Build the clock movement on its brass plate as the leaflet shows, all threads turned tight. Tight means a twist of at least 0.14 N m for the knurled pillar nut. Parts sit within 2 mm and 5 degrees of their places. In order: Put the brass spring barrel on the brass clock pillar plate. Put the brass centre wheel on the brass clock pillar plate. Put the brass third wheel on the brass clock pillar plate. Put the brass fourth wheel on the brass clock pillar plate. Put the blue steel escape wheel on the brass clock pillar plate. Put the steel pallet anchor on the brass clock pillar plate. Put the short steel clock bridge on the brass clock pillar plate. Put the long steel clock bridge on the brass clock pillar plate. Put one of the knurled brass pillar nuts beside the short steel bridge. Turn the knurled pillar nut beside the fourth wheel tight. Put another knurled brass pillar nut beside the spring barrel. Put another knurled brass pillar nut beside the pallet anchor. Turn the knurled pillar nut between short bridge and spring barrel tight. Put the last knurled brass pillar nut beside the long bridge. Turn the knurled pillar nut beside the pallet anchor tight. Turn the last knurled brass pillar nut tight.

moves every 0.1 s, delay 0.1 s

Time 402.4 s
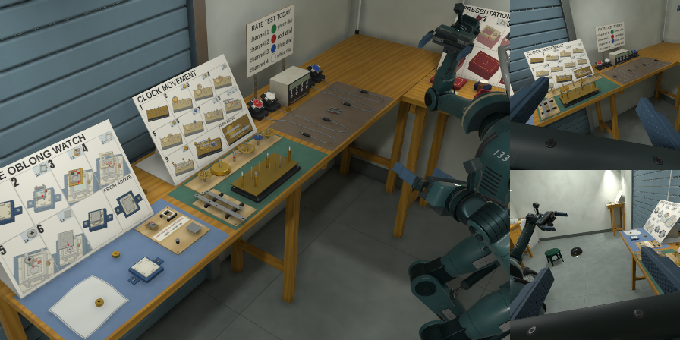C534 R637652629438506422422491561110e667721688 L589665494461506592586537535110e657719427

hold
B501501499
B504503497
B508507494
B511511491
B515514487
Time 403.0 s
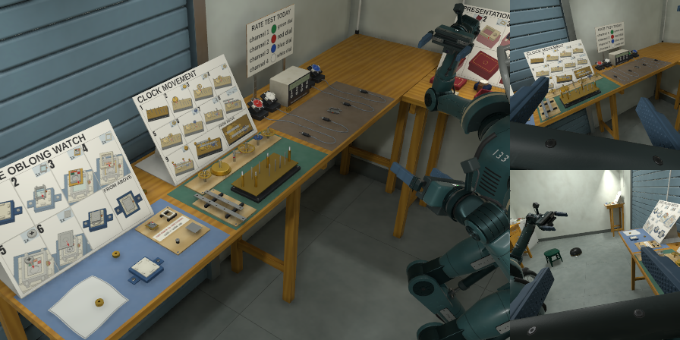C534 R636652628437506422422491562110e666721687 L587665494461506592587537534110e654719426

B519517484
B523521481
B526524479
B529526476
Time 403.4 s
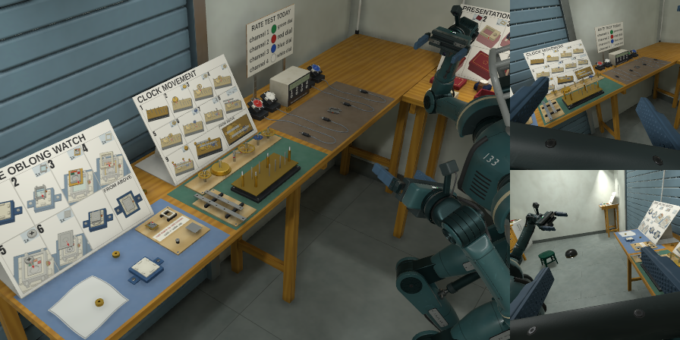C534 R631652624434506425425491566110e664722681 L576665492465507594588537530110e640719421

B532528474
B535531472
B537533470
B539535468
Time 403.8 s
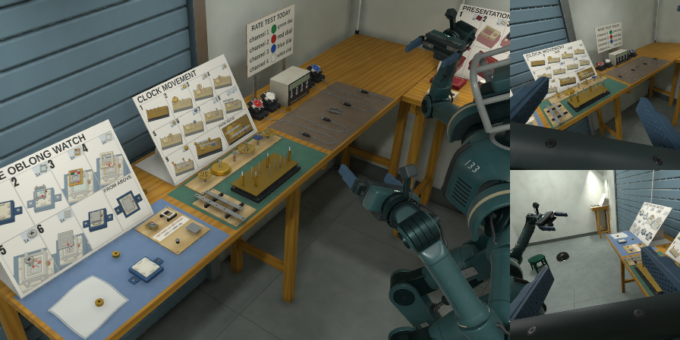C534 R622652618428506430430491571110e660722672 L558665490473506596590537523110e616719415

B541536466
B542537465
B543538465
B544539465
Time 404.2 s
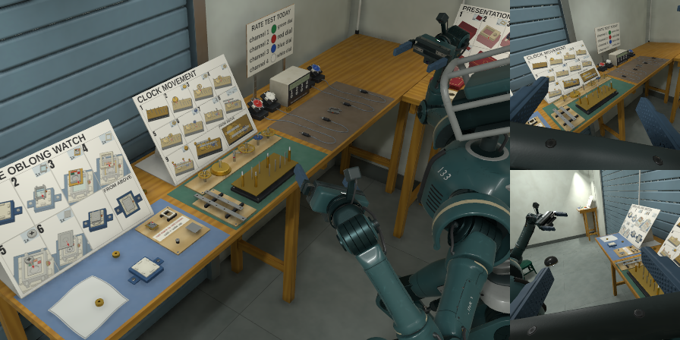C534 R610652610422506438438491578110e653722661 L534665490482506598592537514110e585719409

B545539464
B545539464
B544539464
B543538465
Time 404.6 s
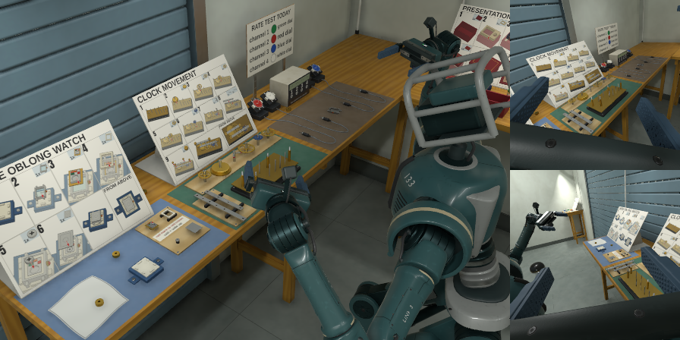C534 R596652604416506446446491584110e644722650 L508665492492506600593537505110e550719406

B542536466
B540535467
B538534468
B536532470
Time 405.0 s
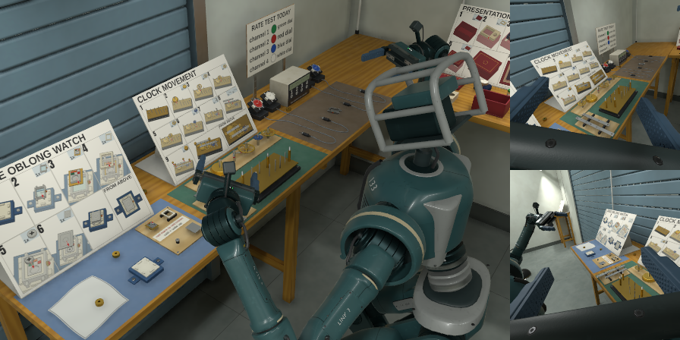C534 R583652599411506455455491589110e635722640 L483665497503506600593537495110e517719407

B534530473
B531528475
B528525477
B525522479
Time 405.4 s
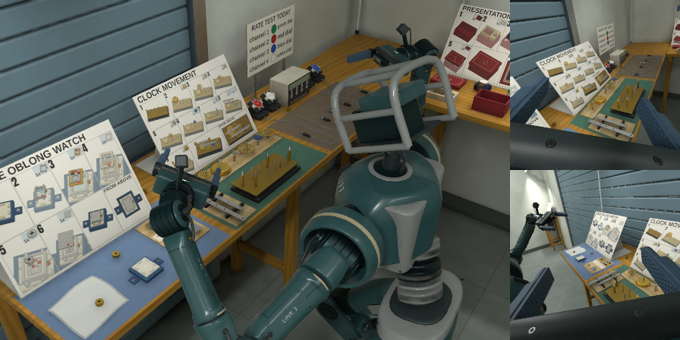C534 R571652596407506463462491592110e626722632 L463665502511506599592537488110e489719411

B521519482
B517517485
B514513489
B511510492
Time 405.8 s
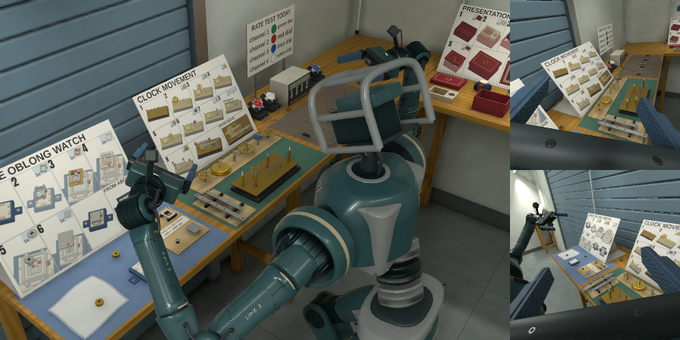C534 R564652595406506468467491594110e621722628 L451665507516506598591537483110e472719414

B507506495
hold
hold
hold
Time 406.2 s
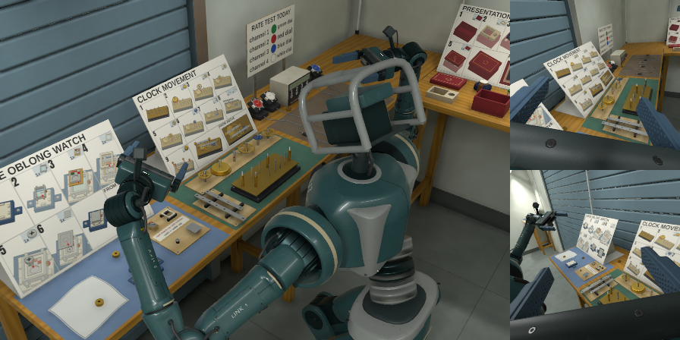C534 R561652594405506469469491595110e619721627 L447665509518506598591537481110e466719415

hold
hold
hold
R498501501499500499500
R496503501499500498500
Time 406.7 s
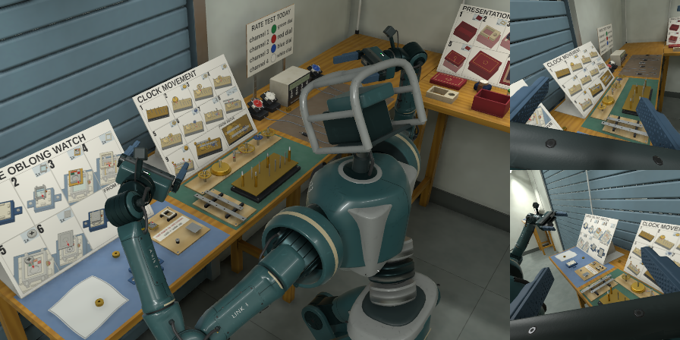C534 R561652594405506469469491595110e619721627 L447665509518506598591537481110e466719415

R493504502498501496500e497497502
R489506503497501494500e495496503
R486508505496501492500e495495503
R484511506495502490500e495495503
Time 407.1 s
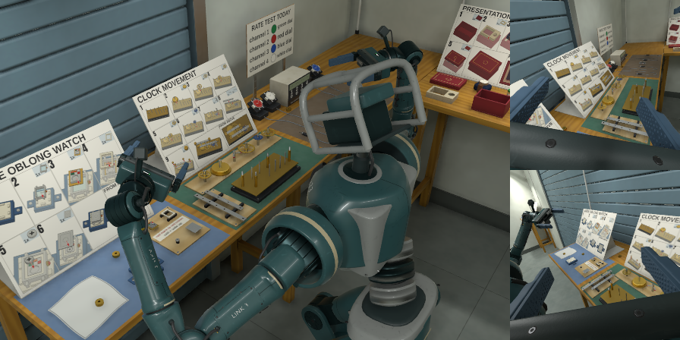C534 R557654595405512470469496595110e618721627 L447665509518506598591537481110e466719415

R482513506495503489500e496493503
R480516506494503487500e494493504
R479518507494504486500e493492504
R478519507494505485500e494490504
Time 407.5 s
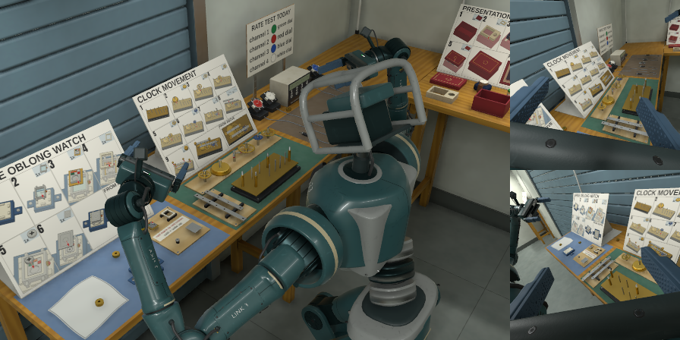C534 R549660598408526472473510596110e616718629 L447665509518506598591537481110e466719415

R478522508494507484500e493490504
R478524509494508483500e493490504
R478526509494509482500e493489504
R480528510495510481500e493488504
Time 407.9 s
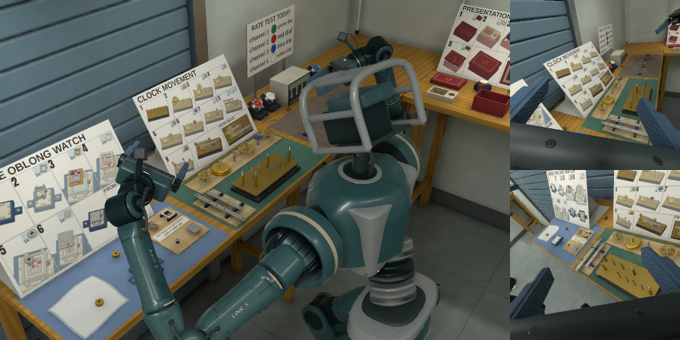C534 R540669602414545477487523596110e613714630 L447665509518506598591537481110e466719415

R482530511496511481500e495487503
R485530512496512482500
R488530513497514482500
R490530514498515482500e496487502
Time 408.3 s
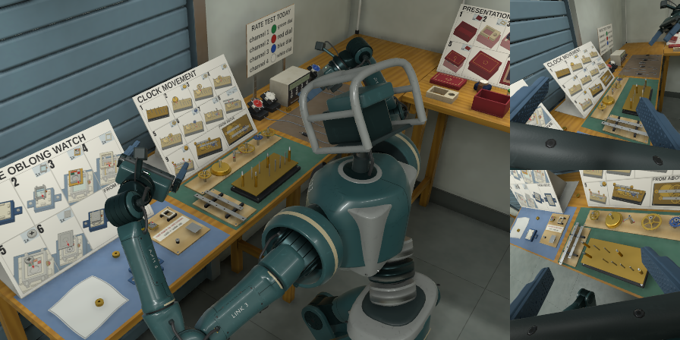C534 R533682607426566487510530595110e610709632 L447665509518506598591537481110e466719415

R492529514499515483500e497488502
R496529515499515483500e498489502
R499528516500515484500e497488501
R501525516501516485500e498488501
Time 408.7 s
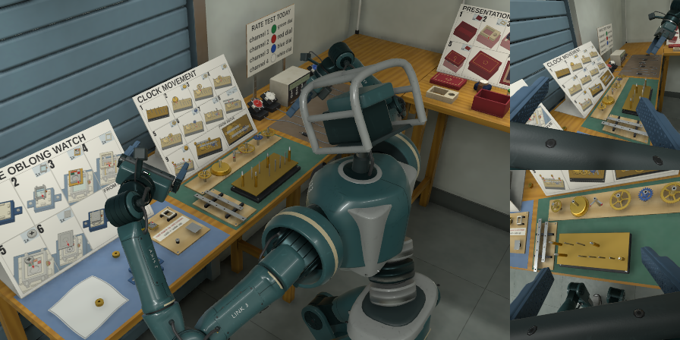C534 R530694613444583500538526589110e609704633 L447665509518506598591537481110e466719415

R503523516502515487500e500489500 Le500500501
R505521515503514488500e500491499
R506519515503514489500e499493500
R506516513502512490500e500493500
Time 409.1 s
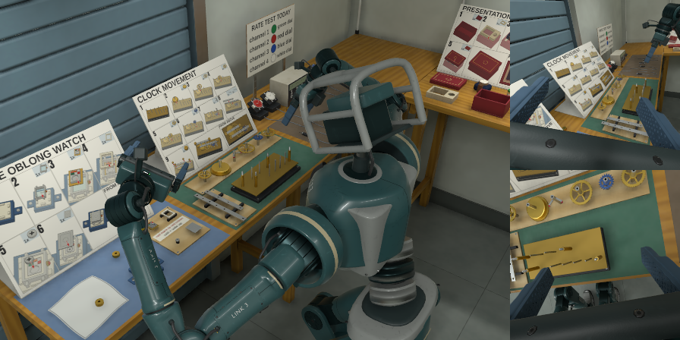C534 R531704619462592512560514578110e608700633 L447665509518506598591537481110e466719415

R506514512502511492500e500492499
R506511510503510493500e501494500
R506509508503508494500e500496500
R505506506502506496500e500498500
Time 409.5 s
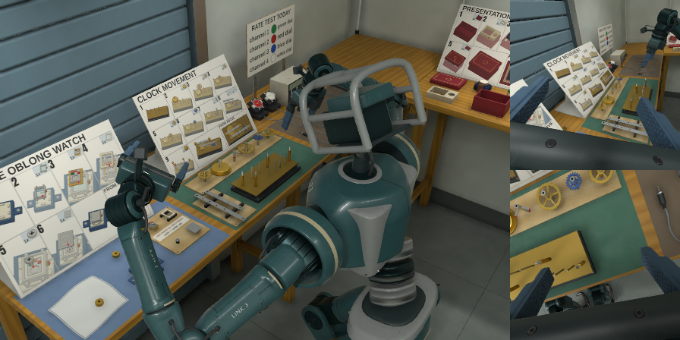C534 R534709624476595520573504568110e608697633 L447665509518506598591537481110e466719415

R503504505501504497500e501498500
R502503503
hold
hold
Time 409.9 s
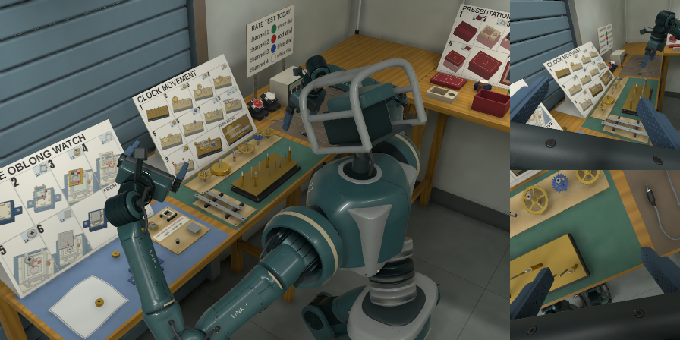C534 R535711626481595523577500564110e608696633 L447665509518506598591537481110e466719415

hold
R500500500500501500500 L503507512496497498460
L505514525493494496460
R500500500 L507518533490493496460e501472492
L507519534490492495460e494481502
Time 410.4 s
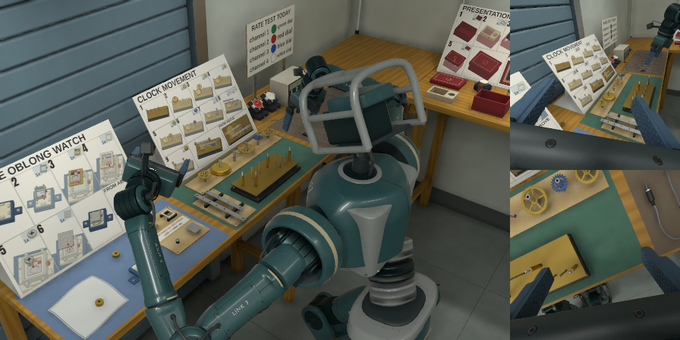C534 R535711626481595523577500564110e608696632 L448669515513512598593532484092e467715413

L507520536489491495460e484493516
L508523540488491494460e475501531
L509524544487490494460
L510525546487489494462
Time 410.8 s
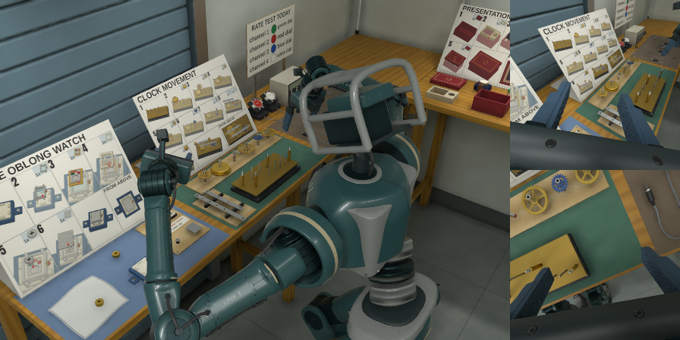C534 R535711626481595523577500564110e608696633 L452678531503528596597523491056e461710419

L511525546486489494500
L511526545486489493500
L511526545486488493500
L511525544486489494500
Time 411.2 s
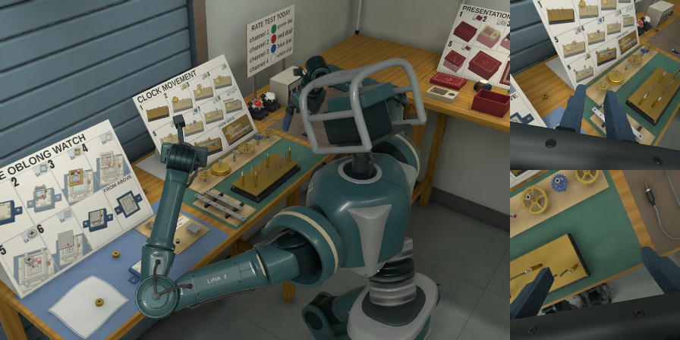C534 R535711626481595523577500564110e608696633 L456688550492547588599513503022e450709441

L511525544486489494500
L511525544487489494500
L512525544487489494500
L512525543486489494500
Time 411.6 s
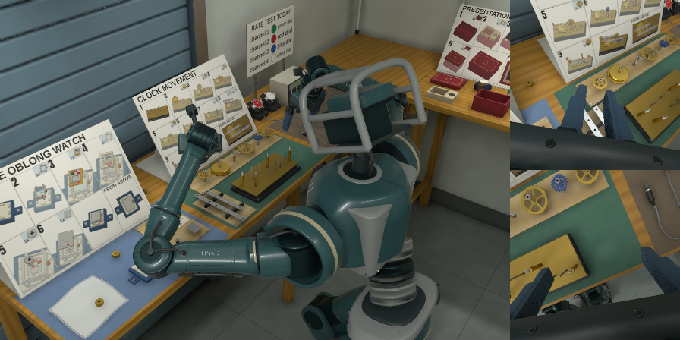C534 R535711626481595523577500564110e608696633 L461699569484564575598505517022e445705467

L512525543486489494500
L512524543487489494500
L512524543487489493500
L512524542487490493500
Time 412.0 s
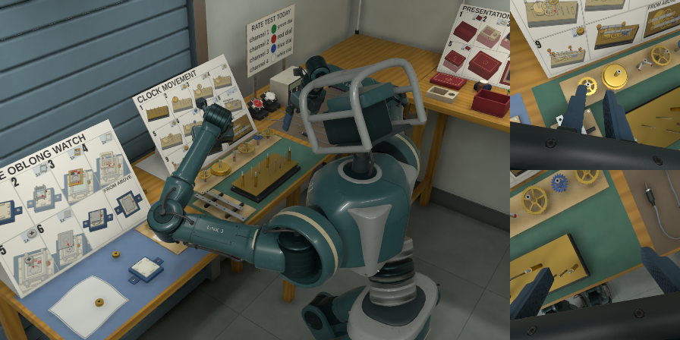C534 R535711626481595523577500564110e608696633 L466709587480579557595501532022e450701492

L512524541487490493500
L511523537487489494500
L509523530488490494500
L506522519492493496500
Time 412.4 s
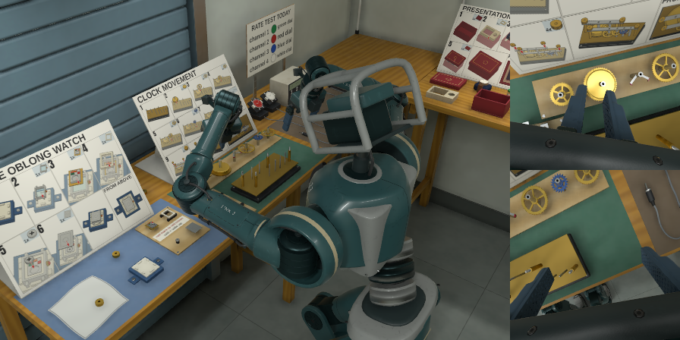C534 R535711626481595523577500564110e608696633 L471719604481591537589500546022e462697513

L503518510495496497500
L501510504
hold
hold
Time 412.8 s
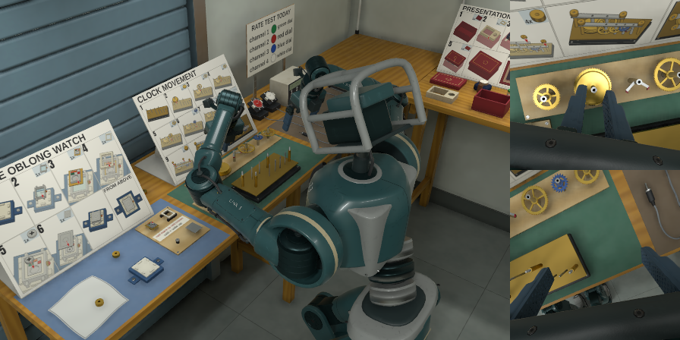C534 R535711626481595523577500564110e608696633 L472726608482594530586500551022e469697521

L500508500
L500517501
L499522501500501500500
L499522501
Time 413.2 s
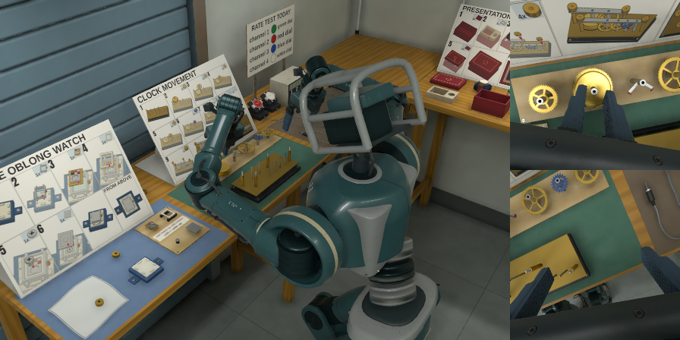C534 R535711626481595523577500564110e608696633 L472730608482594530586500550022e468699521

L500519501
R497500501500499500460 L500516501500500500478
R485503503500494500460 L500509501
R471507506500488500460 L499501500
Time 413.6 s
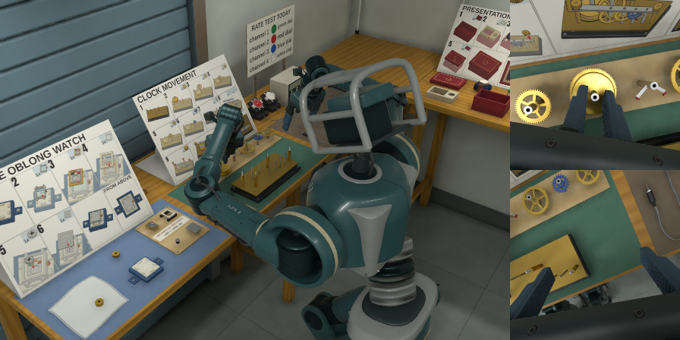C534 R534711626480595523576500565103e608696633 L472737609483594530587500550015e468704520

R459511509501484500460 L499487500
R452513510501482501460 L500473500
R449513510500480501460 L501459499
R449513511500479501460 L505453497
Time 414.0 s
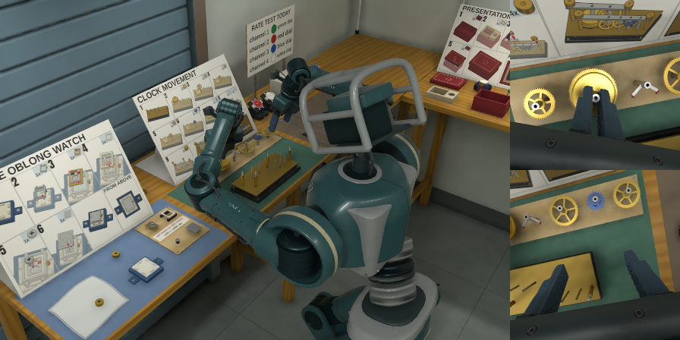C534 R516716630475595518559500581067e597697634 L472730608483594530587500550008e468701521

R452514510501480501460 L518460488
R457514509501481501500 L531473477
R469516506501484501500 L539487470
R480517504500488501500 L542496468e490495488
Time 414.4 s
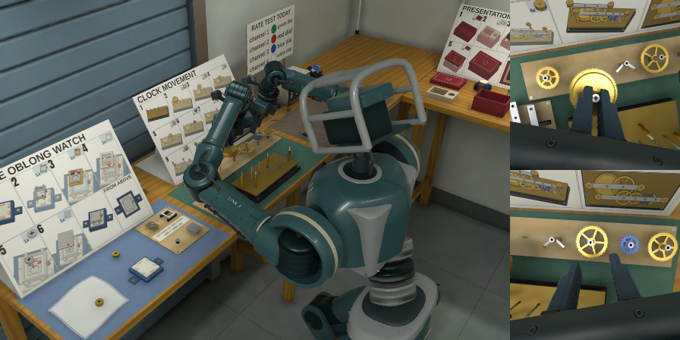C534 R498722634471595510534500594031e583700634 L481716602482594531587500550008e468693520

R491512502500494501500 L540501470e492485488
L534503474e495485491
L522507483
L511509492
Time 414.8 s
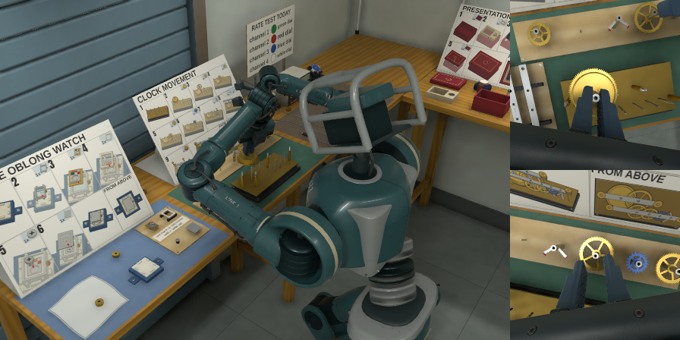C534 R494726635470595508526500597022e580702634 L496716590482593531587500550008e465689515

L503507497
L501503499
hold
hold
hold
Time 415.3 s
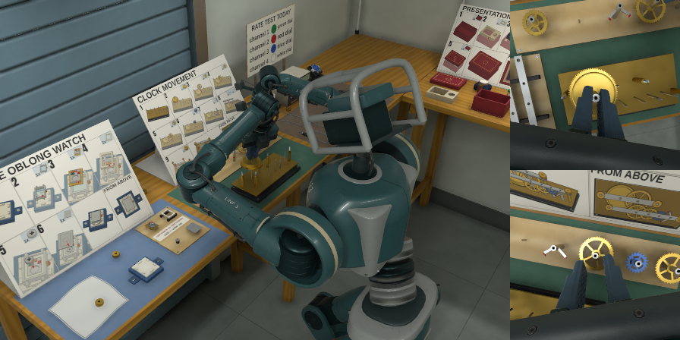C534 R494726635470595508526500596022e581702634 L498718589483594530587500550008e464690515

L500502500
L500504500
L500506499
L500506499
L500506500
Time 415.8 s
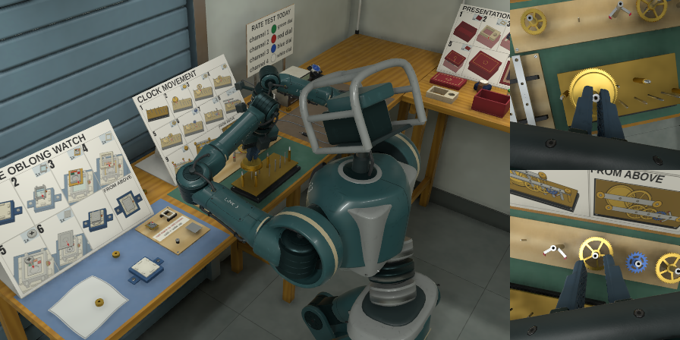C534 R494726635470595508526500596022e581702634 L498720589483594530587500550008e464690515

L500505500
L500506500
L500506499
L500506500
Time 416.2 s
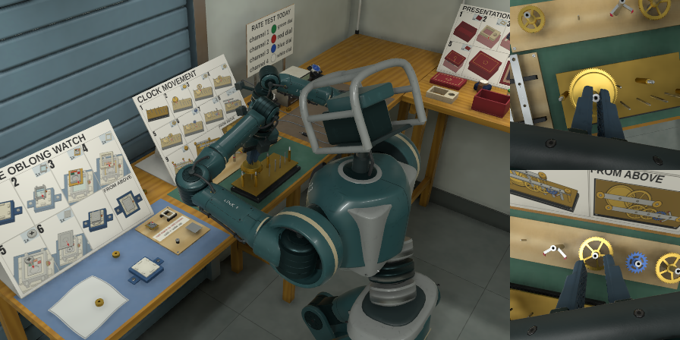C534 R494726635470595508526500596022e581702634 L498722589482594530587500550008e463692515

L500506500
L500506500
L500505499
L500505499
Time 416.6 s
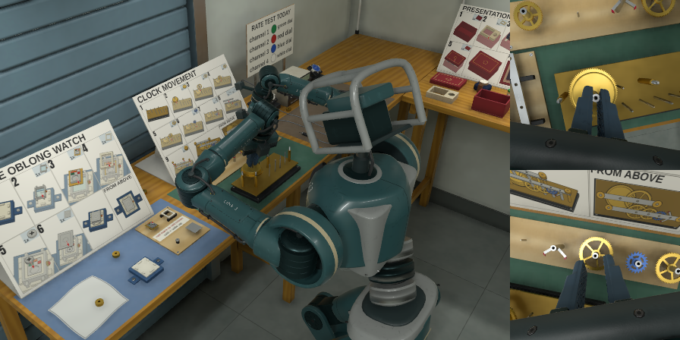C534 R494726635470595508526500596022e581702634 L498725589483594530587500550008e463693514

L500506499
L500506500
L500506500
L500506500
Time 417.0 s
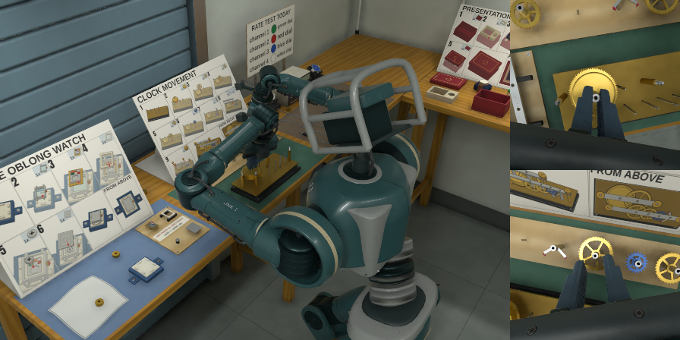C534 R494726635470595508526500596022e581702634 L498727589483594531587500550008e463695514

L501506499
L500505499
L500505499
L500506499
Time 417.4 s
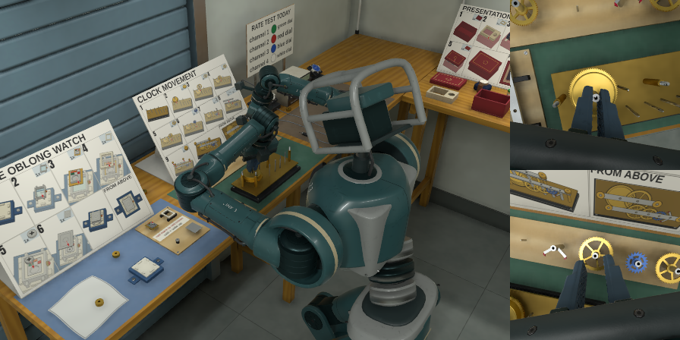C534 R494726635470595508526500596022e581702634 L498730589483594531587500550008e462696514

L500506499
L500506499
L500506499
L501506499
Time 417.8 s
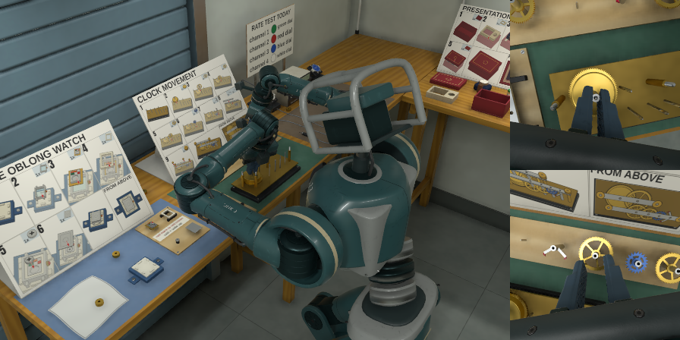C534 R494726635470595508526500596022e581702634 L497732589483594531587500550008e462697514

L501507499
L500500500
hold
hold
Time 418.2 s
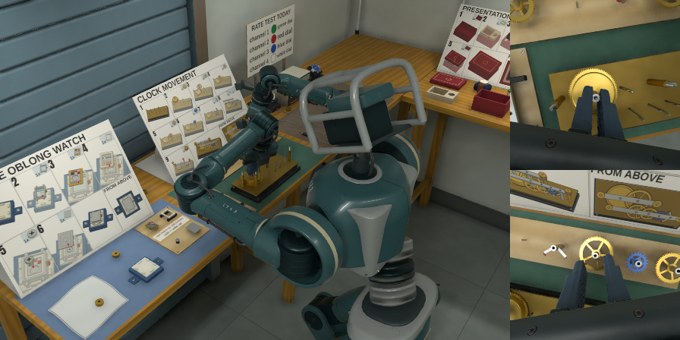C534 R494726635470595508526500596022e581702634 L497733589483594530587500550008e462697514

hold
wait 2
R498508500 L501500499500500500510
R497516500 L501498499
R496522500 L500485500
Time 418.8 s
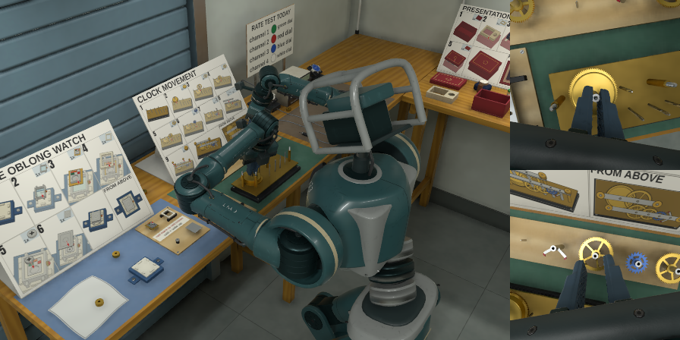C534 R494727635470595508526500596022e581702634 L498733589483594531587500550009e462697514

R497521500 L499471498499501500500
R497519500 L493467486499502499500
R498515500500500500478 L486471471498502499500e485484476
R498509500 L479482458498502499500e478487463
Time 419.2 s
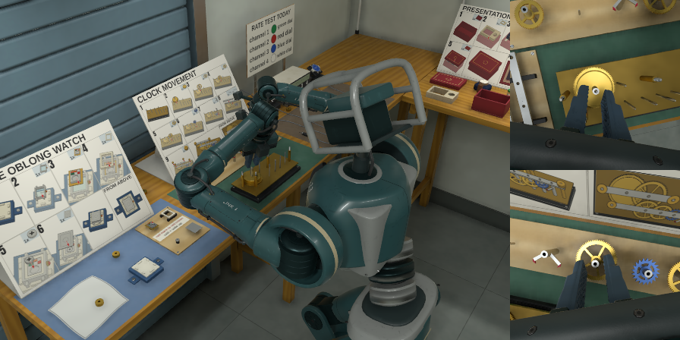C534 R493735635470595508527500596022e581706634 L497723586483594530588500548018e462692513

R499501500 L476492452498503499500e476487453
R500488500 L475498449498503499500e476492446
R500474500 L475499450498502499500e480500448
R500462499 L480499458498502499500
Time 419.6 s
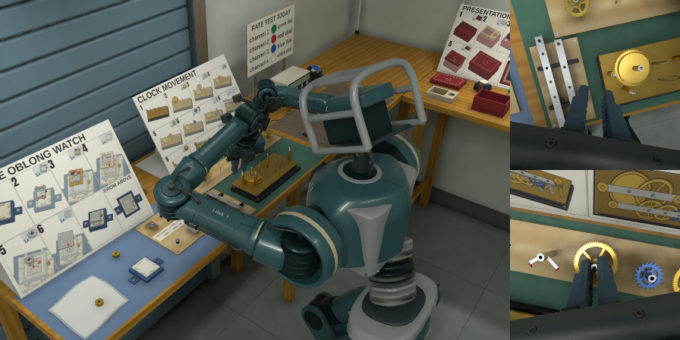C534 R492736635470595508526500596008e581706634 L487718567485595528589500545018e452687494

R501456496 L486500470
R506461482 L493501484
R510472467
R513486457
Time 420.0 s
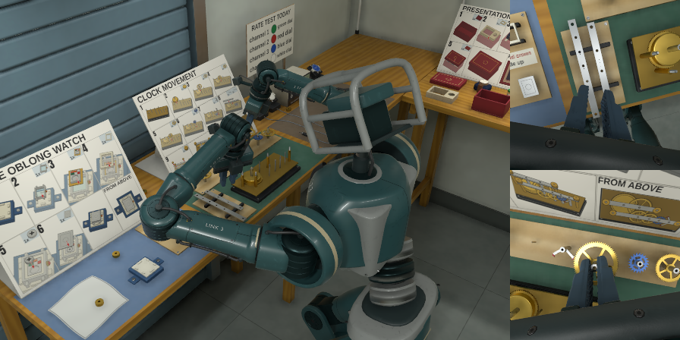C534 R493719632470595508526501596007e578699633 L481718554487595527590500543018e447689480

R514496453
R515500450
R515500451
R514501456e494493498
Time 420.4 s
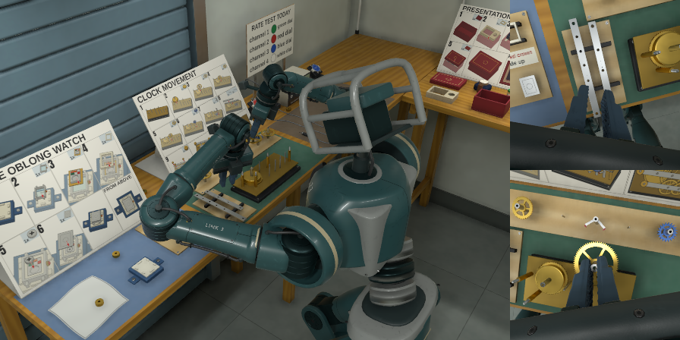C534 R498716612469595508526500596007e577698633 L481718554487595527590500543018e448689480

R511503463e498488499
R507506476e500489499
R503508489e501497500
R501506497
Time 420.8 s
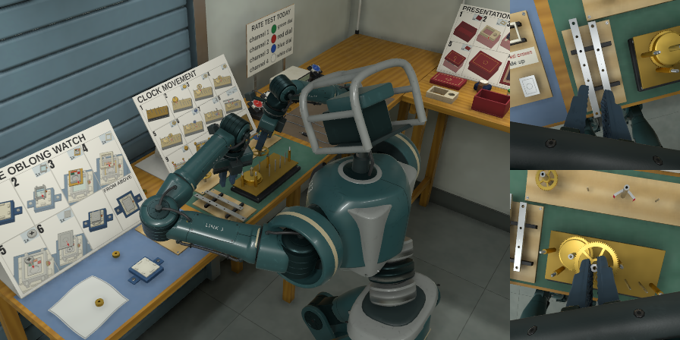C534 R503717597470595508526500596007e576694633 L481718554487595527590500543018e448689480

L500500500
hold
hold
hold
R499502500
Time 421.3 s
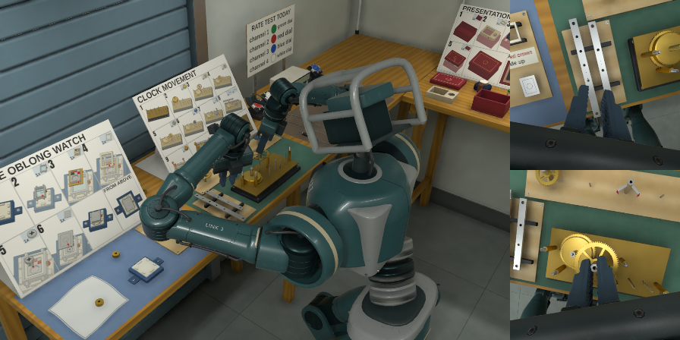C534 R503718596470595508526500596007e576694633 L481718554487595527590500543018e447689480

R499505500
R499506500
R500506500
R500506500
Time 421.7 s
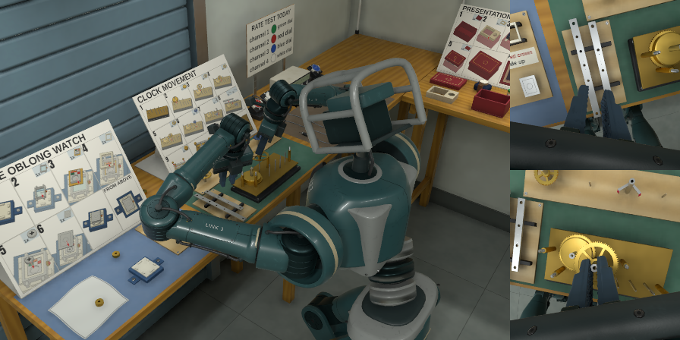C534 R503720596470595508526500596007e576695633 L481718554487595527590500543018e447689480

R500506500
R500506500
R501506500
R501506500
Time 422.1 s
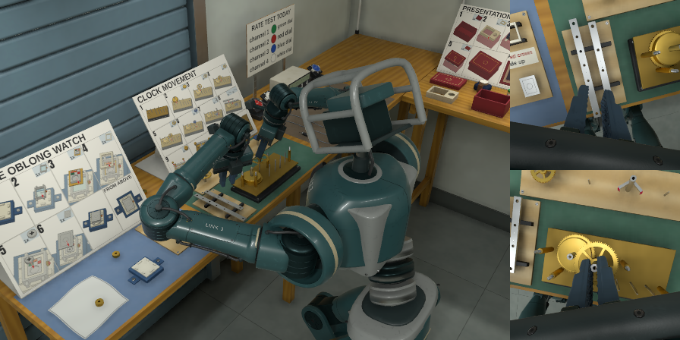C534 R503723597470595508526500596007e577696633 L481718554487595527590500543018e447689480

R500506500
R500506499
R500505499
R500505500
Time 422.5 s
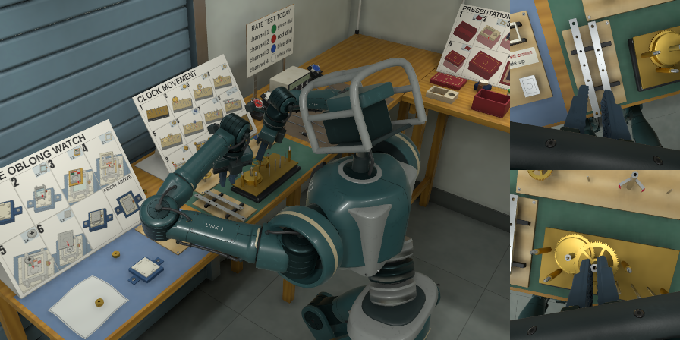C534 R503725597470595508527500596007e577698633 L481718554487595527590500543018e447689480

R501506500
R501506500
R500506499
R500506499
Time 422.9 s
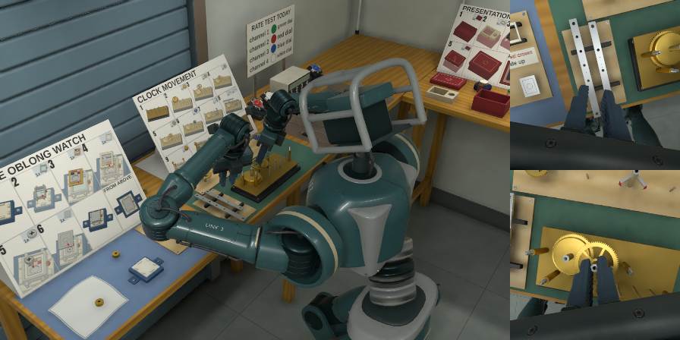C534 R503728597469595508526500596007e578699633 L480718554487595527590500543018e447689480

R500506499
R501506499
R501506499
R501506499
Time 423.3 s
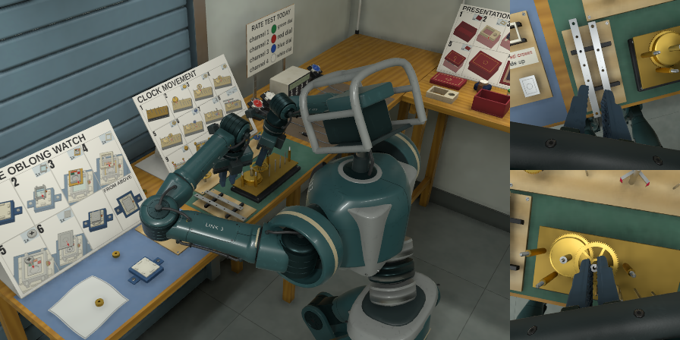C534 R503730597469595508527500596007e578700633 L480718554487595527590500543018e447689480

R500506499
R500506499
R501506499
R501505499
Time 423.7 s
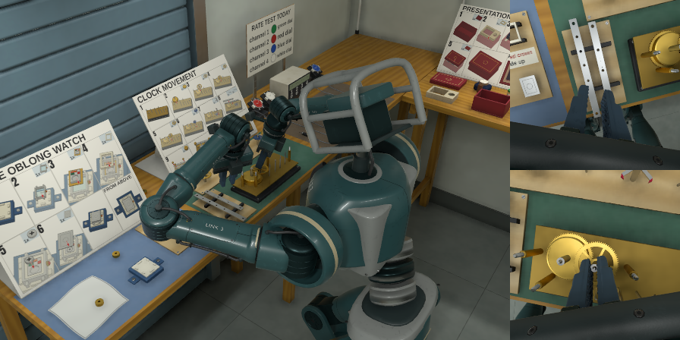C534 R503733597470595509527500596007e578701633 L481718554487595527590500543018e447689480

R500500500500500500500
hold
hold
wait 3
R500500500500499500510
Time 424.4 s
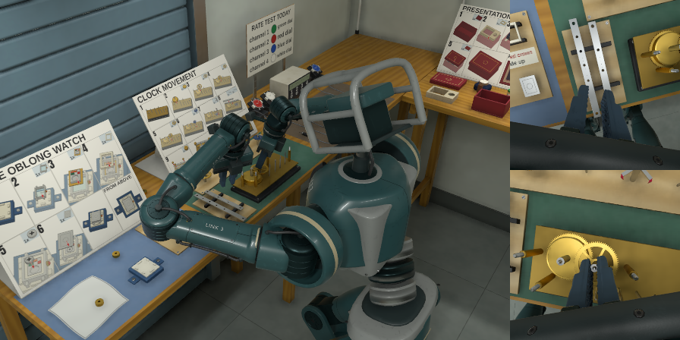C534 R503733597469595509527500596007e579701633 L481718554487595527590500543018e447689480

R500500499
hold
hold
hold
R500491501500502500500
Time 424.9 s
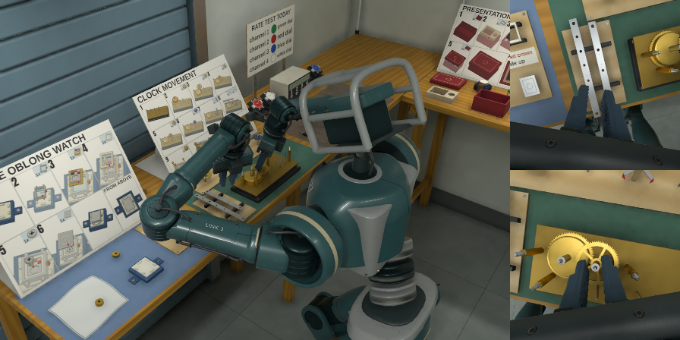C534 R503733596469595508526500597017e579701633 L481718554487595527590500543018e447689480

R500478501500503500505
R502474513500508500500
R503478529500513500500
R505488543500516500500
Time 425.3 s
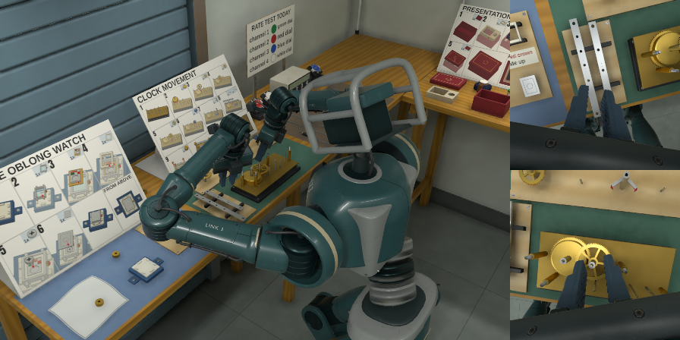C534 R503724600470595511534500594022e578698633 L480718554487595527590500543018e447689480

R505495550500516500500
R505499553500515500500
R506500554500515500500
R506501554500515500500
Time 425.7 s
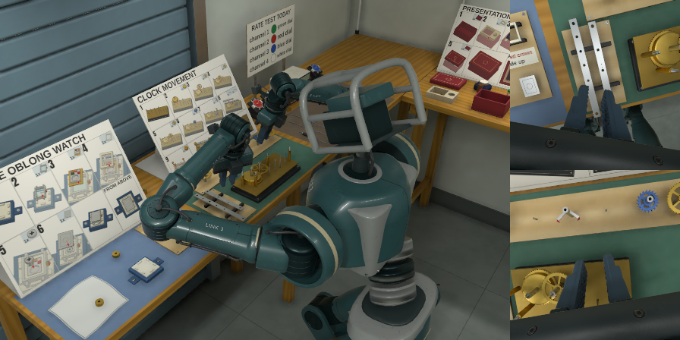C534 R506722621473595517554501584022e586698634 L481718554487595527590500543018e447689480

R506500554501515500500
R505500553501515500500
R506500553501516500500
R506506550500516500500
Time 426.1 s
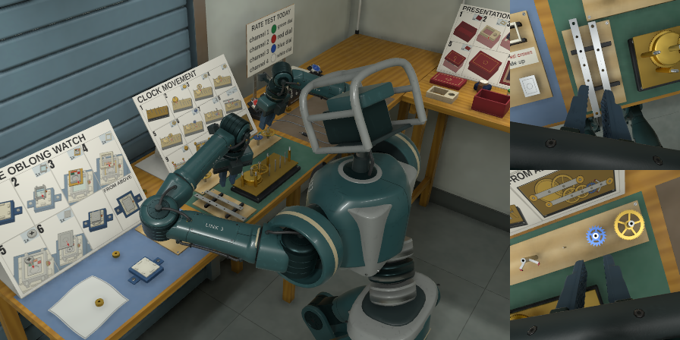C534 R508722644478595522571500570022e590698634 L481718554487595527590500543018e447689480

R505513544500516500500
R503520531501514500500
R501522515501511500500e501505500
R500516505501506500500e503503499
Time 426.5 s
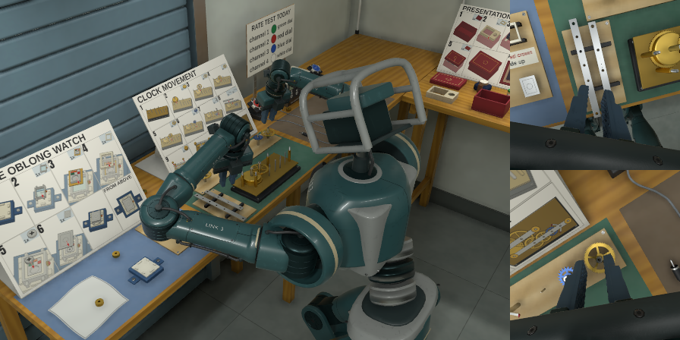C534 R511728659483595526585500553022e590700635 L481718554487595527590500543018e447689480

Re501501500
R500501499
hold
hold
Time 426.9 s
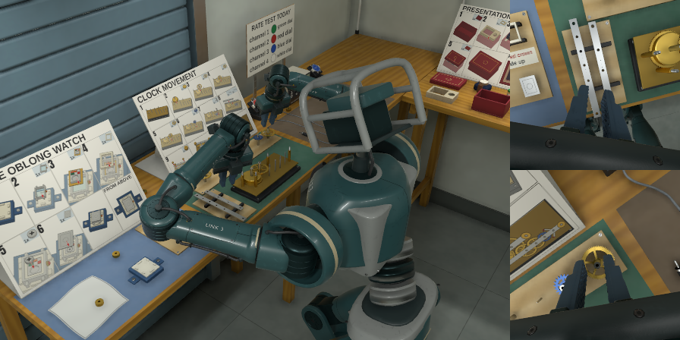C534 R511731660484595527586500550022e591701635 L480718554487595527590500544018e447689480

R500505500
R501512499500501500500
R502516499
R501514499
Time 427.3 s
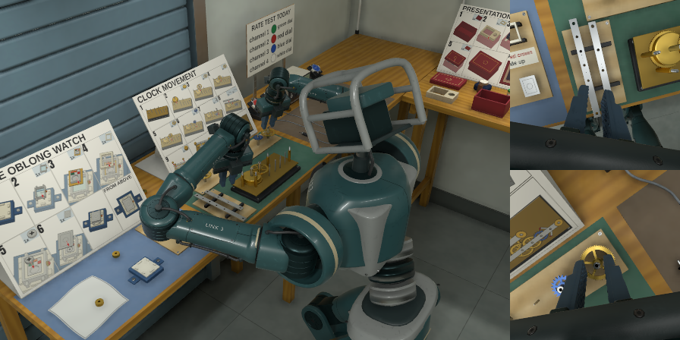C534 R511735660485595527587500550022e591701635 L481718554487595527590500543018e447689480

R501509500
hold
R500500500
R499499499500500501478
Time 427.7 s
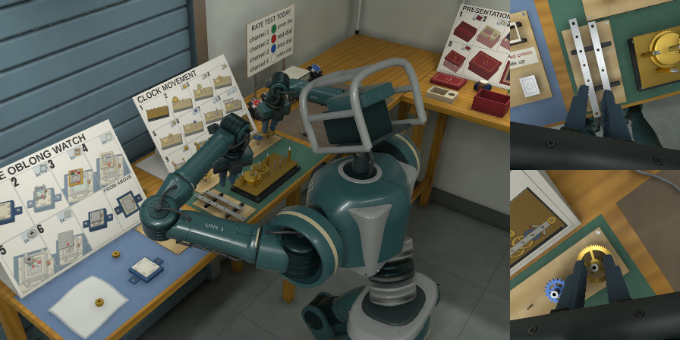C534 R511738660485595528587500549022e592703635 L481718554487595527590500543018e447689480

hold
hold
hold
hold
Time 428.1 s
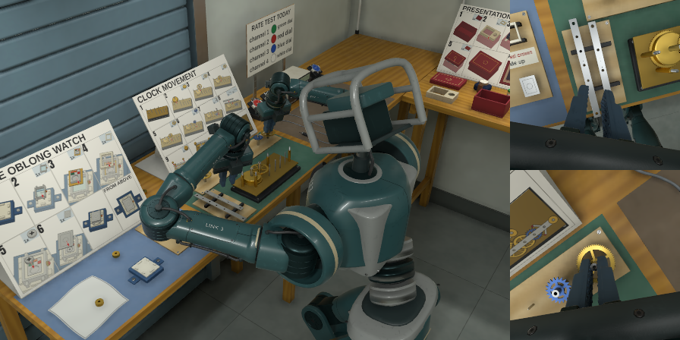C534 R511737660484595528587501549008e593703635 L481718554487595527590500543018e447689480

R500491501
R500478501
R500464499
R500455496
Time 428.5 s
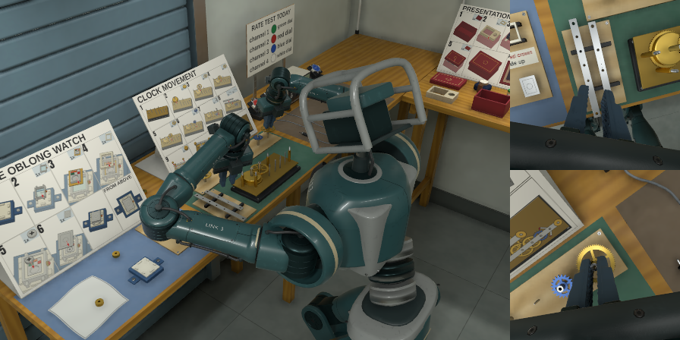C534 R511731660484595527587501549007e592702635 L481718554487595527590500543018e447689480

R500459483
R500471465500500499500
R500485453
R500494448e499488499
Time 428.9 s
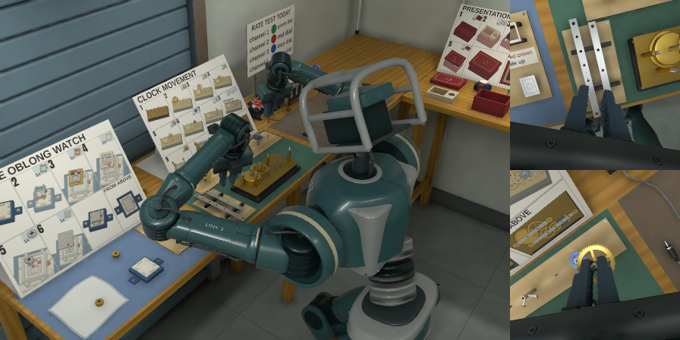C534 R511717650484595528587500550007e589696634 L481718554487595527590500543018e447689480

R501500446e498483498
R501500445499500500500e497483498
R500501444e492482497
R500501445e489477495
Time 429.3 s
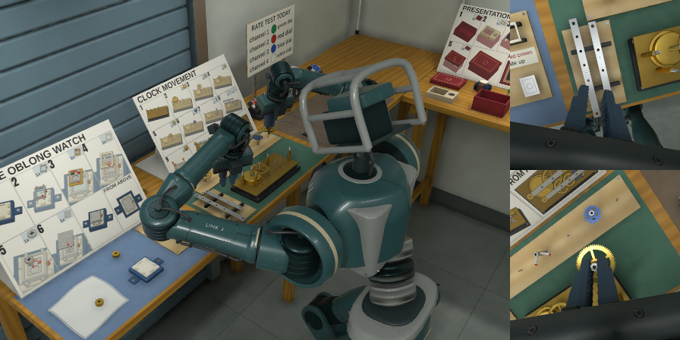C534 R511716627484595528587500550007e588690634 L481718554487595527590500544018e447689480

R500501446e486476494
R501500446e480480493
R500501449e478480491
R500502455e480479490
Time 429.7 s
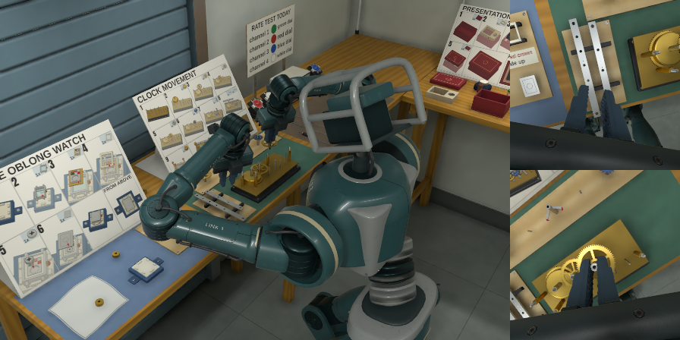C534 R511716604484595528587500550007e581681631 L481718554487595527590500543018e447689480

R500504469e485486492
R500507484
R500508494
hold
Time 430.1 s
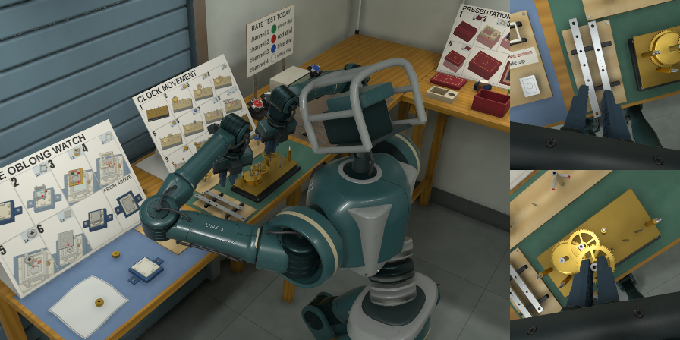C534 R511718593484595528587500550007e575676628 L481718554487595527590500543018e447689480

hold
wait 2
R501503500
R501505499
R501506499
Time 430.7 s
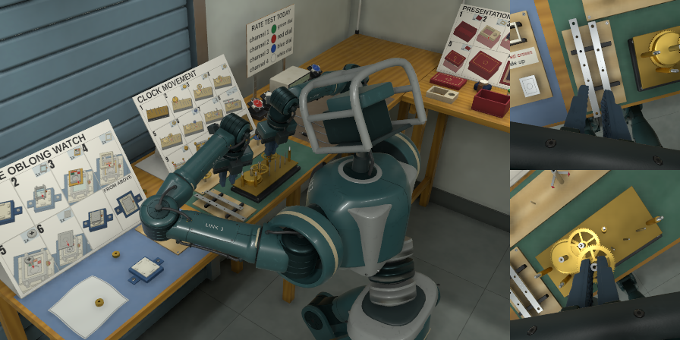C534 R511719593484595527587500550007e574676628 L481718554487595527590500543018e447689480

R500505500
R500506500
R500506500
R500506500
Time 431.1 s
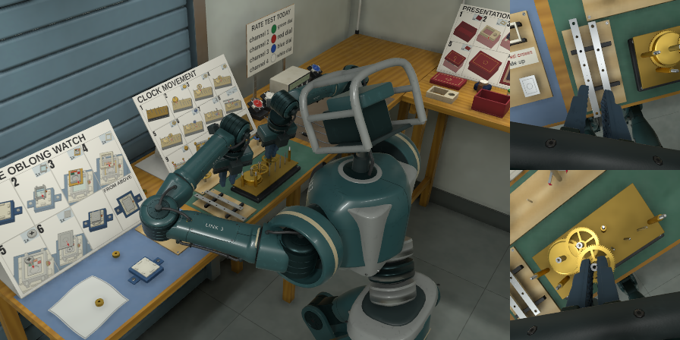C534 R511721593484595528587501550007e574677629 L481718554487595527590500543018e447689480

R500506500
R500506500
R501506500
R501505500
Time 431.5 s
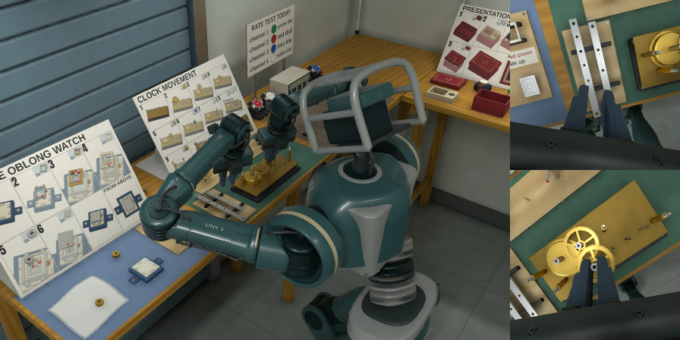C534 R511724593484595527587500550007e574678629 L481718554487595527590500543018e447689480

R500506499
R500506499
R500506500
R501505500
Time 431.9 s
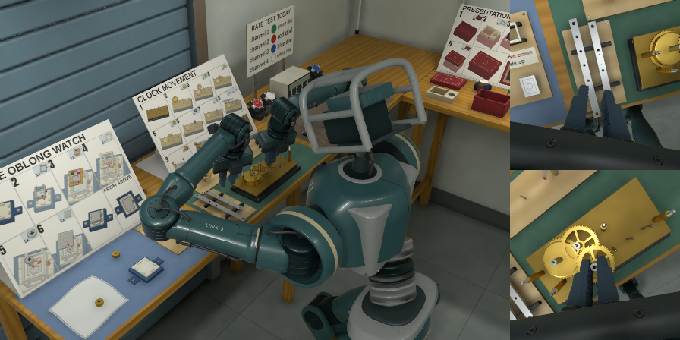C534 R511726593484595528587500550007e574680629 L480718554487595527590500543018e447689480

R501506500
R500506500
R500506500
R500505499
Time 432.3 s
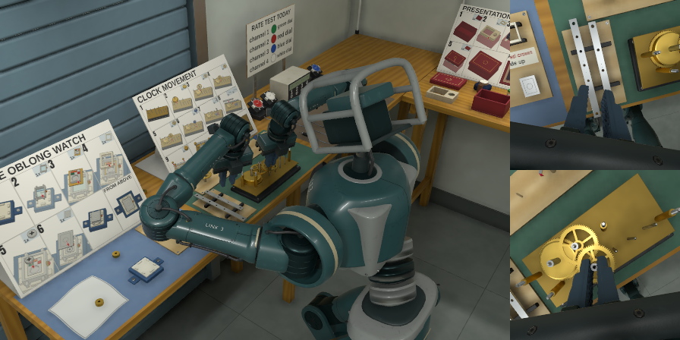C534 R511729593484595528587500550007e574681630 L480718554487595527590500543018e447689480

R501506499
R501506500
R501506500
R500506499
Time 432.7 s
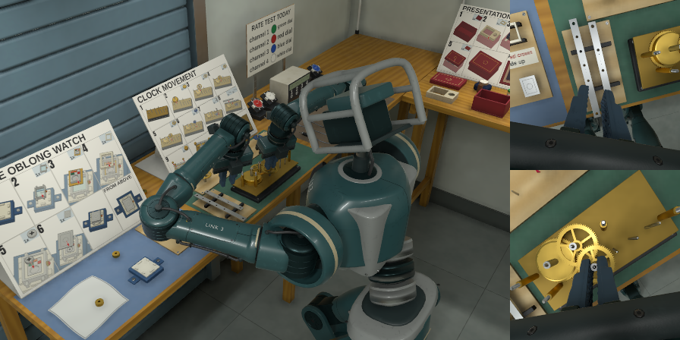C534 R511731593484595528587500550007e574682630 L480718554487595527590500543018e447689480

R500506499
R500506499
R500500500
hold
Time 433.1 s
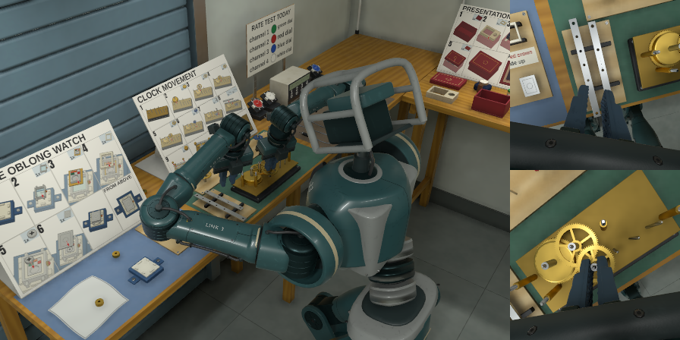C534 R511732593484594528587500549007e573682630 L481718554487595527590500543018e447689480

hold
hold
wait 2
R500500500500500500510 L493501514500499500504
R500498500 L485503529501499500500
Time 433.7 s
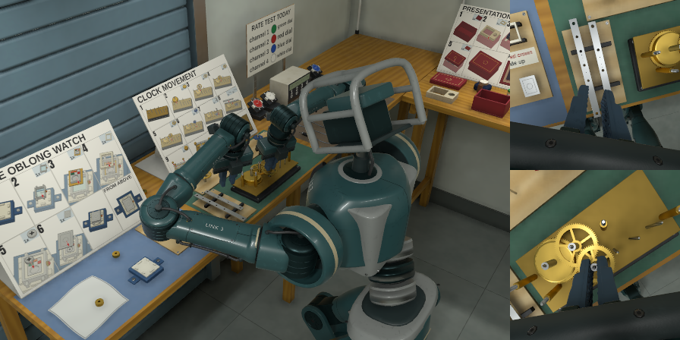C534 R511732593484595528587500550007e573683630 L480718554487595527590500544018e447689480

R500488500 L479505542501498501500
R501476502 L476505548501498501500
R508470510499499500500 L474505551502498501500
R516472522 L473507551502498501500
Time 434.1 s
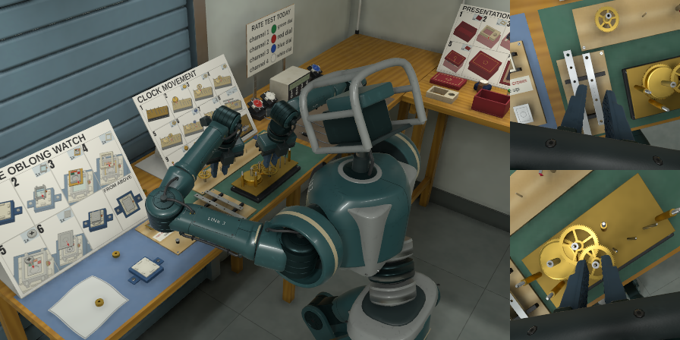C534 R511727593484595528587500550017e574681630 L473719570485595527589500546022e450690490

R523483533 L475512549502498502500
R527494539500500499500 L478518544502497502500
R530499541500499499500 L485523529
R530499542 L492524514502499501500
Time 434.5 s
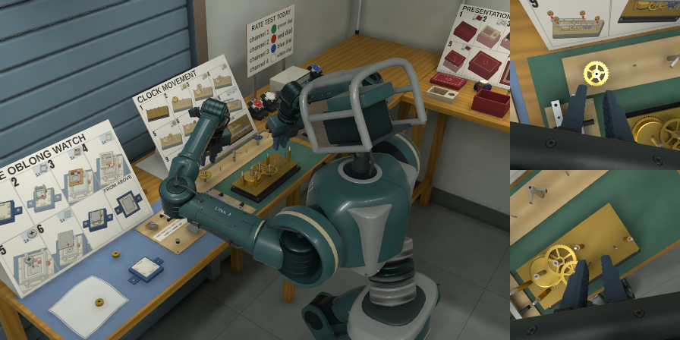C534 R520719605484595526586501550017e590682632 L463724590483594528587501549022e456691503

R530499541 L497516504
R530499541500500499500
R530499541
R528499540
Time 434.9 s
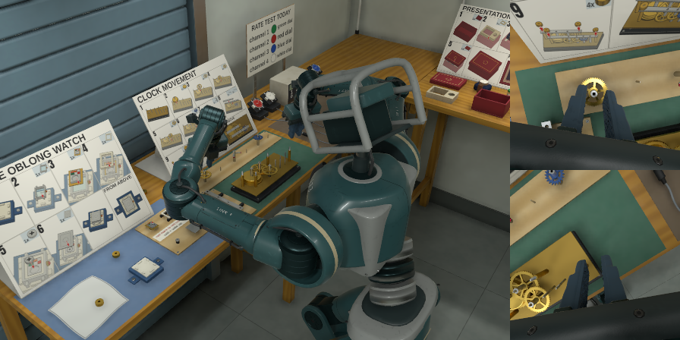C534 R533719623484595526586501551017e610689631 L461731594482594530587501549022e456695505

R522499532
R516499522500499500500
R508499511
R503500504
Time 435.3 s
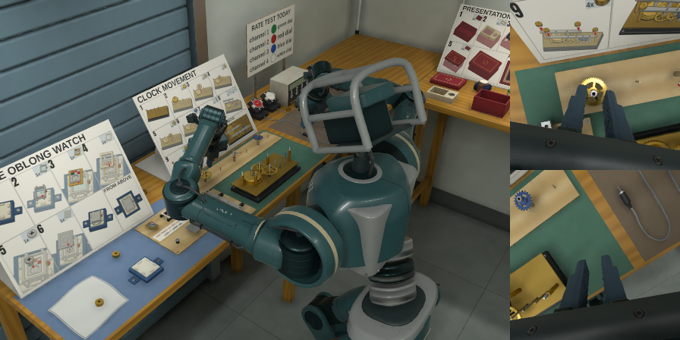C534 R543719636484595525585501552017e621694628 L461731594482594530587501549022e456695505

hold
hold
L500507500
L500513500500499500500
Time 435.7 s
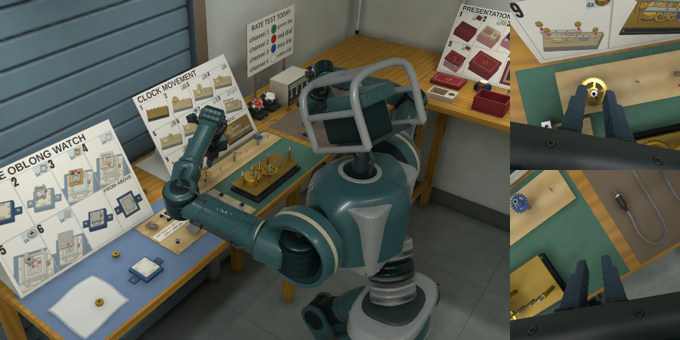C534 R544719637484595525585501552017e622694628 L461731594482594530587501549022e456695505

L499515500
L499512500
L500507500
hold
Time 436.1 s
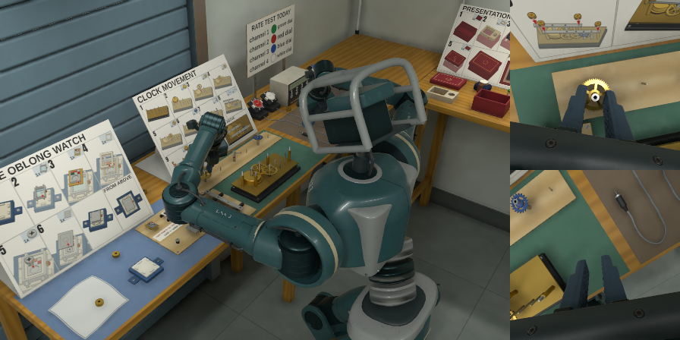C534 R543719637484595525585501552017e622694628 L460736594482594530586501550022e456697505

hold
L500500500500500500478
hold
hold
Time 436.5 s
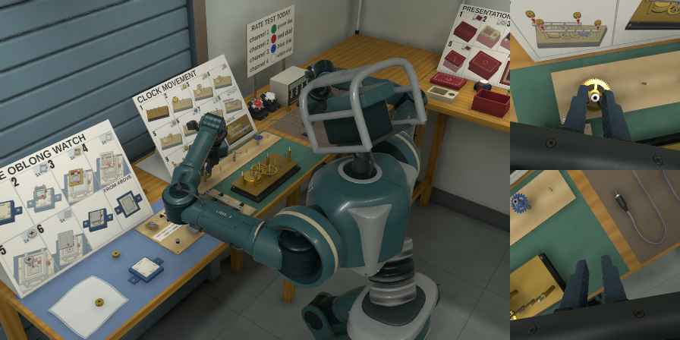C534 R543719637484595525585501552017e622694628 L461736594482594530586501550014e456698505

hold
hold
hold
L500493500
L500481500
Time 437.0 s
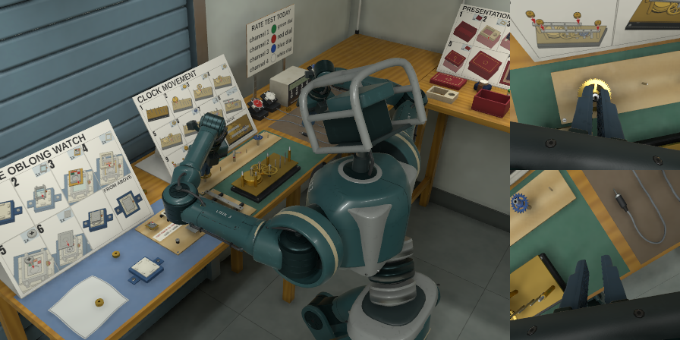C534 R543719637484595525585501552017e622694628 L461736594482594530586501550008e456698505

L501466500
L504455501
L515457502
L532469504
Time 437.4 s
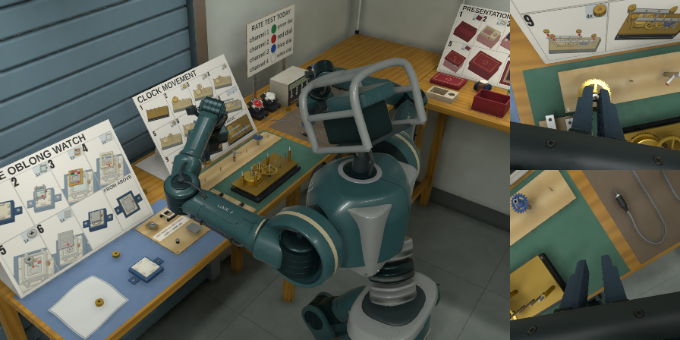C534 R543719637484595525585501552017e622694628 L462721594482594530586500550008e457691506

L546483505
L553493506
L554498506
L554499506
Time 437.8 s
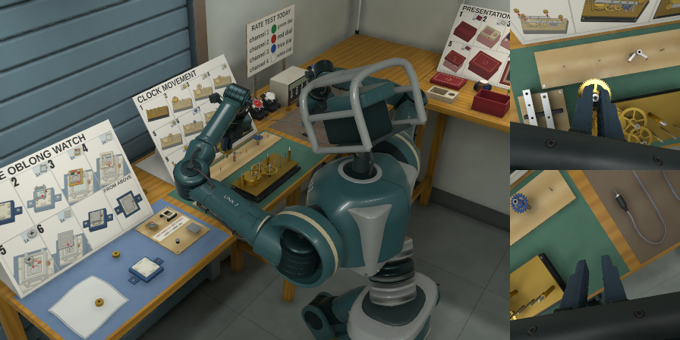C534 R543719637484595525585501552017e622694628 L481715596482594530586501550008e462685512

L554500506
L554500506
L551500506
L546500505
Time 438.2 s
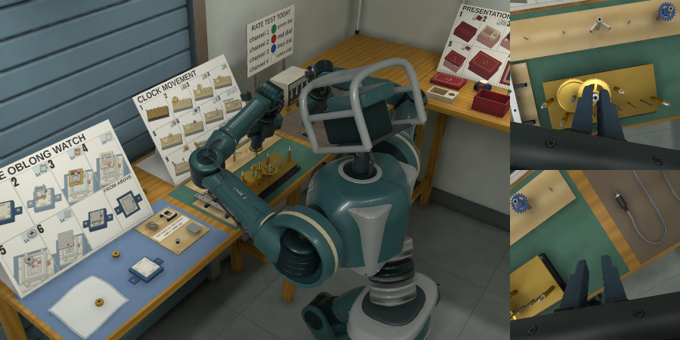C534 R543719637484595525585500552017e622694628 L504715598482594530586501550008e471683521

L534503504
L519506502
L507507501
hold
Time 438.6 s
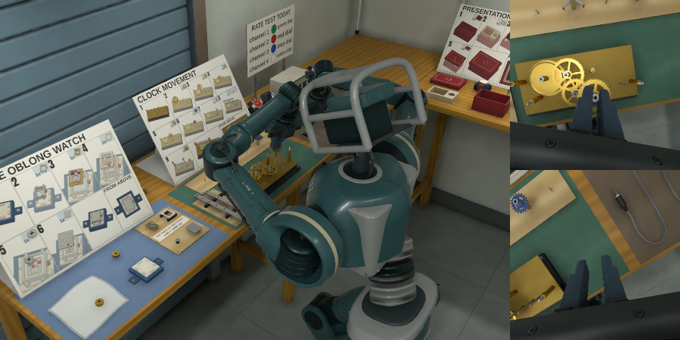C534 R543719637484595525585501552017e622694628 L516717599482594529586501550008e479682527

hold
hold
L500502500
L500504500
L500506500
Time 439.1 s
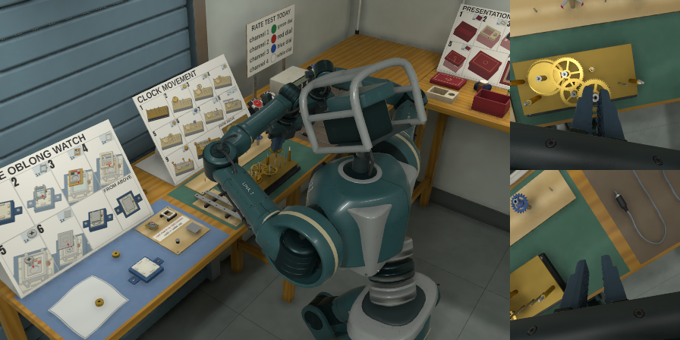C534 R543719637484595525585501552017e622694628 L516718599482594530587500550008e479683527

L500506499
L500506499
L500506500
L500506500
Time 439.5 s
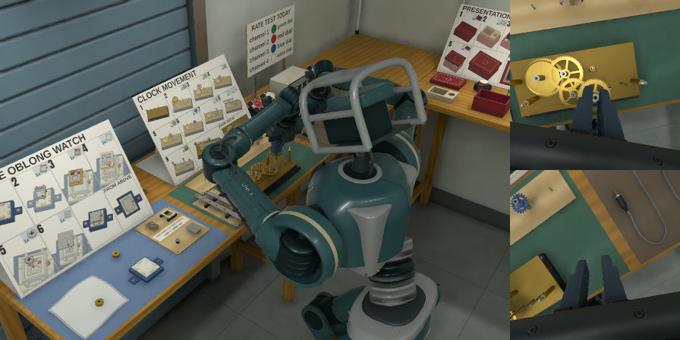C534 R543719637484595525585501552017e622694628 L516720599482594530587500550008e478684527

L500505500
L500505500
L500506500
L500506500
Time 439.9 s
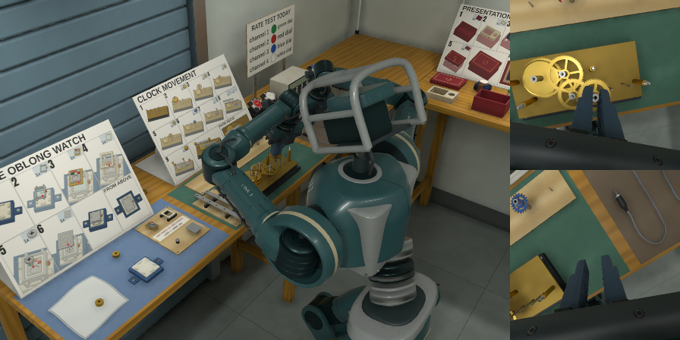C534 R543719637484595525585501552017e622694628 L516722599482594530587500550008e478685527

L500506500
L500506500
L500506500
L500506500
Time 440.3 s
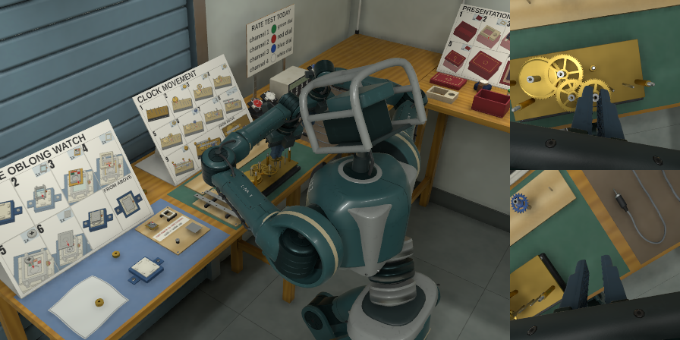C534 R543719637484595525585501552017e622694628 L516725599482594530586500550008e477686527

L501506500
L501505500
L500505500
L500506500
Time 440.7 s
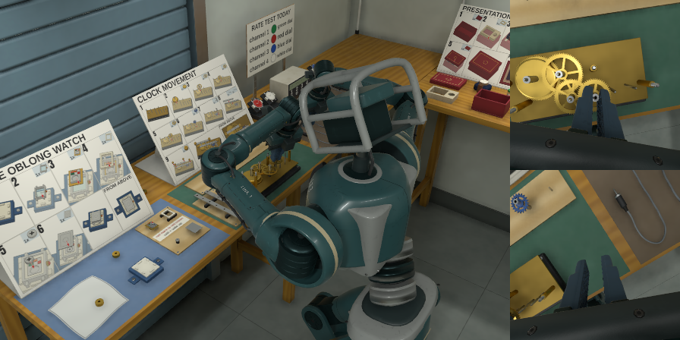C534 R543719637484595525585501552017e622694628 L516727599482594530586501550008e477687527

L500507500
L500506500
L501506500
L501505500
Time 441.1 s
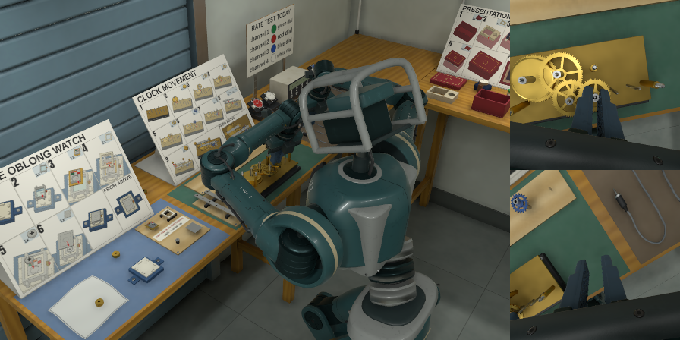C534 R543719637484595525585501552017e622694628 L516730599482594530587500550008e477689527

L501506500
L501506499
L500507499500501500500
L500500500
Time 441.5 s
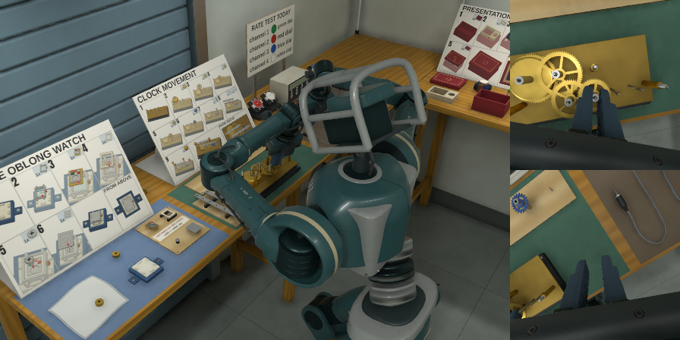C534 R543718637484595526585501552017e622694628 L516731599482594530586500550008e477690527

L500500500499500500500
hold
hold
hold
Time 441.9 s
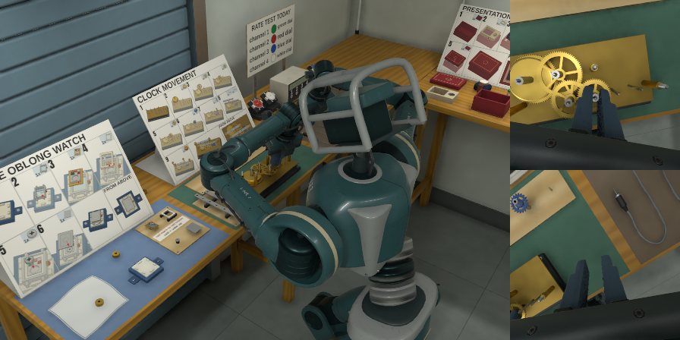C534 R543719637484595525585501552017e622694628 L516731599482594530587500550008e477690527

hold
R485501504500500500505 L501500500500500500510
R469503508 L501498500
R455504511500501500500 L500486500500499500500
R449505512 L497474498500498500505
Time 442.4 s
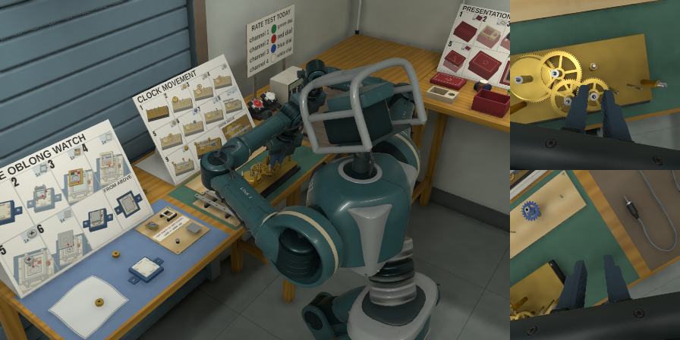C534 R535719639484595525585500552022e617693630 L516731599482594530587501550018e477689527

R446505513 L487470489500495499500
R445506514501501501500 L474475478499492499500
R447511513e454494501 L464486470499491499500
R453517511 L460495466499491500500
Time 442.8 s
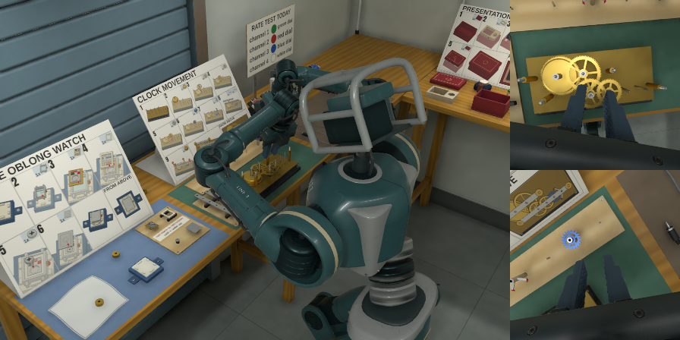C534 R513722645484595526586501551022e596690634 L509720593481594528582500557023e473684523

R469521508 L458500464499491500500
R485523504501500501500 L458500463499491499500
R497515501 L458501463499491499500e473495457
R500506500 L459504464499491500500e477494457
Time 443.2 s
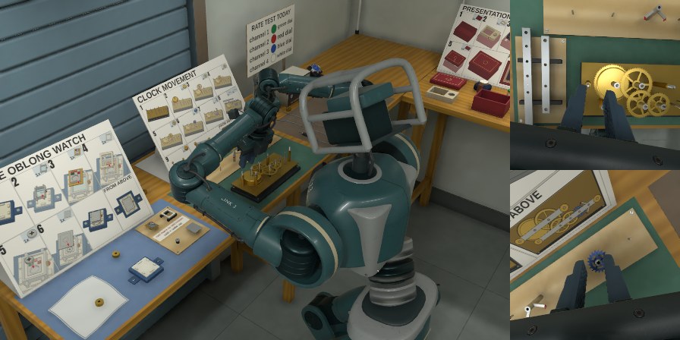C534 R501731648484595527586500551022e584691634 L491719578478594525574500567023e460685509

L465516469499491500500e481504464
L473529476499491499500
L484532486499492499500
L494527494499494500500
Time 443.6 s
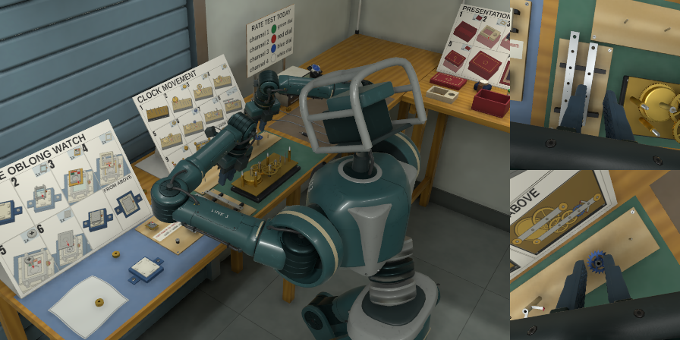C534 R501731648484595527586500551022e585691634 L478727566476595521565500576023e452686493

L500515499
hold
hold
R501505500500501500500 L500500500
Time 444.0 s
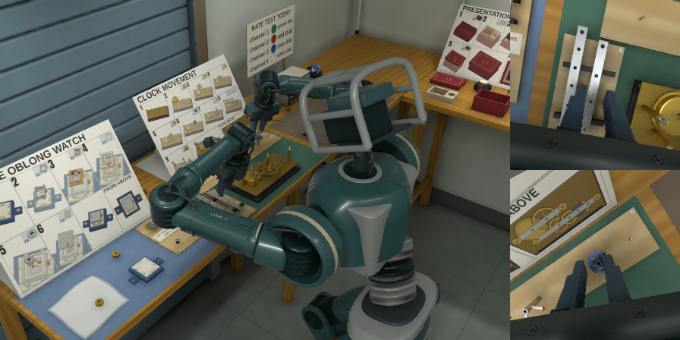C534 R502731648484595527586501551022e585691634 L477733566475595520562500579023e451690492

R501511501
R501513501
R501510501
R501506500
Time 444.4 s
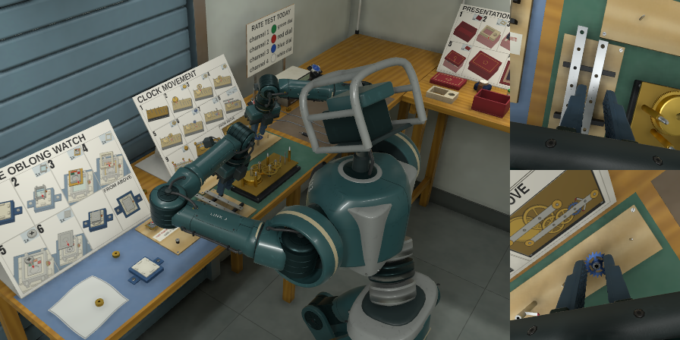C534 R502735648484595527587500550022e585693634 L477733566475595520562500579023e451690492

hold
hold
R500500500500501500478
hold
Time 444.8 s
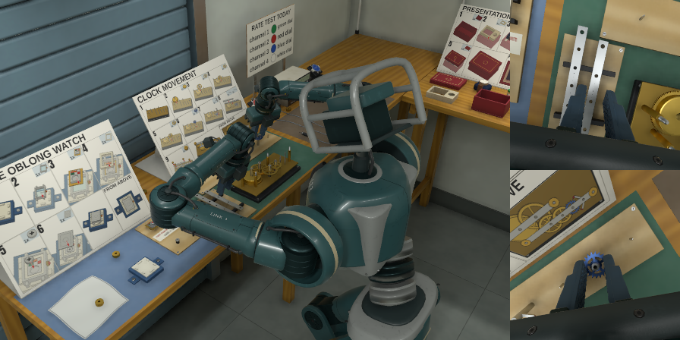C534 R502736648484595527587500550022e586693634 L477733566475595519562500579023e451690492

R499500500500500500500
hold
hold
hold
R500497500
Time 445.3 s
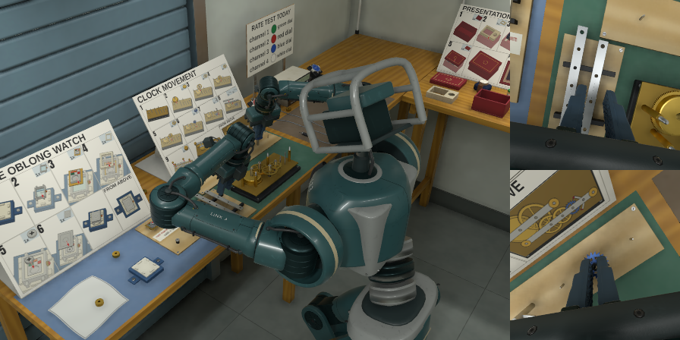C534 R502736648484595527587500549007e585693634 L477733566475595519562500579023e451690492

R500486500
R500472500
R501459497
R504454492
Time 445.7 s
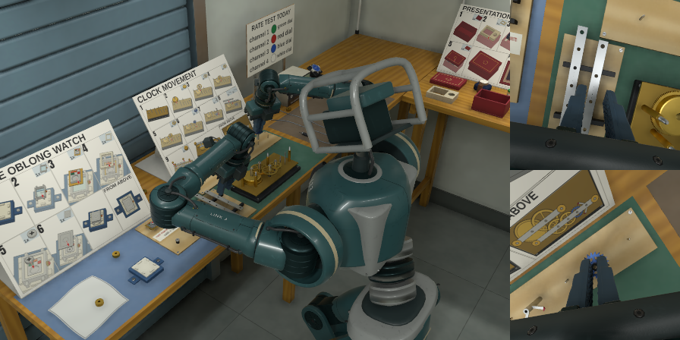C534 R502728648484595527587501549007e585691634 L477733566475595519562500579023e451690492

R510463476
R517478460
R521490451
R521497449
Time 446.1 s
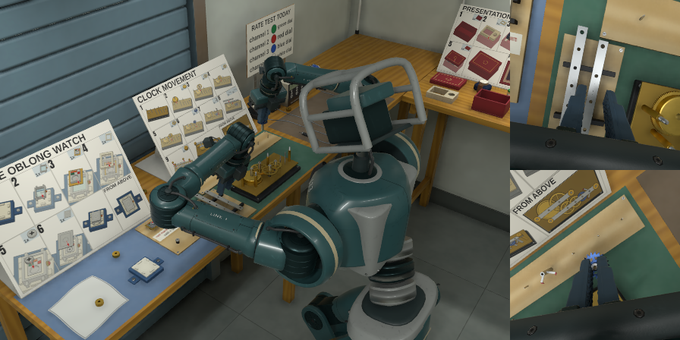C534 R507715636484595527587501550007e586686633 L477733566475595519562500579023e451690492

R521500448e506494499
R521501448e503491498
R520501452
R518502458499499499500
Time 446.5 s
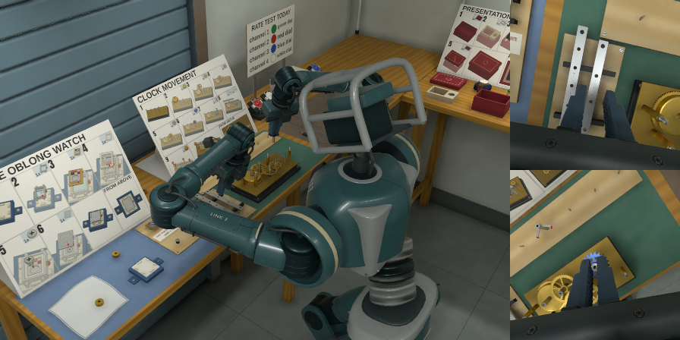C534 R515714614484595528587501550007e589683632 L477733566475595519562500579023e451690492

R512506473
R505509486
R501507495
hold
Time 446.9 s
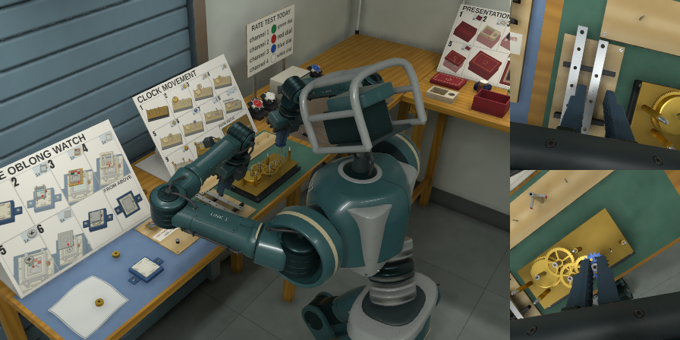C534 R519716605484595527586500550007e588682632 L477733566475595519562500579023e451690492

hold
R500501500
R501503500
R501505500
R501506500
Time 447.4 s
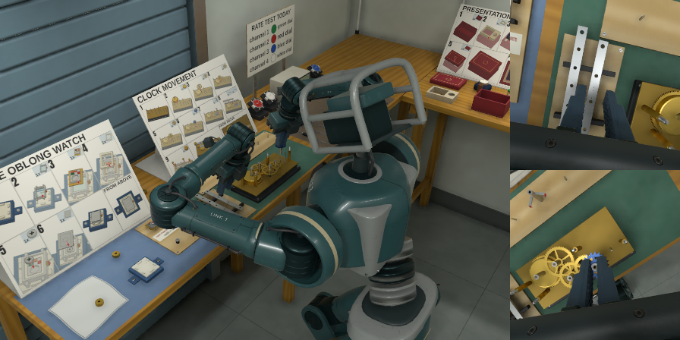C534 R519717604484595527586500550007e588683632 L477733566475595520562500579023e451690492

R500506500
R500505500
R500505500
R500508500
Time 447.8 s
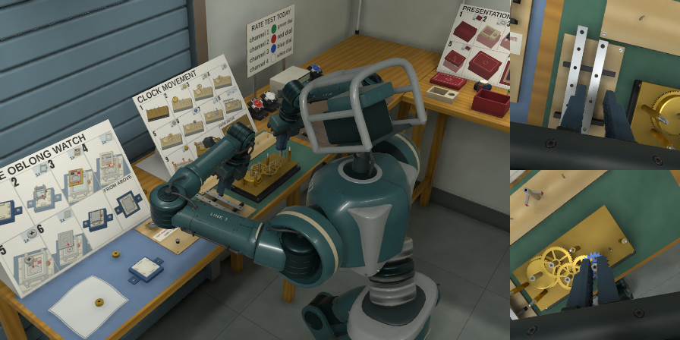C534 R520719604484595527586500550007e588683632 L477733566475595520562500579023e451690492

R500500500
hold
hold
hold
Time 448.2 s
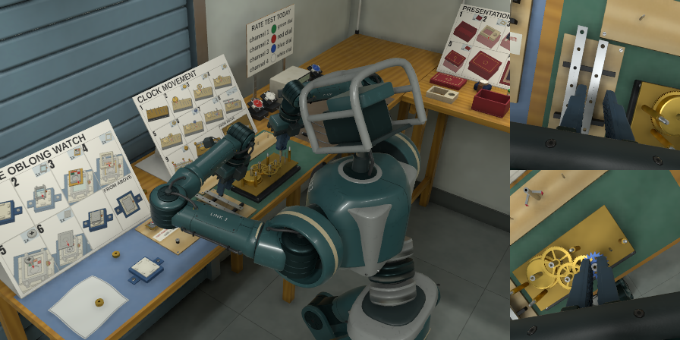C534 R520719604484595527586500550007e588684632 L477733566475595519562500579023e451690492

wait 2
R500499500
R499498500
hold
R499501500
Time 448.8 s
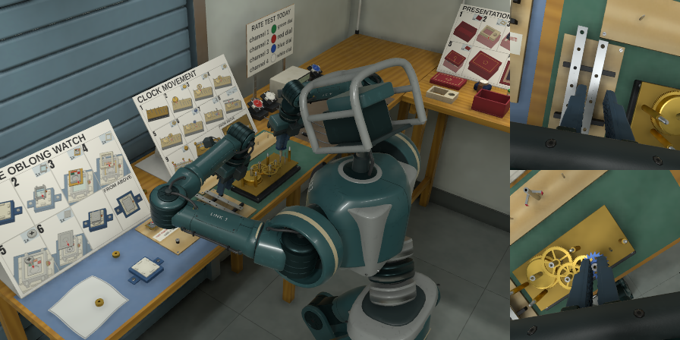C534 R520719604484595527586500550007e588683632 L477733566475595520562500579023e451690492

R500504501
R500506500
R500506500
R500506500
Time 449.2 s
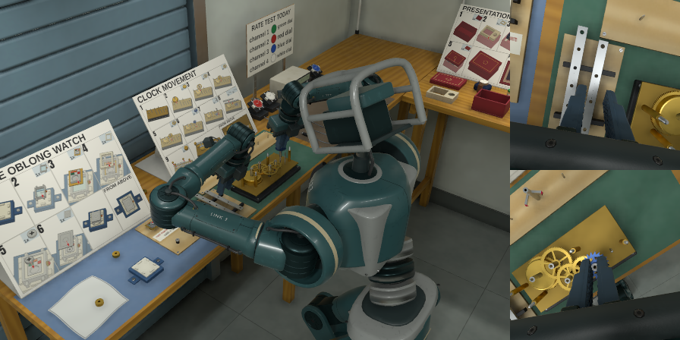C534 R519720605484595527586500550007e588684633 L477733566475595519562500579023e451690492

R500506500
R500506500
R500506500
R501506500
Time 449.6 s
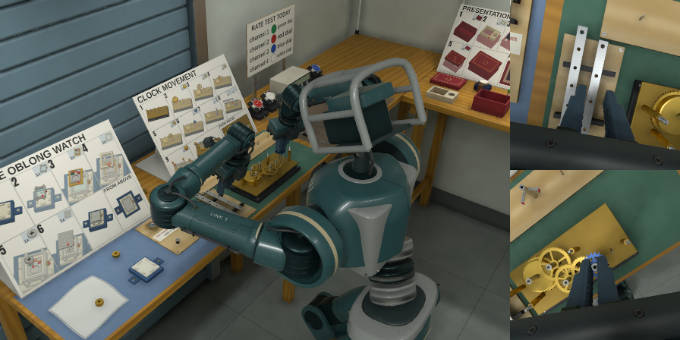C534 R519723605484595527586500550007e588685633 L477733566475595519562500579023e451690492

R501506500
R500506500
R500506500
R500505500
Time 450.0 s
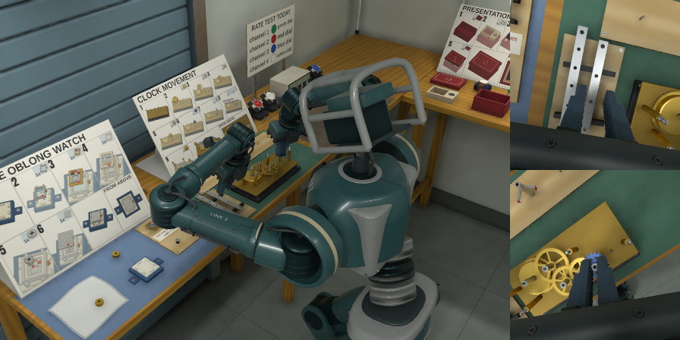C534 R519725605484595527586500550007e588686633 L477733566475595519562500579023e451690492

R500505500
R500506500
R500506500
R500506500
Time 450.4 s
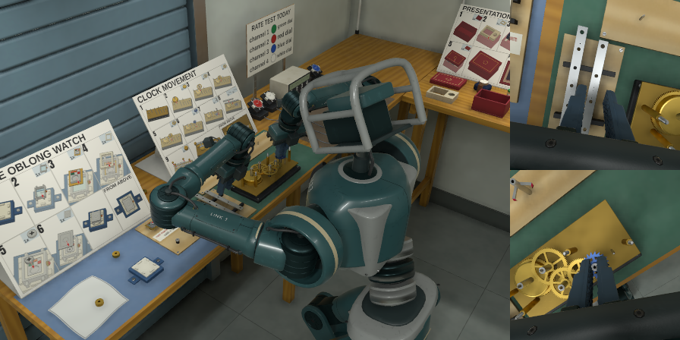C534 R519727605484595527586500550007e588687633 L477733566475595520562500579023e451690492

R500506500
R500506500
R500506500
R500505500
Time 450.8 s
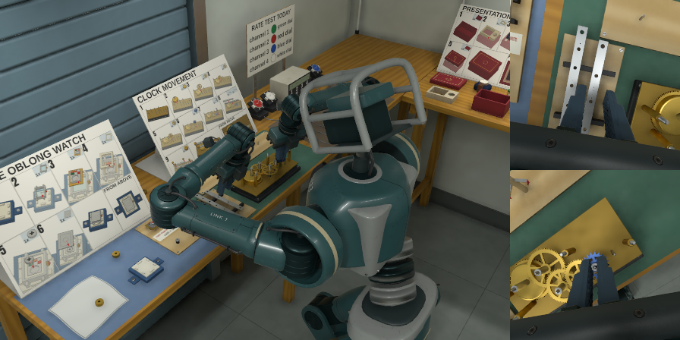C534 R519730605484595527586500550007e588689633 L477733566475595519562500579023e451690492

R500505500
R500506500
R500500500
hold
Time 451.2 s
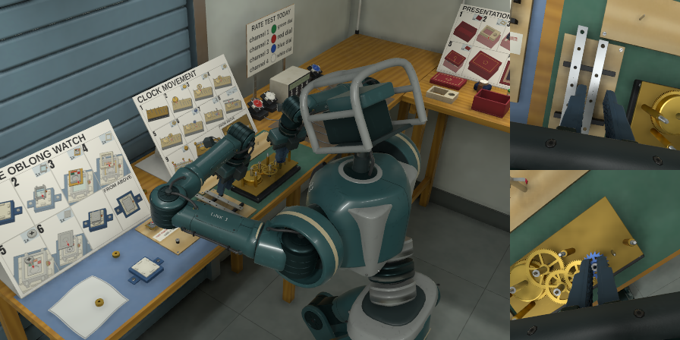C534 R519731605484595527587500550007e588689634 L477733566475595520562500579023e451690492

hold
hold
hold
hold
R500500500500500500510
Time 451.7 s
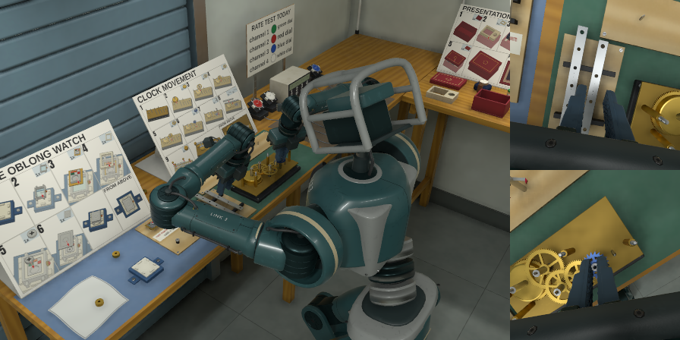C534 R519731605484595527586500550007e588689634 L477733566475595519562500579023e451690492

hold
hold
hold
R500496500500499500500
R500485500500497500500
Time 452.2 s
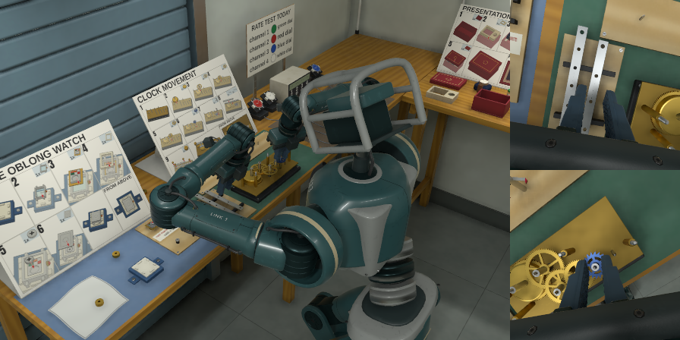C534 R519731605484595527586500550017e588689634 L477733566475595520562500579023e451690492

R496477502500494500505
R484480507500489500500
R472488512500484500500
R463494517500481500500
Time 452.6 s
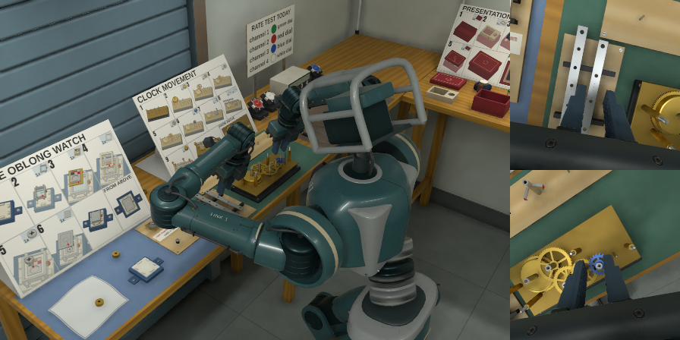C534 R517724606482595525581500558022e588687633 L477733566475595520562500579023e451690492

R459498518500481501500
R458500519500481501500
R458500519501481501500
R459501519501481500500e478501496
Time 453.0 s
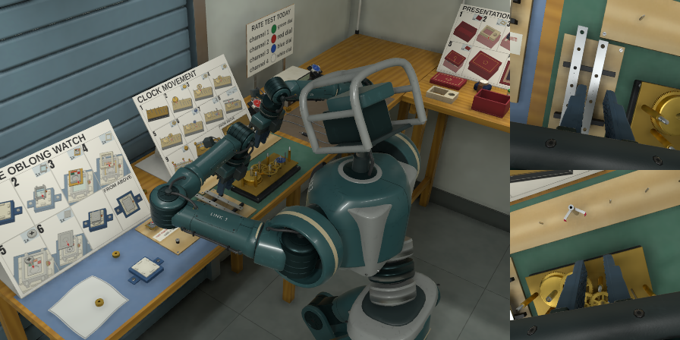C534 R500722613475595519563501578022e581688633 L477733566475595519562500579023e451690492

R462504517501482500500e481501496
R468511514500482501500
R477518510500483501500
R487521505500486501500
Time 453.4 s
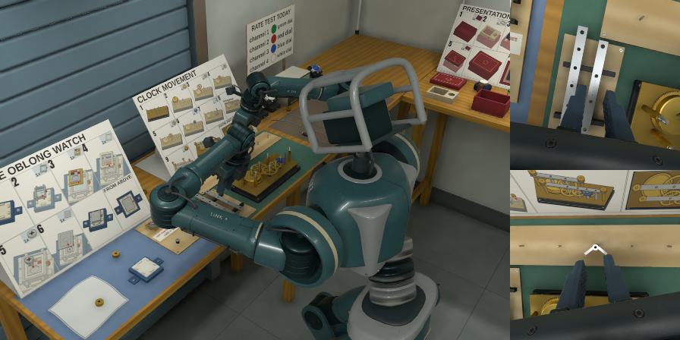C534 R485724621471595512540500592022e572689631 L477733566475595520562500579023e451690492

R495518501501490501500
R499510500
R500503500500499500500
hold
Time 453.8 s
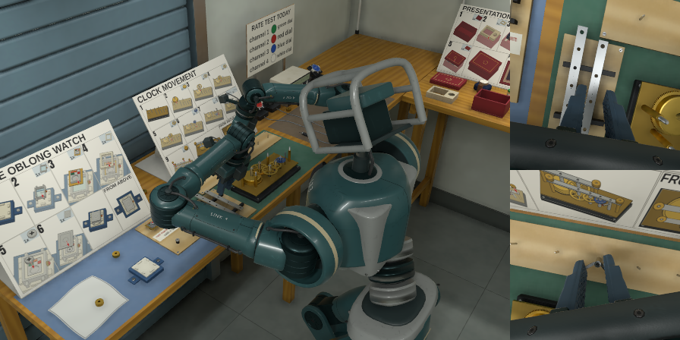C534 R482731622469595508525500597022e571693631 L477733566475595519562500579023e451690492

hold
R500506500 L500511500
R500511500 L499522500
R501514501500501500500 L499527500
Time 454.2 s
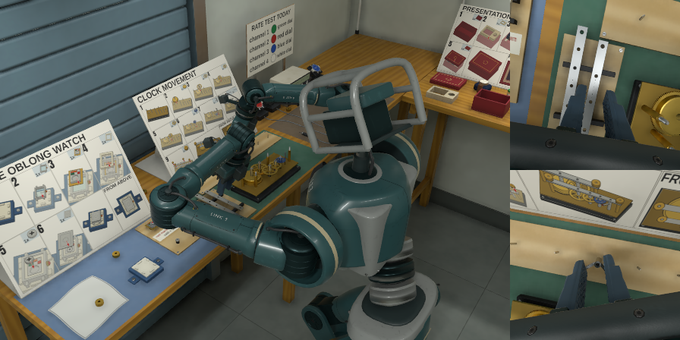C534 R482732622469595508526500597022e571693631 L477734566475595520562500579023e451691492

R501510501 L499523500
R501506501 L499514500
R500502500
L500500500
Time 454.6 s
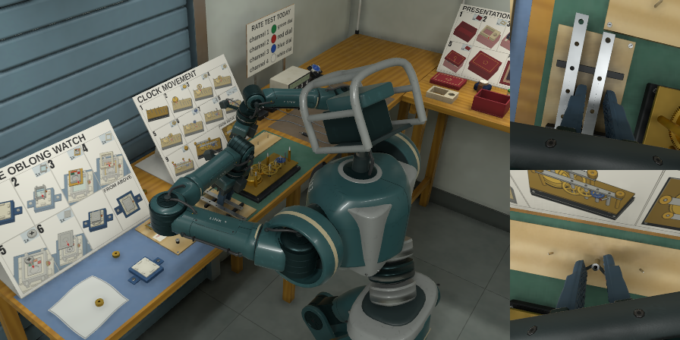C534 R482736622469595508526500596022e572695632 L477743566475595519562500579023e450696492

R500500500500500500478 L500500500500500500477
L500500500
hold
hold
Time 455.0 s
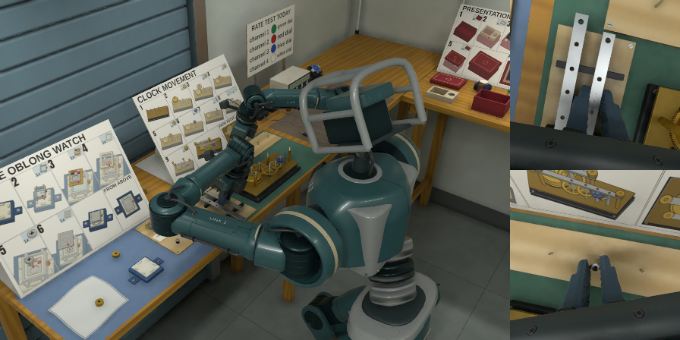C534 R482736622469595508526500596009e572695632 L476744566475595519562500579014e450696492

hold
hold
R500498500
R500488500500501500500
R500477500500503500500
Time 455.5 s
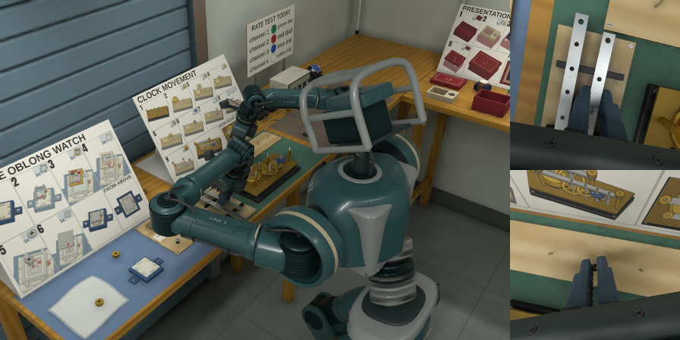C534 R482736622469595508527500596007e572695632 L476744566475595519562500579013e450696492

R500473501500509500500
R500475501500515500500 L500498500
R501476501500519500500 L500488500
R503476501500520500500 L500477500500501500500
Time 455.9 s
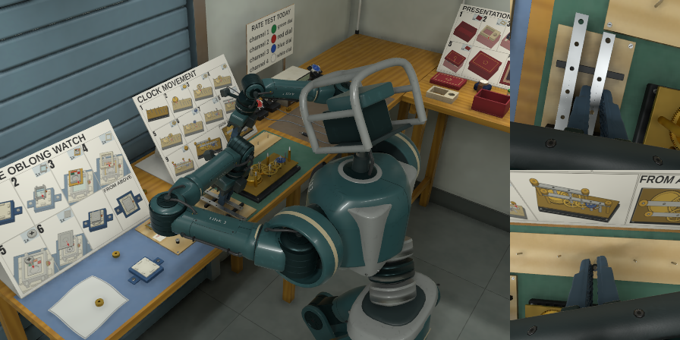C534 R482725623471595513541500591007e570691631 L477743566475595519562500579013e450696492

R507480500500520500500 L501478501500507500500
R511484498500519500500 L501485501500514500500
R513488497500519500500 L501489501500518500500
R515492496500519500500 L501488501500518500500
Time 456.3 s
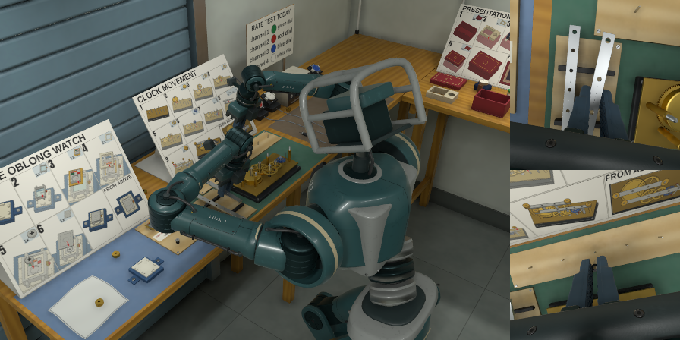C534 R485717622476595520566501576007e569686630 L477735566478595523572500570013e450692491

R519495496500519499500e506492500 L501488501500518500500
R522497495500519499500e509493501 L501489501500519500500
R523498493500520500500e508495501 L501489501500519499500
R524500492500520500500e509495501 L502489501500519499500
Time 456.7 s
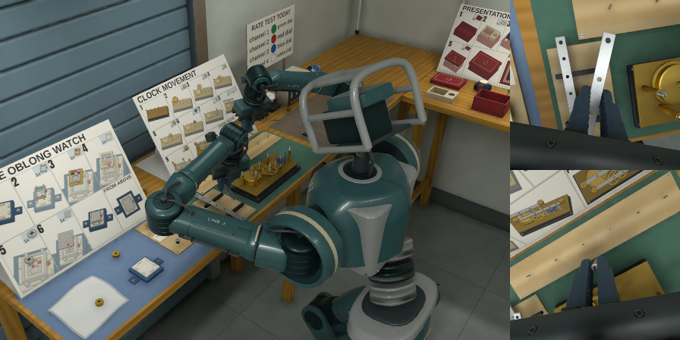C534 R493715620482595526584500554007e571683630 L477730566484595528588501547013e449691487

R525500493500519500500e512489500 L501489501500518500500
R525500493499519500500e513486499 L501489501500518500500
R525500492499520499500e513483498 L502490502500519500500
R525500492500520499500e512485498 L502492502500519500500
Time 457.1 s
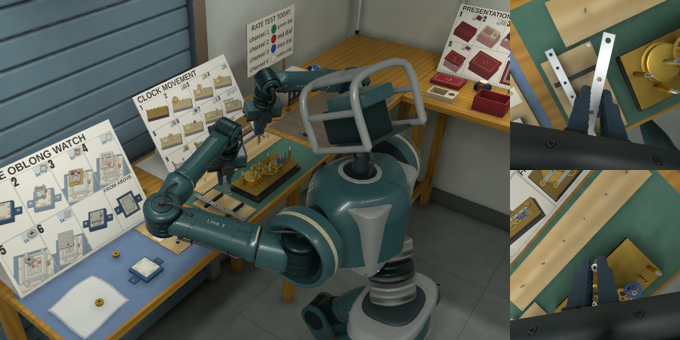C534 R504715617490595530596501528007e576679630 L478725567493595531597500522013e448691485

R525499492500519500500e513484497 L502492503500518500500
R525500492499519500500e513486497 L502493503500518499500
R525500492499520500500e513485496 L502493504500519500500
R524500492500519499500e512486496 L501494505500519500500
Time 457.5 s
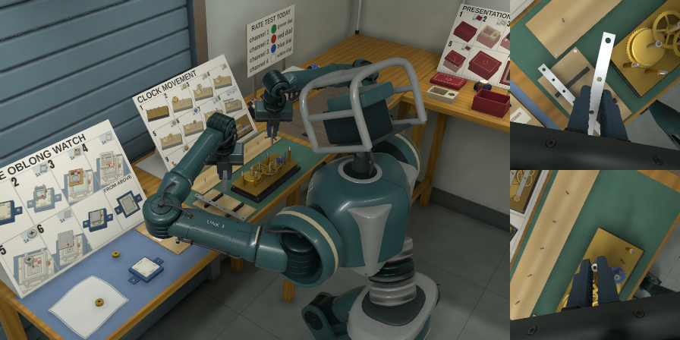C534 R514715613499595531600501500007e582672628 L479722568501595531600500495013e448691485

R522500493500517499500e511487495 L502494506500518500500
R519502494500515500500e510489495 L502495506500518500500
R512505496500510500500e507494498 L502496507500519500500
R506507498499504500500e503499500 L501497508500519500500
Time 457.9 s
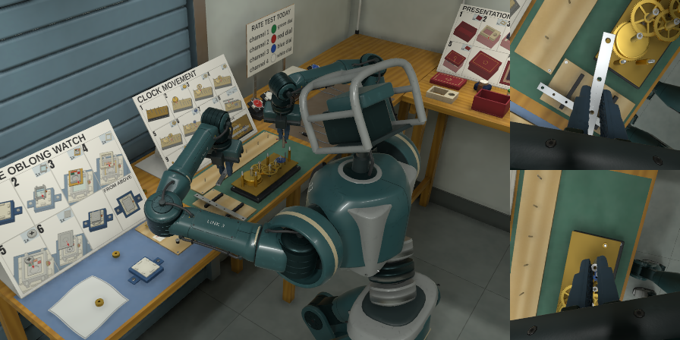C534 R523715610506595531597501476007e586667627 L479720570509595530595501468013e449692487

R502506499 L502498509500519499500
L502499509500517500500
L502499507500514500500
L501499505500510500500
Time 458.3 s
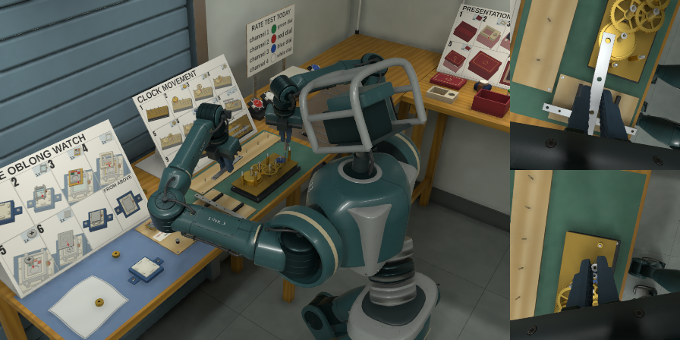C534 R524717610507595530597501475007e587667627 L480719574517595526583500445013e450693491

R500500500 L500500503500505500500
L500500501500502500500
hold
R500500500500501500500
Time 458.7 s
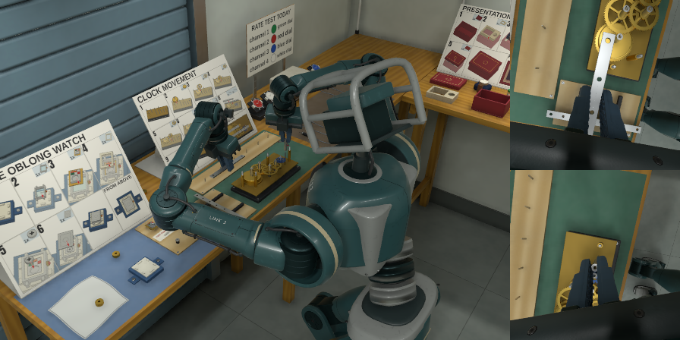C534 R524717610507595530597501475007e587667627 L480719575519595525579500439013e451693493

hold
hold
hold
R500502500
R501504500
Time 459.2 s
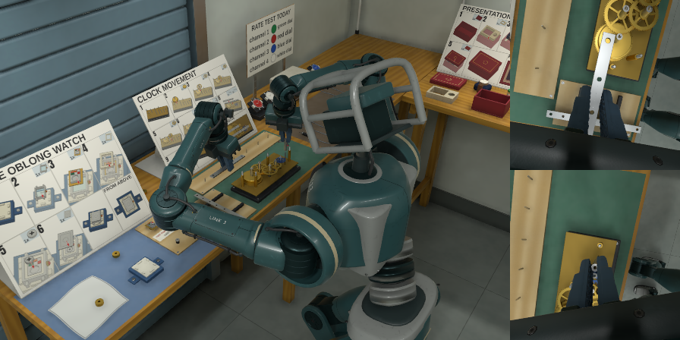C534 R524717610507595530597501474007e587667627 L480719575519595525579500439013e451693493

R501506500
R500506499
R500506499
R500506500
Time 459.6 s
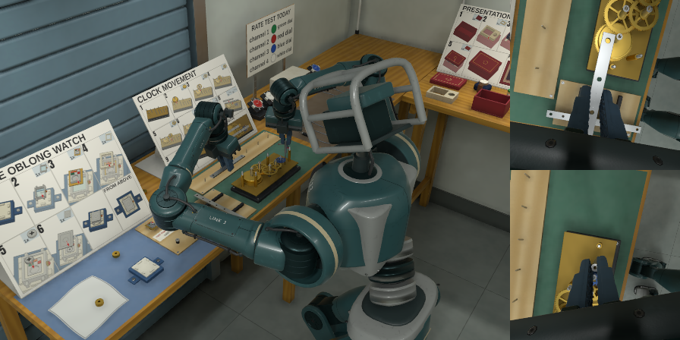C534 R524719610507595530597501474007e587668627 L480719575519595525579500439013e451693493

R501507500
R500506500
R500505499
R500506499
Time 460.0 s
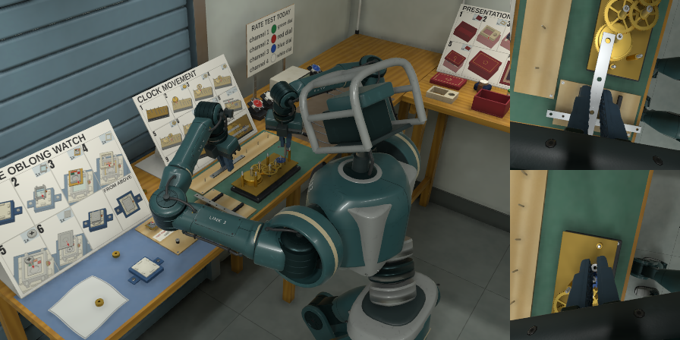C534 R524722610507595530597501474007e587669627 L480719575519595525579500439013e451693493

R501506499
R501506500
R501506499
R501506499
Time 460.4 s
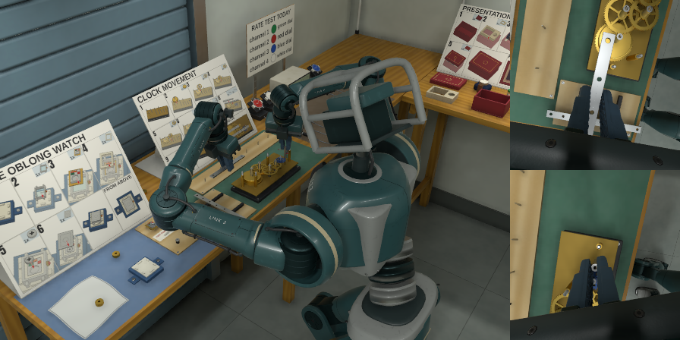C534 R524724610507595530597501474007e587670628 L480719575519595525579500439013e451693493

R501506499
R501506499
R501507499
R501507499
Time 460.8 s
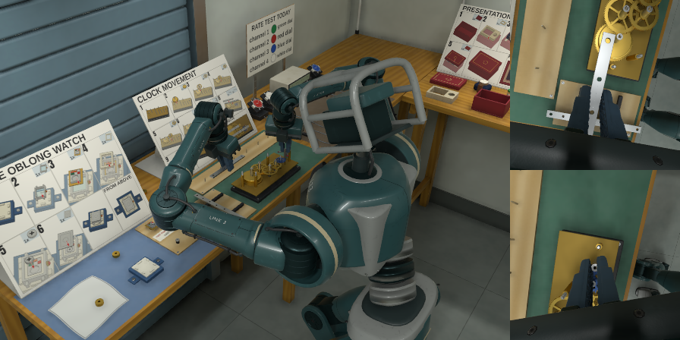C534 R524727610507595530597501474007e586671628 L480719575519595525579500439013e451693493

R501507499
R501506499
R501506499
R501506499
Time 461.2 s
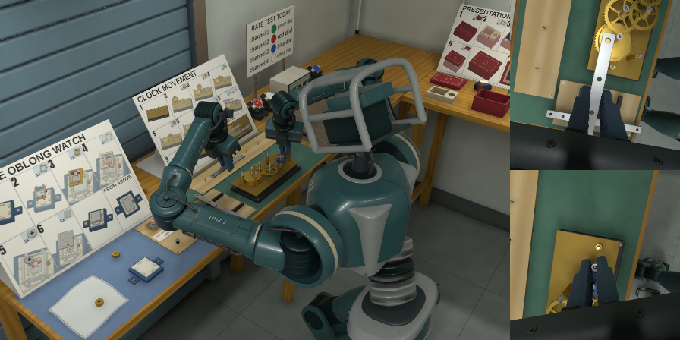C534 R524729610507595530597501474007e586672629 L480719575519595525579500439013e451693493

R501506499
R501506499
R501506499
R500500500
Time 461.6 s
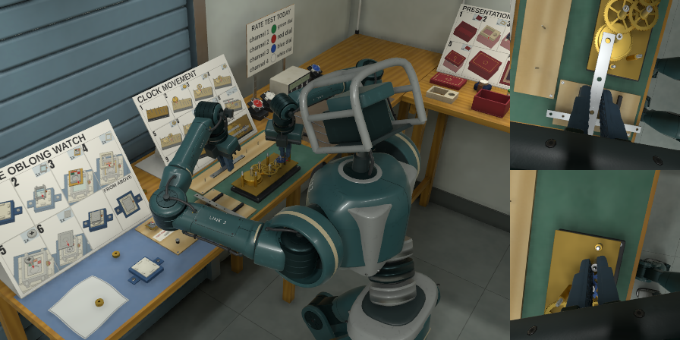C534 R524731610507595531597501474007e586672629 L480719575519595525579500439013e451693493

hold
hold
hold
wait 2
R501500499500500500510
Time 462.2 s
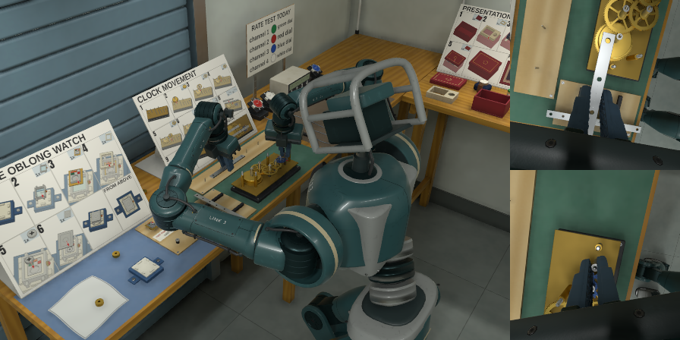C534 R524731610507595530597501474007e586672629 L480719575519595525579500439013e451693493

hold
hold
hold
R500496500500499500500
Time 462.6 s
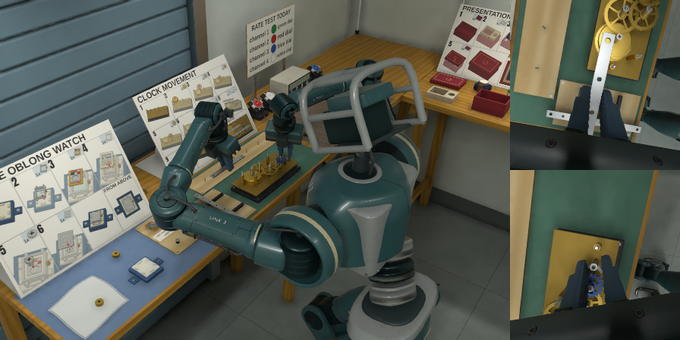C534 R524731610507595530597501474017e586672629 L480719575519595525579500439013e451693493

R500486500500497500500
R500477502500493500500 L503500503
R502475505500488500500 L513502510
R506478510500483500500 L523504520
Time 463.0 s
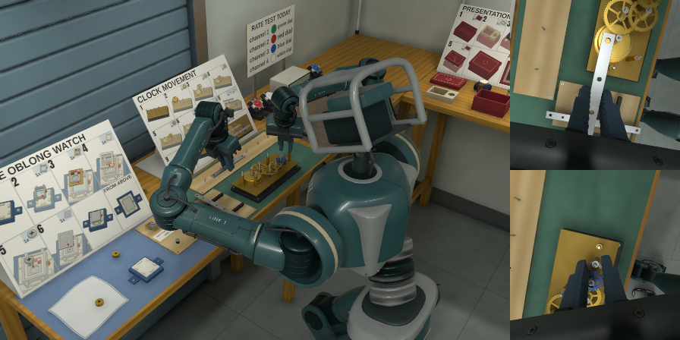C534 R524724610505595530598501481017e587671629 L481719576519595525579500439013e451693494

R512487517500481500500 L532505528
R516494524500481500500 L536506531
R519498527500481500500 L535507529
R519499527500481500500 L527507523
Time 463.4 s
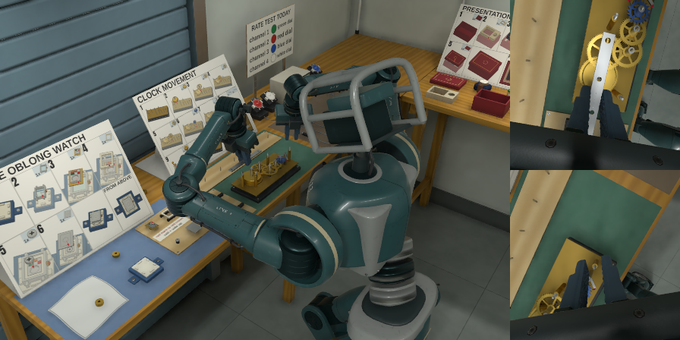C534 R530719618497595530600501508017e599674630 L495722587519595524579500439013e457692505

R519499527500481499500 L516508513
R519499527500481499500 L507508505
R519499527500481500500 L501506501
R518499526500482500500
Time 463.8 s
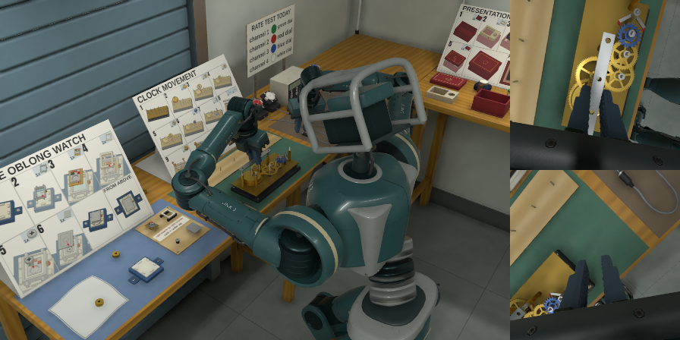C534 R538719630489595528594500535017e614683629 L501725592519595525579500439013e461693512

R514499520500486500500 L500500500
R509499513500490500500
R504500506
hold
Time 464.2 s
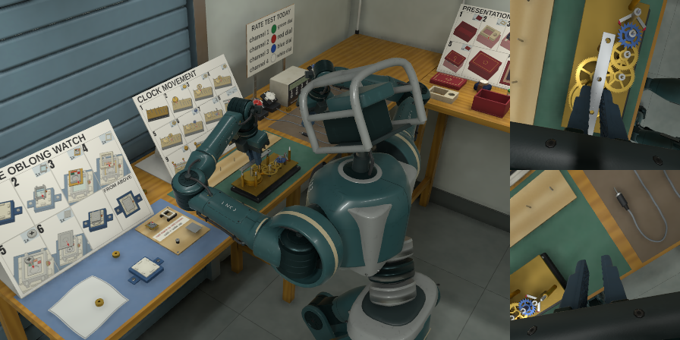C534 R543718637483595525585501552017e623690627 L501725592519595525579500439013e461693512

R500500500
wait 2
L499501500
L499502501
L499504501
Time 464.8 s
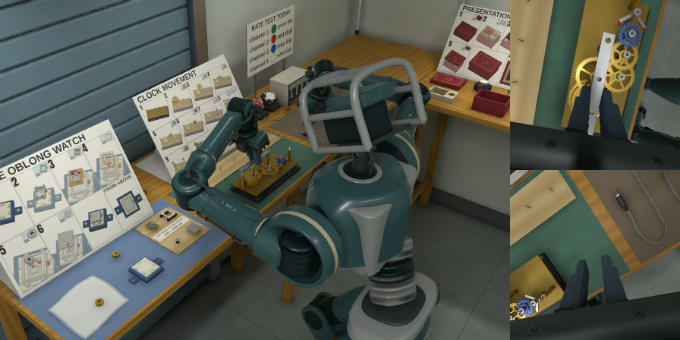C534 R544718637484595525585501552017e624690627 L501725592519595525579500439013e461693512

L500506500
L500506499
L500506500
L500506500
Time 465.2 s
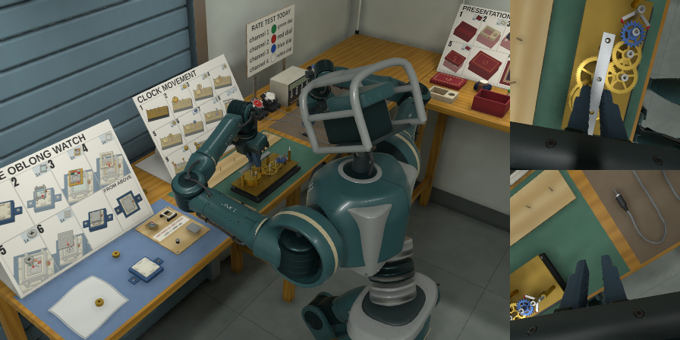C534 R543718637484595525585501552017e624690627 L501727592519595525579500439013e461694512

L500506500
L500505500
L500505500
L500504500
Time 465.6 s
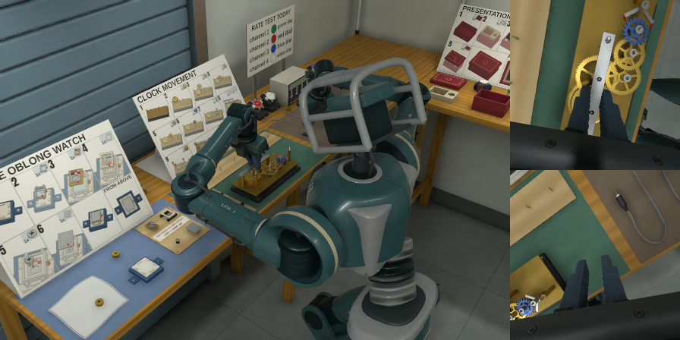C534 R543718637484595525585501552017e624690627 L501730592519595525579500439013e461696512

hold
L500500500
hold
hold
hold
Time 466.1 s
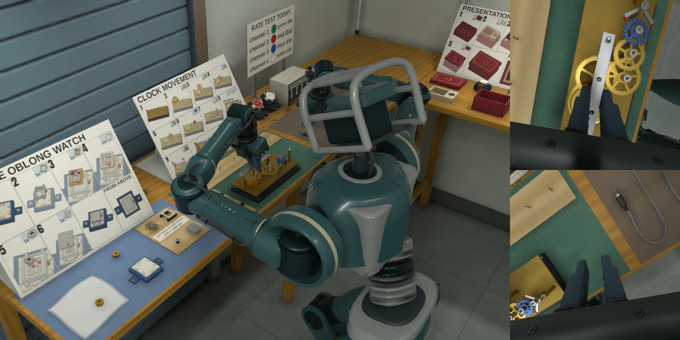C534 R543718637484595525585501552017e624690627 L501730592519595525579500439013e461696512

hold
hold
L500501500500500500510
L500501500500500501509
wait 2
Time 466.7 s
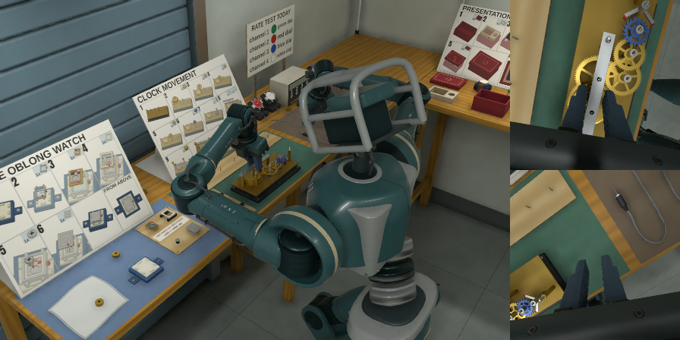C534 R543718637484595525585501552017e624690627 L501730592519595525579500439022e461696512

L500494500500499500500
L500484500500496500500
L498477499500491500506
L496476497500485500500
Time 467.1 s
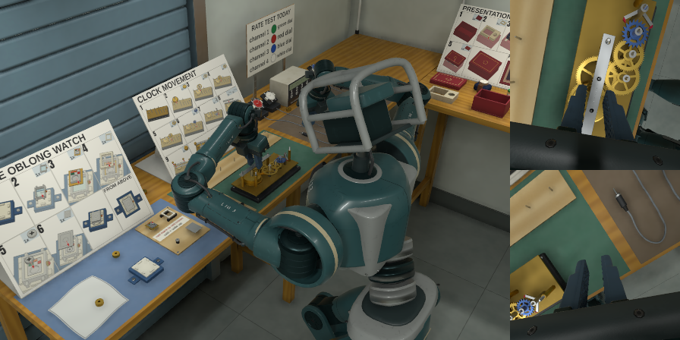C534 R543718637484595525585501552017e624690627 L501727592518595526581501441022e461694512

L493481493500481500500
L491489488500480500500
L488496483500480500500
L485499480500481500500
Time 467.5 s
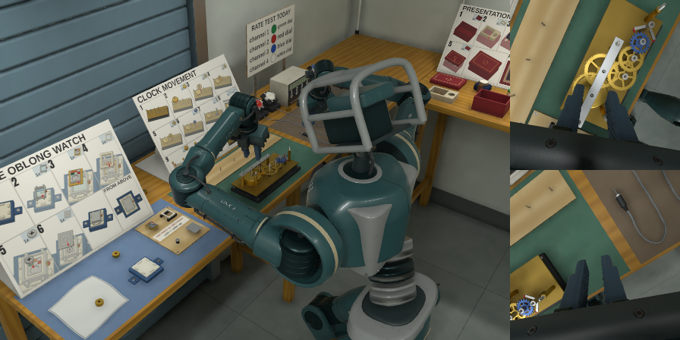C534 R544718637484595525585501552017e624690627 L498719589511595529593501462028e460688509

L484500479500481500500
L484500479500480500500
L484500478500480500500
L484500478500480500500
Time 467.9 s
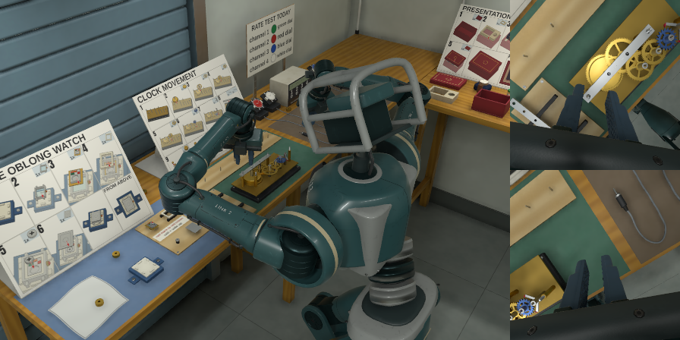C534 R543718637484595525585501552017e624690627 L492719581503595532600500490028e455687500

L485501479499480500500
L485501479499481500500
L484502478500481500500
L483502476500480500500
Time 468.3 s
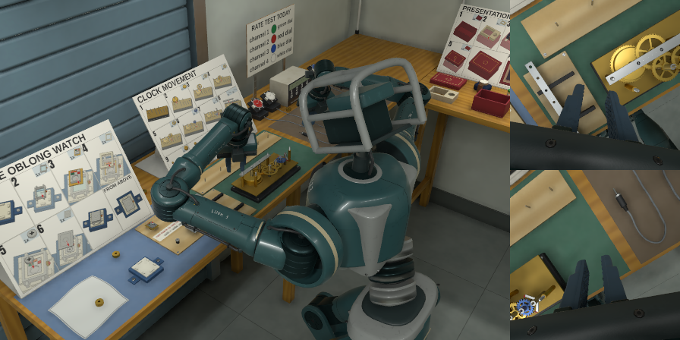C534 R544718637484595525585501552017e624690627 L485719572494595531598500519028e451686492

L484504477500480500500
L486507480499480501500
L488510483499480501500
L491513486500481500500
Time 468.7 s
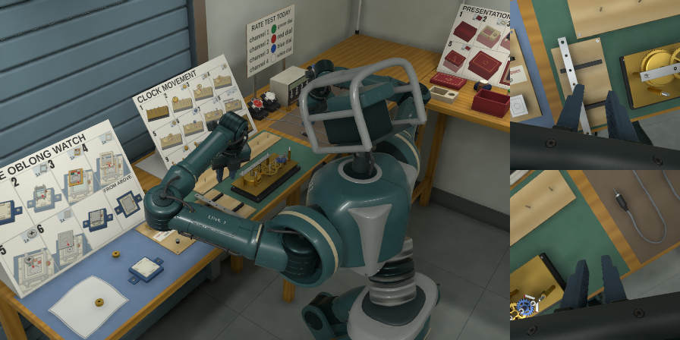C534 R543718637484595525585501552017e624690627 L478721563485595528588500547028e449685484

L492517489500481500500
L495520493500480500500
L497519496500482500500
L499516498500487500500
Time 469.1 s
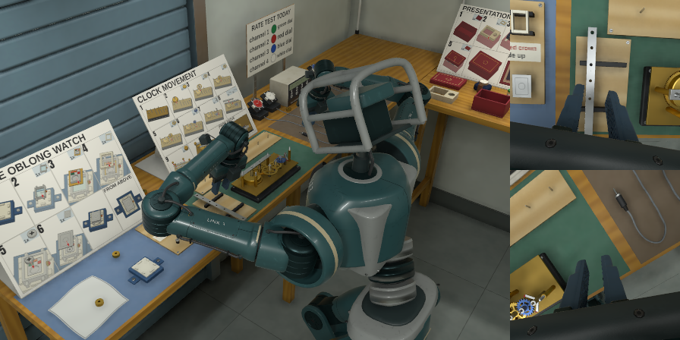C534 R543718637484595525585501552017e624690627 L475728558478595523571500570028e448687482

L499510499500492500500
L500505500
hold
hold
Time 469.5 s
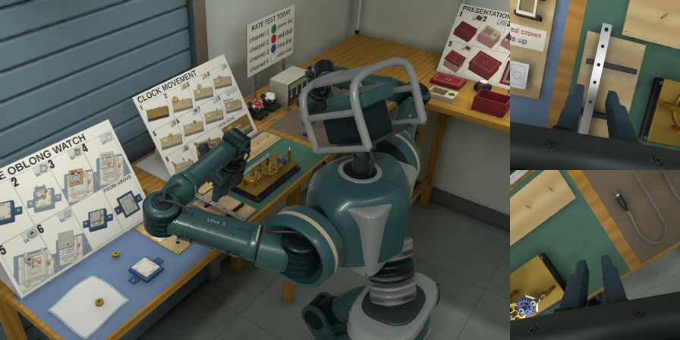C534 R543718637484595525585501552017e624690627 L474733557475595520561500579028e448689484

hold
R493497497500496503513 L500511500
R486495493501491505500 L499522500
R481493489501487507500 L499526500
R478492487501485509500 L500522500500500500472
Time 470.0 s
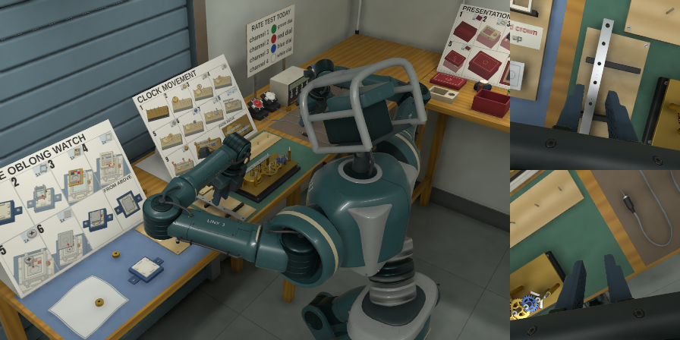C534 R541717636479595525582504557029e623690627 L474737558475595520561500579028e448691484

R477491487500484510500 L500513500
R476491487500484510500 L500503500
R476490487501484510500 L500488500
R476490486501484510500 L500476501500502500500
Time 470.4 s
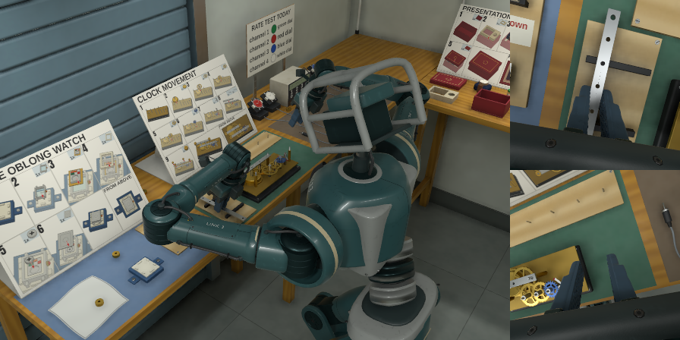C534 R531714631461590519566513574030e623689627 L474743558475595520561500579014e448695484

R477490486501483510500 L500471502502508501500
R477490486501483510500 L501474502504515501500
R476491486501484510500 L501475502505518500500
R477491486500484510500 L501476502505518500500
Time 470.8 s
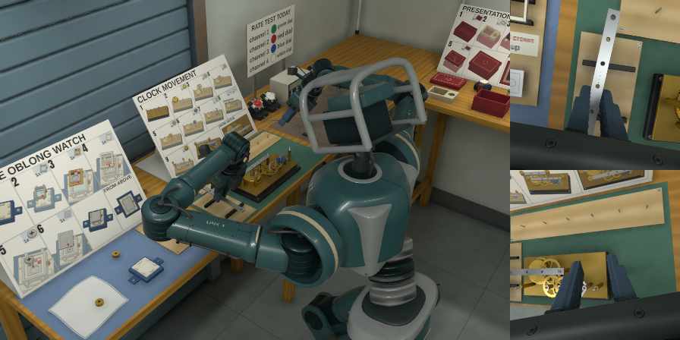C534 R521709625445583509544519588030e621689628 L474733558476594525570499572014e447690481

R477490486500484510500 L501475503505519500500e499492485
R478490485501484510500 L502475503505519500500
R478490485501484510500 L502475502505519500500
R478490485501484510500e491496502 L502475502505519500500
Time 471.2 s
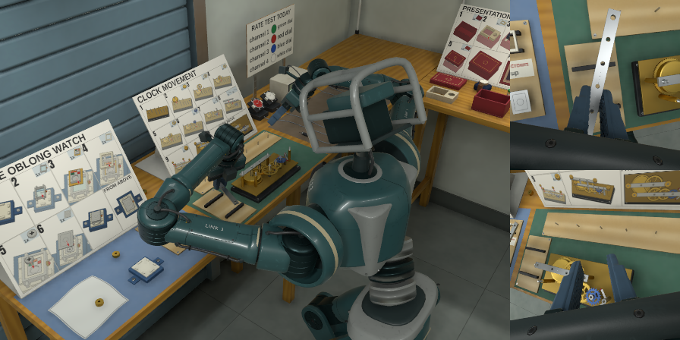C534 R511705619434575496519522596030e618689629 L475722559485592537587494550014e447688475

R478490486501484510500 L501475502505518500500
R478489485501484510500 L501476502505518500500
R479490485500484509500 L499478503505519500500
R479490485501484510500 L497481504505519500500
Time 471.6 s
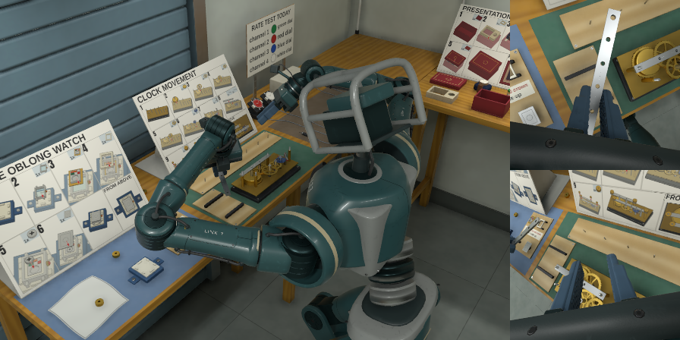C534 R502701613426565481493521597030e614688630 L476712560496589546597492524014e446687471

R479490485501484510500 L494484504505519500500
R479490485501484510500 L492486505505518501500
R479490485501484510500 L489489506505518501500
R480491485500484509500 L487491507505519500500
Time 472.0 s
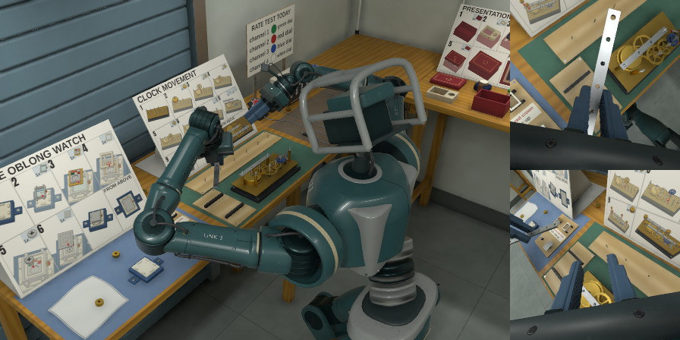C534 R493697607425555464468517593030e606688632 L474705561509585551600492496014e446690469

R480490485500484509500 L485495507505519500500
R480490485501483510500 L483497508505519500500
R481490485501484510500 L481498508505519501500
R481491485501484510500e471503500 L480498508505519501500
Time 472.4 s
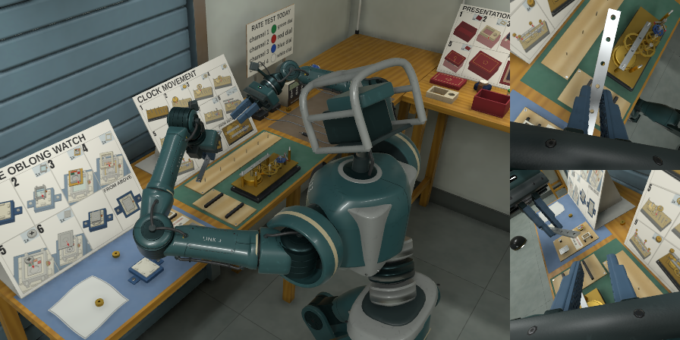C534 R484693600428545447445510583030e595690634 L467702564523582553595493469014e446694470

R480494483501485509500 L480499508505518500500
R478498481501488507500 L480499508505518500500
R480503481500493504500 L483500507505517501500
R484505483 L486502506505515501500
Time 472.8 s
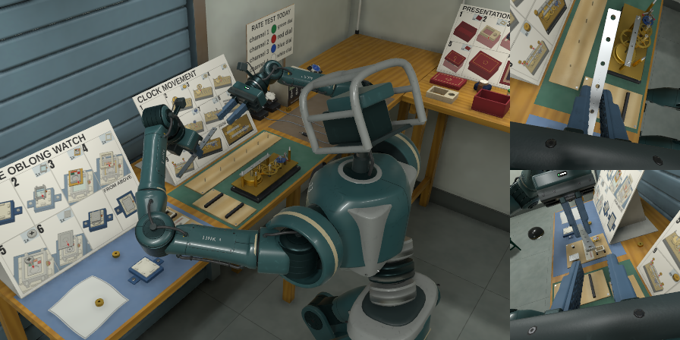C534 R475690593436538433428501569030e582691633 L459701568537578551583497444014e446696476

R491504490500500501500 L491504504503509500500
L495507502501504500500
R500500500
L499502500
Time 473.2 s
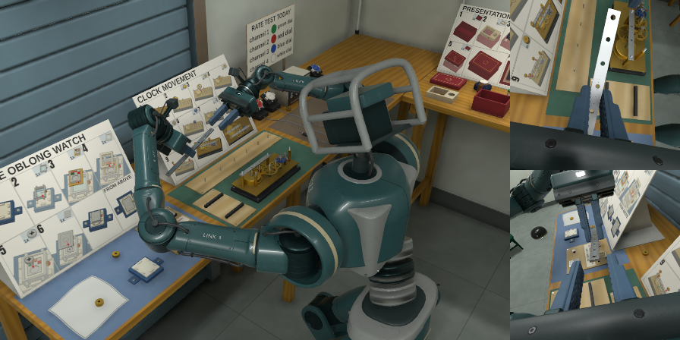C534 R471692589437537431426500568030e577692633 L455703570544576548574500432014e446698480

hold
hold
R496505495500501500500
R492510491499502500500
R489511488
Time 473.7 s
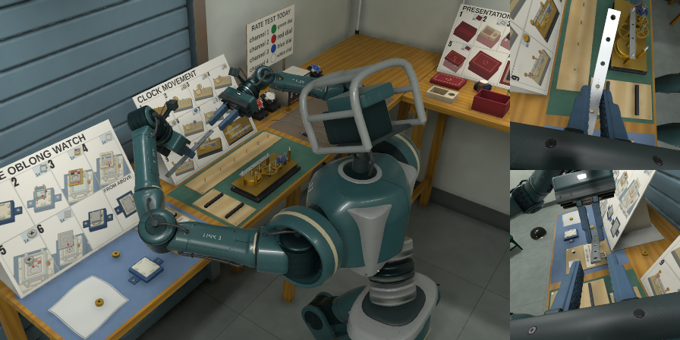C534 R470692588436537432427500568030e577692633 L454704570544576548574500432014e446698480

R489508487
R490506488
R492505490
R495503495
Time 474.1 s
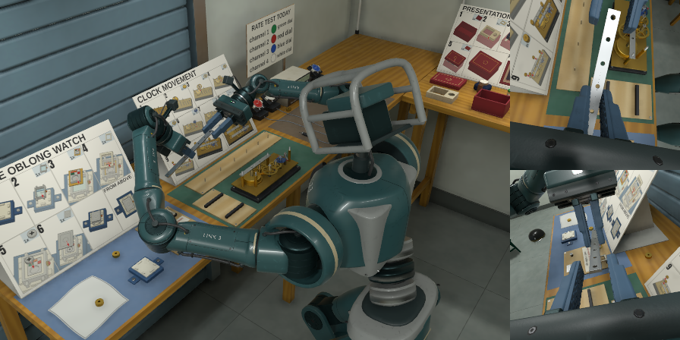C534 R466696583436536432428500569030e573693632 L454704570544576548574500432014e446698480

hold
R500500500
R500500500500500500470
hold
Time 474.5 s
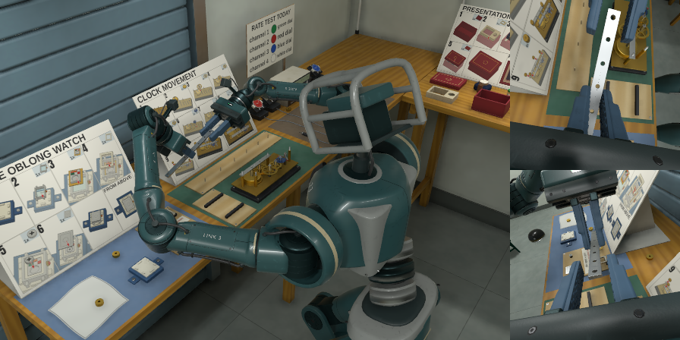C534 R464697582436536432428500569030e572694632 L454704570544576548574500432014e446698480

hold
hold
hold
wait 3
L500500500500500500513
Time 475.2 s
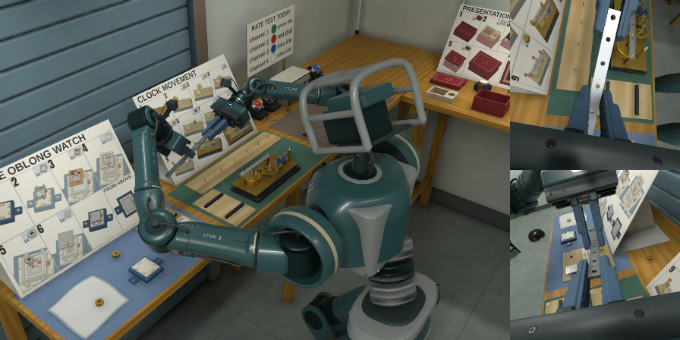C534 R464697582436536432428500569014e572694632 L454704570544576548573500432014e446698480

hold
hold
hold
L497494496
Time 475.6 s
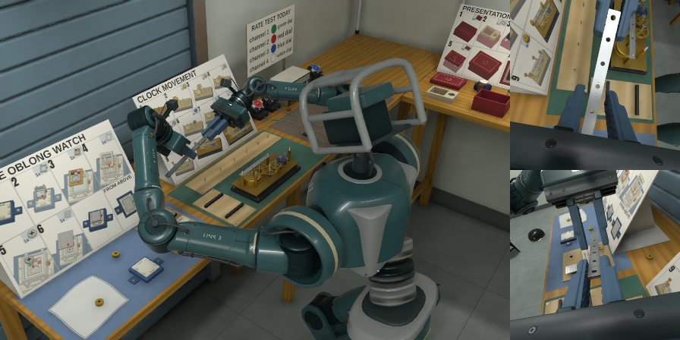C534 R464697582436536432428500569014e572693632 L454704570544576548573500432027e446698480

L491484490
L483476479
L478476468
R500500498502498501500 L477483459
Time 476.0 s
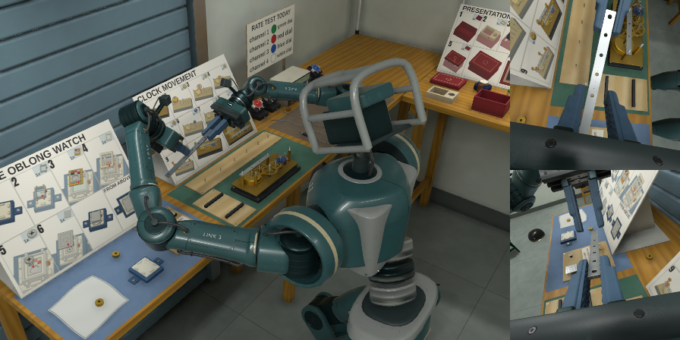C534 R464697582436536432428500569014e572693632 L449697564544576548573500432027e446695478

R499500496507496502500 L477493453
R499500494511493502500 L478501451
R499500492514491503500 L478504450
R499501492515490504500 L481503457
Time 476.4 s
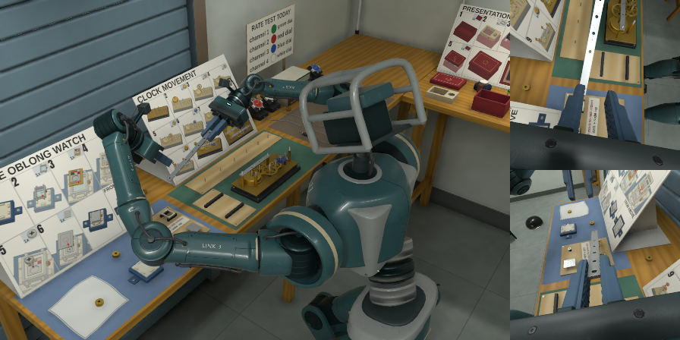C534 R464697580440543432423491563014e570692631 L440694544544576548574501432027e445695465

R499500492516490504500 L486502468
R499500492516490503500 L491501480
R499500492516490503500
R499500492516490503500e487483491
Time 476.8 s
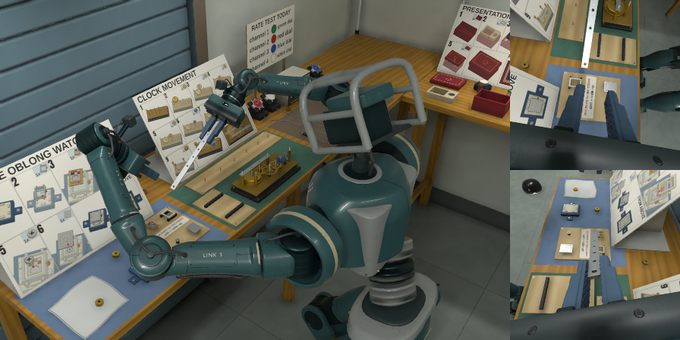C534 R464697576448556436415474547014e564687628 L434695532544576548574501432027e446697456

R498500493516490504500
R498500493516490504500
R498500493516490504500 L500500500
R499499493516490503500
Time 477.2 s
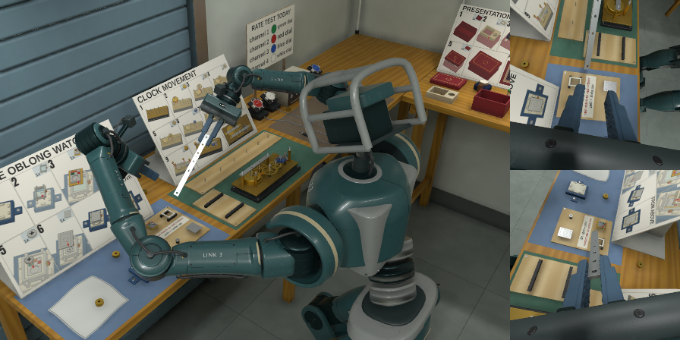C534 R463697573454568443411461526014e559681624 L434695532544576548573500432027e446696456

R499500493516490503500
R498500493516490503500
R498500493515489504500
R498499493515489504500
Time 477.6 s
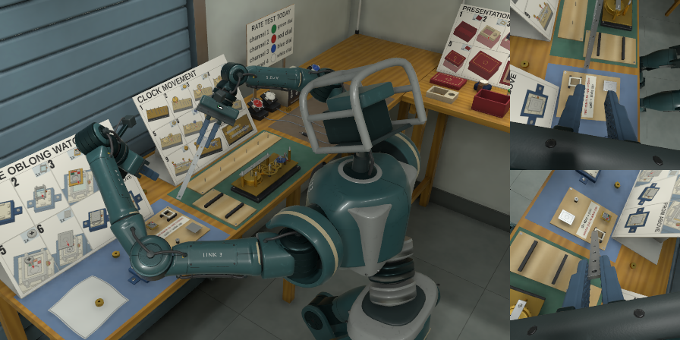C534 R462697570458579454411454502014e554676620 L434695532544576548573500432027e446696456

R498499493516490504500
R498499494516490503500
R498499493516490503500
R497499494516490503500
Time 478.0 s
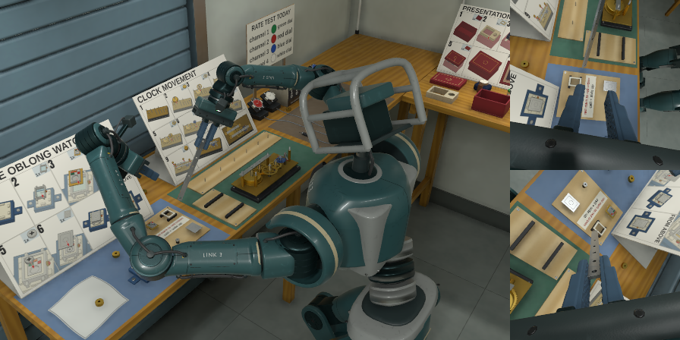C534 R461697567461586467415453478014e550671615 L434695532544576548573500432027e446696456

R497499494516490504500
R497499495516490504500
R497499495516489504500
R497498495516490503500
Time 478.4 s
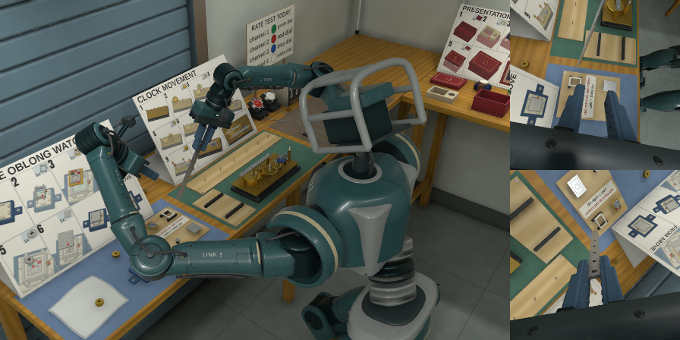C534 R460697565460590483422457455014e547666610 L434695532544576548573500432027e446696456

R497499495516490503500
R496498496516490503500e497487487
R496499497516489504500
R495498497516490504500
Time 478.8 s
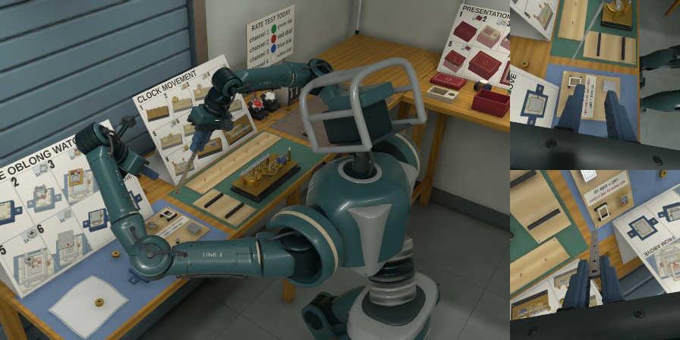C534 R458696563458591498432467434014e544661604 L434695532544576548573500432027e446696456

R495499497516490503500
R495499498516490503500
R495499498516489503500
R495498498516489504500
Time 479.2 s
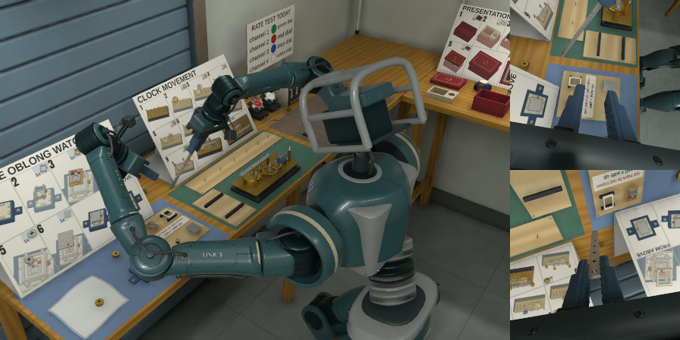C534 R456696562453587512445482419014e543658600 L434695532544576548573500432027e446696456

R494499499516490504500
R486502500513492503500
R472506502508495502500
R461511508504497501500
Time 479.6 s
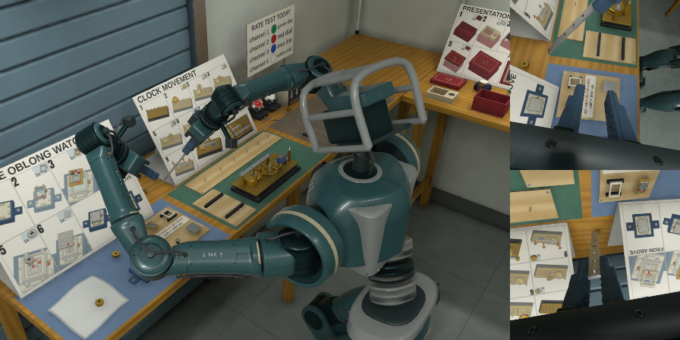C534 R452696562447581523457497410014e541656595 L434695532544576548573500432027e446696456

R455515517
R459515521
R468512519
R481507512
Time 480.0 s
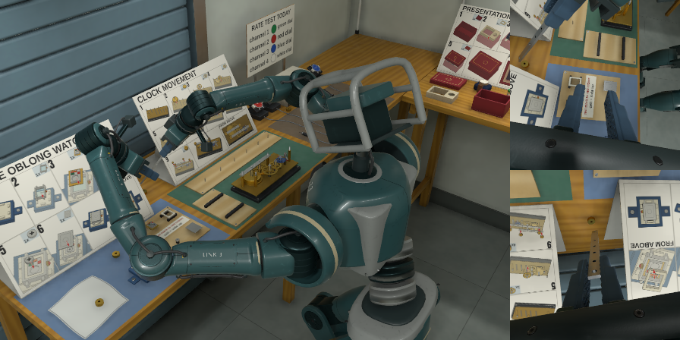C534 R434702569446581524458499409014e532664590 L434695532544576548573500432027e446696456

R492503505
R498501501
hold
hold
R498509502500501499500
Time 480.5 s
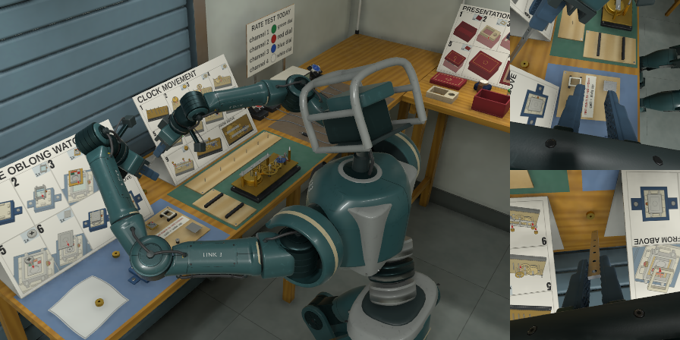C534 R431703571446581524458499409014e529667588 L434695532544576548573500432027e446696456

R496519503
R497521501500501499500
R502516498
R508509496
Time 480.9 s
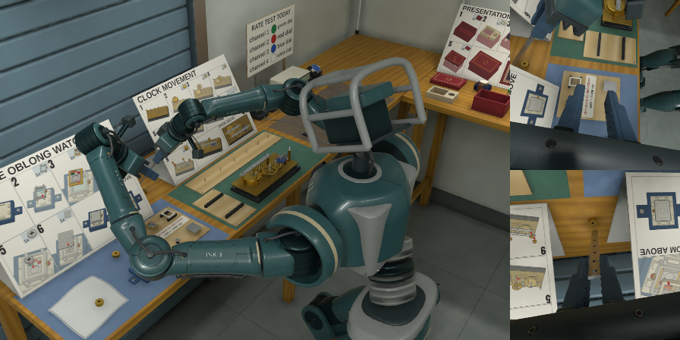C534 R430710571447581525457500410014e528669588 L434695532544576548573500432027e446696456

R512503496
R517499493
R521499491
R523500490
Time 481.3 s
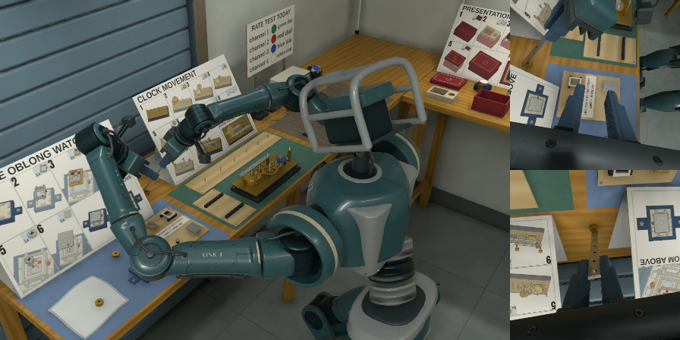C534 R436712569447581525457500410014e530668591 L434695532544576548573500432027e446696456

R523500490e511488506
R521500490
R518500491
R511500494
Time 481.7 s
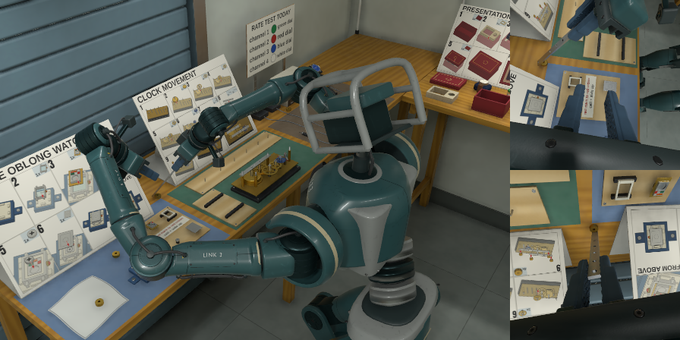C534 R445712565447581525457500410014e535663594 L434695532544576548573500432027e446696456

hold
R500500500
hold
R500498500
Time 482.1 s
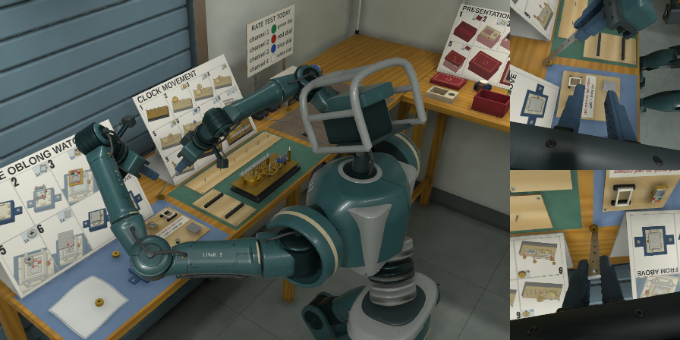C534 R447712564447581525457500410014e536662595 L434695532544576548573500432027e446696456

R501485499
R505471497
R517463491
R526464487499501500500
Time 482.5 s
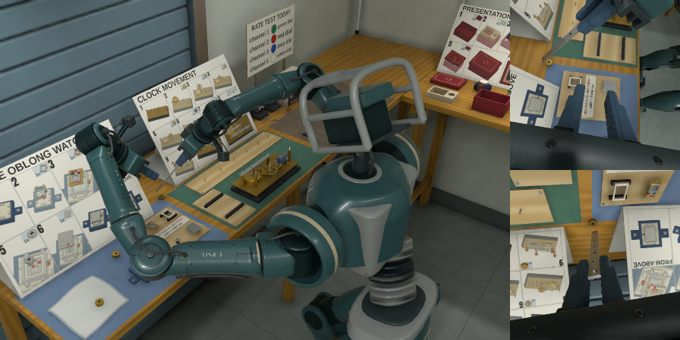C534 R448704563447581525457500410014e537660594 L434695532544576548573500432027e446696456

R524475492494504499500
R516488501489507498500
R509497505486509497500
R506500504485510497500
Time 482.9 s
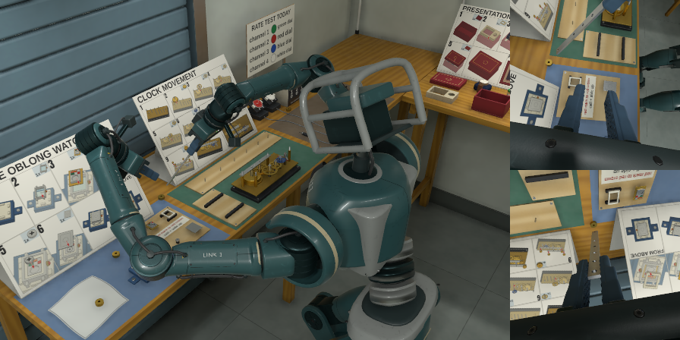C534 R457695560450585519451491413014e542655596 L434695532544576548573500432027e446696456

R505500502484510497500
R504500503484511497500
R504500504484511497500
R504501505484510497500
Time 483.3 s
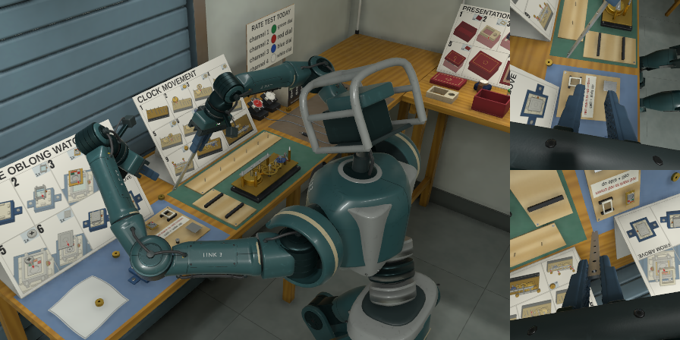C534 R459695561456590506438475426014e544658600 L434695532544576548573500432027e446696456

R504500505484510497500
R504500506484510497500
R504501506484510497500
R503501506484510497500
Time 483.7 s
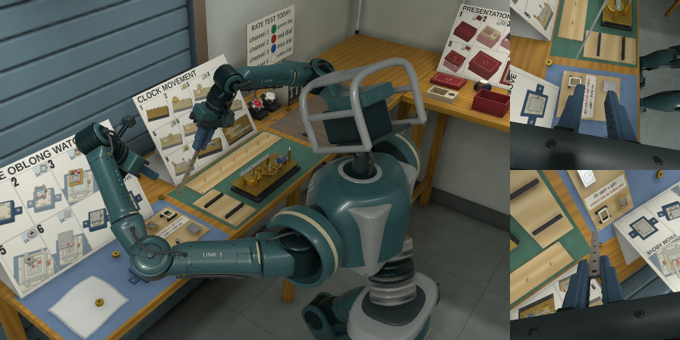C534 R461695564460591491427462444014e545662606 L434695532544576548573500432027e446696456

R503501506484511497500
R503501507484511497500 L501500502
R503501507484510497500 L506497514
R503500507484510497500e509509512 L512494529
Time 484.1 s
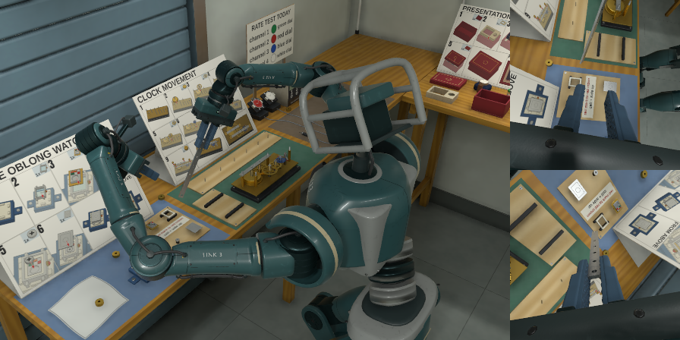C534 R462696567461589475418455466014e548667611 L434695533544576548574500432027e446696456

R503500508484510497500e510509512 L517492542e499490529
R503500508484510496500e510511513 L520492549e501488534
R503500507484510497500 L522494551
R503500507484510497500 L522499549
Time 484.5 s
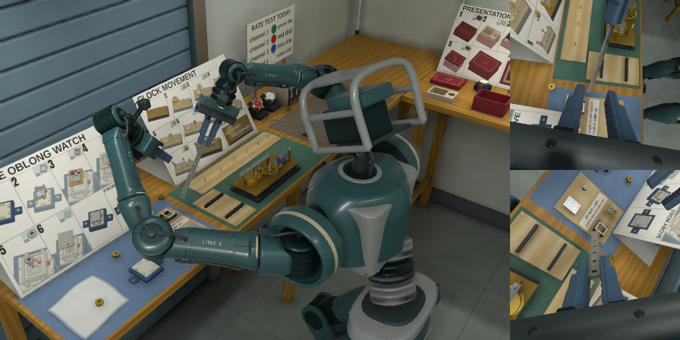C534 R463696570460583461412453489014e552671617 L442692551544576547573500432027e446693467

R503500507484510497500 L519507536
R502500507483511497500 L514512522
R502500507484511497500 L507510509
R502500508484510497500
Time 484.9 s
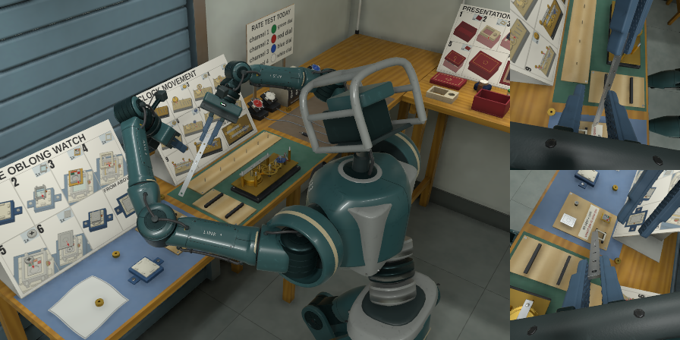C534 R464696573456574448411457514014e556677622 L449695564544576547573500432027e447692478

R502499508484510497500 L500501500
R502499508484510497500
R502499508484510497500
R502499509484510497500
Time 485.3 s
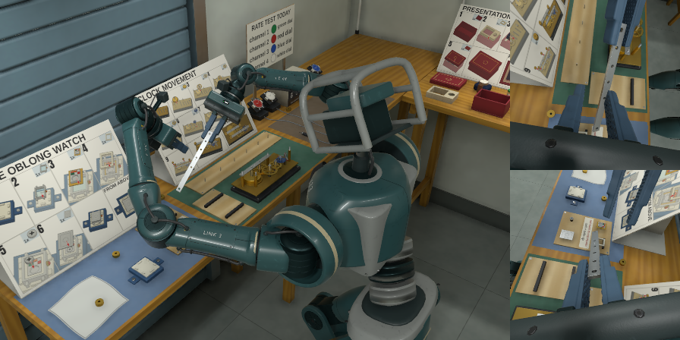C534 R465696576451562439413467536014e562682626 L449695564544576548573500432027e446693478

R502499509484510497500
R502499509484510497500
R501499509483510497500
R501499509484510497500
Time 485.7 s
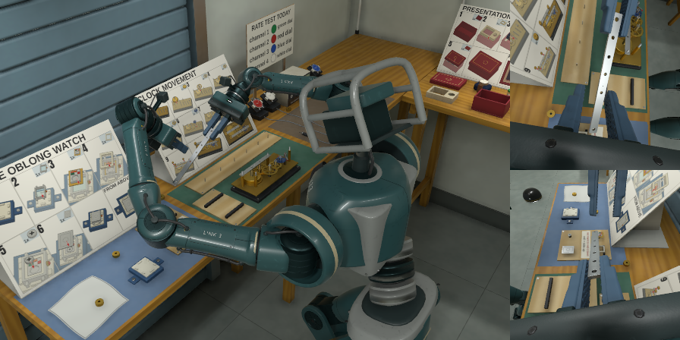C534 R466696580444550434419481555014e567688630 L449695564544576548573500432027e446693478

R501499507485510497500
R500500505486509497500
R496502500490506498500e503502501
R493504496495503499500e497499499
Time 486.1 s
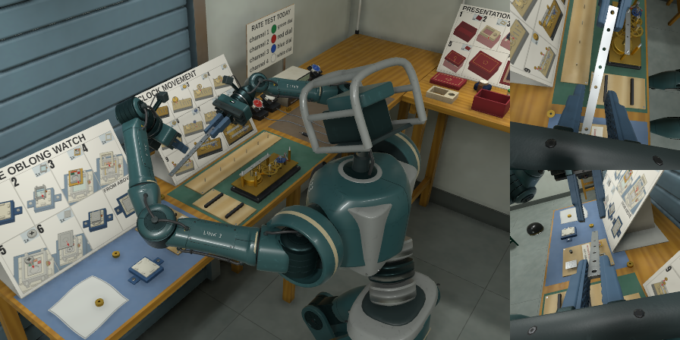C534 R466696583437538432427498568014e573693632 L449695564544576548573500432027e446693478

R495503495e496500499
hold
R500500500
hold
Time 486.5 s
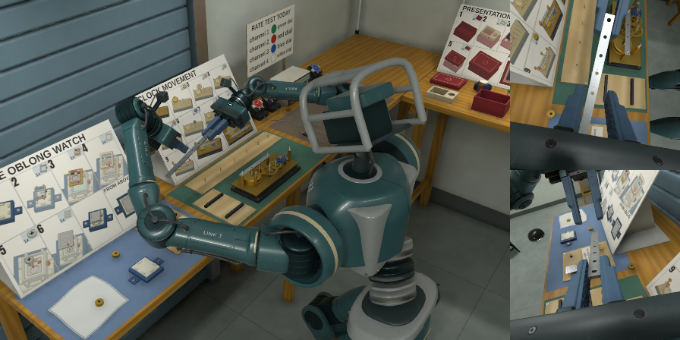C534 R464697582436536433428500569014e572693632 L449695564544576548573500432027e446693478

L501501501
L505509506
L510518511
L512521513
L510517512
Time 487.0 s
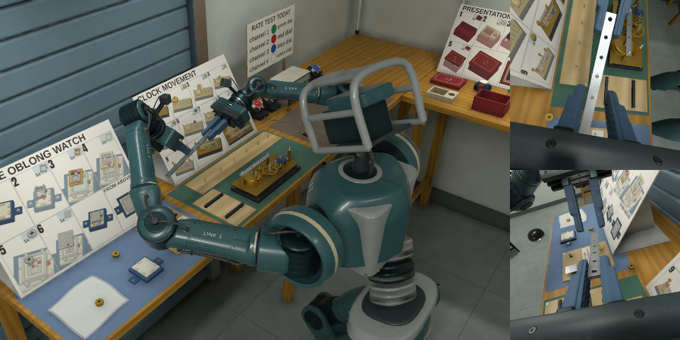C534 R464697582436536433428500569014e572693632 L452699567544576548573500432027e446695478

L506510507
L502504502
hold
L500500500500500500474
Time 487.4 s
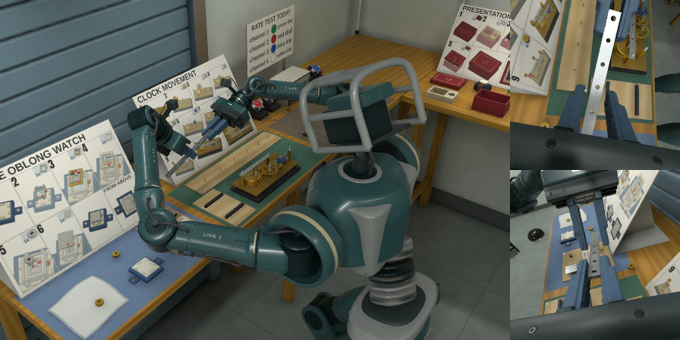C534 R464697582436536433428500569014e572693632 L454704570544576548573500432027e446698480

hold
hold
hold
hold
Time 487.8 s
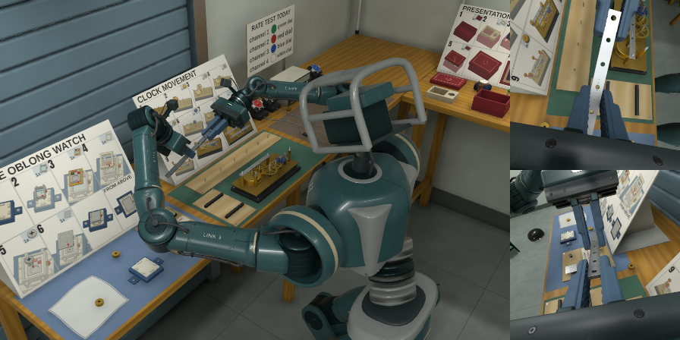C534 R464697582436536433428500569014e572693632 L454704570544576548573500432014e446698480

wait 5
R500500500500500500514
hold
hold
hold
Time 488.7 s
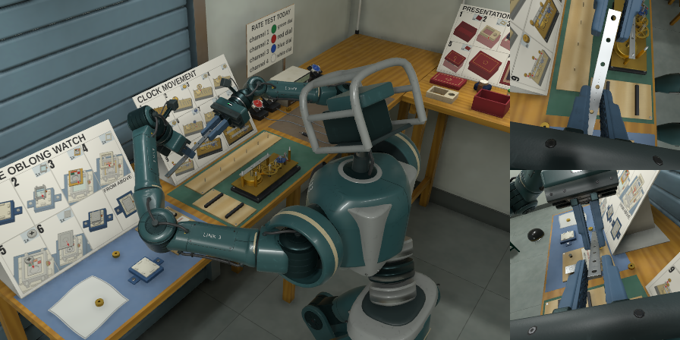C534 R464697582436536433428500569023e572693632 L454704570544576548573500432014e446698480

R502499501
R509495509
R517490518
R519489521
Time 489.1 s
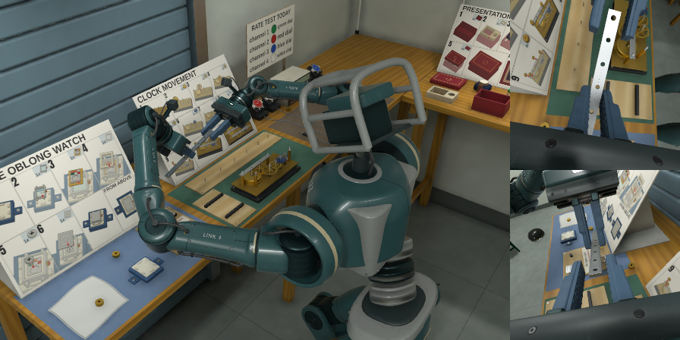C534 R466696583436536433428500569028e573693632 L454704570544576548573500432014e446698480

R516491518
R509495510
hold
hold
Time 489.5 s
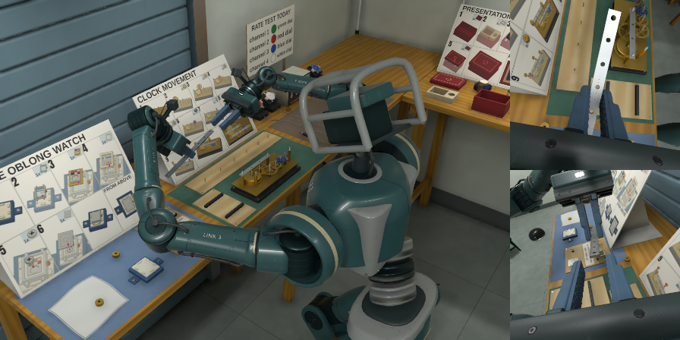C534 R472692590436536433428500569028e580693633 L454704570544576548573500432014e446698480

hold
R505502505499504497500
R512505509499509495500
R517507514499513493500
R520508515499515491500
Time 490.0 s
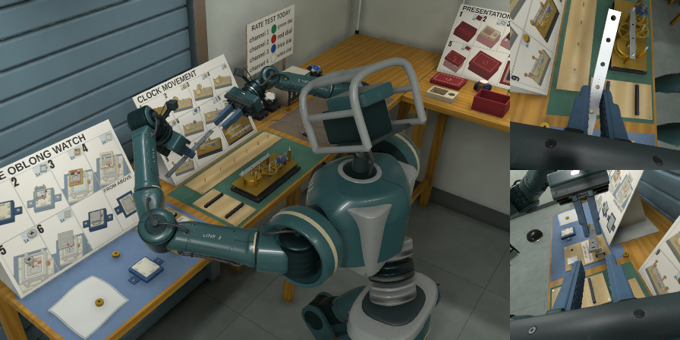C534 R474693592433538436432503573028e584692634 L454704570544576548573500432014e446698480

R521509516499516490500
R522509516499517490500
R522509517499517490500
R522509517499516490500
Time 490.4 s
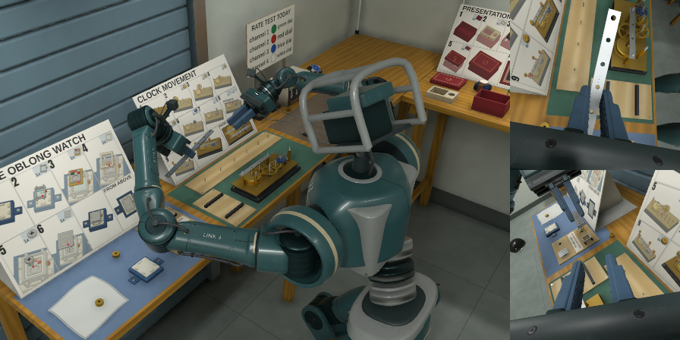C534 R483697598426547452452512587028e597689633 L454704570544576548573500432014e446698480

R522509517499516489500e524491495
R522509517499516489500 L502500500
R522509516500516490500 L512503505498500502500
R523509517500516490500 L523507511496499503500
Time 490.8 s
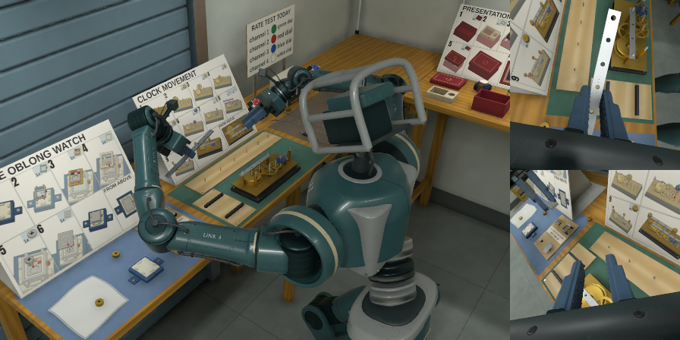C534 R493700605424557469476520595028e607686631 L455704570544576548573500432014e446698480

R523509517499516490500 L535511516495498504500
R523509517499516490500 L542513519495498505500
R523509516499516490500 L544514520494498505500
R524509517499517490500 L544513520494498505500
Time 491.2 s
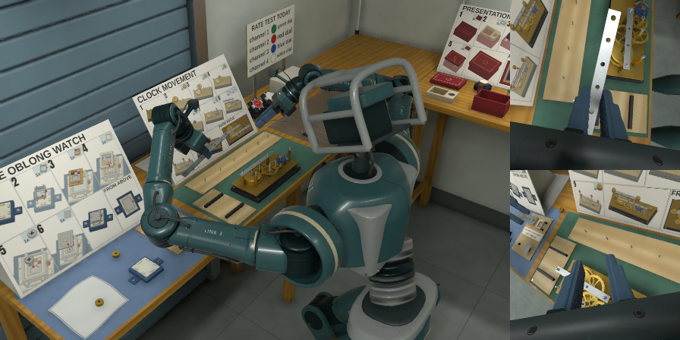C534 R502704612428568486502522597028e615686630 L468708576538582543575500434014e448697485

R524509516499517490500 L544513520494498505500
R524509516499516490500 L545514519494499506500
R524509516499516489500 L545513520494499505500
R525509517499516490500 L544513520494498505500
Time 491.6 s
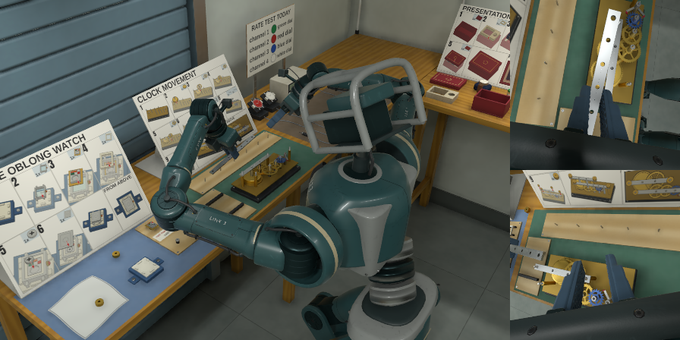C534 R513708619436577501528522593028e619687628 L487714584531588536577500436014e452694497

R525508516500516490500 L543513520494498505500
R525509515500516490500 L543513519494498505500
R525509515499516490500 L538512517495498505500
R525509516499517490500e504498498 L531511514496499504500
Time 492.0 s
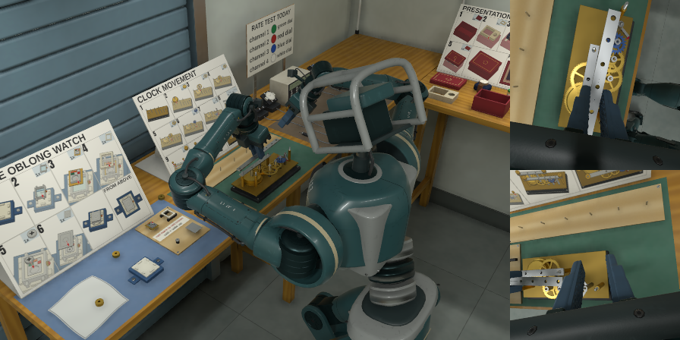C534 R523712626450586513552517583028e622688627 L505720592523593529578500438014e461690512

R525508515499517490500 L519511508
R525507515499516490500 L508510503499500501500
R525508515499516489500 L502506500
R525508514499516490500 L501502500500500500500
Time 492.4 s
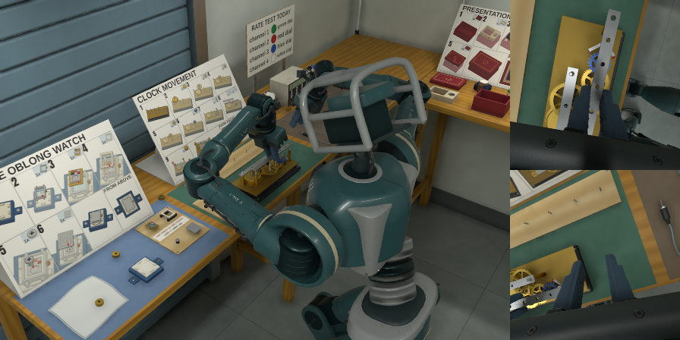C534 R534715632467592522573510568028e624688627 L514725596519595525579500439014e468690519

R520506511500513492500
R514504508500509494500
R507502504 L500499500
R503501501500501499500
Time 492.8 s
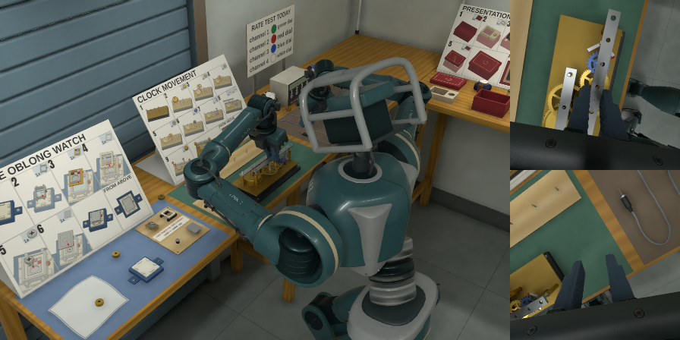C534 R543718637482595525585502553028e624689627 L515725596519595525579500439014e468690519

hold
hold
hold
L500501501500499500500
L500502501
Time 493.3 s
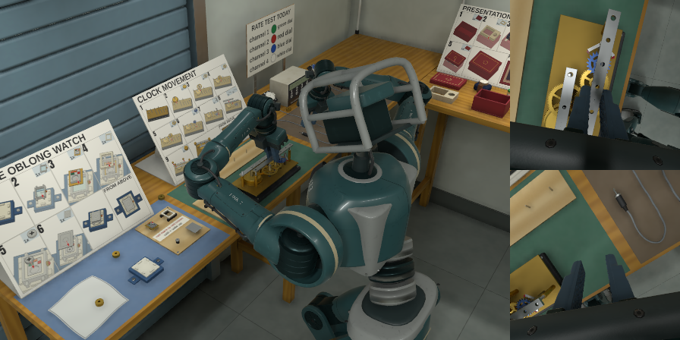C534 R544718637483595526585501552028e624689626 L515725596519595525579500439014e468690519

L500504501500499500500
L500505500
L500506500
L500507500
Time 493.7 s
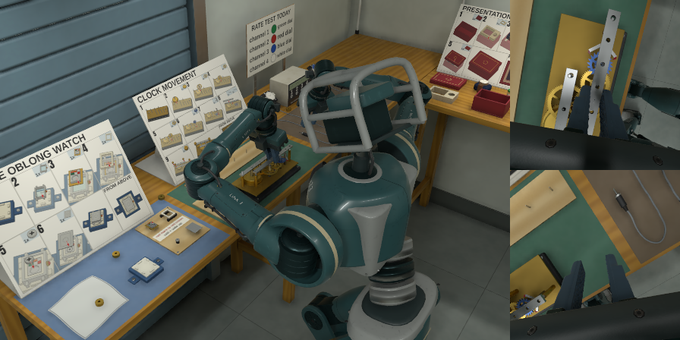C534 R544718637483595526585501552028e624689626 L515727596518595525580500439014e468690519

L500506500
L500506500
L500506500
L500506500
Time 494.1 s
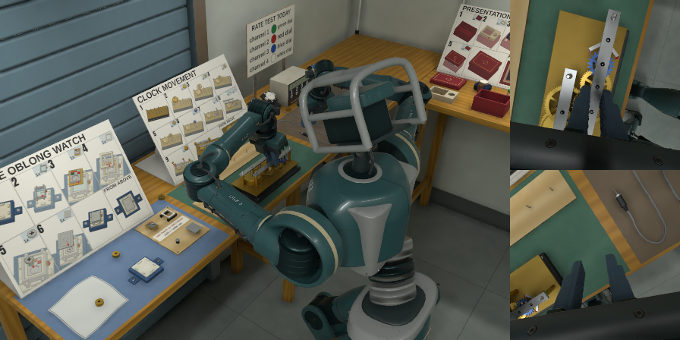C534 R544718637483595526585501552028e624689626 L515729597519595525580500440014e467692519

hold
L500500500
hold
hold
hold
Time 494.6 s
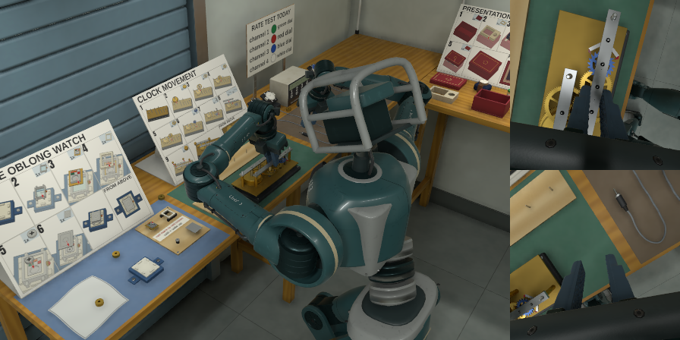C534 R544718637483595526585501552028e624689626 L515729597519595525580500440014e467692519

hold
hold
L500500500500500500510
L500500500500500500509
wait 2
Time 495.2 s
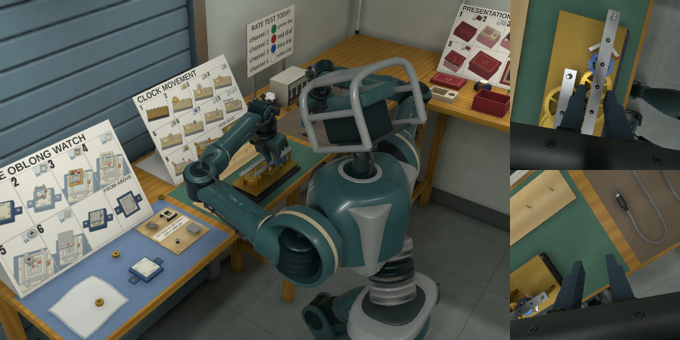C534 R544718637483595526585501552028e624689626 L515729597519595525580500440023e467692519

R497500498500499500510 L500497500500499500500
R485500491500497500500 L500484500500497500500
R471500483501495501500 L497472497500493500516
R458501475501492501500 L486474485500487500500
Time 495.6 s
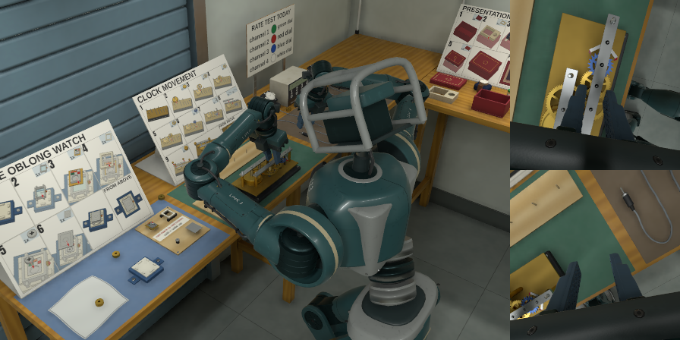C534 R539718635483595525584501555038e622688627 L515725597518595526581500442023e467691519

R452501471501491502500 L475483471500483500500
R449501470501491502500e455476504 L467492461500481500500
R450500470501490502500 L465497457499480500500
R450500470501490502500 L463500455499480500500
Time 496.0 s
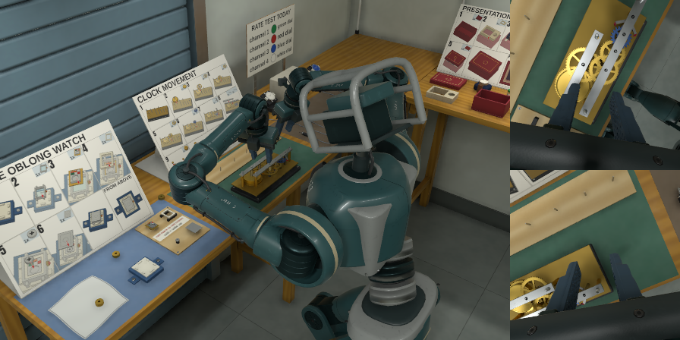C534 R519719623478594525576501565038e606679630 L504719584511595530593501464039e460686509

R449501470501490502500 L462501455499480500500
R449501471501491502500 L462501455500480500500
R449502471501490502500e451489490 L462501455500480500500
R450503470501490502500e452491487 L463502455499480500500
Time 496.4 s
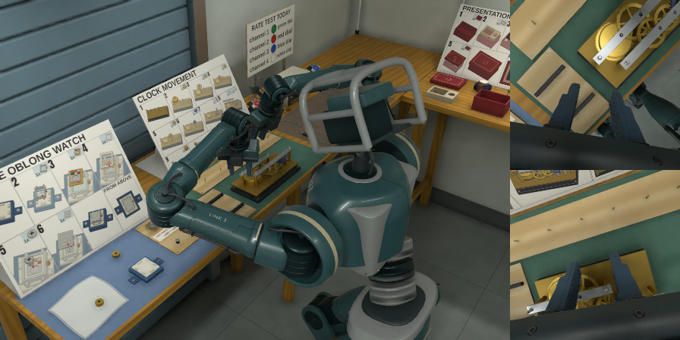C534 R498719611473594523566501575038e584672629 L488719565502595532600500493039e450686488

R450504470501490502500e453494484 L463503454499480500500
R449505470501491502500 L463504454499480500500
R449505471501491502500 L463503454499480500500
R450504471501490503500 L463503454499480500500
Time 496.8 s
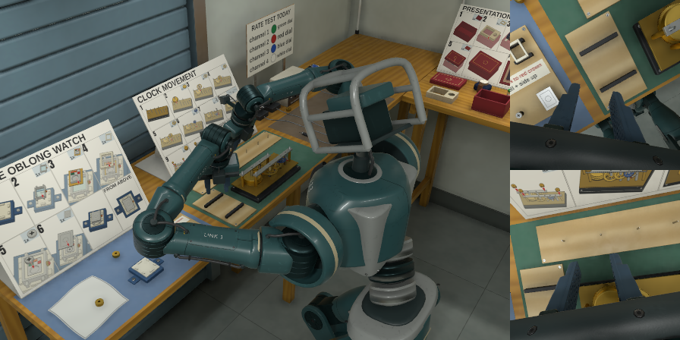C534 R476721598468593520555501583038e563670622 L472720546493595531598500522039e446688466

R450504471501490503500 L463503454499480500500
R449505471501490502500 L463503454499480500500
R449505470501490502500 L463503454499480500500
R449504470501491502500 L463503454500481500500
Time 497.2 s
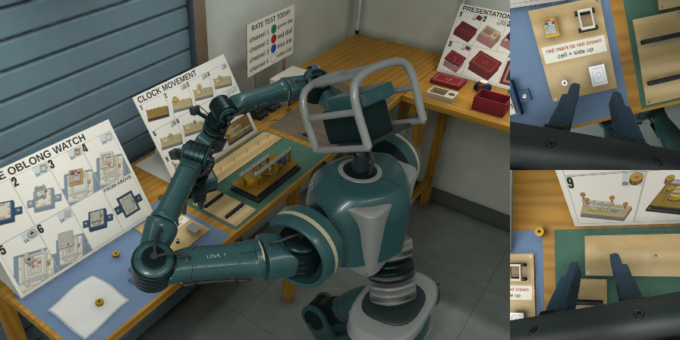C534 R455723586463592516543502590038e545673612 L456722527485595527587500549039e449691444

R450506471502490503500 L463503454500481500500e519504458
R454516474502489503500 L463503454499480500500
R461524479501489503500 L464503454499480500500
R476528488501492502500 L464503454499480500500
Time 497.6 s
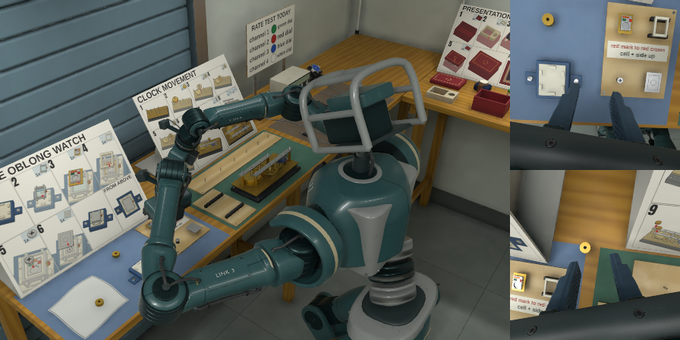C534 R435728574459590511529501596038e529679597 L440723508478595522569500572039e456694426

R490525495501494502500 L463503453500480500500
R498515501 L464503454499480500500
L464503454499480501500
L464503454499480501500
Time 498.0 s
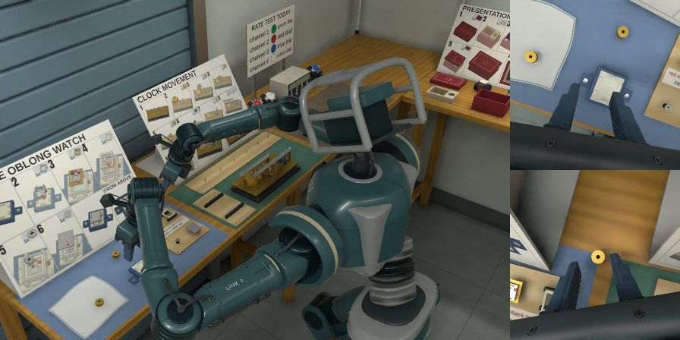C534 R431737571456589509522501598038e525685593 L425724488473595514546500589039e464697415

L466506456500480500500
L472515463500480500500
L479523473499481501500
R500500500 L489527484499485501500
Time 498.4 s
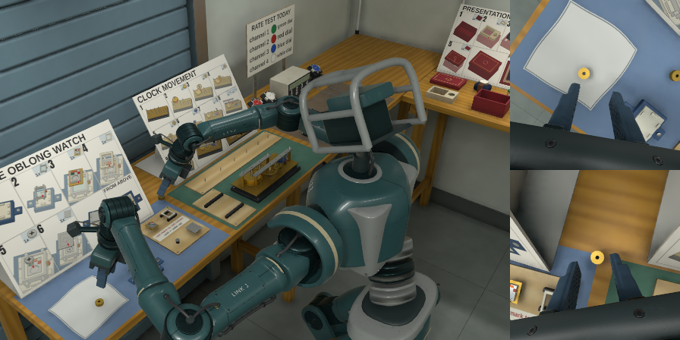C534 R431737571456589509522501598038e525685593 L411729471471595506518499598039e468699410

L496524494500489500500
L499514498500494500500
L500505500
hold
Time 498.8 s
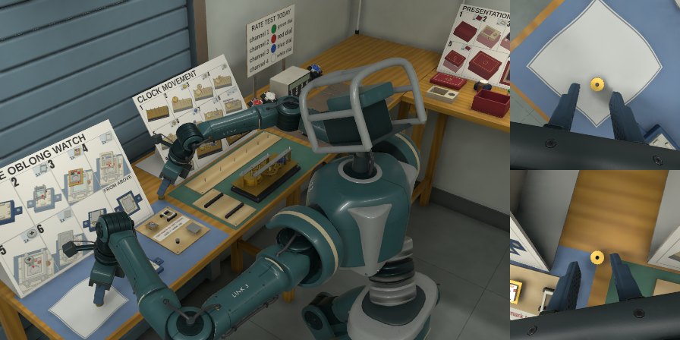C534 R431737571456589509522501598038e525685593 L409737468470595501504500600039e470700409

hold
R496509501 L496508501
R493517502 L492517502
R492520502 L491521502
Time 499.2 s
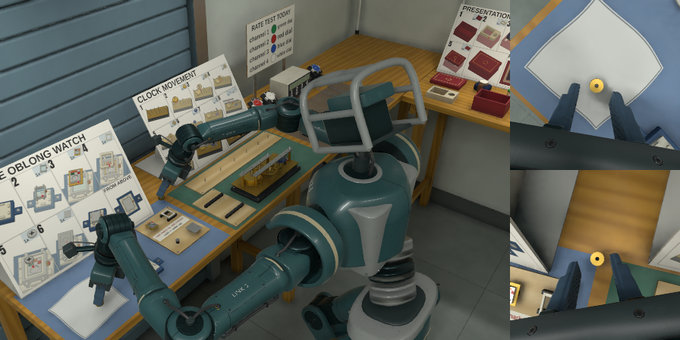C534 R430739572456589509522501598038e524686593 L408739469470595501504500600039e469700409

R493517501 L492516502
R496510501 L496509501
hold
hold
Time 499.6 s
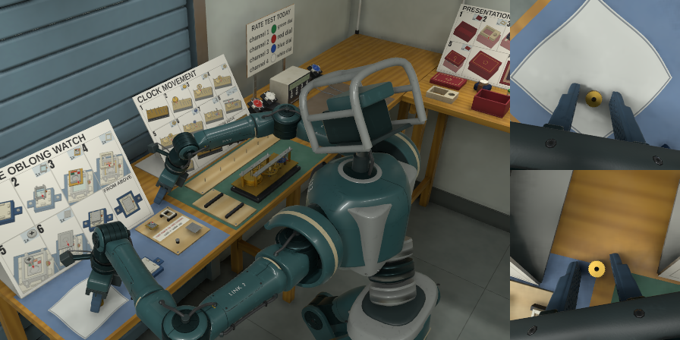C534 R427745572456589509522501598038e523691591 L405745470470595501505500600039e468700410

R501499499500500500462 L500500500500500500462
R500500500
R500500500 L500500500
hold
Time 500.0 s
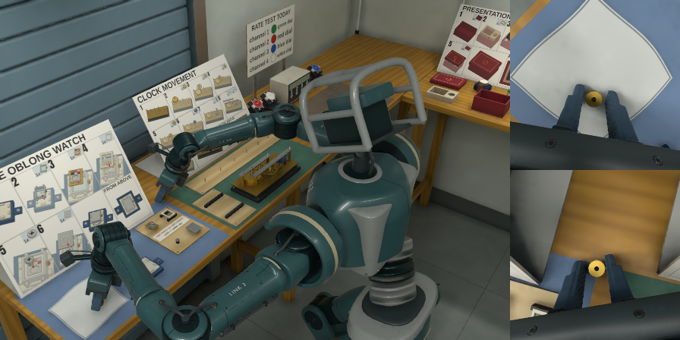C534 R427745572456589509522501598021e523691591 L406745470470595501505500600024e468700410

hold
hold
R500498500
R500486500
R500471500500501500500
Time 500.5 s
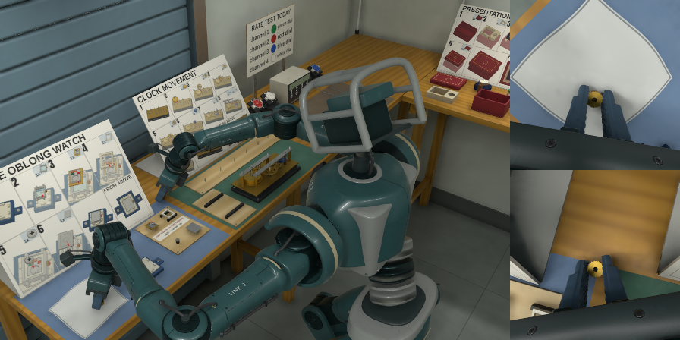C534 R427745572456589509522501598018e523690591 L406745470470595501505500600018e468700410

R501457501500502500500
R503451502500502500500 L500498500500501500500
R515453507500502500500 L500486500500502500500
R528462512500503500500e521471523 L500471501500504500500
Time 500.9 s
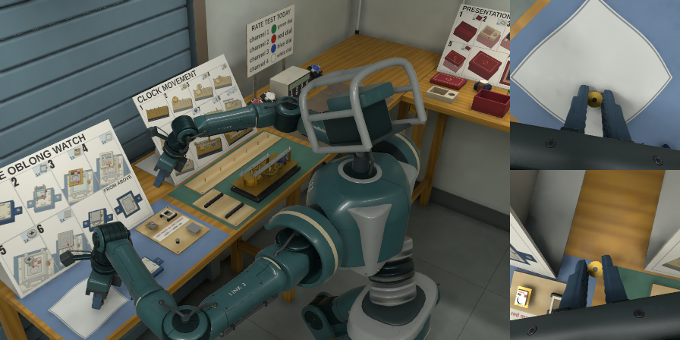C534 R428729573456589510524501597018e524683590 L406744470470595502505500600018e468700410

R540479517500503500500 L501457502500507500500
R548493520500502499500 L502450505500511500500
R552501522500502499500 L509454515500514500500
R552502522500502499500 L517463528500515500500
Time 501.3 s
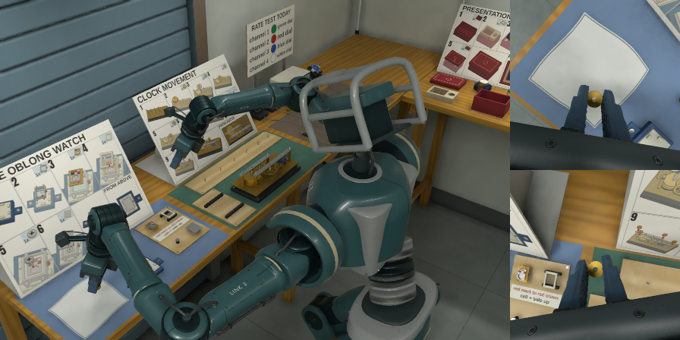C534 R443718578456589512527500596018e536673603 L406728470470595505515500599018e467699411

R552503521500502499500 L524478538500515500500e489492514
R551503521499503499500 L528492544500513500500e488492515
R552502522 L531499546500512500500e487494517
R552502522500502499500 L531501547500513500500e486495519
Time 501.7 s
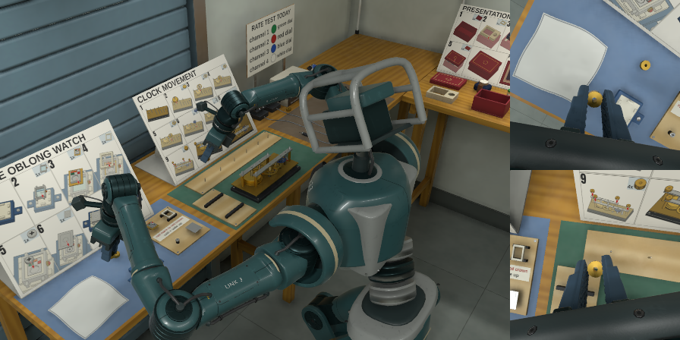C534 R465718587457589513530500595018e553671618 L415718485471595511535500594018e462696417

R551502521500502499500 L531500547500513500500
R551503521500502499500 L531500547500512499500
R552502521500502499500 L531500547500512499500
R551502521500503499500e553508512 L530500547501513500500
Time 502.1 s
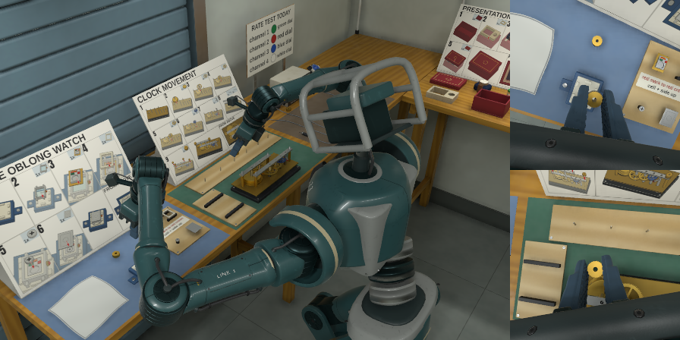C534 R486719596457589515533500594018e574672627 L429718504474595515552501586018e456693427

R546502519e550509508 L531500546501513500500
R539504516e543512505 L531500546500512500500
R526507510500501499500 L531500547500512500500
R513509505 L531501547500512500500e491490543
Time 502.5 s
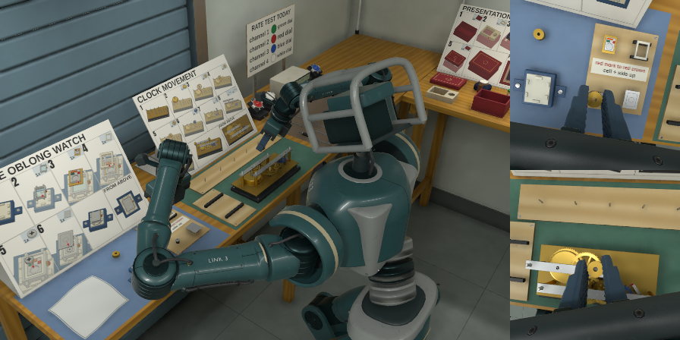C534 R505719604458589516535500594018e595676631 L442718524477595520566501575018e449691442

R504507501 L530501546501512499500
L530500546501513500500
L531500547500513500500
L531500547500512500500
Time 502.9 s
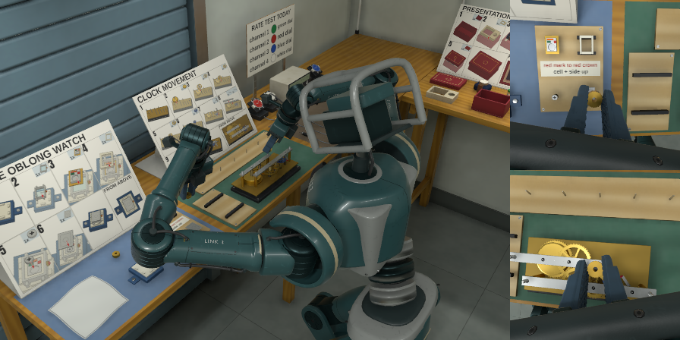C534 R509722605459590516536500593018e598679631 L455718543481595524579500561018e446688461

L531500546500512500500
R500500500499500501500 L530500543501512500500
L524500535501510500500
L517500526501507500500
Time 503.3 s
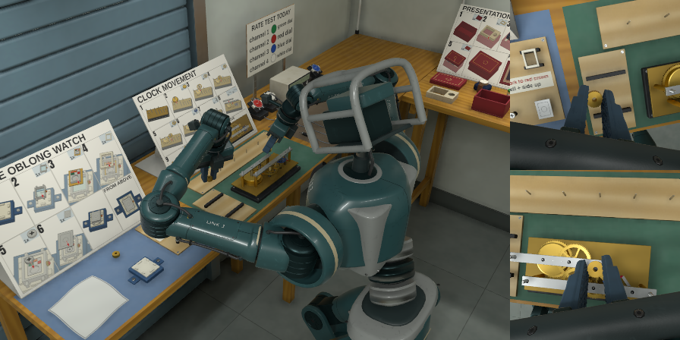C534 R509722605458590516536500593018e598679631 L469718562486595526589501546018e448686481

L509500513
L503500504
hold
hold
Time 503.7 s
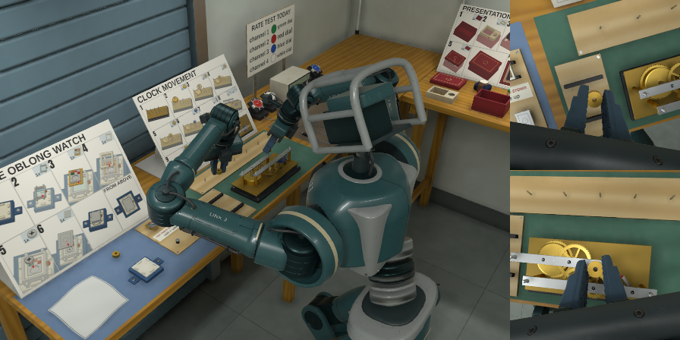C534 R509722605458589515536501593018e598679631 L474718569487595527591501541018e450685488

hold
R500500501
R499502501
R498504502
R498505502
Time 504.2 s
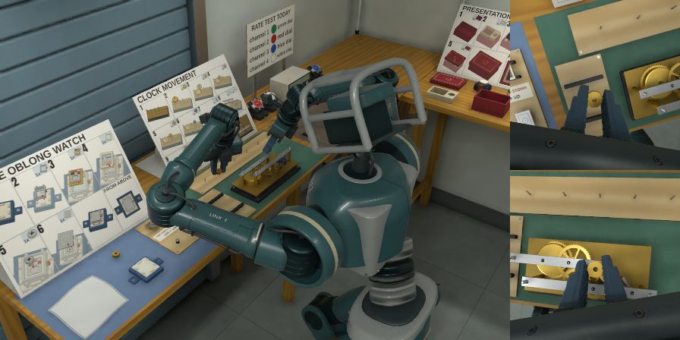C534 R509723605458589515536501593018e598679631 L474718569487595528591500541018e450685488

R499505501
R500506500
R500506500
R500506500
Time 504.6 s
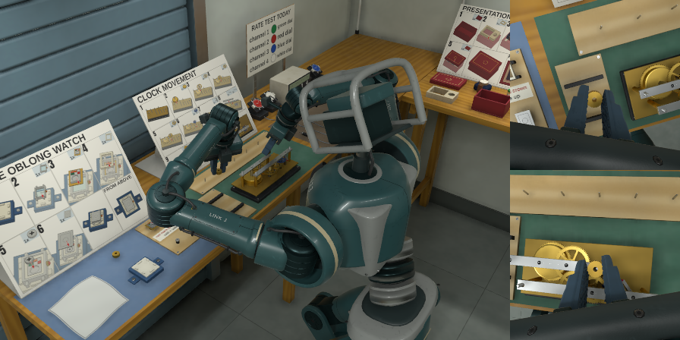C534 R508725606458589516536501593018e598680631 L474718569487595528591500541018e450685488

R500499500
hold
hold
hold
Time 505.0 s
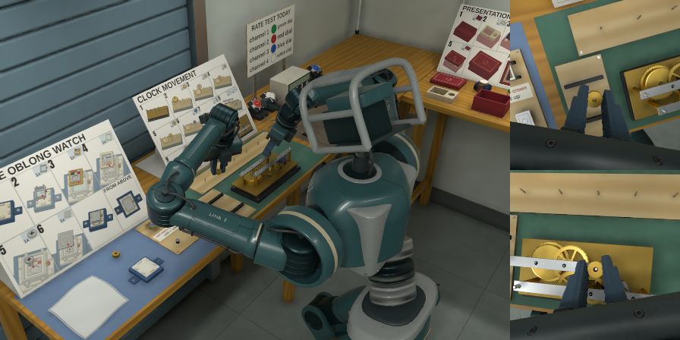C534 R508726606459590515536501593018e598680632 L473718569487595527591500541018e450686488

hold
hold
R500500500
R501498500
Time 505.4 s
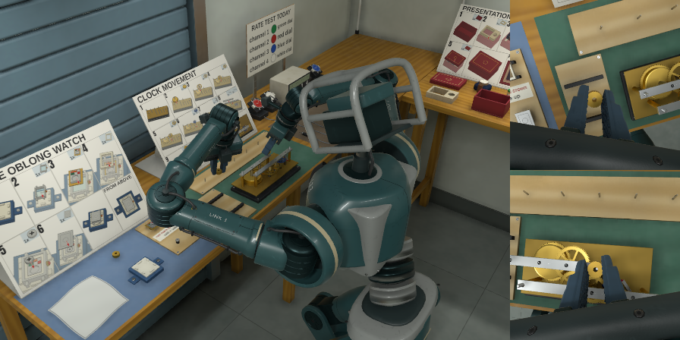C534 R508724606458589515536501593018e598680631 L473718569487595528591500541018e450685488

R501499501
R500502501
R500505500
R500506499
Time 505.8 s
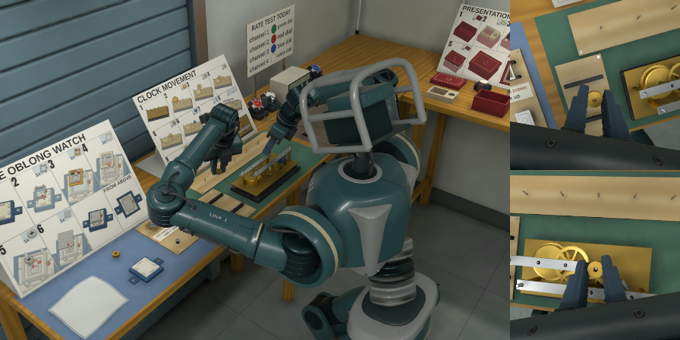C534 R508725606458589515536501593018e598680631 L473718569487595528591500541018e450685488

R500506500
R500506500
R500500500
hold
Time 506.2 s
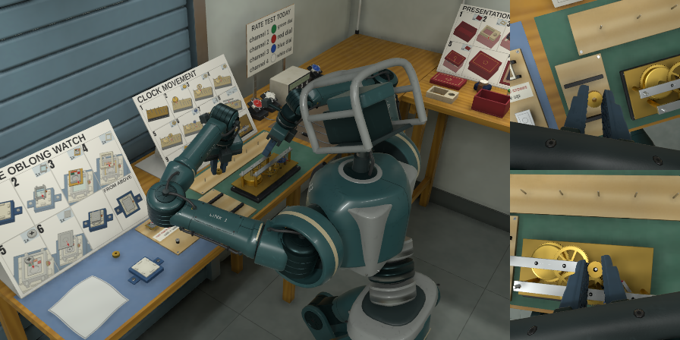C534 R508726606458589516536501593018e598681632 L474718569487595528591500541018e450685488

hold
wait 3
R500500500500500500510
hold
hold
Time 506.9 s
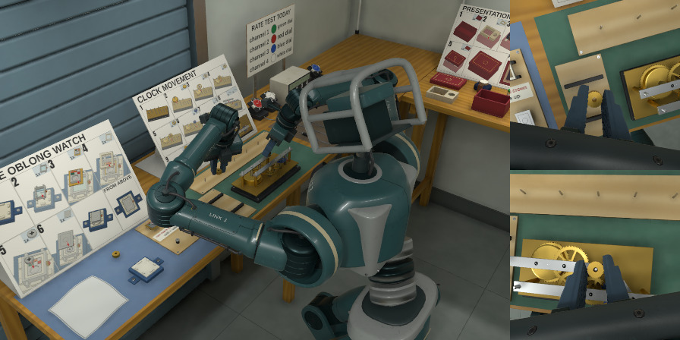C534 R508726606458589516537501593025e598681632 L473718569487595528591500541018e450685488

hold
R501500500499500498500
R501501500497500492500
R501501499496500488500
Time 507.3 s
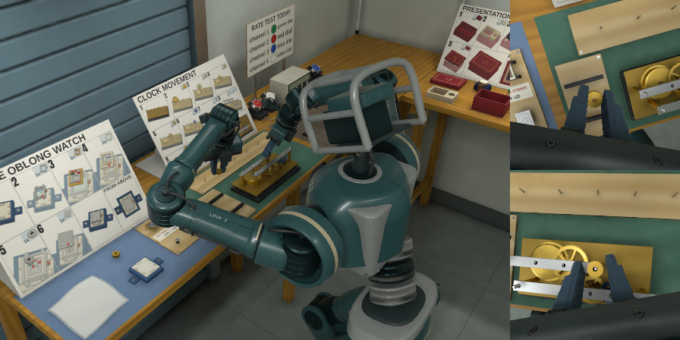C534 R509726606460591515537501593027e598681632 L474718569487595528591500541018e450685488

R501501499495500486500
R502500499495499485500
R502500499495500485500
R501501499495500485500
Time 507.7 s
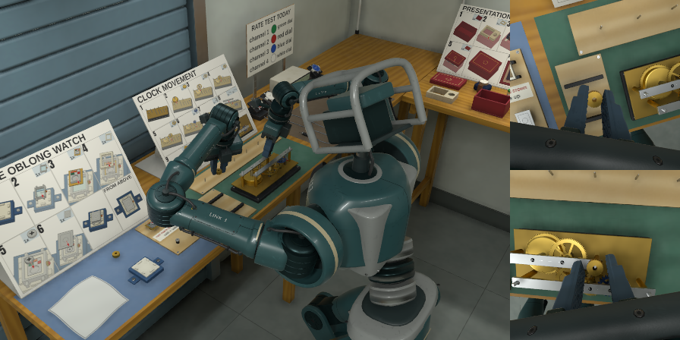C534 R509726605480598508536500593027e590678631 L474718569487595528591501541018e450685488

R501501499494500486500
R501501499495493487500
R501500500499473492500
R500500500500453498500e496502500
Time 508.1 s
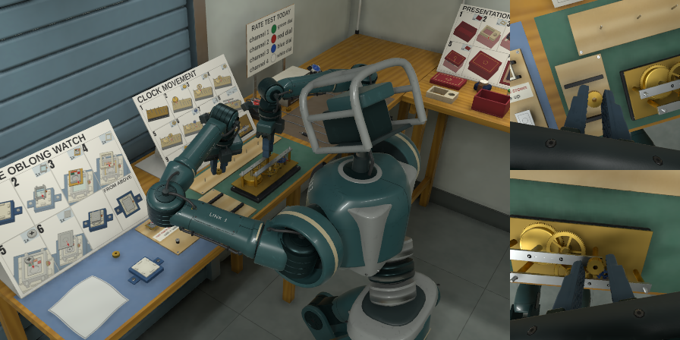C534 R509726605499600500528501596027e582677630 L473718569487595528591501541018e450685488

R500500500500444500500
R500500500501442500500
R500500500501442500500
R500500500500443500500
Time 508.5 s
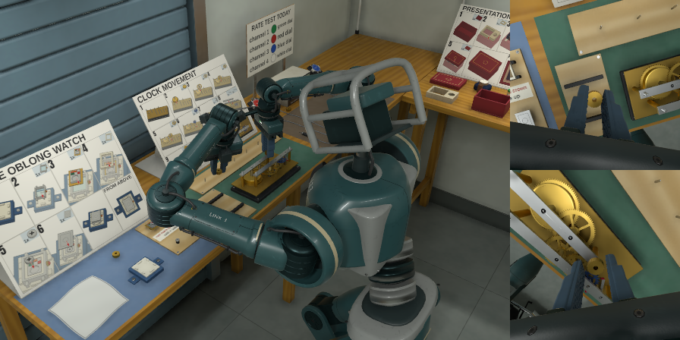C534 R510726605499600500451500587027e580679630 L473718569487595528591500541018e450685488

R500500501500443500500e500504501
R500500501500442500500
R500500500500442500500
R500500500500443500500
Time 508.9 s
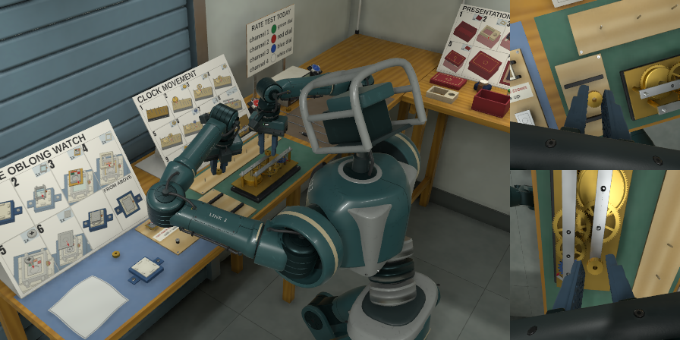C534 R510726605499600500402499522027e580681631 L473718569487595528591500541018e450686488

R500500500500443500500e499504501
R500500500501442500500
R500500500501442500500
R500501500500456500488
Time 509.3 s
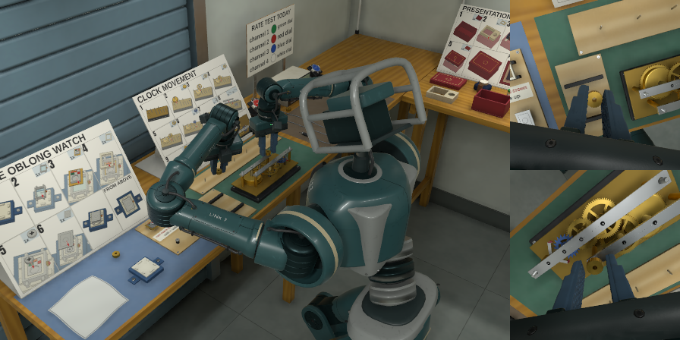C534 R510726605499600500418499442027e579684632 L474718569487595528591500541018e450685488

R500500500500497500500
R500500500500534500500e502494499
R500500500500551500500
R500500500499554500500
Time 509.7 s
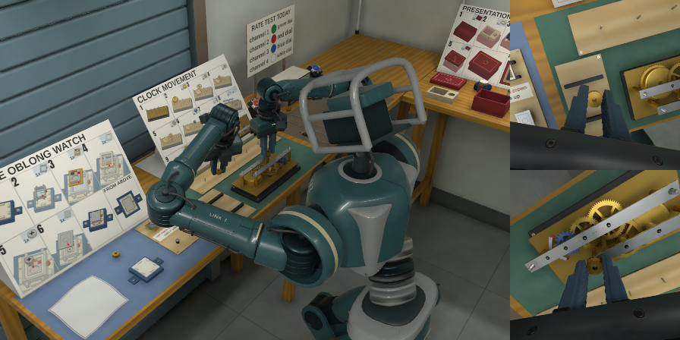C534 R510727605499600500415499448019e579684632 L473718569487595528591500541018e450685488

R500500500499555500500
R500500500500555500500e502493499
R500500500500554500500
R500500500500554500500
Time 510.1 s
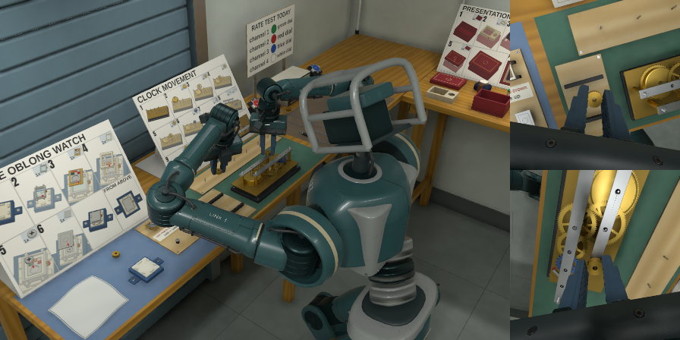C534 R510727605499600500403499524019e580682631 L473718569487595528591500541018e450685488

R500500500500554500500
R500500500500554500500e502492498
R500500500500554500500
R500500500500554500500
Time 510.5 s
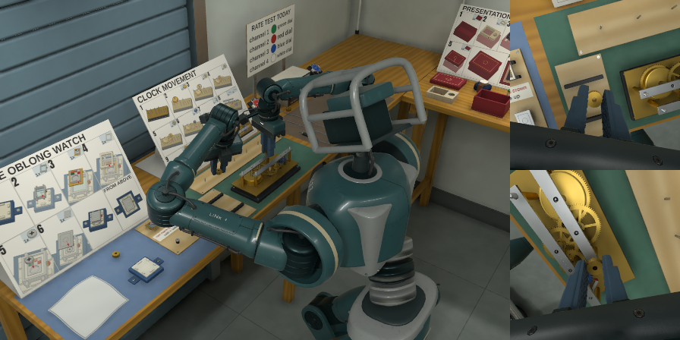C534 R510727605499600500448500586019e580680631 L473718569487595528591500541018e450685488

R500500500499554500500
R500500500499554500500e503492498
R501500500500555500500
R501499499500554500500
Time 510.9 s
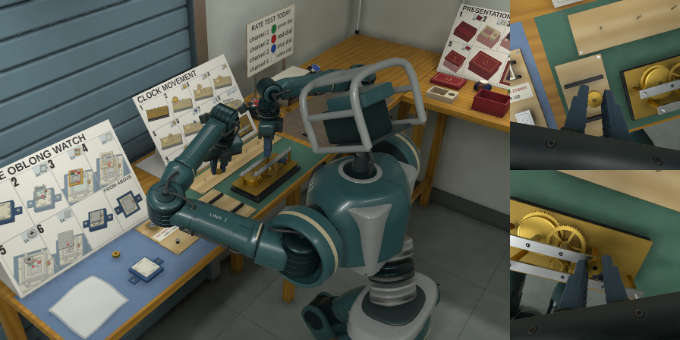C534 R509727605499600499524501597019e581677630 L473718569487595528591500541018e450685488

R501499499500554500500
R500499499500554500500
R500499499500554500500e501491497
R500499499499554500500
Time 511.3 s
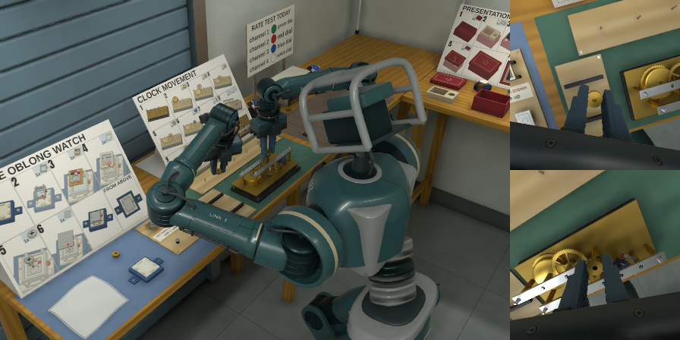C534 R509727605499600500586501551019e581675629 L473718569487595528591500541018e450685488

R501500499499554500500
R501499499499554500500e501491496
R501499499500554500500
R500499499500548500500
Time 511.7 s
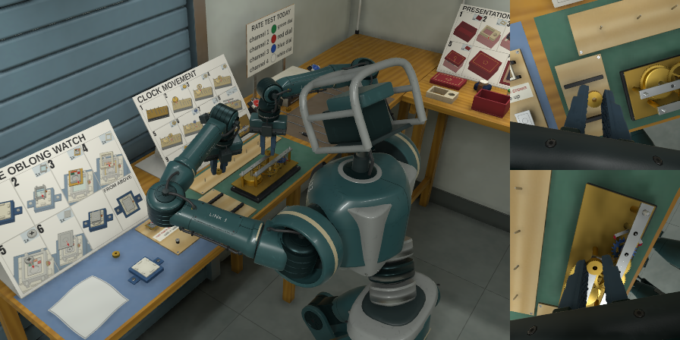C534 R510727605499600500597501476019e582671628 L473718569487595528591500541018e450685488

R500499499499528500500
R500499499499510500500
hold
hold
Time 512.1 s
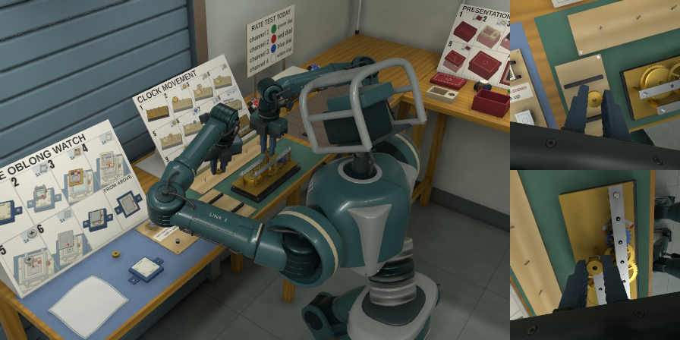C534 R510727605499600500583501444019e582669627 L473718569487595528591500541018e450685488

R500499499500476500510
R500499499500453500508
R501500500500443500500e499507503
R500501501501443500500
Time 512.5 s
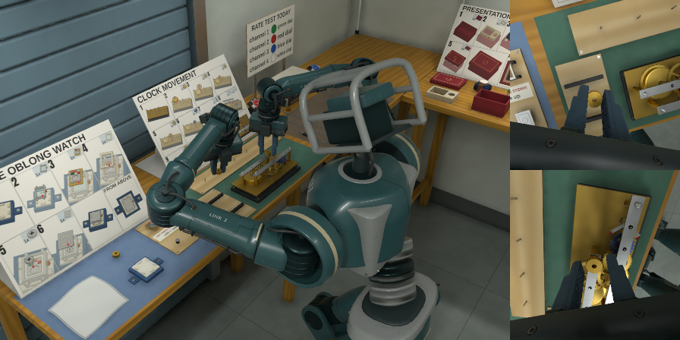C534 R510726605499600500599501483027e582671628 L473718569487595528591500541018e450685488

R500500501501443500500
R500500500500442500500
R500500500500443500500
R500500500501443500500e499504501
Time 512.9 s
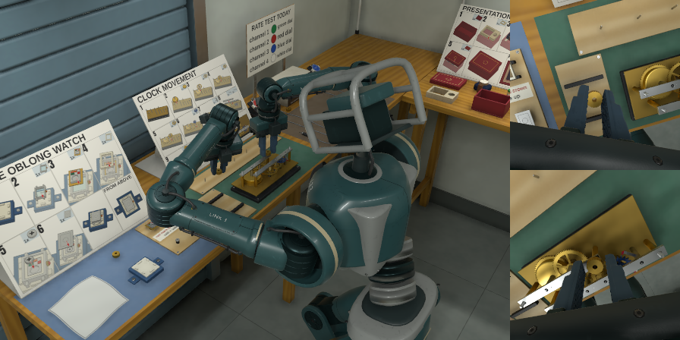C534 R510727605499600499579501562027e581674629 L473718569487595528591500541018e450685488

R500500500501443500500
R500500500500442500500
R500500500500443500500
R500500500500443500500
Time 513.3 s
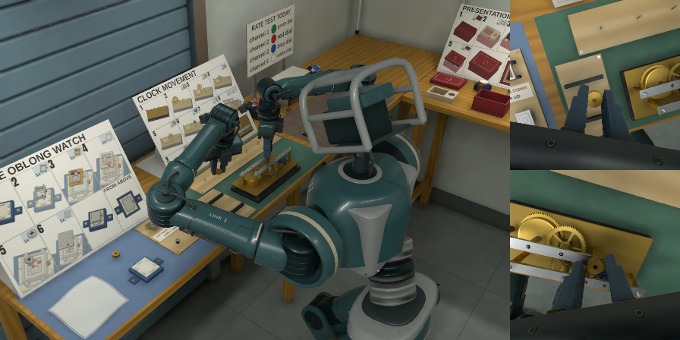C534 R510727605499600500508500600027e581677630 L473718569487595528591500541018e450685488

R500500500501443500500e499504501
R500500500501443500500
R500500500500443500500
R500500500500443500500
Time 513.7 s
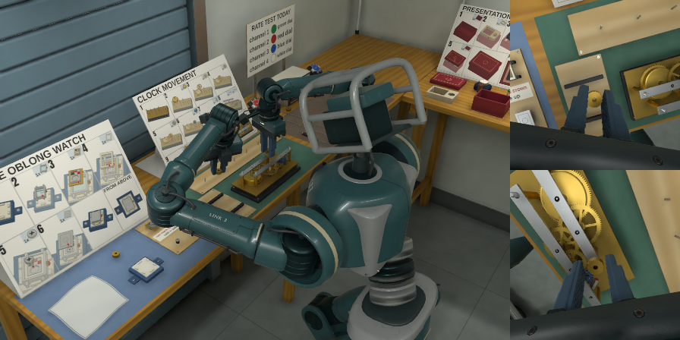C534 R510726605499600500432499573027e580679631 L473718569487595528591500541018e450685488

R500500501500442500500e499505501
R500500500500442500500
R500500500501443500500
R500500500501443500500
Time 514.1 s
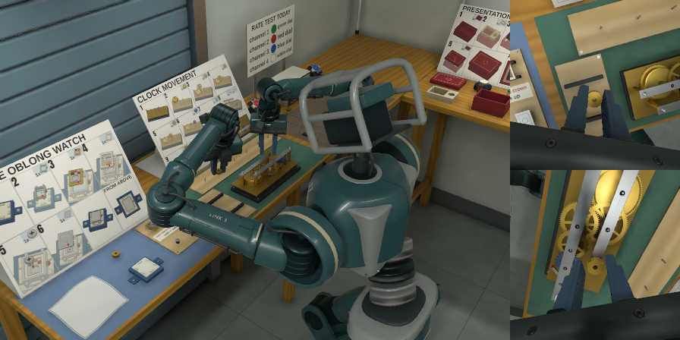C534 R510727605499600500400499499027e580682631 L473718569487595528591500541018e450686488

R500500500501443500500e497503500
R500500500500443500500
R500500500500443500500
R500500500500450499489
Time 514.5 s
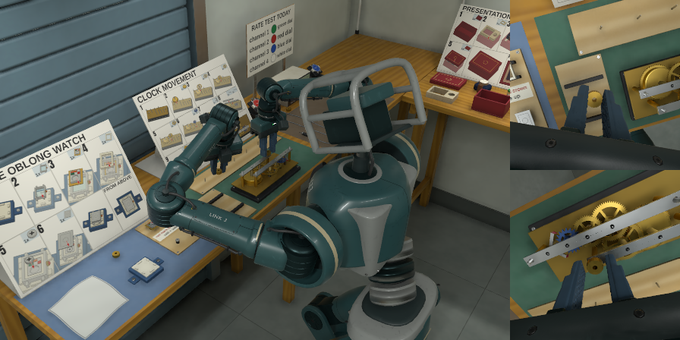C534 R510726605499600500433499425027e579684632 L473718569487595528591500541018e450685488

R500500500500489499500
R499500499500531500500e501494499
R500501500500553500500
R500501500500558500500
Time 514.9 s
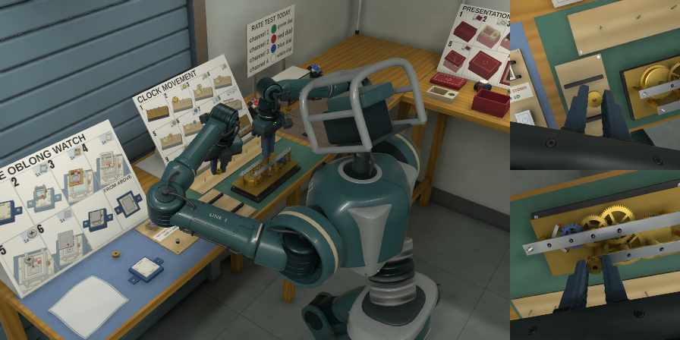C534 R510726605499600500432499426018e579685632 L474718569487595528591500541018e450685488

R500500500500558500497
R500500500500557500500e502493499
R500500500500557500500
R500500500500558500500
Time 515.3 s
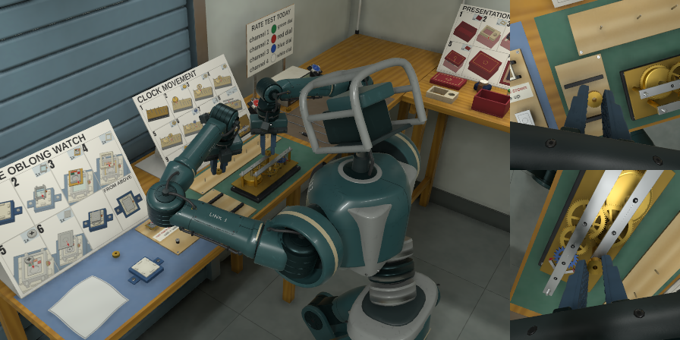C534 R510726605499600500400499500018e579683631 L473718569487595528591500541018e450685488

R500500500500558501500e503494499
R500500500499557501500
R500500500499557500500
R500500500500557500500e501492498
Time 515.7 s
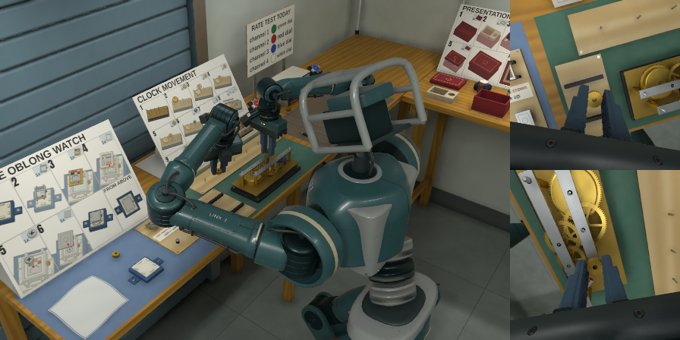C534 R510726605499600500433500574018e580680631 L473718569487595528591500541018e450685488

R500500500500558500500
R500500500500558500500
R501500500499558500500e502493498
R501500499499557500500
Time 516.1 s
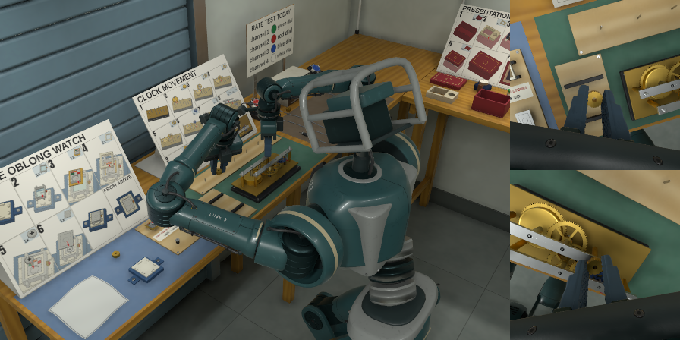C534 R509726605499600500511500599018e581678630 L473718569487595528591500541018e450685488

R501500499500557500500
R501500499500557500500
R501500499499558500500e501491496
R501500499499558500500
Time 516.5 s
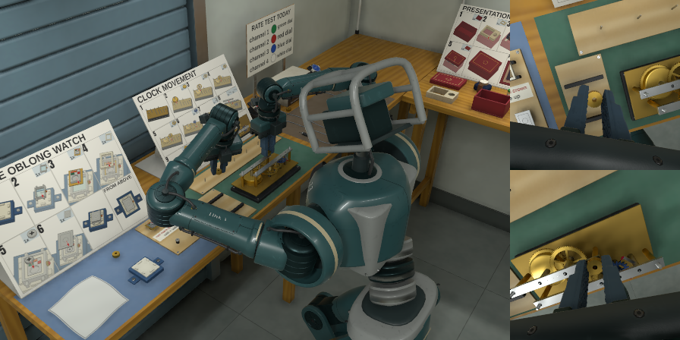C534 R509726605498600500581501559018e581675629 L473718569487595528591500541018e450685488

R501500499499557499500
R500500499499557499500
R500500499499557500500e500490496
R500500499500554500500
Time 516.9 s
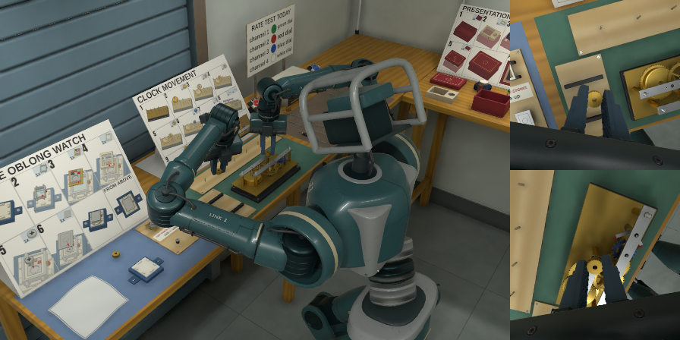C534 R510726605499600500598501480018e582672628 L473718569487595528591500541018e450686488

R501500499500535500500
hold
hold
hold
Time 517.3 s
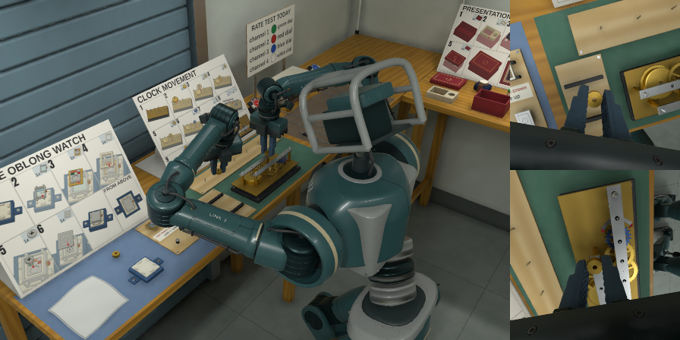C534 R510726605499600500581501442018e582669627 L473718569487595528591500541018e450685488

R500500499500477499508
R500500499500453499500
R500500500500442500500
R500501501500442500500e500507503
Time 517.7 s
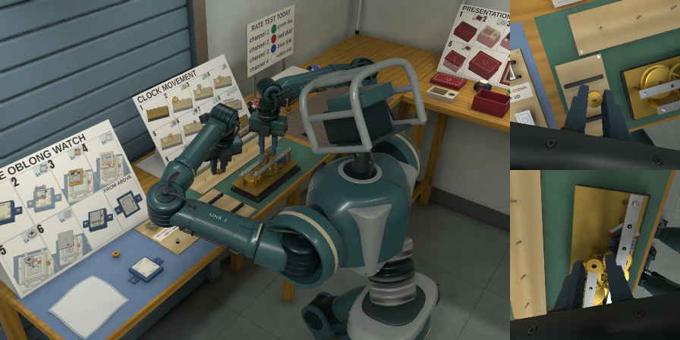C534 R510726605499600500598501481026e582671628 L473718569487595528591500541018e450685488

R500500501500443500500
R500500500500443500500
R500500500500442500500
R500501500501442500500e499506502
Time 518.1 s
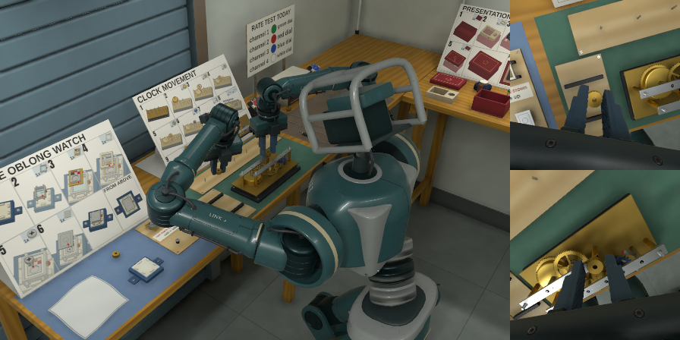C534 R510727605499600499580501560026e581674629 L473718569487595528591500541018e450685488

R500500500501443501500
R500500500500443500500
R500500500500442500500
R500500500500442500500e499504501
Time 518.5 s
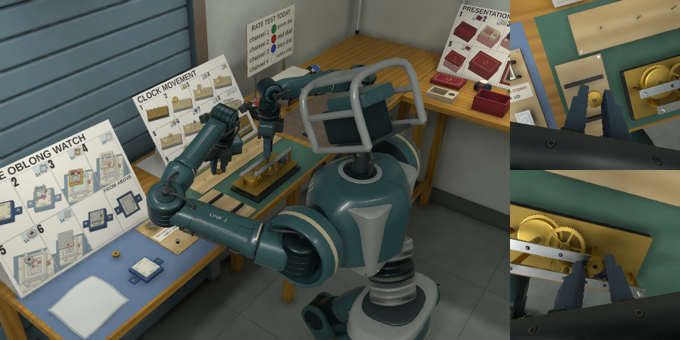C534 R510727605499600500510500600026e581677630 L474718569487595528591500541018e450685488

R500500500501443500500
R500500500501443500500
R500501500500442500500
R500500500500443500500
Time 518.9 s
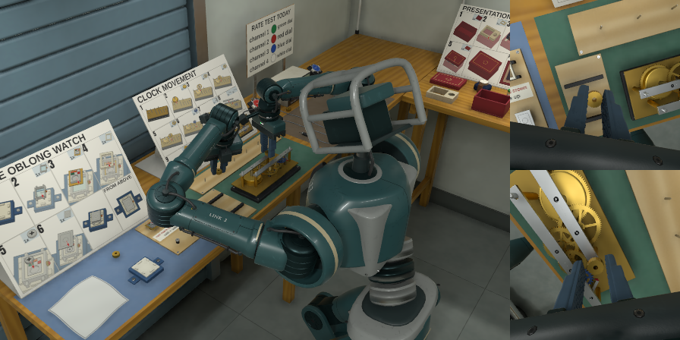C534 R510727605499600500432499574026e580680631 L473718569487595528591500541018e450685488

R500500500500443500500e499504501
R500500500500443500500
R500500500500442500500
R500500500501442500500
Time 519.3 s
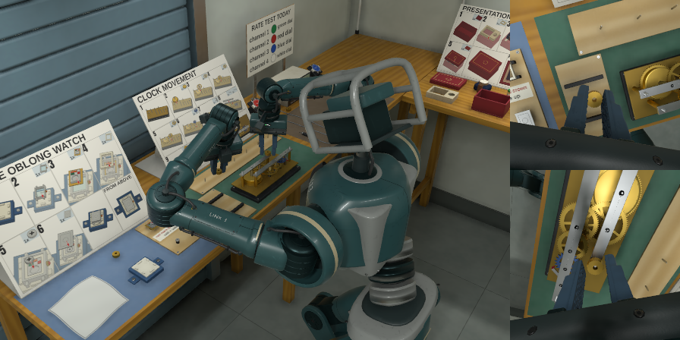C534 R510727605499600499400499500026e580682631 L474718569487595528591500541018e450685488

R500500500501443500500e497504500
R500500500501443500500
R500500500500443500500
R500500500500450500489
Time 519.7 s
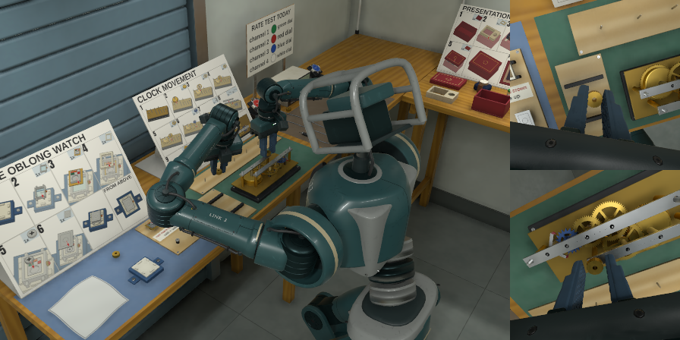C534 R510727605499600500433499426026e579685632 L473718569487595528591500541018e450686488

R500500500500488500500e500500500
R500501500500531500500
R500501500500553500500
R500501500500557500500e502493499
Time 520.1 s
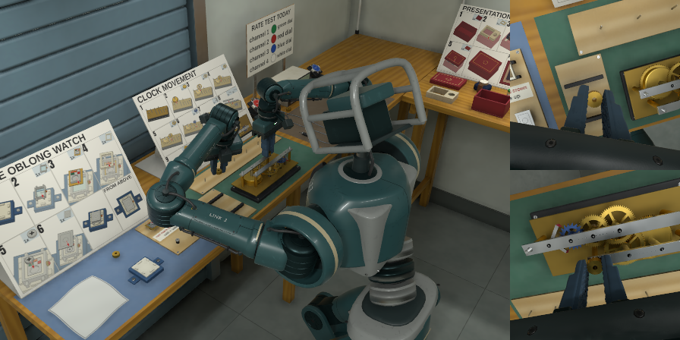C534 R510727605499600500432499426018e579686632 L473718569487595528591500541018e450685488

R500501500499558500500
R500501500499558500500
R500501500499558500500e502494499
R500501500500558500500
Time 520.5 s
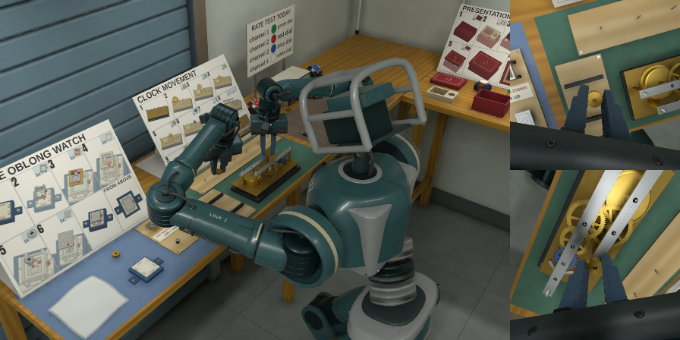C534 R510727605499600500400499501018e580683632 L473718569487595528591500541018e450685488

R500501500500557500500
R500501500499557500500
R500501500499557500500e502492498
R500500500499558500500
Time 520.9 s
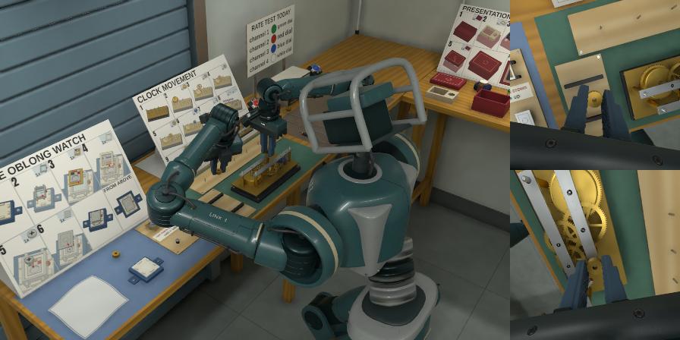C534 R510727605499600500433500575018e580681631 L474718569487595528591500541018e450685488

R500500500500558500500
R500500500500558500500
R501500500500557500500e502493498
R501500499499557500500
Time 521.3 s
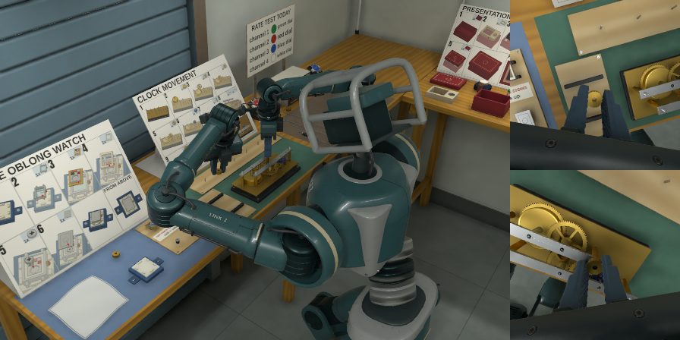C534 R509727605499600500511500599018e581678630 L473718569487595528591500541018e450685488

R501500499499557500500
R500500499500558500500e501491497
R500500499500558500500
R501500499499557500500
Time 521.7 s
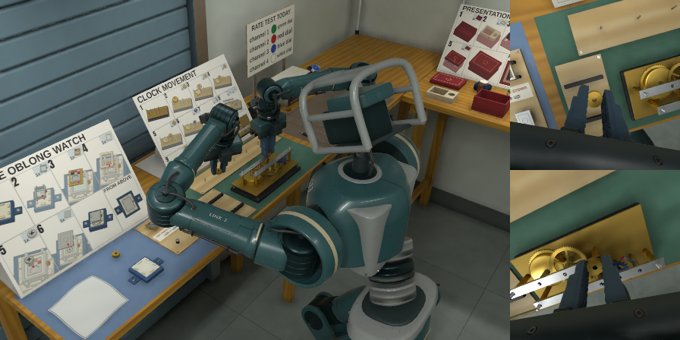C534 R509727605499600500581501559018e581675629 L473718569487595528591500541018e450686488

R501500499499557500500
R501500499499557500500e500490496
R500500499499558500500
R500500499499554499500
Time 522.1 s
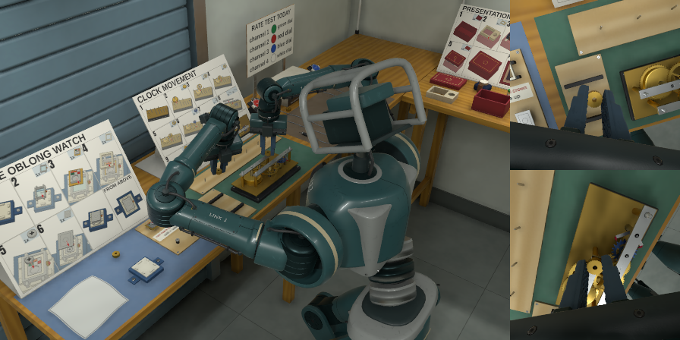C534 R510727605499600500598501480018e582672628 L473718569487595528591500541018e450685488

R500500499500534499500
R500500499500513500500
hold
hold
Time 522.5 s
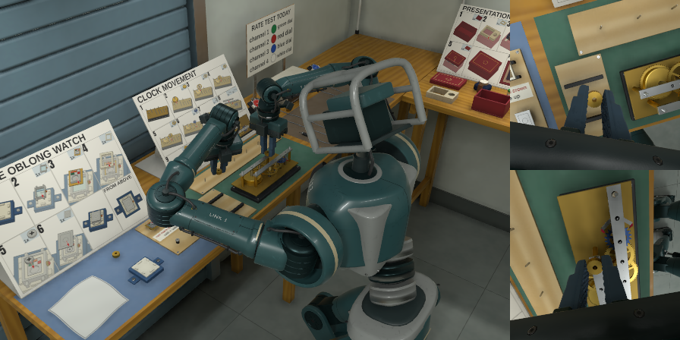C534 R510727605499600500581501442018e582669627 L474718569487595528591500541018e450685488

R500500499500476500508
R500500499500453500500
R500500500500443500500e500507503
R500500501500442500500
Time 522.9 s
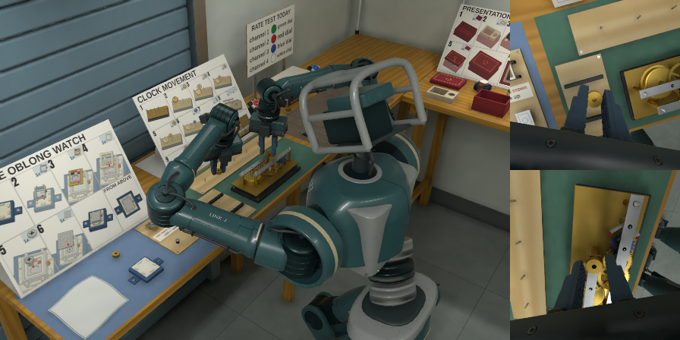C534 R510727605499600500598501481026e582671628 L473718569487595528591500541018e450685488

R500500501500442500500
R500500500500443500500
R500500500501443500500e499506502
R500500500501442500500
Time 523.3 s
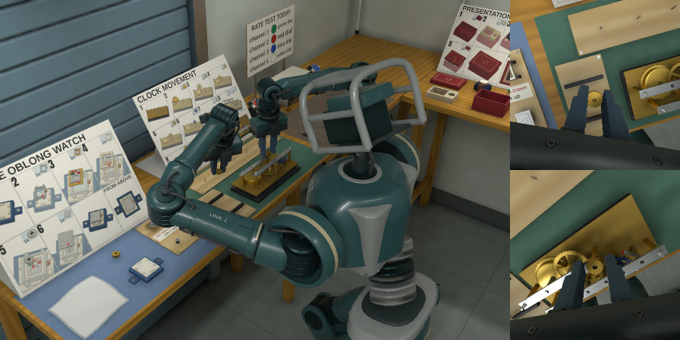C534 R510727605499600499580501560026e581675629 L473718569487595528591500541018e450685488

R500500500500442500500
R500500500500443500500
R500500500500443500500e500505502
R500500500500443500500
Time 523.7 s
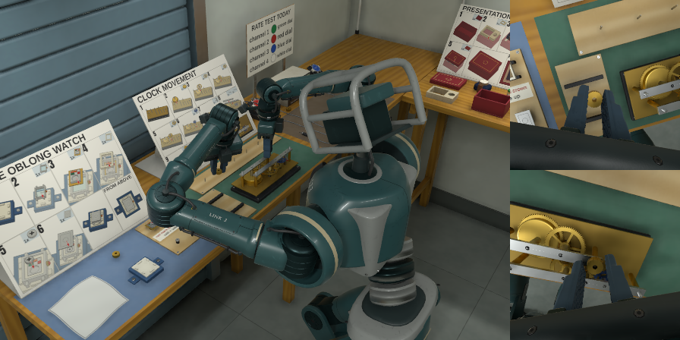C534 R510727605499600500509500600026e581678630 L473718569487595528591500541018e450685488

R500500500500442500500
R500500500500443500500
R500500500500443500500e500504501
R500500500501443500500
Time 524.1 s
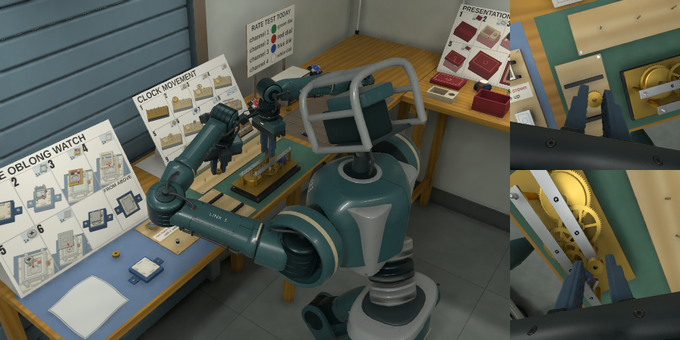C534 R510727605499600500433500574026e580681631 L474718569487595528591500541018e450685488

R500500500501442501500
R500500500500442500500
R500500500500442500500e499505501
R499500500500443500500
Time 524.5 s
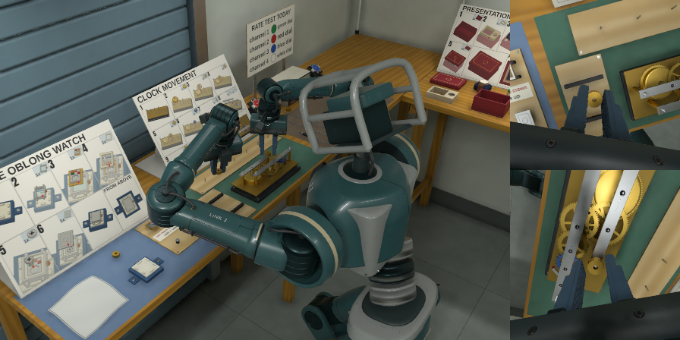C534 R510727605499600500400499499026e580683632 L474718569487595528591500541018e450686488

R500500500501443500500
R500501500501443500500
R500500500500442500500e498503500
R500500500500450499489
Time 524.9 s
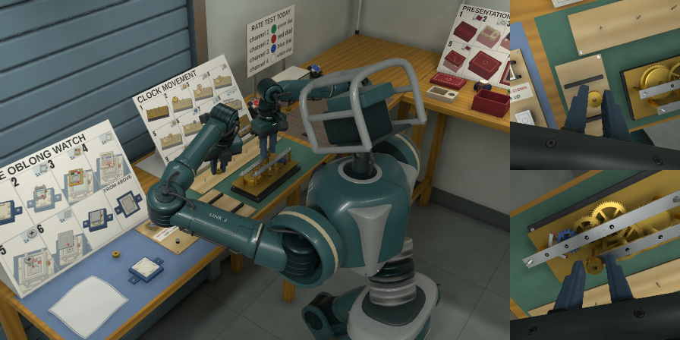C534 R510727605499600500433499426026e579686632 L473718569487595528591500541018e450685488

R500500500500489500500
R500500500500531500500
R500500500500553500500
R500500500500557500500e502492499
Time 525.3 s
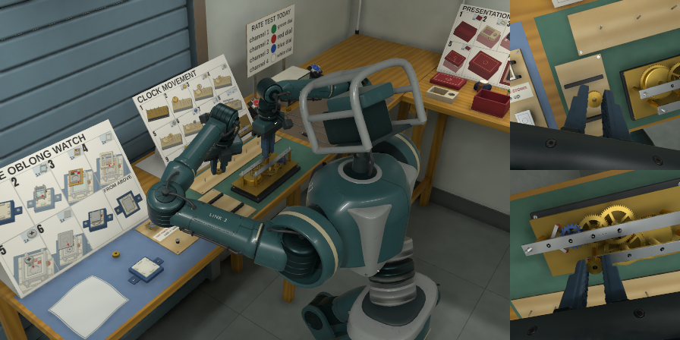C534 R510727605499600500432499426018e579686632 L473718569487595528591500541018e450686488

R500500500500557500500
R500500499499558500500
R500500499499558500500
R500500500499558500500e501493498
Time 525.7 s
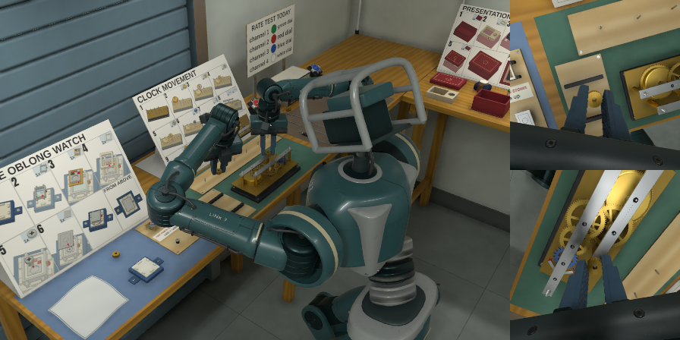C534 R510727605499600500400499501018e580683632 L473718569487595528591500541018e450685488

R500500500500557500500
R500500500500557500500
R500500500500558500500
R500500499500558500500e502491498
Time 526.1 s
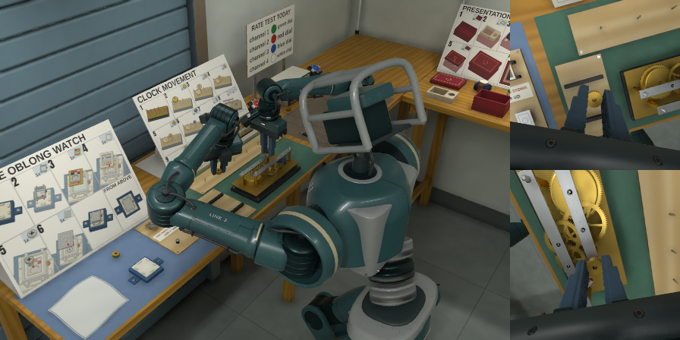C534 R510727605499600500433500574018e580681631 L473718569487595528591500541018e450686488

R500500499500557500500
R500500499499557500500
R500500500499558500500
R500500500500558500500
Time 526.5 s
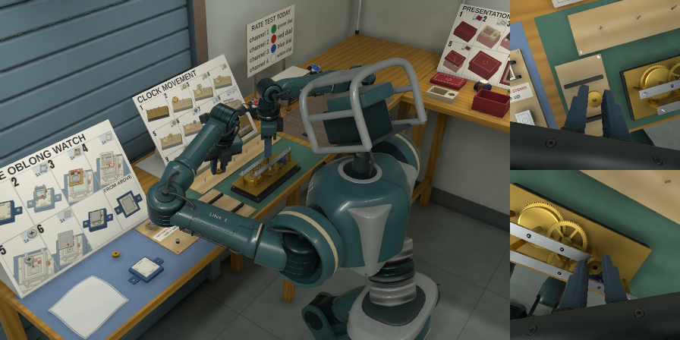C534 R510727605499600500510500599018e580678630 L473718569487595528591500541018e450685488

R500500500500558500500e502491497
R500500499500557500500
R500500499500557500500
R500500499500558500500
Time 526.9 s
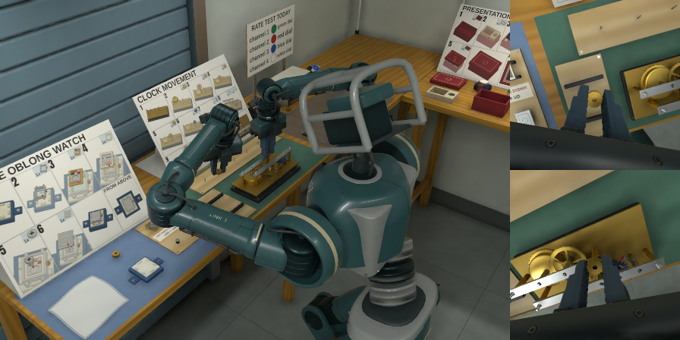C534 R510727605499600500581501559018e581675629 L473718569487595528591500541018e450686488

R500500499500558500500e502490497
R500500500499558500500
R500500499499557500500
R500500499500553500500
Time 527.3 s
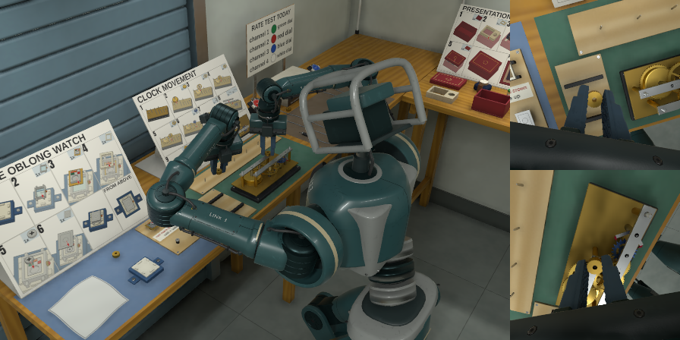C534 R509727605499600500598501479018e582672628 L474718569487595528591500541018e450685488

R500500499500534500500
R500500500500514500500
hold
hold
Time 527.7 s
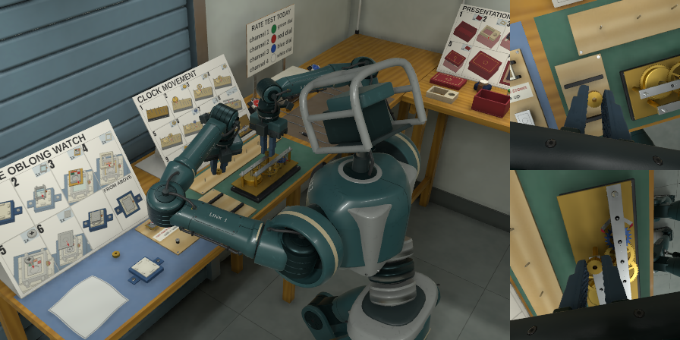C534 R509727605499600500581501442018e582670627 L474718569487595528591500541018e450685488

R500500499500476500508e501501501
R500500499500453500500
R500500500500443500500
R500500501500443500500
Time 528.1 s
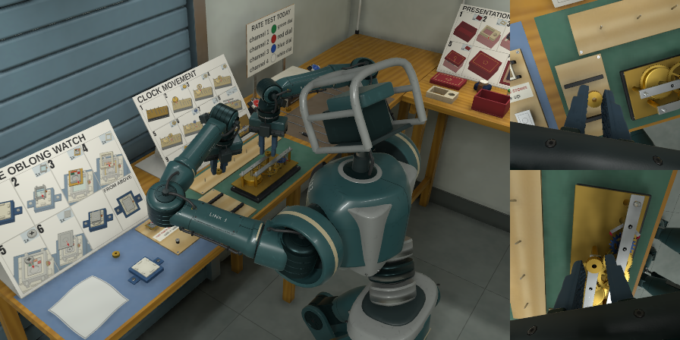C534 R510727605499600500598501481026e582671628 L473718569487595528591500541018e450685488

R500500501500442500500e500508503
R500500500500442500500
R500500500501443500500
R500500500501443500500e499506502
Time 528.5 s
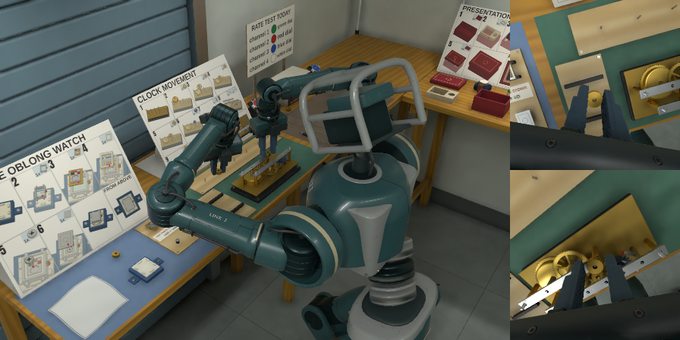C534 R510727605499600500580501560026e581675629 L473718569487595528591500541018e450685488

R500500500500442500500
R500500500500442500500
R500500500500443500500e500506502
R500500500500443500500
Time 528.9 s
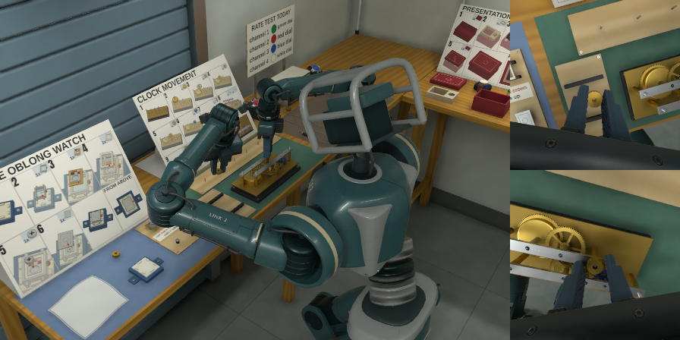C534 R510727605499600500509500600026e581678630 L473718569487595528591500541018e450685488

R500500500500443500500
R500500500500442500500
R500500500501442500500e499504501
R500500500501443500500
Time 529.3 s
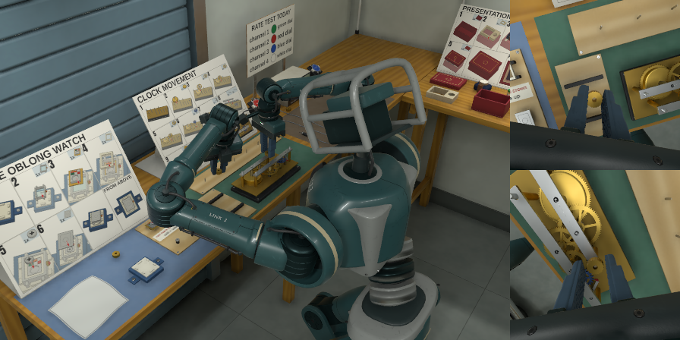C534 R510727605499600500432500574026e580681631 L473718569487595528591500541018e450685488

R500500500500443500500
R500500500500443500500
R500500500500442500500e500504501
R500500500500442500500
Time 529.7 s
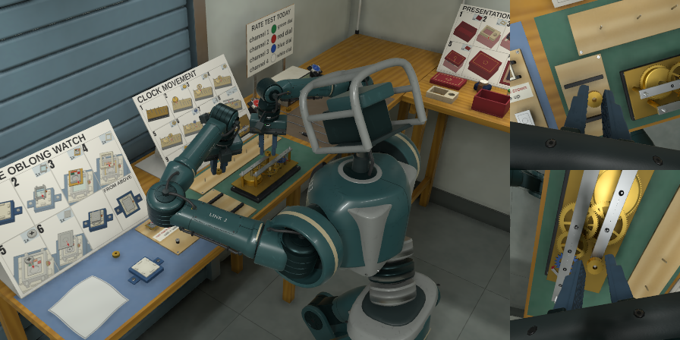C534 R510727605499600500400499500026e580683632 L473718569487595528591500541018e450685488

R500500500501443500500
R500500500501443500500
R500500500500443500500e500504501
R500500500500450500489
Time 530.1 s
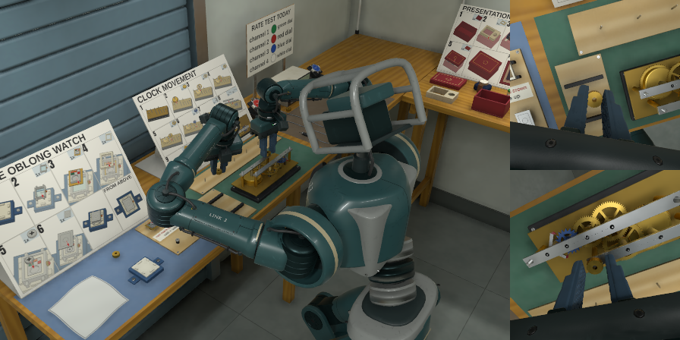C534 R510727605499600500433499426026e579685632 L473718569487595528591500541018e450686488

R500500500500488500500
R500500500500531500500
R500500500500553500500e501494499
R500500500500557500500
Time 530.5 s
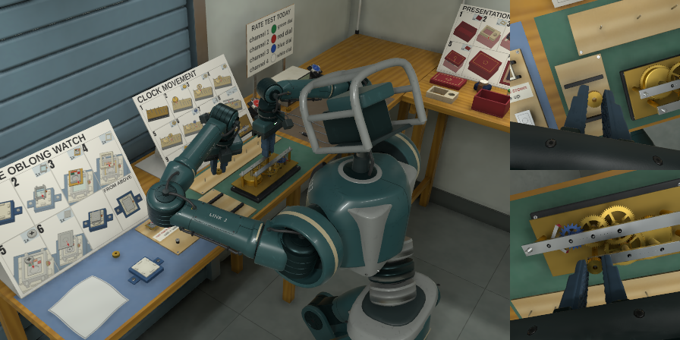C534 R510727605499600500432499426018e579686632 L474718569487595528591500541018e450685488

R500500500499558500500
R500500500499558500500e502494499
R500500500499558500500
R500500500500557500500
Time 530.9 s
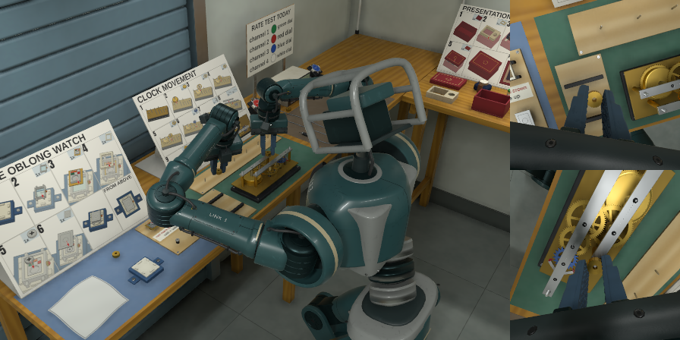C534 R510727605499600500400499501018e580683632 L473718569487595528591500541018e450685488

R500500500500557500500e500493498
R500500500500557500500
R500500500499558500500
R500500500499558500500e502492498
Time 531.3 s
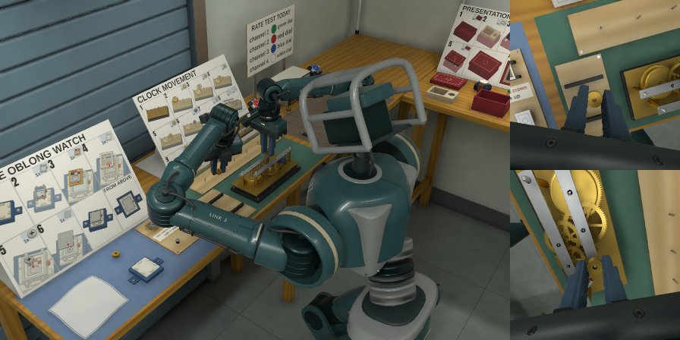C534 R509727605499600500433499574018e580681631 L473718569487595528591500541018e450686488

R501500500500558500500
R501500500500558500500
R501500500500558500500
R501500499499557500500
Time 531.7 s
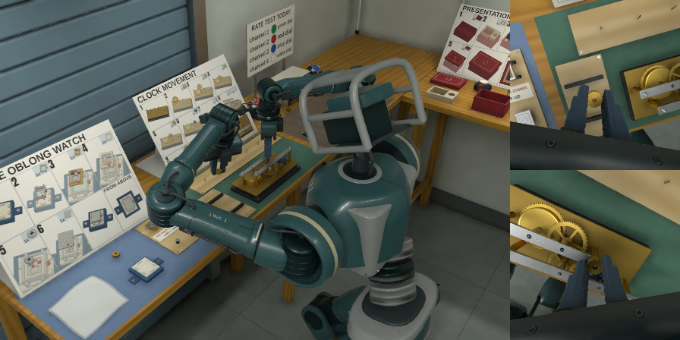C534 R509727605499600500511500599018e581678630 L473718569487595528591500541018e450686488

R501500499499557500500e501491497
R501500499499558500500
R501500499499558499500
R501500499499557499500
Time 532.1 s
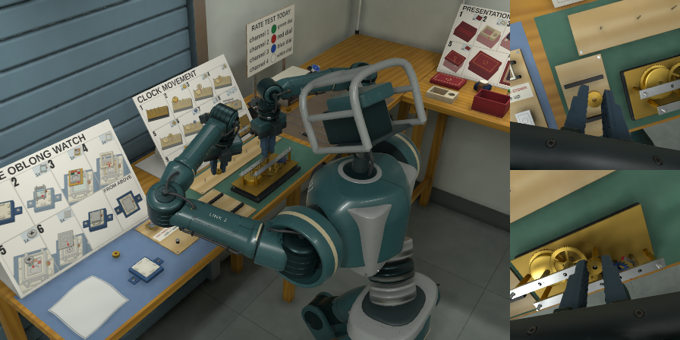C534 R509727605498600500581501558018e581675629 L473718569487595528591500541018e450685488

R501500499500557500500e500492497
R501500499500557500500
R500500499499558500500e501489496
R500500499499554500500
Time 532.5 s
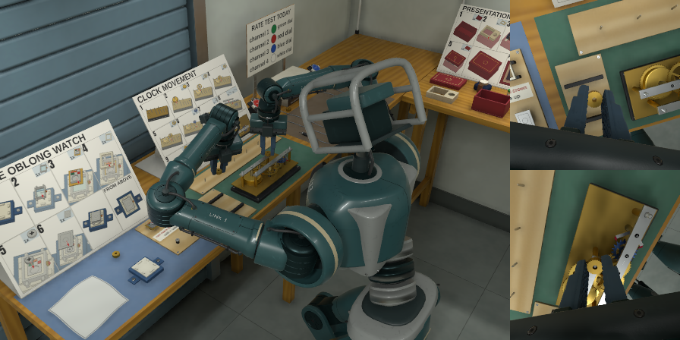C534 R510727605499600500598501480018e582672628 L473718569487595528591500541018e450685488

R500500499499534499500
R500500499500513499500
R500500499500502500500
hold
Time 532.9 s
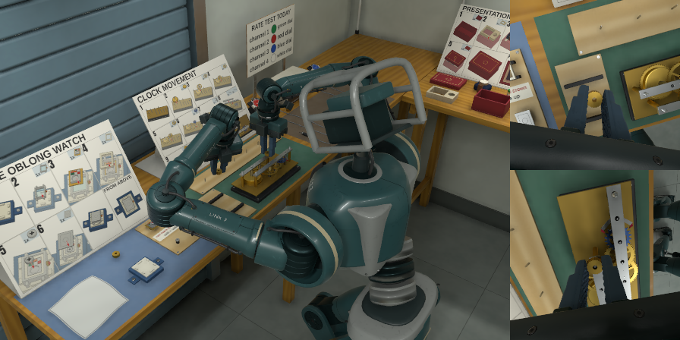C534 R510727605499600500581501442018e582669627 L474718569487595528591500541018e450685488

R500500499500496500510
R500500499500478500508
R500500499500458500500
R500500501500448500500
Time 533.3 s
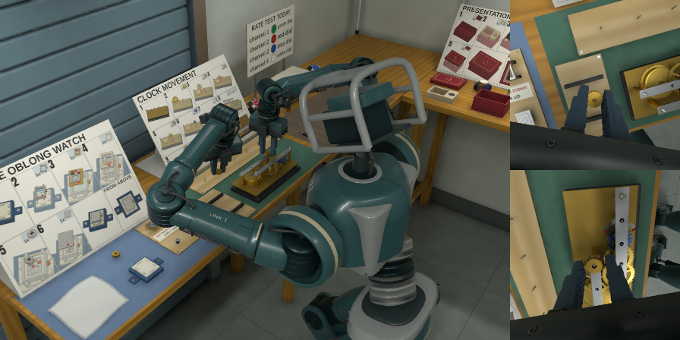C534 R510727605499600500591501460026e582670628 L473718569487595528591500541018e450685488

R500500501500447500500e500508503
R500500500500447500500
R500500500500446500500
R500500500500446500500e500505502
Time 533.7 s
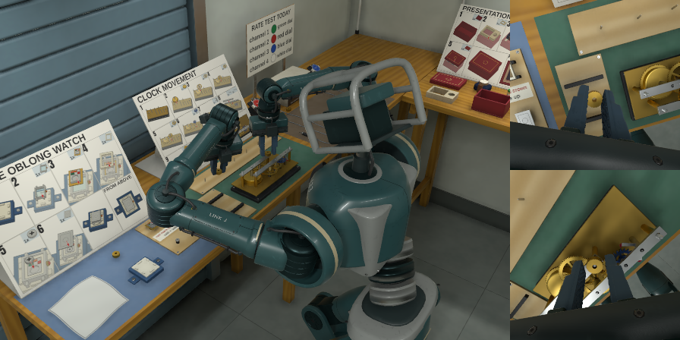C534 R510727605499600500594501535026e581674629 L473718569487595528591500541018e450685488

R500500500500447500500
R500500500500447500500
R500501500500447500500
R500500500501447501500
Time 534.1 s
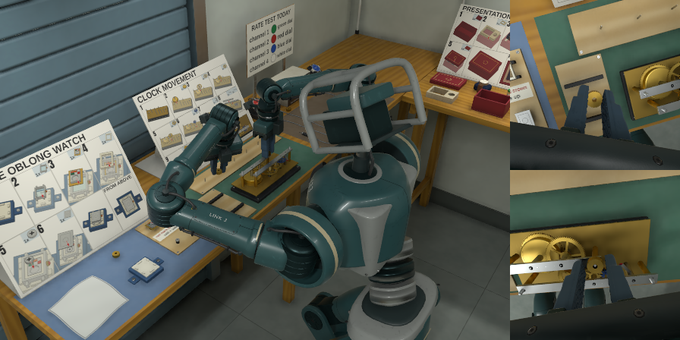C534 R510727605500600500543501590026e581676630 L473718569487595528591500541018e450685488

R500500500501446501500e500504501
R500500500500446500500
R500500500500447499500
R500500500500447500500
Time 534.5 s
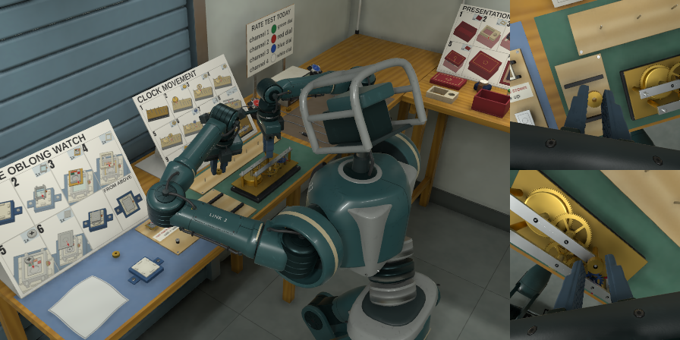C534 R510727605499600500467500594026e581679631 L473718569487595528591500541018e450686488

R499500500500454500474
R500501500500491500500e501499500
R500500500500532500500
R500501500500553500500
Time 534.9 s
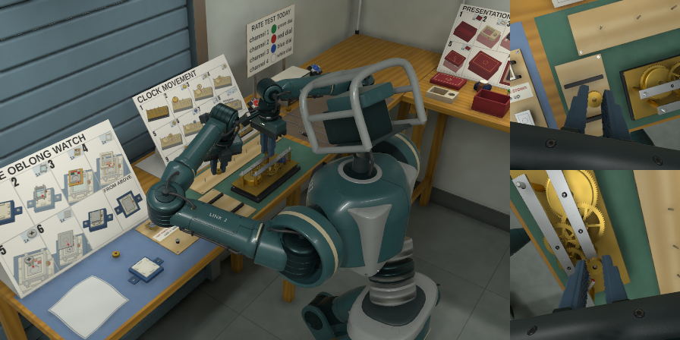C534 R509727605499600500436500577018e580681631 L473718569487595528591500541018e450685488

R501501500500557500500
R501500500500557500500e502492498
R501500500499555500500
R500500499499546500500
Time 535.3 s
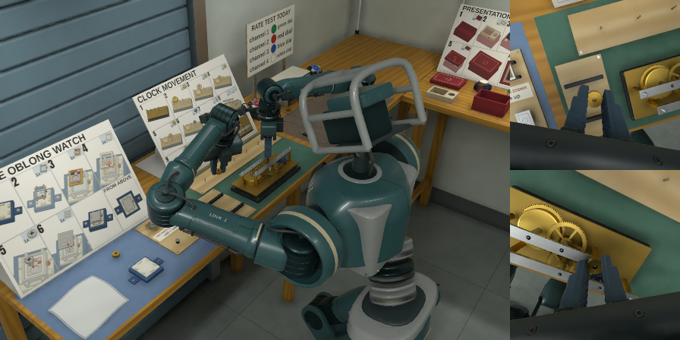C534 R510727605499600500512500599018e581678630 L473718569487595528591500541018e450685488

R500500499500536500500
R500500500500530500500
R500500500499528500500e501494498
R500500500499521500500
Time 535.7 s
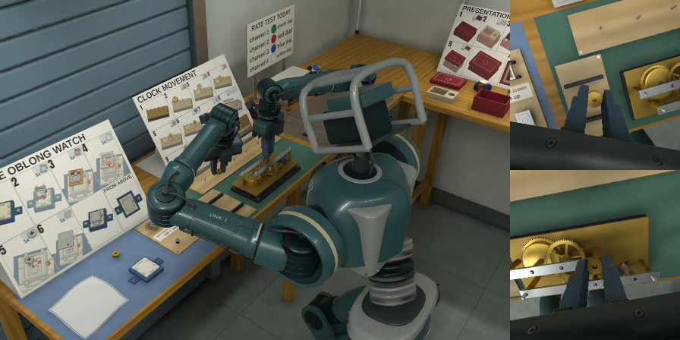C534 R510727605499600500560501580018e581677630 L473718569487595528591500541018e450685488

R500500500500514500500
R500500500500511500500
R500500500500510500500
R500500500500510500500
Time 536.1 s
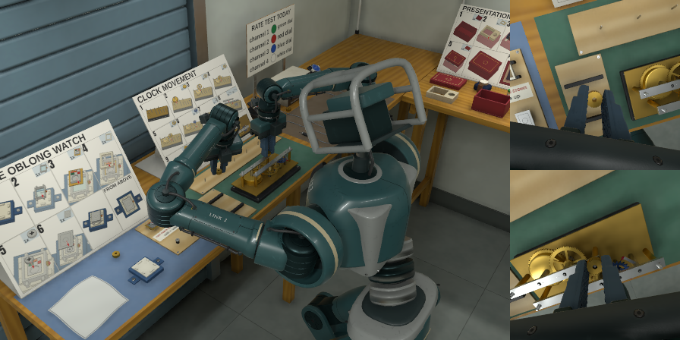C534 R510727605499600500575501566018e581675629 L473718569487595528591500541018e450685488

R500500500500498500500
hold
hold
hold
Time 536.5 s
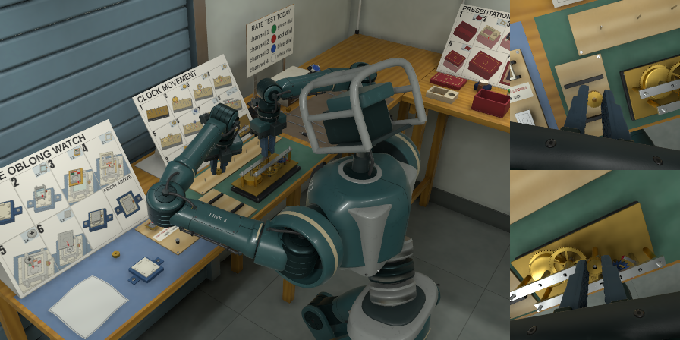C534 R510727605499600500576501565017e581675629 L473718569487595528591500541018e450685488

hold
R500500500500506500500
R500500500500512500500
R500500500500511500500
hold
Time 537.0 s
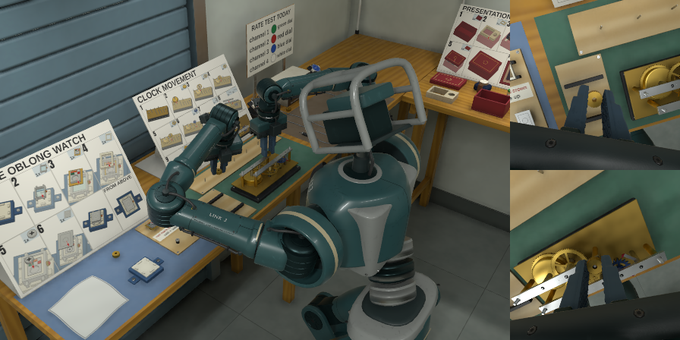C534 R510727605499600500582501558017e581675629 L473718569487595528591500541018e450685488

hold
R500500500500501500513 L509501506
R500498501 L519501513
R501487503501502500500 L528501519
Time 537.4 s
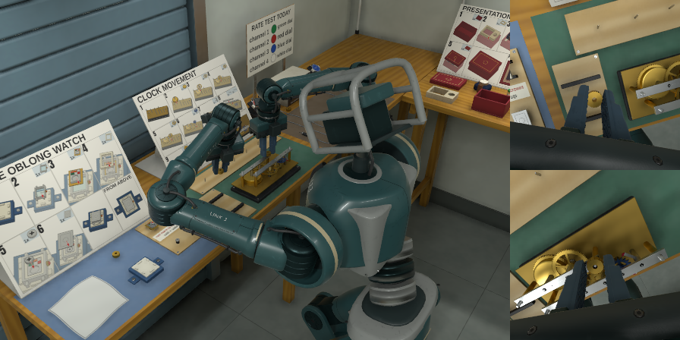C534 R510727605499600500583501556027e581675629 L476719571487595528591500541018e450685489

R501477508502504500507 L533502522
R504481526504508501500 L530503519
R507492545506511501500 L523504515
R510499555507512501500e519503503 L513506509
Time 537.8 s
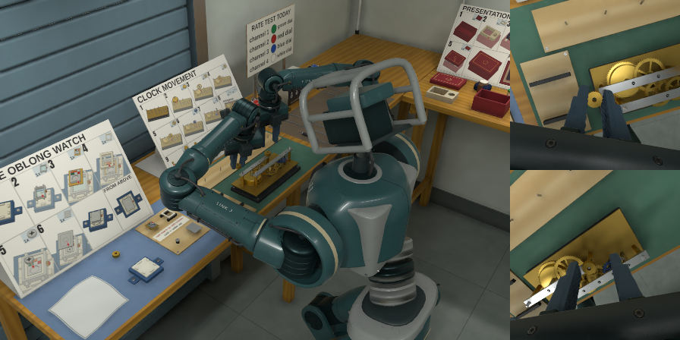C534 R511720613499600504587499549037e583673629 L488720578487595527591501541018e456684501

R510500556508512501500e517503502 L506507504
R510502556508512501500e514504502 L501505501
R510503557507512501500
R510504556507511501500
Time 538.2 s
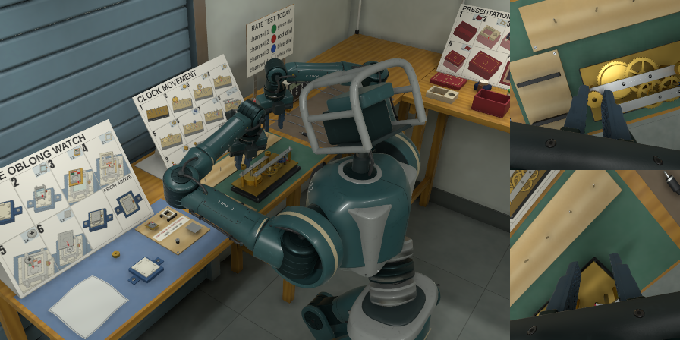C534 R515720636499599515594496533037e590675630 L491722580487595528591500541018e457685504

R510505555508511501500
R510505556508512501500
R510505556507512501500
R510506556507511501500
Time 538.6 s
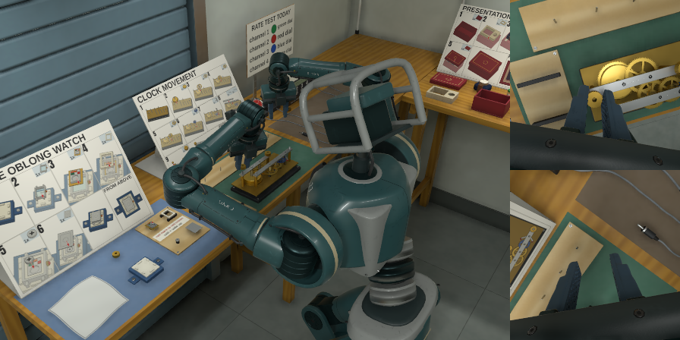C534 R520722660501597524599495515037e593678631 L491722580487595528591500541018e457685504

R510505556508511501500e494502501
R510505556508512501500e490501500
R509504555508512501500
R509505555508511501500
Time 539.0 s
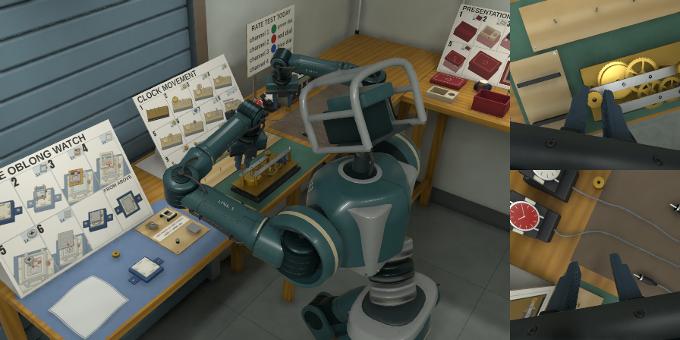C534 R525724683505594533600495498037e590679631 L491722580487595528591500541018e457684504

R509507555508511501500
R509515550508512501500
R507525542508513501500
R504528526508511501500
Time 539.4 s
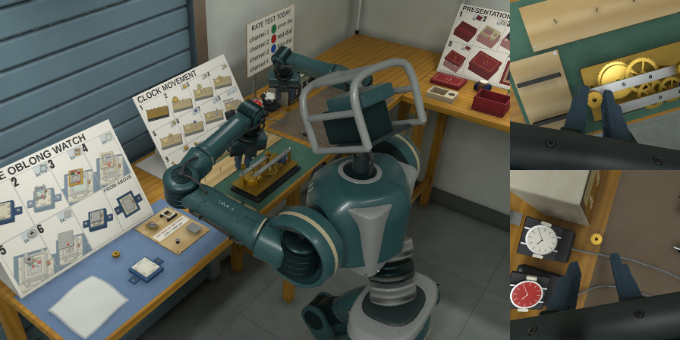C534 R530729705511590542598497480037e581683632 L491722580487595528591500541018e457685504

R501526511506507501500
R499515502503503501500
R499506501
hold
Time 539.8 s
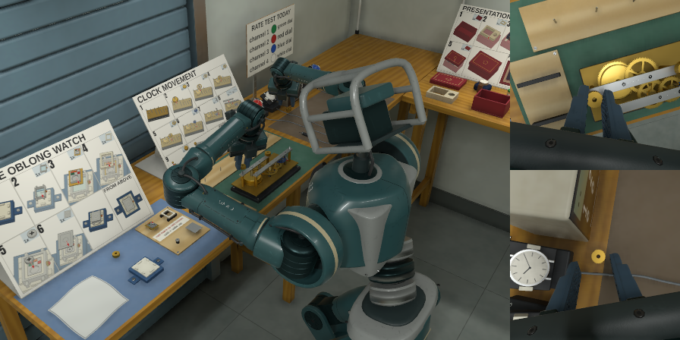C534 R531738710514587546596500471037e577688632 L491722580487595528591500541018e457685504

hold
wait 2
L500501500
L499504501
L499506501
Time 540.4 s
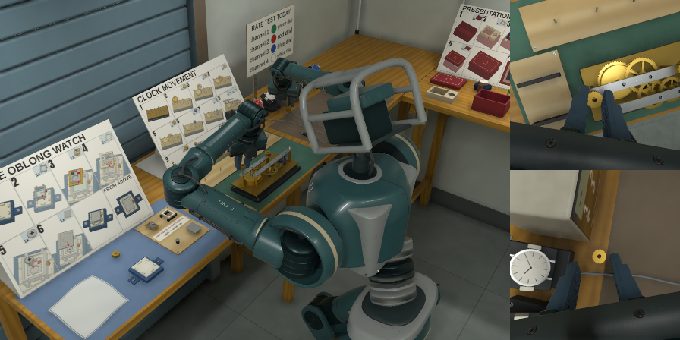C534 R531738710514587546596500471037e577688632 L491722580487595528591500541018e457685504

L499506501
L499505500
L500505500
L500506500
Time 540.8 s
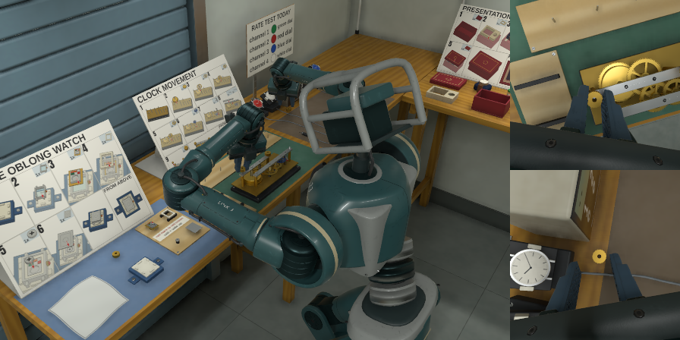C534 R531738710514587546596500471037e577688632 L490724581487595528591500541018e457686504

L500506500
L500505500
hold
L500500500
hold
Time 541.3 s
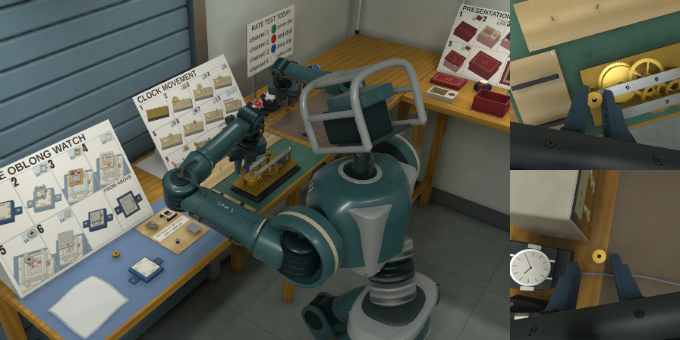C534 R531738710514587546596500471037e577688632 L490726581487595528591500541018e457687504

hold
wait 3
R504505506500501500500 L500500500500500500511
R508511511 L500500500499500500500
R507517509500501500500 L500500499495500498500
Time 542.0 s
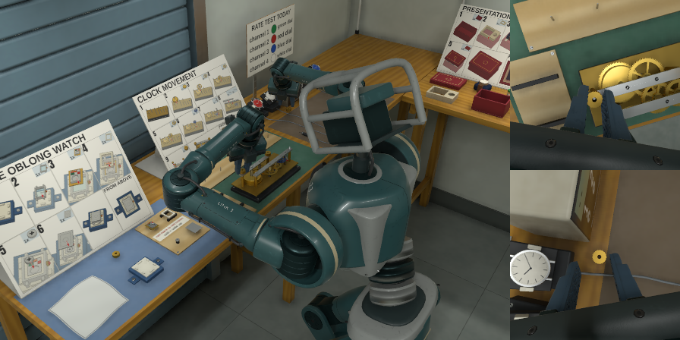C534 R531738711514587546596500470037e576689632 L490726581488595528591500541022e457687504

R503516504500501500462 L501500498490500496500
R500511501 L501500498488500494500
L502500498487500494500
L501500498487500494500
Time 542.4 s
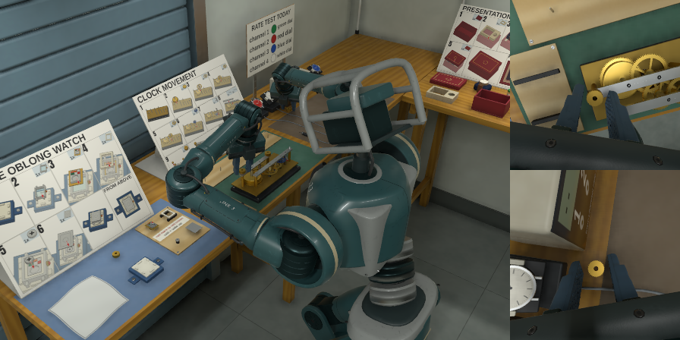C534 R533744713515588546595500469028e575692632 L491726580492598516591500541029e459687507

L501500498488497495497
L501500499493480496497
R500497500500499500500 L500500500498462499500
R500484500500497500500 L500500500500453501500
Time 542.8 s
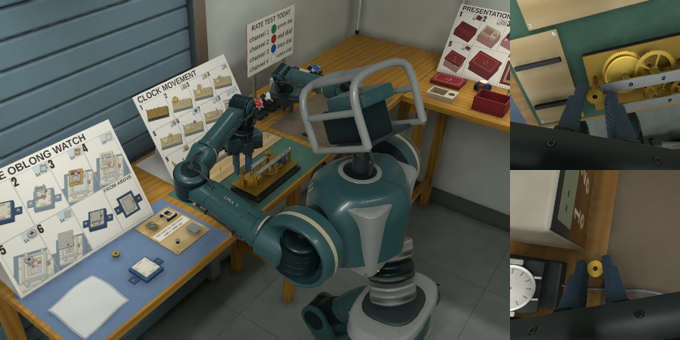C534 R533745713515588546595500469019e575692632 L491726579500600500586500551026e462686512

R500469500500494500500 L500500500501452501500
R499454498500490500500 L500500500501452500500
R497448495500485500500 L500500499501451500500
R495455481500481500500 L500500500500451500500
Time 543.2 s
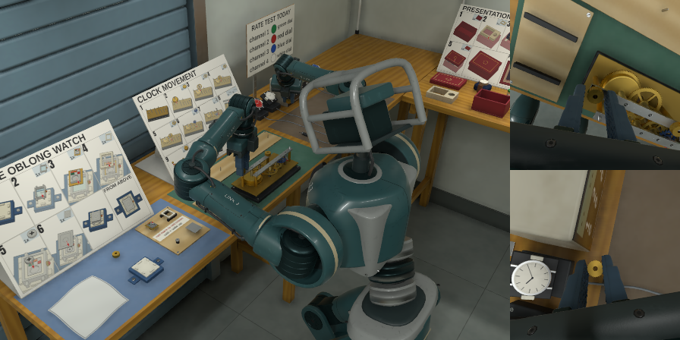C534 R533733713511587547597500478019e578687632 L491726579499600500534500594026e462685511

R495469466500480500500 L500500500500458500490
R494484453500481500500 L500500500500494500500
R493495446499482500500 L500500500500533500500
R492500441499483500500 L500500499499554500500
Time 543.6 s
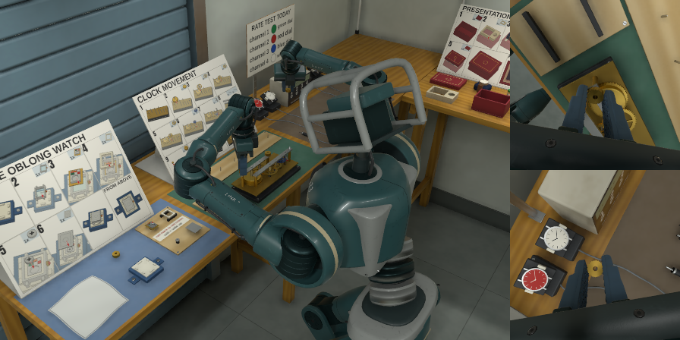C534 R530719701498587549600500505019e593681632 L491726580500600501487499599020e462683511

R492501440499483500500e529501497 L500500499499558500500
R492501440499483500500e525500496 L500500499499558500500
R493501440499483500500 L500500499500558499500
R493502441499483500500 L500500499499558499500
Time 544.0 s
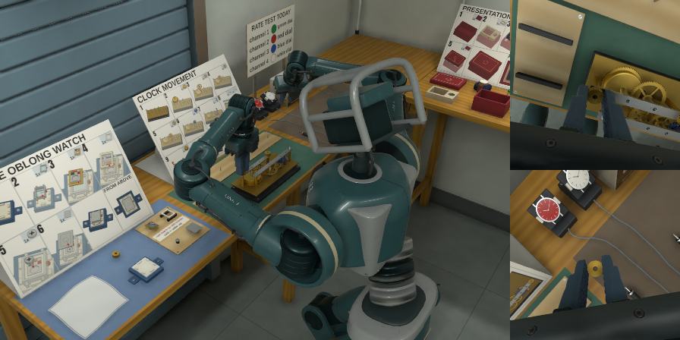C534 R527718676485587547595500530019e607681631 L491726580499600500563500578019e462685511

R493502441499483500500 L500500500499557500500e501497500
R492501440499482500500 L500500500500557500500
R493501442499483499500 L500500500500558499500e500499500
R494501452498486499500 L501500500499558499500
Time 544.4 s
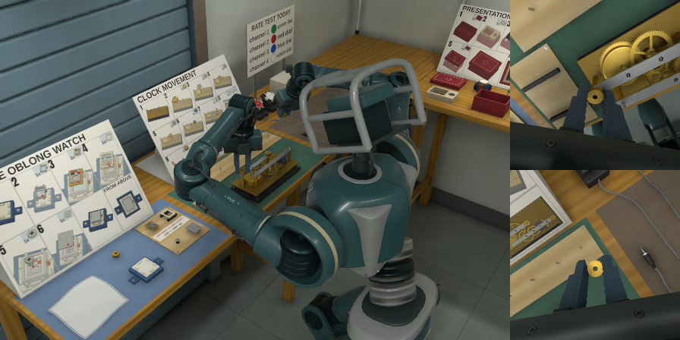C534 R523718651474587542585500553019e612683630 L491726579499600500600501506019e462686511

R496501465498490500500 L501500500499558499500
R498501481499495500500 L501500500500558499500
L501500500500557499500e500497499
L501500499499557499500e500492497
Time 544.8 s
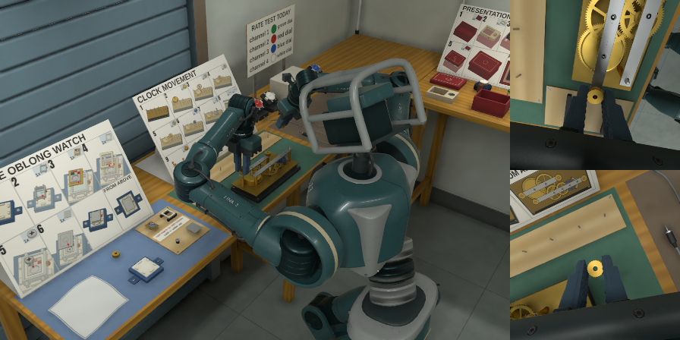C534 R521719636468587537576500565019e612682629 L491726579499600500571501430019e462687512

R500500500 L501500499499558499500
L501500499499558499500
L501500499499558499500
L501500499499557500500
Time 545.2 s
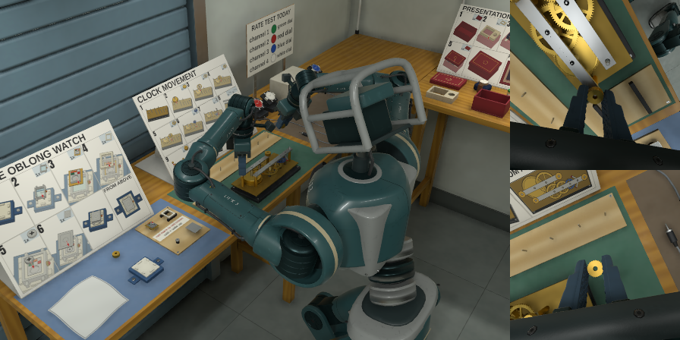C534 R521719636469588537576500565019e612682630 L491726580499600500496500400019e462686511

L501500499499557500500e501501502
L501499499499558499500e501493499
L501500499499558499500
L501499499499558499500
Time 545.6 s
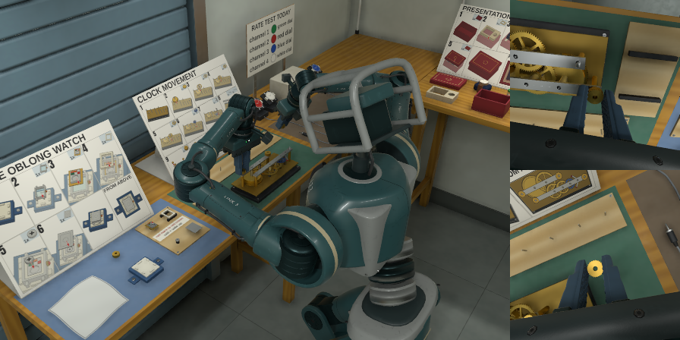C534 R521719636469588537576500565019e612682630 L491726580499600500423500436019e462686512

L501499499499554500500
L501499499500534500500
L501499499500513500500
hold
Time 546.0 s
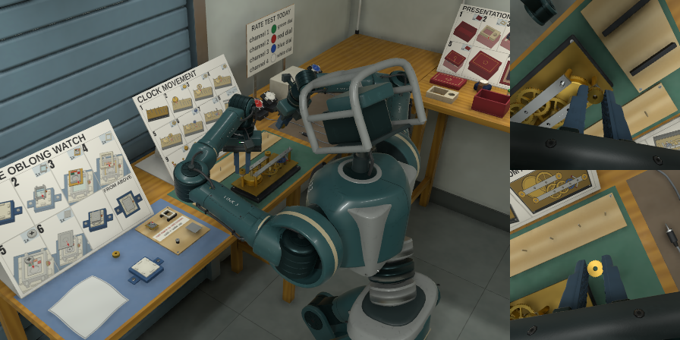C534 R521719636469588537576500565019e612682630 L491726580499600501400499501019e462687512

hold
L501499499500477500510
L501499499500453500508
L501500499500442500500
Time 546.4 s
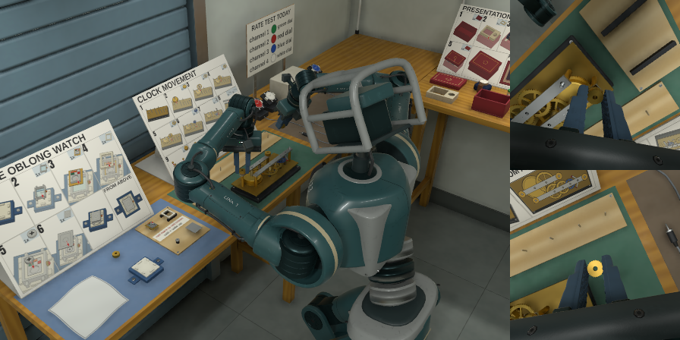C534 R521719636469588537576500565019e612682630 L491726580499600501400499492020e462686512

L499500500500442500500
L499500500500443500500e501492498
L500500500501442500500
L500500500501442501500
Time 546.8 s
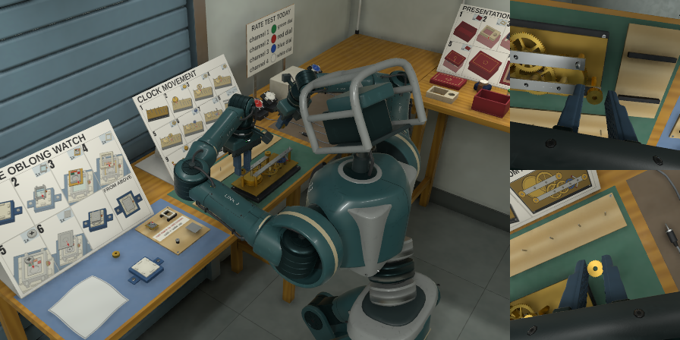C534 R521719636469588537576500565019e612682630 L491726579500600500439500421027e462684511

L500500500500443501500
L500500500500443500500
L500500500501442500500
L499500500501443501500
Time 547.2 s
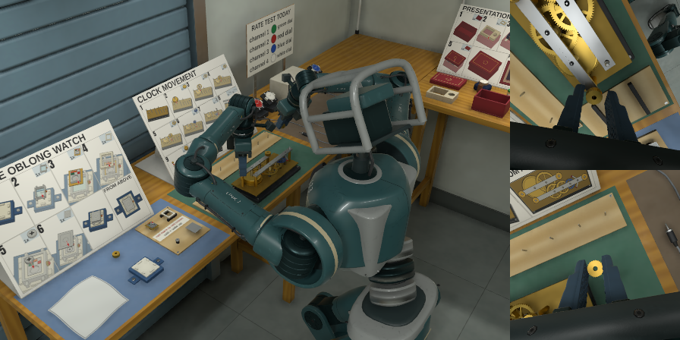C534 R521719636469588537576500565019e612682630 L491726579500600500518500402027e463681511

L500500500500443501500
L501499500500443500500
L500500500501442500500
L500500500501442501500e502488496
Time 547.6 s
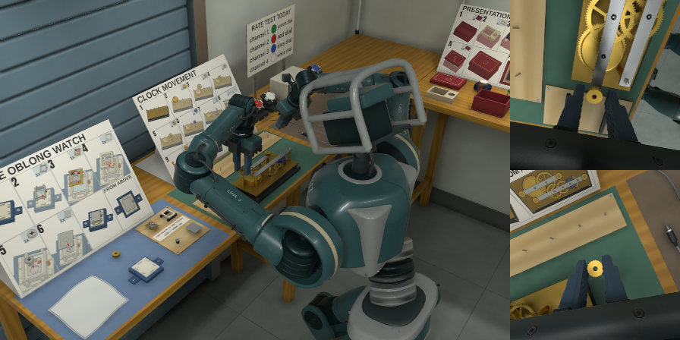C534 R521719636469588537576500565019e612682630 L491726579499600500585500447027e463679510

L500500500500442501500
L500499500500442500500
L499500500501443500500
L499500500501443501500
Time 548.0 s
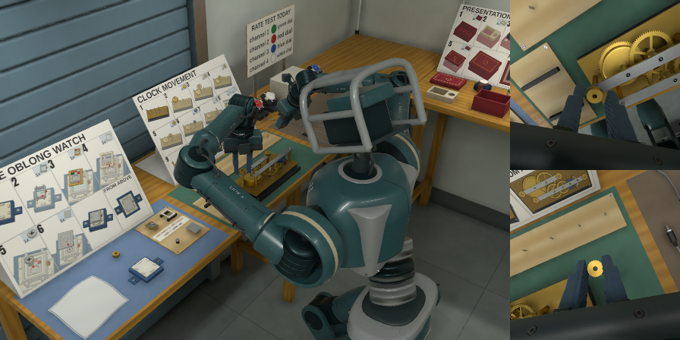C534 R521719636469588537576500565019e612682630 L491726579500600500596501528027e465674509

L500500500500443501500
L501500500500443500500
L500500500501442500500
L500499500501442500500
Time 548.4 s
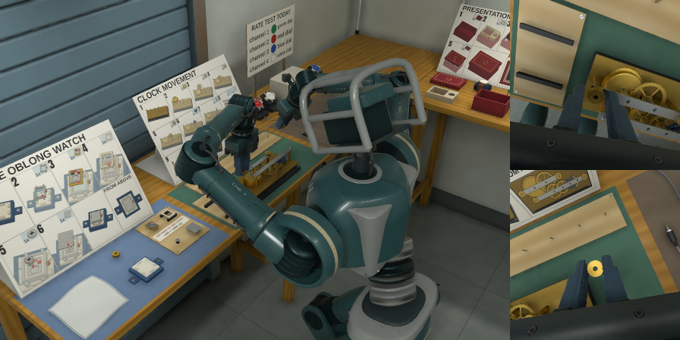C534 R521719636469588537576500565019e612682630 L491726579499600500544500590027e466670509

L500499500500450500489e507487499
L500500500500489500500
L500500500500531500500
L500500499499554500500
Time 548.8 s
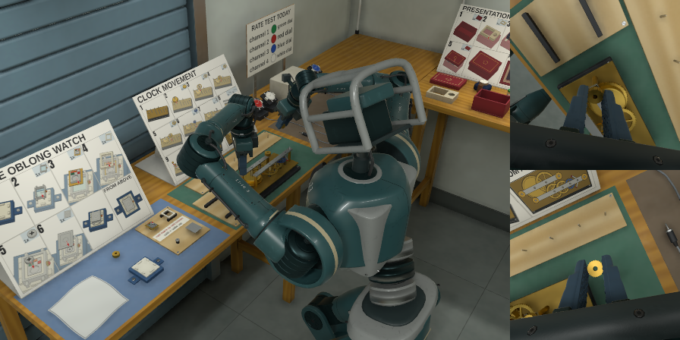C534 R521719636469588537576500565019e612682630 L491726580499600501488499599019e468666508

L500500499499558500500
L500500499499558500497
L500500499499558499500
L500500499499558499500
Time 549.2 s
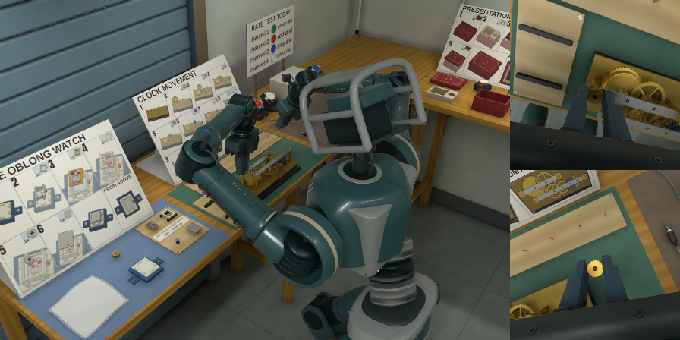C534 R521719636469588537576500565019e612682630 L491726580499600500563500578018e466671509

L500500499499557499500
L500500499500557500500
L500500499500558500500
L500500499499558499500
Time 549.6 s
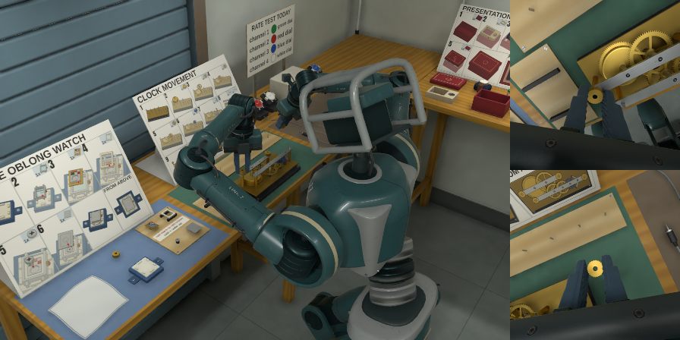C534 R521719636469588537576500565019e612682630 L491726580499600500600501506018e464676509

L500500499499558499500
L500500499499558500500
L500500499499558500500e499505501
L501500499499557500500
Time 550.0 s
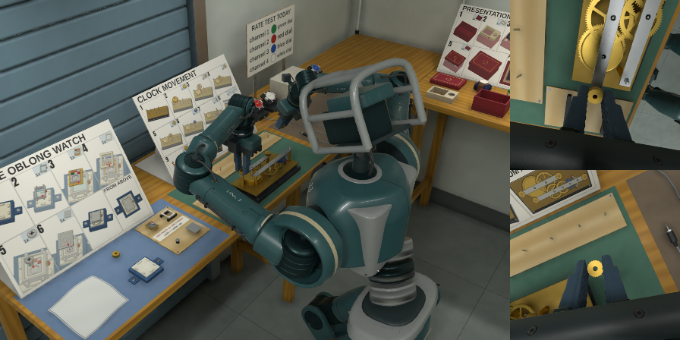C534 R521719636469588537576500565019e612682630 L491726580499600501571501430018e463680510

L501500499499557499500
L501500499499558499500
L501500499499558499500
L501500499499558499500
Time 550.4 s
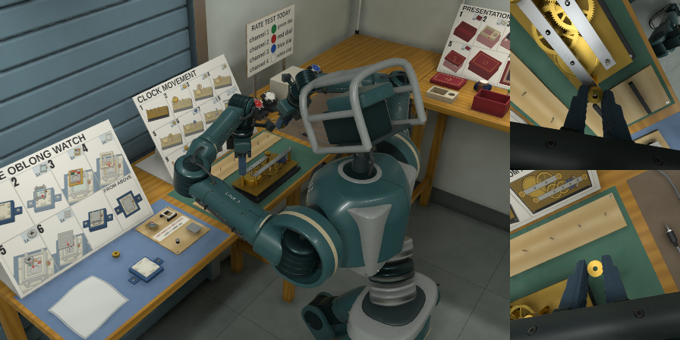C534 R521719636469588537576500565019e612682630 L491726580499600501496501400018e462682511

L501500499499558500500
L501500499499557500500
L501500499499557500500
L501500499499558499500
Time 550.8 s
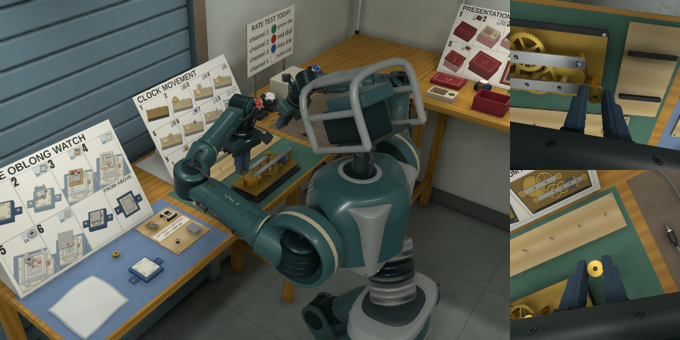C534 R521719636469588537576500565019e612682630 L491726580499600501423500436018e462685511

L501500499499555499500
L501500499499535500500
hold
hold
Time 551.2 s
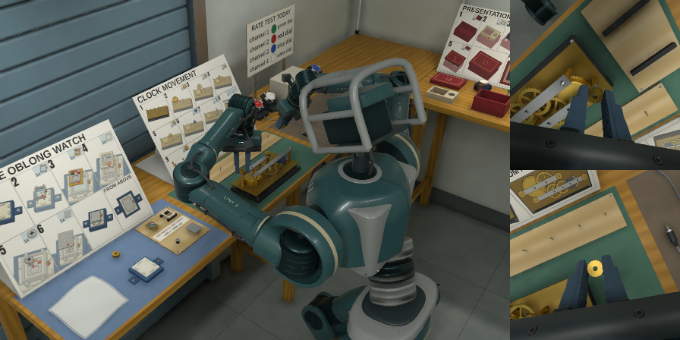C534 R521719636469588537576500565019e612682630 L491726580499600501400499501018e462687512

hold
L501500499500477500508
L501500499500453500500
L501500499500442500500e501492499
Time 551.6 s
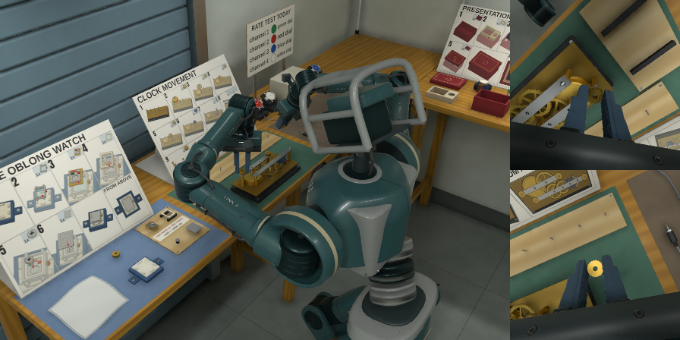C534 R521719636469588537576500565019e612682630 L491726580499600501400499492018e462687512

L500500500500442500500
L499500500500443500500
L499501500500442500500
L500500500501442501500
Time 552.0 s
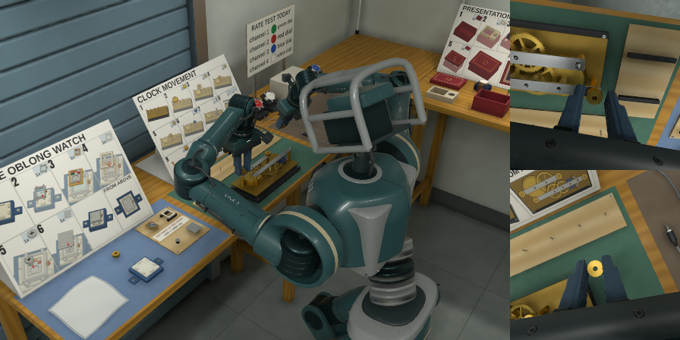C534 R521719636469588537576500565019e612682630 L491726579499600500439500421026e462684511

L500500500501442501500
L500500500501443500500
L500500500500443500500
L500500500500442500500
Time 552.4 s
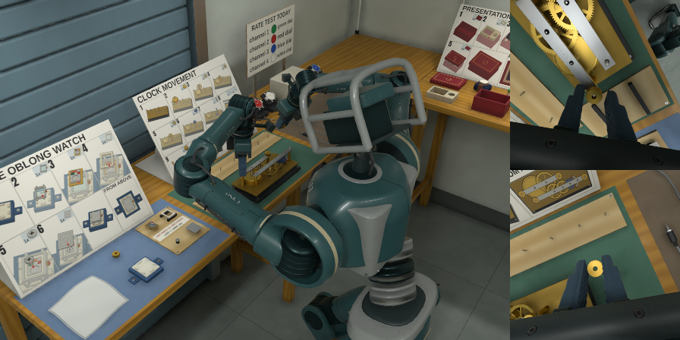C534 R521719636469588537576500565019e612682630 L491726579499600500518501402026e462682510

L500500500500442501500e502491498
L500500500501443501500
L501500500501443501500
L500500500501443500500
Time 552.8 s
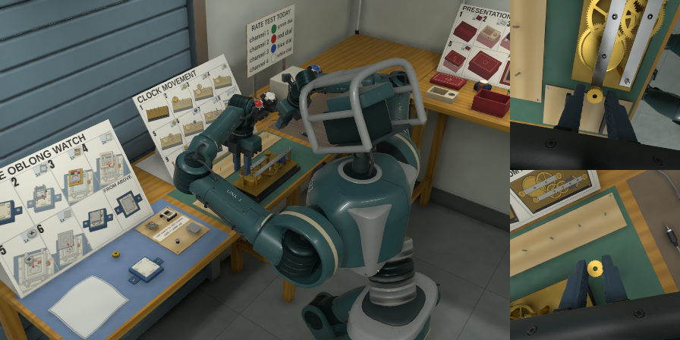C534 R521719636469588537576500565019e612682630 L491726579499600500585501447026e463679510

L500500500500442500500
L500500500500442500500e504488498
L500500500500443500500
L500499500501443501500
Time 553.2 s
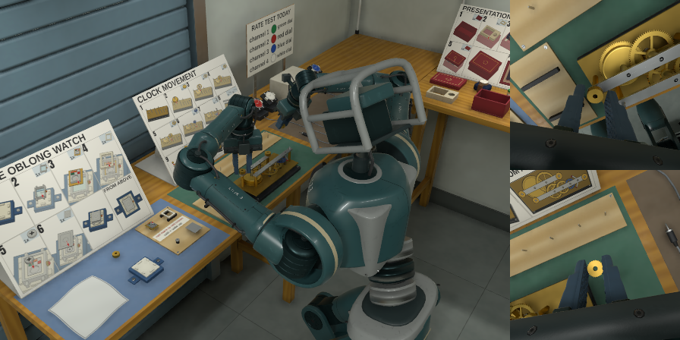C534 R521719636469588537576500565019e612682630 L491726579500600500596500528026e464675509

L500500500501443501500
L500500500500442500500
L500500500500442500500
L500500500500443501500
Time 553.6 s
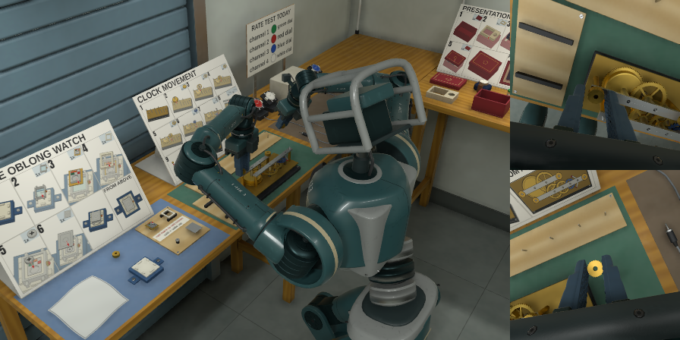C534 R521719636469588537576500565019e612682630 L491726579500600500544500590026e466671508

L500500500500450501489
L500500500500489500500
L500500500500531499500
L500500499499553499500
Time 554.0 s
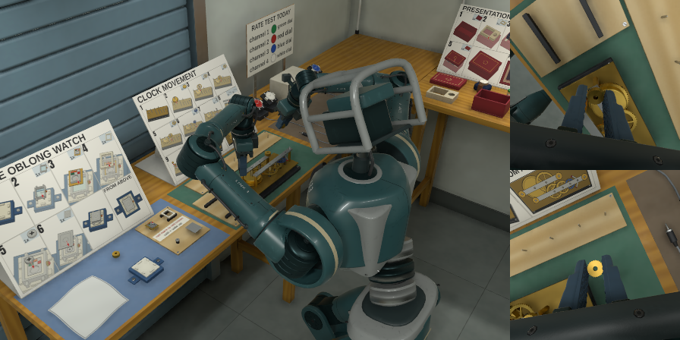C534 R521719636469588537576500565019e612682630 L491726580499600500488500599019e467668508

L500500499500558500500
L500500499500559500500
L500500499499558499500
L500500499499558499500
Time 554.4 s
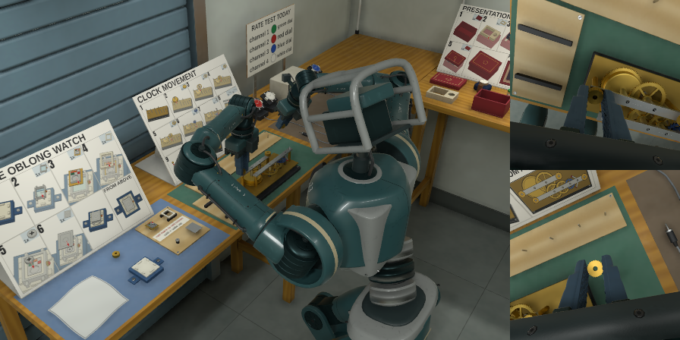C534 R521719636469588537576500565019e612682630 L491726580499600501563500578018e465672509

L500500499499558500500
L500500499499557500500
L500500499499558500500e498506501
L500500499499558499500
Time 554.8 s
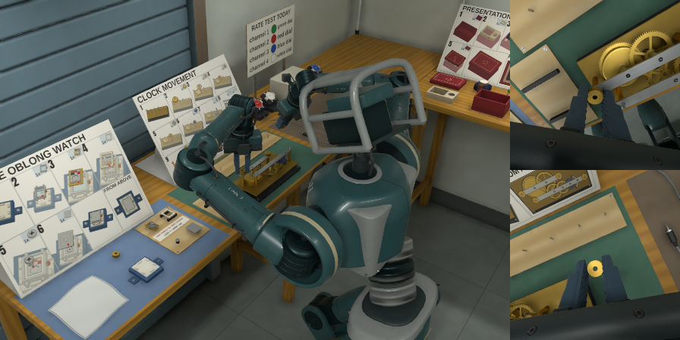C534 R521719636469588537576500565019e612682630 L491726580499600501600501506018e464677510

L500500499499557499500
L500500499499558500500
L500500499499558500500
L500500499499557499500
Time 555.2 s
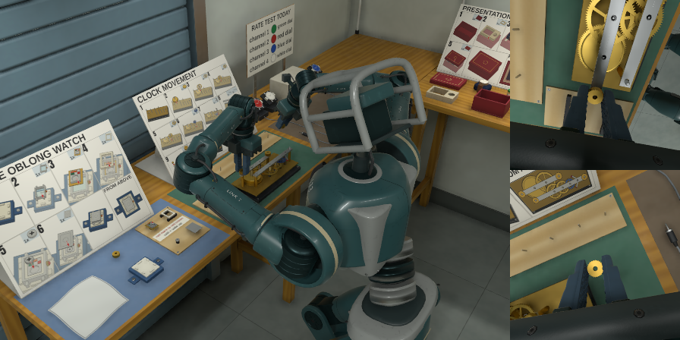C534 R521719636469588537576500565019e612682630 L491726580499600500571501430018e463680510

L500500499499557499500
L500500499500558499500
L500500499499558500500
L500500499499558500500
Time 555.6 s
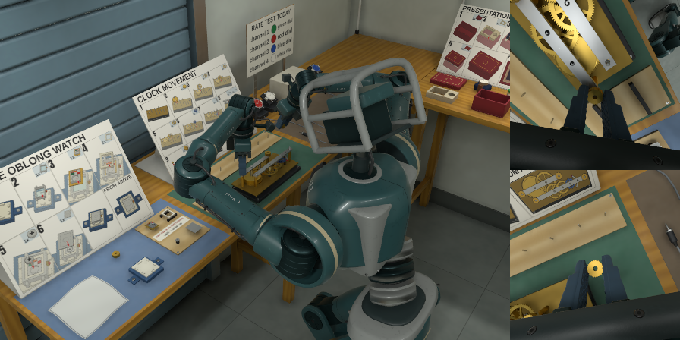C534 R521719636469588537576500565019e612682630 L491726580500600501496501400018e462683511

L501500499499558500500
L501500499499557499500
L501500499499557499500
L501500499499558499500
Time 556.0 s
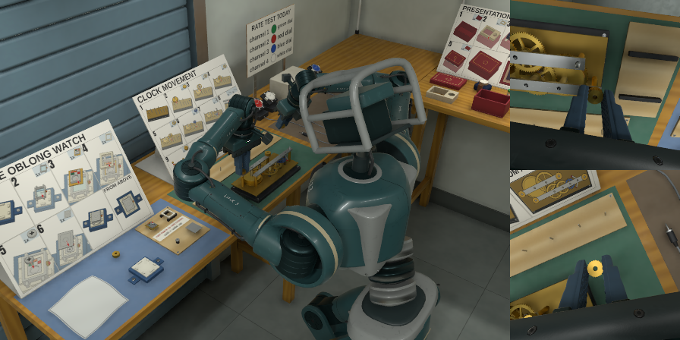C534 R521719636469588537576500565019e612682630 L491726580499600501423500436018e462686511

L501500499499554500500
L501500499499534500500
L501500499499514500500
hold
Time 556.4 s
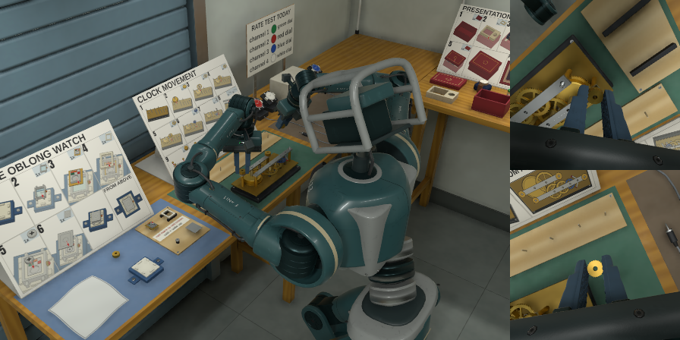C534 R521719636469588537576500565019e612682630 L491726580499600501400499501018e462687512

hold
L501500499500476500508
L501500499500453500500
L500500500501442500500e500492497
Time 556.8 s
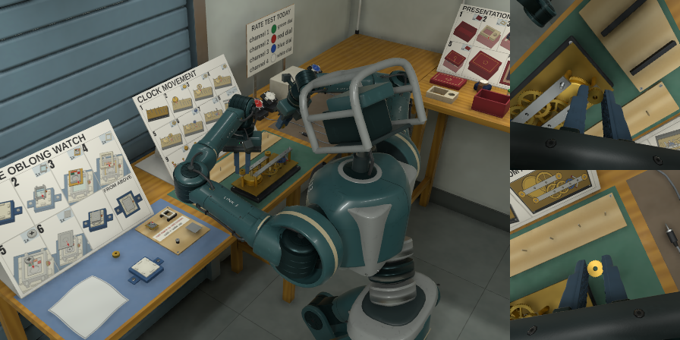C534 R521719636469588537576500565019e612682630 L491726579499600500400499492023e462687512

L499500501501442500500
L500499500500443500500
L500500500500443500500
L500500500500443501500
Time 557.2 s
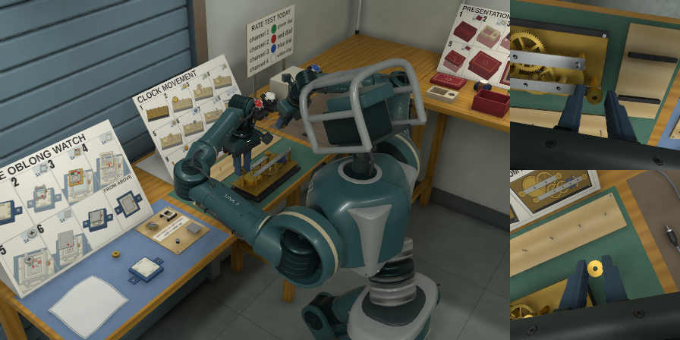C534 R521719636469588537576500565019e612682630 L491726579500600500439500421026e462684511

L500500500500442501500
L500500500501442500500
L500500500501442500500
L500500500501443501500
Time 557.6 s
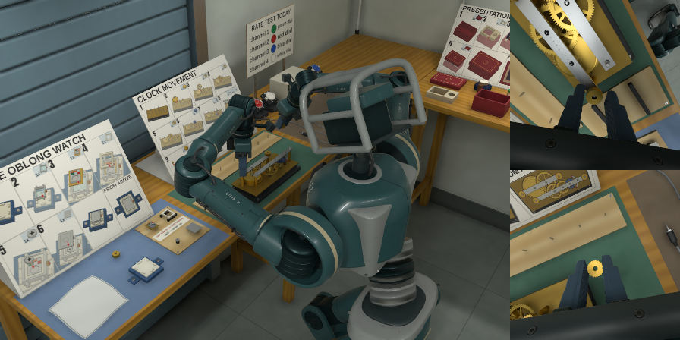C534 R521719636469588537576500565019e612682630 L491726579499600500518500402026e463682511

L500500500500443501500
L500500500500443500500
L500500500501442500500e502489498
L500500500501442501500
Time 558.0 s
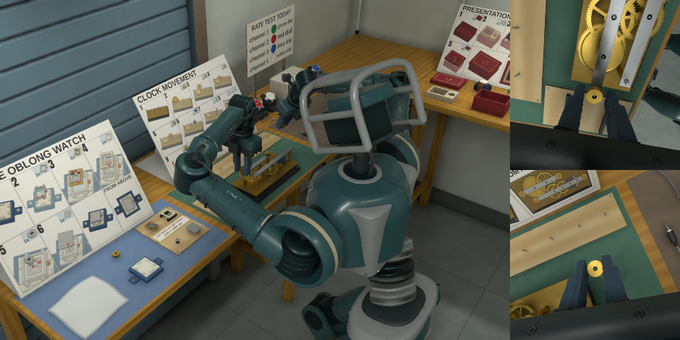C534 R521719636469588537576500565019e612682630 L491726579500600500585500447026e463680510

L500499500500442501500
L500499500500443500500
L500500500501443500500
L500500500501442501500
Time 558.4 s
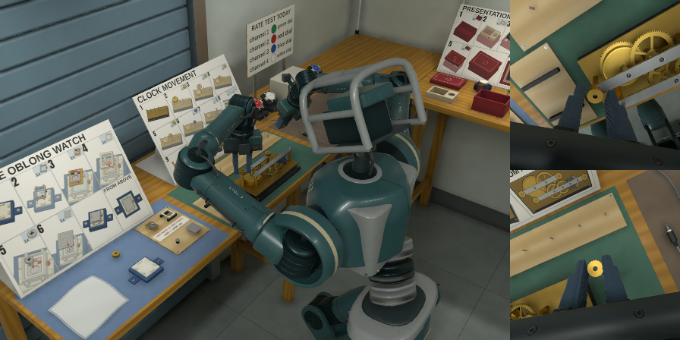C534 R521719636469588537576500565019e612682630 L491726579500600500596501527026e464675510

L500500500500442501500
L500500500500443500500
L500500500501443500500
L499500500501442501500e506486498
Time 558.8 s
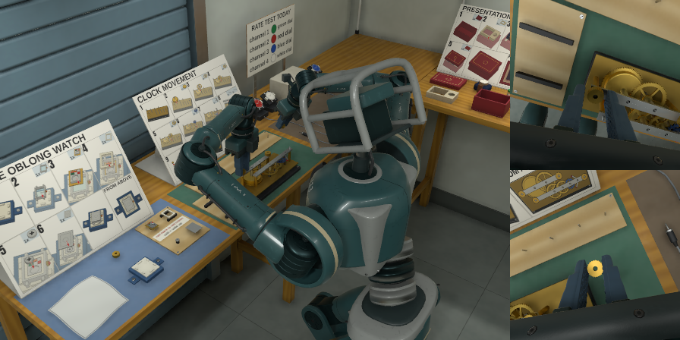C534 R521719636469588537576500565019e612682630 L491726579499600500544500590026e466671509

L500499500500450500489
L500499500500489500500
L500500500500531500500
L500500499499553499500
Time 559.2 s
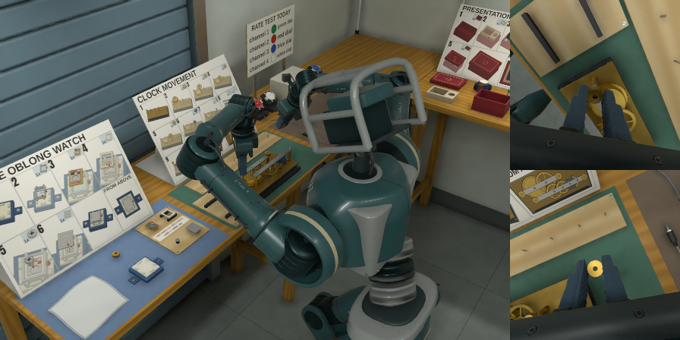C534 R521719636469588537576500565019e612682630 L491726580499600500488500599019e467668508

L500500499499558499500
L500500499500558500500
L500500499500558500500
L500500499499557500500
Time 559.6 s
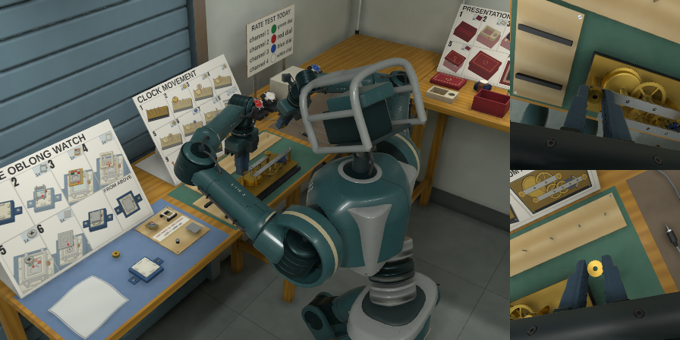C534 R521719636469588537576500565019e612682630 L491726580499600500563500578018e465672509

L500500499499558499500
L500500499499558499500
L500500499499557500500
L500500499499557500500
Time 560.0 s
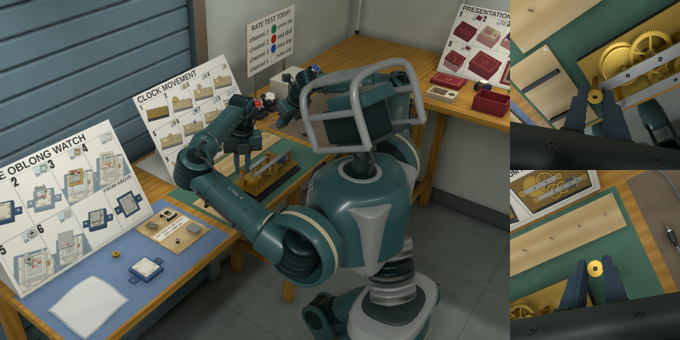C534 R521719636469588537576500565019e612682630 L491726580500600500600500506018e464677510

L500500499499558500500
L500500499499558499500
L500500499499557499500
L500500499499557499500
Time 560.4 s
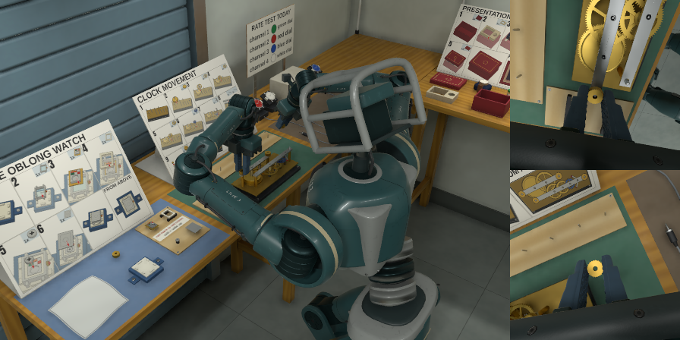C534 R521719636469588537576500565019e612682630 L491726580499600500571501430018e463680510

L500500499499558500500
L500500499499558500500e500503501
L501500499499558499500
L501500499499557499500
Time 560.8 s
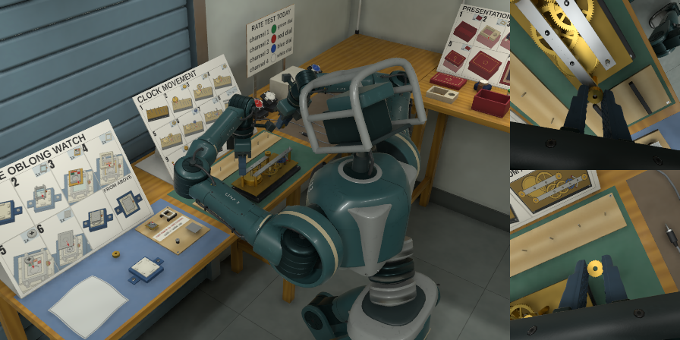C534 R521719636469588537576500565019e612682630 L491726580499600501496500400018e462683511

L501500499499557499500
L501500499499558500500
L501500499499558500500
L501500499499558499500
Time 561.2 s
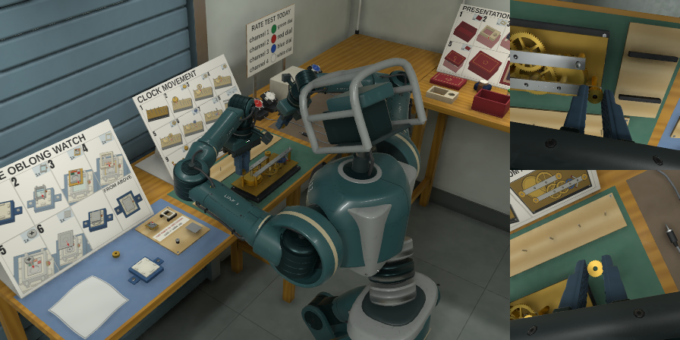C534 R521719636469588537576500565019e612682630 L491726580499600501423500436018e462685511

L501500499499554499500
L501500499499535500500
hold
hold
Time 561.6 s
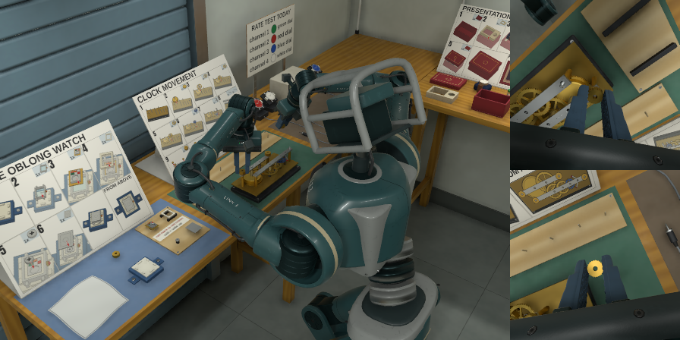C534 R521719636469588537576500565019e612682630 L491726580499600500400499501018e462687512

hold
L501500499500477500508
L501500499500454500500
L500500500501443500500
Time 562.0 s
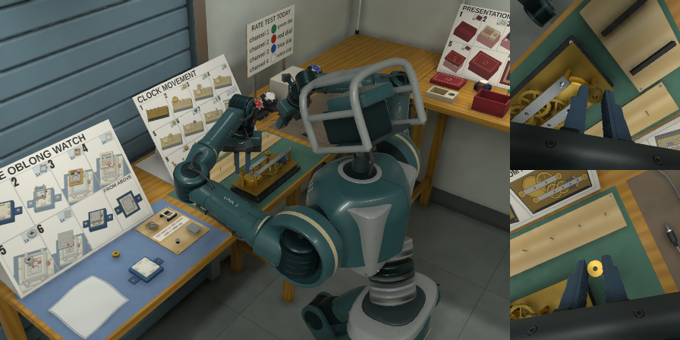C534 R521719636469588537576500565019e612682630 L491726579499600500400499492022e462687512

L499500500501442500500
L500500500500442500500
L500500500500442500500e502491500
L500501501500442501500
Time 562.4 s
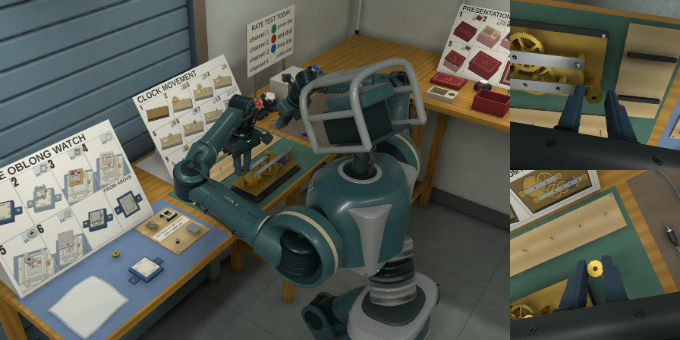C534 R521719636469588537576500565019e612682630 L491726579500600500439500421026e462685511

L500500500501443501500
L500500500501443500500
L500500500501442500500
L500500500500442500500
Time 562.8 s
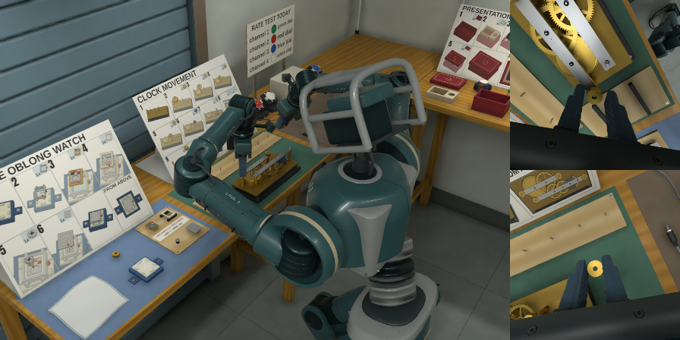C534 R521719636469588537576500565019e612682630 L491726579499600500517500402026e463682511

L500500500500443501500
L500500500501443501500
L500500500501442500500
L500500500500442500500
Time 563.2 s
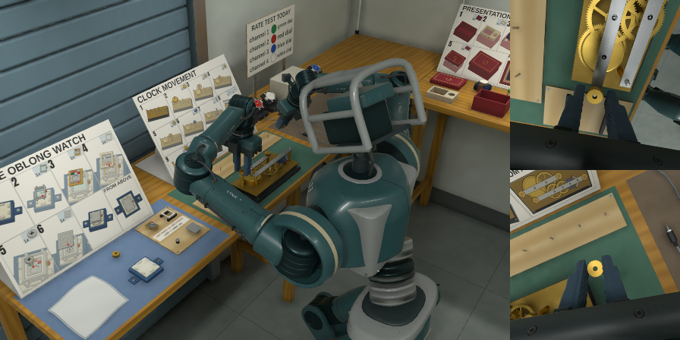C534 R521719636469588537576500565019e612682630 L491727579499600500585501447026e463680510

L500500500500442500500
L500500500500443501500e504487498
L500499500501443501500
L500500500501442501500
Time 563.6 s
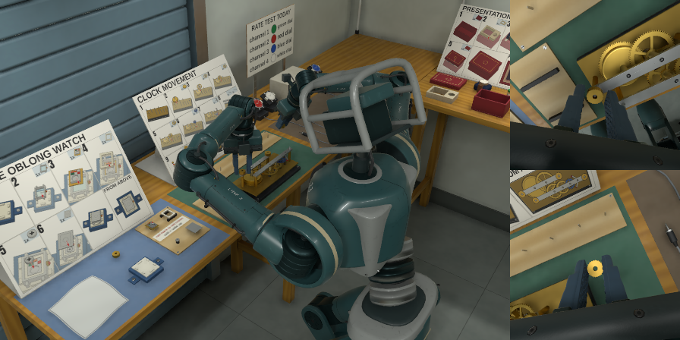C534 R521719636469588537576500565019e612682630 L491727579500600500596501527026e464676510

L500501500500443500500
L500500500500442500500
L500499500501443500500
L500500499501442501500
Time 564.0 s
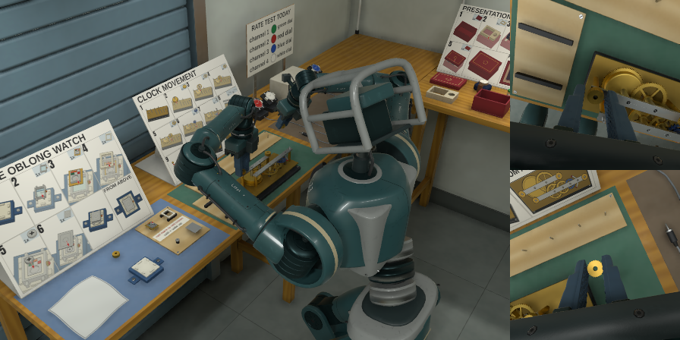C534 R521719636469588537576500565019e612682630 L491727579500600500544500590026e466672509

L500500500500450500489
L500500500500489500500
L500500500500531500500
L500500499499553500500
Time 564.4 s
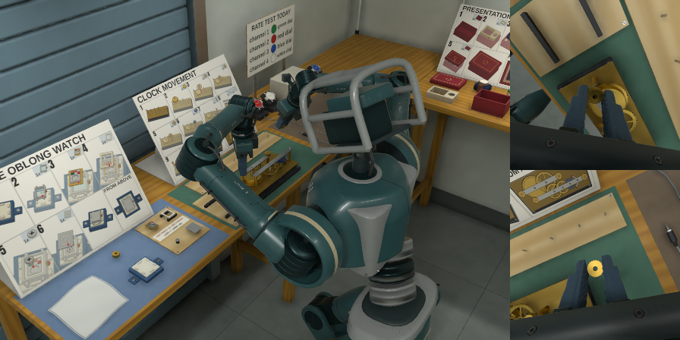C534 R521719636469588537576500565019e612682630 L491727580499600500488500599019e467669508

L500500499499558500500
L500500499499559499500
L500500499499558499500
L500500499499557500500
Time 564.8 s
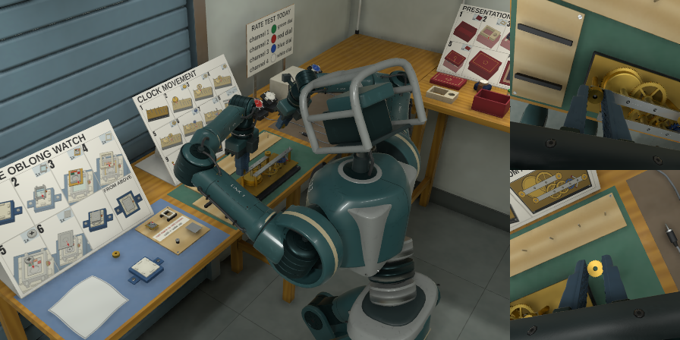C534 R521719636469588537576500565019e612682630 L491727580499600500563500578018e465673509

L500500499500558500500
L500500499499558500500
L500500499499558499500
L500500500499557499500
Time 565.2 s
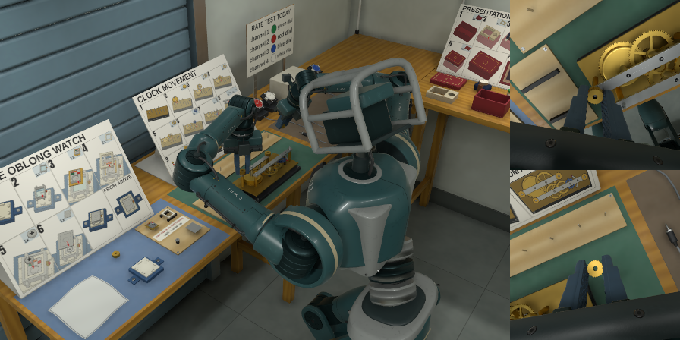C534 R521719636469588537576500565019e612682630 L491727579499600501600501506018e463677510

L500500500499557499500e499505501
L501500499499558499500
L501500499500558499500
L501500499500558499500
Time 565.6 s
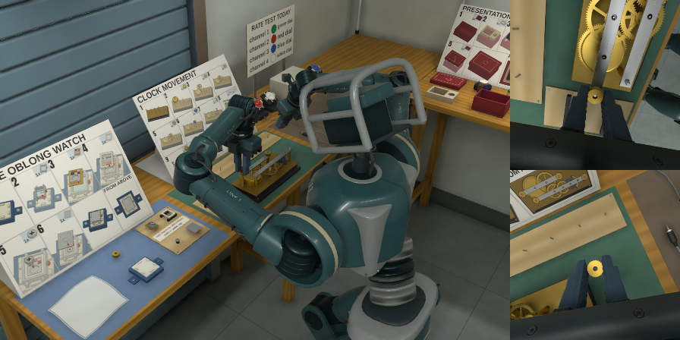C534 R521719636469588537576500565019e612682630 L491727580499600500571501430018e463680510

L501500499499558499500
L501500499499558500500
L501500499499557500500
L501500499499557499500
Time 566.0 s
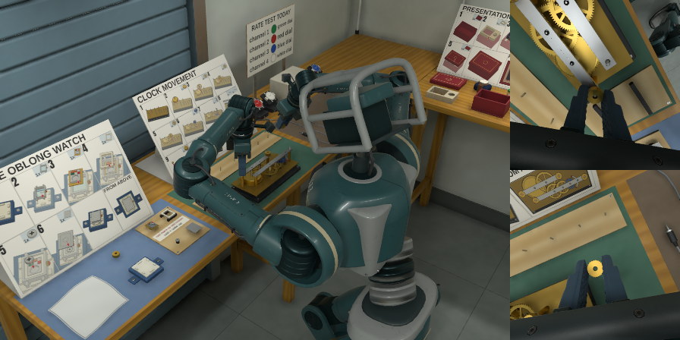C534 R521719636469588537576500565019e612682630 L491727580499600501496501400018e462683511

L501500499499558499500
L501500499499558500500
L501500499499557500500
L501500499499558500500
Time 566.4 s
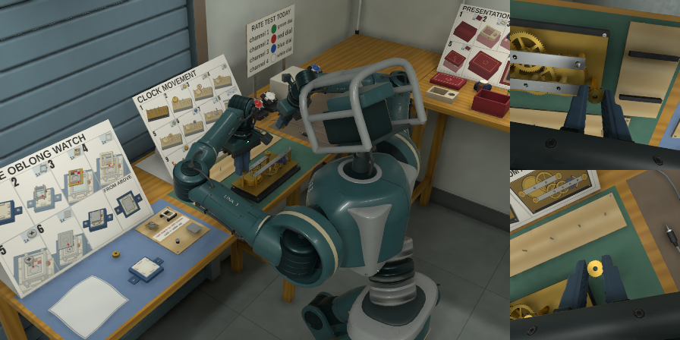C534 R521719636469588537576500565019e612682630 L491727580499600501423500436018e462686511

L501500499499554500500
L501500499499534500500
L501500499499514500500
hold
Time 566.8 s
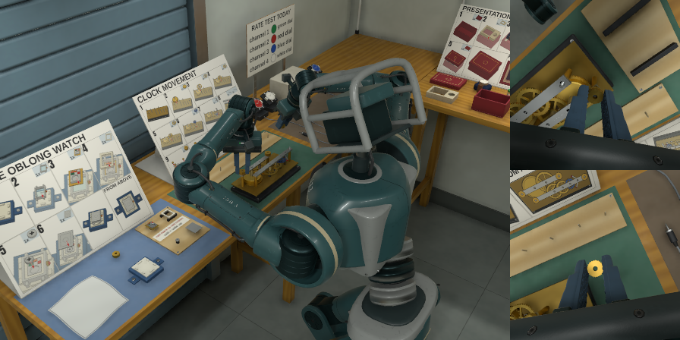C534 R521719636469588537576500565019e612682630 L491727580499600501400499501018e462688512

hold
L501500499499479500508
L501500499500458500500
L500500499500449500500
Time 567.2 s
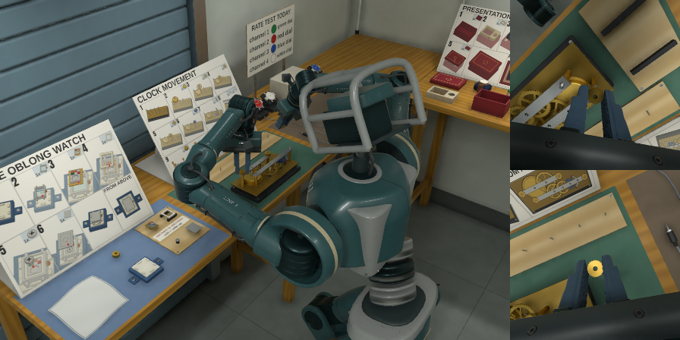C534 R521719636469588537576500565019e612682630 L491727580499600500400499494021e462687512

L499500500500449500500
L500500500500449500500e501491498
L501500500501449501500
L500499500501449501500
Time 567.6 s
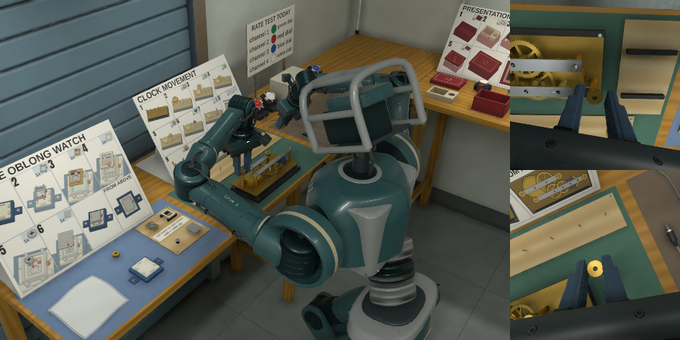C534 R521719636469588537576500565019e612682630 L491727579500600500431500428026e462685511

L500500500500449500500
L499500500500449500500
L500500500501450500500
L500500500501450500500
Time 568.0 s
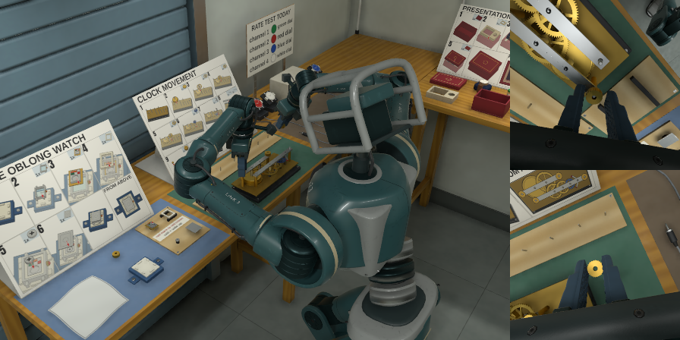C534 R521719636469588537576500565019e612682630 L491727579499600500498500400026e463683511

L500500500500449500500
L500500500500449501500
L500500500500449501500
L500500500501449500500
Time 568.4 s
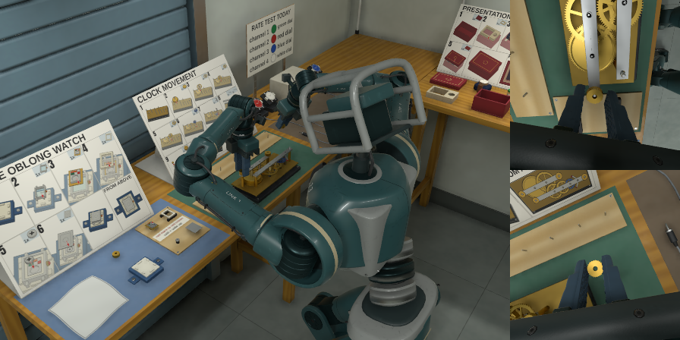C534 R521719636469588537576500565019e612682630 L491727579499600500565500424026e463681510

L500500500501455500474
L500499500500488500500
L500500500500522500500
L501500500500540500500
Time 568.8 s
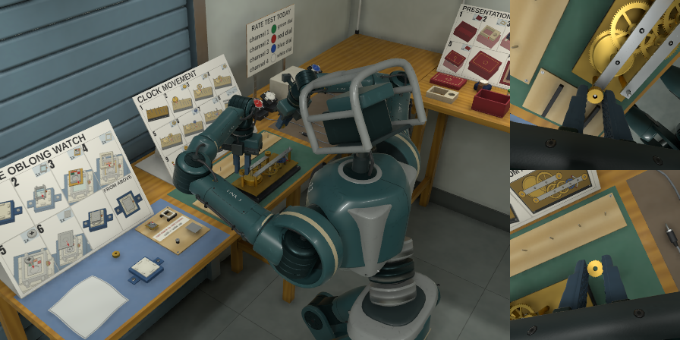C534 R521719636469588537576500565019e612682630 L491727579500600500594500467020e463679510

L501500500500544500500
L501500500499544500500
L501500500499543500500
L501500500499538499500
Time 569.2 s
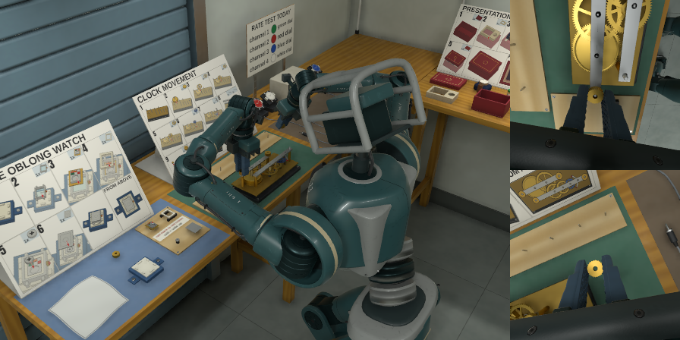C534 R521719636469588537576500565019e612682630 L491727579499600500559501420019e463681510

L501500499499533499500
L501500499499530499500
L501500499499529499500
L501500499499529499500
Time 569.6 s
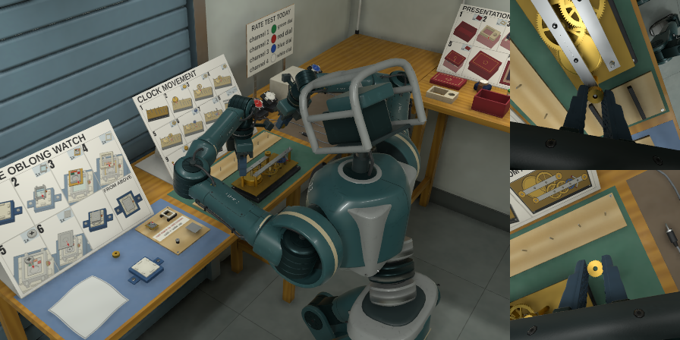C534 R521719636469588537576500565019e612682630 L491727580499600501513501401019e462683511

L502500499499529500500
L502500499499529500500
L502500499499528499500
L501500499499522499500
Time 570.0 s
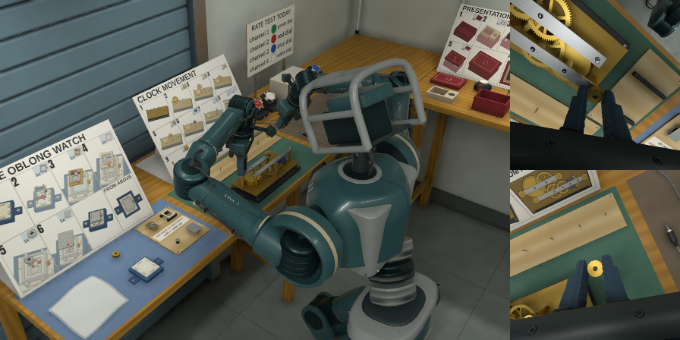C534 R521719636469588537576500565019e612682630 L491727580499600501472501404019e462684511

L501500499499515500500
L500500499500511500500
L500500499500510500500
L500500500500509500500
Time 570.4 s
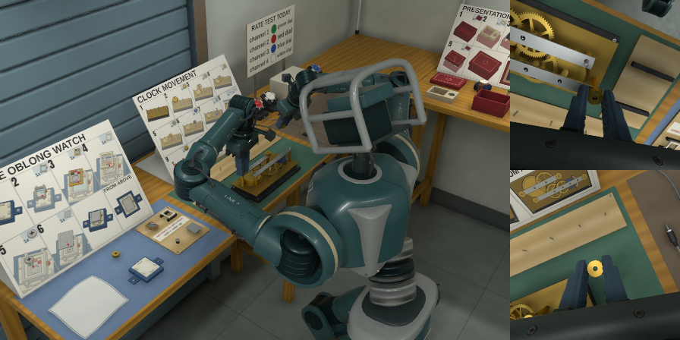C534 R521719636469588537576500565019e612682630 L491727579499600500449500414019e462685511

L500500500499510500500
L500500500499517500500
L500500500500524500500
L500500500500528500500
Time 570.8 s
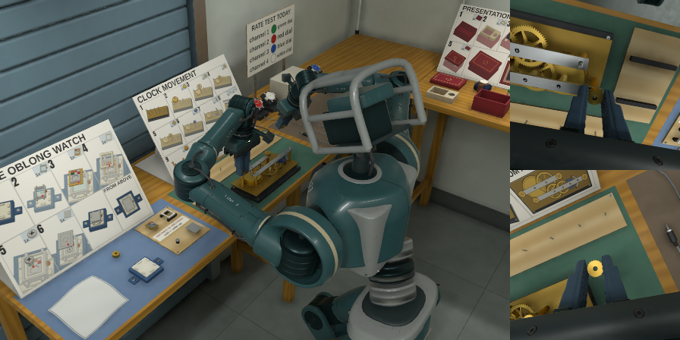C534 R521719636469588537576500565019e612682630 L491727579500600500435500424018e462686511

L500500500500528500500
L500500500500498500500
hold
hold
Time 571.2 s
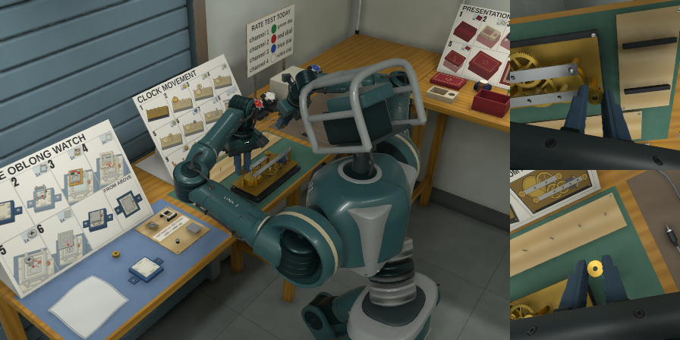C534 R521719636469588537576500565019e612682630 L491727579499600500418500443018e462687511

hold
hold
R503500489 L500500500500499500513
R506501478 L500500500500496500500
R509501467 L500500500500483500500
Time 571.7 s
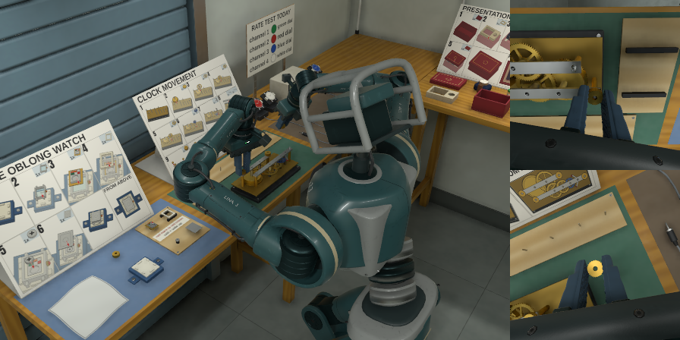C534 R522719635469588537576500565019e612682629 L491727579499600500422500437021e462686511

R511502462 L500500500500470500500
R510503464 L500500500500463500500
R508505473 L500500500501461500500
R505507484 L500500500501461501500
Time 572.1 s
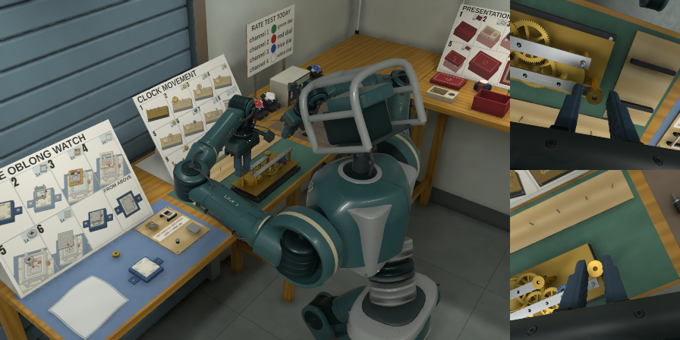C534 R526720620468587537576500565019e611681629 L491727579500600500449500414031e462686511

R502508493 L500498500500464501500
R500505498 L500489501500475500500
L499481500501485499507
L494482494502487499500
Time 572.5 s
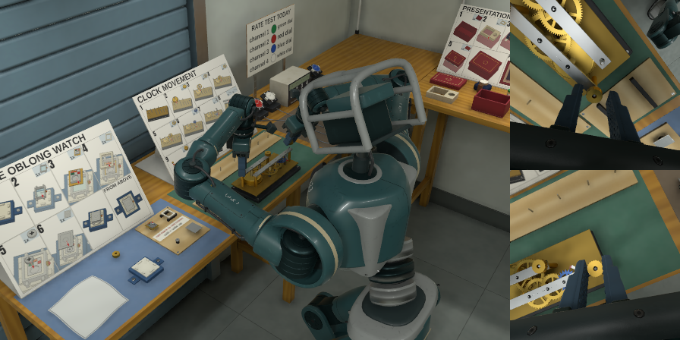C534 R527722616469588537576500565019e611681629 L491725580499600500496500400031e463683511

R500500500 L487489489503484500500
L483496485503482500500
L481500483503481499500
L479502481503481499500
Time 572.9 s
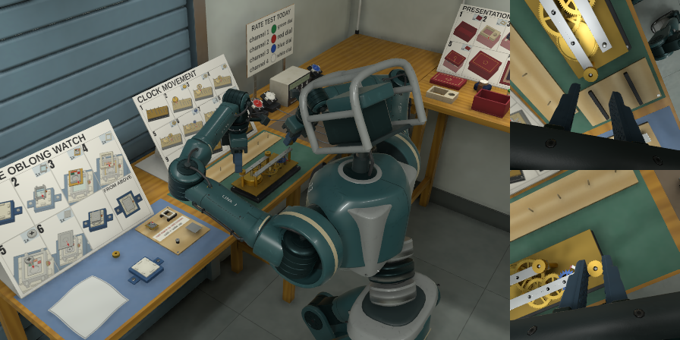C534 R527722616469588537576500565019e611681629 L487720576499600504518504402038e459681505

L478502480503481499500
L479502481503481500500
L479502481503481500500
L479502481503482499500
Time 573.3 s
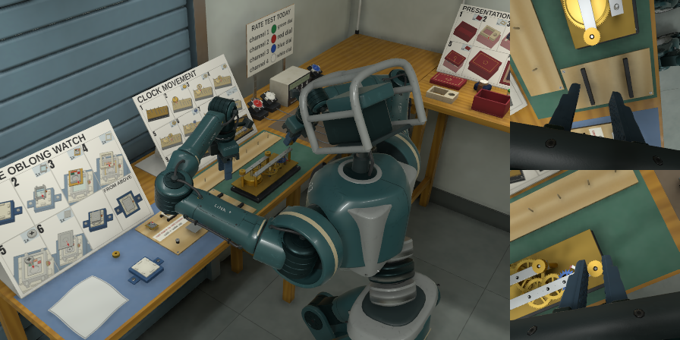C534 R527722616469588537576500565019e611681629 L478720568499600509545508411038e453682494

L478502481503482499500
L478501481503481499500
L479502481502481500500
L479502480502481500500
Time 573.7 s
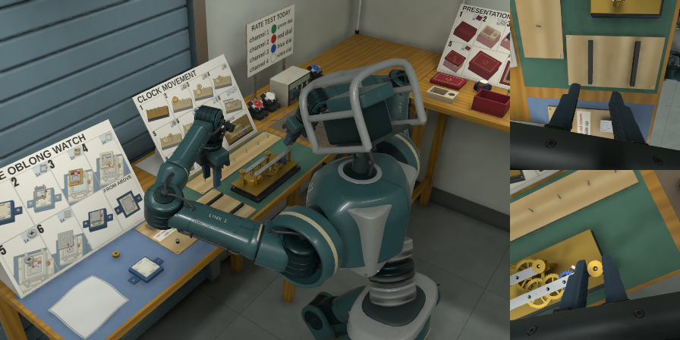C534 R527722616469588537576500565019e611681629 L468721560497599513567511427038e449684482

L478502481503481499500e496501472
L478502481503481499500e497501473
L478501481503481500500e498502475
L479501480503481500500e499502475
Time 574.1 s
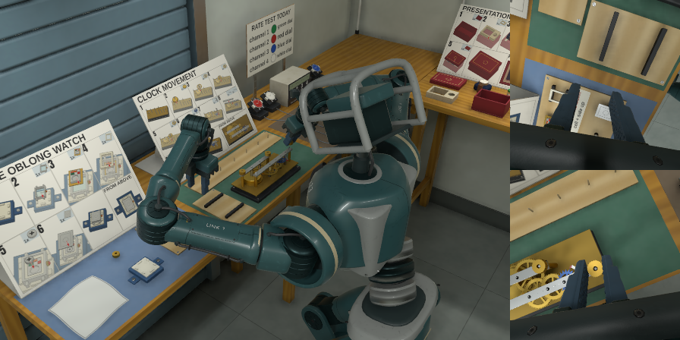C534 R527722616469588537576500565019e611681629 L459722552495599516585513449038e447684471

L478502480503481499500
L478502480503481499500
L478502481502481499500
L479502481502481500500
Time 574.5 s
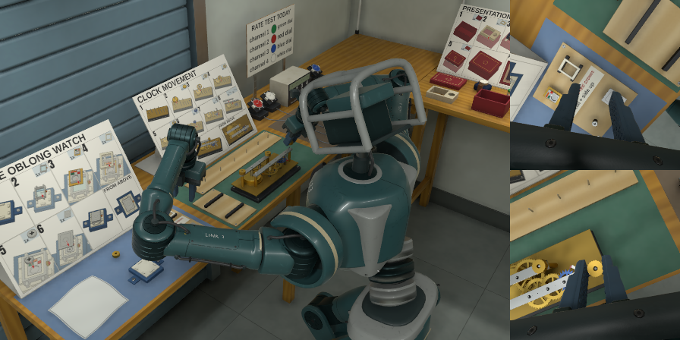C534 R527722616469588537576500565019e611681629 L450723544491598519596514475038e447686461

L478502481503481500500
L478502480503481500500
L478502480503481499500
L479502480503482500500
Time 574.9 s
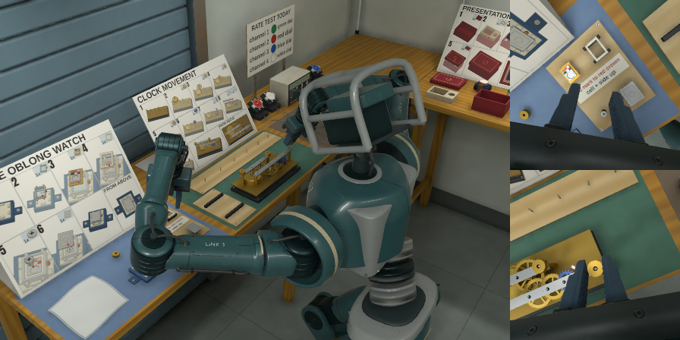C534 R527722616469588537576500565019e611681629 L440723536486597519599513504038e448688452

L478501480503481500500
L478501480503481500500
L478502480503481499500
L478502480502481499500
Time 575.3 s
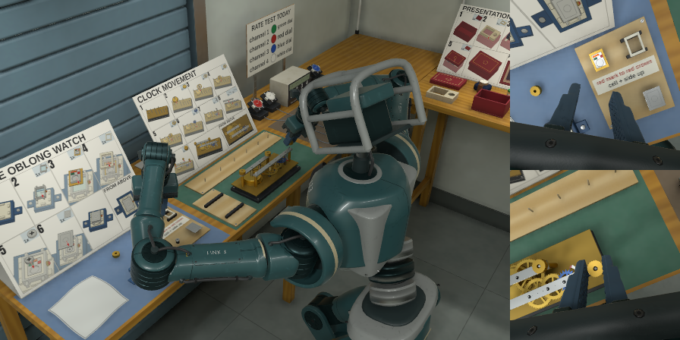C534 R527722616469588537576500565019e611681629 L431724527482596520594512531038e449690444

L478502480502481500500
L478502480503481500500
L479502480503481500500e505501487
L480503481503481499500e505499488
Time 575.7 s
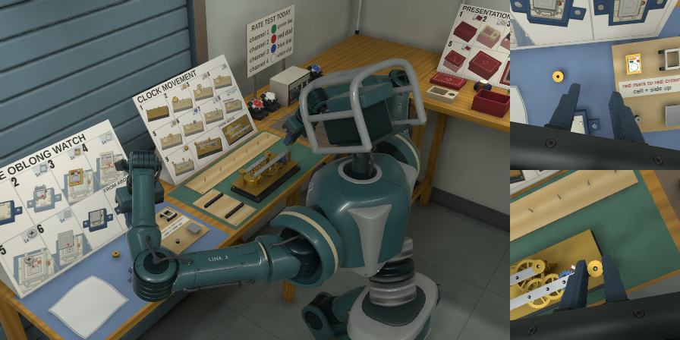C534 R527722616469588537576500565019e611681629 L422725519478596518582509556038e451691438

L481505483503481499500
L484509485503481500500
L487514488502481500500
L491518491503481500500
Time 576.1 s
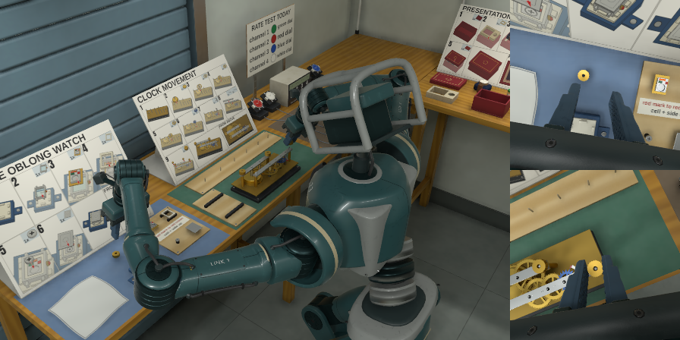C534 R527722616469588537576500565019e611681629 L414727512474595516563504577038e452692434

L494519494503483500500
L497513497502489500500
L499505499
hold
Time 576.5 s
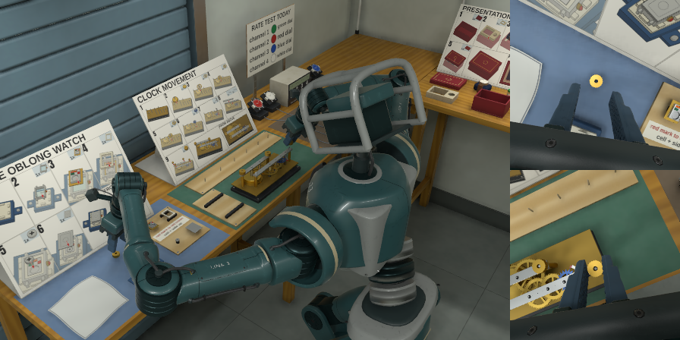C534 R527722616469588537576500565019e611681629 L411734509471595513544501590038e453694433

hold
L500505500500497500500
L500510500501494500500
L500509500501495500500
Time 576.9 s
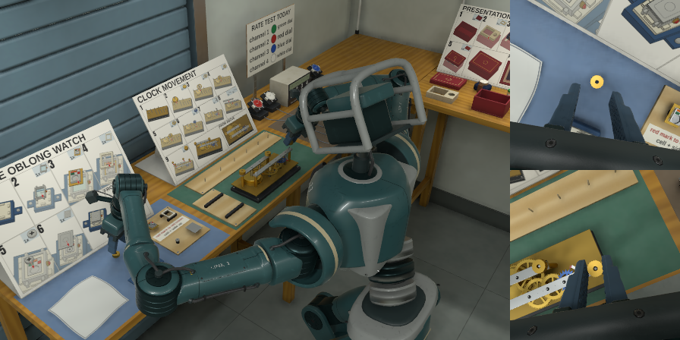C534 R527722616469588537576500565019e611681629 L411736509471595512541501591038e453695432

hold
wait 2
R500501499
R500503499
R501505498
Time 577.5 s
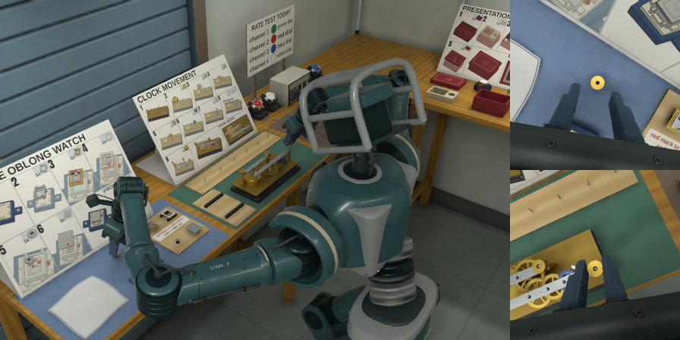C534 R527722616469588537576500565019e611681629 L411737509471595512538500593038e453695432

R501506499
R500506500
R500506500
R500507500
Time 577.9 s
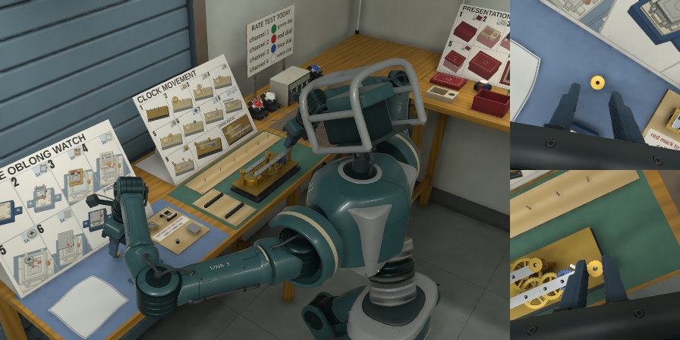C534 R527724615469587537576500565019e611682630 L411737509471595512538500593038e453695432

R501507500
R500500500500500500500
R501500500
hold
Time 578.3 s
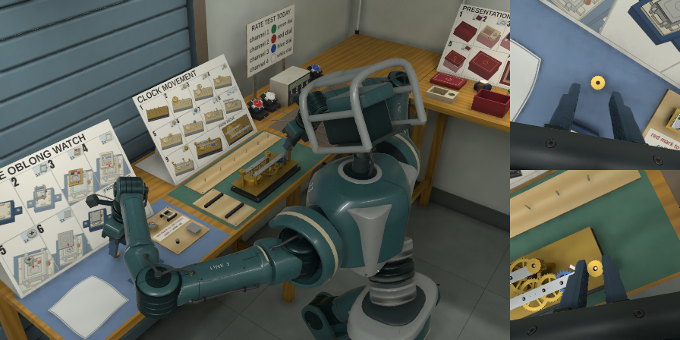C534 R527726615468587537576500565019e611682630 L411737509471595512538500593038e453695432

hold
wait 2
R501500500500500499510 L499501501
L493506504
R501500500499500499500 L488511507500501500500
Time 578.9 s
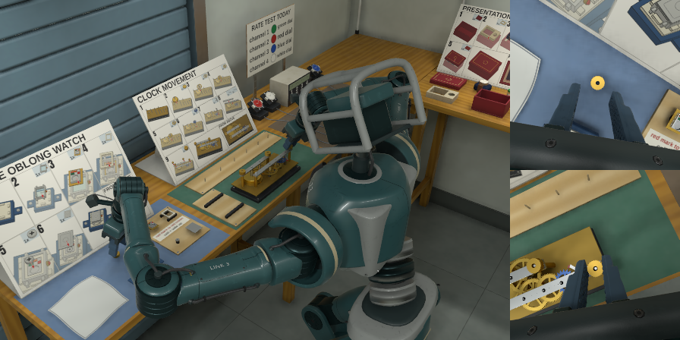C534 R527726615468587537576500565020e611682630 L411737509471595512538500593038e453695432

R501500500494500495500 L490516506
R501500500490500491500 L496517502500501500463
R500501499488500489500 L499511500
R500501499487500489500 L500504500
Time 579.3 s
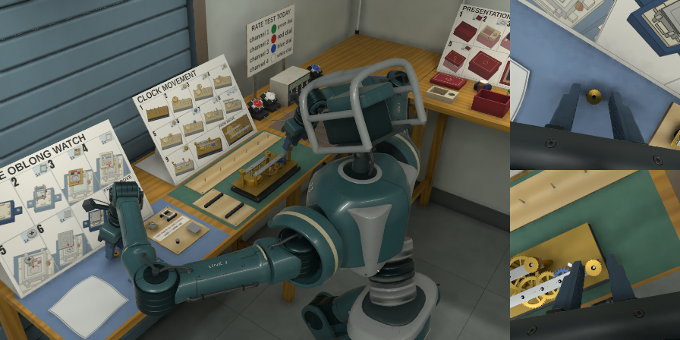C534 R527726615474592530576500565029e609682630 L407743511471595512539500592033e451697435

R501501499487500489500
R501501499487500488500
R501501499487500488500
R501501500488497489497 L500498500
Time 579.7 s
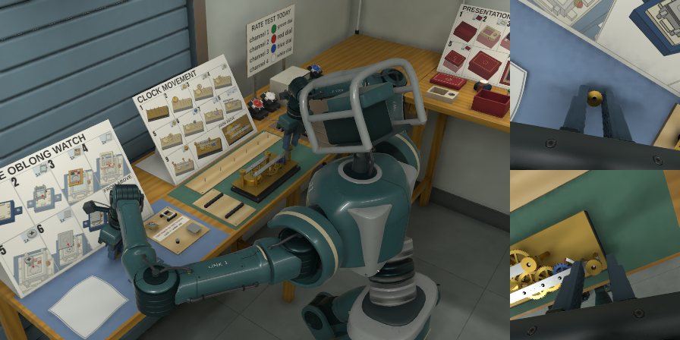C534 R527726615490599511576500566029e604680631 L407744511471595513539500592019e451697435

R501501500493477492500e492499501 L500486500500501500500
R500500500498456497500 L500472500500503500500
R500500500500445500500 L501458501500506500500
R500500501500443500500e500503501 L504451504500510500500
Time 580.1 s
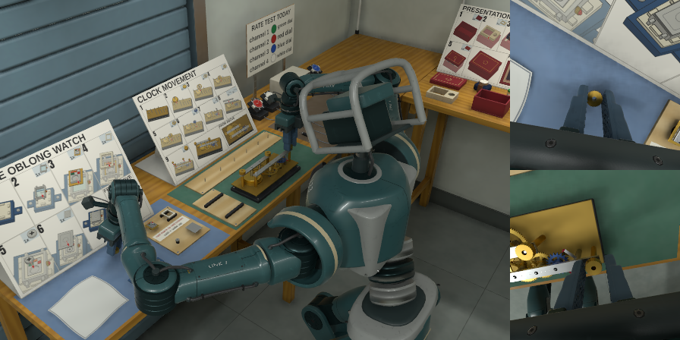C534 R528727615501600500551500586026e600680631 L407738511471595513541500591019e452696435

R500500501500442500500 L513454514500513500500
R500499500500442500500 L524465523500514500500
R500500500499443500500 L532481532500513500500
R500501500499443500500e500503501 L537493536500512500500e495491519
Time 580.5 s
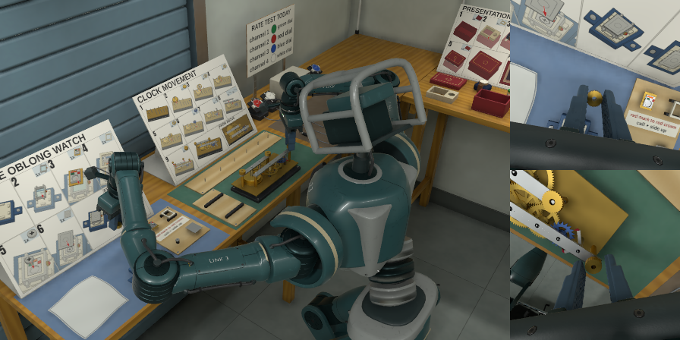C534 R528726615500600500471500596026e600682632 L413720516474595518556500583019e451690438

R500501500500443500500 L539499538500511500500e495491521
R500500500500443500500 L540500538500511500500
R500500500499442500500 L540500538500511499500
R500500500499442500500e501503501 L540500538500511499500
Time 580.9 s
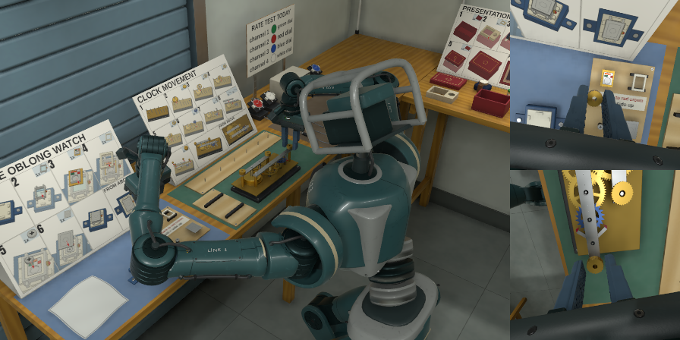C534 R528727615500600500410500543026e599684632 L429719531476595522569501573019e449687447

R500500500500443500500 L540500538500512500500
R500500500500450500490 L540500538500512500500
R500500500500487500500 L540500538501511500500
R500500500500528500500e501496499 L540500538501511500500
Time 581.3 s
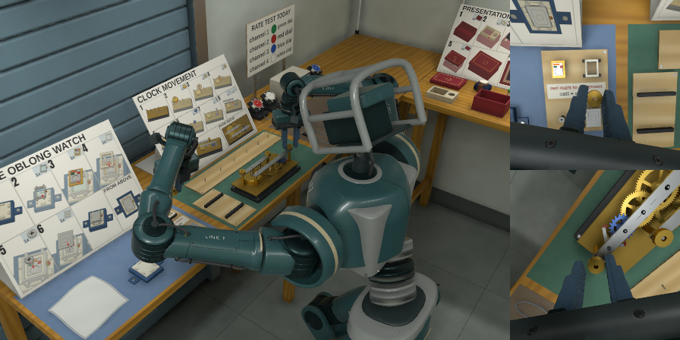C534 R528727615500600500406500465023e599686633 L446719547481595525580501560019e447685461

R502500501500549500500 L540500538500511500500
R501500501500554500500 L540500538500511500500
R501500501500555499500 L540500537500511500500
R501500501501555499500e501494499 L538500536501511500500e511493539
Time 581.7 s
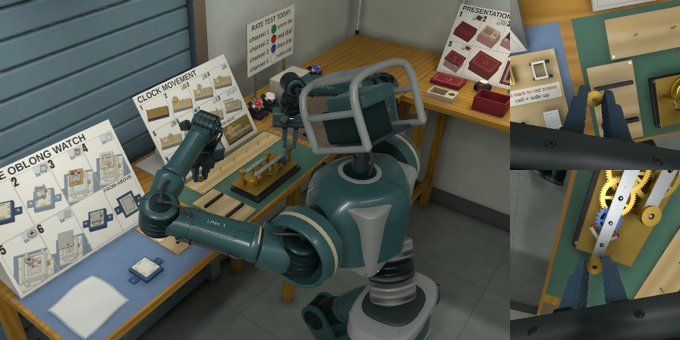C534 R527727614500600500402500518018e600685632 L463719563485595528589501546019e448683478

R501500501501555500500 L531500530501509499500
R501500501501555500500 L522500521500506500500
R501500501500555500500 L511499510500503500500
R501500501501555500500e501494498 L504499503
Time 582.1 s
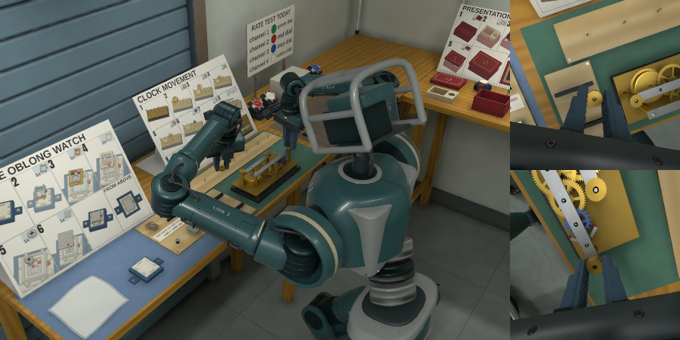C534 R528727614500600500442500581018e600683632 L477719575489595529594500535019e453681492

R500500501501556500500 L500499500
R500500501501555500500
R500500502500555500500
R500500502500555500500e501493498
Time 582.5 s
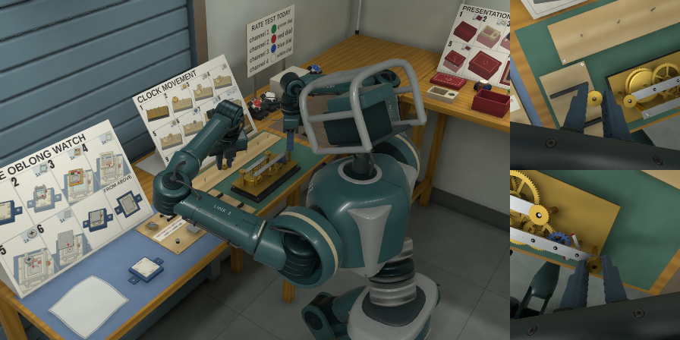C534 R528727614500600500516500599018e600681631 L478719576489595530594500534019e453680493

R500500502501555500500
R500500502501555499500
R501500502501555499500
R501500502501555500500
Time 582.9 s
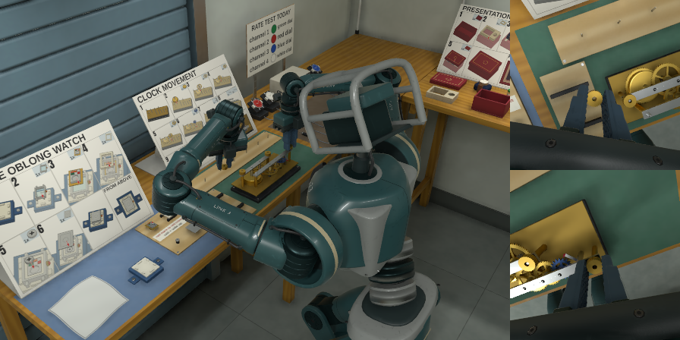C534 R527727614500600499581500559018e600679631 L477718576489595530594500534019e453680492

R501500503501555500500e502494498
R501500503501555499500
R501500503501555499500
R501500503501552499500
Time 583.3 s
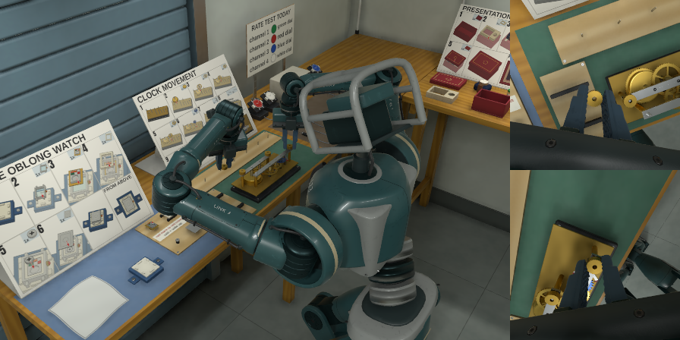C534 R527727614500600499599500486018e601678630 L477718576489595530594500534019e453680492

R502500503501534499500
hold
hold
hold
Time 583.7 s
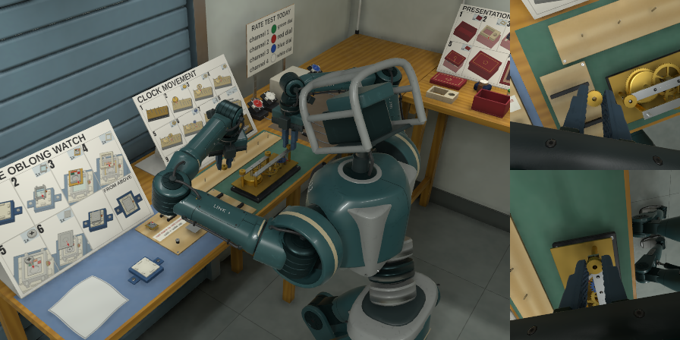C534 R527727614500600499581499442018e601677630 L477719576489595530594500534019e453680492

R500500500500500500500
hold
hold
hold
R502500502501479499508
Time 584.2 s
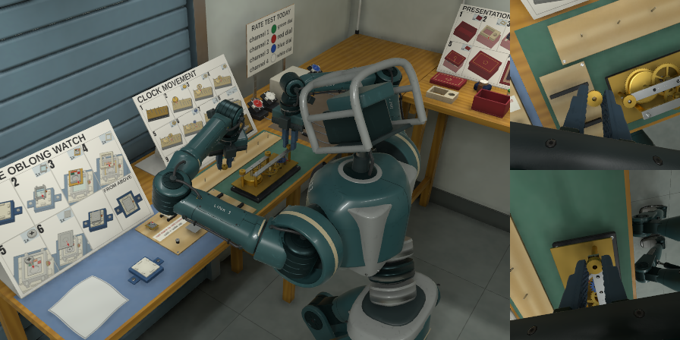C534 R527727614500600499582500442018e601677630 L477719576489595530594500534019e453680493

R502500502501456500500
R502500502501445500500
R501500501500444500500e500503501
R500500500500443500500
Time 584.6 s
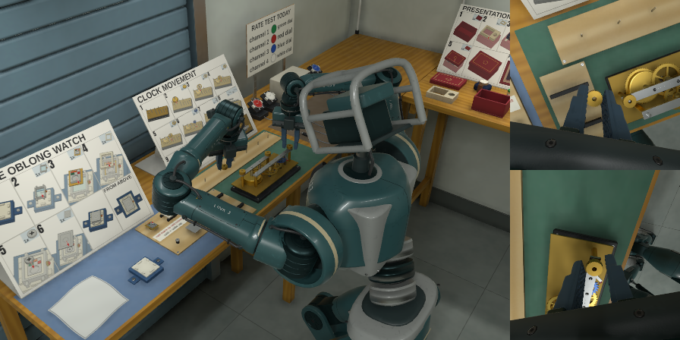C534 R528727615500600500599500488026e601679631 L478719576489595530594500534019e453680492

R499499500500443500500
R500500500500443500500
R500500500499444500500e500504501
R500500500499444500500
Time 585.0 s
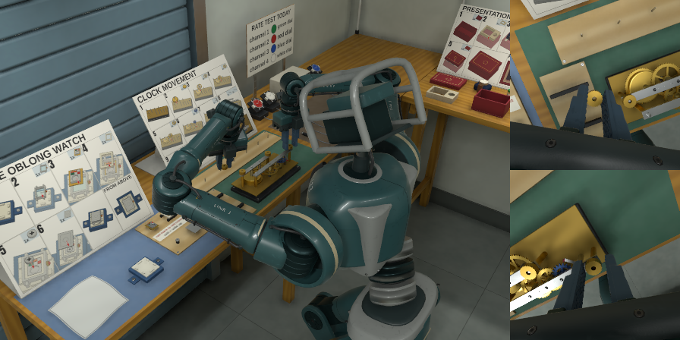C534 R528727615500600500576500565026e600681631 L477719576489595530594500534019e453680492

R500500500500444500500 L500500500
R500500500500443500500e500503501
R500500500500443500500
R500500500500443500500
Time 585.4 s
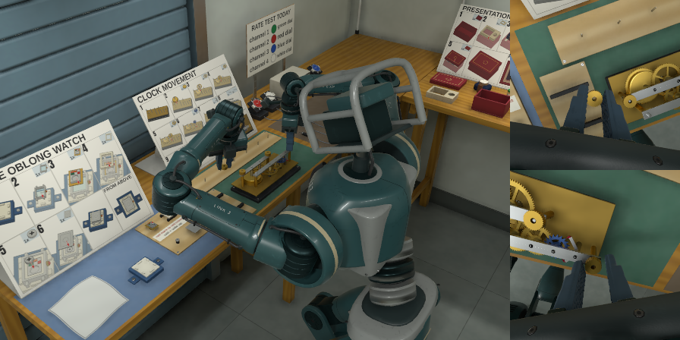C534 R528727615500600500505500600026e600682632 L477719576489595530594500534019e453680492

R500500500500444500500
R500500500500444500500e499501500
R500500500500444500500
R500500500499443499500
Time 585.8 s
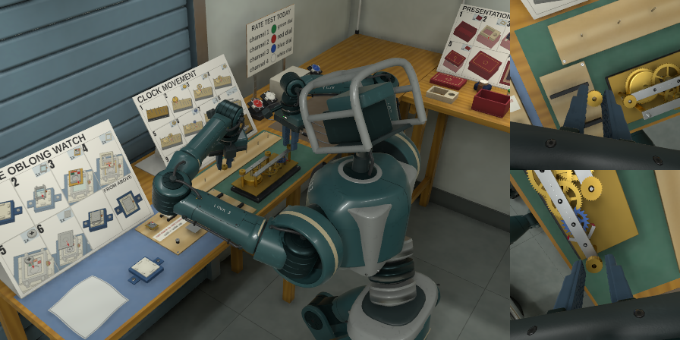C534 R528727615500600500430500571026e600684632 L477719576489595530594500534019e453680492

R500500500499443499500
R500500500500444500500e499501500
R500500500500444500500
R500500500500444500500
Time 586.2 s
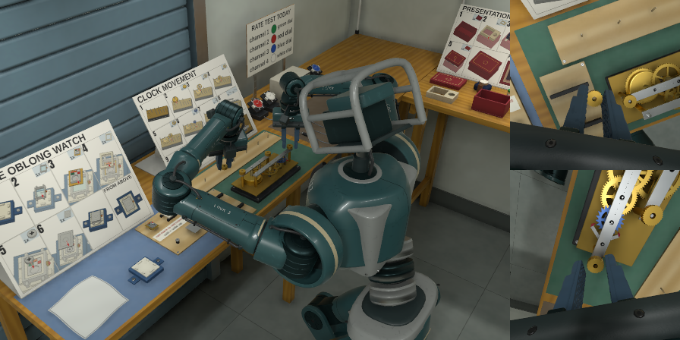C534 R528727615500600500400500497026e599685633 L477719576489595529594500534019e453680492

R500500500499444500500
R500500500499443500500
R500500500500451500489e499501500
R500500500500489500500
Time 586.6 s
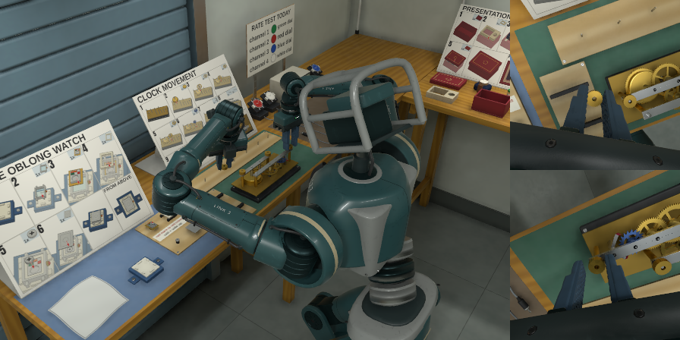C534 R528727615500600500434500425026e599687633 L477719576489595530594500534019e453680492

R501500501501531499500
R502500501500554499500
R501500501501559500500e502495499
R501500501501559500500
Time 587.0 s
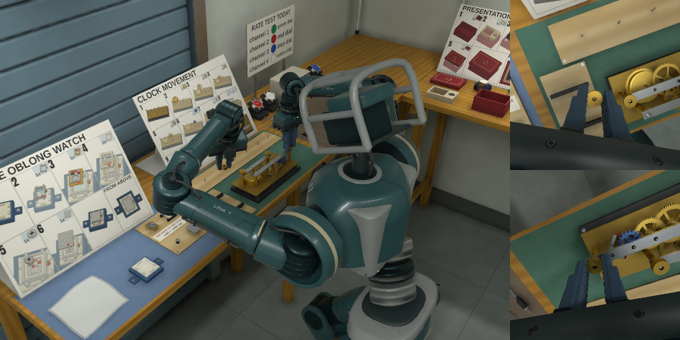C534 R527727614500600500420500441018e599687633 L477719576489595530594500534019e453680492

R501500501500559500500
R501500501500559500500e502495499
R501500501500559499500
R501500501501559499500
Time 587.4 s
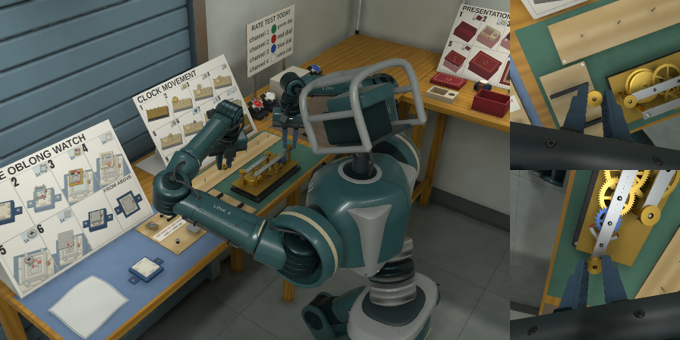C534 R527727614500600500402500520018e599685632 L477719576489595530594500534019e453680492

R501500501501559500500
R501500501501559500500e502496499
R501500501500559500500
R501500501501559500500e501493498
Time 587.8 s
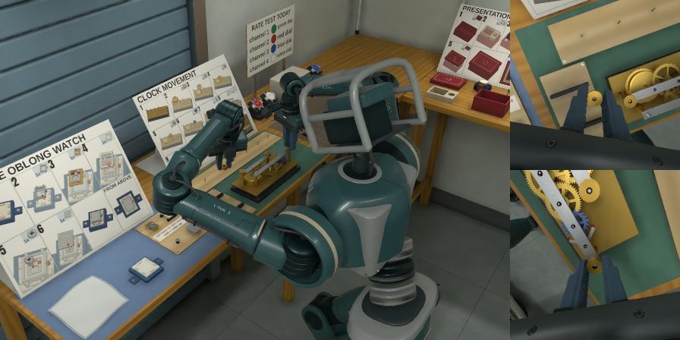C534 R527727614500600500449500586018e600684632 L477719576489595530594500534019e453680492

R501500502501559500500
R501500502501559500500
R501500502500559500500
R501500502501559500500e501494498
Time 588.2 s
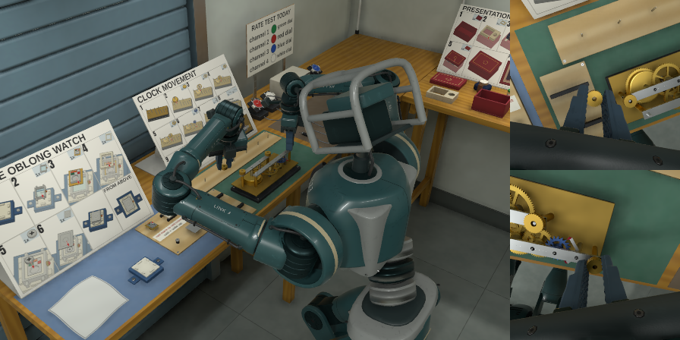C534 R527727614500600500530500596018e600682632 L477719576489595530594500534019e453680492

R501500502501559499500
R501500502501559499500
R501500502501559500500e501494498
R501500502501559500500
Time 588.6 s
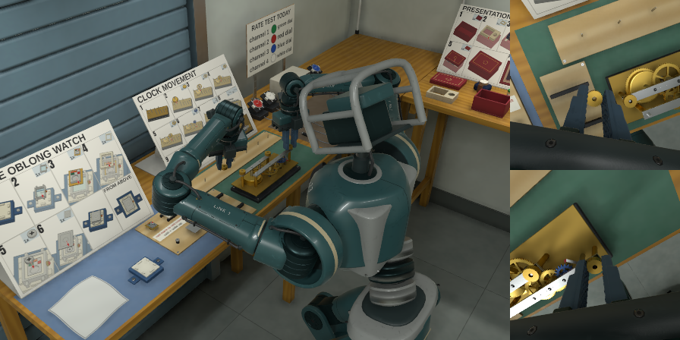C534 R527727614500600499591500542018e600680631 L477719576489595530594500534019e453680492

R501500502501559499500
R501500502501559499500
R502500502501555499500e501493498
R502500502501536500500
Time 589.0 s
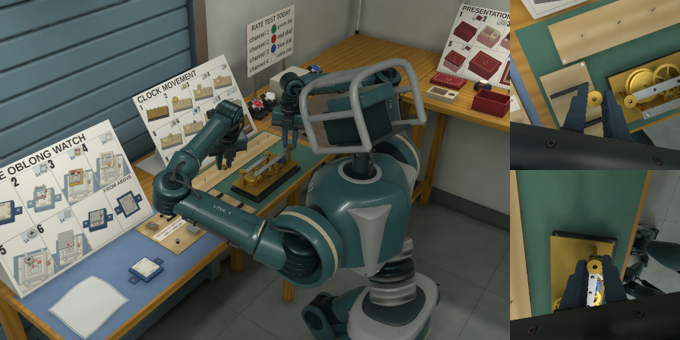C534 R527727614500600500592500461018e600678631 L477719576489595530594500534019e453680492

hold
hold
R502500502500501499500
hold
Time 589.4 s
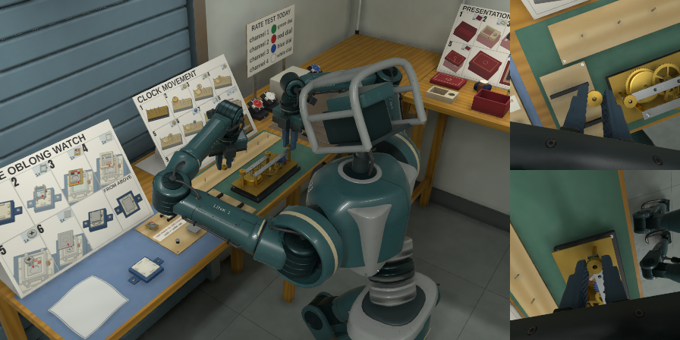C534 R527727614499600500576500435018e601677630 L477719576489595530594500534019e453680492

hold
R500500500500500500500
hold
hold
hold
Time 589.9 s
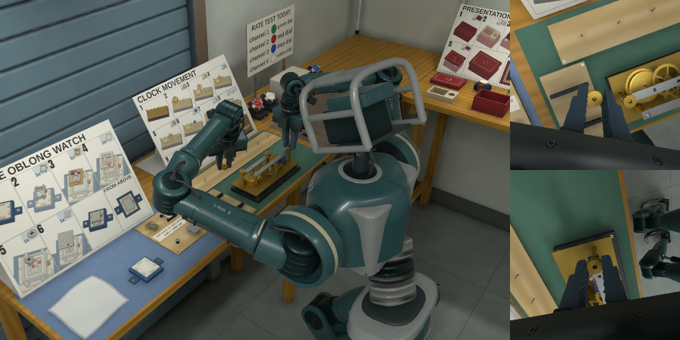C534 R527727614499600499576500435018e601677630 L478719576489595530594500534019e453680493

R501500501501478499508
R502500502501455499500
R501500502500444500500
R501500501500442500500e500503501
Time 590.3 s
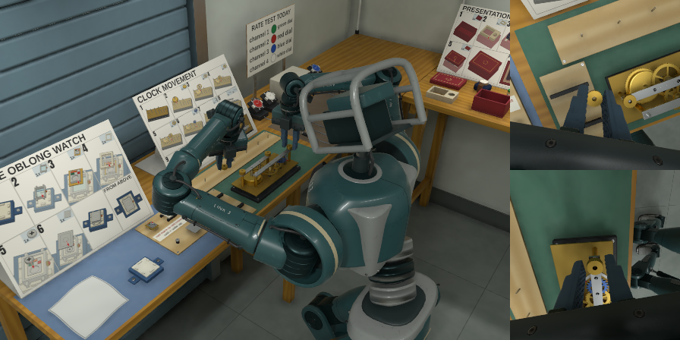C534 R527727615500600500592500461026e601678631 L477719576489595530594500534019e453680492

R500500500500442500500
R500500499500443500500
R500501500499443500500
R500500500500442500500e500504501
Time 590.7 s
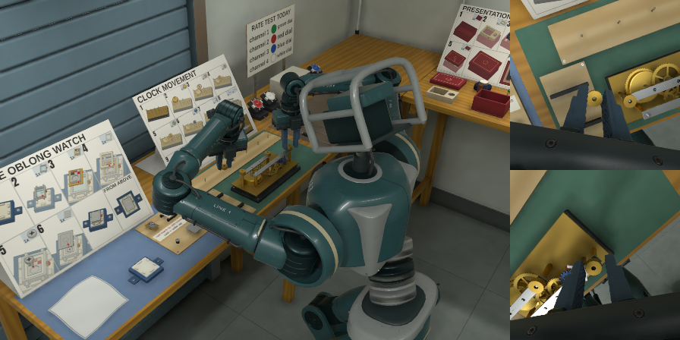C534 R528727615500600500591500542026e600680631 L477719576489595530594500534019e453680492

R500500500500442500500
R500500500500443500500
R500500500499443500500e500504501
R500500500499443500500
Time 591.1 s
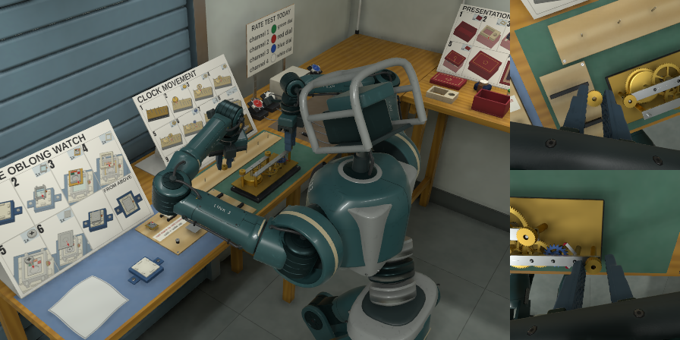C534 R528727615500600500530500596026e600682632 L477719576489595530594500534019e453680492

R500500500500442500500
R500500500500442500500e500503501
R500500500500443500500
R500500500500443500500
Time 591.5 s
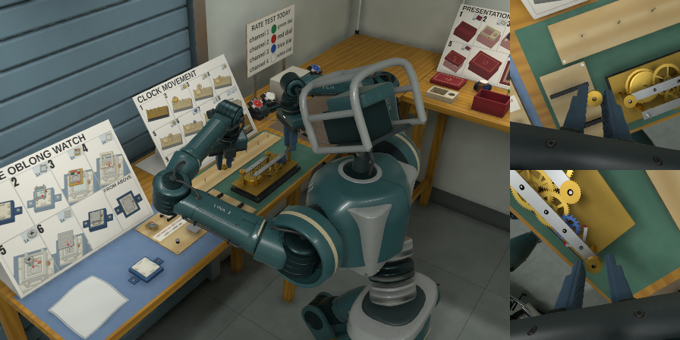C534 R528727615500600500449500586026e600684632 L477719576489595530594500534019e453680492

R500501500500442500500e498502500
R500501500500442499500
R500500500500443499500
R500500500499443500500
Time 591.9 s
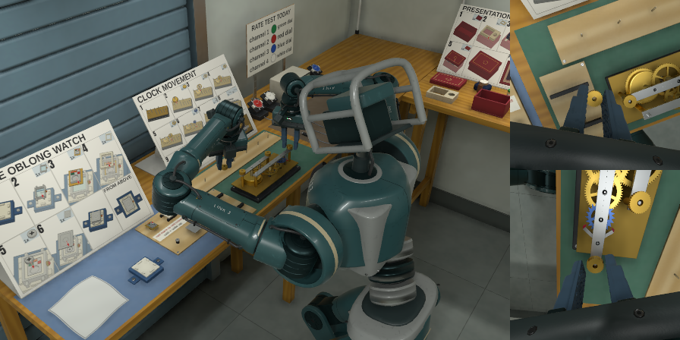C534 R528727615500600500402500520026e599685632 L477719576489595529594500534019e453680492

R500500500499443500500e500501500
R500500500500442500500
R499500500500442500500
R500500500500450500489
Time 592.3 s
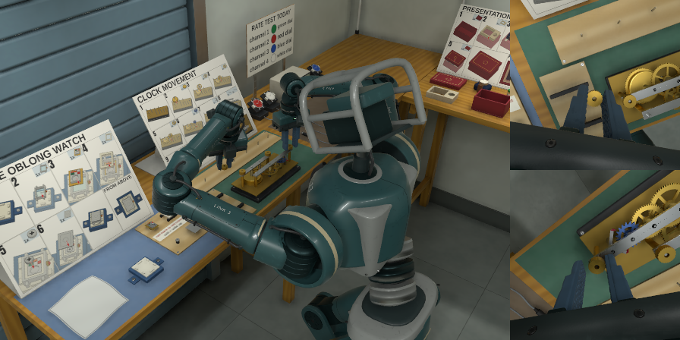C534 R528727615500600500419500441026e599686633 L477719576489595530594500534019e453680492

R500500500500489500500
R501500501500531499500
R501500502500554500500e502495499
R501500502501559500500
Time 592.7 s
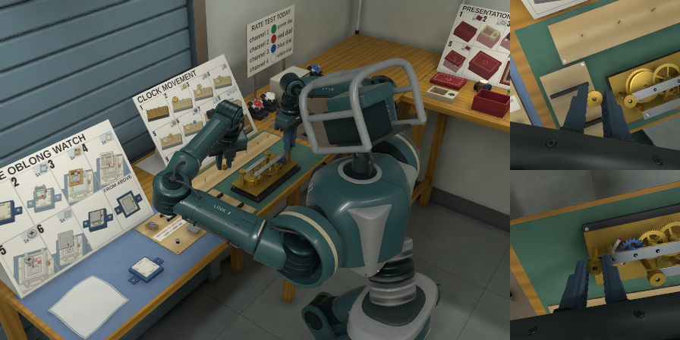C534 R527727614500600500433500426018e599687633 L477719576489595530594500534019e453680492

R501500502501559500500
R501500502500559499500e501495499
R501500502500559499500
R501500502501559500500
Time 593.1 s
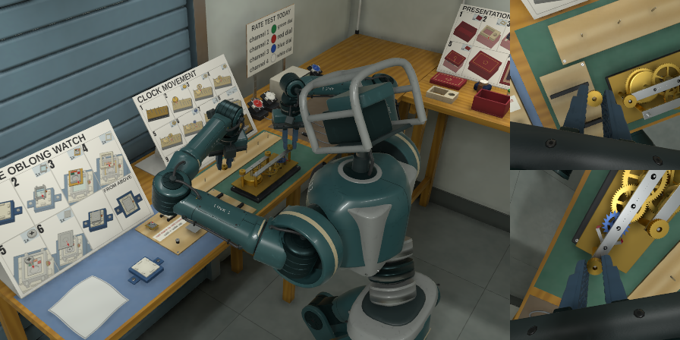C534 R527727614500600499400500499018e599685633 L477719576489595530594500534019e453680492

R501500502501559500500
R501500502501559499500e501495499
R501500502501559499500
R501500502501559499500
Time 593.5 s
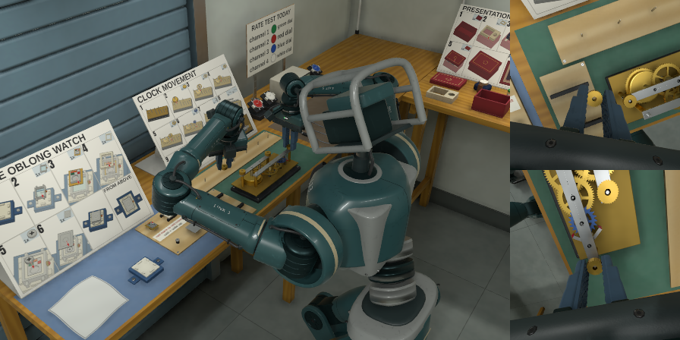C534 R527727614500600499432501573018e599684632 L477719576489595530594500534019e453680492

R501500502501559500500e502494498
R501500502501560500500
R501500502501560500500
R501500502501559499500
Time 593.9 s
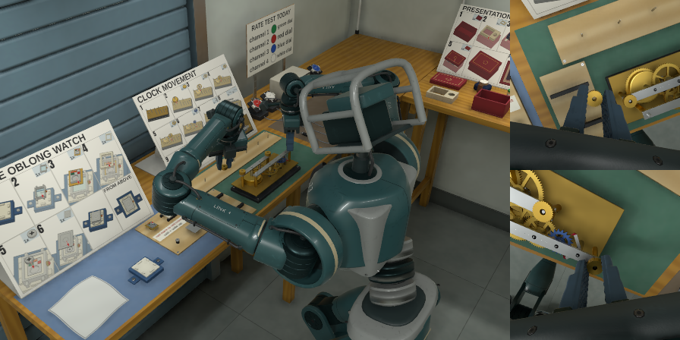C534 R527727614500600499509501600018e600682632 L477719576489595530594500534019e453681492

R501499502501559499500e502494499
R501499502501559500500
R501499502501559500500
R501499502501559499500e501493498
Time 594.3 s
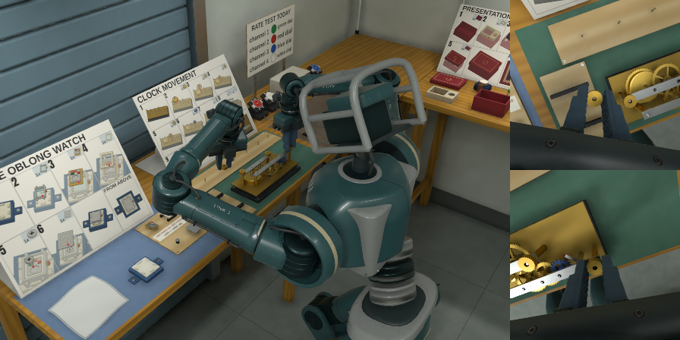C534 R527727614500600499580500560018e600681631 L477719576489595530594500534019e453680492

R501499502501559499500
R501499502501559500500
R501499502501559500500
R501499502501555499500e501493498
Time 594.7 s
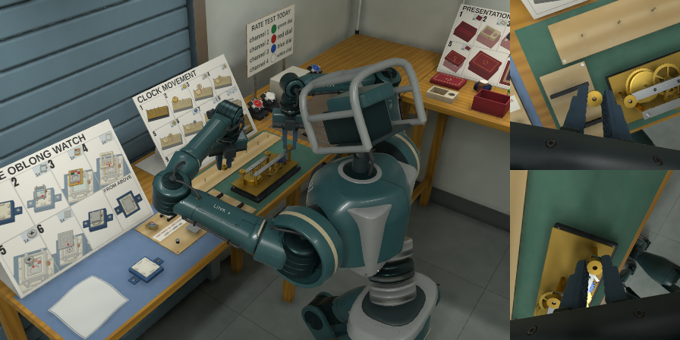C534 R527727614500600499598500481018e601679631 L477719576489595530594500534019e453680492

R501499502501536499500
hold
hold
hold
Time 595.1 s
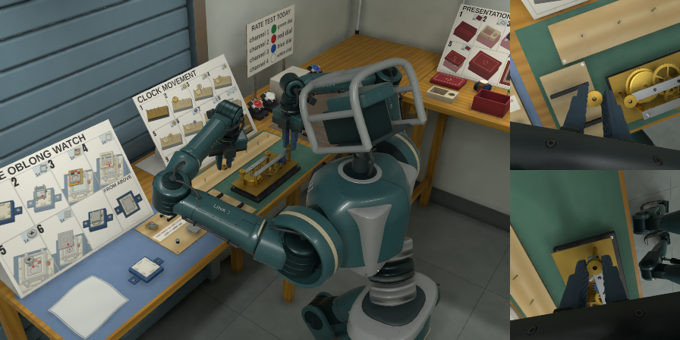C534 R527727614500600500576500435018e601677630 L477719576489595530594500534019e453680492

R500500500500500500500
hold
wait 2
R501500501500479500508
R501499502500456500500
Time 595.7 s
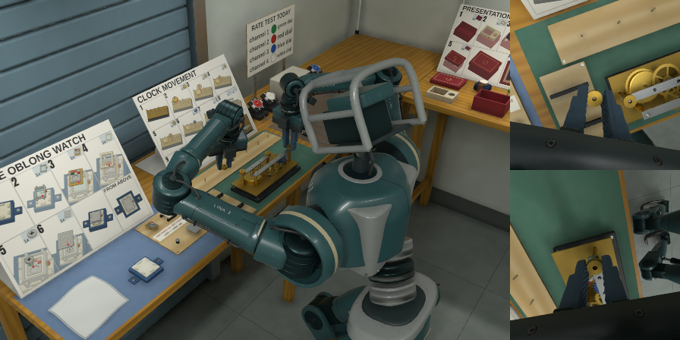C534 R527727614500600499578500437018e601677630 L477719576489595530594500534019e453680492

R501499501500444500500
R501500500500442500500e499503501
R500501500500442500500
R500500500500442500500
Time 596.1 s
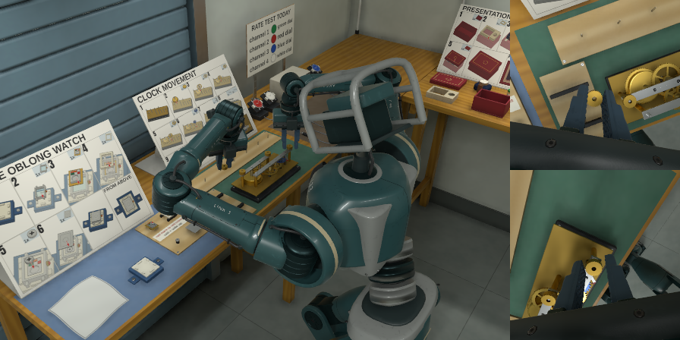C534 R528727615500600500599500512026e601679631 L477719576489595530594500534019e453680492

R500500500500443500500
R500500500500443500500e500504501
R500500500500443500500
R500500500499442500500
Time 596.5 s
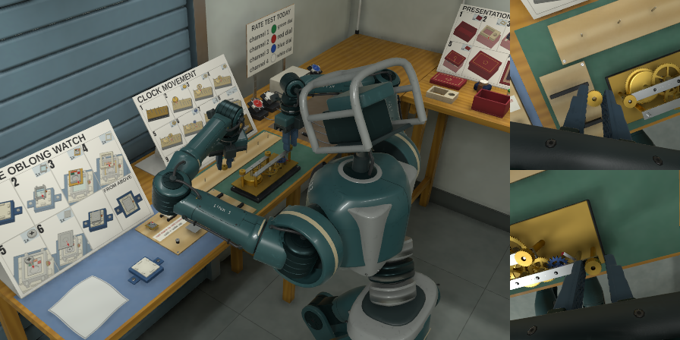C534 R528727615500600500558500582026e600681632 L477719576489595529594500534019e453680492

R500500500499443500500e501503501
R500500500500443500500
R500499500500442500500
R500500500500442500500e500504501
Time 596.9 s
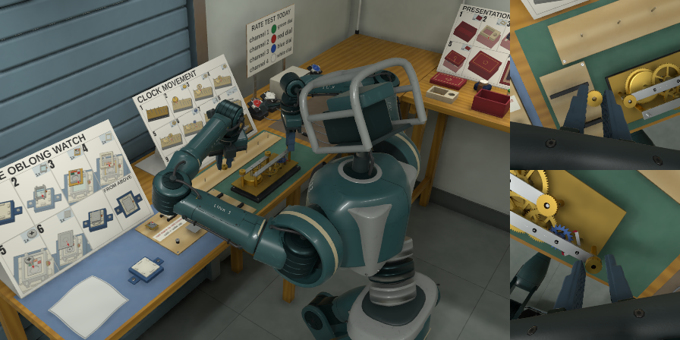C534 R528727615500600500478500598026e600683632 L477719576489595530594500534019e453680492

R500500501499443500500
R500500500500443500500
R500500500500443500500e499501500
R500500500500442500500
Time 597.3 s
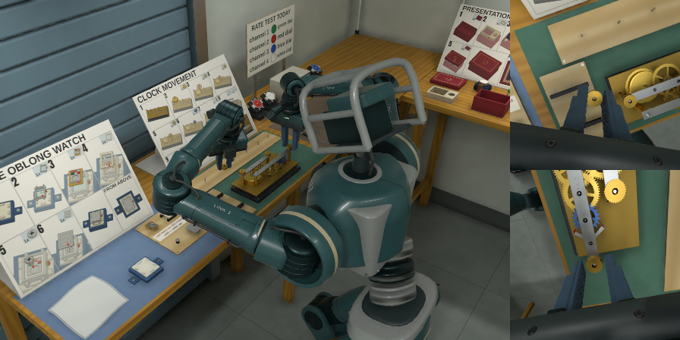C534 R528727615500600500413500550026e600685632 L477719576489595530594500534019e453680492

R500500500499442500500
R500501500499442499500
R500500500500442499500e498502501
R500500500500443500500
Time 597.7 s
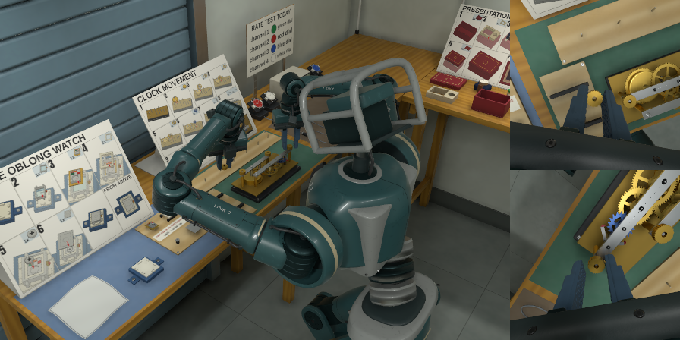C534 R528727615501600500405500468026e599686633 L477719576489595530594500534019e453680492

R500500500500443500500
R500500500500450500489
R500500500500489500500e500497499
R500500500500531500500
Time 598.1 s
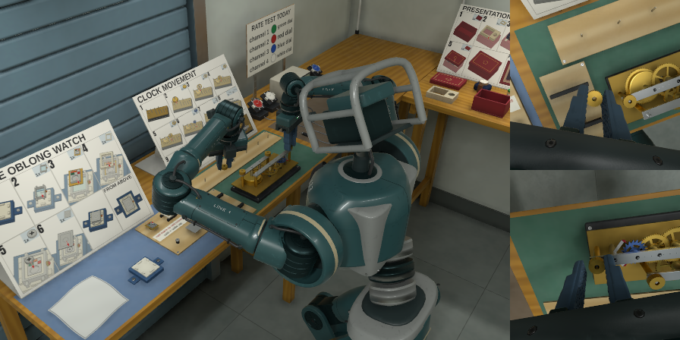C534 R527727614500600500450500413020e599688633 L477719576489595530594500534019e453680492

R501500502500554500500
R501500502501558500500
R501500502501559500500
R501500502501559500500e501495499
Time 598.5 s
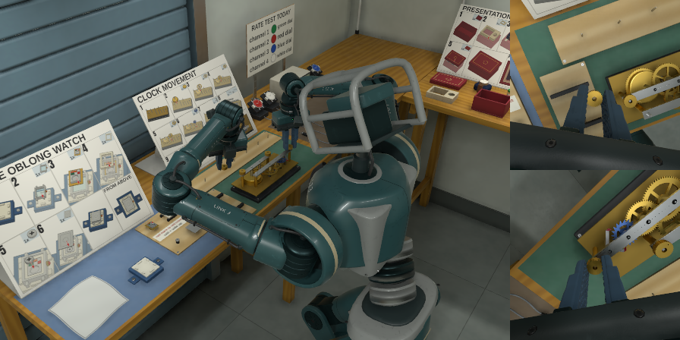C534 R527727614500600500405500468018e599686633 L477719576489595530594500534019e453680492

R501500502500560500500
R501500502501559500500
R501500502501559499500e501495499
R501500502501559499500
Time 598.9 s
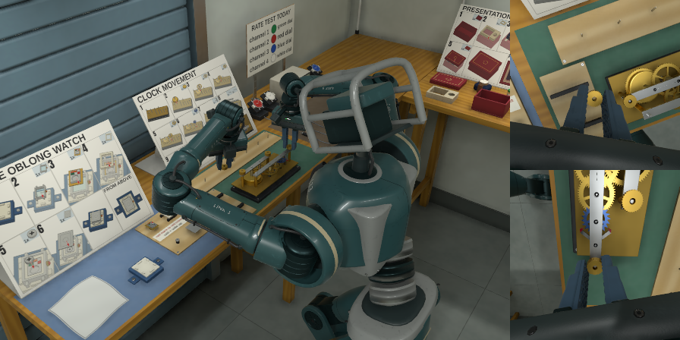C534 R527727614500600500413500549018e599685633 L477719576489595530594500534019e453680492

R501500502501560500500
R501500502501559500500e502496499
R501500502501559500500
R501500502501559500500
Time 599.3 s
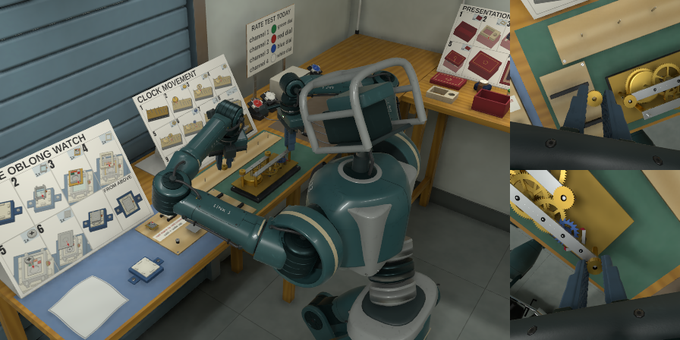C534 R527727614500600500478500597018e600683632 L477719576489595530594500534019e453680492

R502500502501559500500e502494498
R502500502501559500500
R501500502501560499500
R501500502500560499500
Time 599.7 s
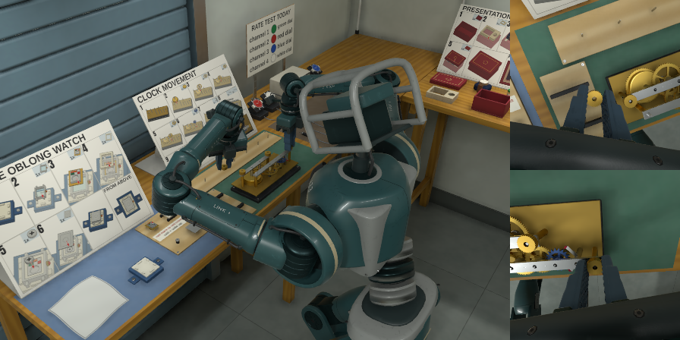C534 R527727614500600500557500582018e600681632 L477719576489595530594500534019e453680492

R501500501501559500500e502493498
R501500501501559500500
R501500501501559500500
R501500501500559499500
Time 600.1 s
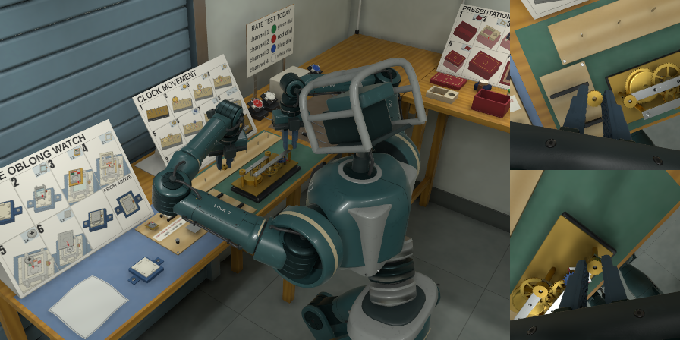C534 R527727614500600500599500512018e600679631 L477719576489595530594500534019e453680492

R501500501500559499500e501494498
R501500501501555500500
R501500501501536500500
R501500501500515499500
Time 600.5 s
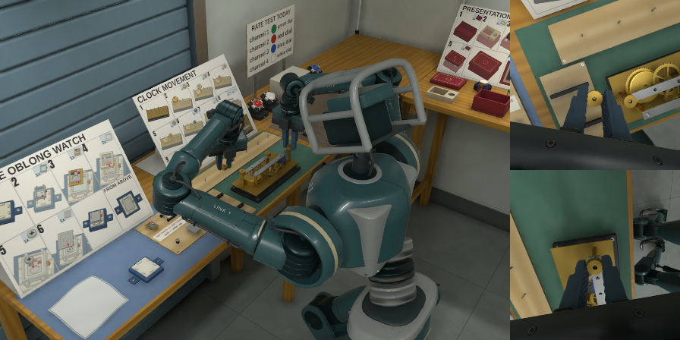C534 R527727614500600500579500439018e601678630 L477719576489595530594500534019e453680492

hold
hold
R501500501500478500510
R501500501500455500508
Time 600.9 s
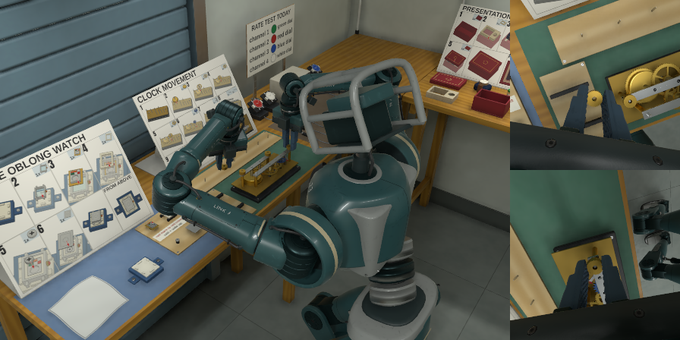C534 R527727614500600500578500437018e601678630 L477719576489595530594500534019e453680492

R501500501500444500500e500502501
R500500500500443500500
R500500500500442500500
R500501500500442500500
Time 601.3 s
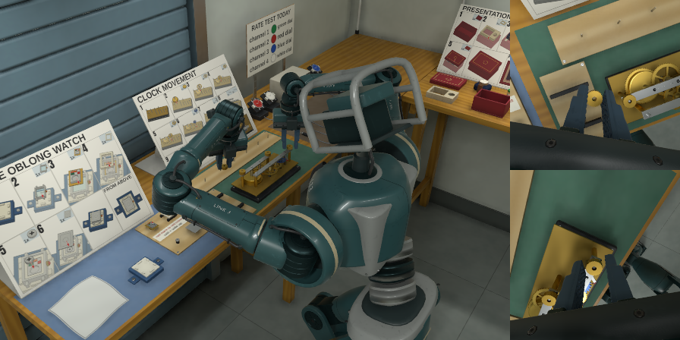C534 R528727615500600500599500512026e601679631 L478719576489595530594500534019e453680493

R500500500500443500500e500504501
R500500500500443500500
R500500500499442499500
R500500500499442499500e499503501
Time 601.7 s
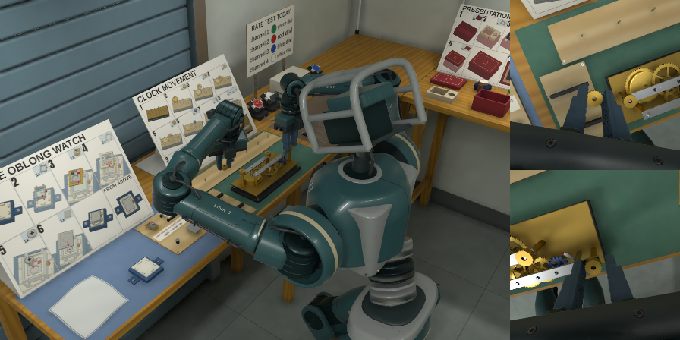C534 R528727615500600500558500582026e600681632 L477719576489595530594500534019e453680492

R500500500500443500500
R500500500500443501500
R500500500499442500500e500503501
R500500500499442500500
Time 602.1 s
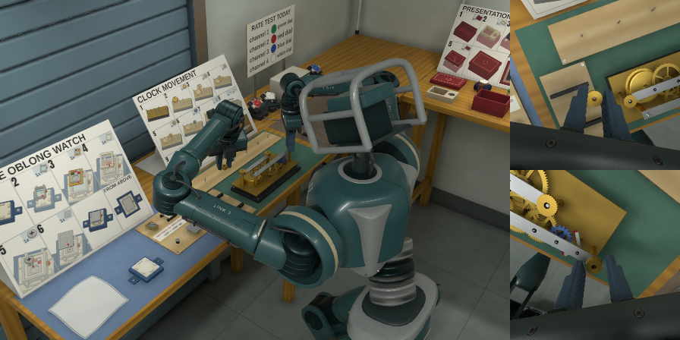C534 R528727615500600500478500598026e600683632 L477719576489595530594500534019e453680492

R500500500500443500500
R500500501500443500500
R500500500500443500500e499501500
R500500500500443500500
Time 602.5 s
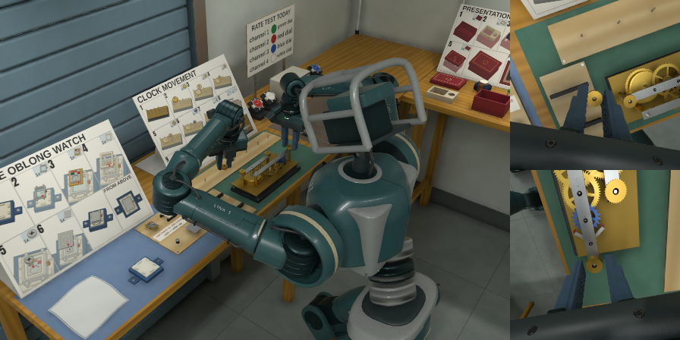C534 R528727615500600500413500549026e599685632 L477719576489595530594500534019e453680492

R500500500500442500500
R500501500499442499500
R500500500499443499500e499503501
R500500500500442500500
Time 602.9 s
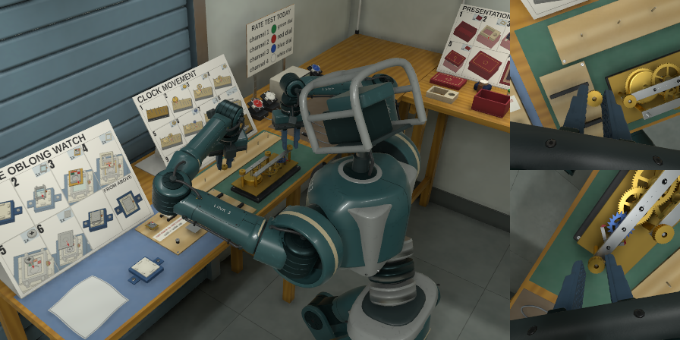C534 R528727615501600500405501469026e599686633 L477719576489595530594500534019e453680492

R500500500500442500500
R500501500500450500489
R500500500500489500500e501499500
R500500500500531500500
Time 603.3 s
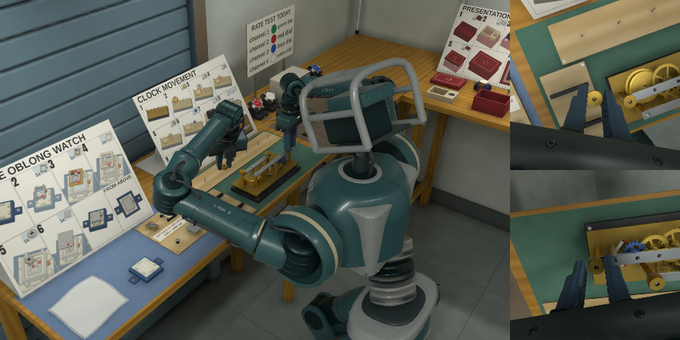C534 R527727614500600500450500413019e599688633 L477719576489595530594500534019e453680492

R501500502500554500500
R501500502501558500500e502495499
R501500502501559500500
R501500502501559500500
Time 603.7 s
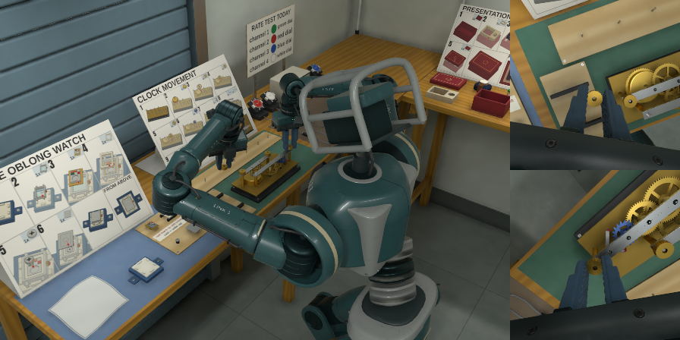C534 R527727614500600500405500468018e599686633 L477719576489595530594500534019e453680492

R501500502500560500500
R501500502501559500500e501493498
R501500502501559499500
R501500502501559499500
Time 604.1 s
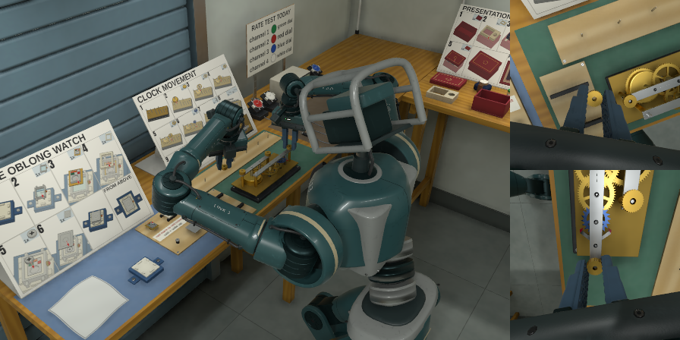C534 R527727614500600500413500549018e599685633 L477719576489595530594500534019e453680492

R501500502501560500500
R501500502501559500500e502495499
R502500502501559500500
R502500502501559500500
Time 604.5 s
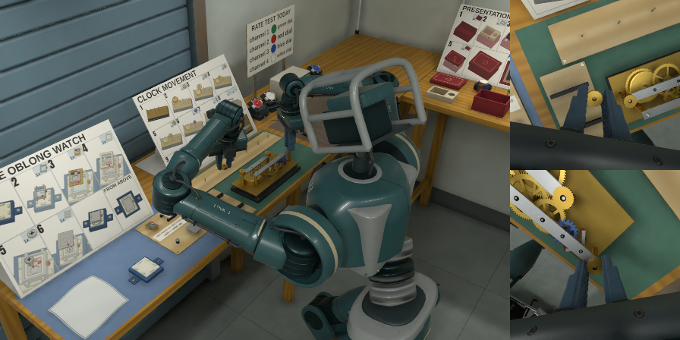C534 R527727614500600500478500597018e600683632 L477718576489595530594500534019e453680492

R502500502501559500500
R501500502501559499500e500493498
R501500502501559499500
R501500502501560500500
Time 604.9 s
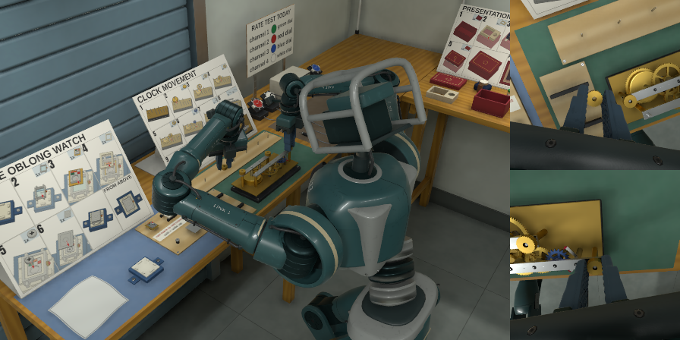C534 R527727614500600500557500582018e600682632 L477719576489595530594500534019e453680492

R502500501501559500500
R502500501501559500500e502494498
R501500501500559499500
R501500501500559499500
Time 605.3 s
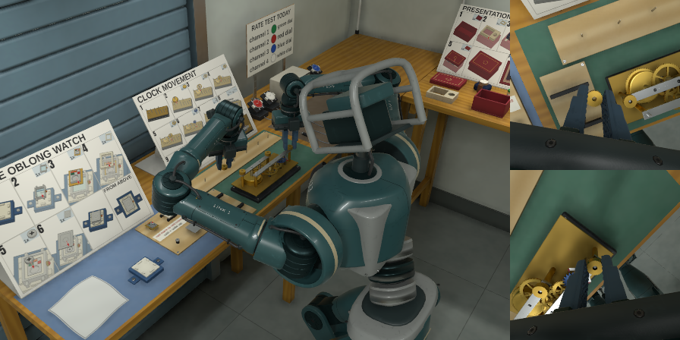C534 R527727614500600500599500512018e600680631 L477719576489595530594500534019e453680492

R501500501501559499500e500493498
R501500501501556500500
R501500501501536500500
R501500501500515500500
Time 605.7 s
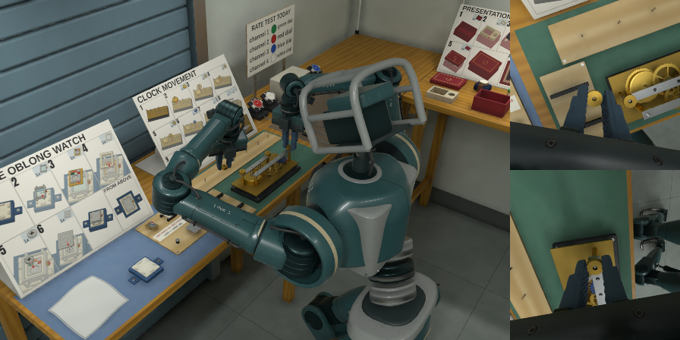C534 R527727614500600500579500439018e601678630 L477719576489595530594500534019e453680492

hold
hold
R501500501500479499508
R501500501500457499500
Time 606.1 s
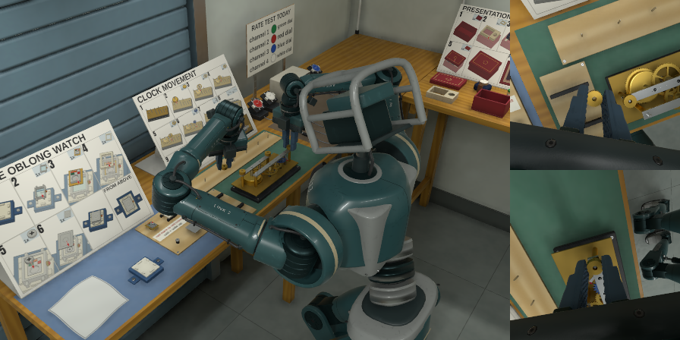C534 R527727614500600500577500437018e601678630 L477719576489595530594500534019e453680492

R501499501500447500500e500503501
R500500500500446500500
R500500500500445500500
R500500500500445500500
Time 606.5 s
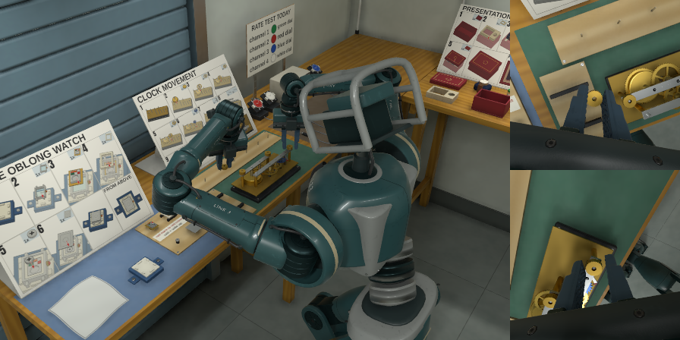C534 R528727615501600500600499507026e601679631 L478719576489595530594500534019e453680492

R500500500499446500500e500501500
R500500500499446500500
R500500500500446500500
R500500500500446500500
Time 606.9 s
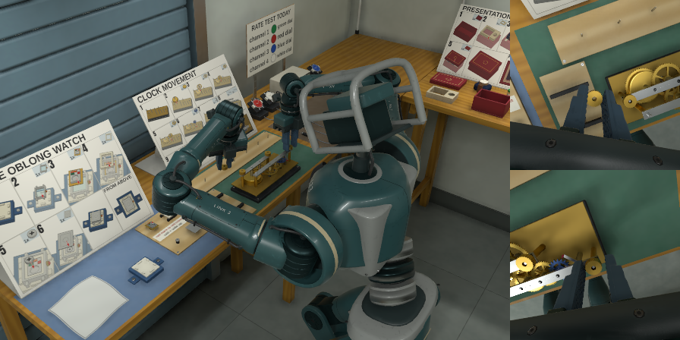C534 R528727615500600500565500576026e600681631 L477719576489595530594500534019e453680492

R500500500500445500500
R500500500499445500500
R500500500499446500500e499501500
R500500501500446500500
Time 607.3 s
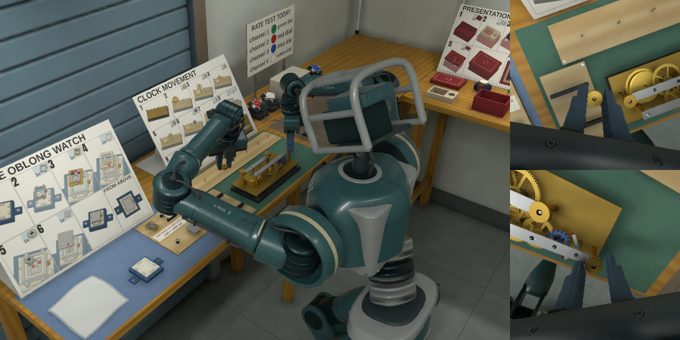C534 R528727615501600500491500600026e600683632 L477719576489595530594500534019e453680492

R500500500500445500500
R500500500500446500500
R500500500500446500500e499501500
R500500500500453500474
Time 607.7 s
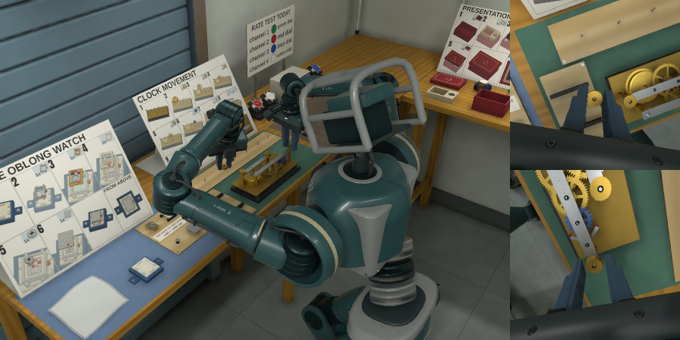C534 R528727615500600500423500564026e600684632 L477719576489595530594500534019e453680492

R500500500499486500500
R500500500500523500500
R500500500500543500500
R500500500500547500500
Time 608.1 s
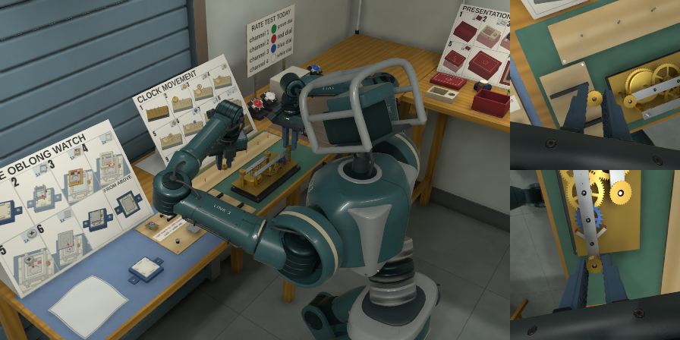C534 R528727615500600500420500560018e600685632 L477719576489595530594500534019e453680492

R500500500500547500500e501495499
R500500500500547500500
R500500501501547500500
R499500501501547500500
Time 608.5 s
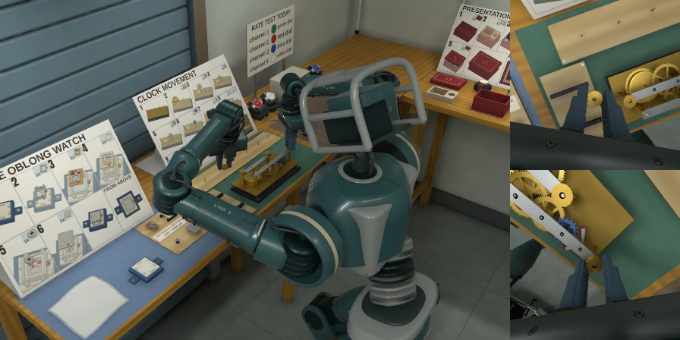C534 R528727614500600500476500597018e600683632 L478719576489595530594500534019e453680492

R499500501501546500500e500496499
R499500502501545500500
R499500502501540500500
R499500502501534500500
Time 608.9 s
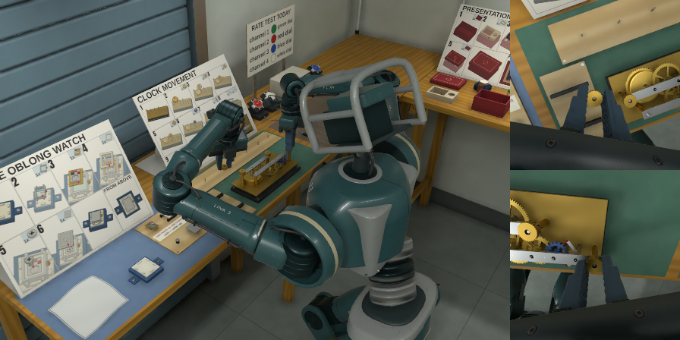C534 R528727614501600499540500592018e600682632 L477719576489595530594500534019e453680492

R499500503501530500500e501496499
R500500503501529500500
R500500503501529500500
R500500503501529500500
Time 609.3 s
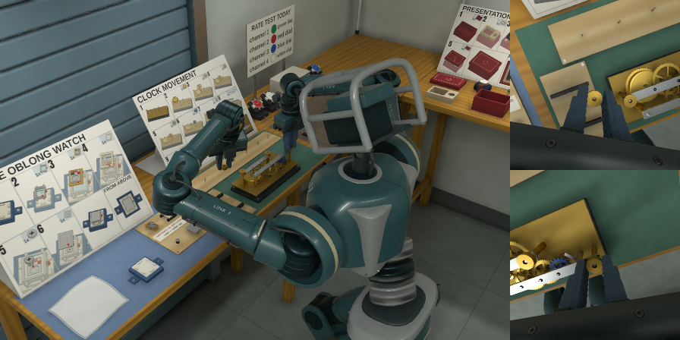C534 R528727614500600499575500566018e600681631 L477719576489595530594500534019e453680492

R500500503501529500500
R500500503501529500500
R501500502501529499500e500493498
R501500502501529499500
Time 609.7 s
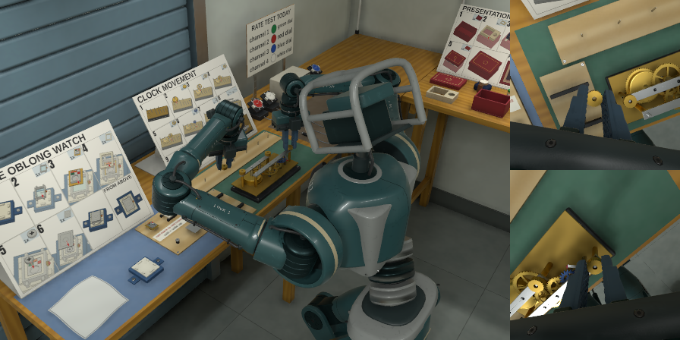C534 R527727614500600499596501529018e600681631 L477719576489595530594500534019e453680492

R501500502501529499500
R501500502501528500500
R501500501501521500500
R501500501501514499500
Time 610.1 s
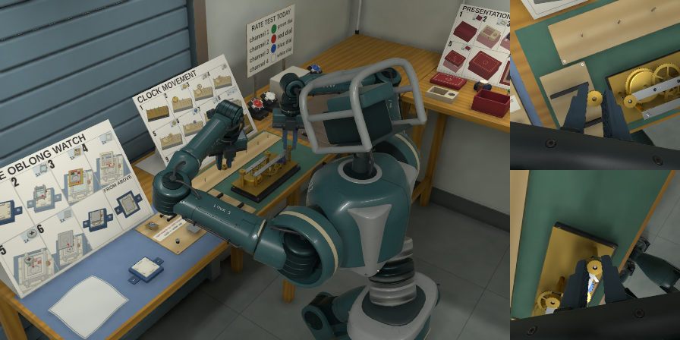C534 R527727614500600499599500490017e601679631 L477719576489595530594500534019e453680492

R501500501501511499500
R501500501500510499500
R500500500500500500500
hold
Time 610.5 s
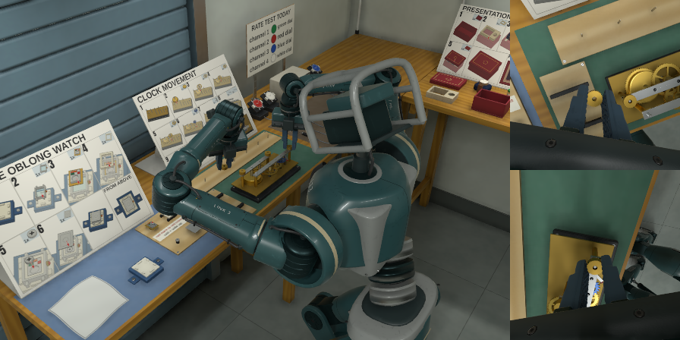C534 R527727614500600500597500476017e600679631 L477719576489595530594500534019e453680492

hold
hold
hold
R500500500500506500500
R500500500500512500500
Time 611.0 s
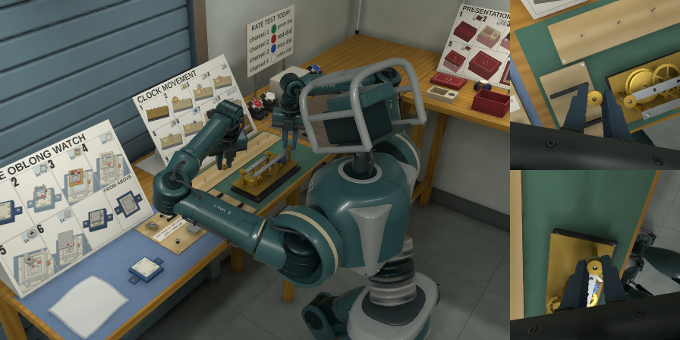C534 R527727614500600500598500479017e600679631 L477719576489595530594500534019e453680492

R500500500500511500500
hold
hold
R500500500500501500513 L512500503
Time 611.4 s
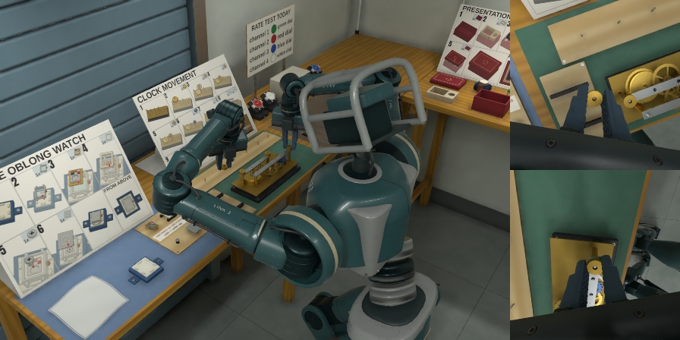C534 R527727614500600500595500468017e600679631 L477719576489595530594500534019e453680492

R500498500 L525501505
R500489501501498500500 L537502508
R501480502502494500529 L541502510
R505479506504489501500 L539502509
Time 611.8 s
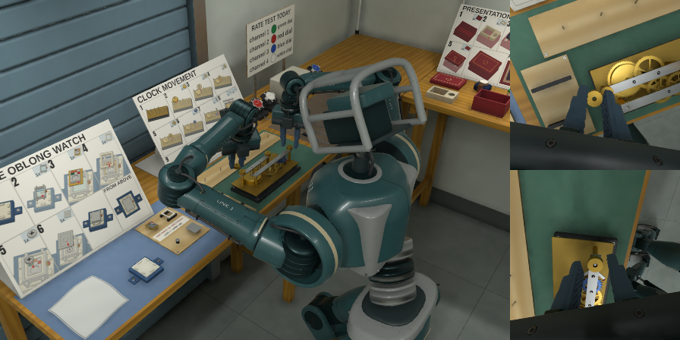C534 R527724615500600501595500470035e600678631 L489719578489595529594500534019e455679497

R511483511506484501500 L532503507
R515486516508482501500 L519506504
R516488518508482501500 L508508502
R517489518507481501500 L502506500
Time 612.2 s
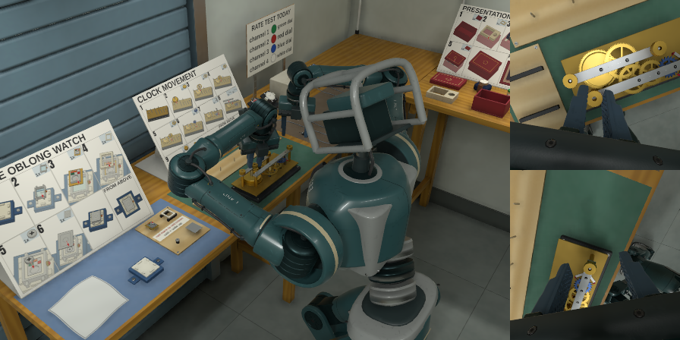C534 R532717620497599510600504493059e605678630 L500721581489595529594501534019e460678505

R518490518507481501500
R518490519507482501500
R518490519507482501500
R517489519507482501500
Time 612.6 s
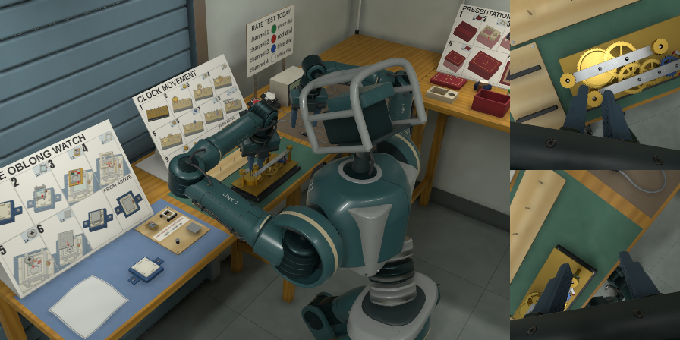C534 R540713627492598518598505520059e614682629 L500722581489595530594500534019e460678506

R517489518508482501500 L500500500
R514491514506485501500
R510495510504489500500
R505497505
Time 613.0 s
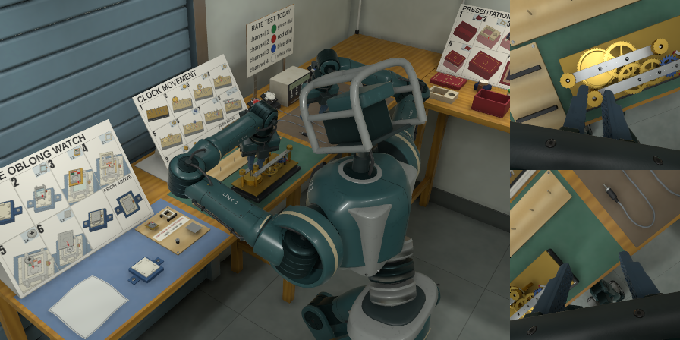C534 R546709634485596524590503543059e622687627 L500722581489595529594500534019e460678506

R501499502501499500500
hold
R500500500500500500500
hold
L501502499
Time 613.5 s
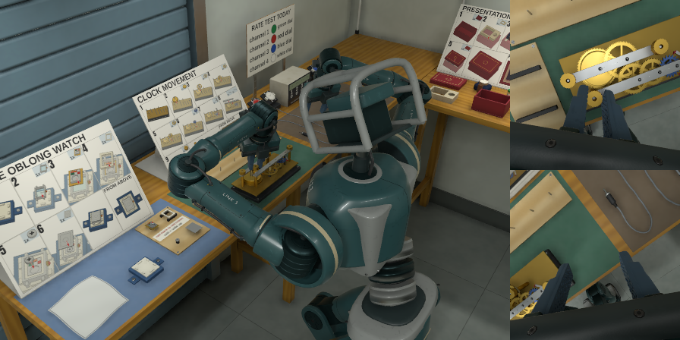C534 R547708635484595525589502546059e624688626 L500722581489595529594500534019e460678506

L502504498
L502506498
L501506498
L500506499
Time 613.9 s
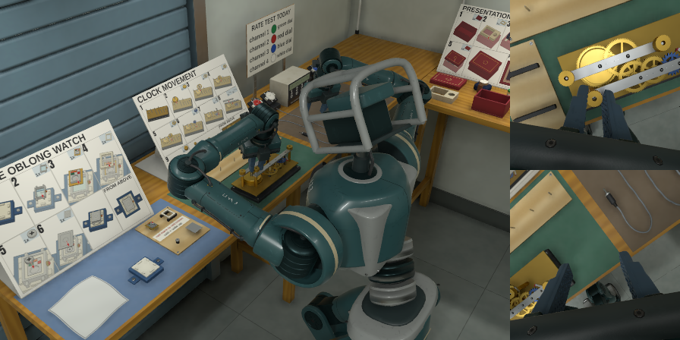C534 R547708635484595525589502546059e624688626 L501724580489595529594500534019e460679506

L500506500
L500506500
L500500500
hold
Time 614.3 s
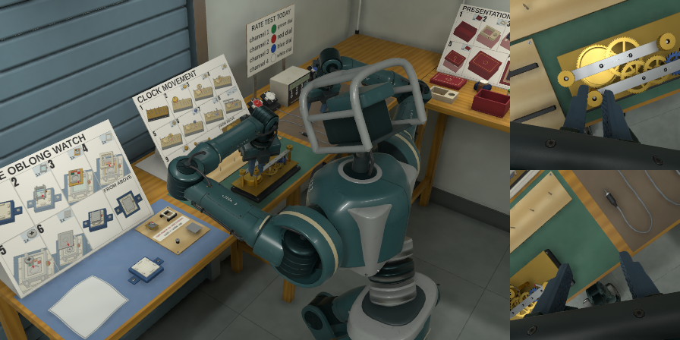C534 R547708635484595525589502546059e624688626 L501725580489595530594500534019e460680505

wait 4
L500500500500500500510
hold
hold
hold
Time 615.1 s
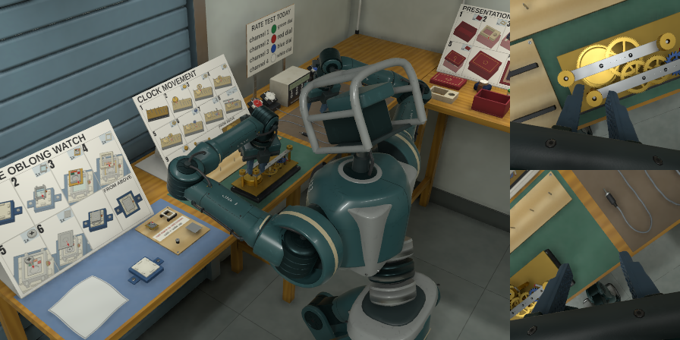C534 R547708635484595525589502546059e624688626 L501725580489595530594500534029e460680505

hold
L501500500496500499500
L501501499491500497500
L501501499487500495500
L501501498486500494500
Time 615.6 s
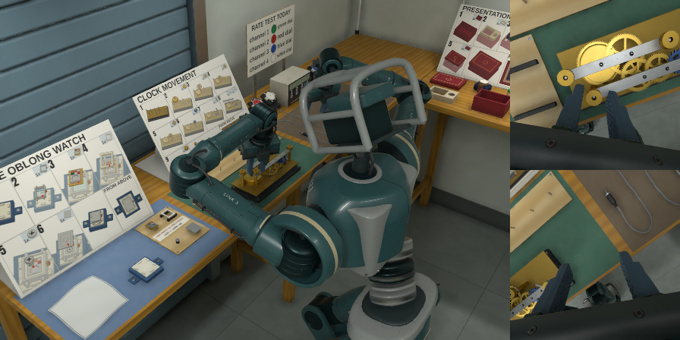C534 R547708635484595525589502546059e624688626 L501726580492597521594500534029e461680507

L501501498486500495500
L501502499487499495497
L500502499491486496497
L500501500496468498500
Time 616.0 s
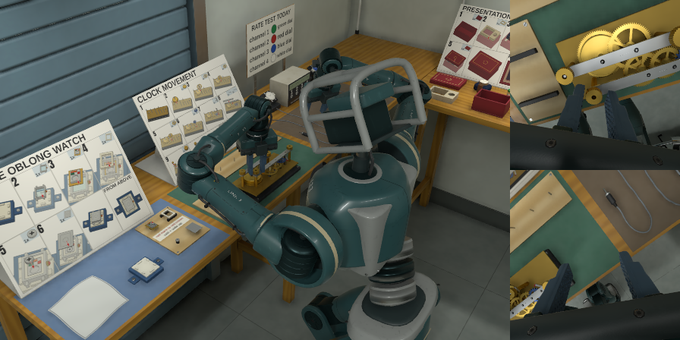C534 R547708635484595525589502546059e624688626 L501726579499600502593500536026e464681513

L500499500500457500500
L500499500500454501500
L499500500500453501500
L500500500500453501500
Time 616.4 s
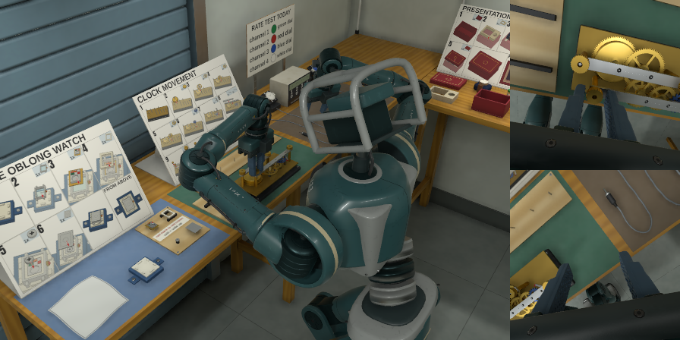C534 R547708635484595525589502546059e624688626 L501726579500600500555500583026e466679513

L500500500501453500500
L500500500501454500490
L500500500500483500500
L500500500499524500500
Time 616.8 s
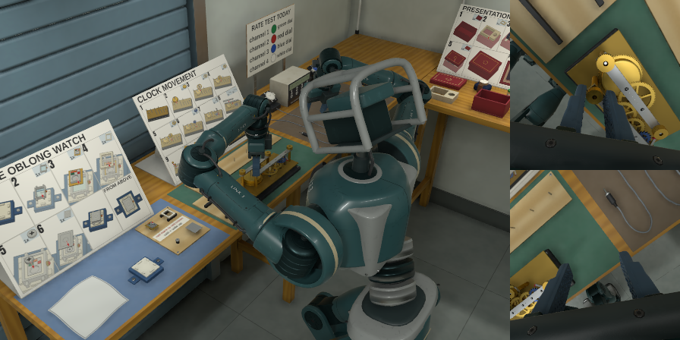C534 R547708635484595525589502546059e624688626 L501726579500600500495500600020e466676513

L500500500499550500500
L500500500500557499500
L500500501500558499500
L500500501500557499500
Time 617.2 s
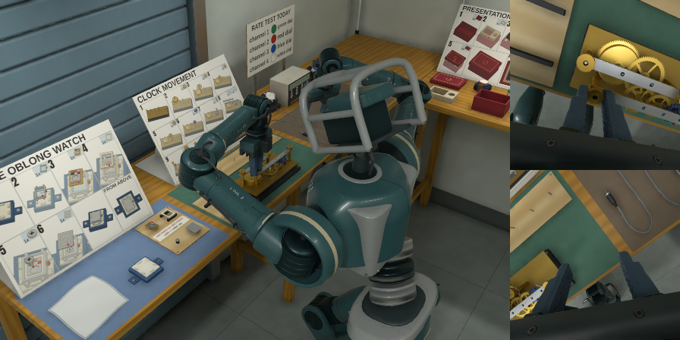C534 R547708635484595525589502546059e624688626 L501726579500600500559500580019e466679513

L500500501500557500500
L501500500500558500500
L501500500500558499500
L501500500500558499500
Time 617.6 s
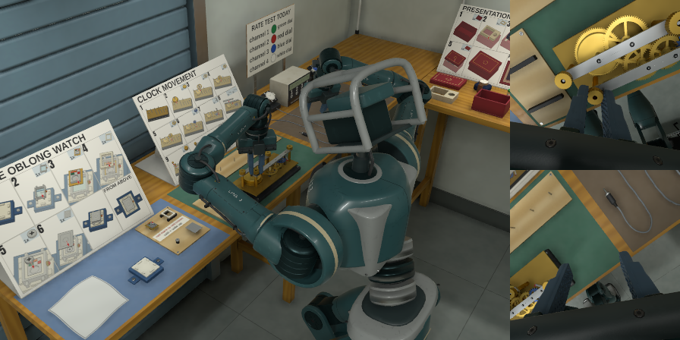C534 R547708635484595525589502546059e624688626 L501726579499600500599501510019e465682514

L501500500500557499500
L501500500500557499500
L501500500499558499500
L501500500499558499500
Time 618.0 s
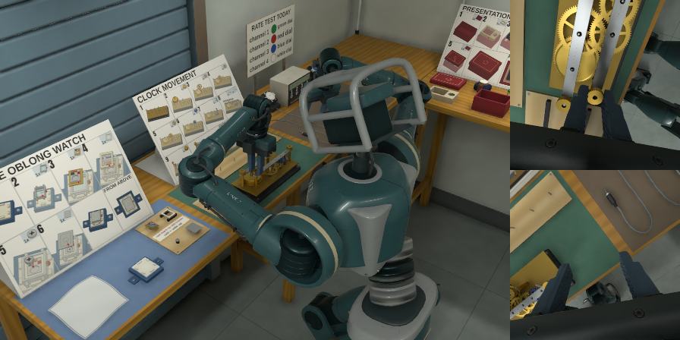C534 R547708635484595525589502546059e624688626 L501726579500600500574501433018e465685515

L501500500500558499500e501497501
L501500500500558499500e500493498
L501500500500557499500
L501500500499557499500
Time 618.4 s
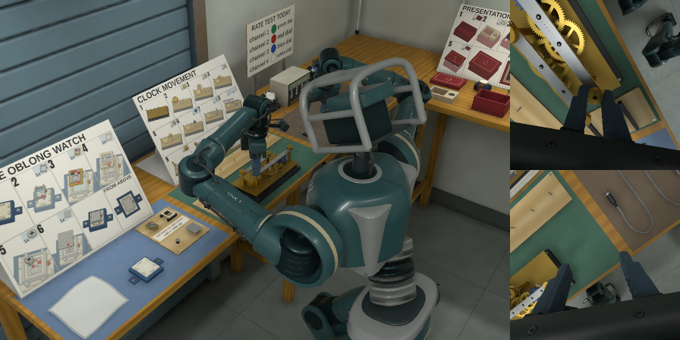C534 R547708635484595525589502546059e624688626 L501726579499600500500500400018e465685515

L501500500499558499500
L501500500500558499500e500500500
L501500500500557499500e501493499
L501500500499557500500
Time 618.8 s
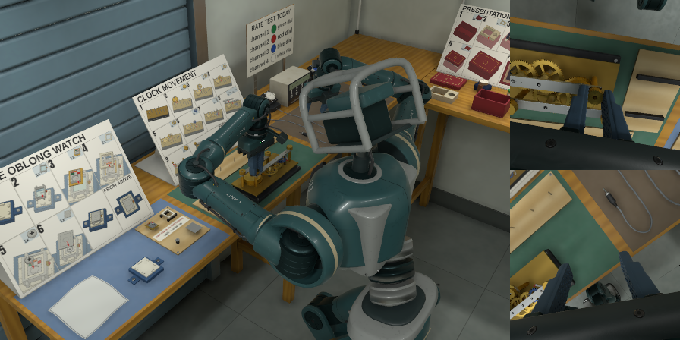C534 R547708635484595525589502546059e624688626 L501726579500600500426500433018e465686515

L501500501499558500500
L501500501499557499500
L501500501500541499500
L501500501500519499500
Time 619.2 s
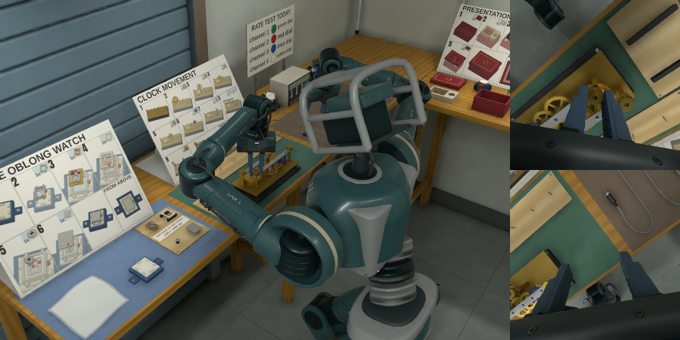C534 R547708635484595525589502546059e624688626 L501726579499600500400499507019e465686515

hold
hold
L501500501501476500508
L501500501501453500500
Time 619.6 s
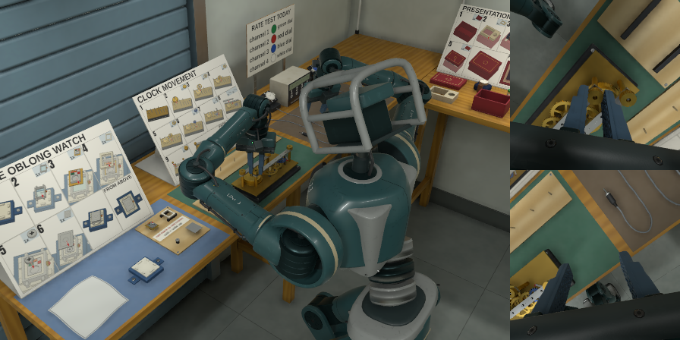C534 R547708635484595525589502546059e624688626 L501726579499600500401499513018e465687515

L500500500500442500500
L499500500500442500500
L499500500500442501500
L500500500500442501500e501489497
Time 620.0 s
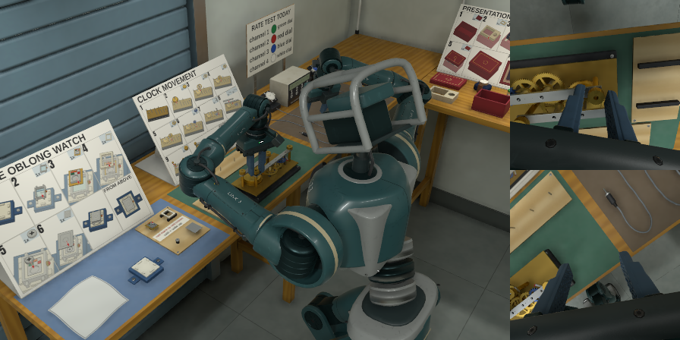C534 R547708635484595525589502546059e624688626 L501726579500600500422500437026e465685515

L500500500501442501500
L500500500501443500500
L500500500500443500500
L500500500500443500500
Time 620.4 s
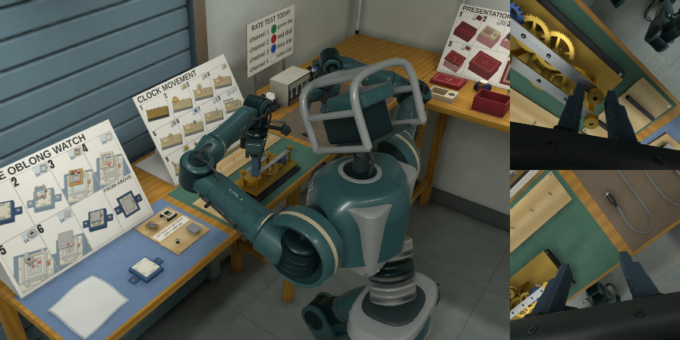C534 R547708635484595525589502546059e624688626 L501726579500600500495500400026e465681514

L500500500500442501500
L499500500501442501500
L500500500501442501500
L500500499500443500500
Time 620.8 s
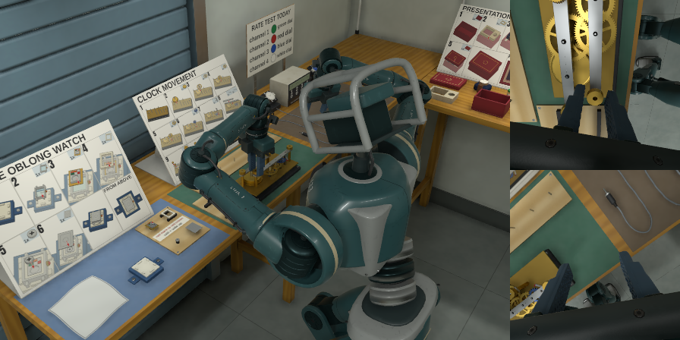C534 R547708635484595525589502546059e624688626 L501727579500600500571500430026e466678513

L500500500500443500500
L500500500500442501500
L500500500501443501500e505486498
L500500500501443501500
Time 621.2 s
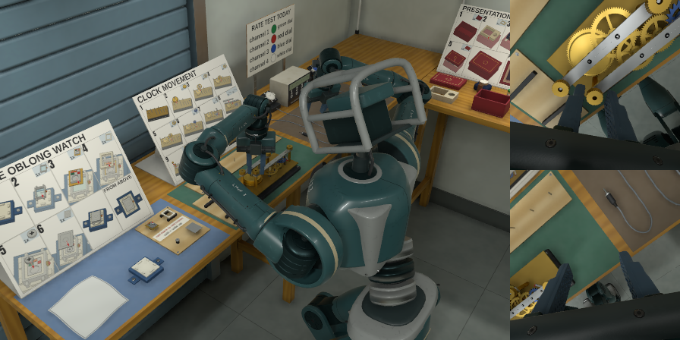C534 R547708635484595525589502546059e624688626 L501727579499600500600501505026e467674512

L499500500500443500500
L500500500500443500500
L500500500501442500500
L500499500500442501500
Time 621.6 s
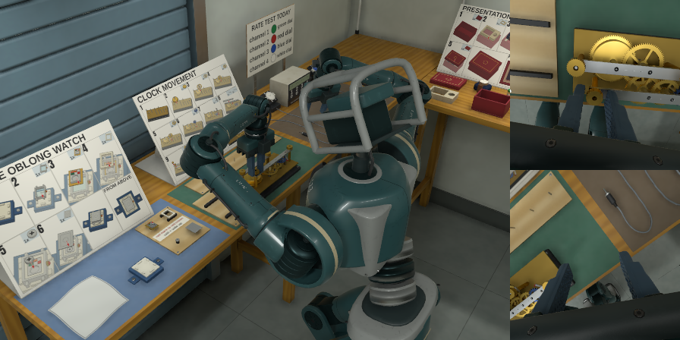C534 R547708635484595525589502546059e624688626 L501727579500600500564500577026e469669511

L500500500500442501500
L500500500500450501489
L500500500500489500500
L500500500500531499500
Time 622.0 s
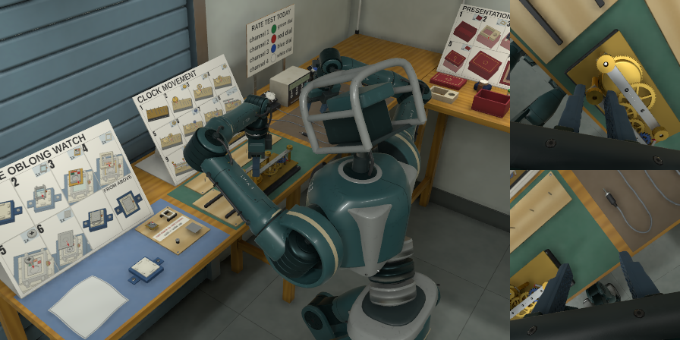C534 R547708635484595525589502546059e624688626 L501727579499600500496500600021e472664511

L500500500500553499500
L500500501500558500500
L500500501500558500500e495510502
L500500501500558499500
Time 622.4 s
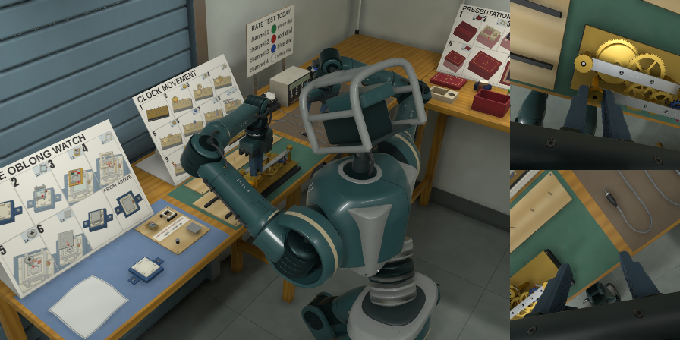C534 R547708635484595525589502546059e624688626 L501727579499600500564501577018e469668511

L500501501499558499500
L500501501500557499500
L500501501500557499500
L500501501500557499500
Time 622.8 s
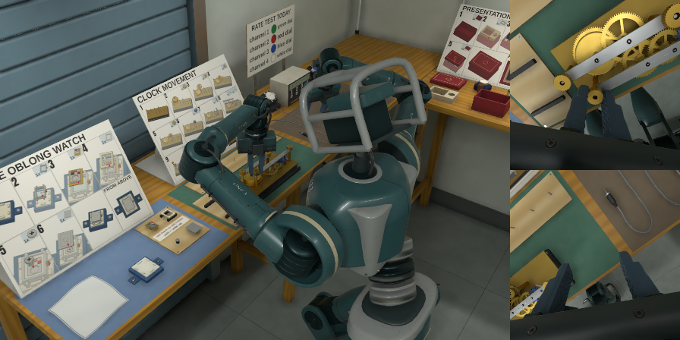C534 R547708635484595525589502546059e624688626 L501727579500600500600500504018e467673512

L501500501500558500500
L501500501500558499500
L501500501500557499500
L501500501500557499500
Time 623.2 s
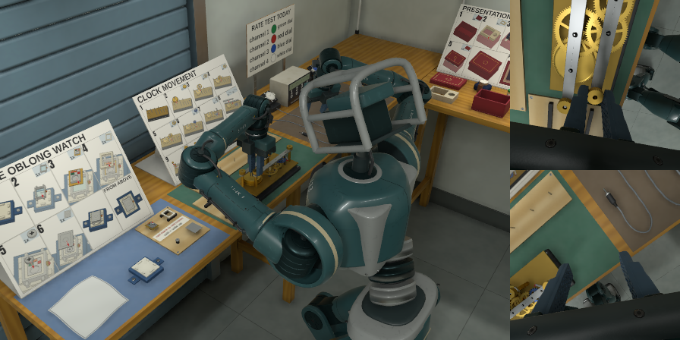C534 R547708635484595525589502546059e624688626 L501727579499600500570500428018e466677513

L501500501500558499500
L501500501500558499500
L501500500499558499500
L501500500499558499500
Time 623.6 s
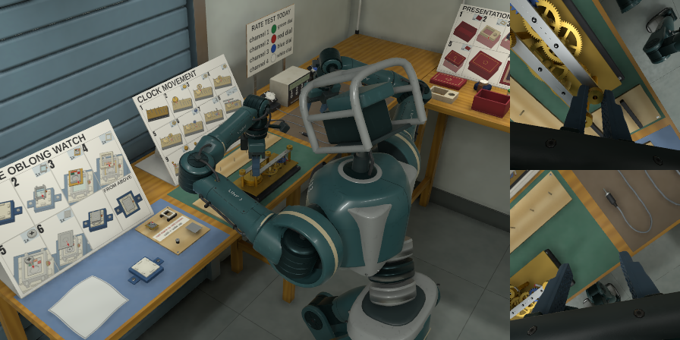C534 R547708635484595525589502546059e624688626 L501727579499600500494500400018e465681514

L501500500499558499500e500504501
L501500500500557499500
L501500500500557499500
L501500500499558499500
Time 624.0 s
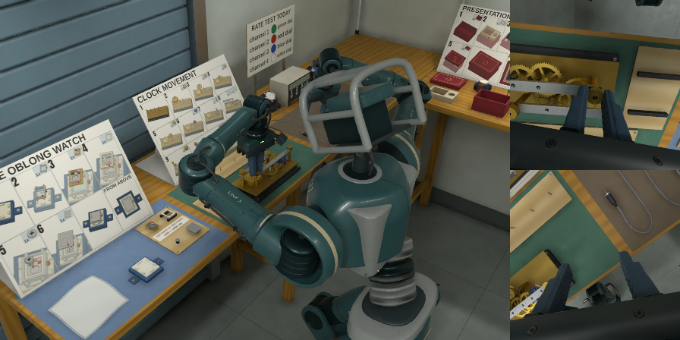C534 R547708635484595525589502546059e624688626 L501727579499600500422500437018e465684514

L501500500499558500500
L501500500500554499500
L501500500500534499500
L501500500500513500500
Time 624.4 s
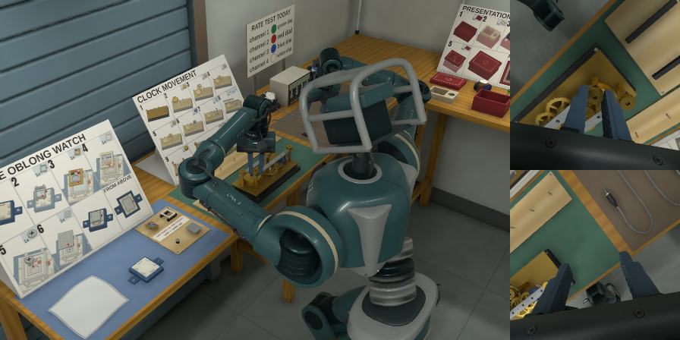C534 R547708635484595525589502546059e624688626 L501727579500600500401500511018e465686515

hold
hold
L501500500500477500508
L501500500500454500500
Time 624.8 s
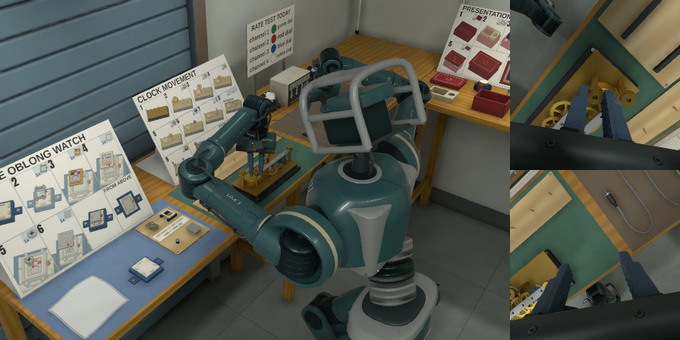C534 R547708635484595525589502546059e624688626 L501727579499600500401499512018e465687515

L500500500500443500500
L499500500500442501500
L499500500500442501500
L500500500501442500500
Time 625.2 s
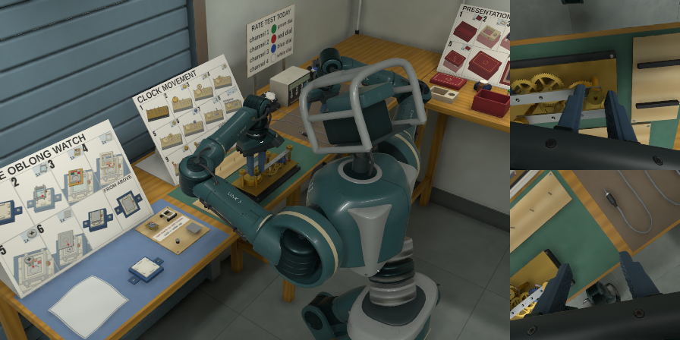C534 R547708635484595525589502546059e624688626 L501727579499600500423499437026e465685515

L500500500501442500500e500491497
L500500500500443501500
L500500500500443501500
L500500500501443500500
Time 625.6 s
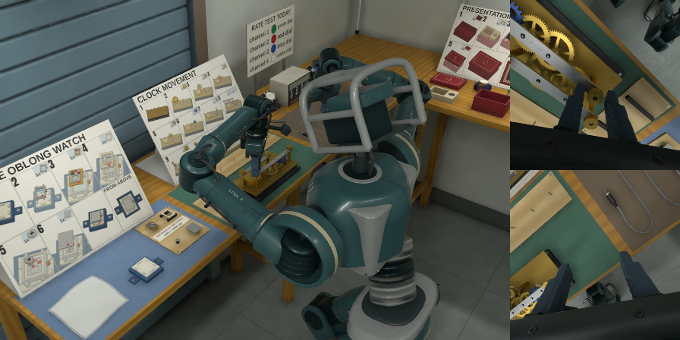C534 R547708635484595525589502546059e624688626 L501727579499600500495500400026e465681514

L500500500501442500500
L500500500500442500500
L500500500500443501500
L500500500500443501500
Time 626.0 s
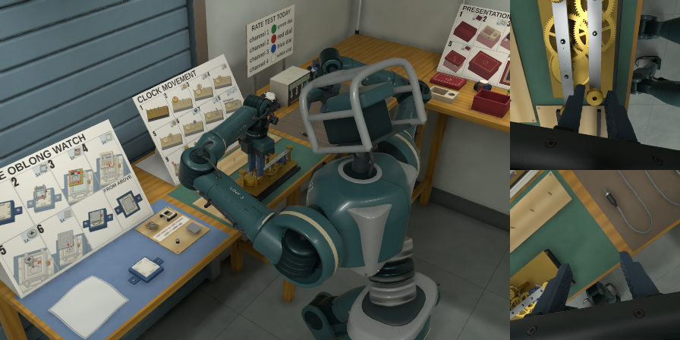C534 R547708635484595525589502546059e624688626 L501727579500600500571500430026e466679513

L499500500501443501500e503487497
L500499500501442500500
L500499500501442500500
L500500500500442500500
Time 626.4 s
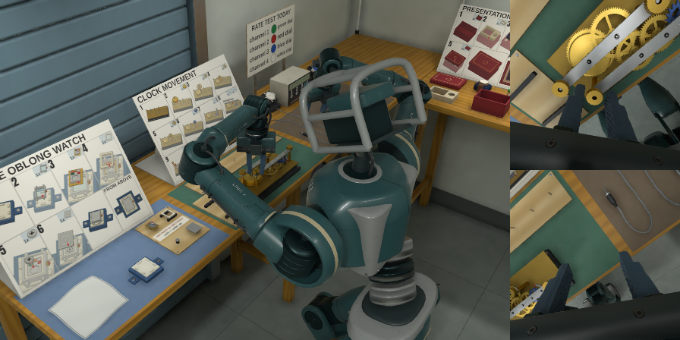C534 R547708635484595525589502546059e624688626 L501727579500600500600500505026e467674512

L500500500500442501500
L500500500500443501500
L500500500500443500500
L500500500501443500500
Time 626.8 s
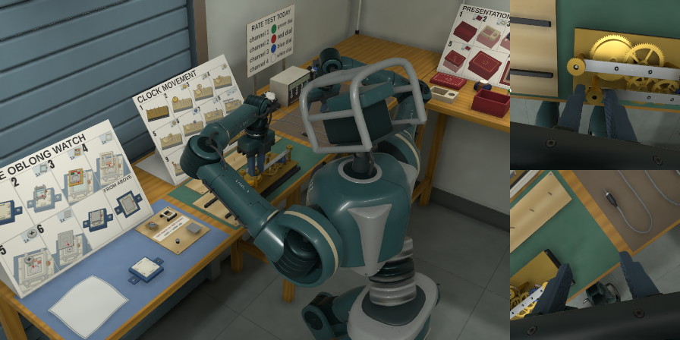C534 R547708635484595525589502546059e624688626 L501727579499600500563500577026e469669512

L500500500500443501500e508484497
L500500500500450501489
L500500500500489500500
L500500500500531499500
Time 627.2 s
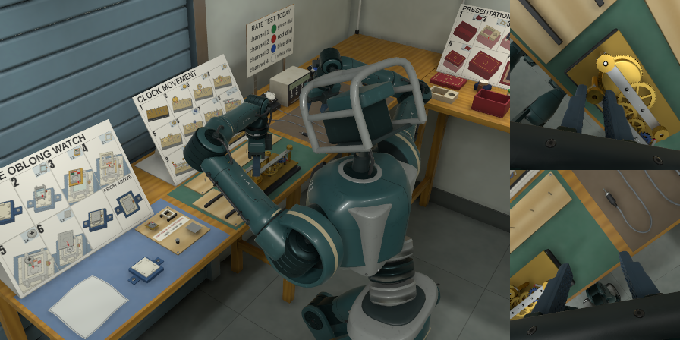C534 R547708635484595525589502546059e624688626 L501727579499600500496500600019e472664511

L499500500500553499500
L499500501500557500500
L500500501500558500500
L500500501500558499500
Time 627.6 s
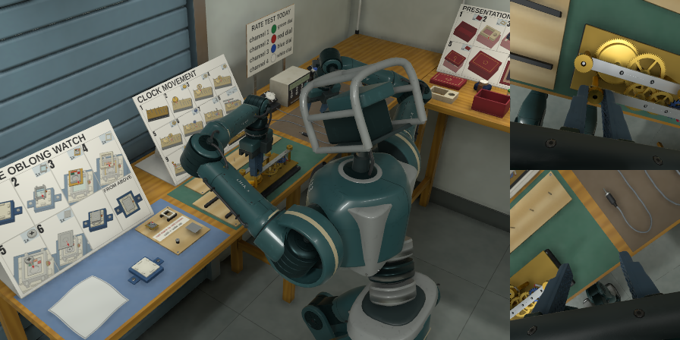C534 R547708635484595525589502546059e624688626 L501727579499600500564501577018e469668511

L500500501500558499500
L500500501500557499500
L500500501500557499500
L500500501500558499500
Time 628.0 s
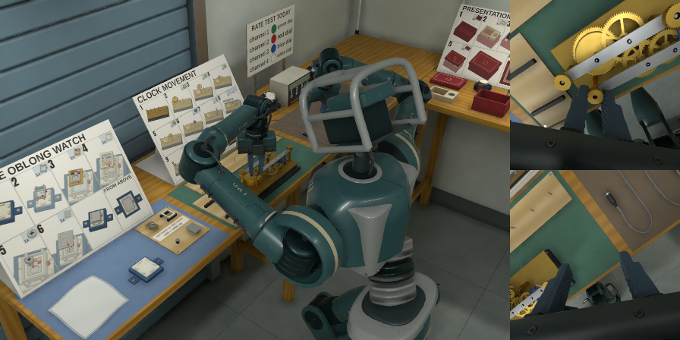C534 R547708635484595525589502546059e624688626 L501727579499600500600501504018e467673512

L501500501500558499500
L501500501500558499500
L501500501500557499500
L501500501500557499500
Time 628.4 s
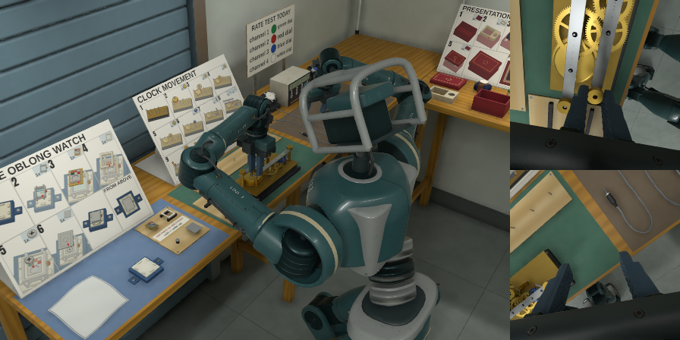C534 R547708635484595525589502546059e624688626 L501727579499600500570500428018e466678513

L501500501500558499500
L501500501499558499500
L501500501499557499500e500506502
L502500500500557499500
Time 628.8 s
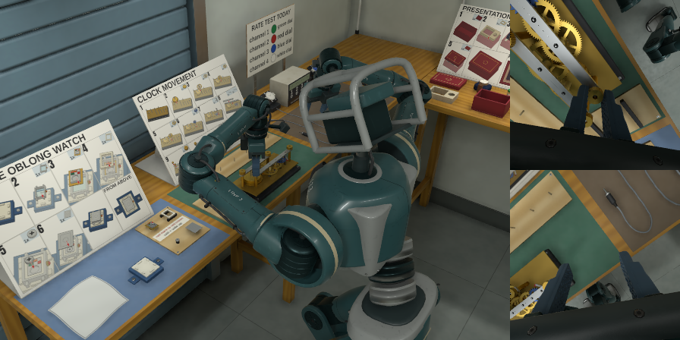C534 R547708635484595525589502546059e624688626 L501727579499600500494500400018e465682514

L502500500500558499500
L502500500499558499500
L501500500499558499500
L501500500499558499500
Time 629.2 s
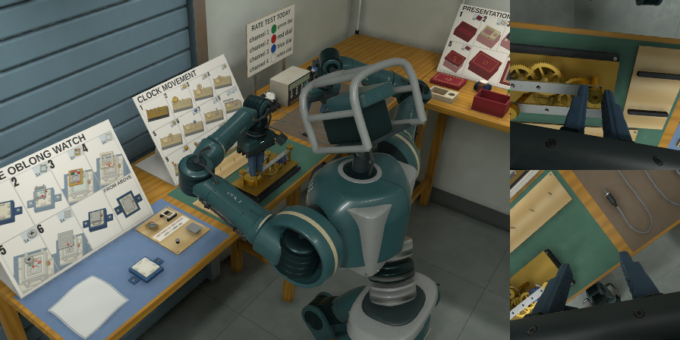C534 R547708635484595525589502546059e624688626 L501727579499600500422499437018e465684514

L501500500499558499500
L501500500499554499500
L501500500500534499500
L501500500500513500500
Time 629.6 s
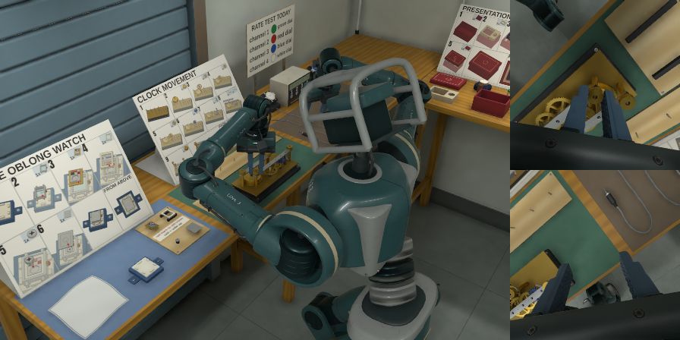C534 R547708635484595525589502546059e624688626 L501727579499600500401499511018e465687515

hold
hold
L501500500500477500508
L501500500500453500500
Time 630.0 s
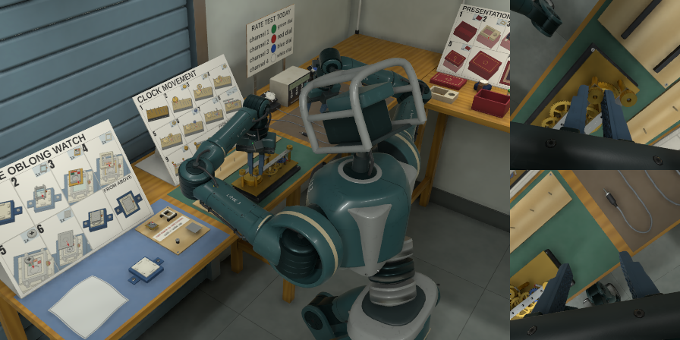C534 R547708635484595525589502546059e624688626 L501727579499600500401499513019e465687515

L500500500501443500500
L499500500501442501500
L499500499500442501500e501490498
L500500500500442500500
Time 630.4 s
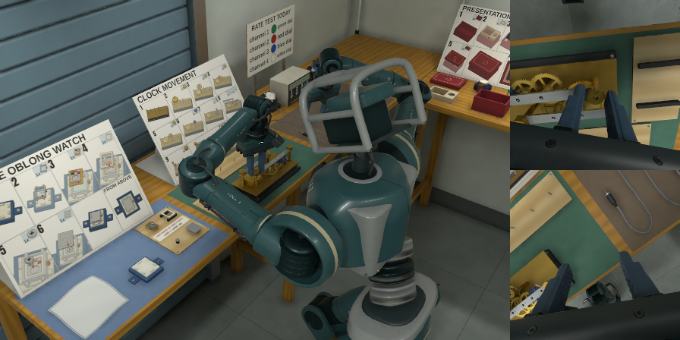C534 R547708635484595525589502546059e624688626 L501727579499600500423499437026e465685515

L500500500501443500500
L500500500501443500500
L500500500500442500500
L500499500500442501500
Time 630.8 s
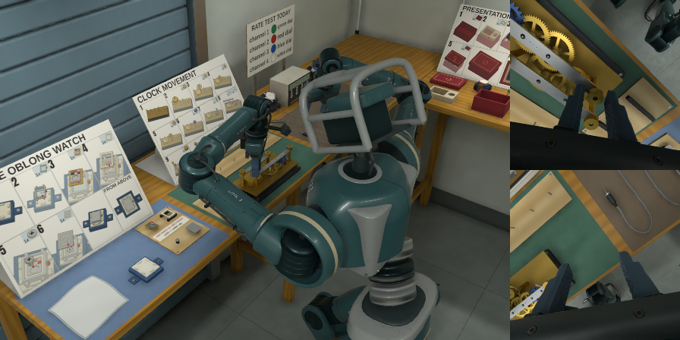C534 R547708635484595525589502546059e624688626 L501727579500600500495500400026e465682514

L500499500500443501500
L500500500500443500500
L499500500501442500500
L500500500501442501500e502489497
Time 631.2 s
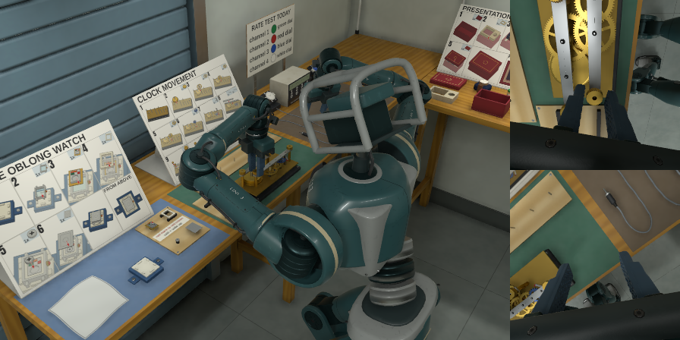C534 R547708635484595525589502546059e624688626 L501727579500600500571500430026e466679513

L500500500500443501500
L500500500500443500500
L500500500501443500500
L500499500501443501500
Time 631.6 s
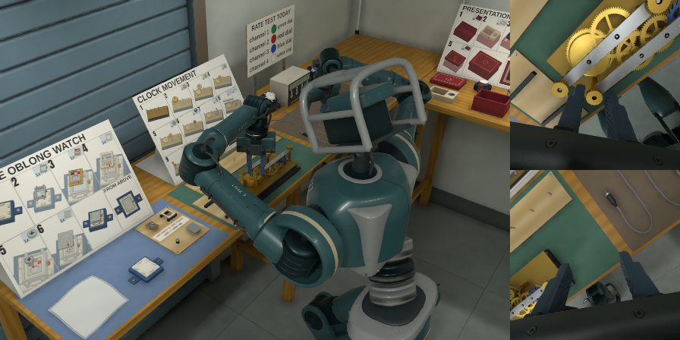C534 R547708635484595525589502546059e624688626 L501727579500600500600500505026e467675513

L500500500500442501500e506486498
L500500500500442500500
L500500500500443500500
L500499500500443500500
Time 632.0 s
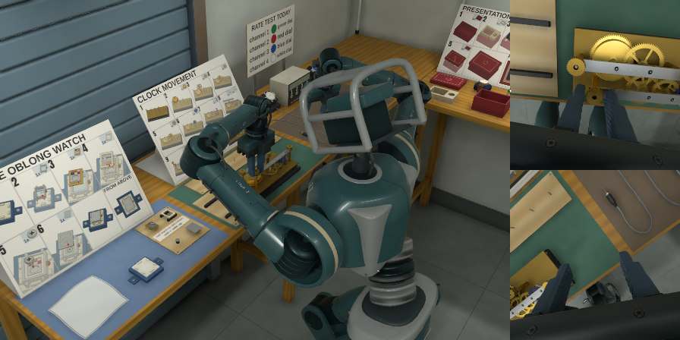C534 R547708635484595525589502546059e624688626 L501727579500600500563500577026e469670511

L500500500500442501500
L500500500500450501489
L500500500500489500500
L500500500500531500500
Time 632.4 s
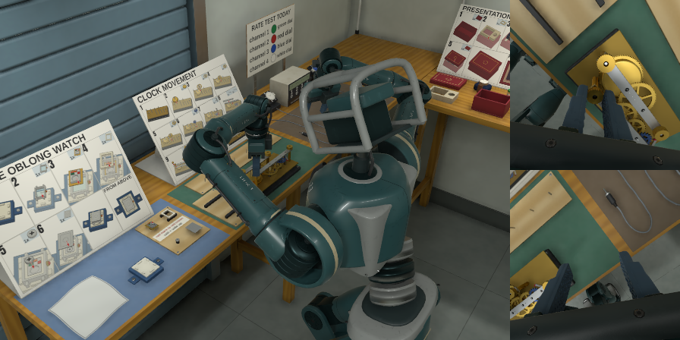C534 R547708635484595525589502546059e624688626 L501727579499600500496500600019e471665511

L499500500500553500500
L499500501500557499500
L500500501500557499500
L500500501500558499500
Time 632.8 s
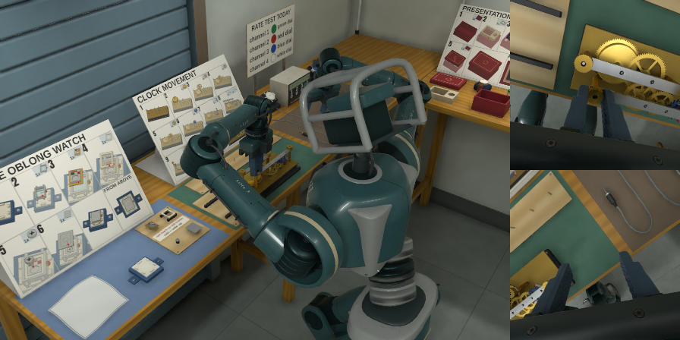C534 R547708635484595525589502546059e624688626 L501727579500600500564500577018e469669511

L500500501500558500500
L500500501500557499500
L500500501500557499500e497508501
L500500501500558499500
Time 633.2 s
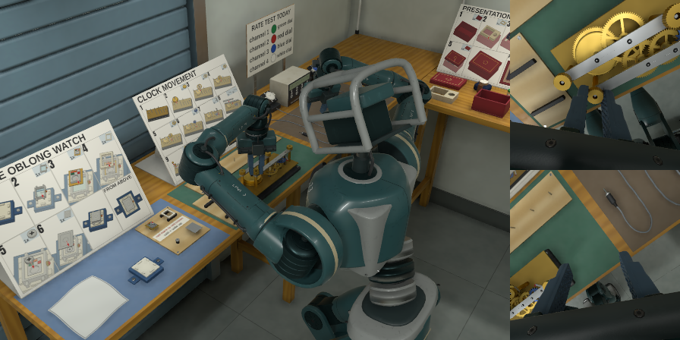C534 R547708635484595525589502546059e624688626 L501727579500600500600500504018e467674512

L501500501500558499500
L501500501500558499500
L501500501500558499500
L501500501500557499500
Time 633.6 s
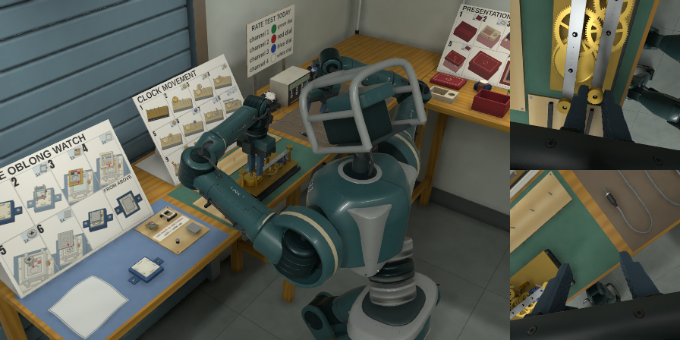C534 R547708635484595525589502546059e624688626 L501727579499600500570501428018e466678513

L501500501500557499500
L501500501499558499500
L501500501499558499500
L501500500499558499500
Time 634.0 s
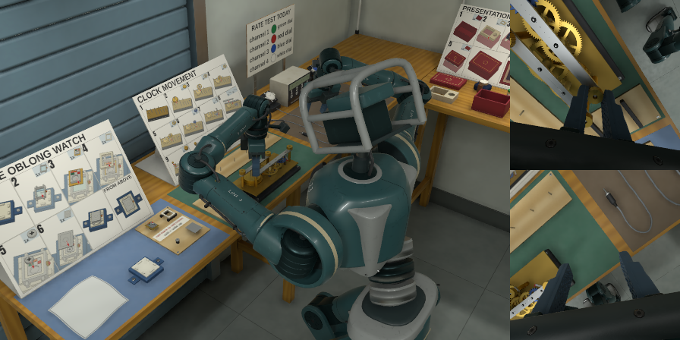C534 R547708635484595525589502546059e624688626 L501727579499600500494500400018e465682514

L502500500500558499500
L502500500500558499500
L501500500499557499500
L501500500499558499500
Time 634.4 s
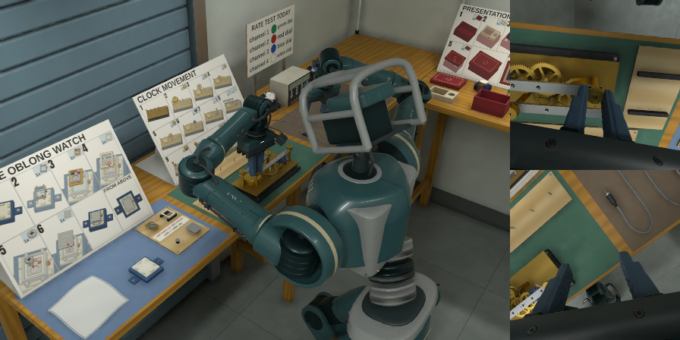C534 R547708635484595525589502546059e624688626 L501727579499600501422500437018e465685514

L501500500499558499500
L501500500499554499500
L501500500500534499500
L501500500500513500500
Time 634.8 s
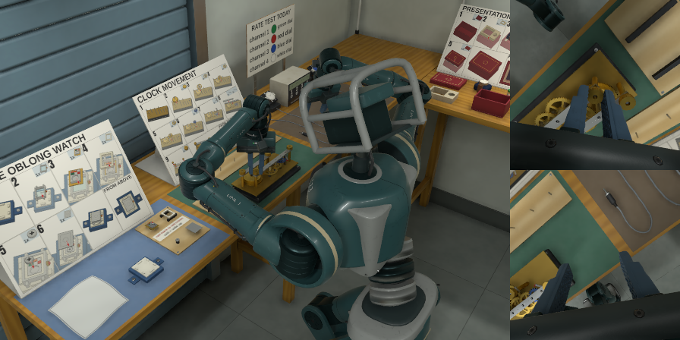C534 R547708635484595525589502546059e624688626 L501727579499600500401499511018e465687515

hold
hold
L501500500500477500508
L501500500500453500500e500493498
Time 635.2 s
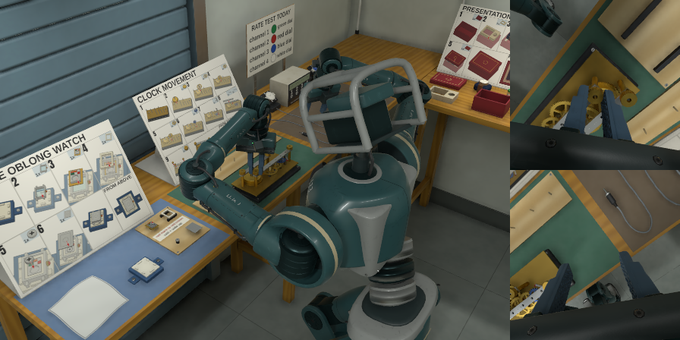C534 R547708635484595525589502546059e624688626 L501727579499600500401499513020e465688515

L500500500500443501500
L499500500501443501500
L499500500501442500500
L500500500501442500500
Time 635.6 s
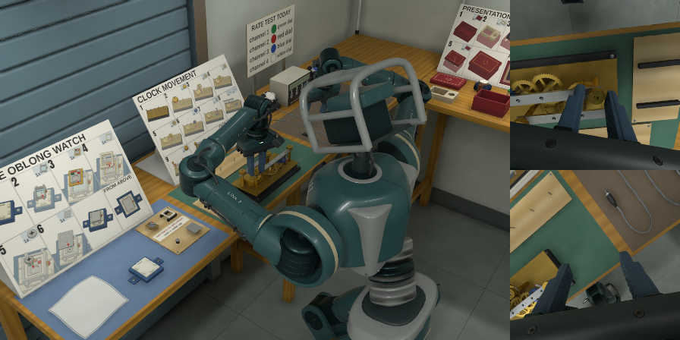C534 R547708635484595525589502546059e624688626 L501727579499600500422500437026e465685515

L500500500500442500500
L500500500500443501500
L500500500500443501500
L500500500501442500500
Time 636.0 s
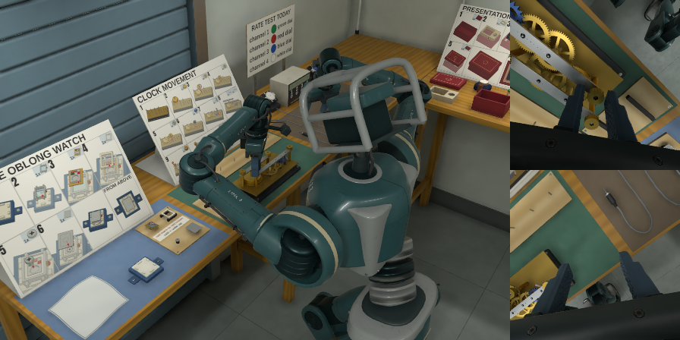C534 R547708635484595525589502546059e624688626 L501727579499600500495500400026e465683514

L500500500501442500500e501490497
L500500500500443500500
L500500499500443501500
L500500500500442501500
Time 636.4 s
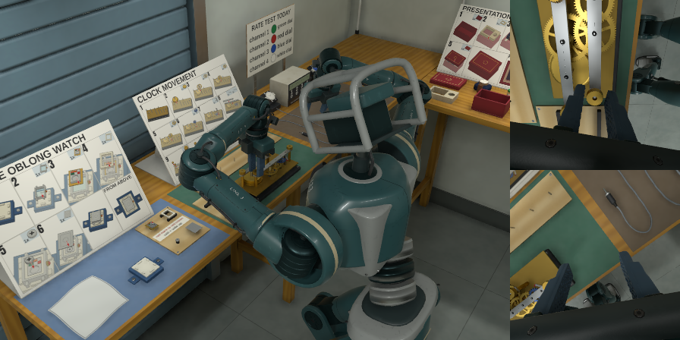C534 R547708635484595525589502546059e624688626 L501727579500600500571500429026e466679513

L499500500501442500500
L500499500501442500500
L500500500500443501500
L500500500500443501500
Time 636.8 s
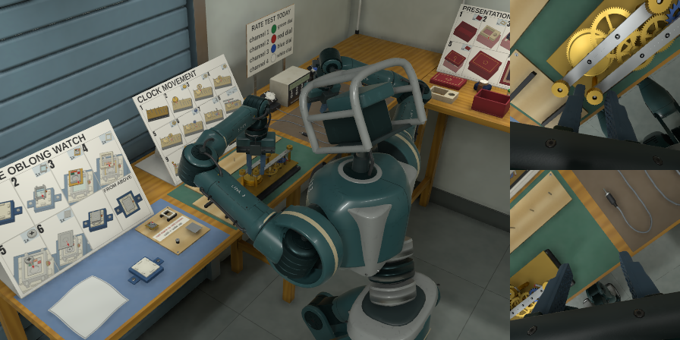C534 R547708635484595525589502546059e624688626 L501727579500600500600500505026e466675512

L500500500500443500500e505487498
L499500500501442500500
L500500500501442501500
L500500500500443501500
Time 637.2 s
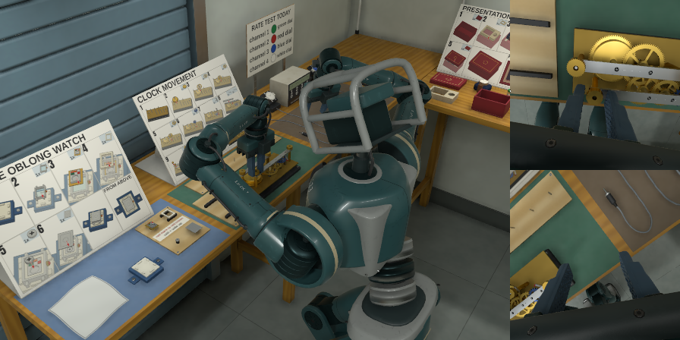C534 R547708635484595525589502546059e624688626 L501727579500600500563500578026e468670512

L500500500500443500500
L500500500500450500489
L500500500500489500500
L500500500500531500500
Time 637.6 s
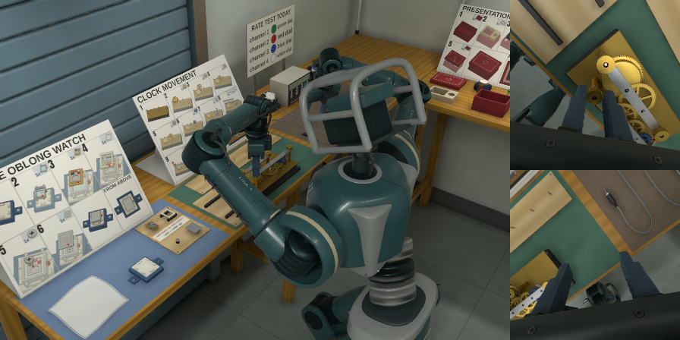C534 R547708635484595525589502546059e624688626 L501727579500600500496500600020e471665511

L500500500500553500500
L500500500500557500500
L500500501499558499500
L500500501499558499500
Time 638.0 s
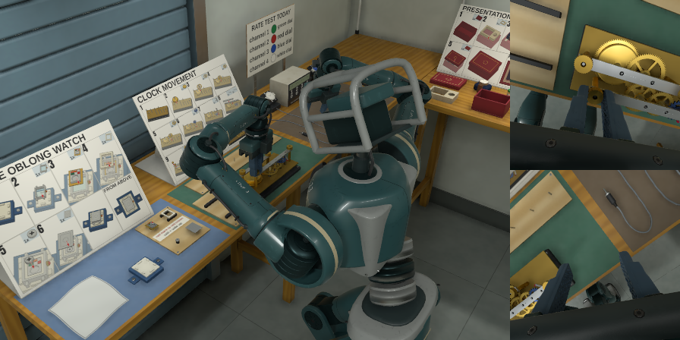C534 R547708635484595525589502546059e624688626 L501727579499600500564500577018e469669511

L500500501500557499500
L500500501500557499500
L500500501500558499500
L500500501500558499500
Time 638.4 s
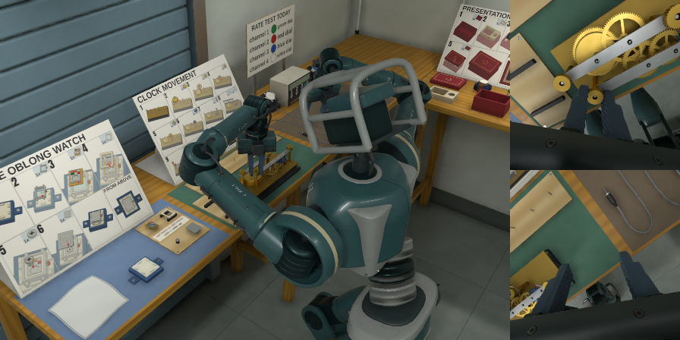C534 R547708635484595525589502546059e624688626 L501727579499600499600501504018e467675513

L501500501500558499500e498506501
L501500501500557499500
L501500501500558499500
L501500501500558499500
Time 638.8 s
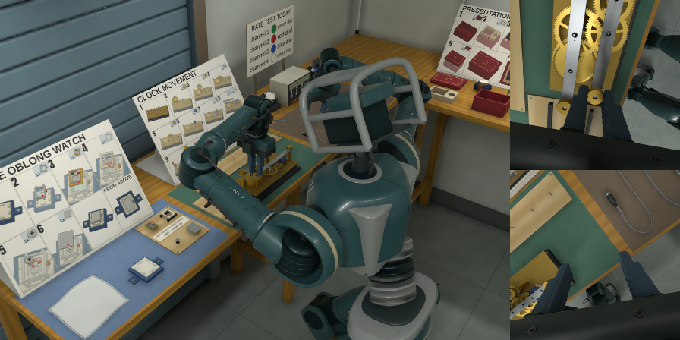C534 R547708635484595525589502546059e624688626 L501727579499600500570501429018e466678513

L501500501500557499500
L501500500500557499500
L501500500499558499500
L501500500499558499500
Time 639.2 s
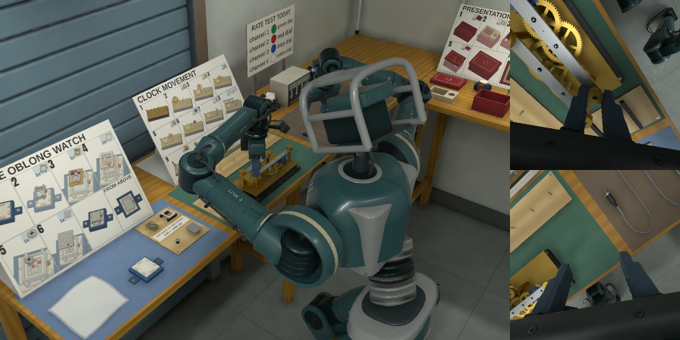C534 R547708635484595525589502546059e624688626 L501727579499600500494500400018e465682514

L501500500499558499500
L501500500499558499500
L501500500499558499500
L501500500499557499500
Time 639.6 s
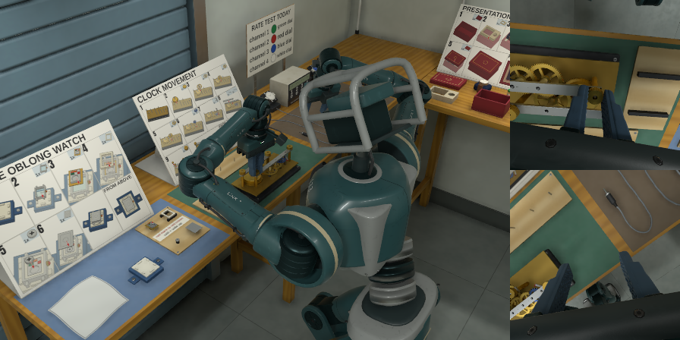C534 R547708635484595525589502546059e624688626 L501727579499600500422499438018e465685515

L501500500500557499500
L501500500500554499500
L501500500500535499500
hold
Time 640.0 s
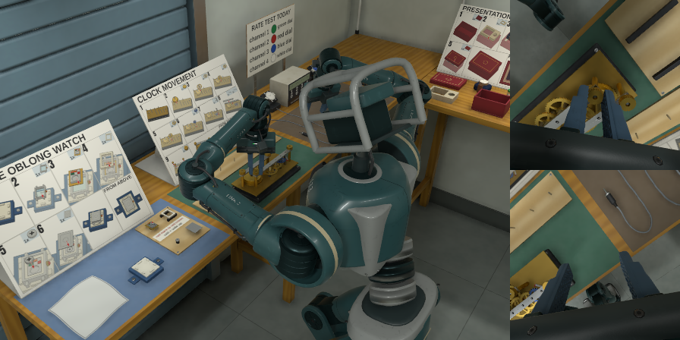C534 R547708635484595525589502546059e624688626 L501727579500600500401499510018e465687515

L501500500500502500500
hold
L501500500500497500508
L501500500500479500500
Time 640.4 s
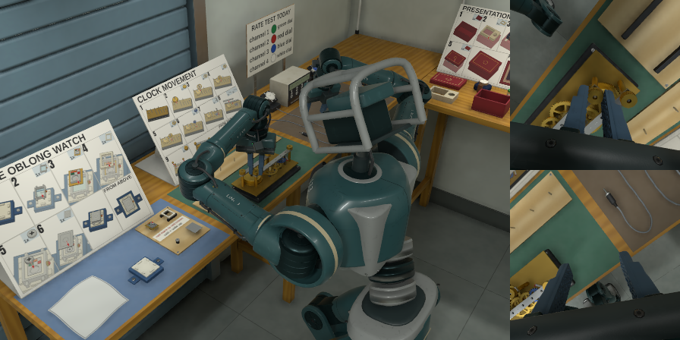C534 R547708635484595525589502546059e624688626 L501727579499600500401499515018e465688515

L501500500500460500500
L499500500500451500500
L499500500500450500500
L500500500500449501500
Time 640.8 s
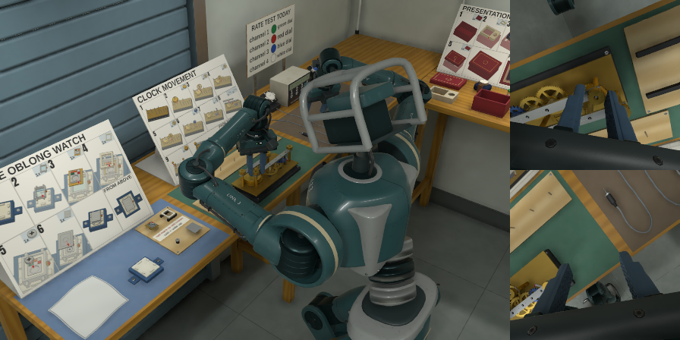C534 R547708635484595525589502546059e624688626 L501727579500600500408500461026e465687515

L500500500500449501500e501491498
L500500500500449501500
L499499500501449500500
L500500500501449500500
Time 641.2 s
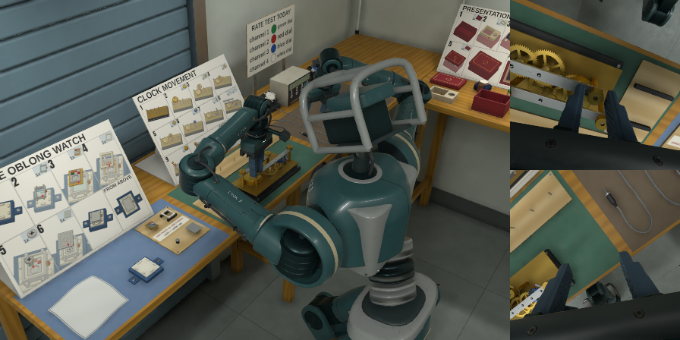C534 R547708635484595525589502546059e624688626 L501727579499600500459499409026e465684515

L500500500501449500500
L500500500500449500500
L500500500500449501500
L500500500500449501500
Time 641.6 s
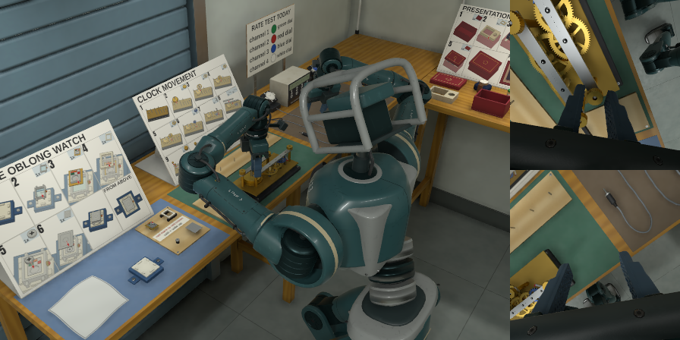C534 R547708635484595525589502546059e624688626 L501727579500600500531500405026e465681514

L500500500500449500500
L499500500501449500500
L499499500501456501474
L500500500500488500500
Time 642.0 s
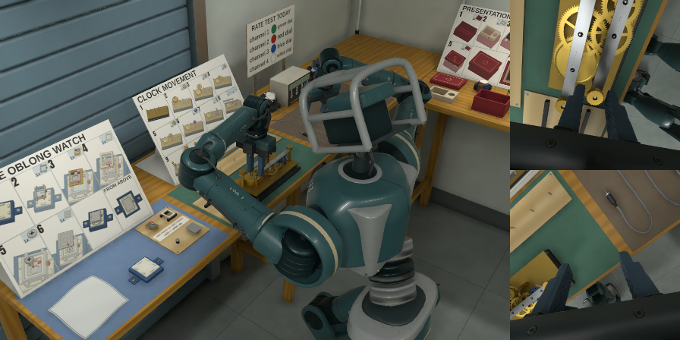C534 R547708635484595525589502546059e624688626 L501727579500600500587501450026e466679513

L501500500499522500500
L501500500500540499500
L501500500500544499500
L501500500500544499500e499503500
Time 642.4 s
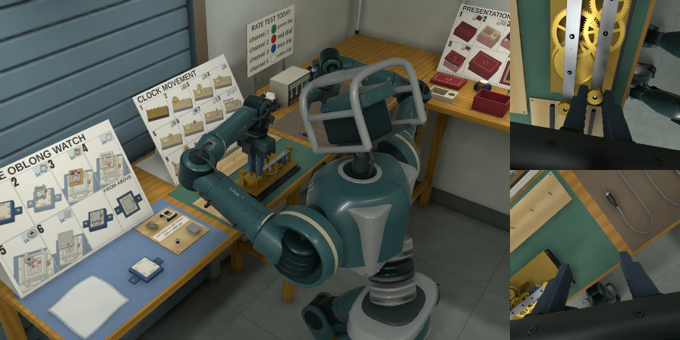C534 R547708635484595525589502546059e624688626 L501727579500600500568500427019e466679513

L501500500499542500500
L501500500499538500500
L501500500499533499500
L501500500499529499500
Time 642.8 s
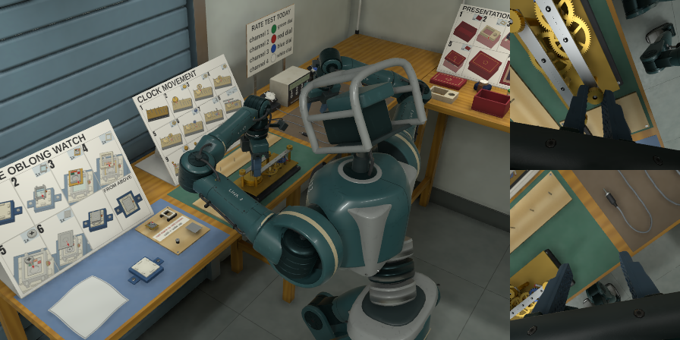C534 R547708635484595525589502546059e624688626 L501727579499600500517500401019e465681514

L501500500499528499500
L501500500500529499500
L501500500500529499500
L501500500499529500500
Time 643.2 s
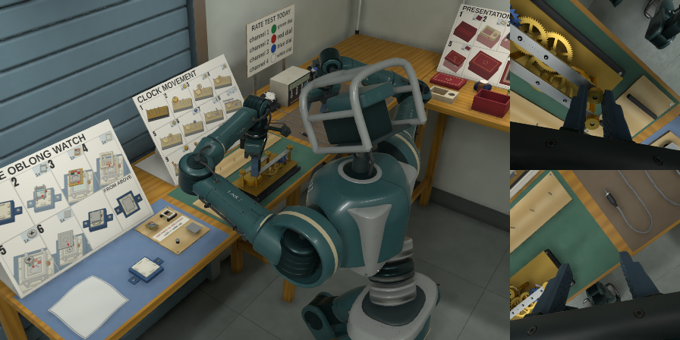C534 R547708635484595525589502546059e624688626 L501727579499600500476500403019e465683514

L501500500499529500500
L501500500500529499500
L501500500500529499500
L501500500499529500500
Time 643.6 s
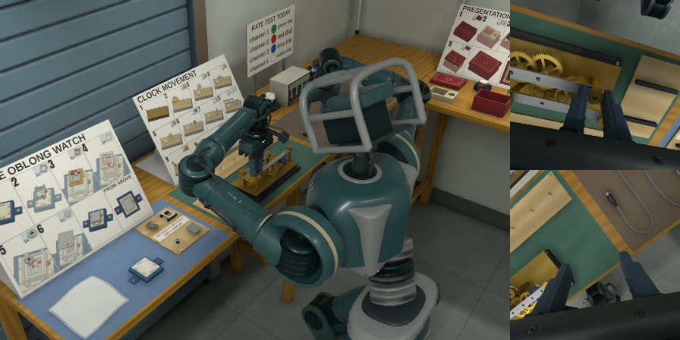C534 R547708635484595525589502546059e624688626 L501727579499600500438500421019e465684514

L501500500499528500500
L501500500500521499500
L501500501500515499500
L500500500500499500500
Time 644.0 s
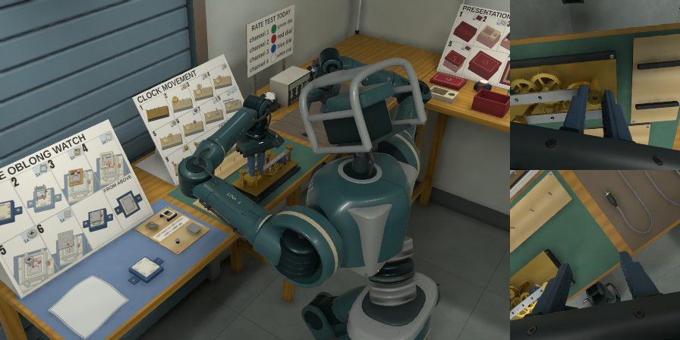C534 R547708635484595525589502546059e624688626 L501727579500600500416500446019e465685515

hold
hold
hold
hold
L500500500500507500500
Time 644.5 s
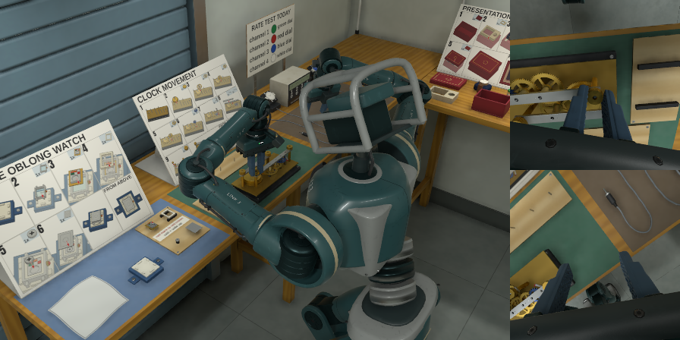C534 R547708635484595525589502546059e624688626 L501727579500600500417500444019e465686515

L500500500500513500500
L500500500500511500500
hold
hold
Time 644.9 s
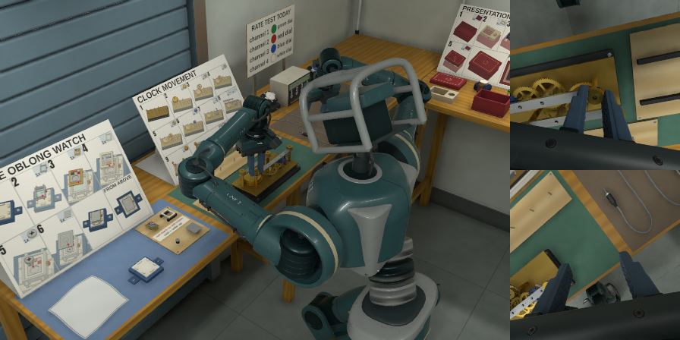C534 R547708635484595525589502546059e624688626 L501727579500600500411500454019e465686515

L500500500500500500511
hold
hold
hold
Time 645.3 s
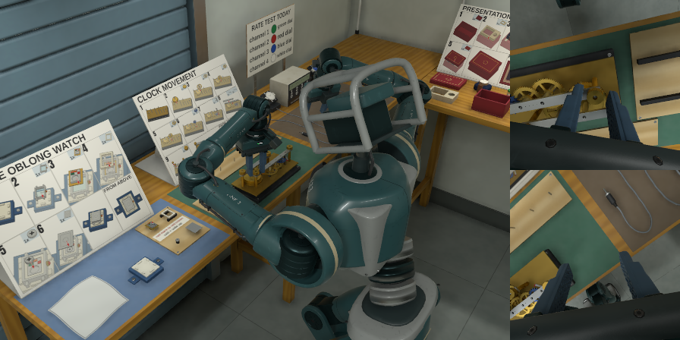C534 R547708635484595525589502546059e624688626 L501727579500600500411500454030e465686515

L500498500
L500489500501498500500
L499479499502494500530e501483495
L495478492504489501500
L491482485506484501500
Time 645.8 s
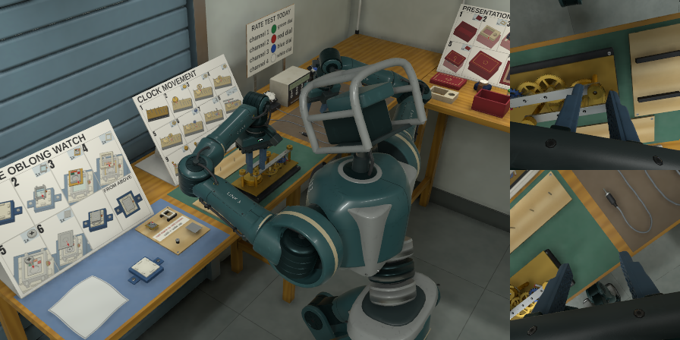C534 R547708635484595525589502546059e624688626 L501723579500600502413500451030e465683514

L488487479508482500500
L487489476508481500500
L486490475507481501500
L486489475507482501500
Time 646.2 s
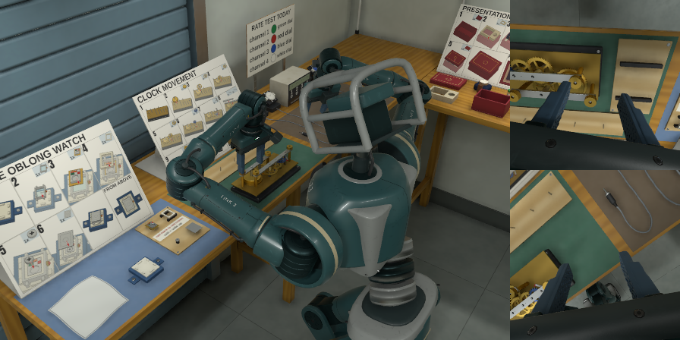C534 R547708635484595525589502546059e624688626 L496716571497599512427506431060e458679503

L485489475507482500500
L485490475507482500500
L485490475507482500500
L486490476506482500500
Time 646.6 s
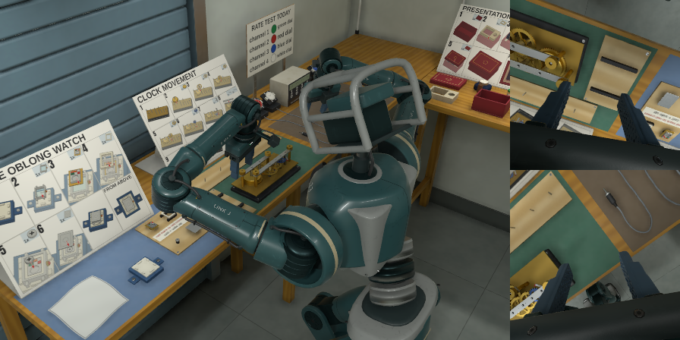C534 R547708635484595525589503546059e624688626 L490712560492597521448514416060e453677489

L489491480505485500500
L492494485504489501500
L496497492
hold
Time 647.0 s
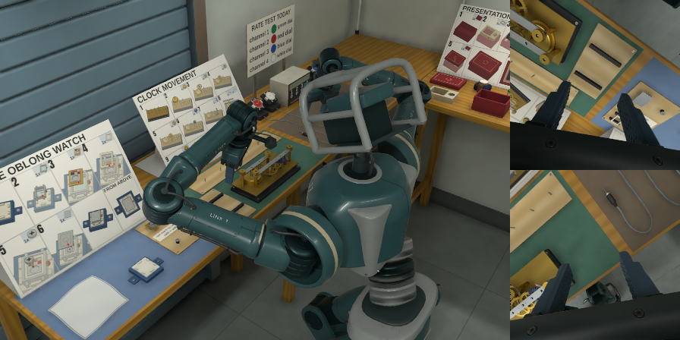C534 R547708635484595525589502546059e624688626 L485708552487595527467522408060e450676478

hold
hold
hold
hold
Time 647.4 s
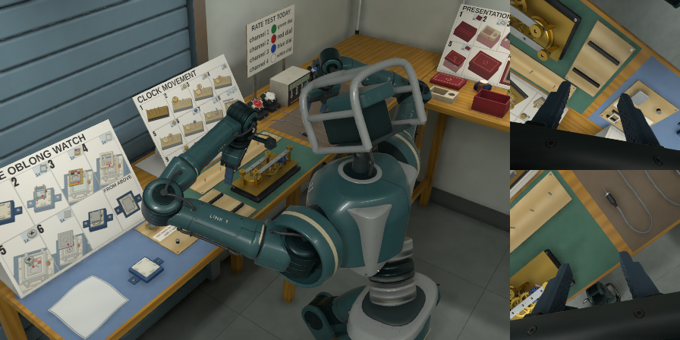C534 R547708635484595525589502546059e624688626 L485708551486595527468522408060e450676477

hold
hold
hold
hold
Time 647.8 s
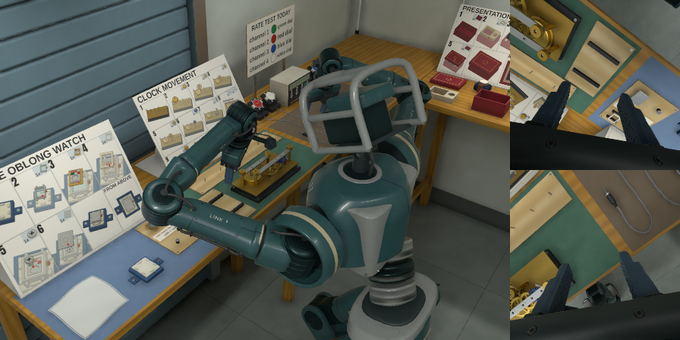C534 R547708635484595525589502546059e624688626 L485708551486595527468522408060e450676477

done
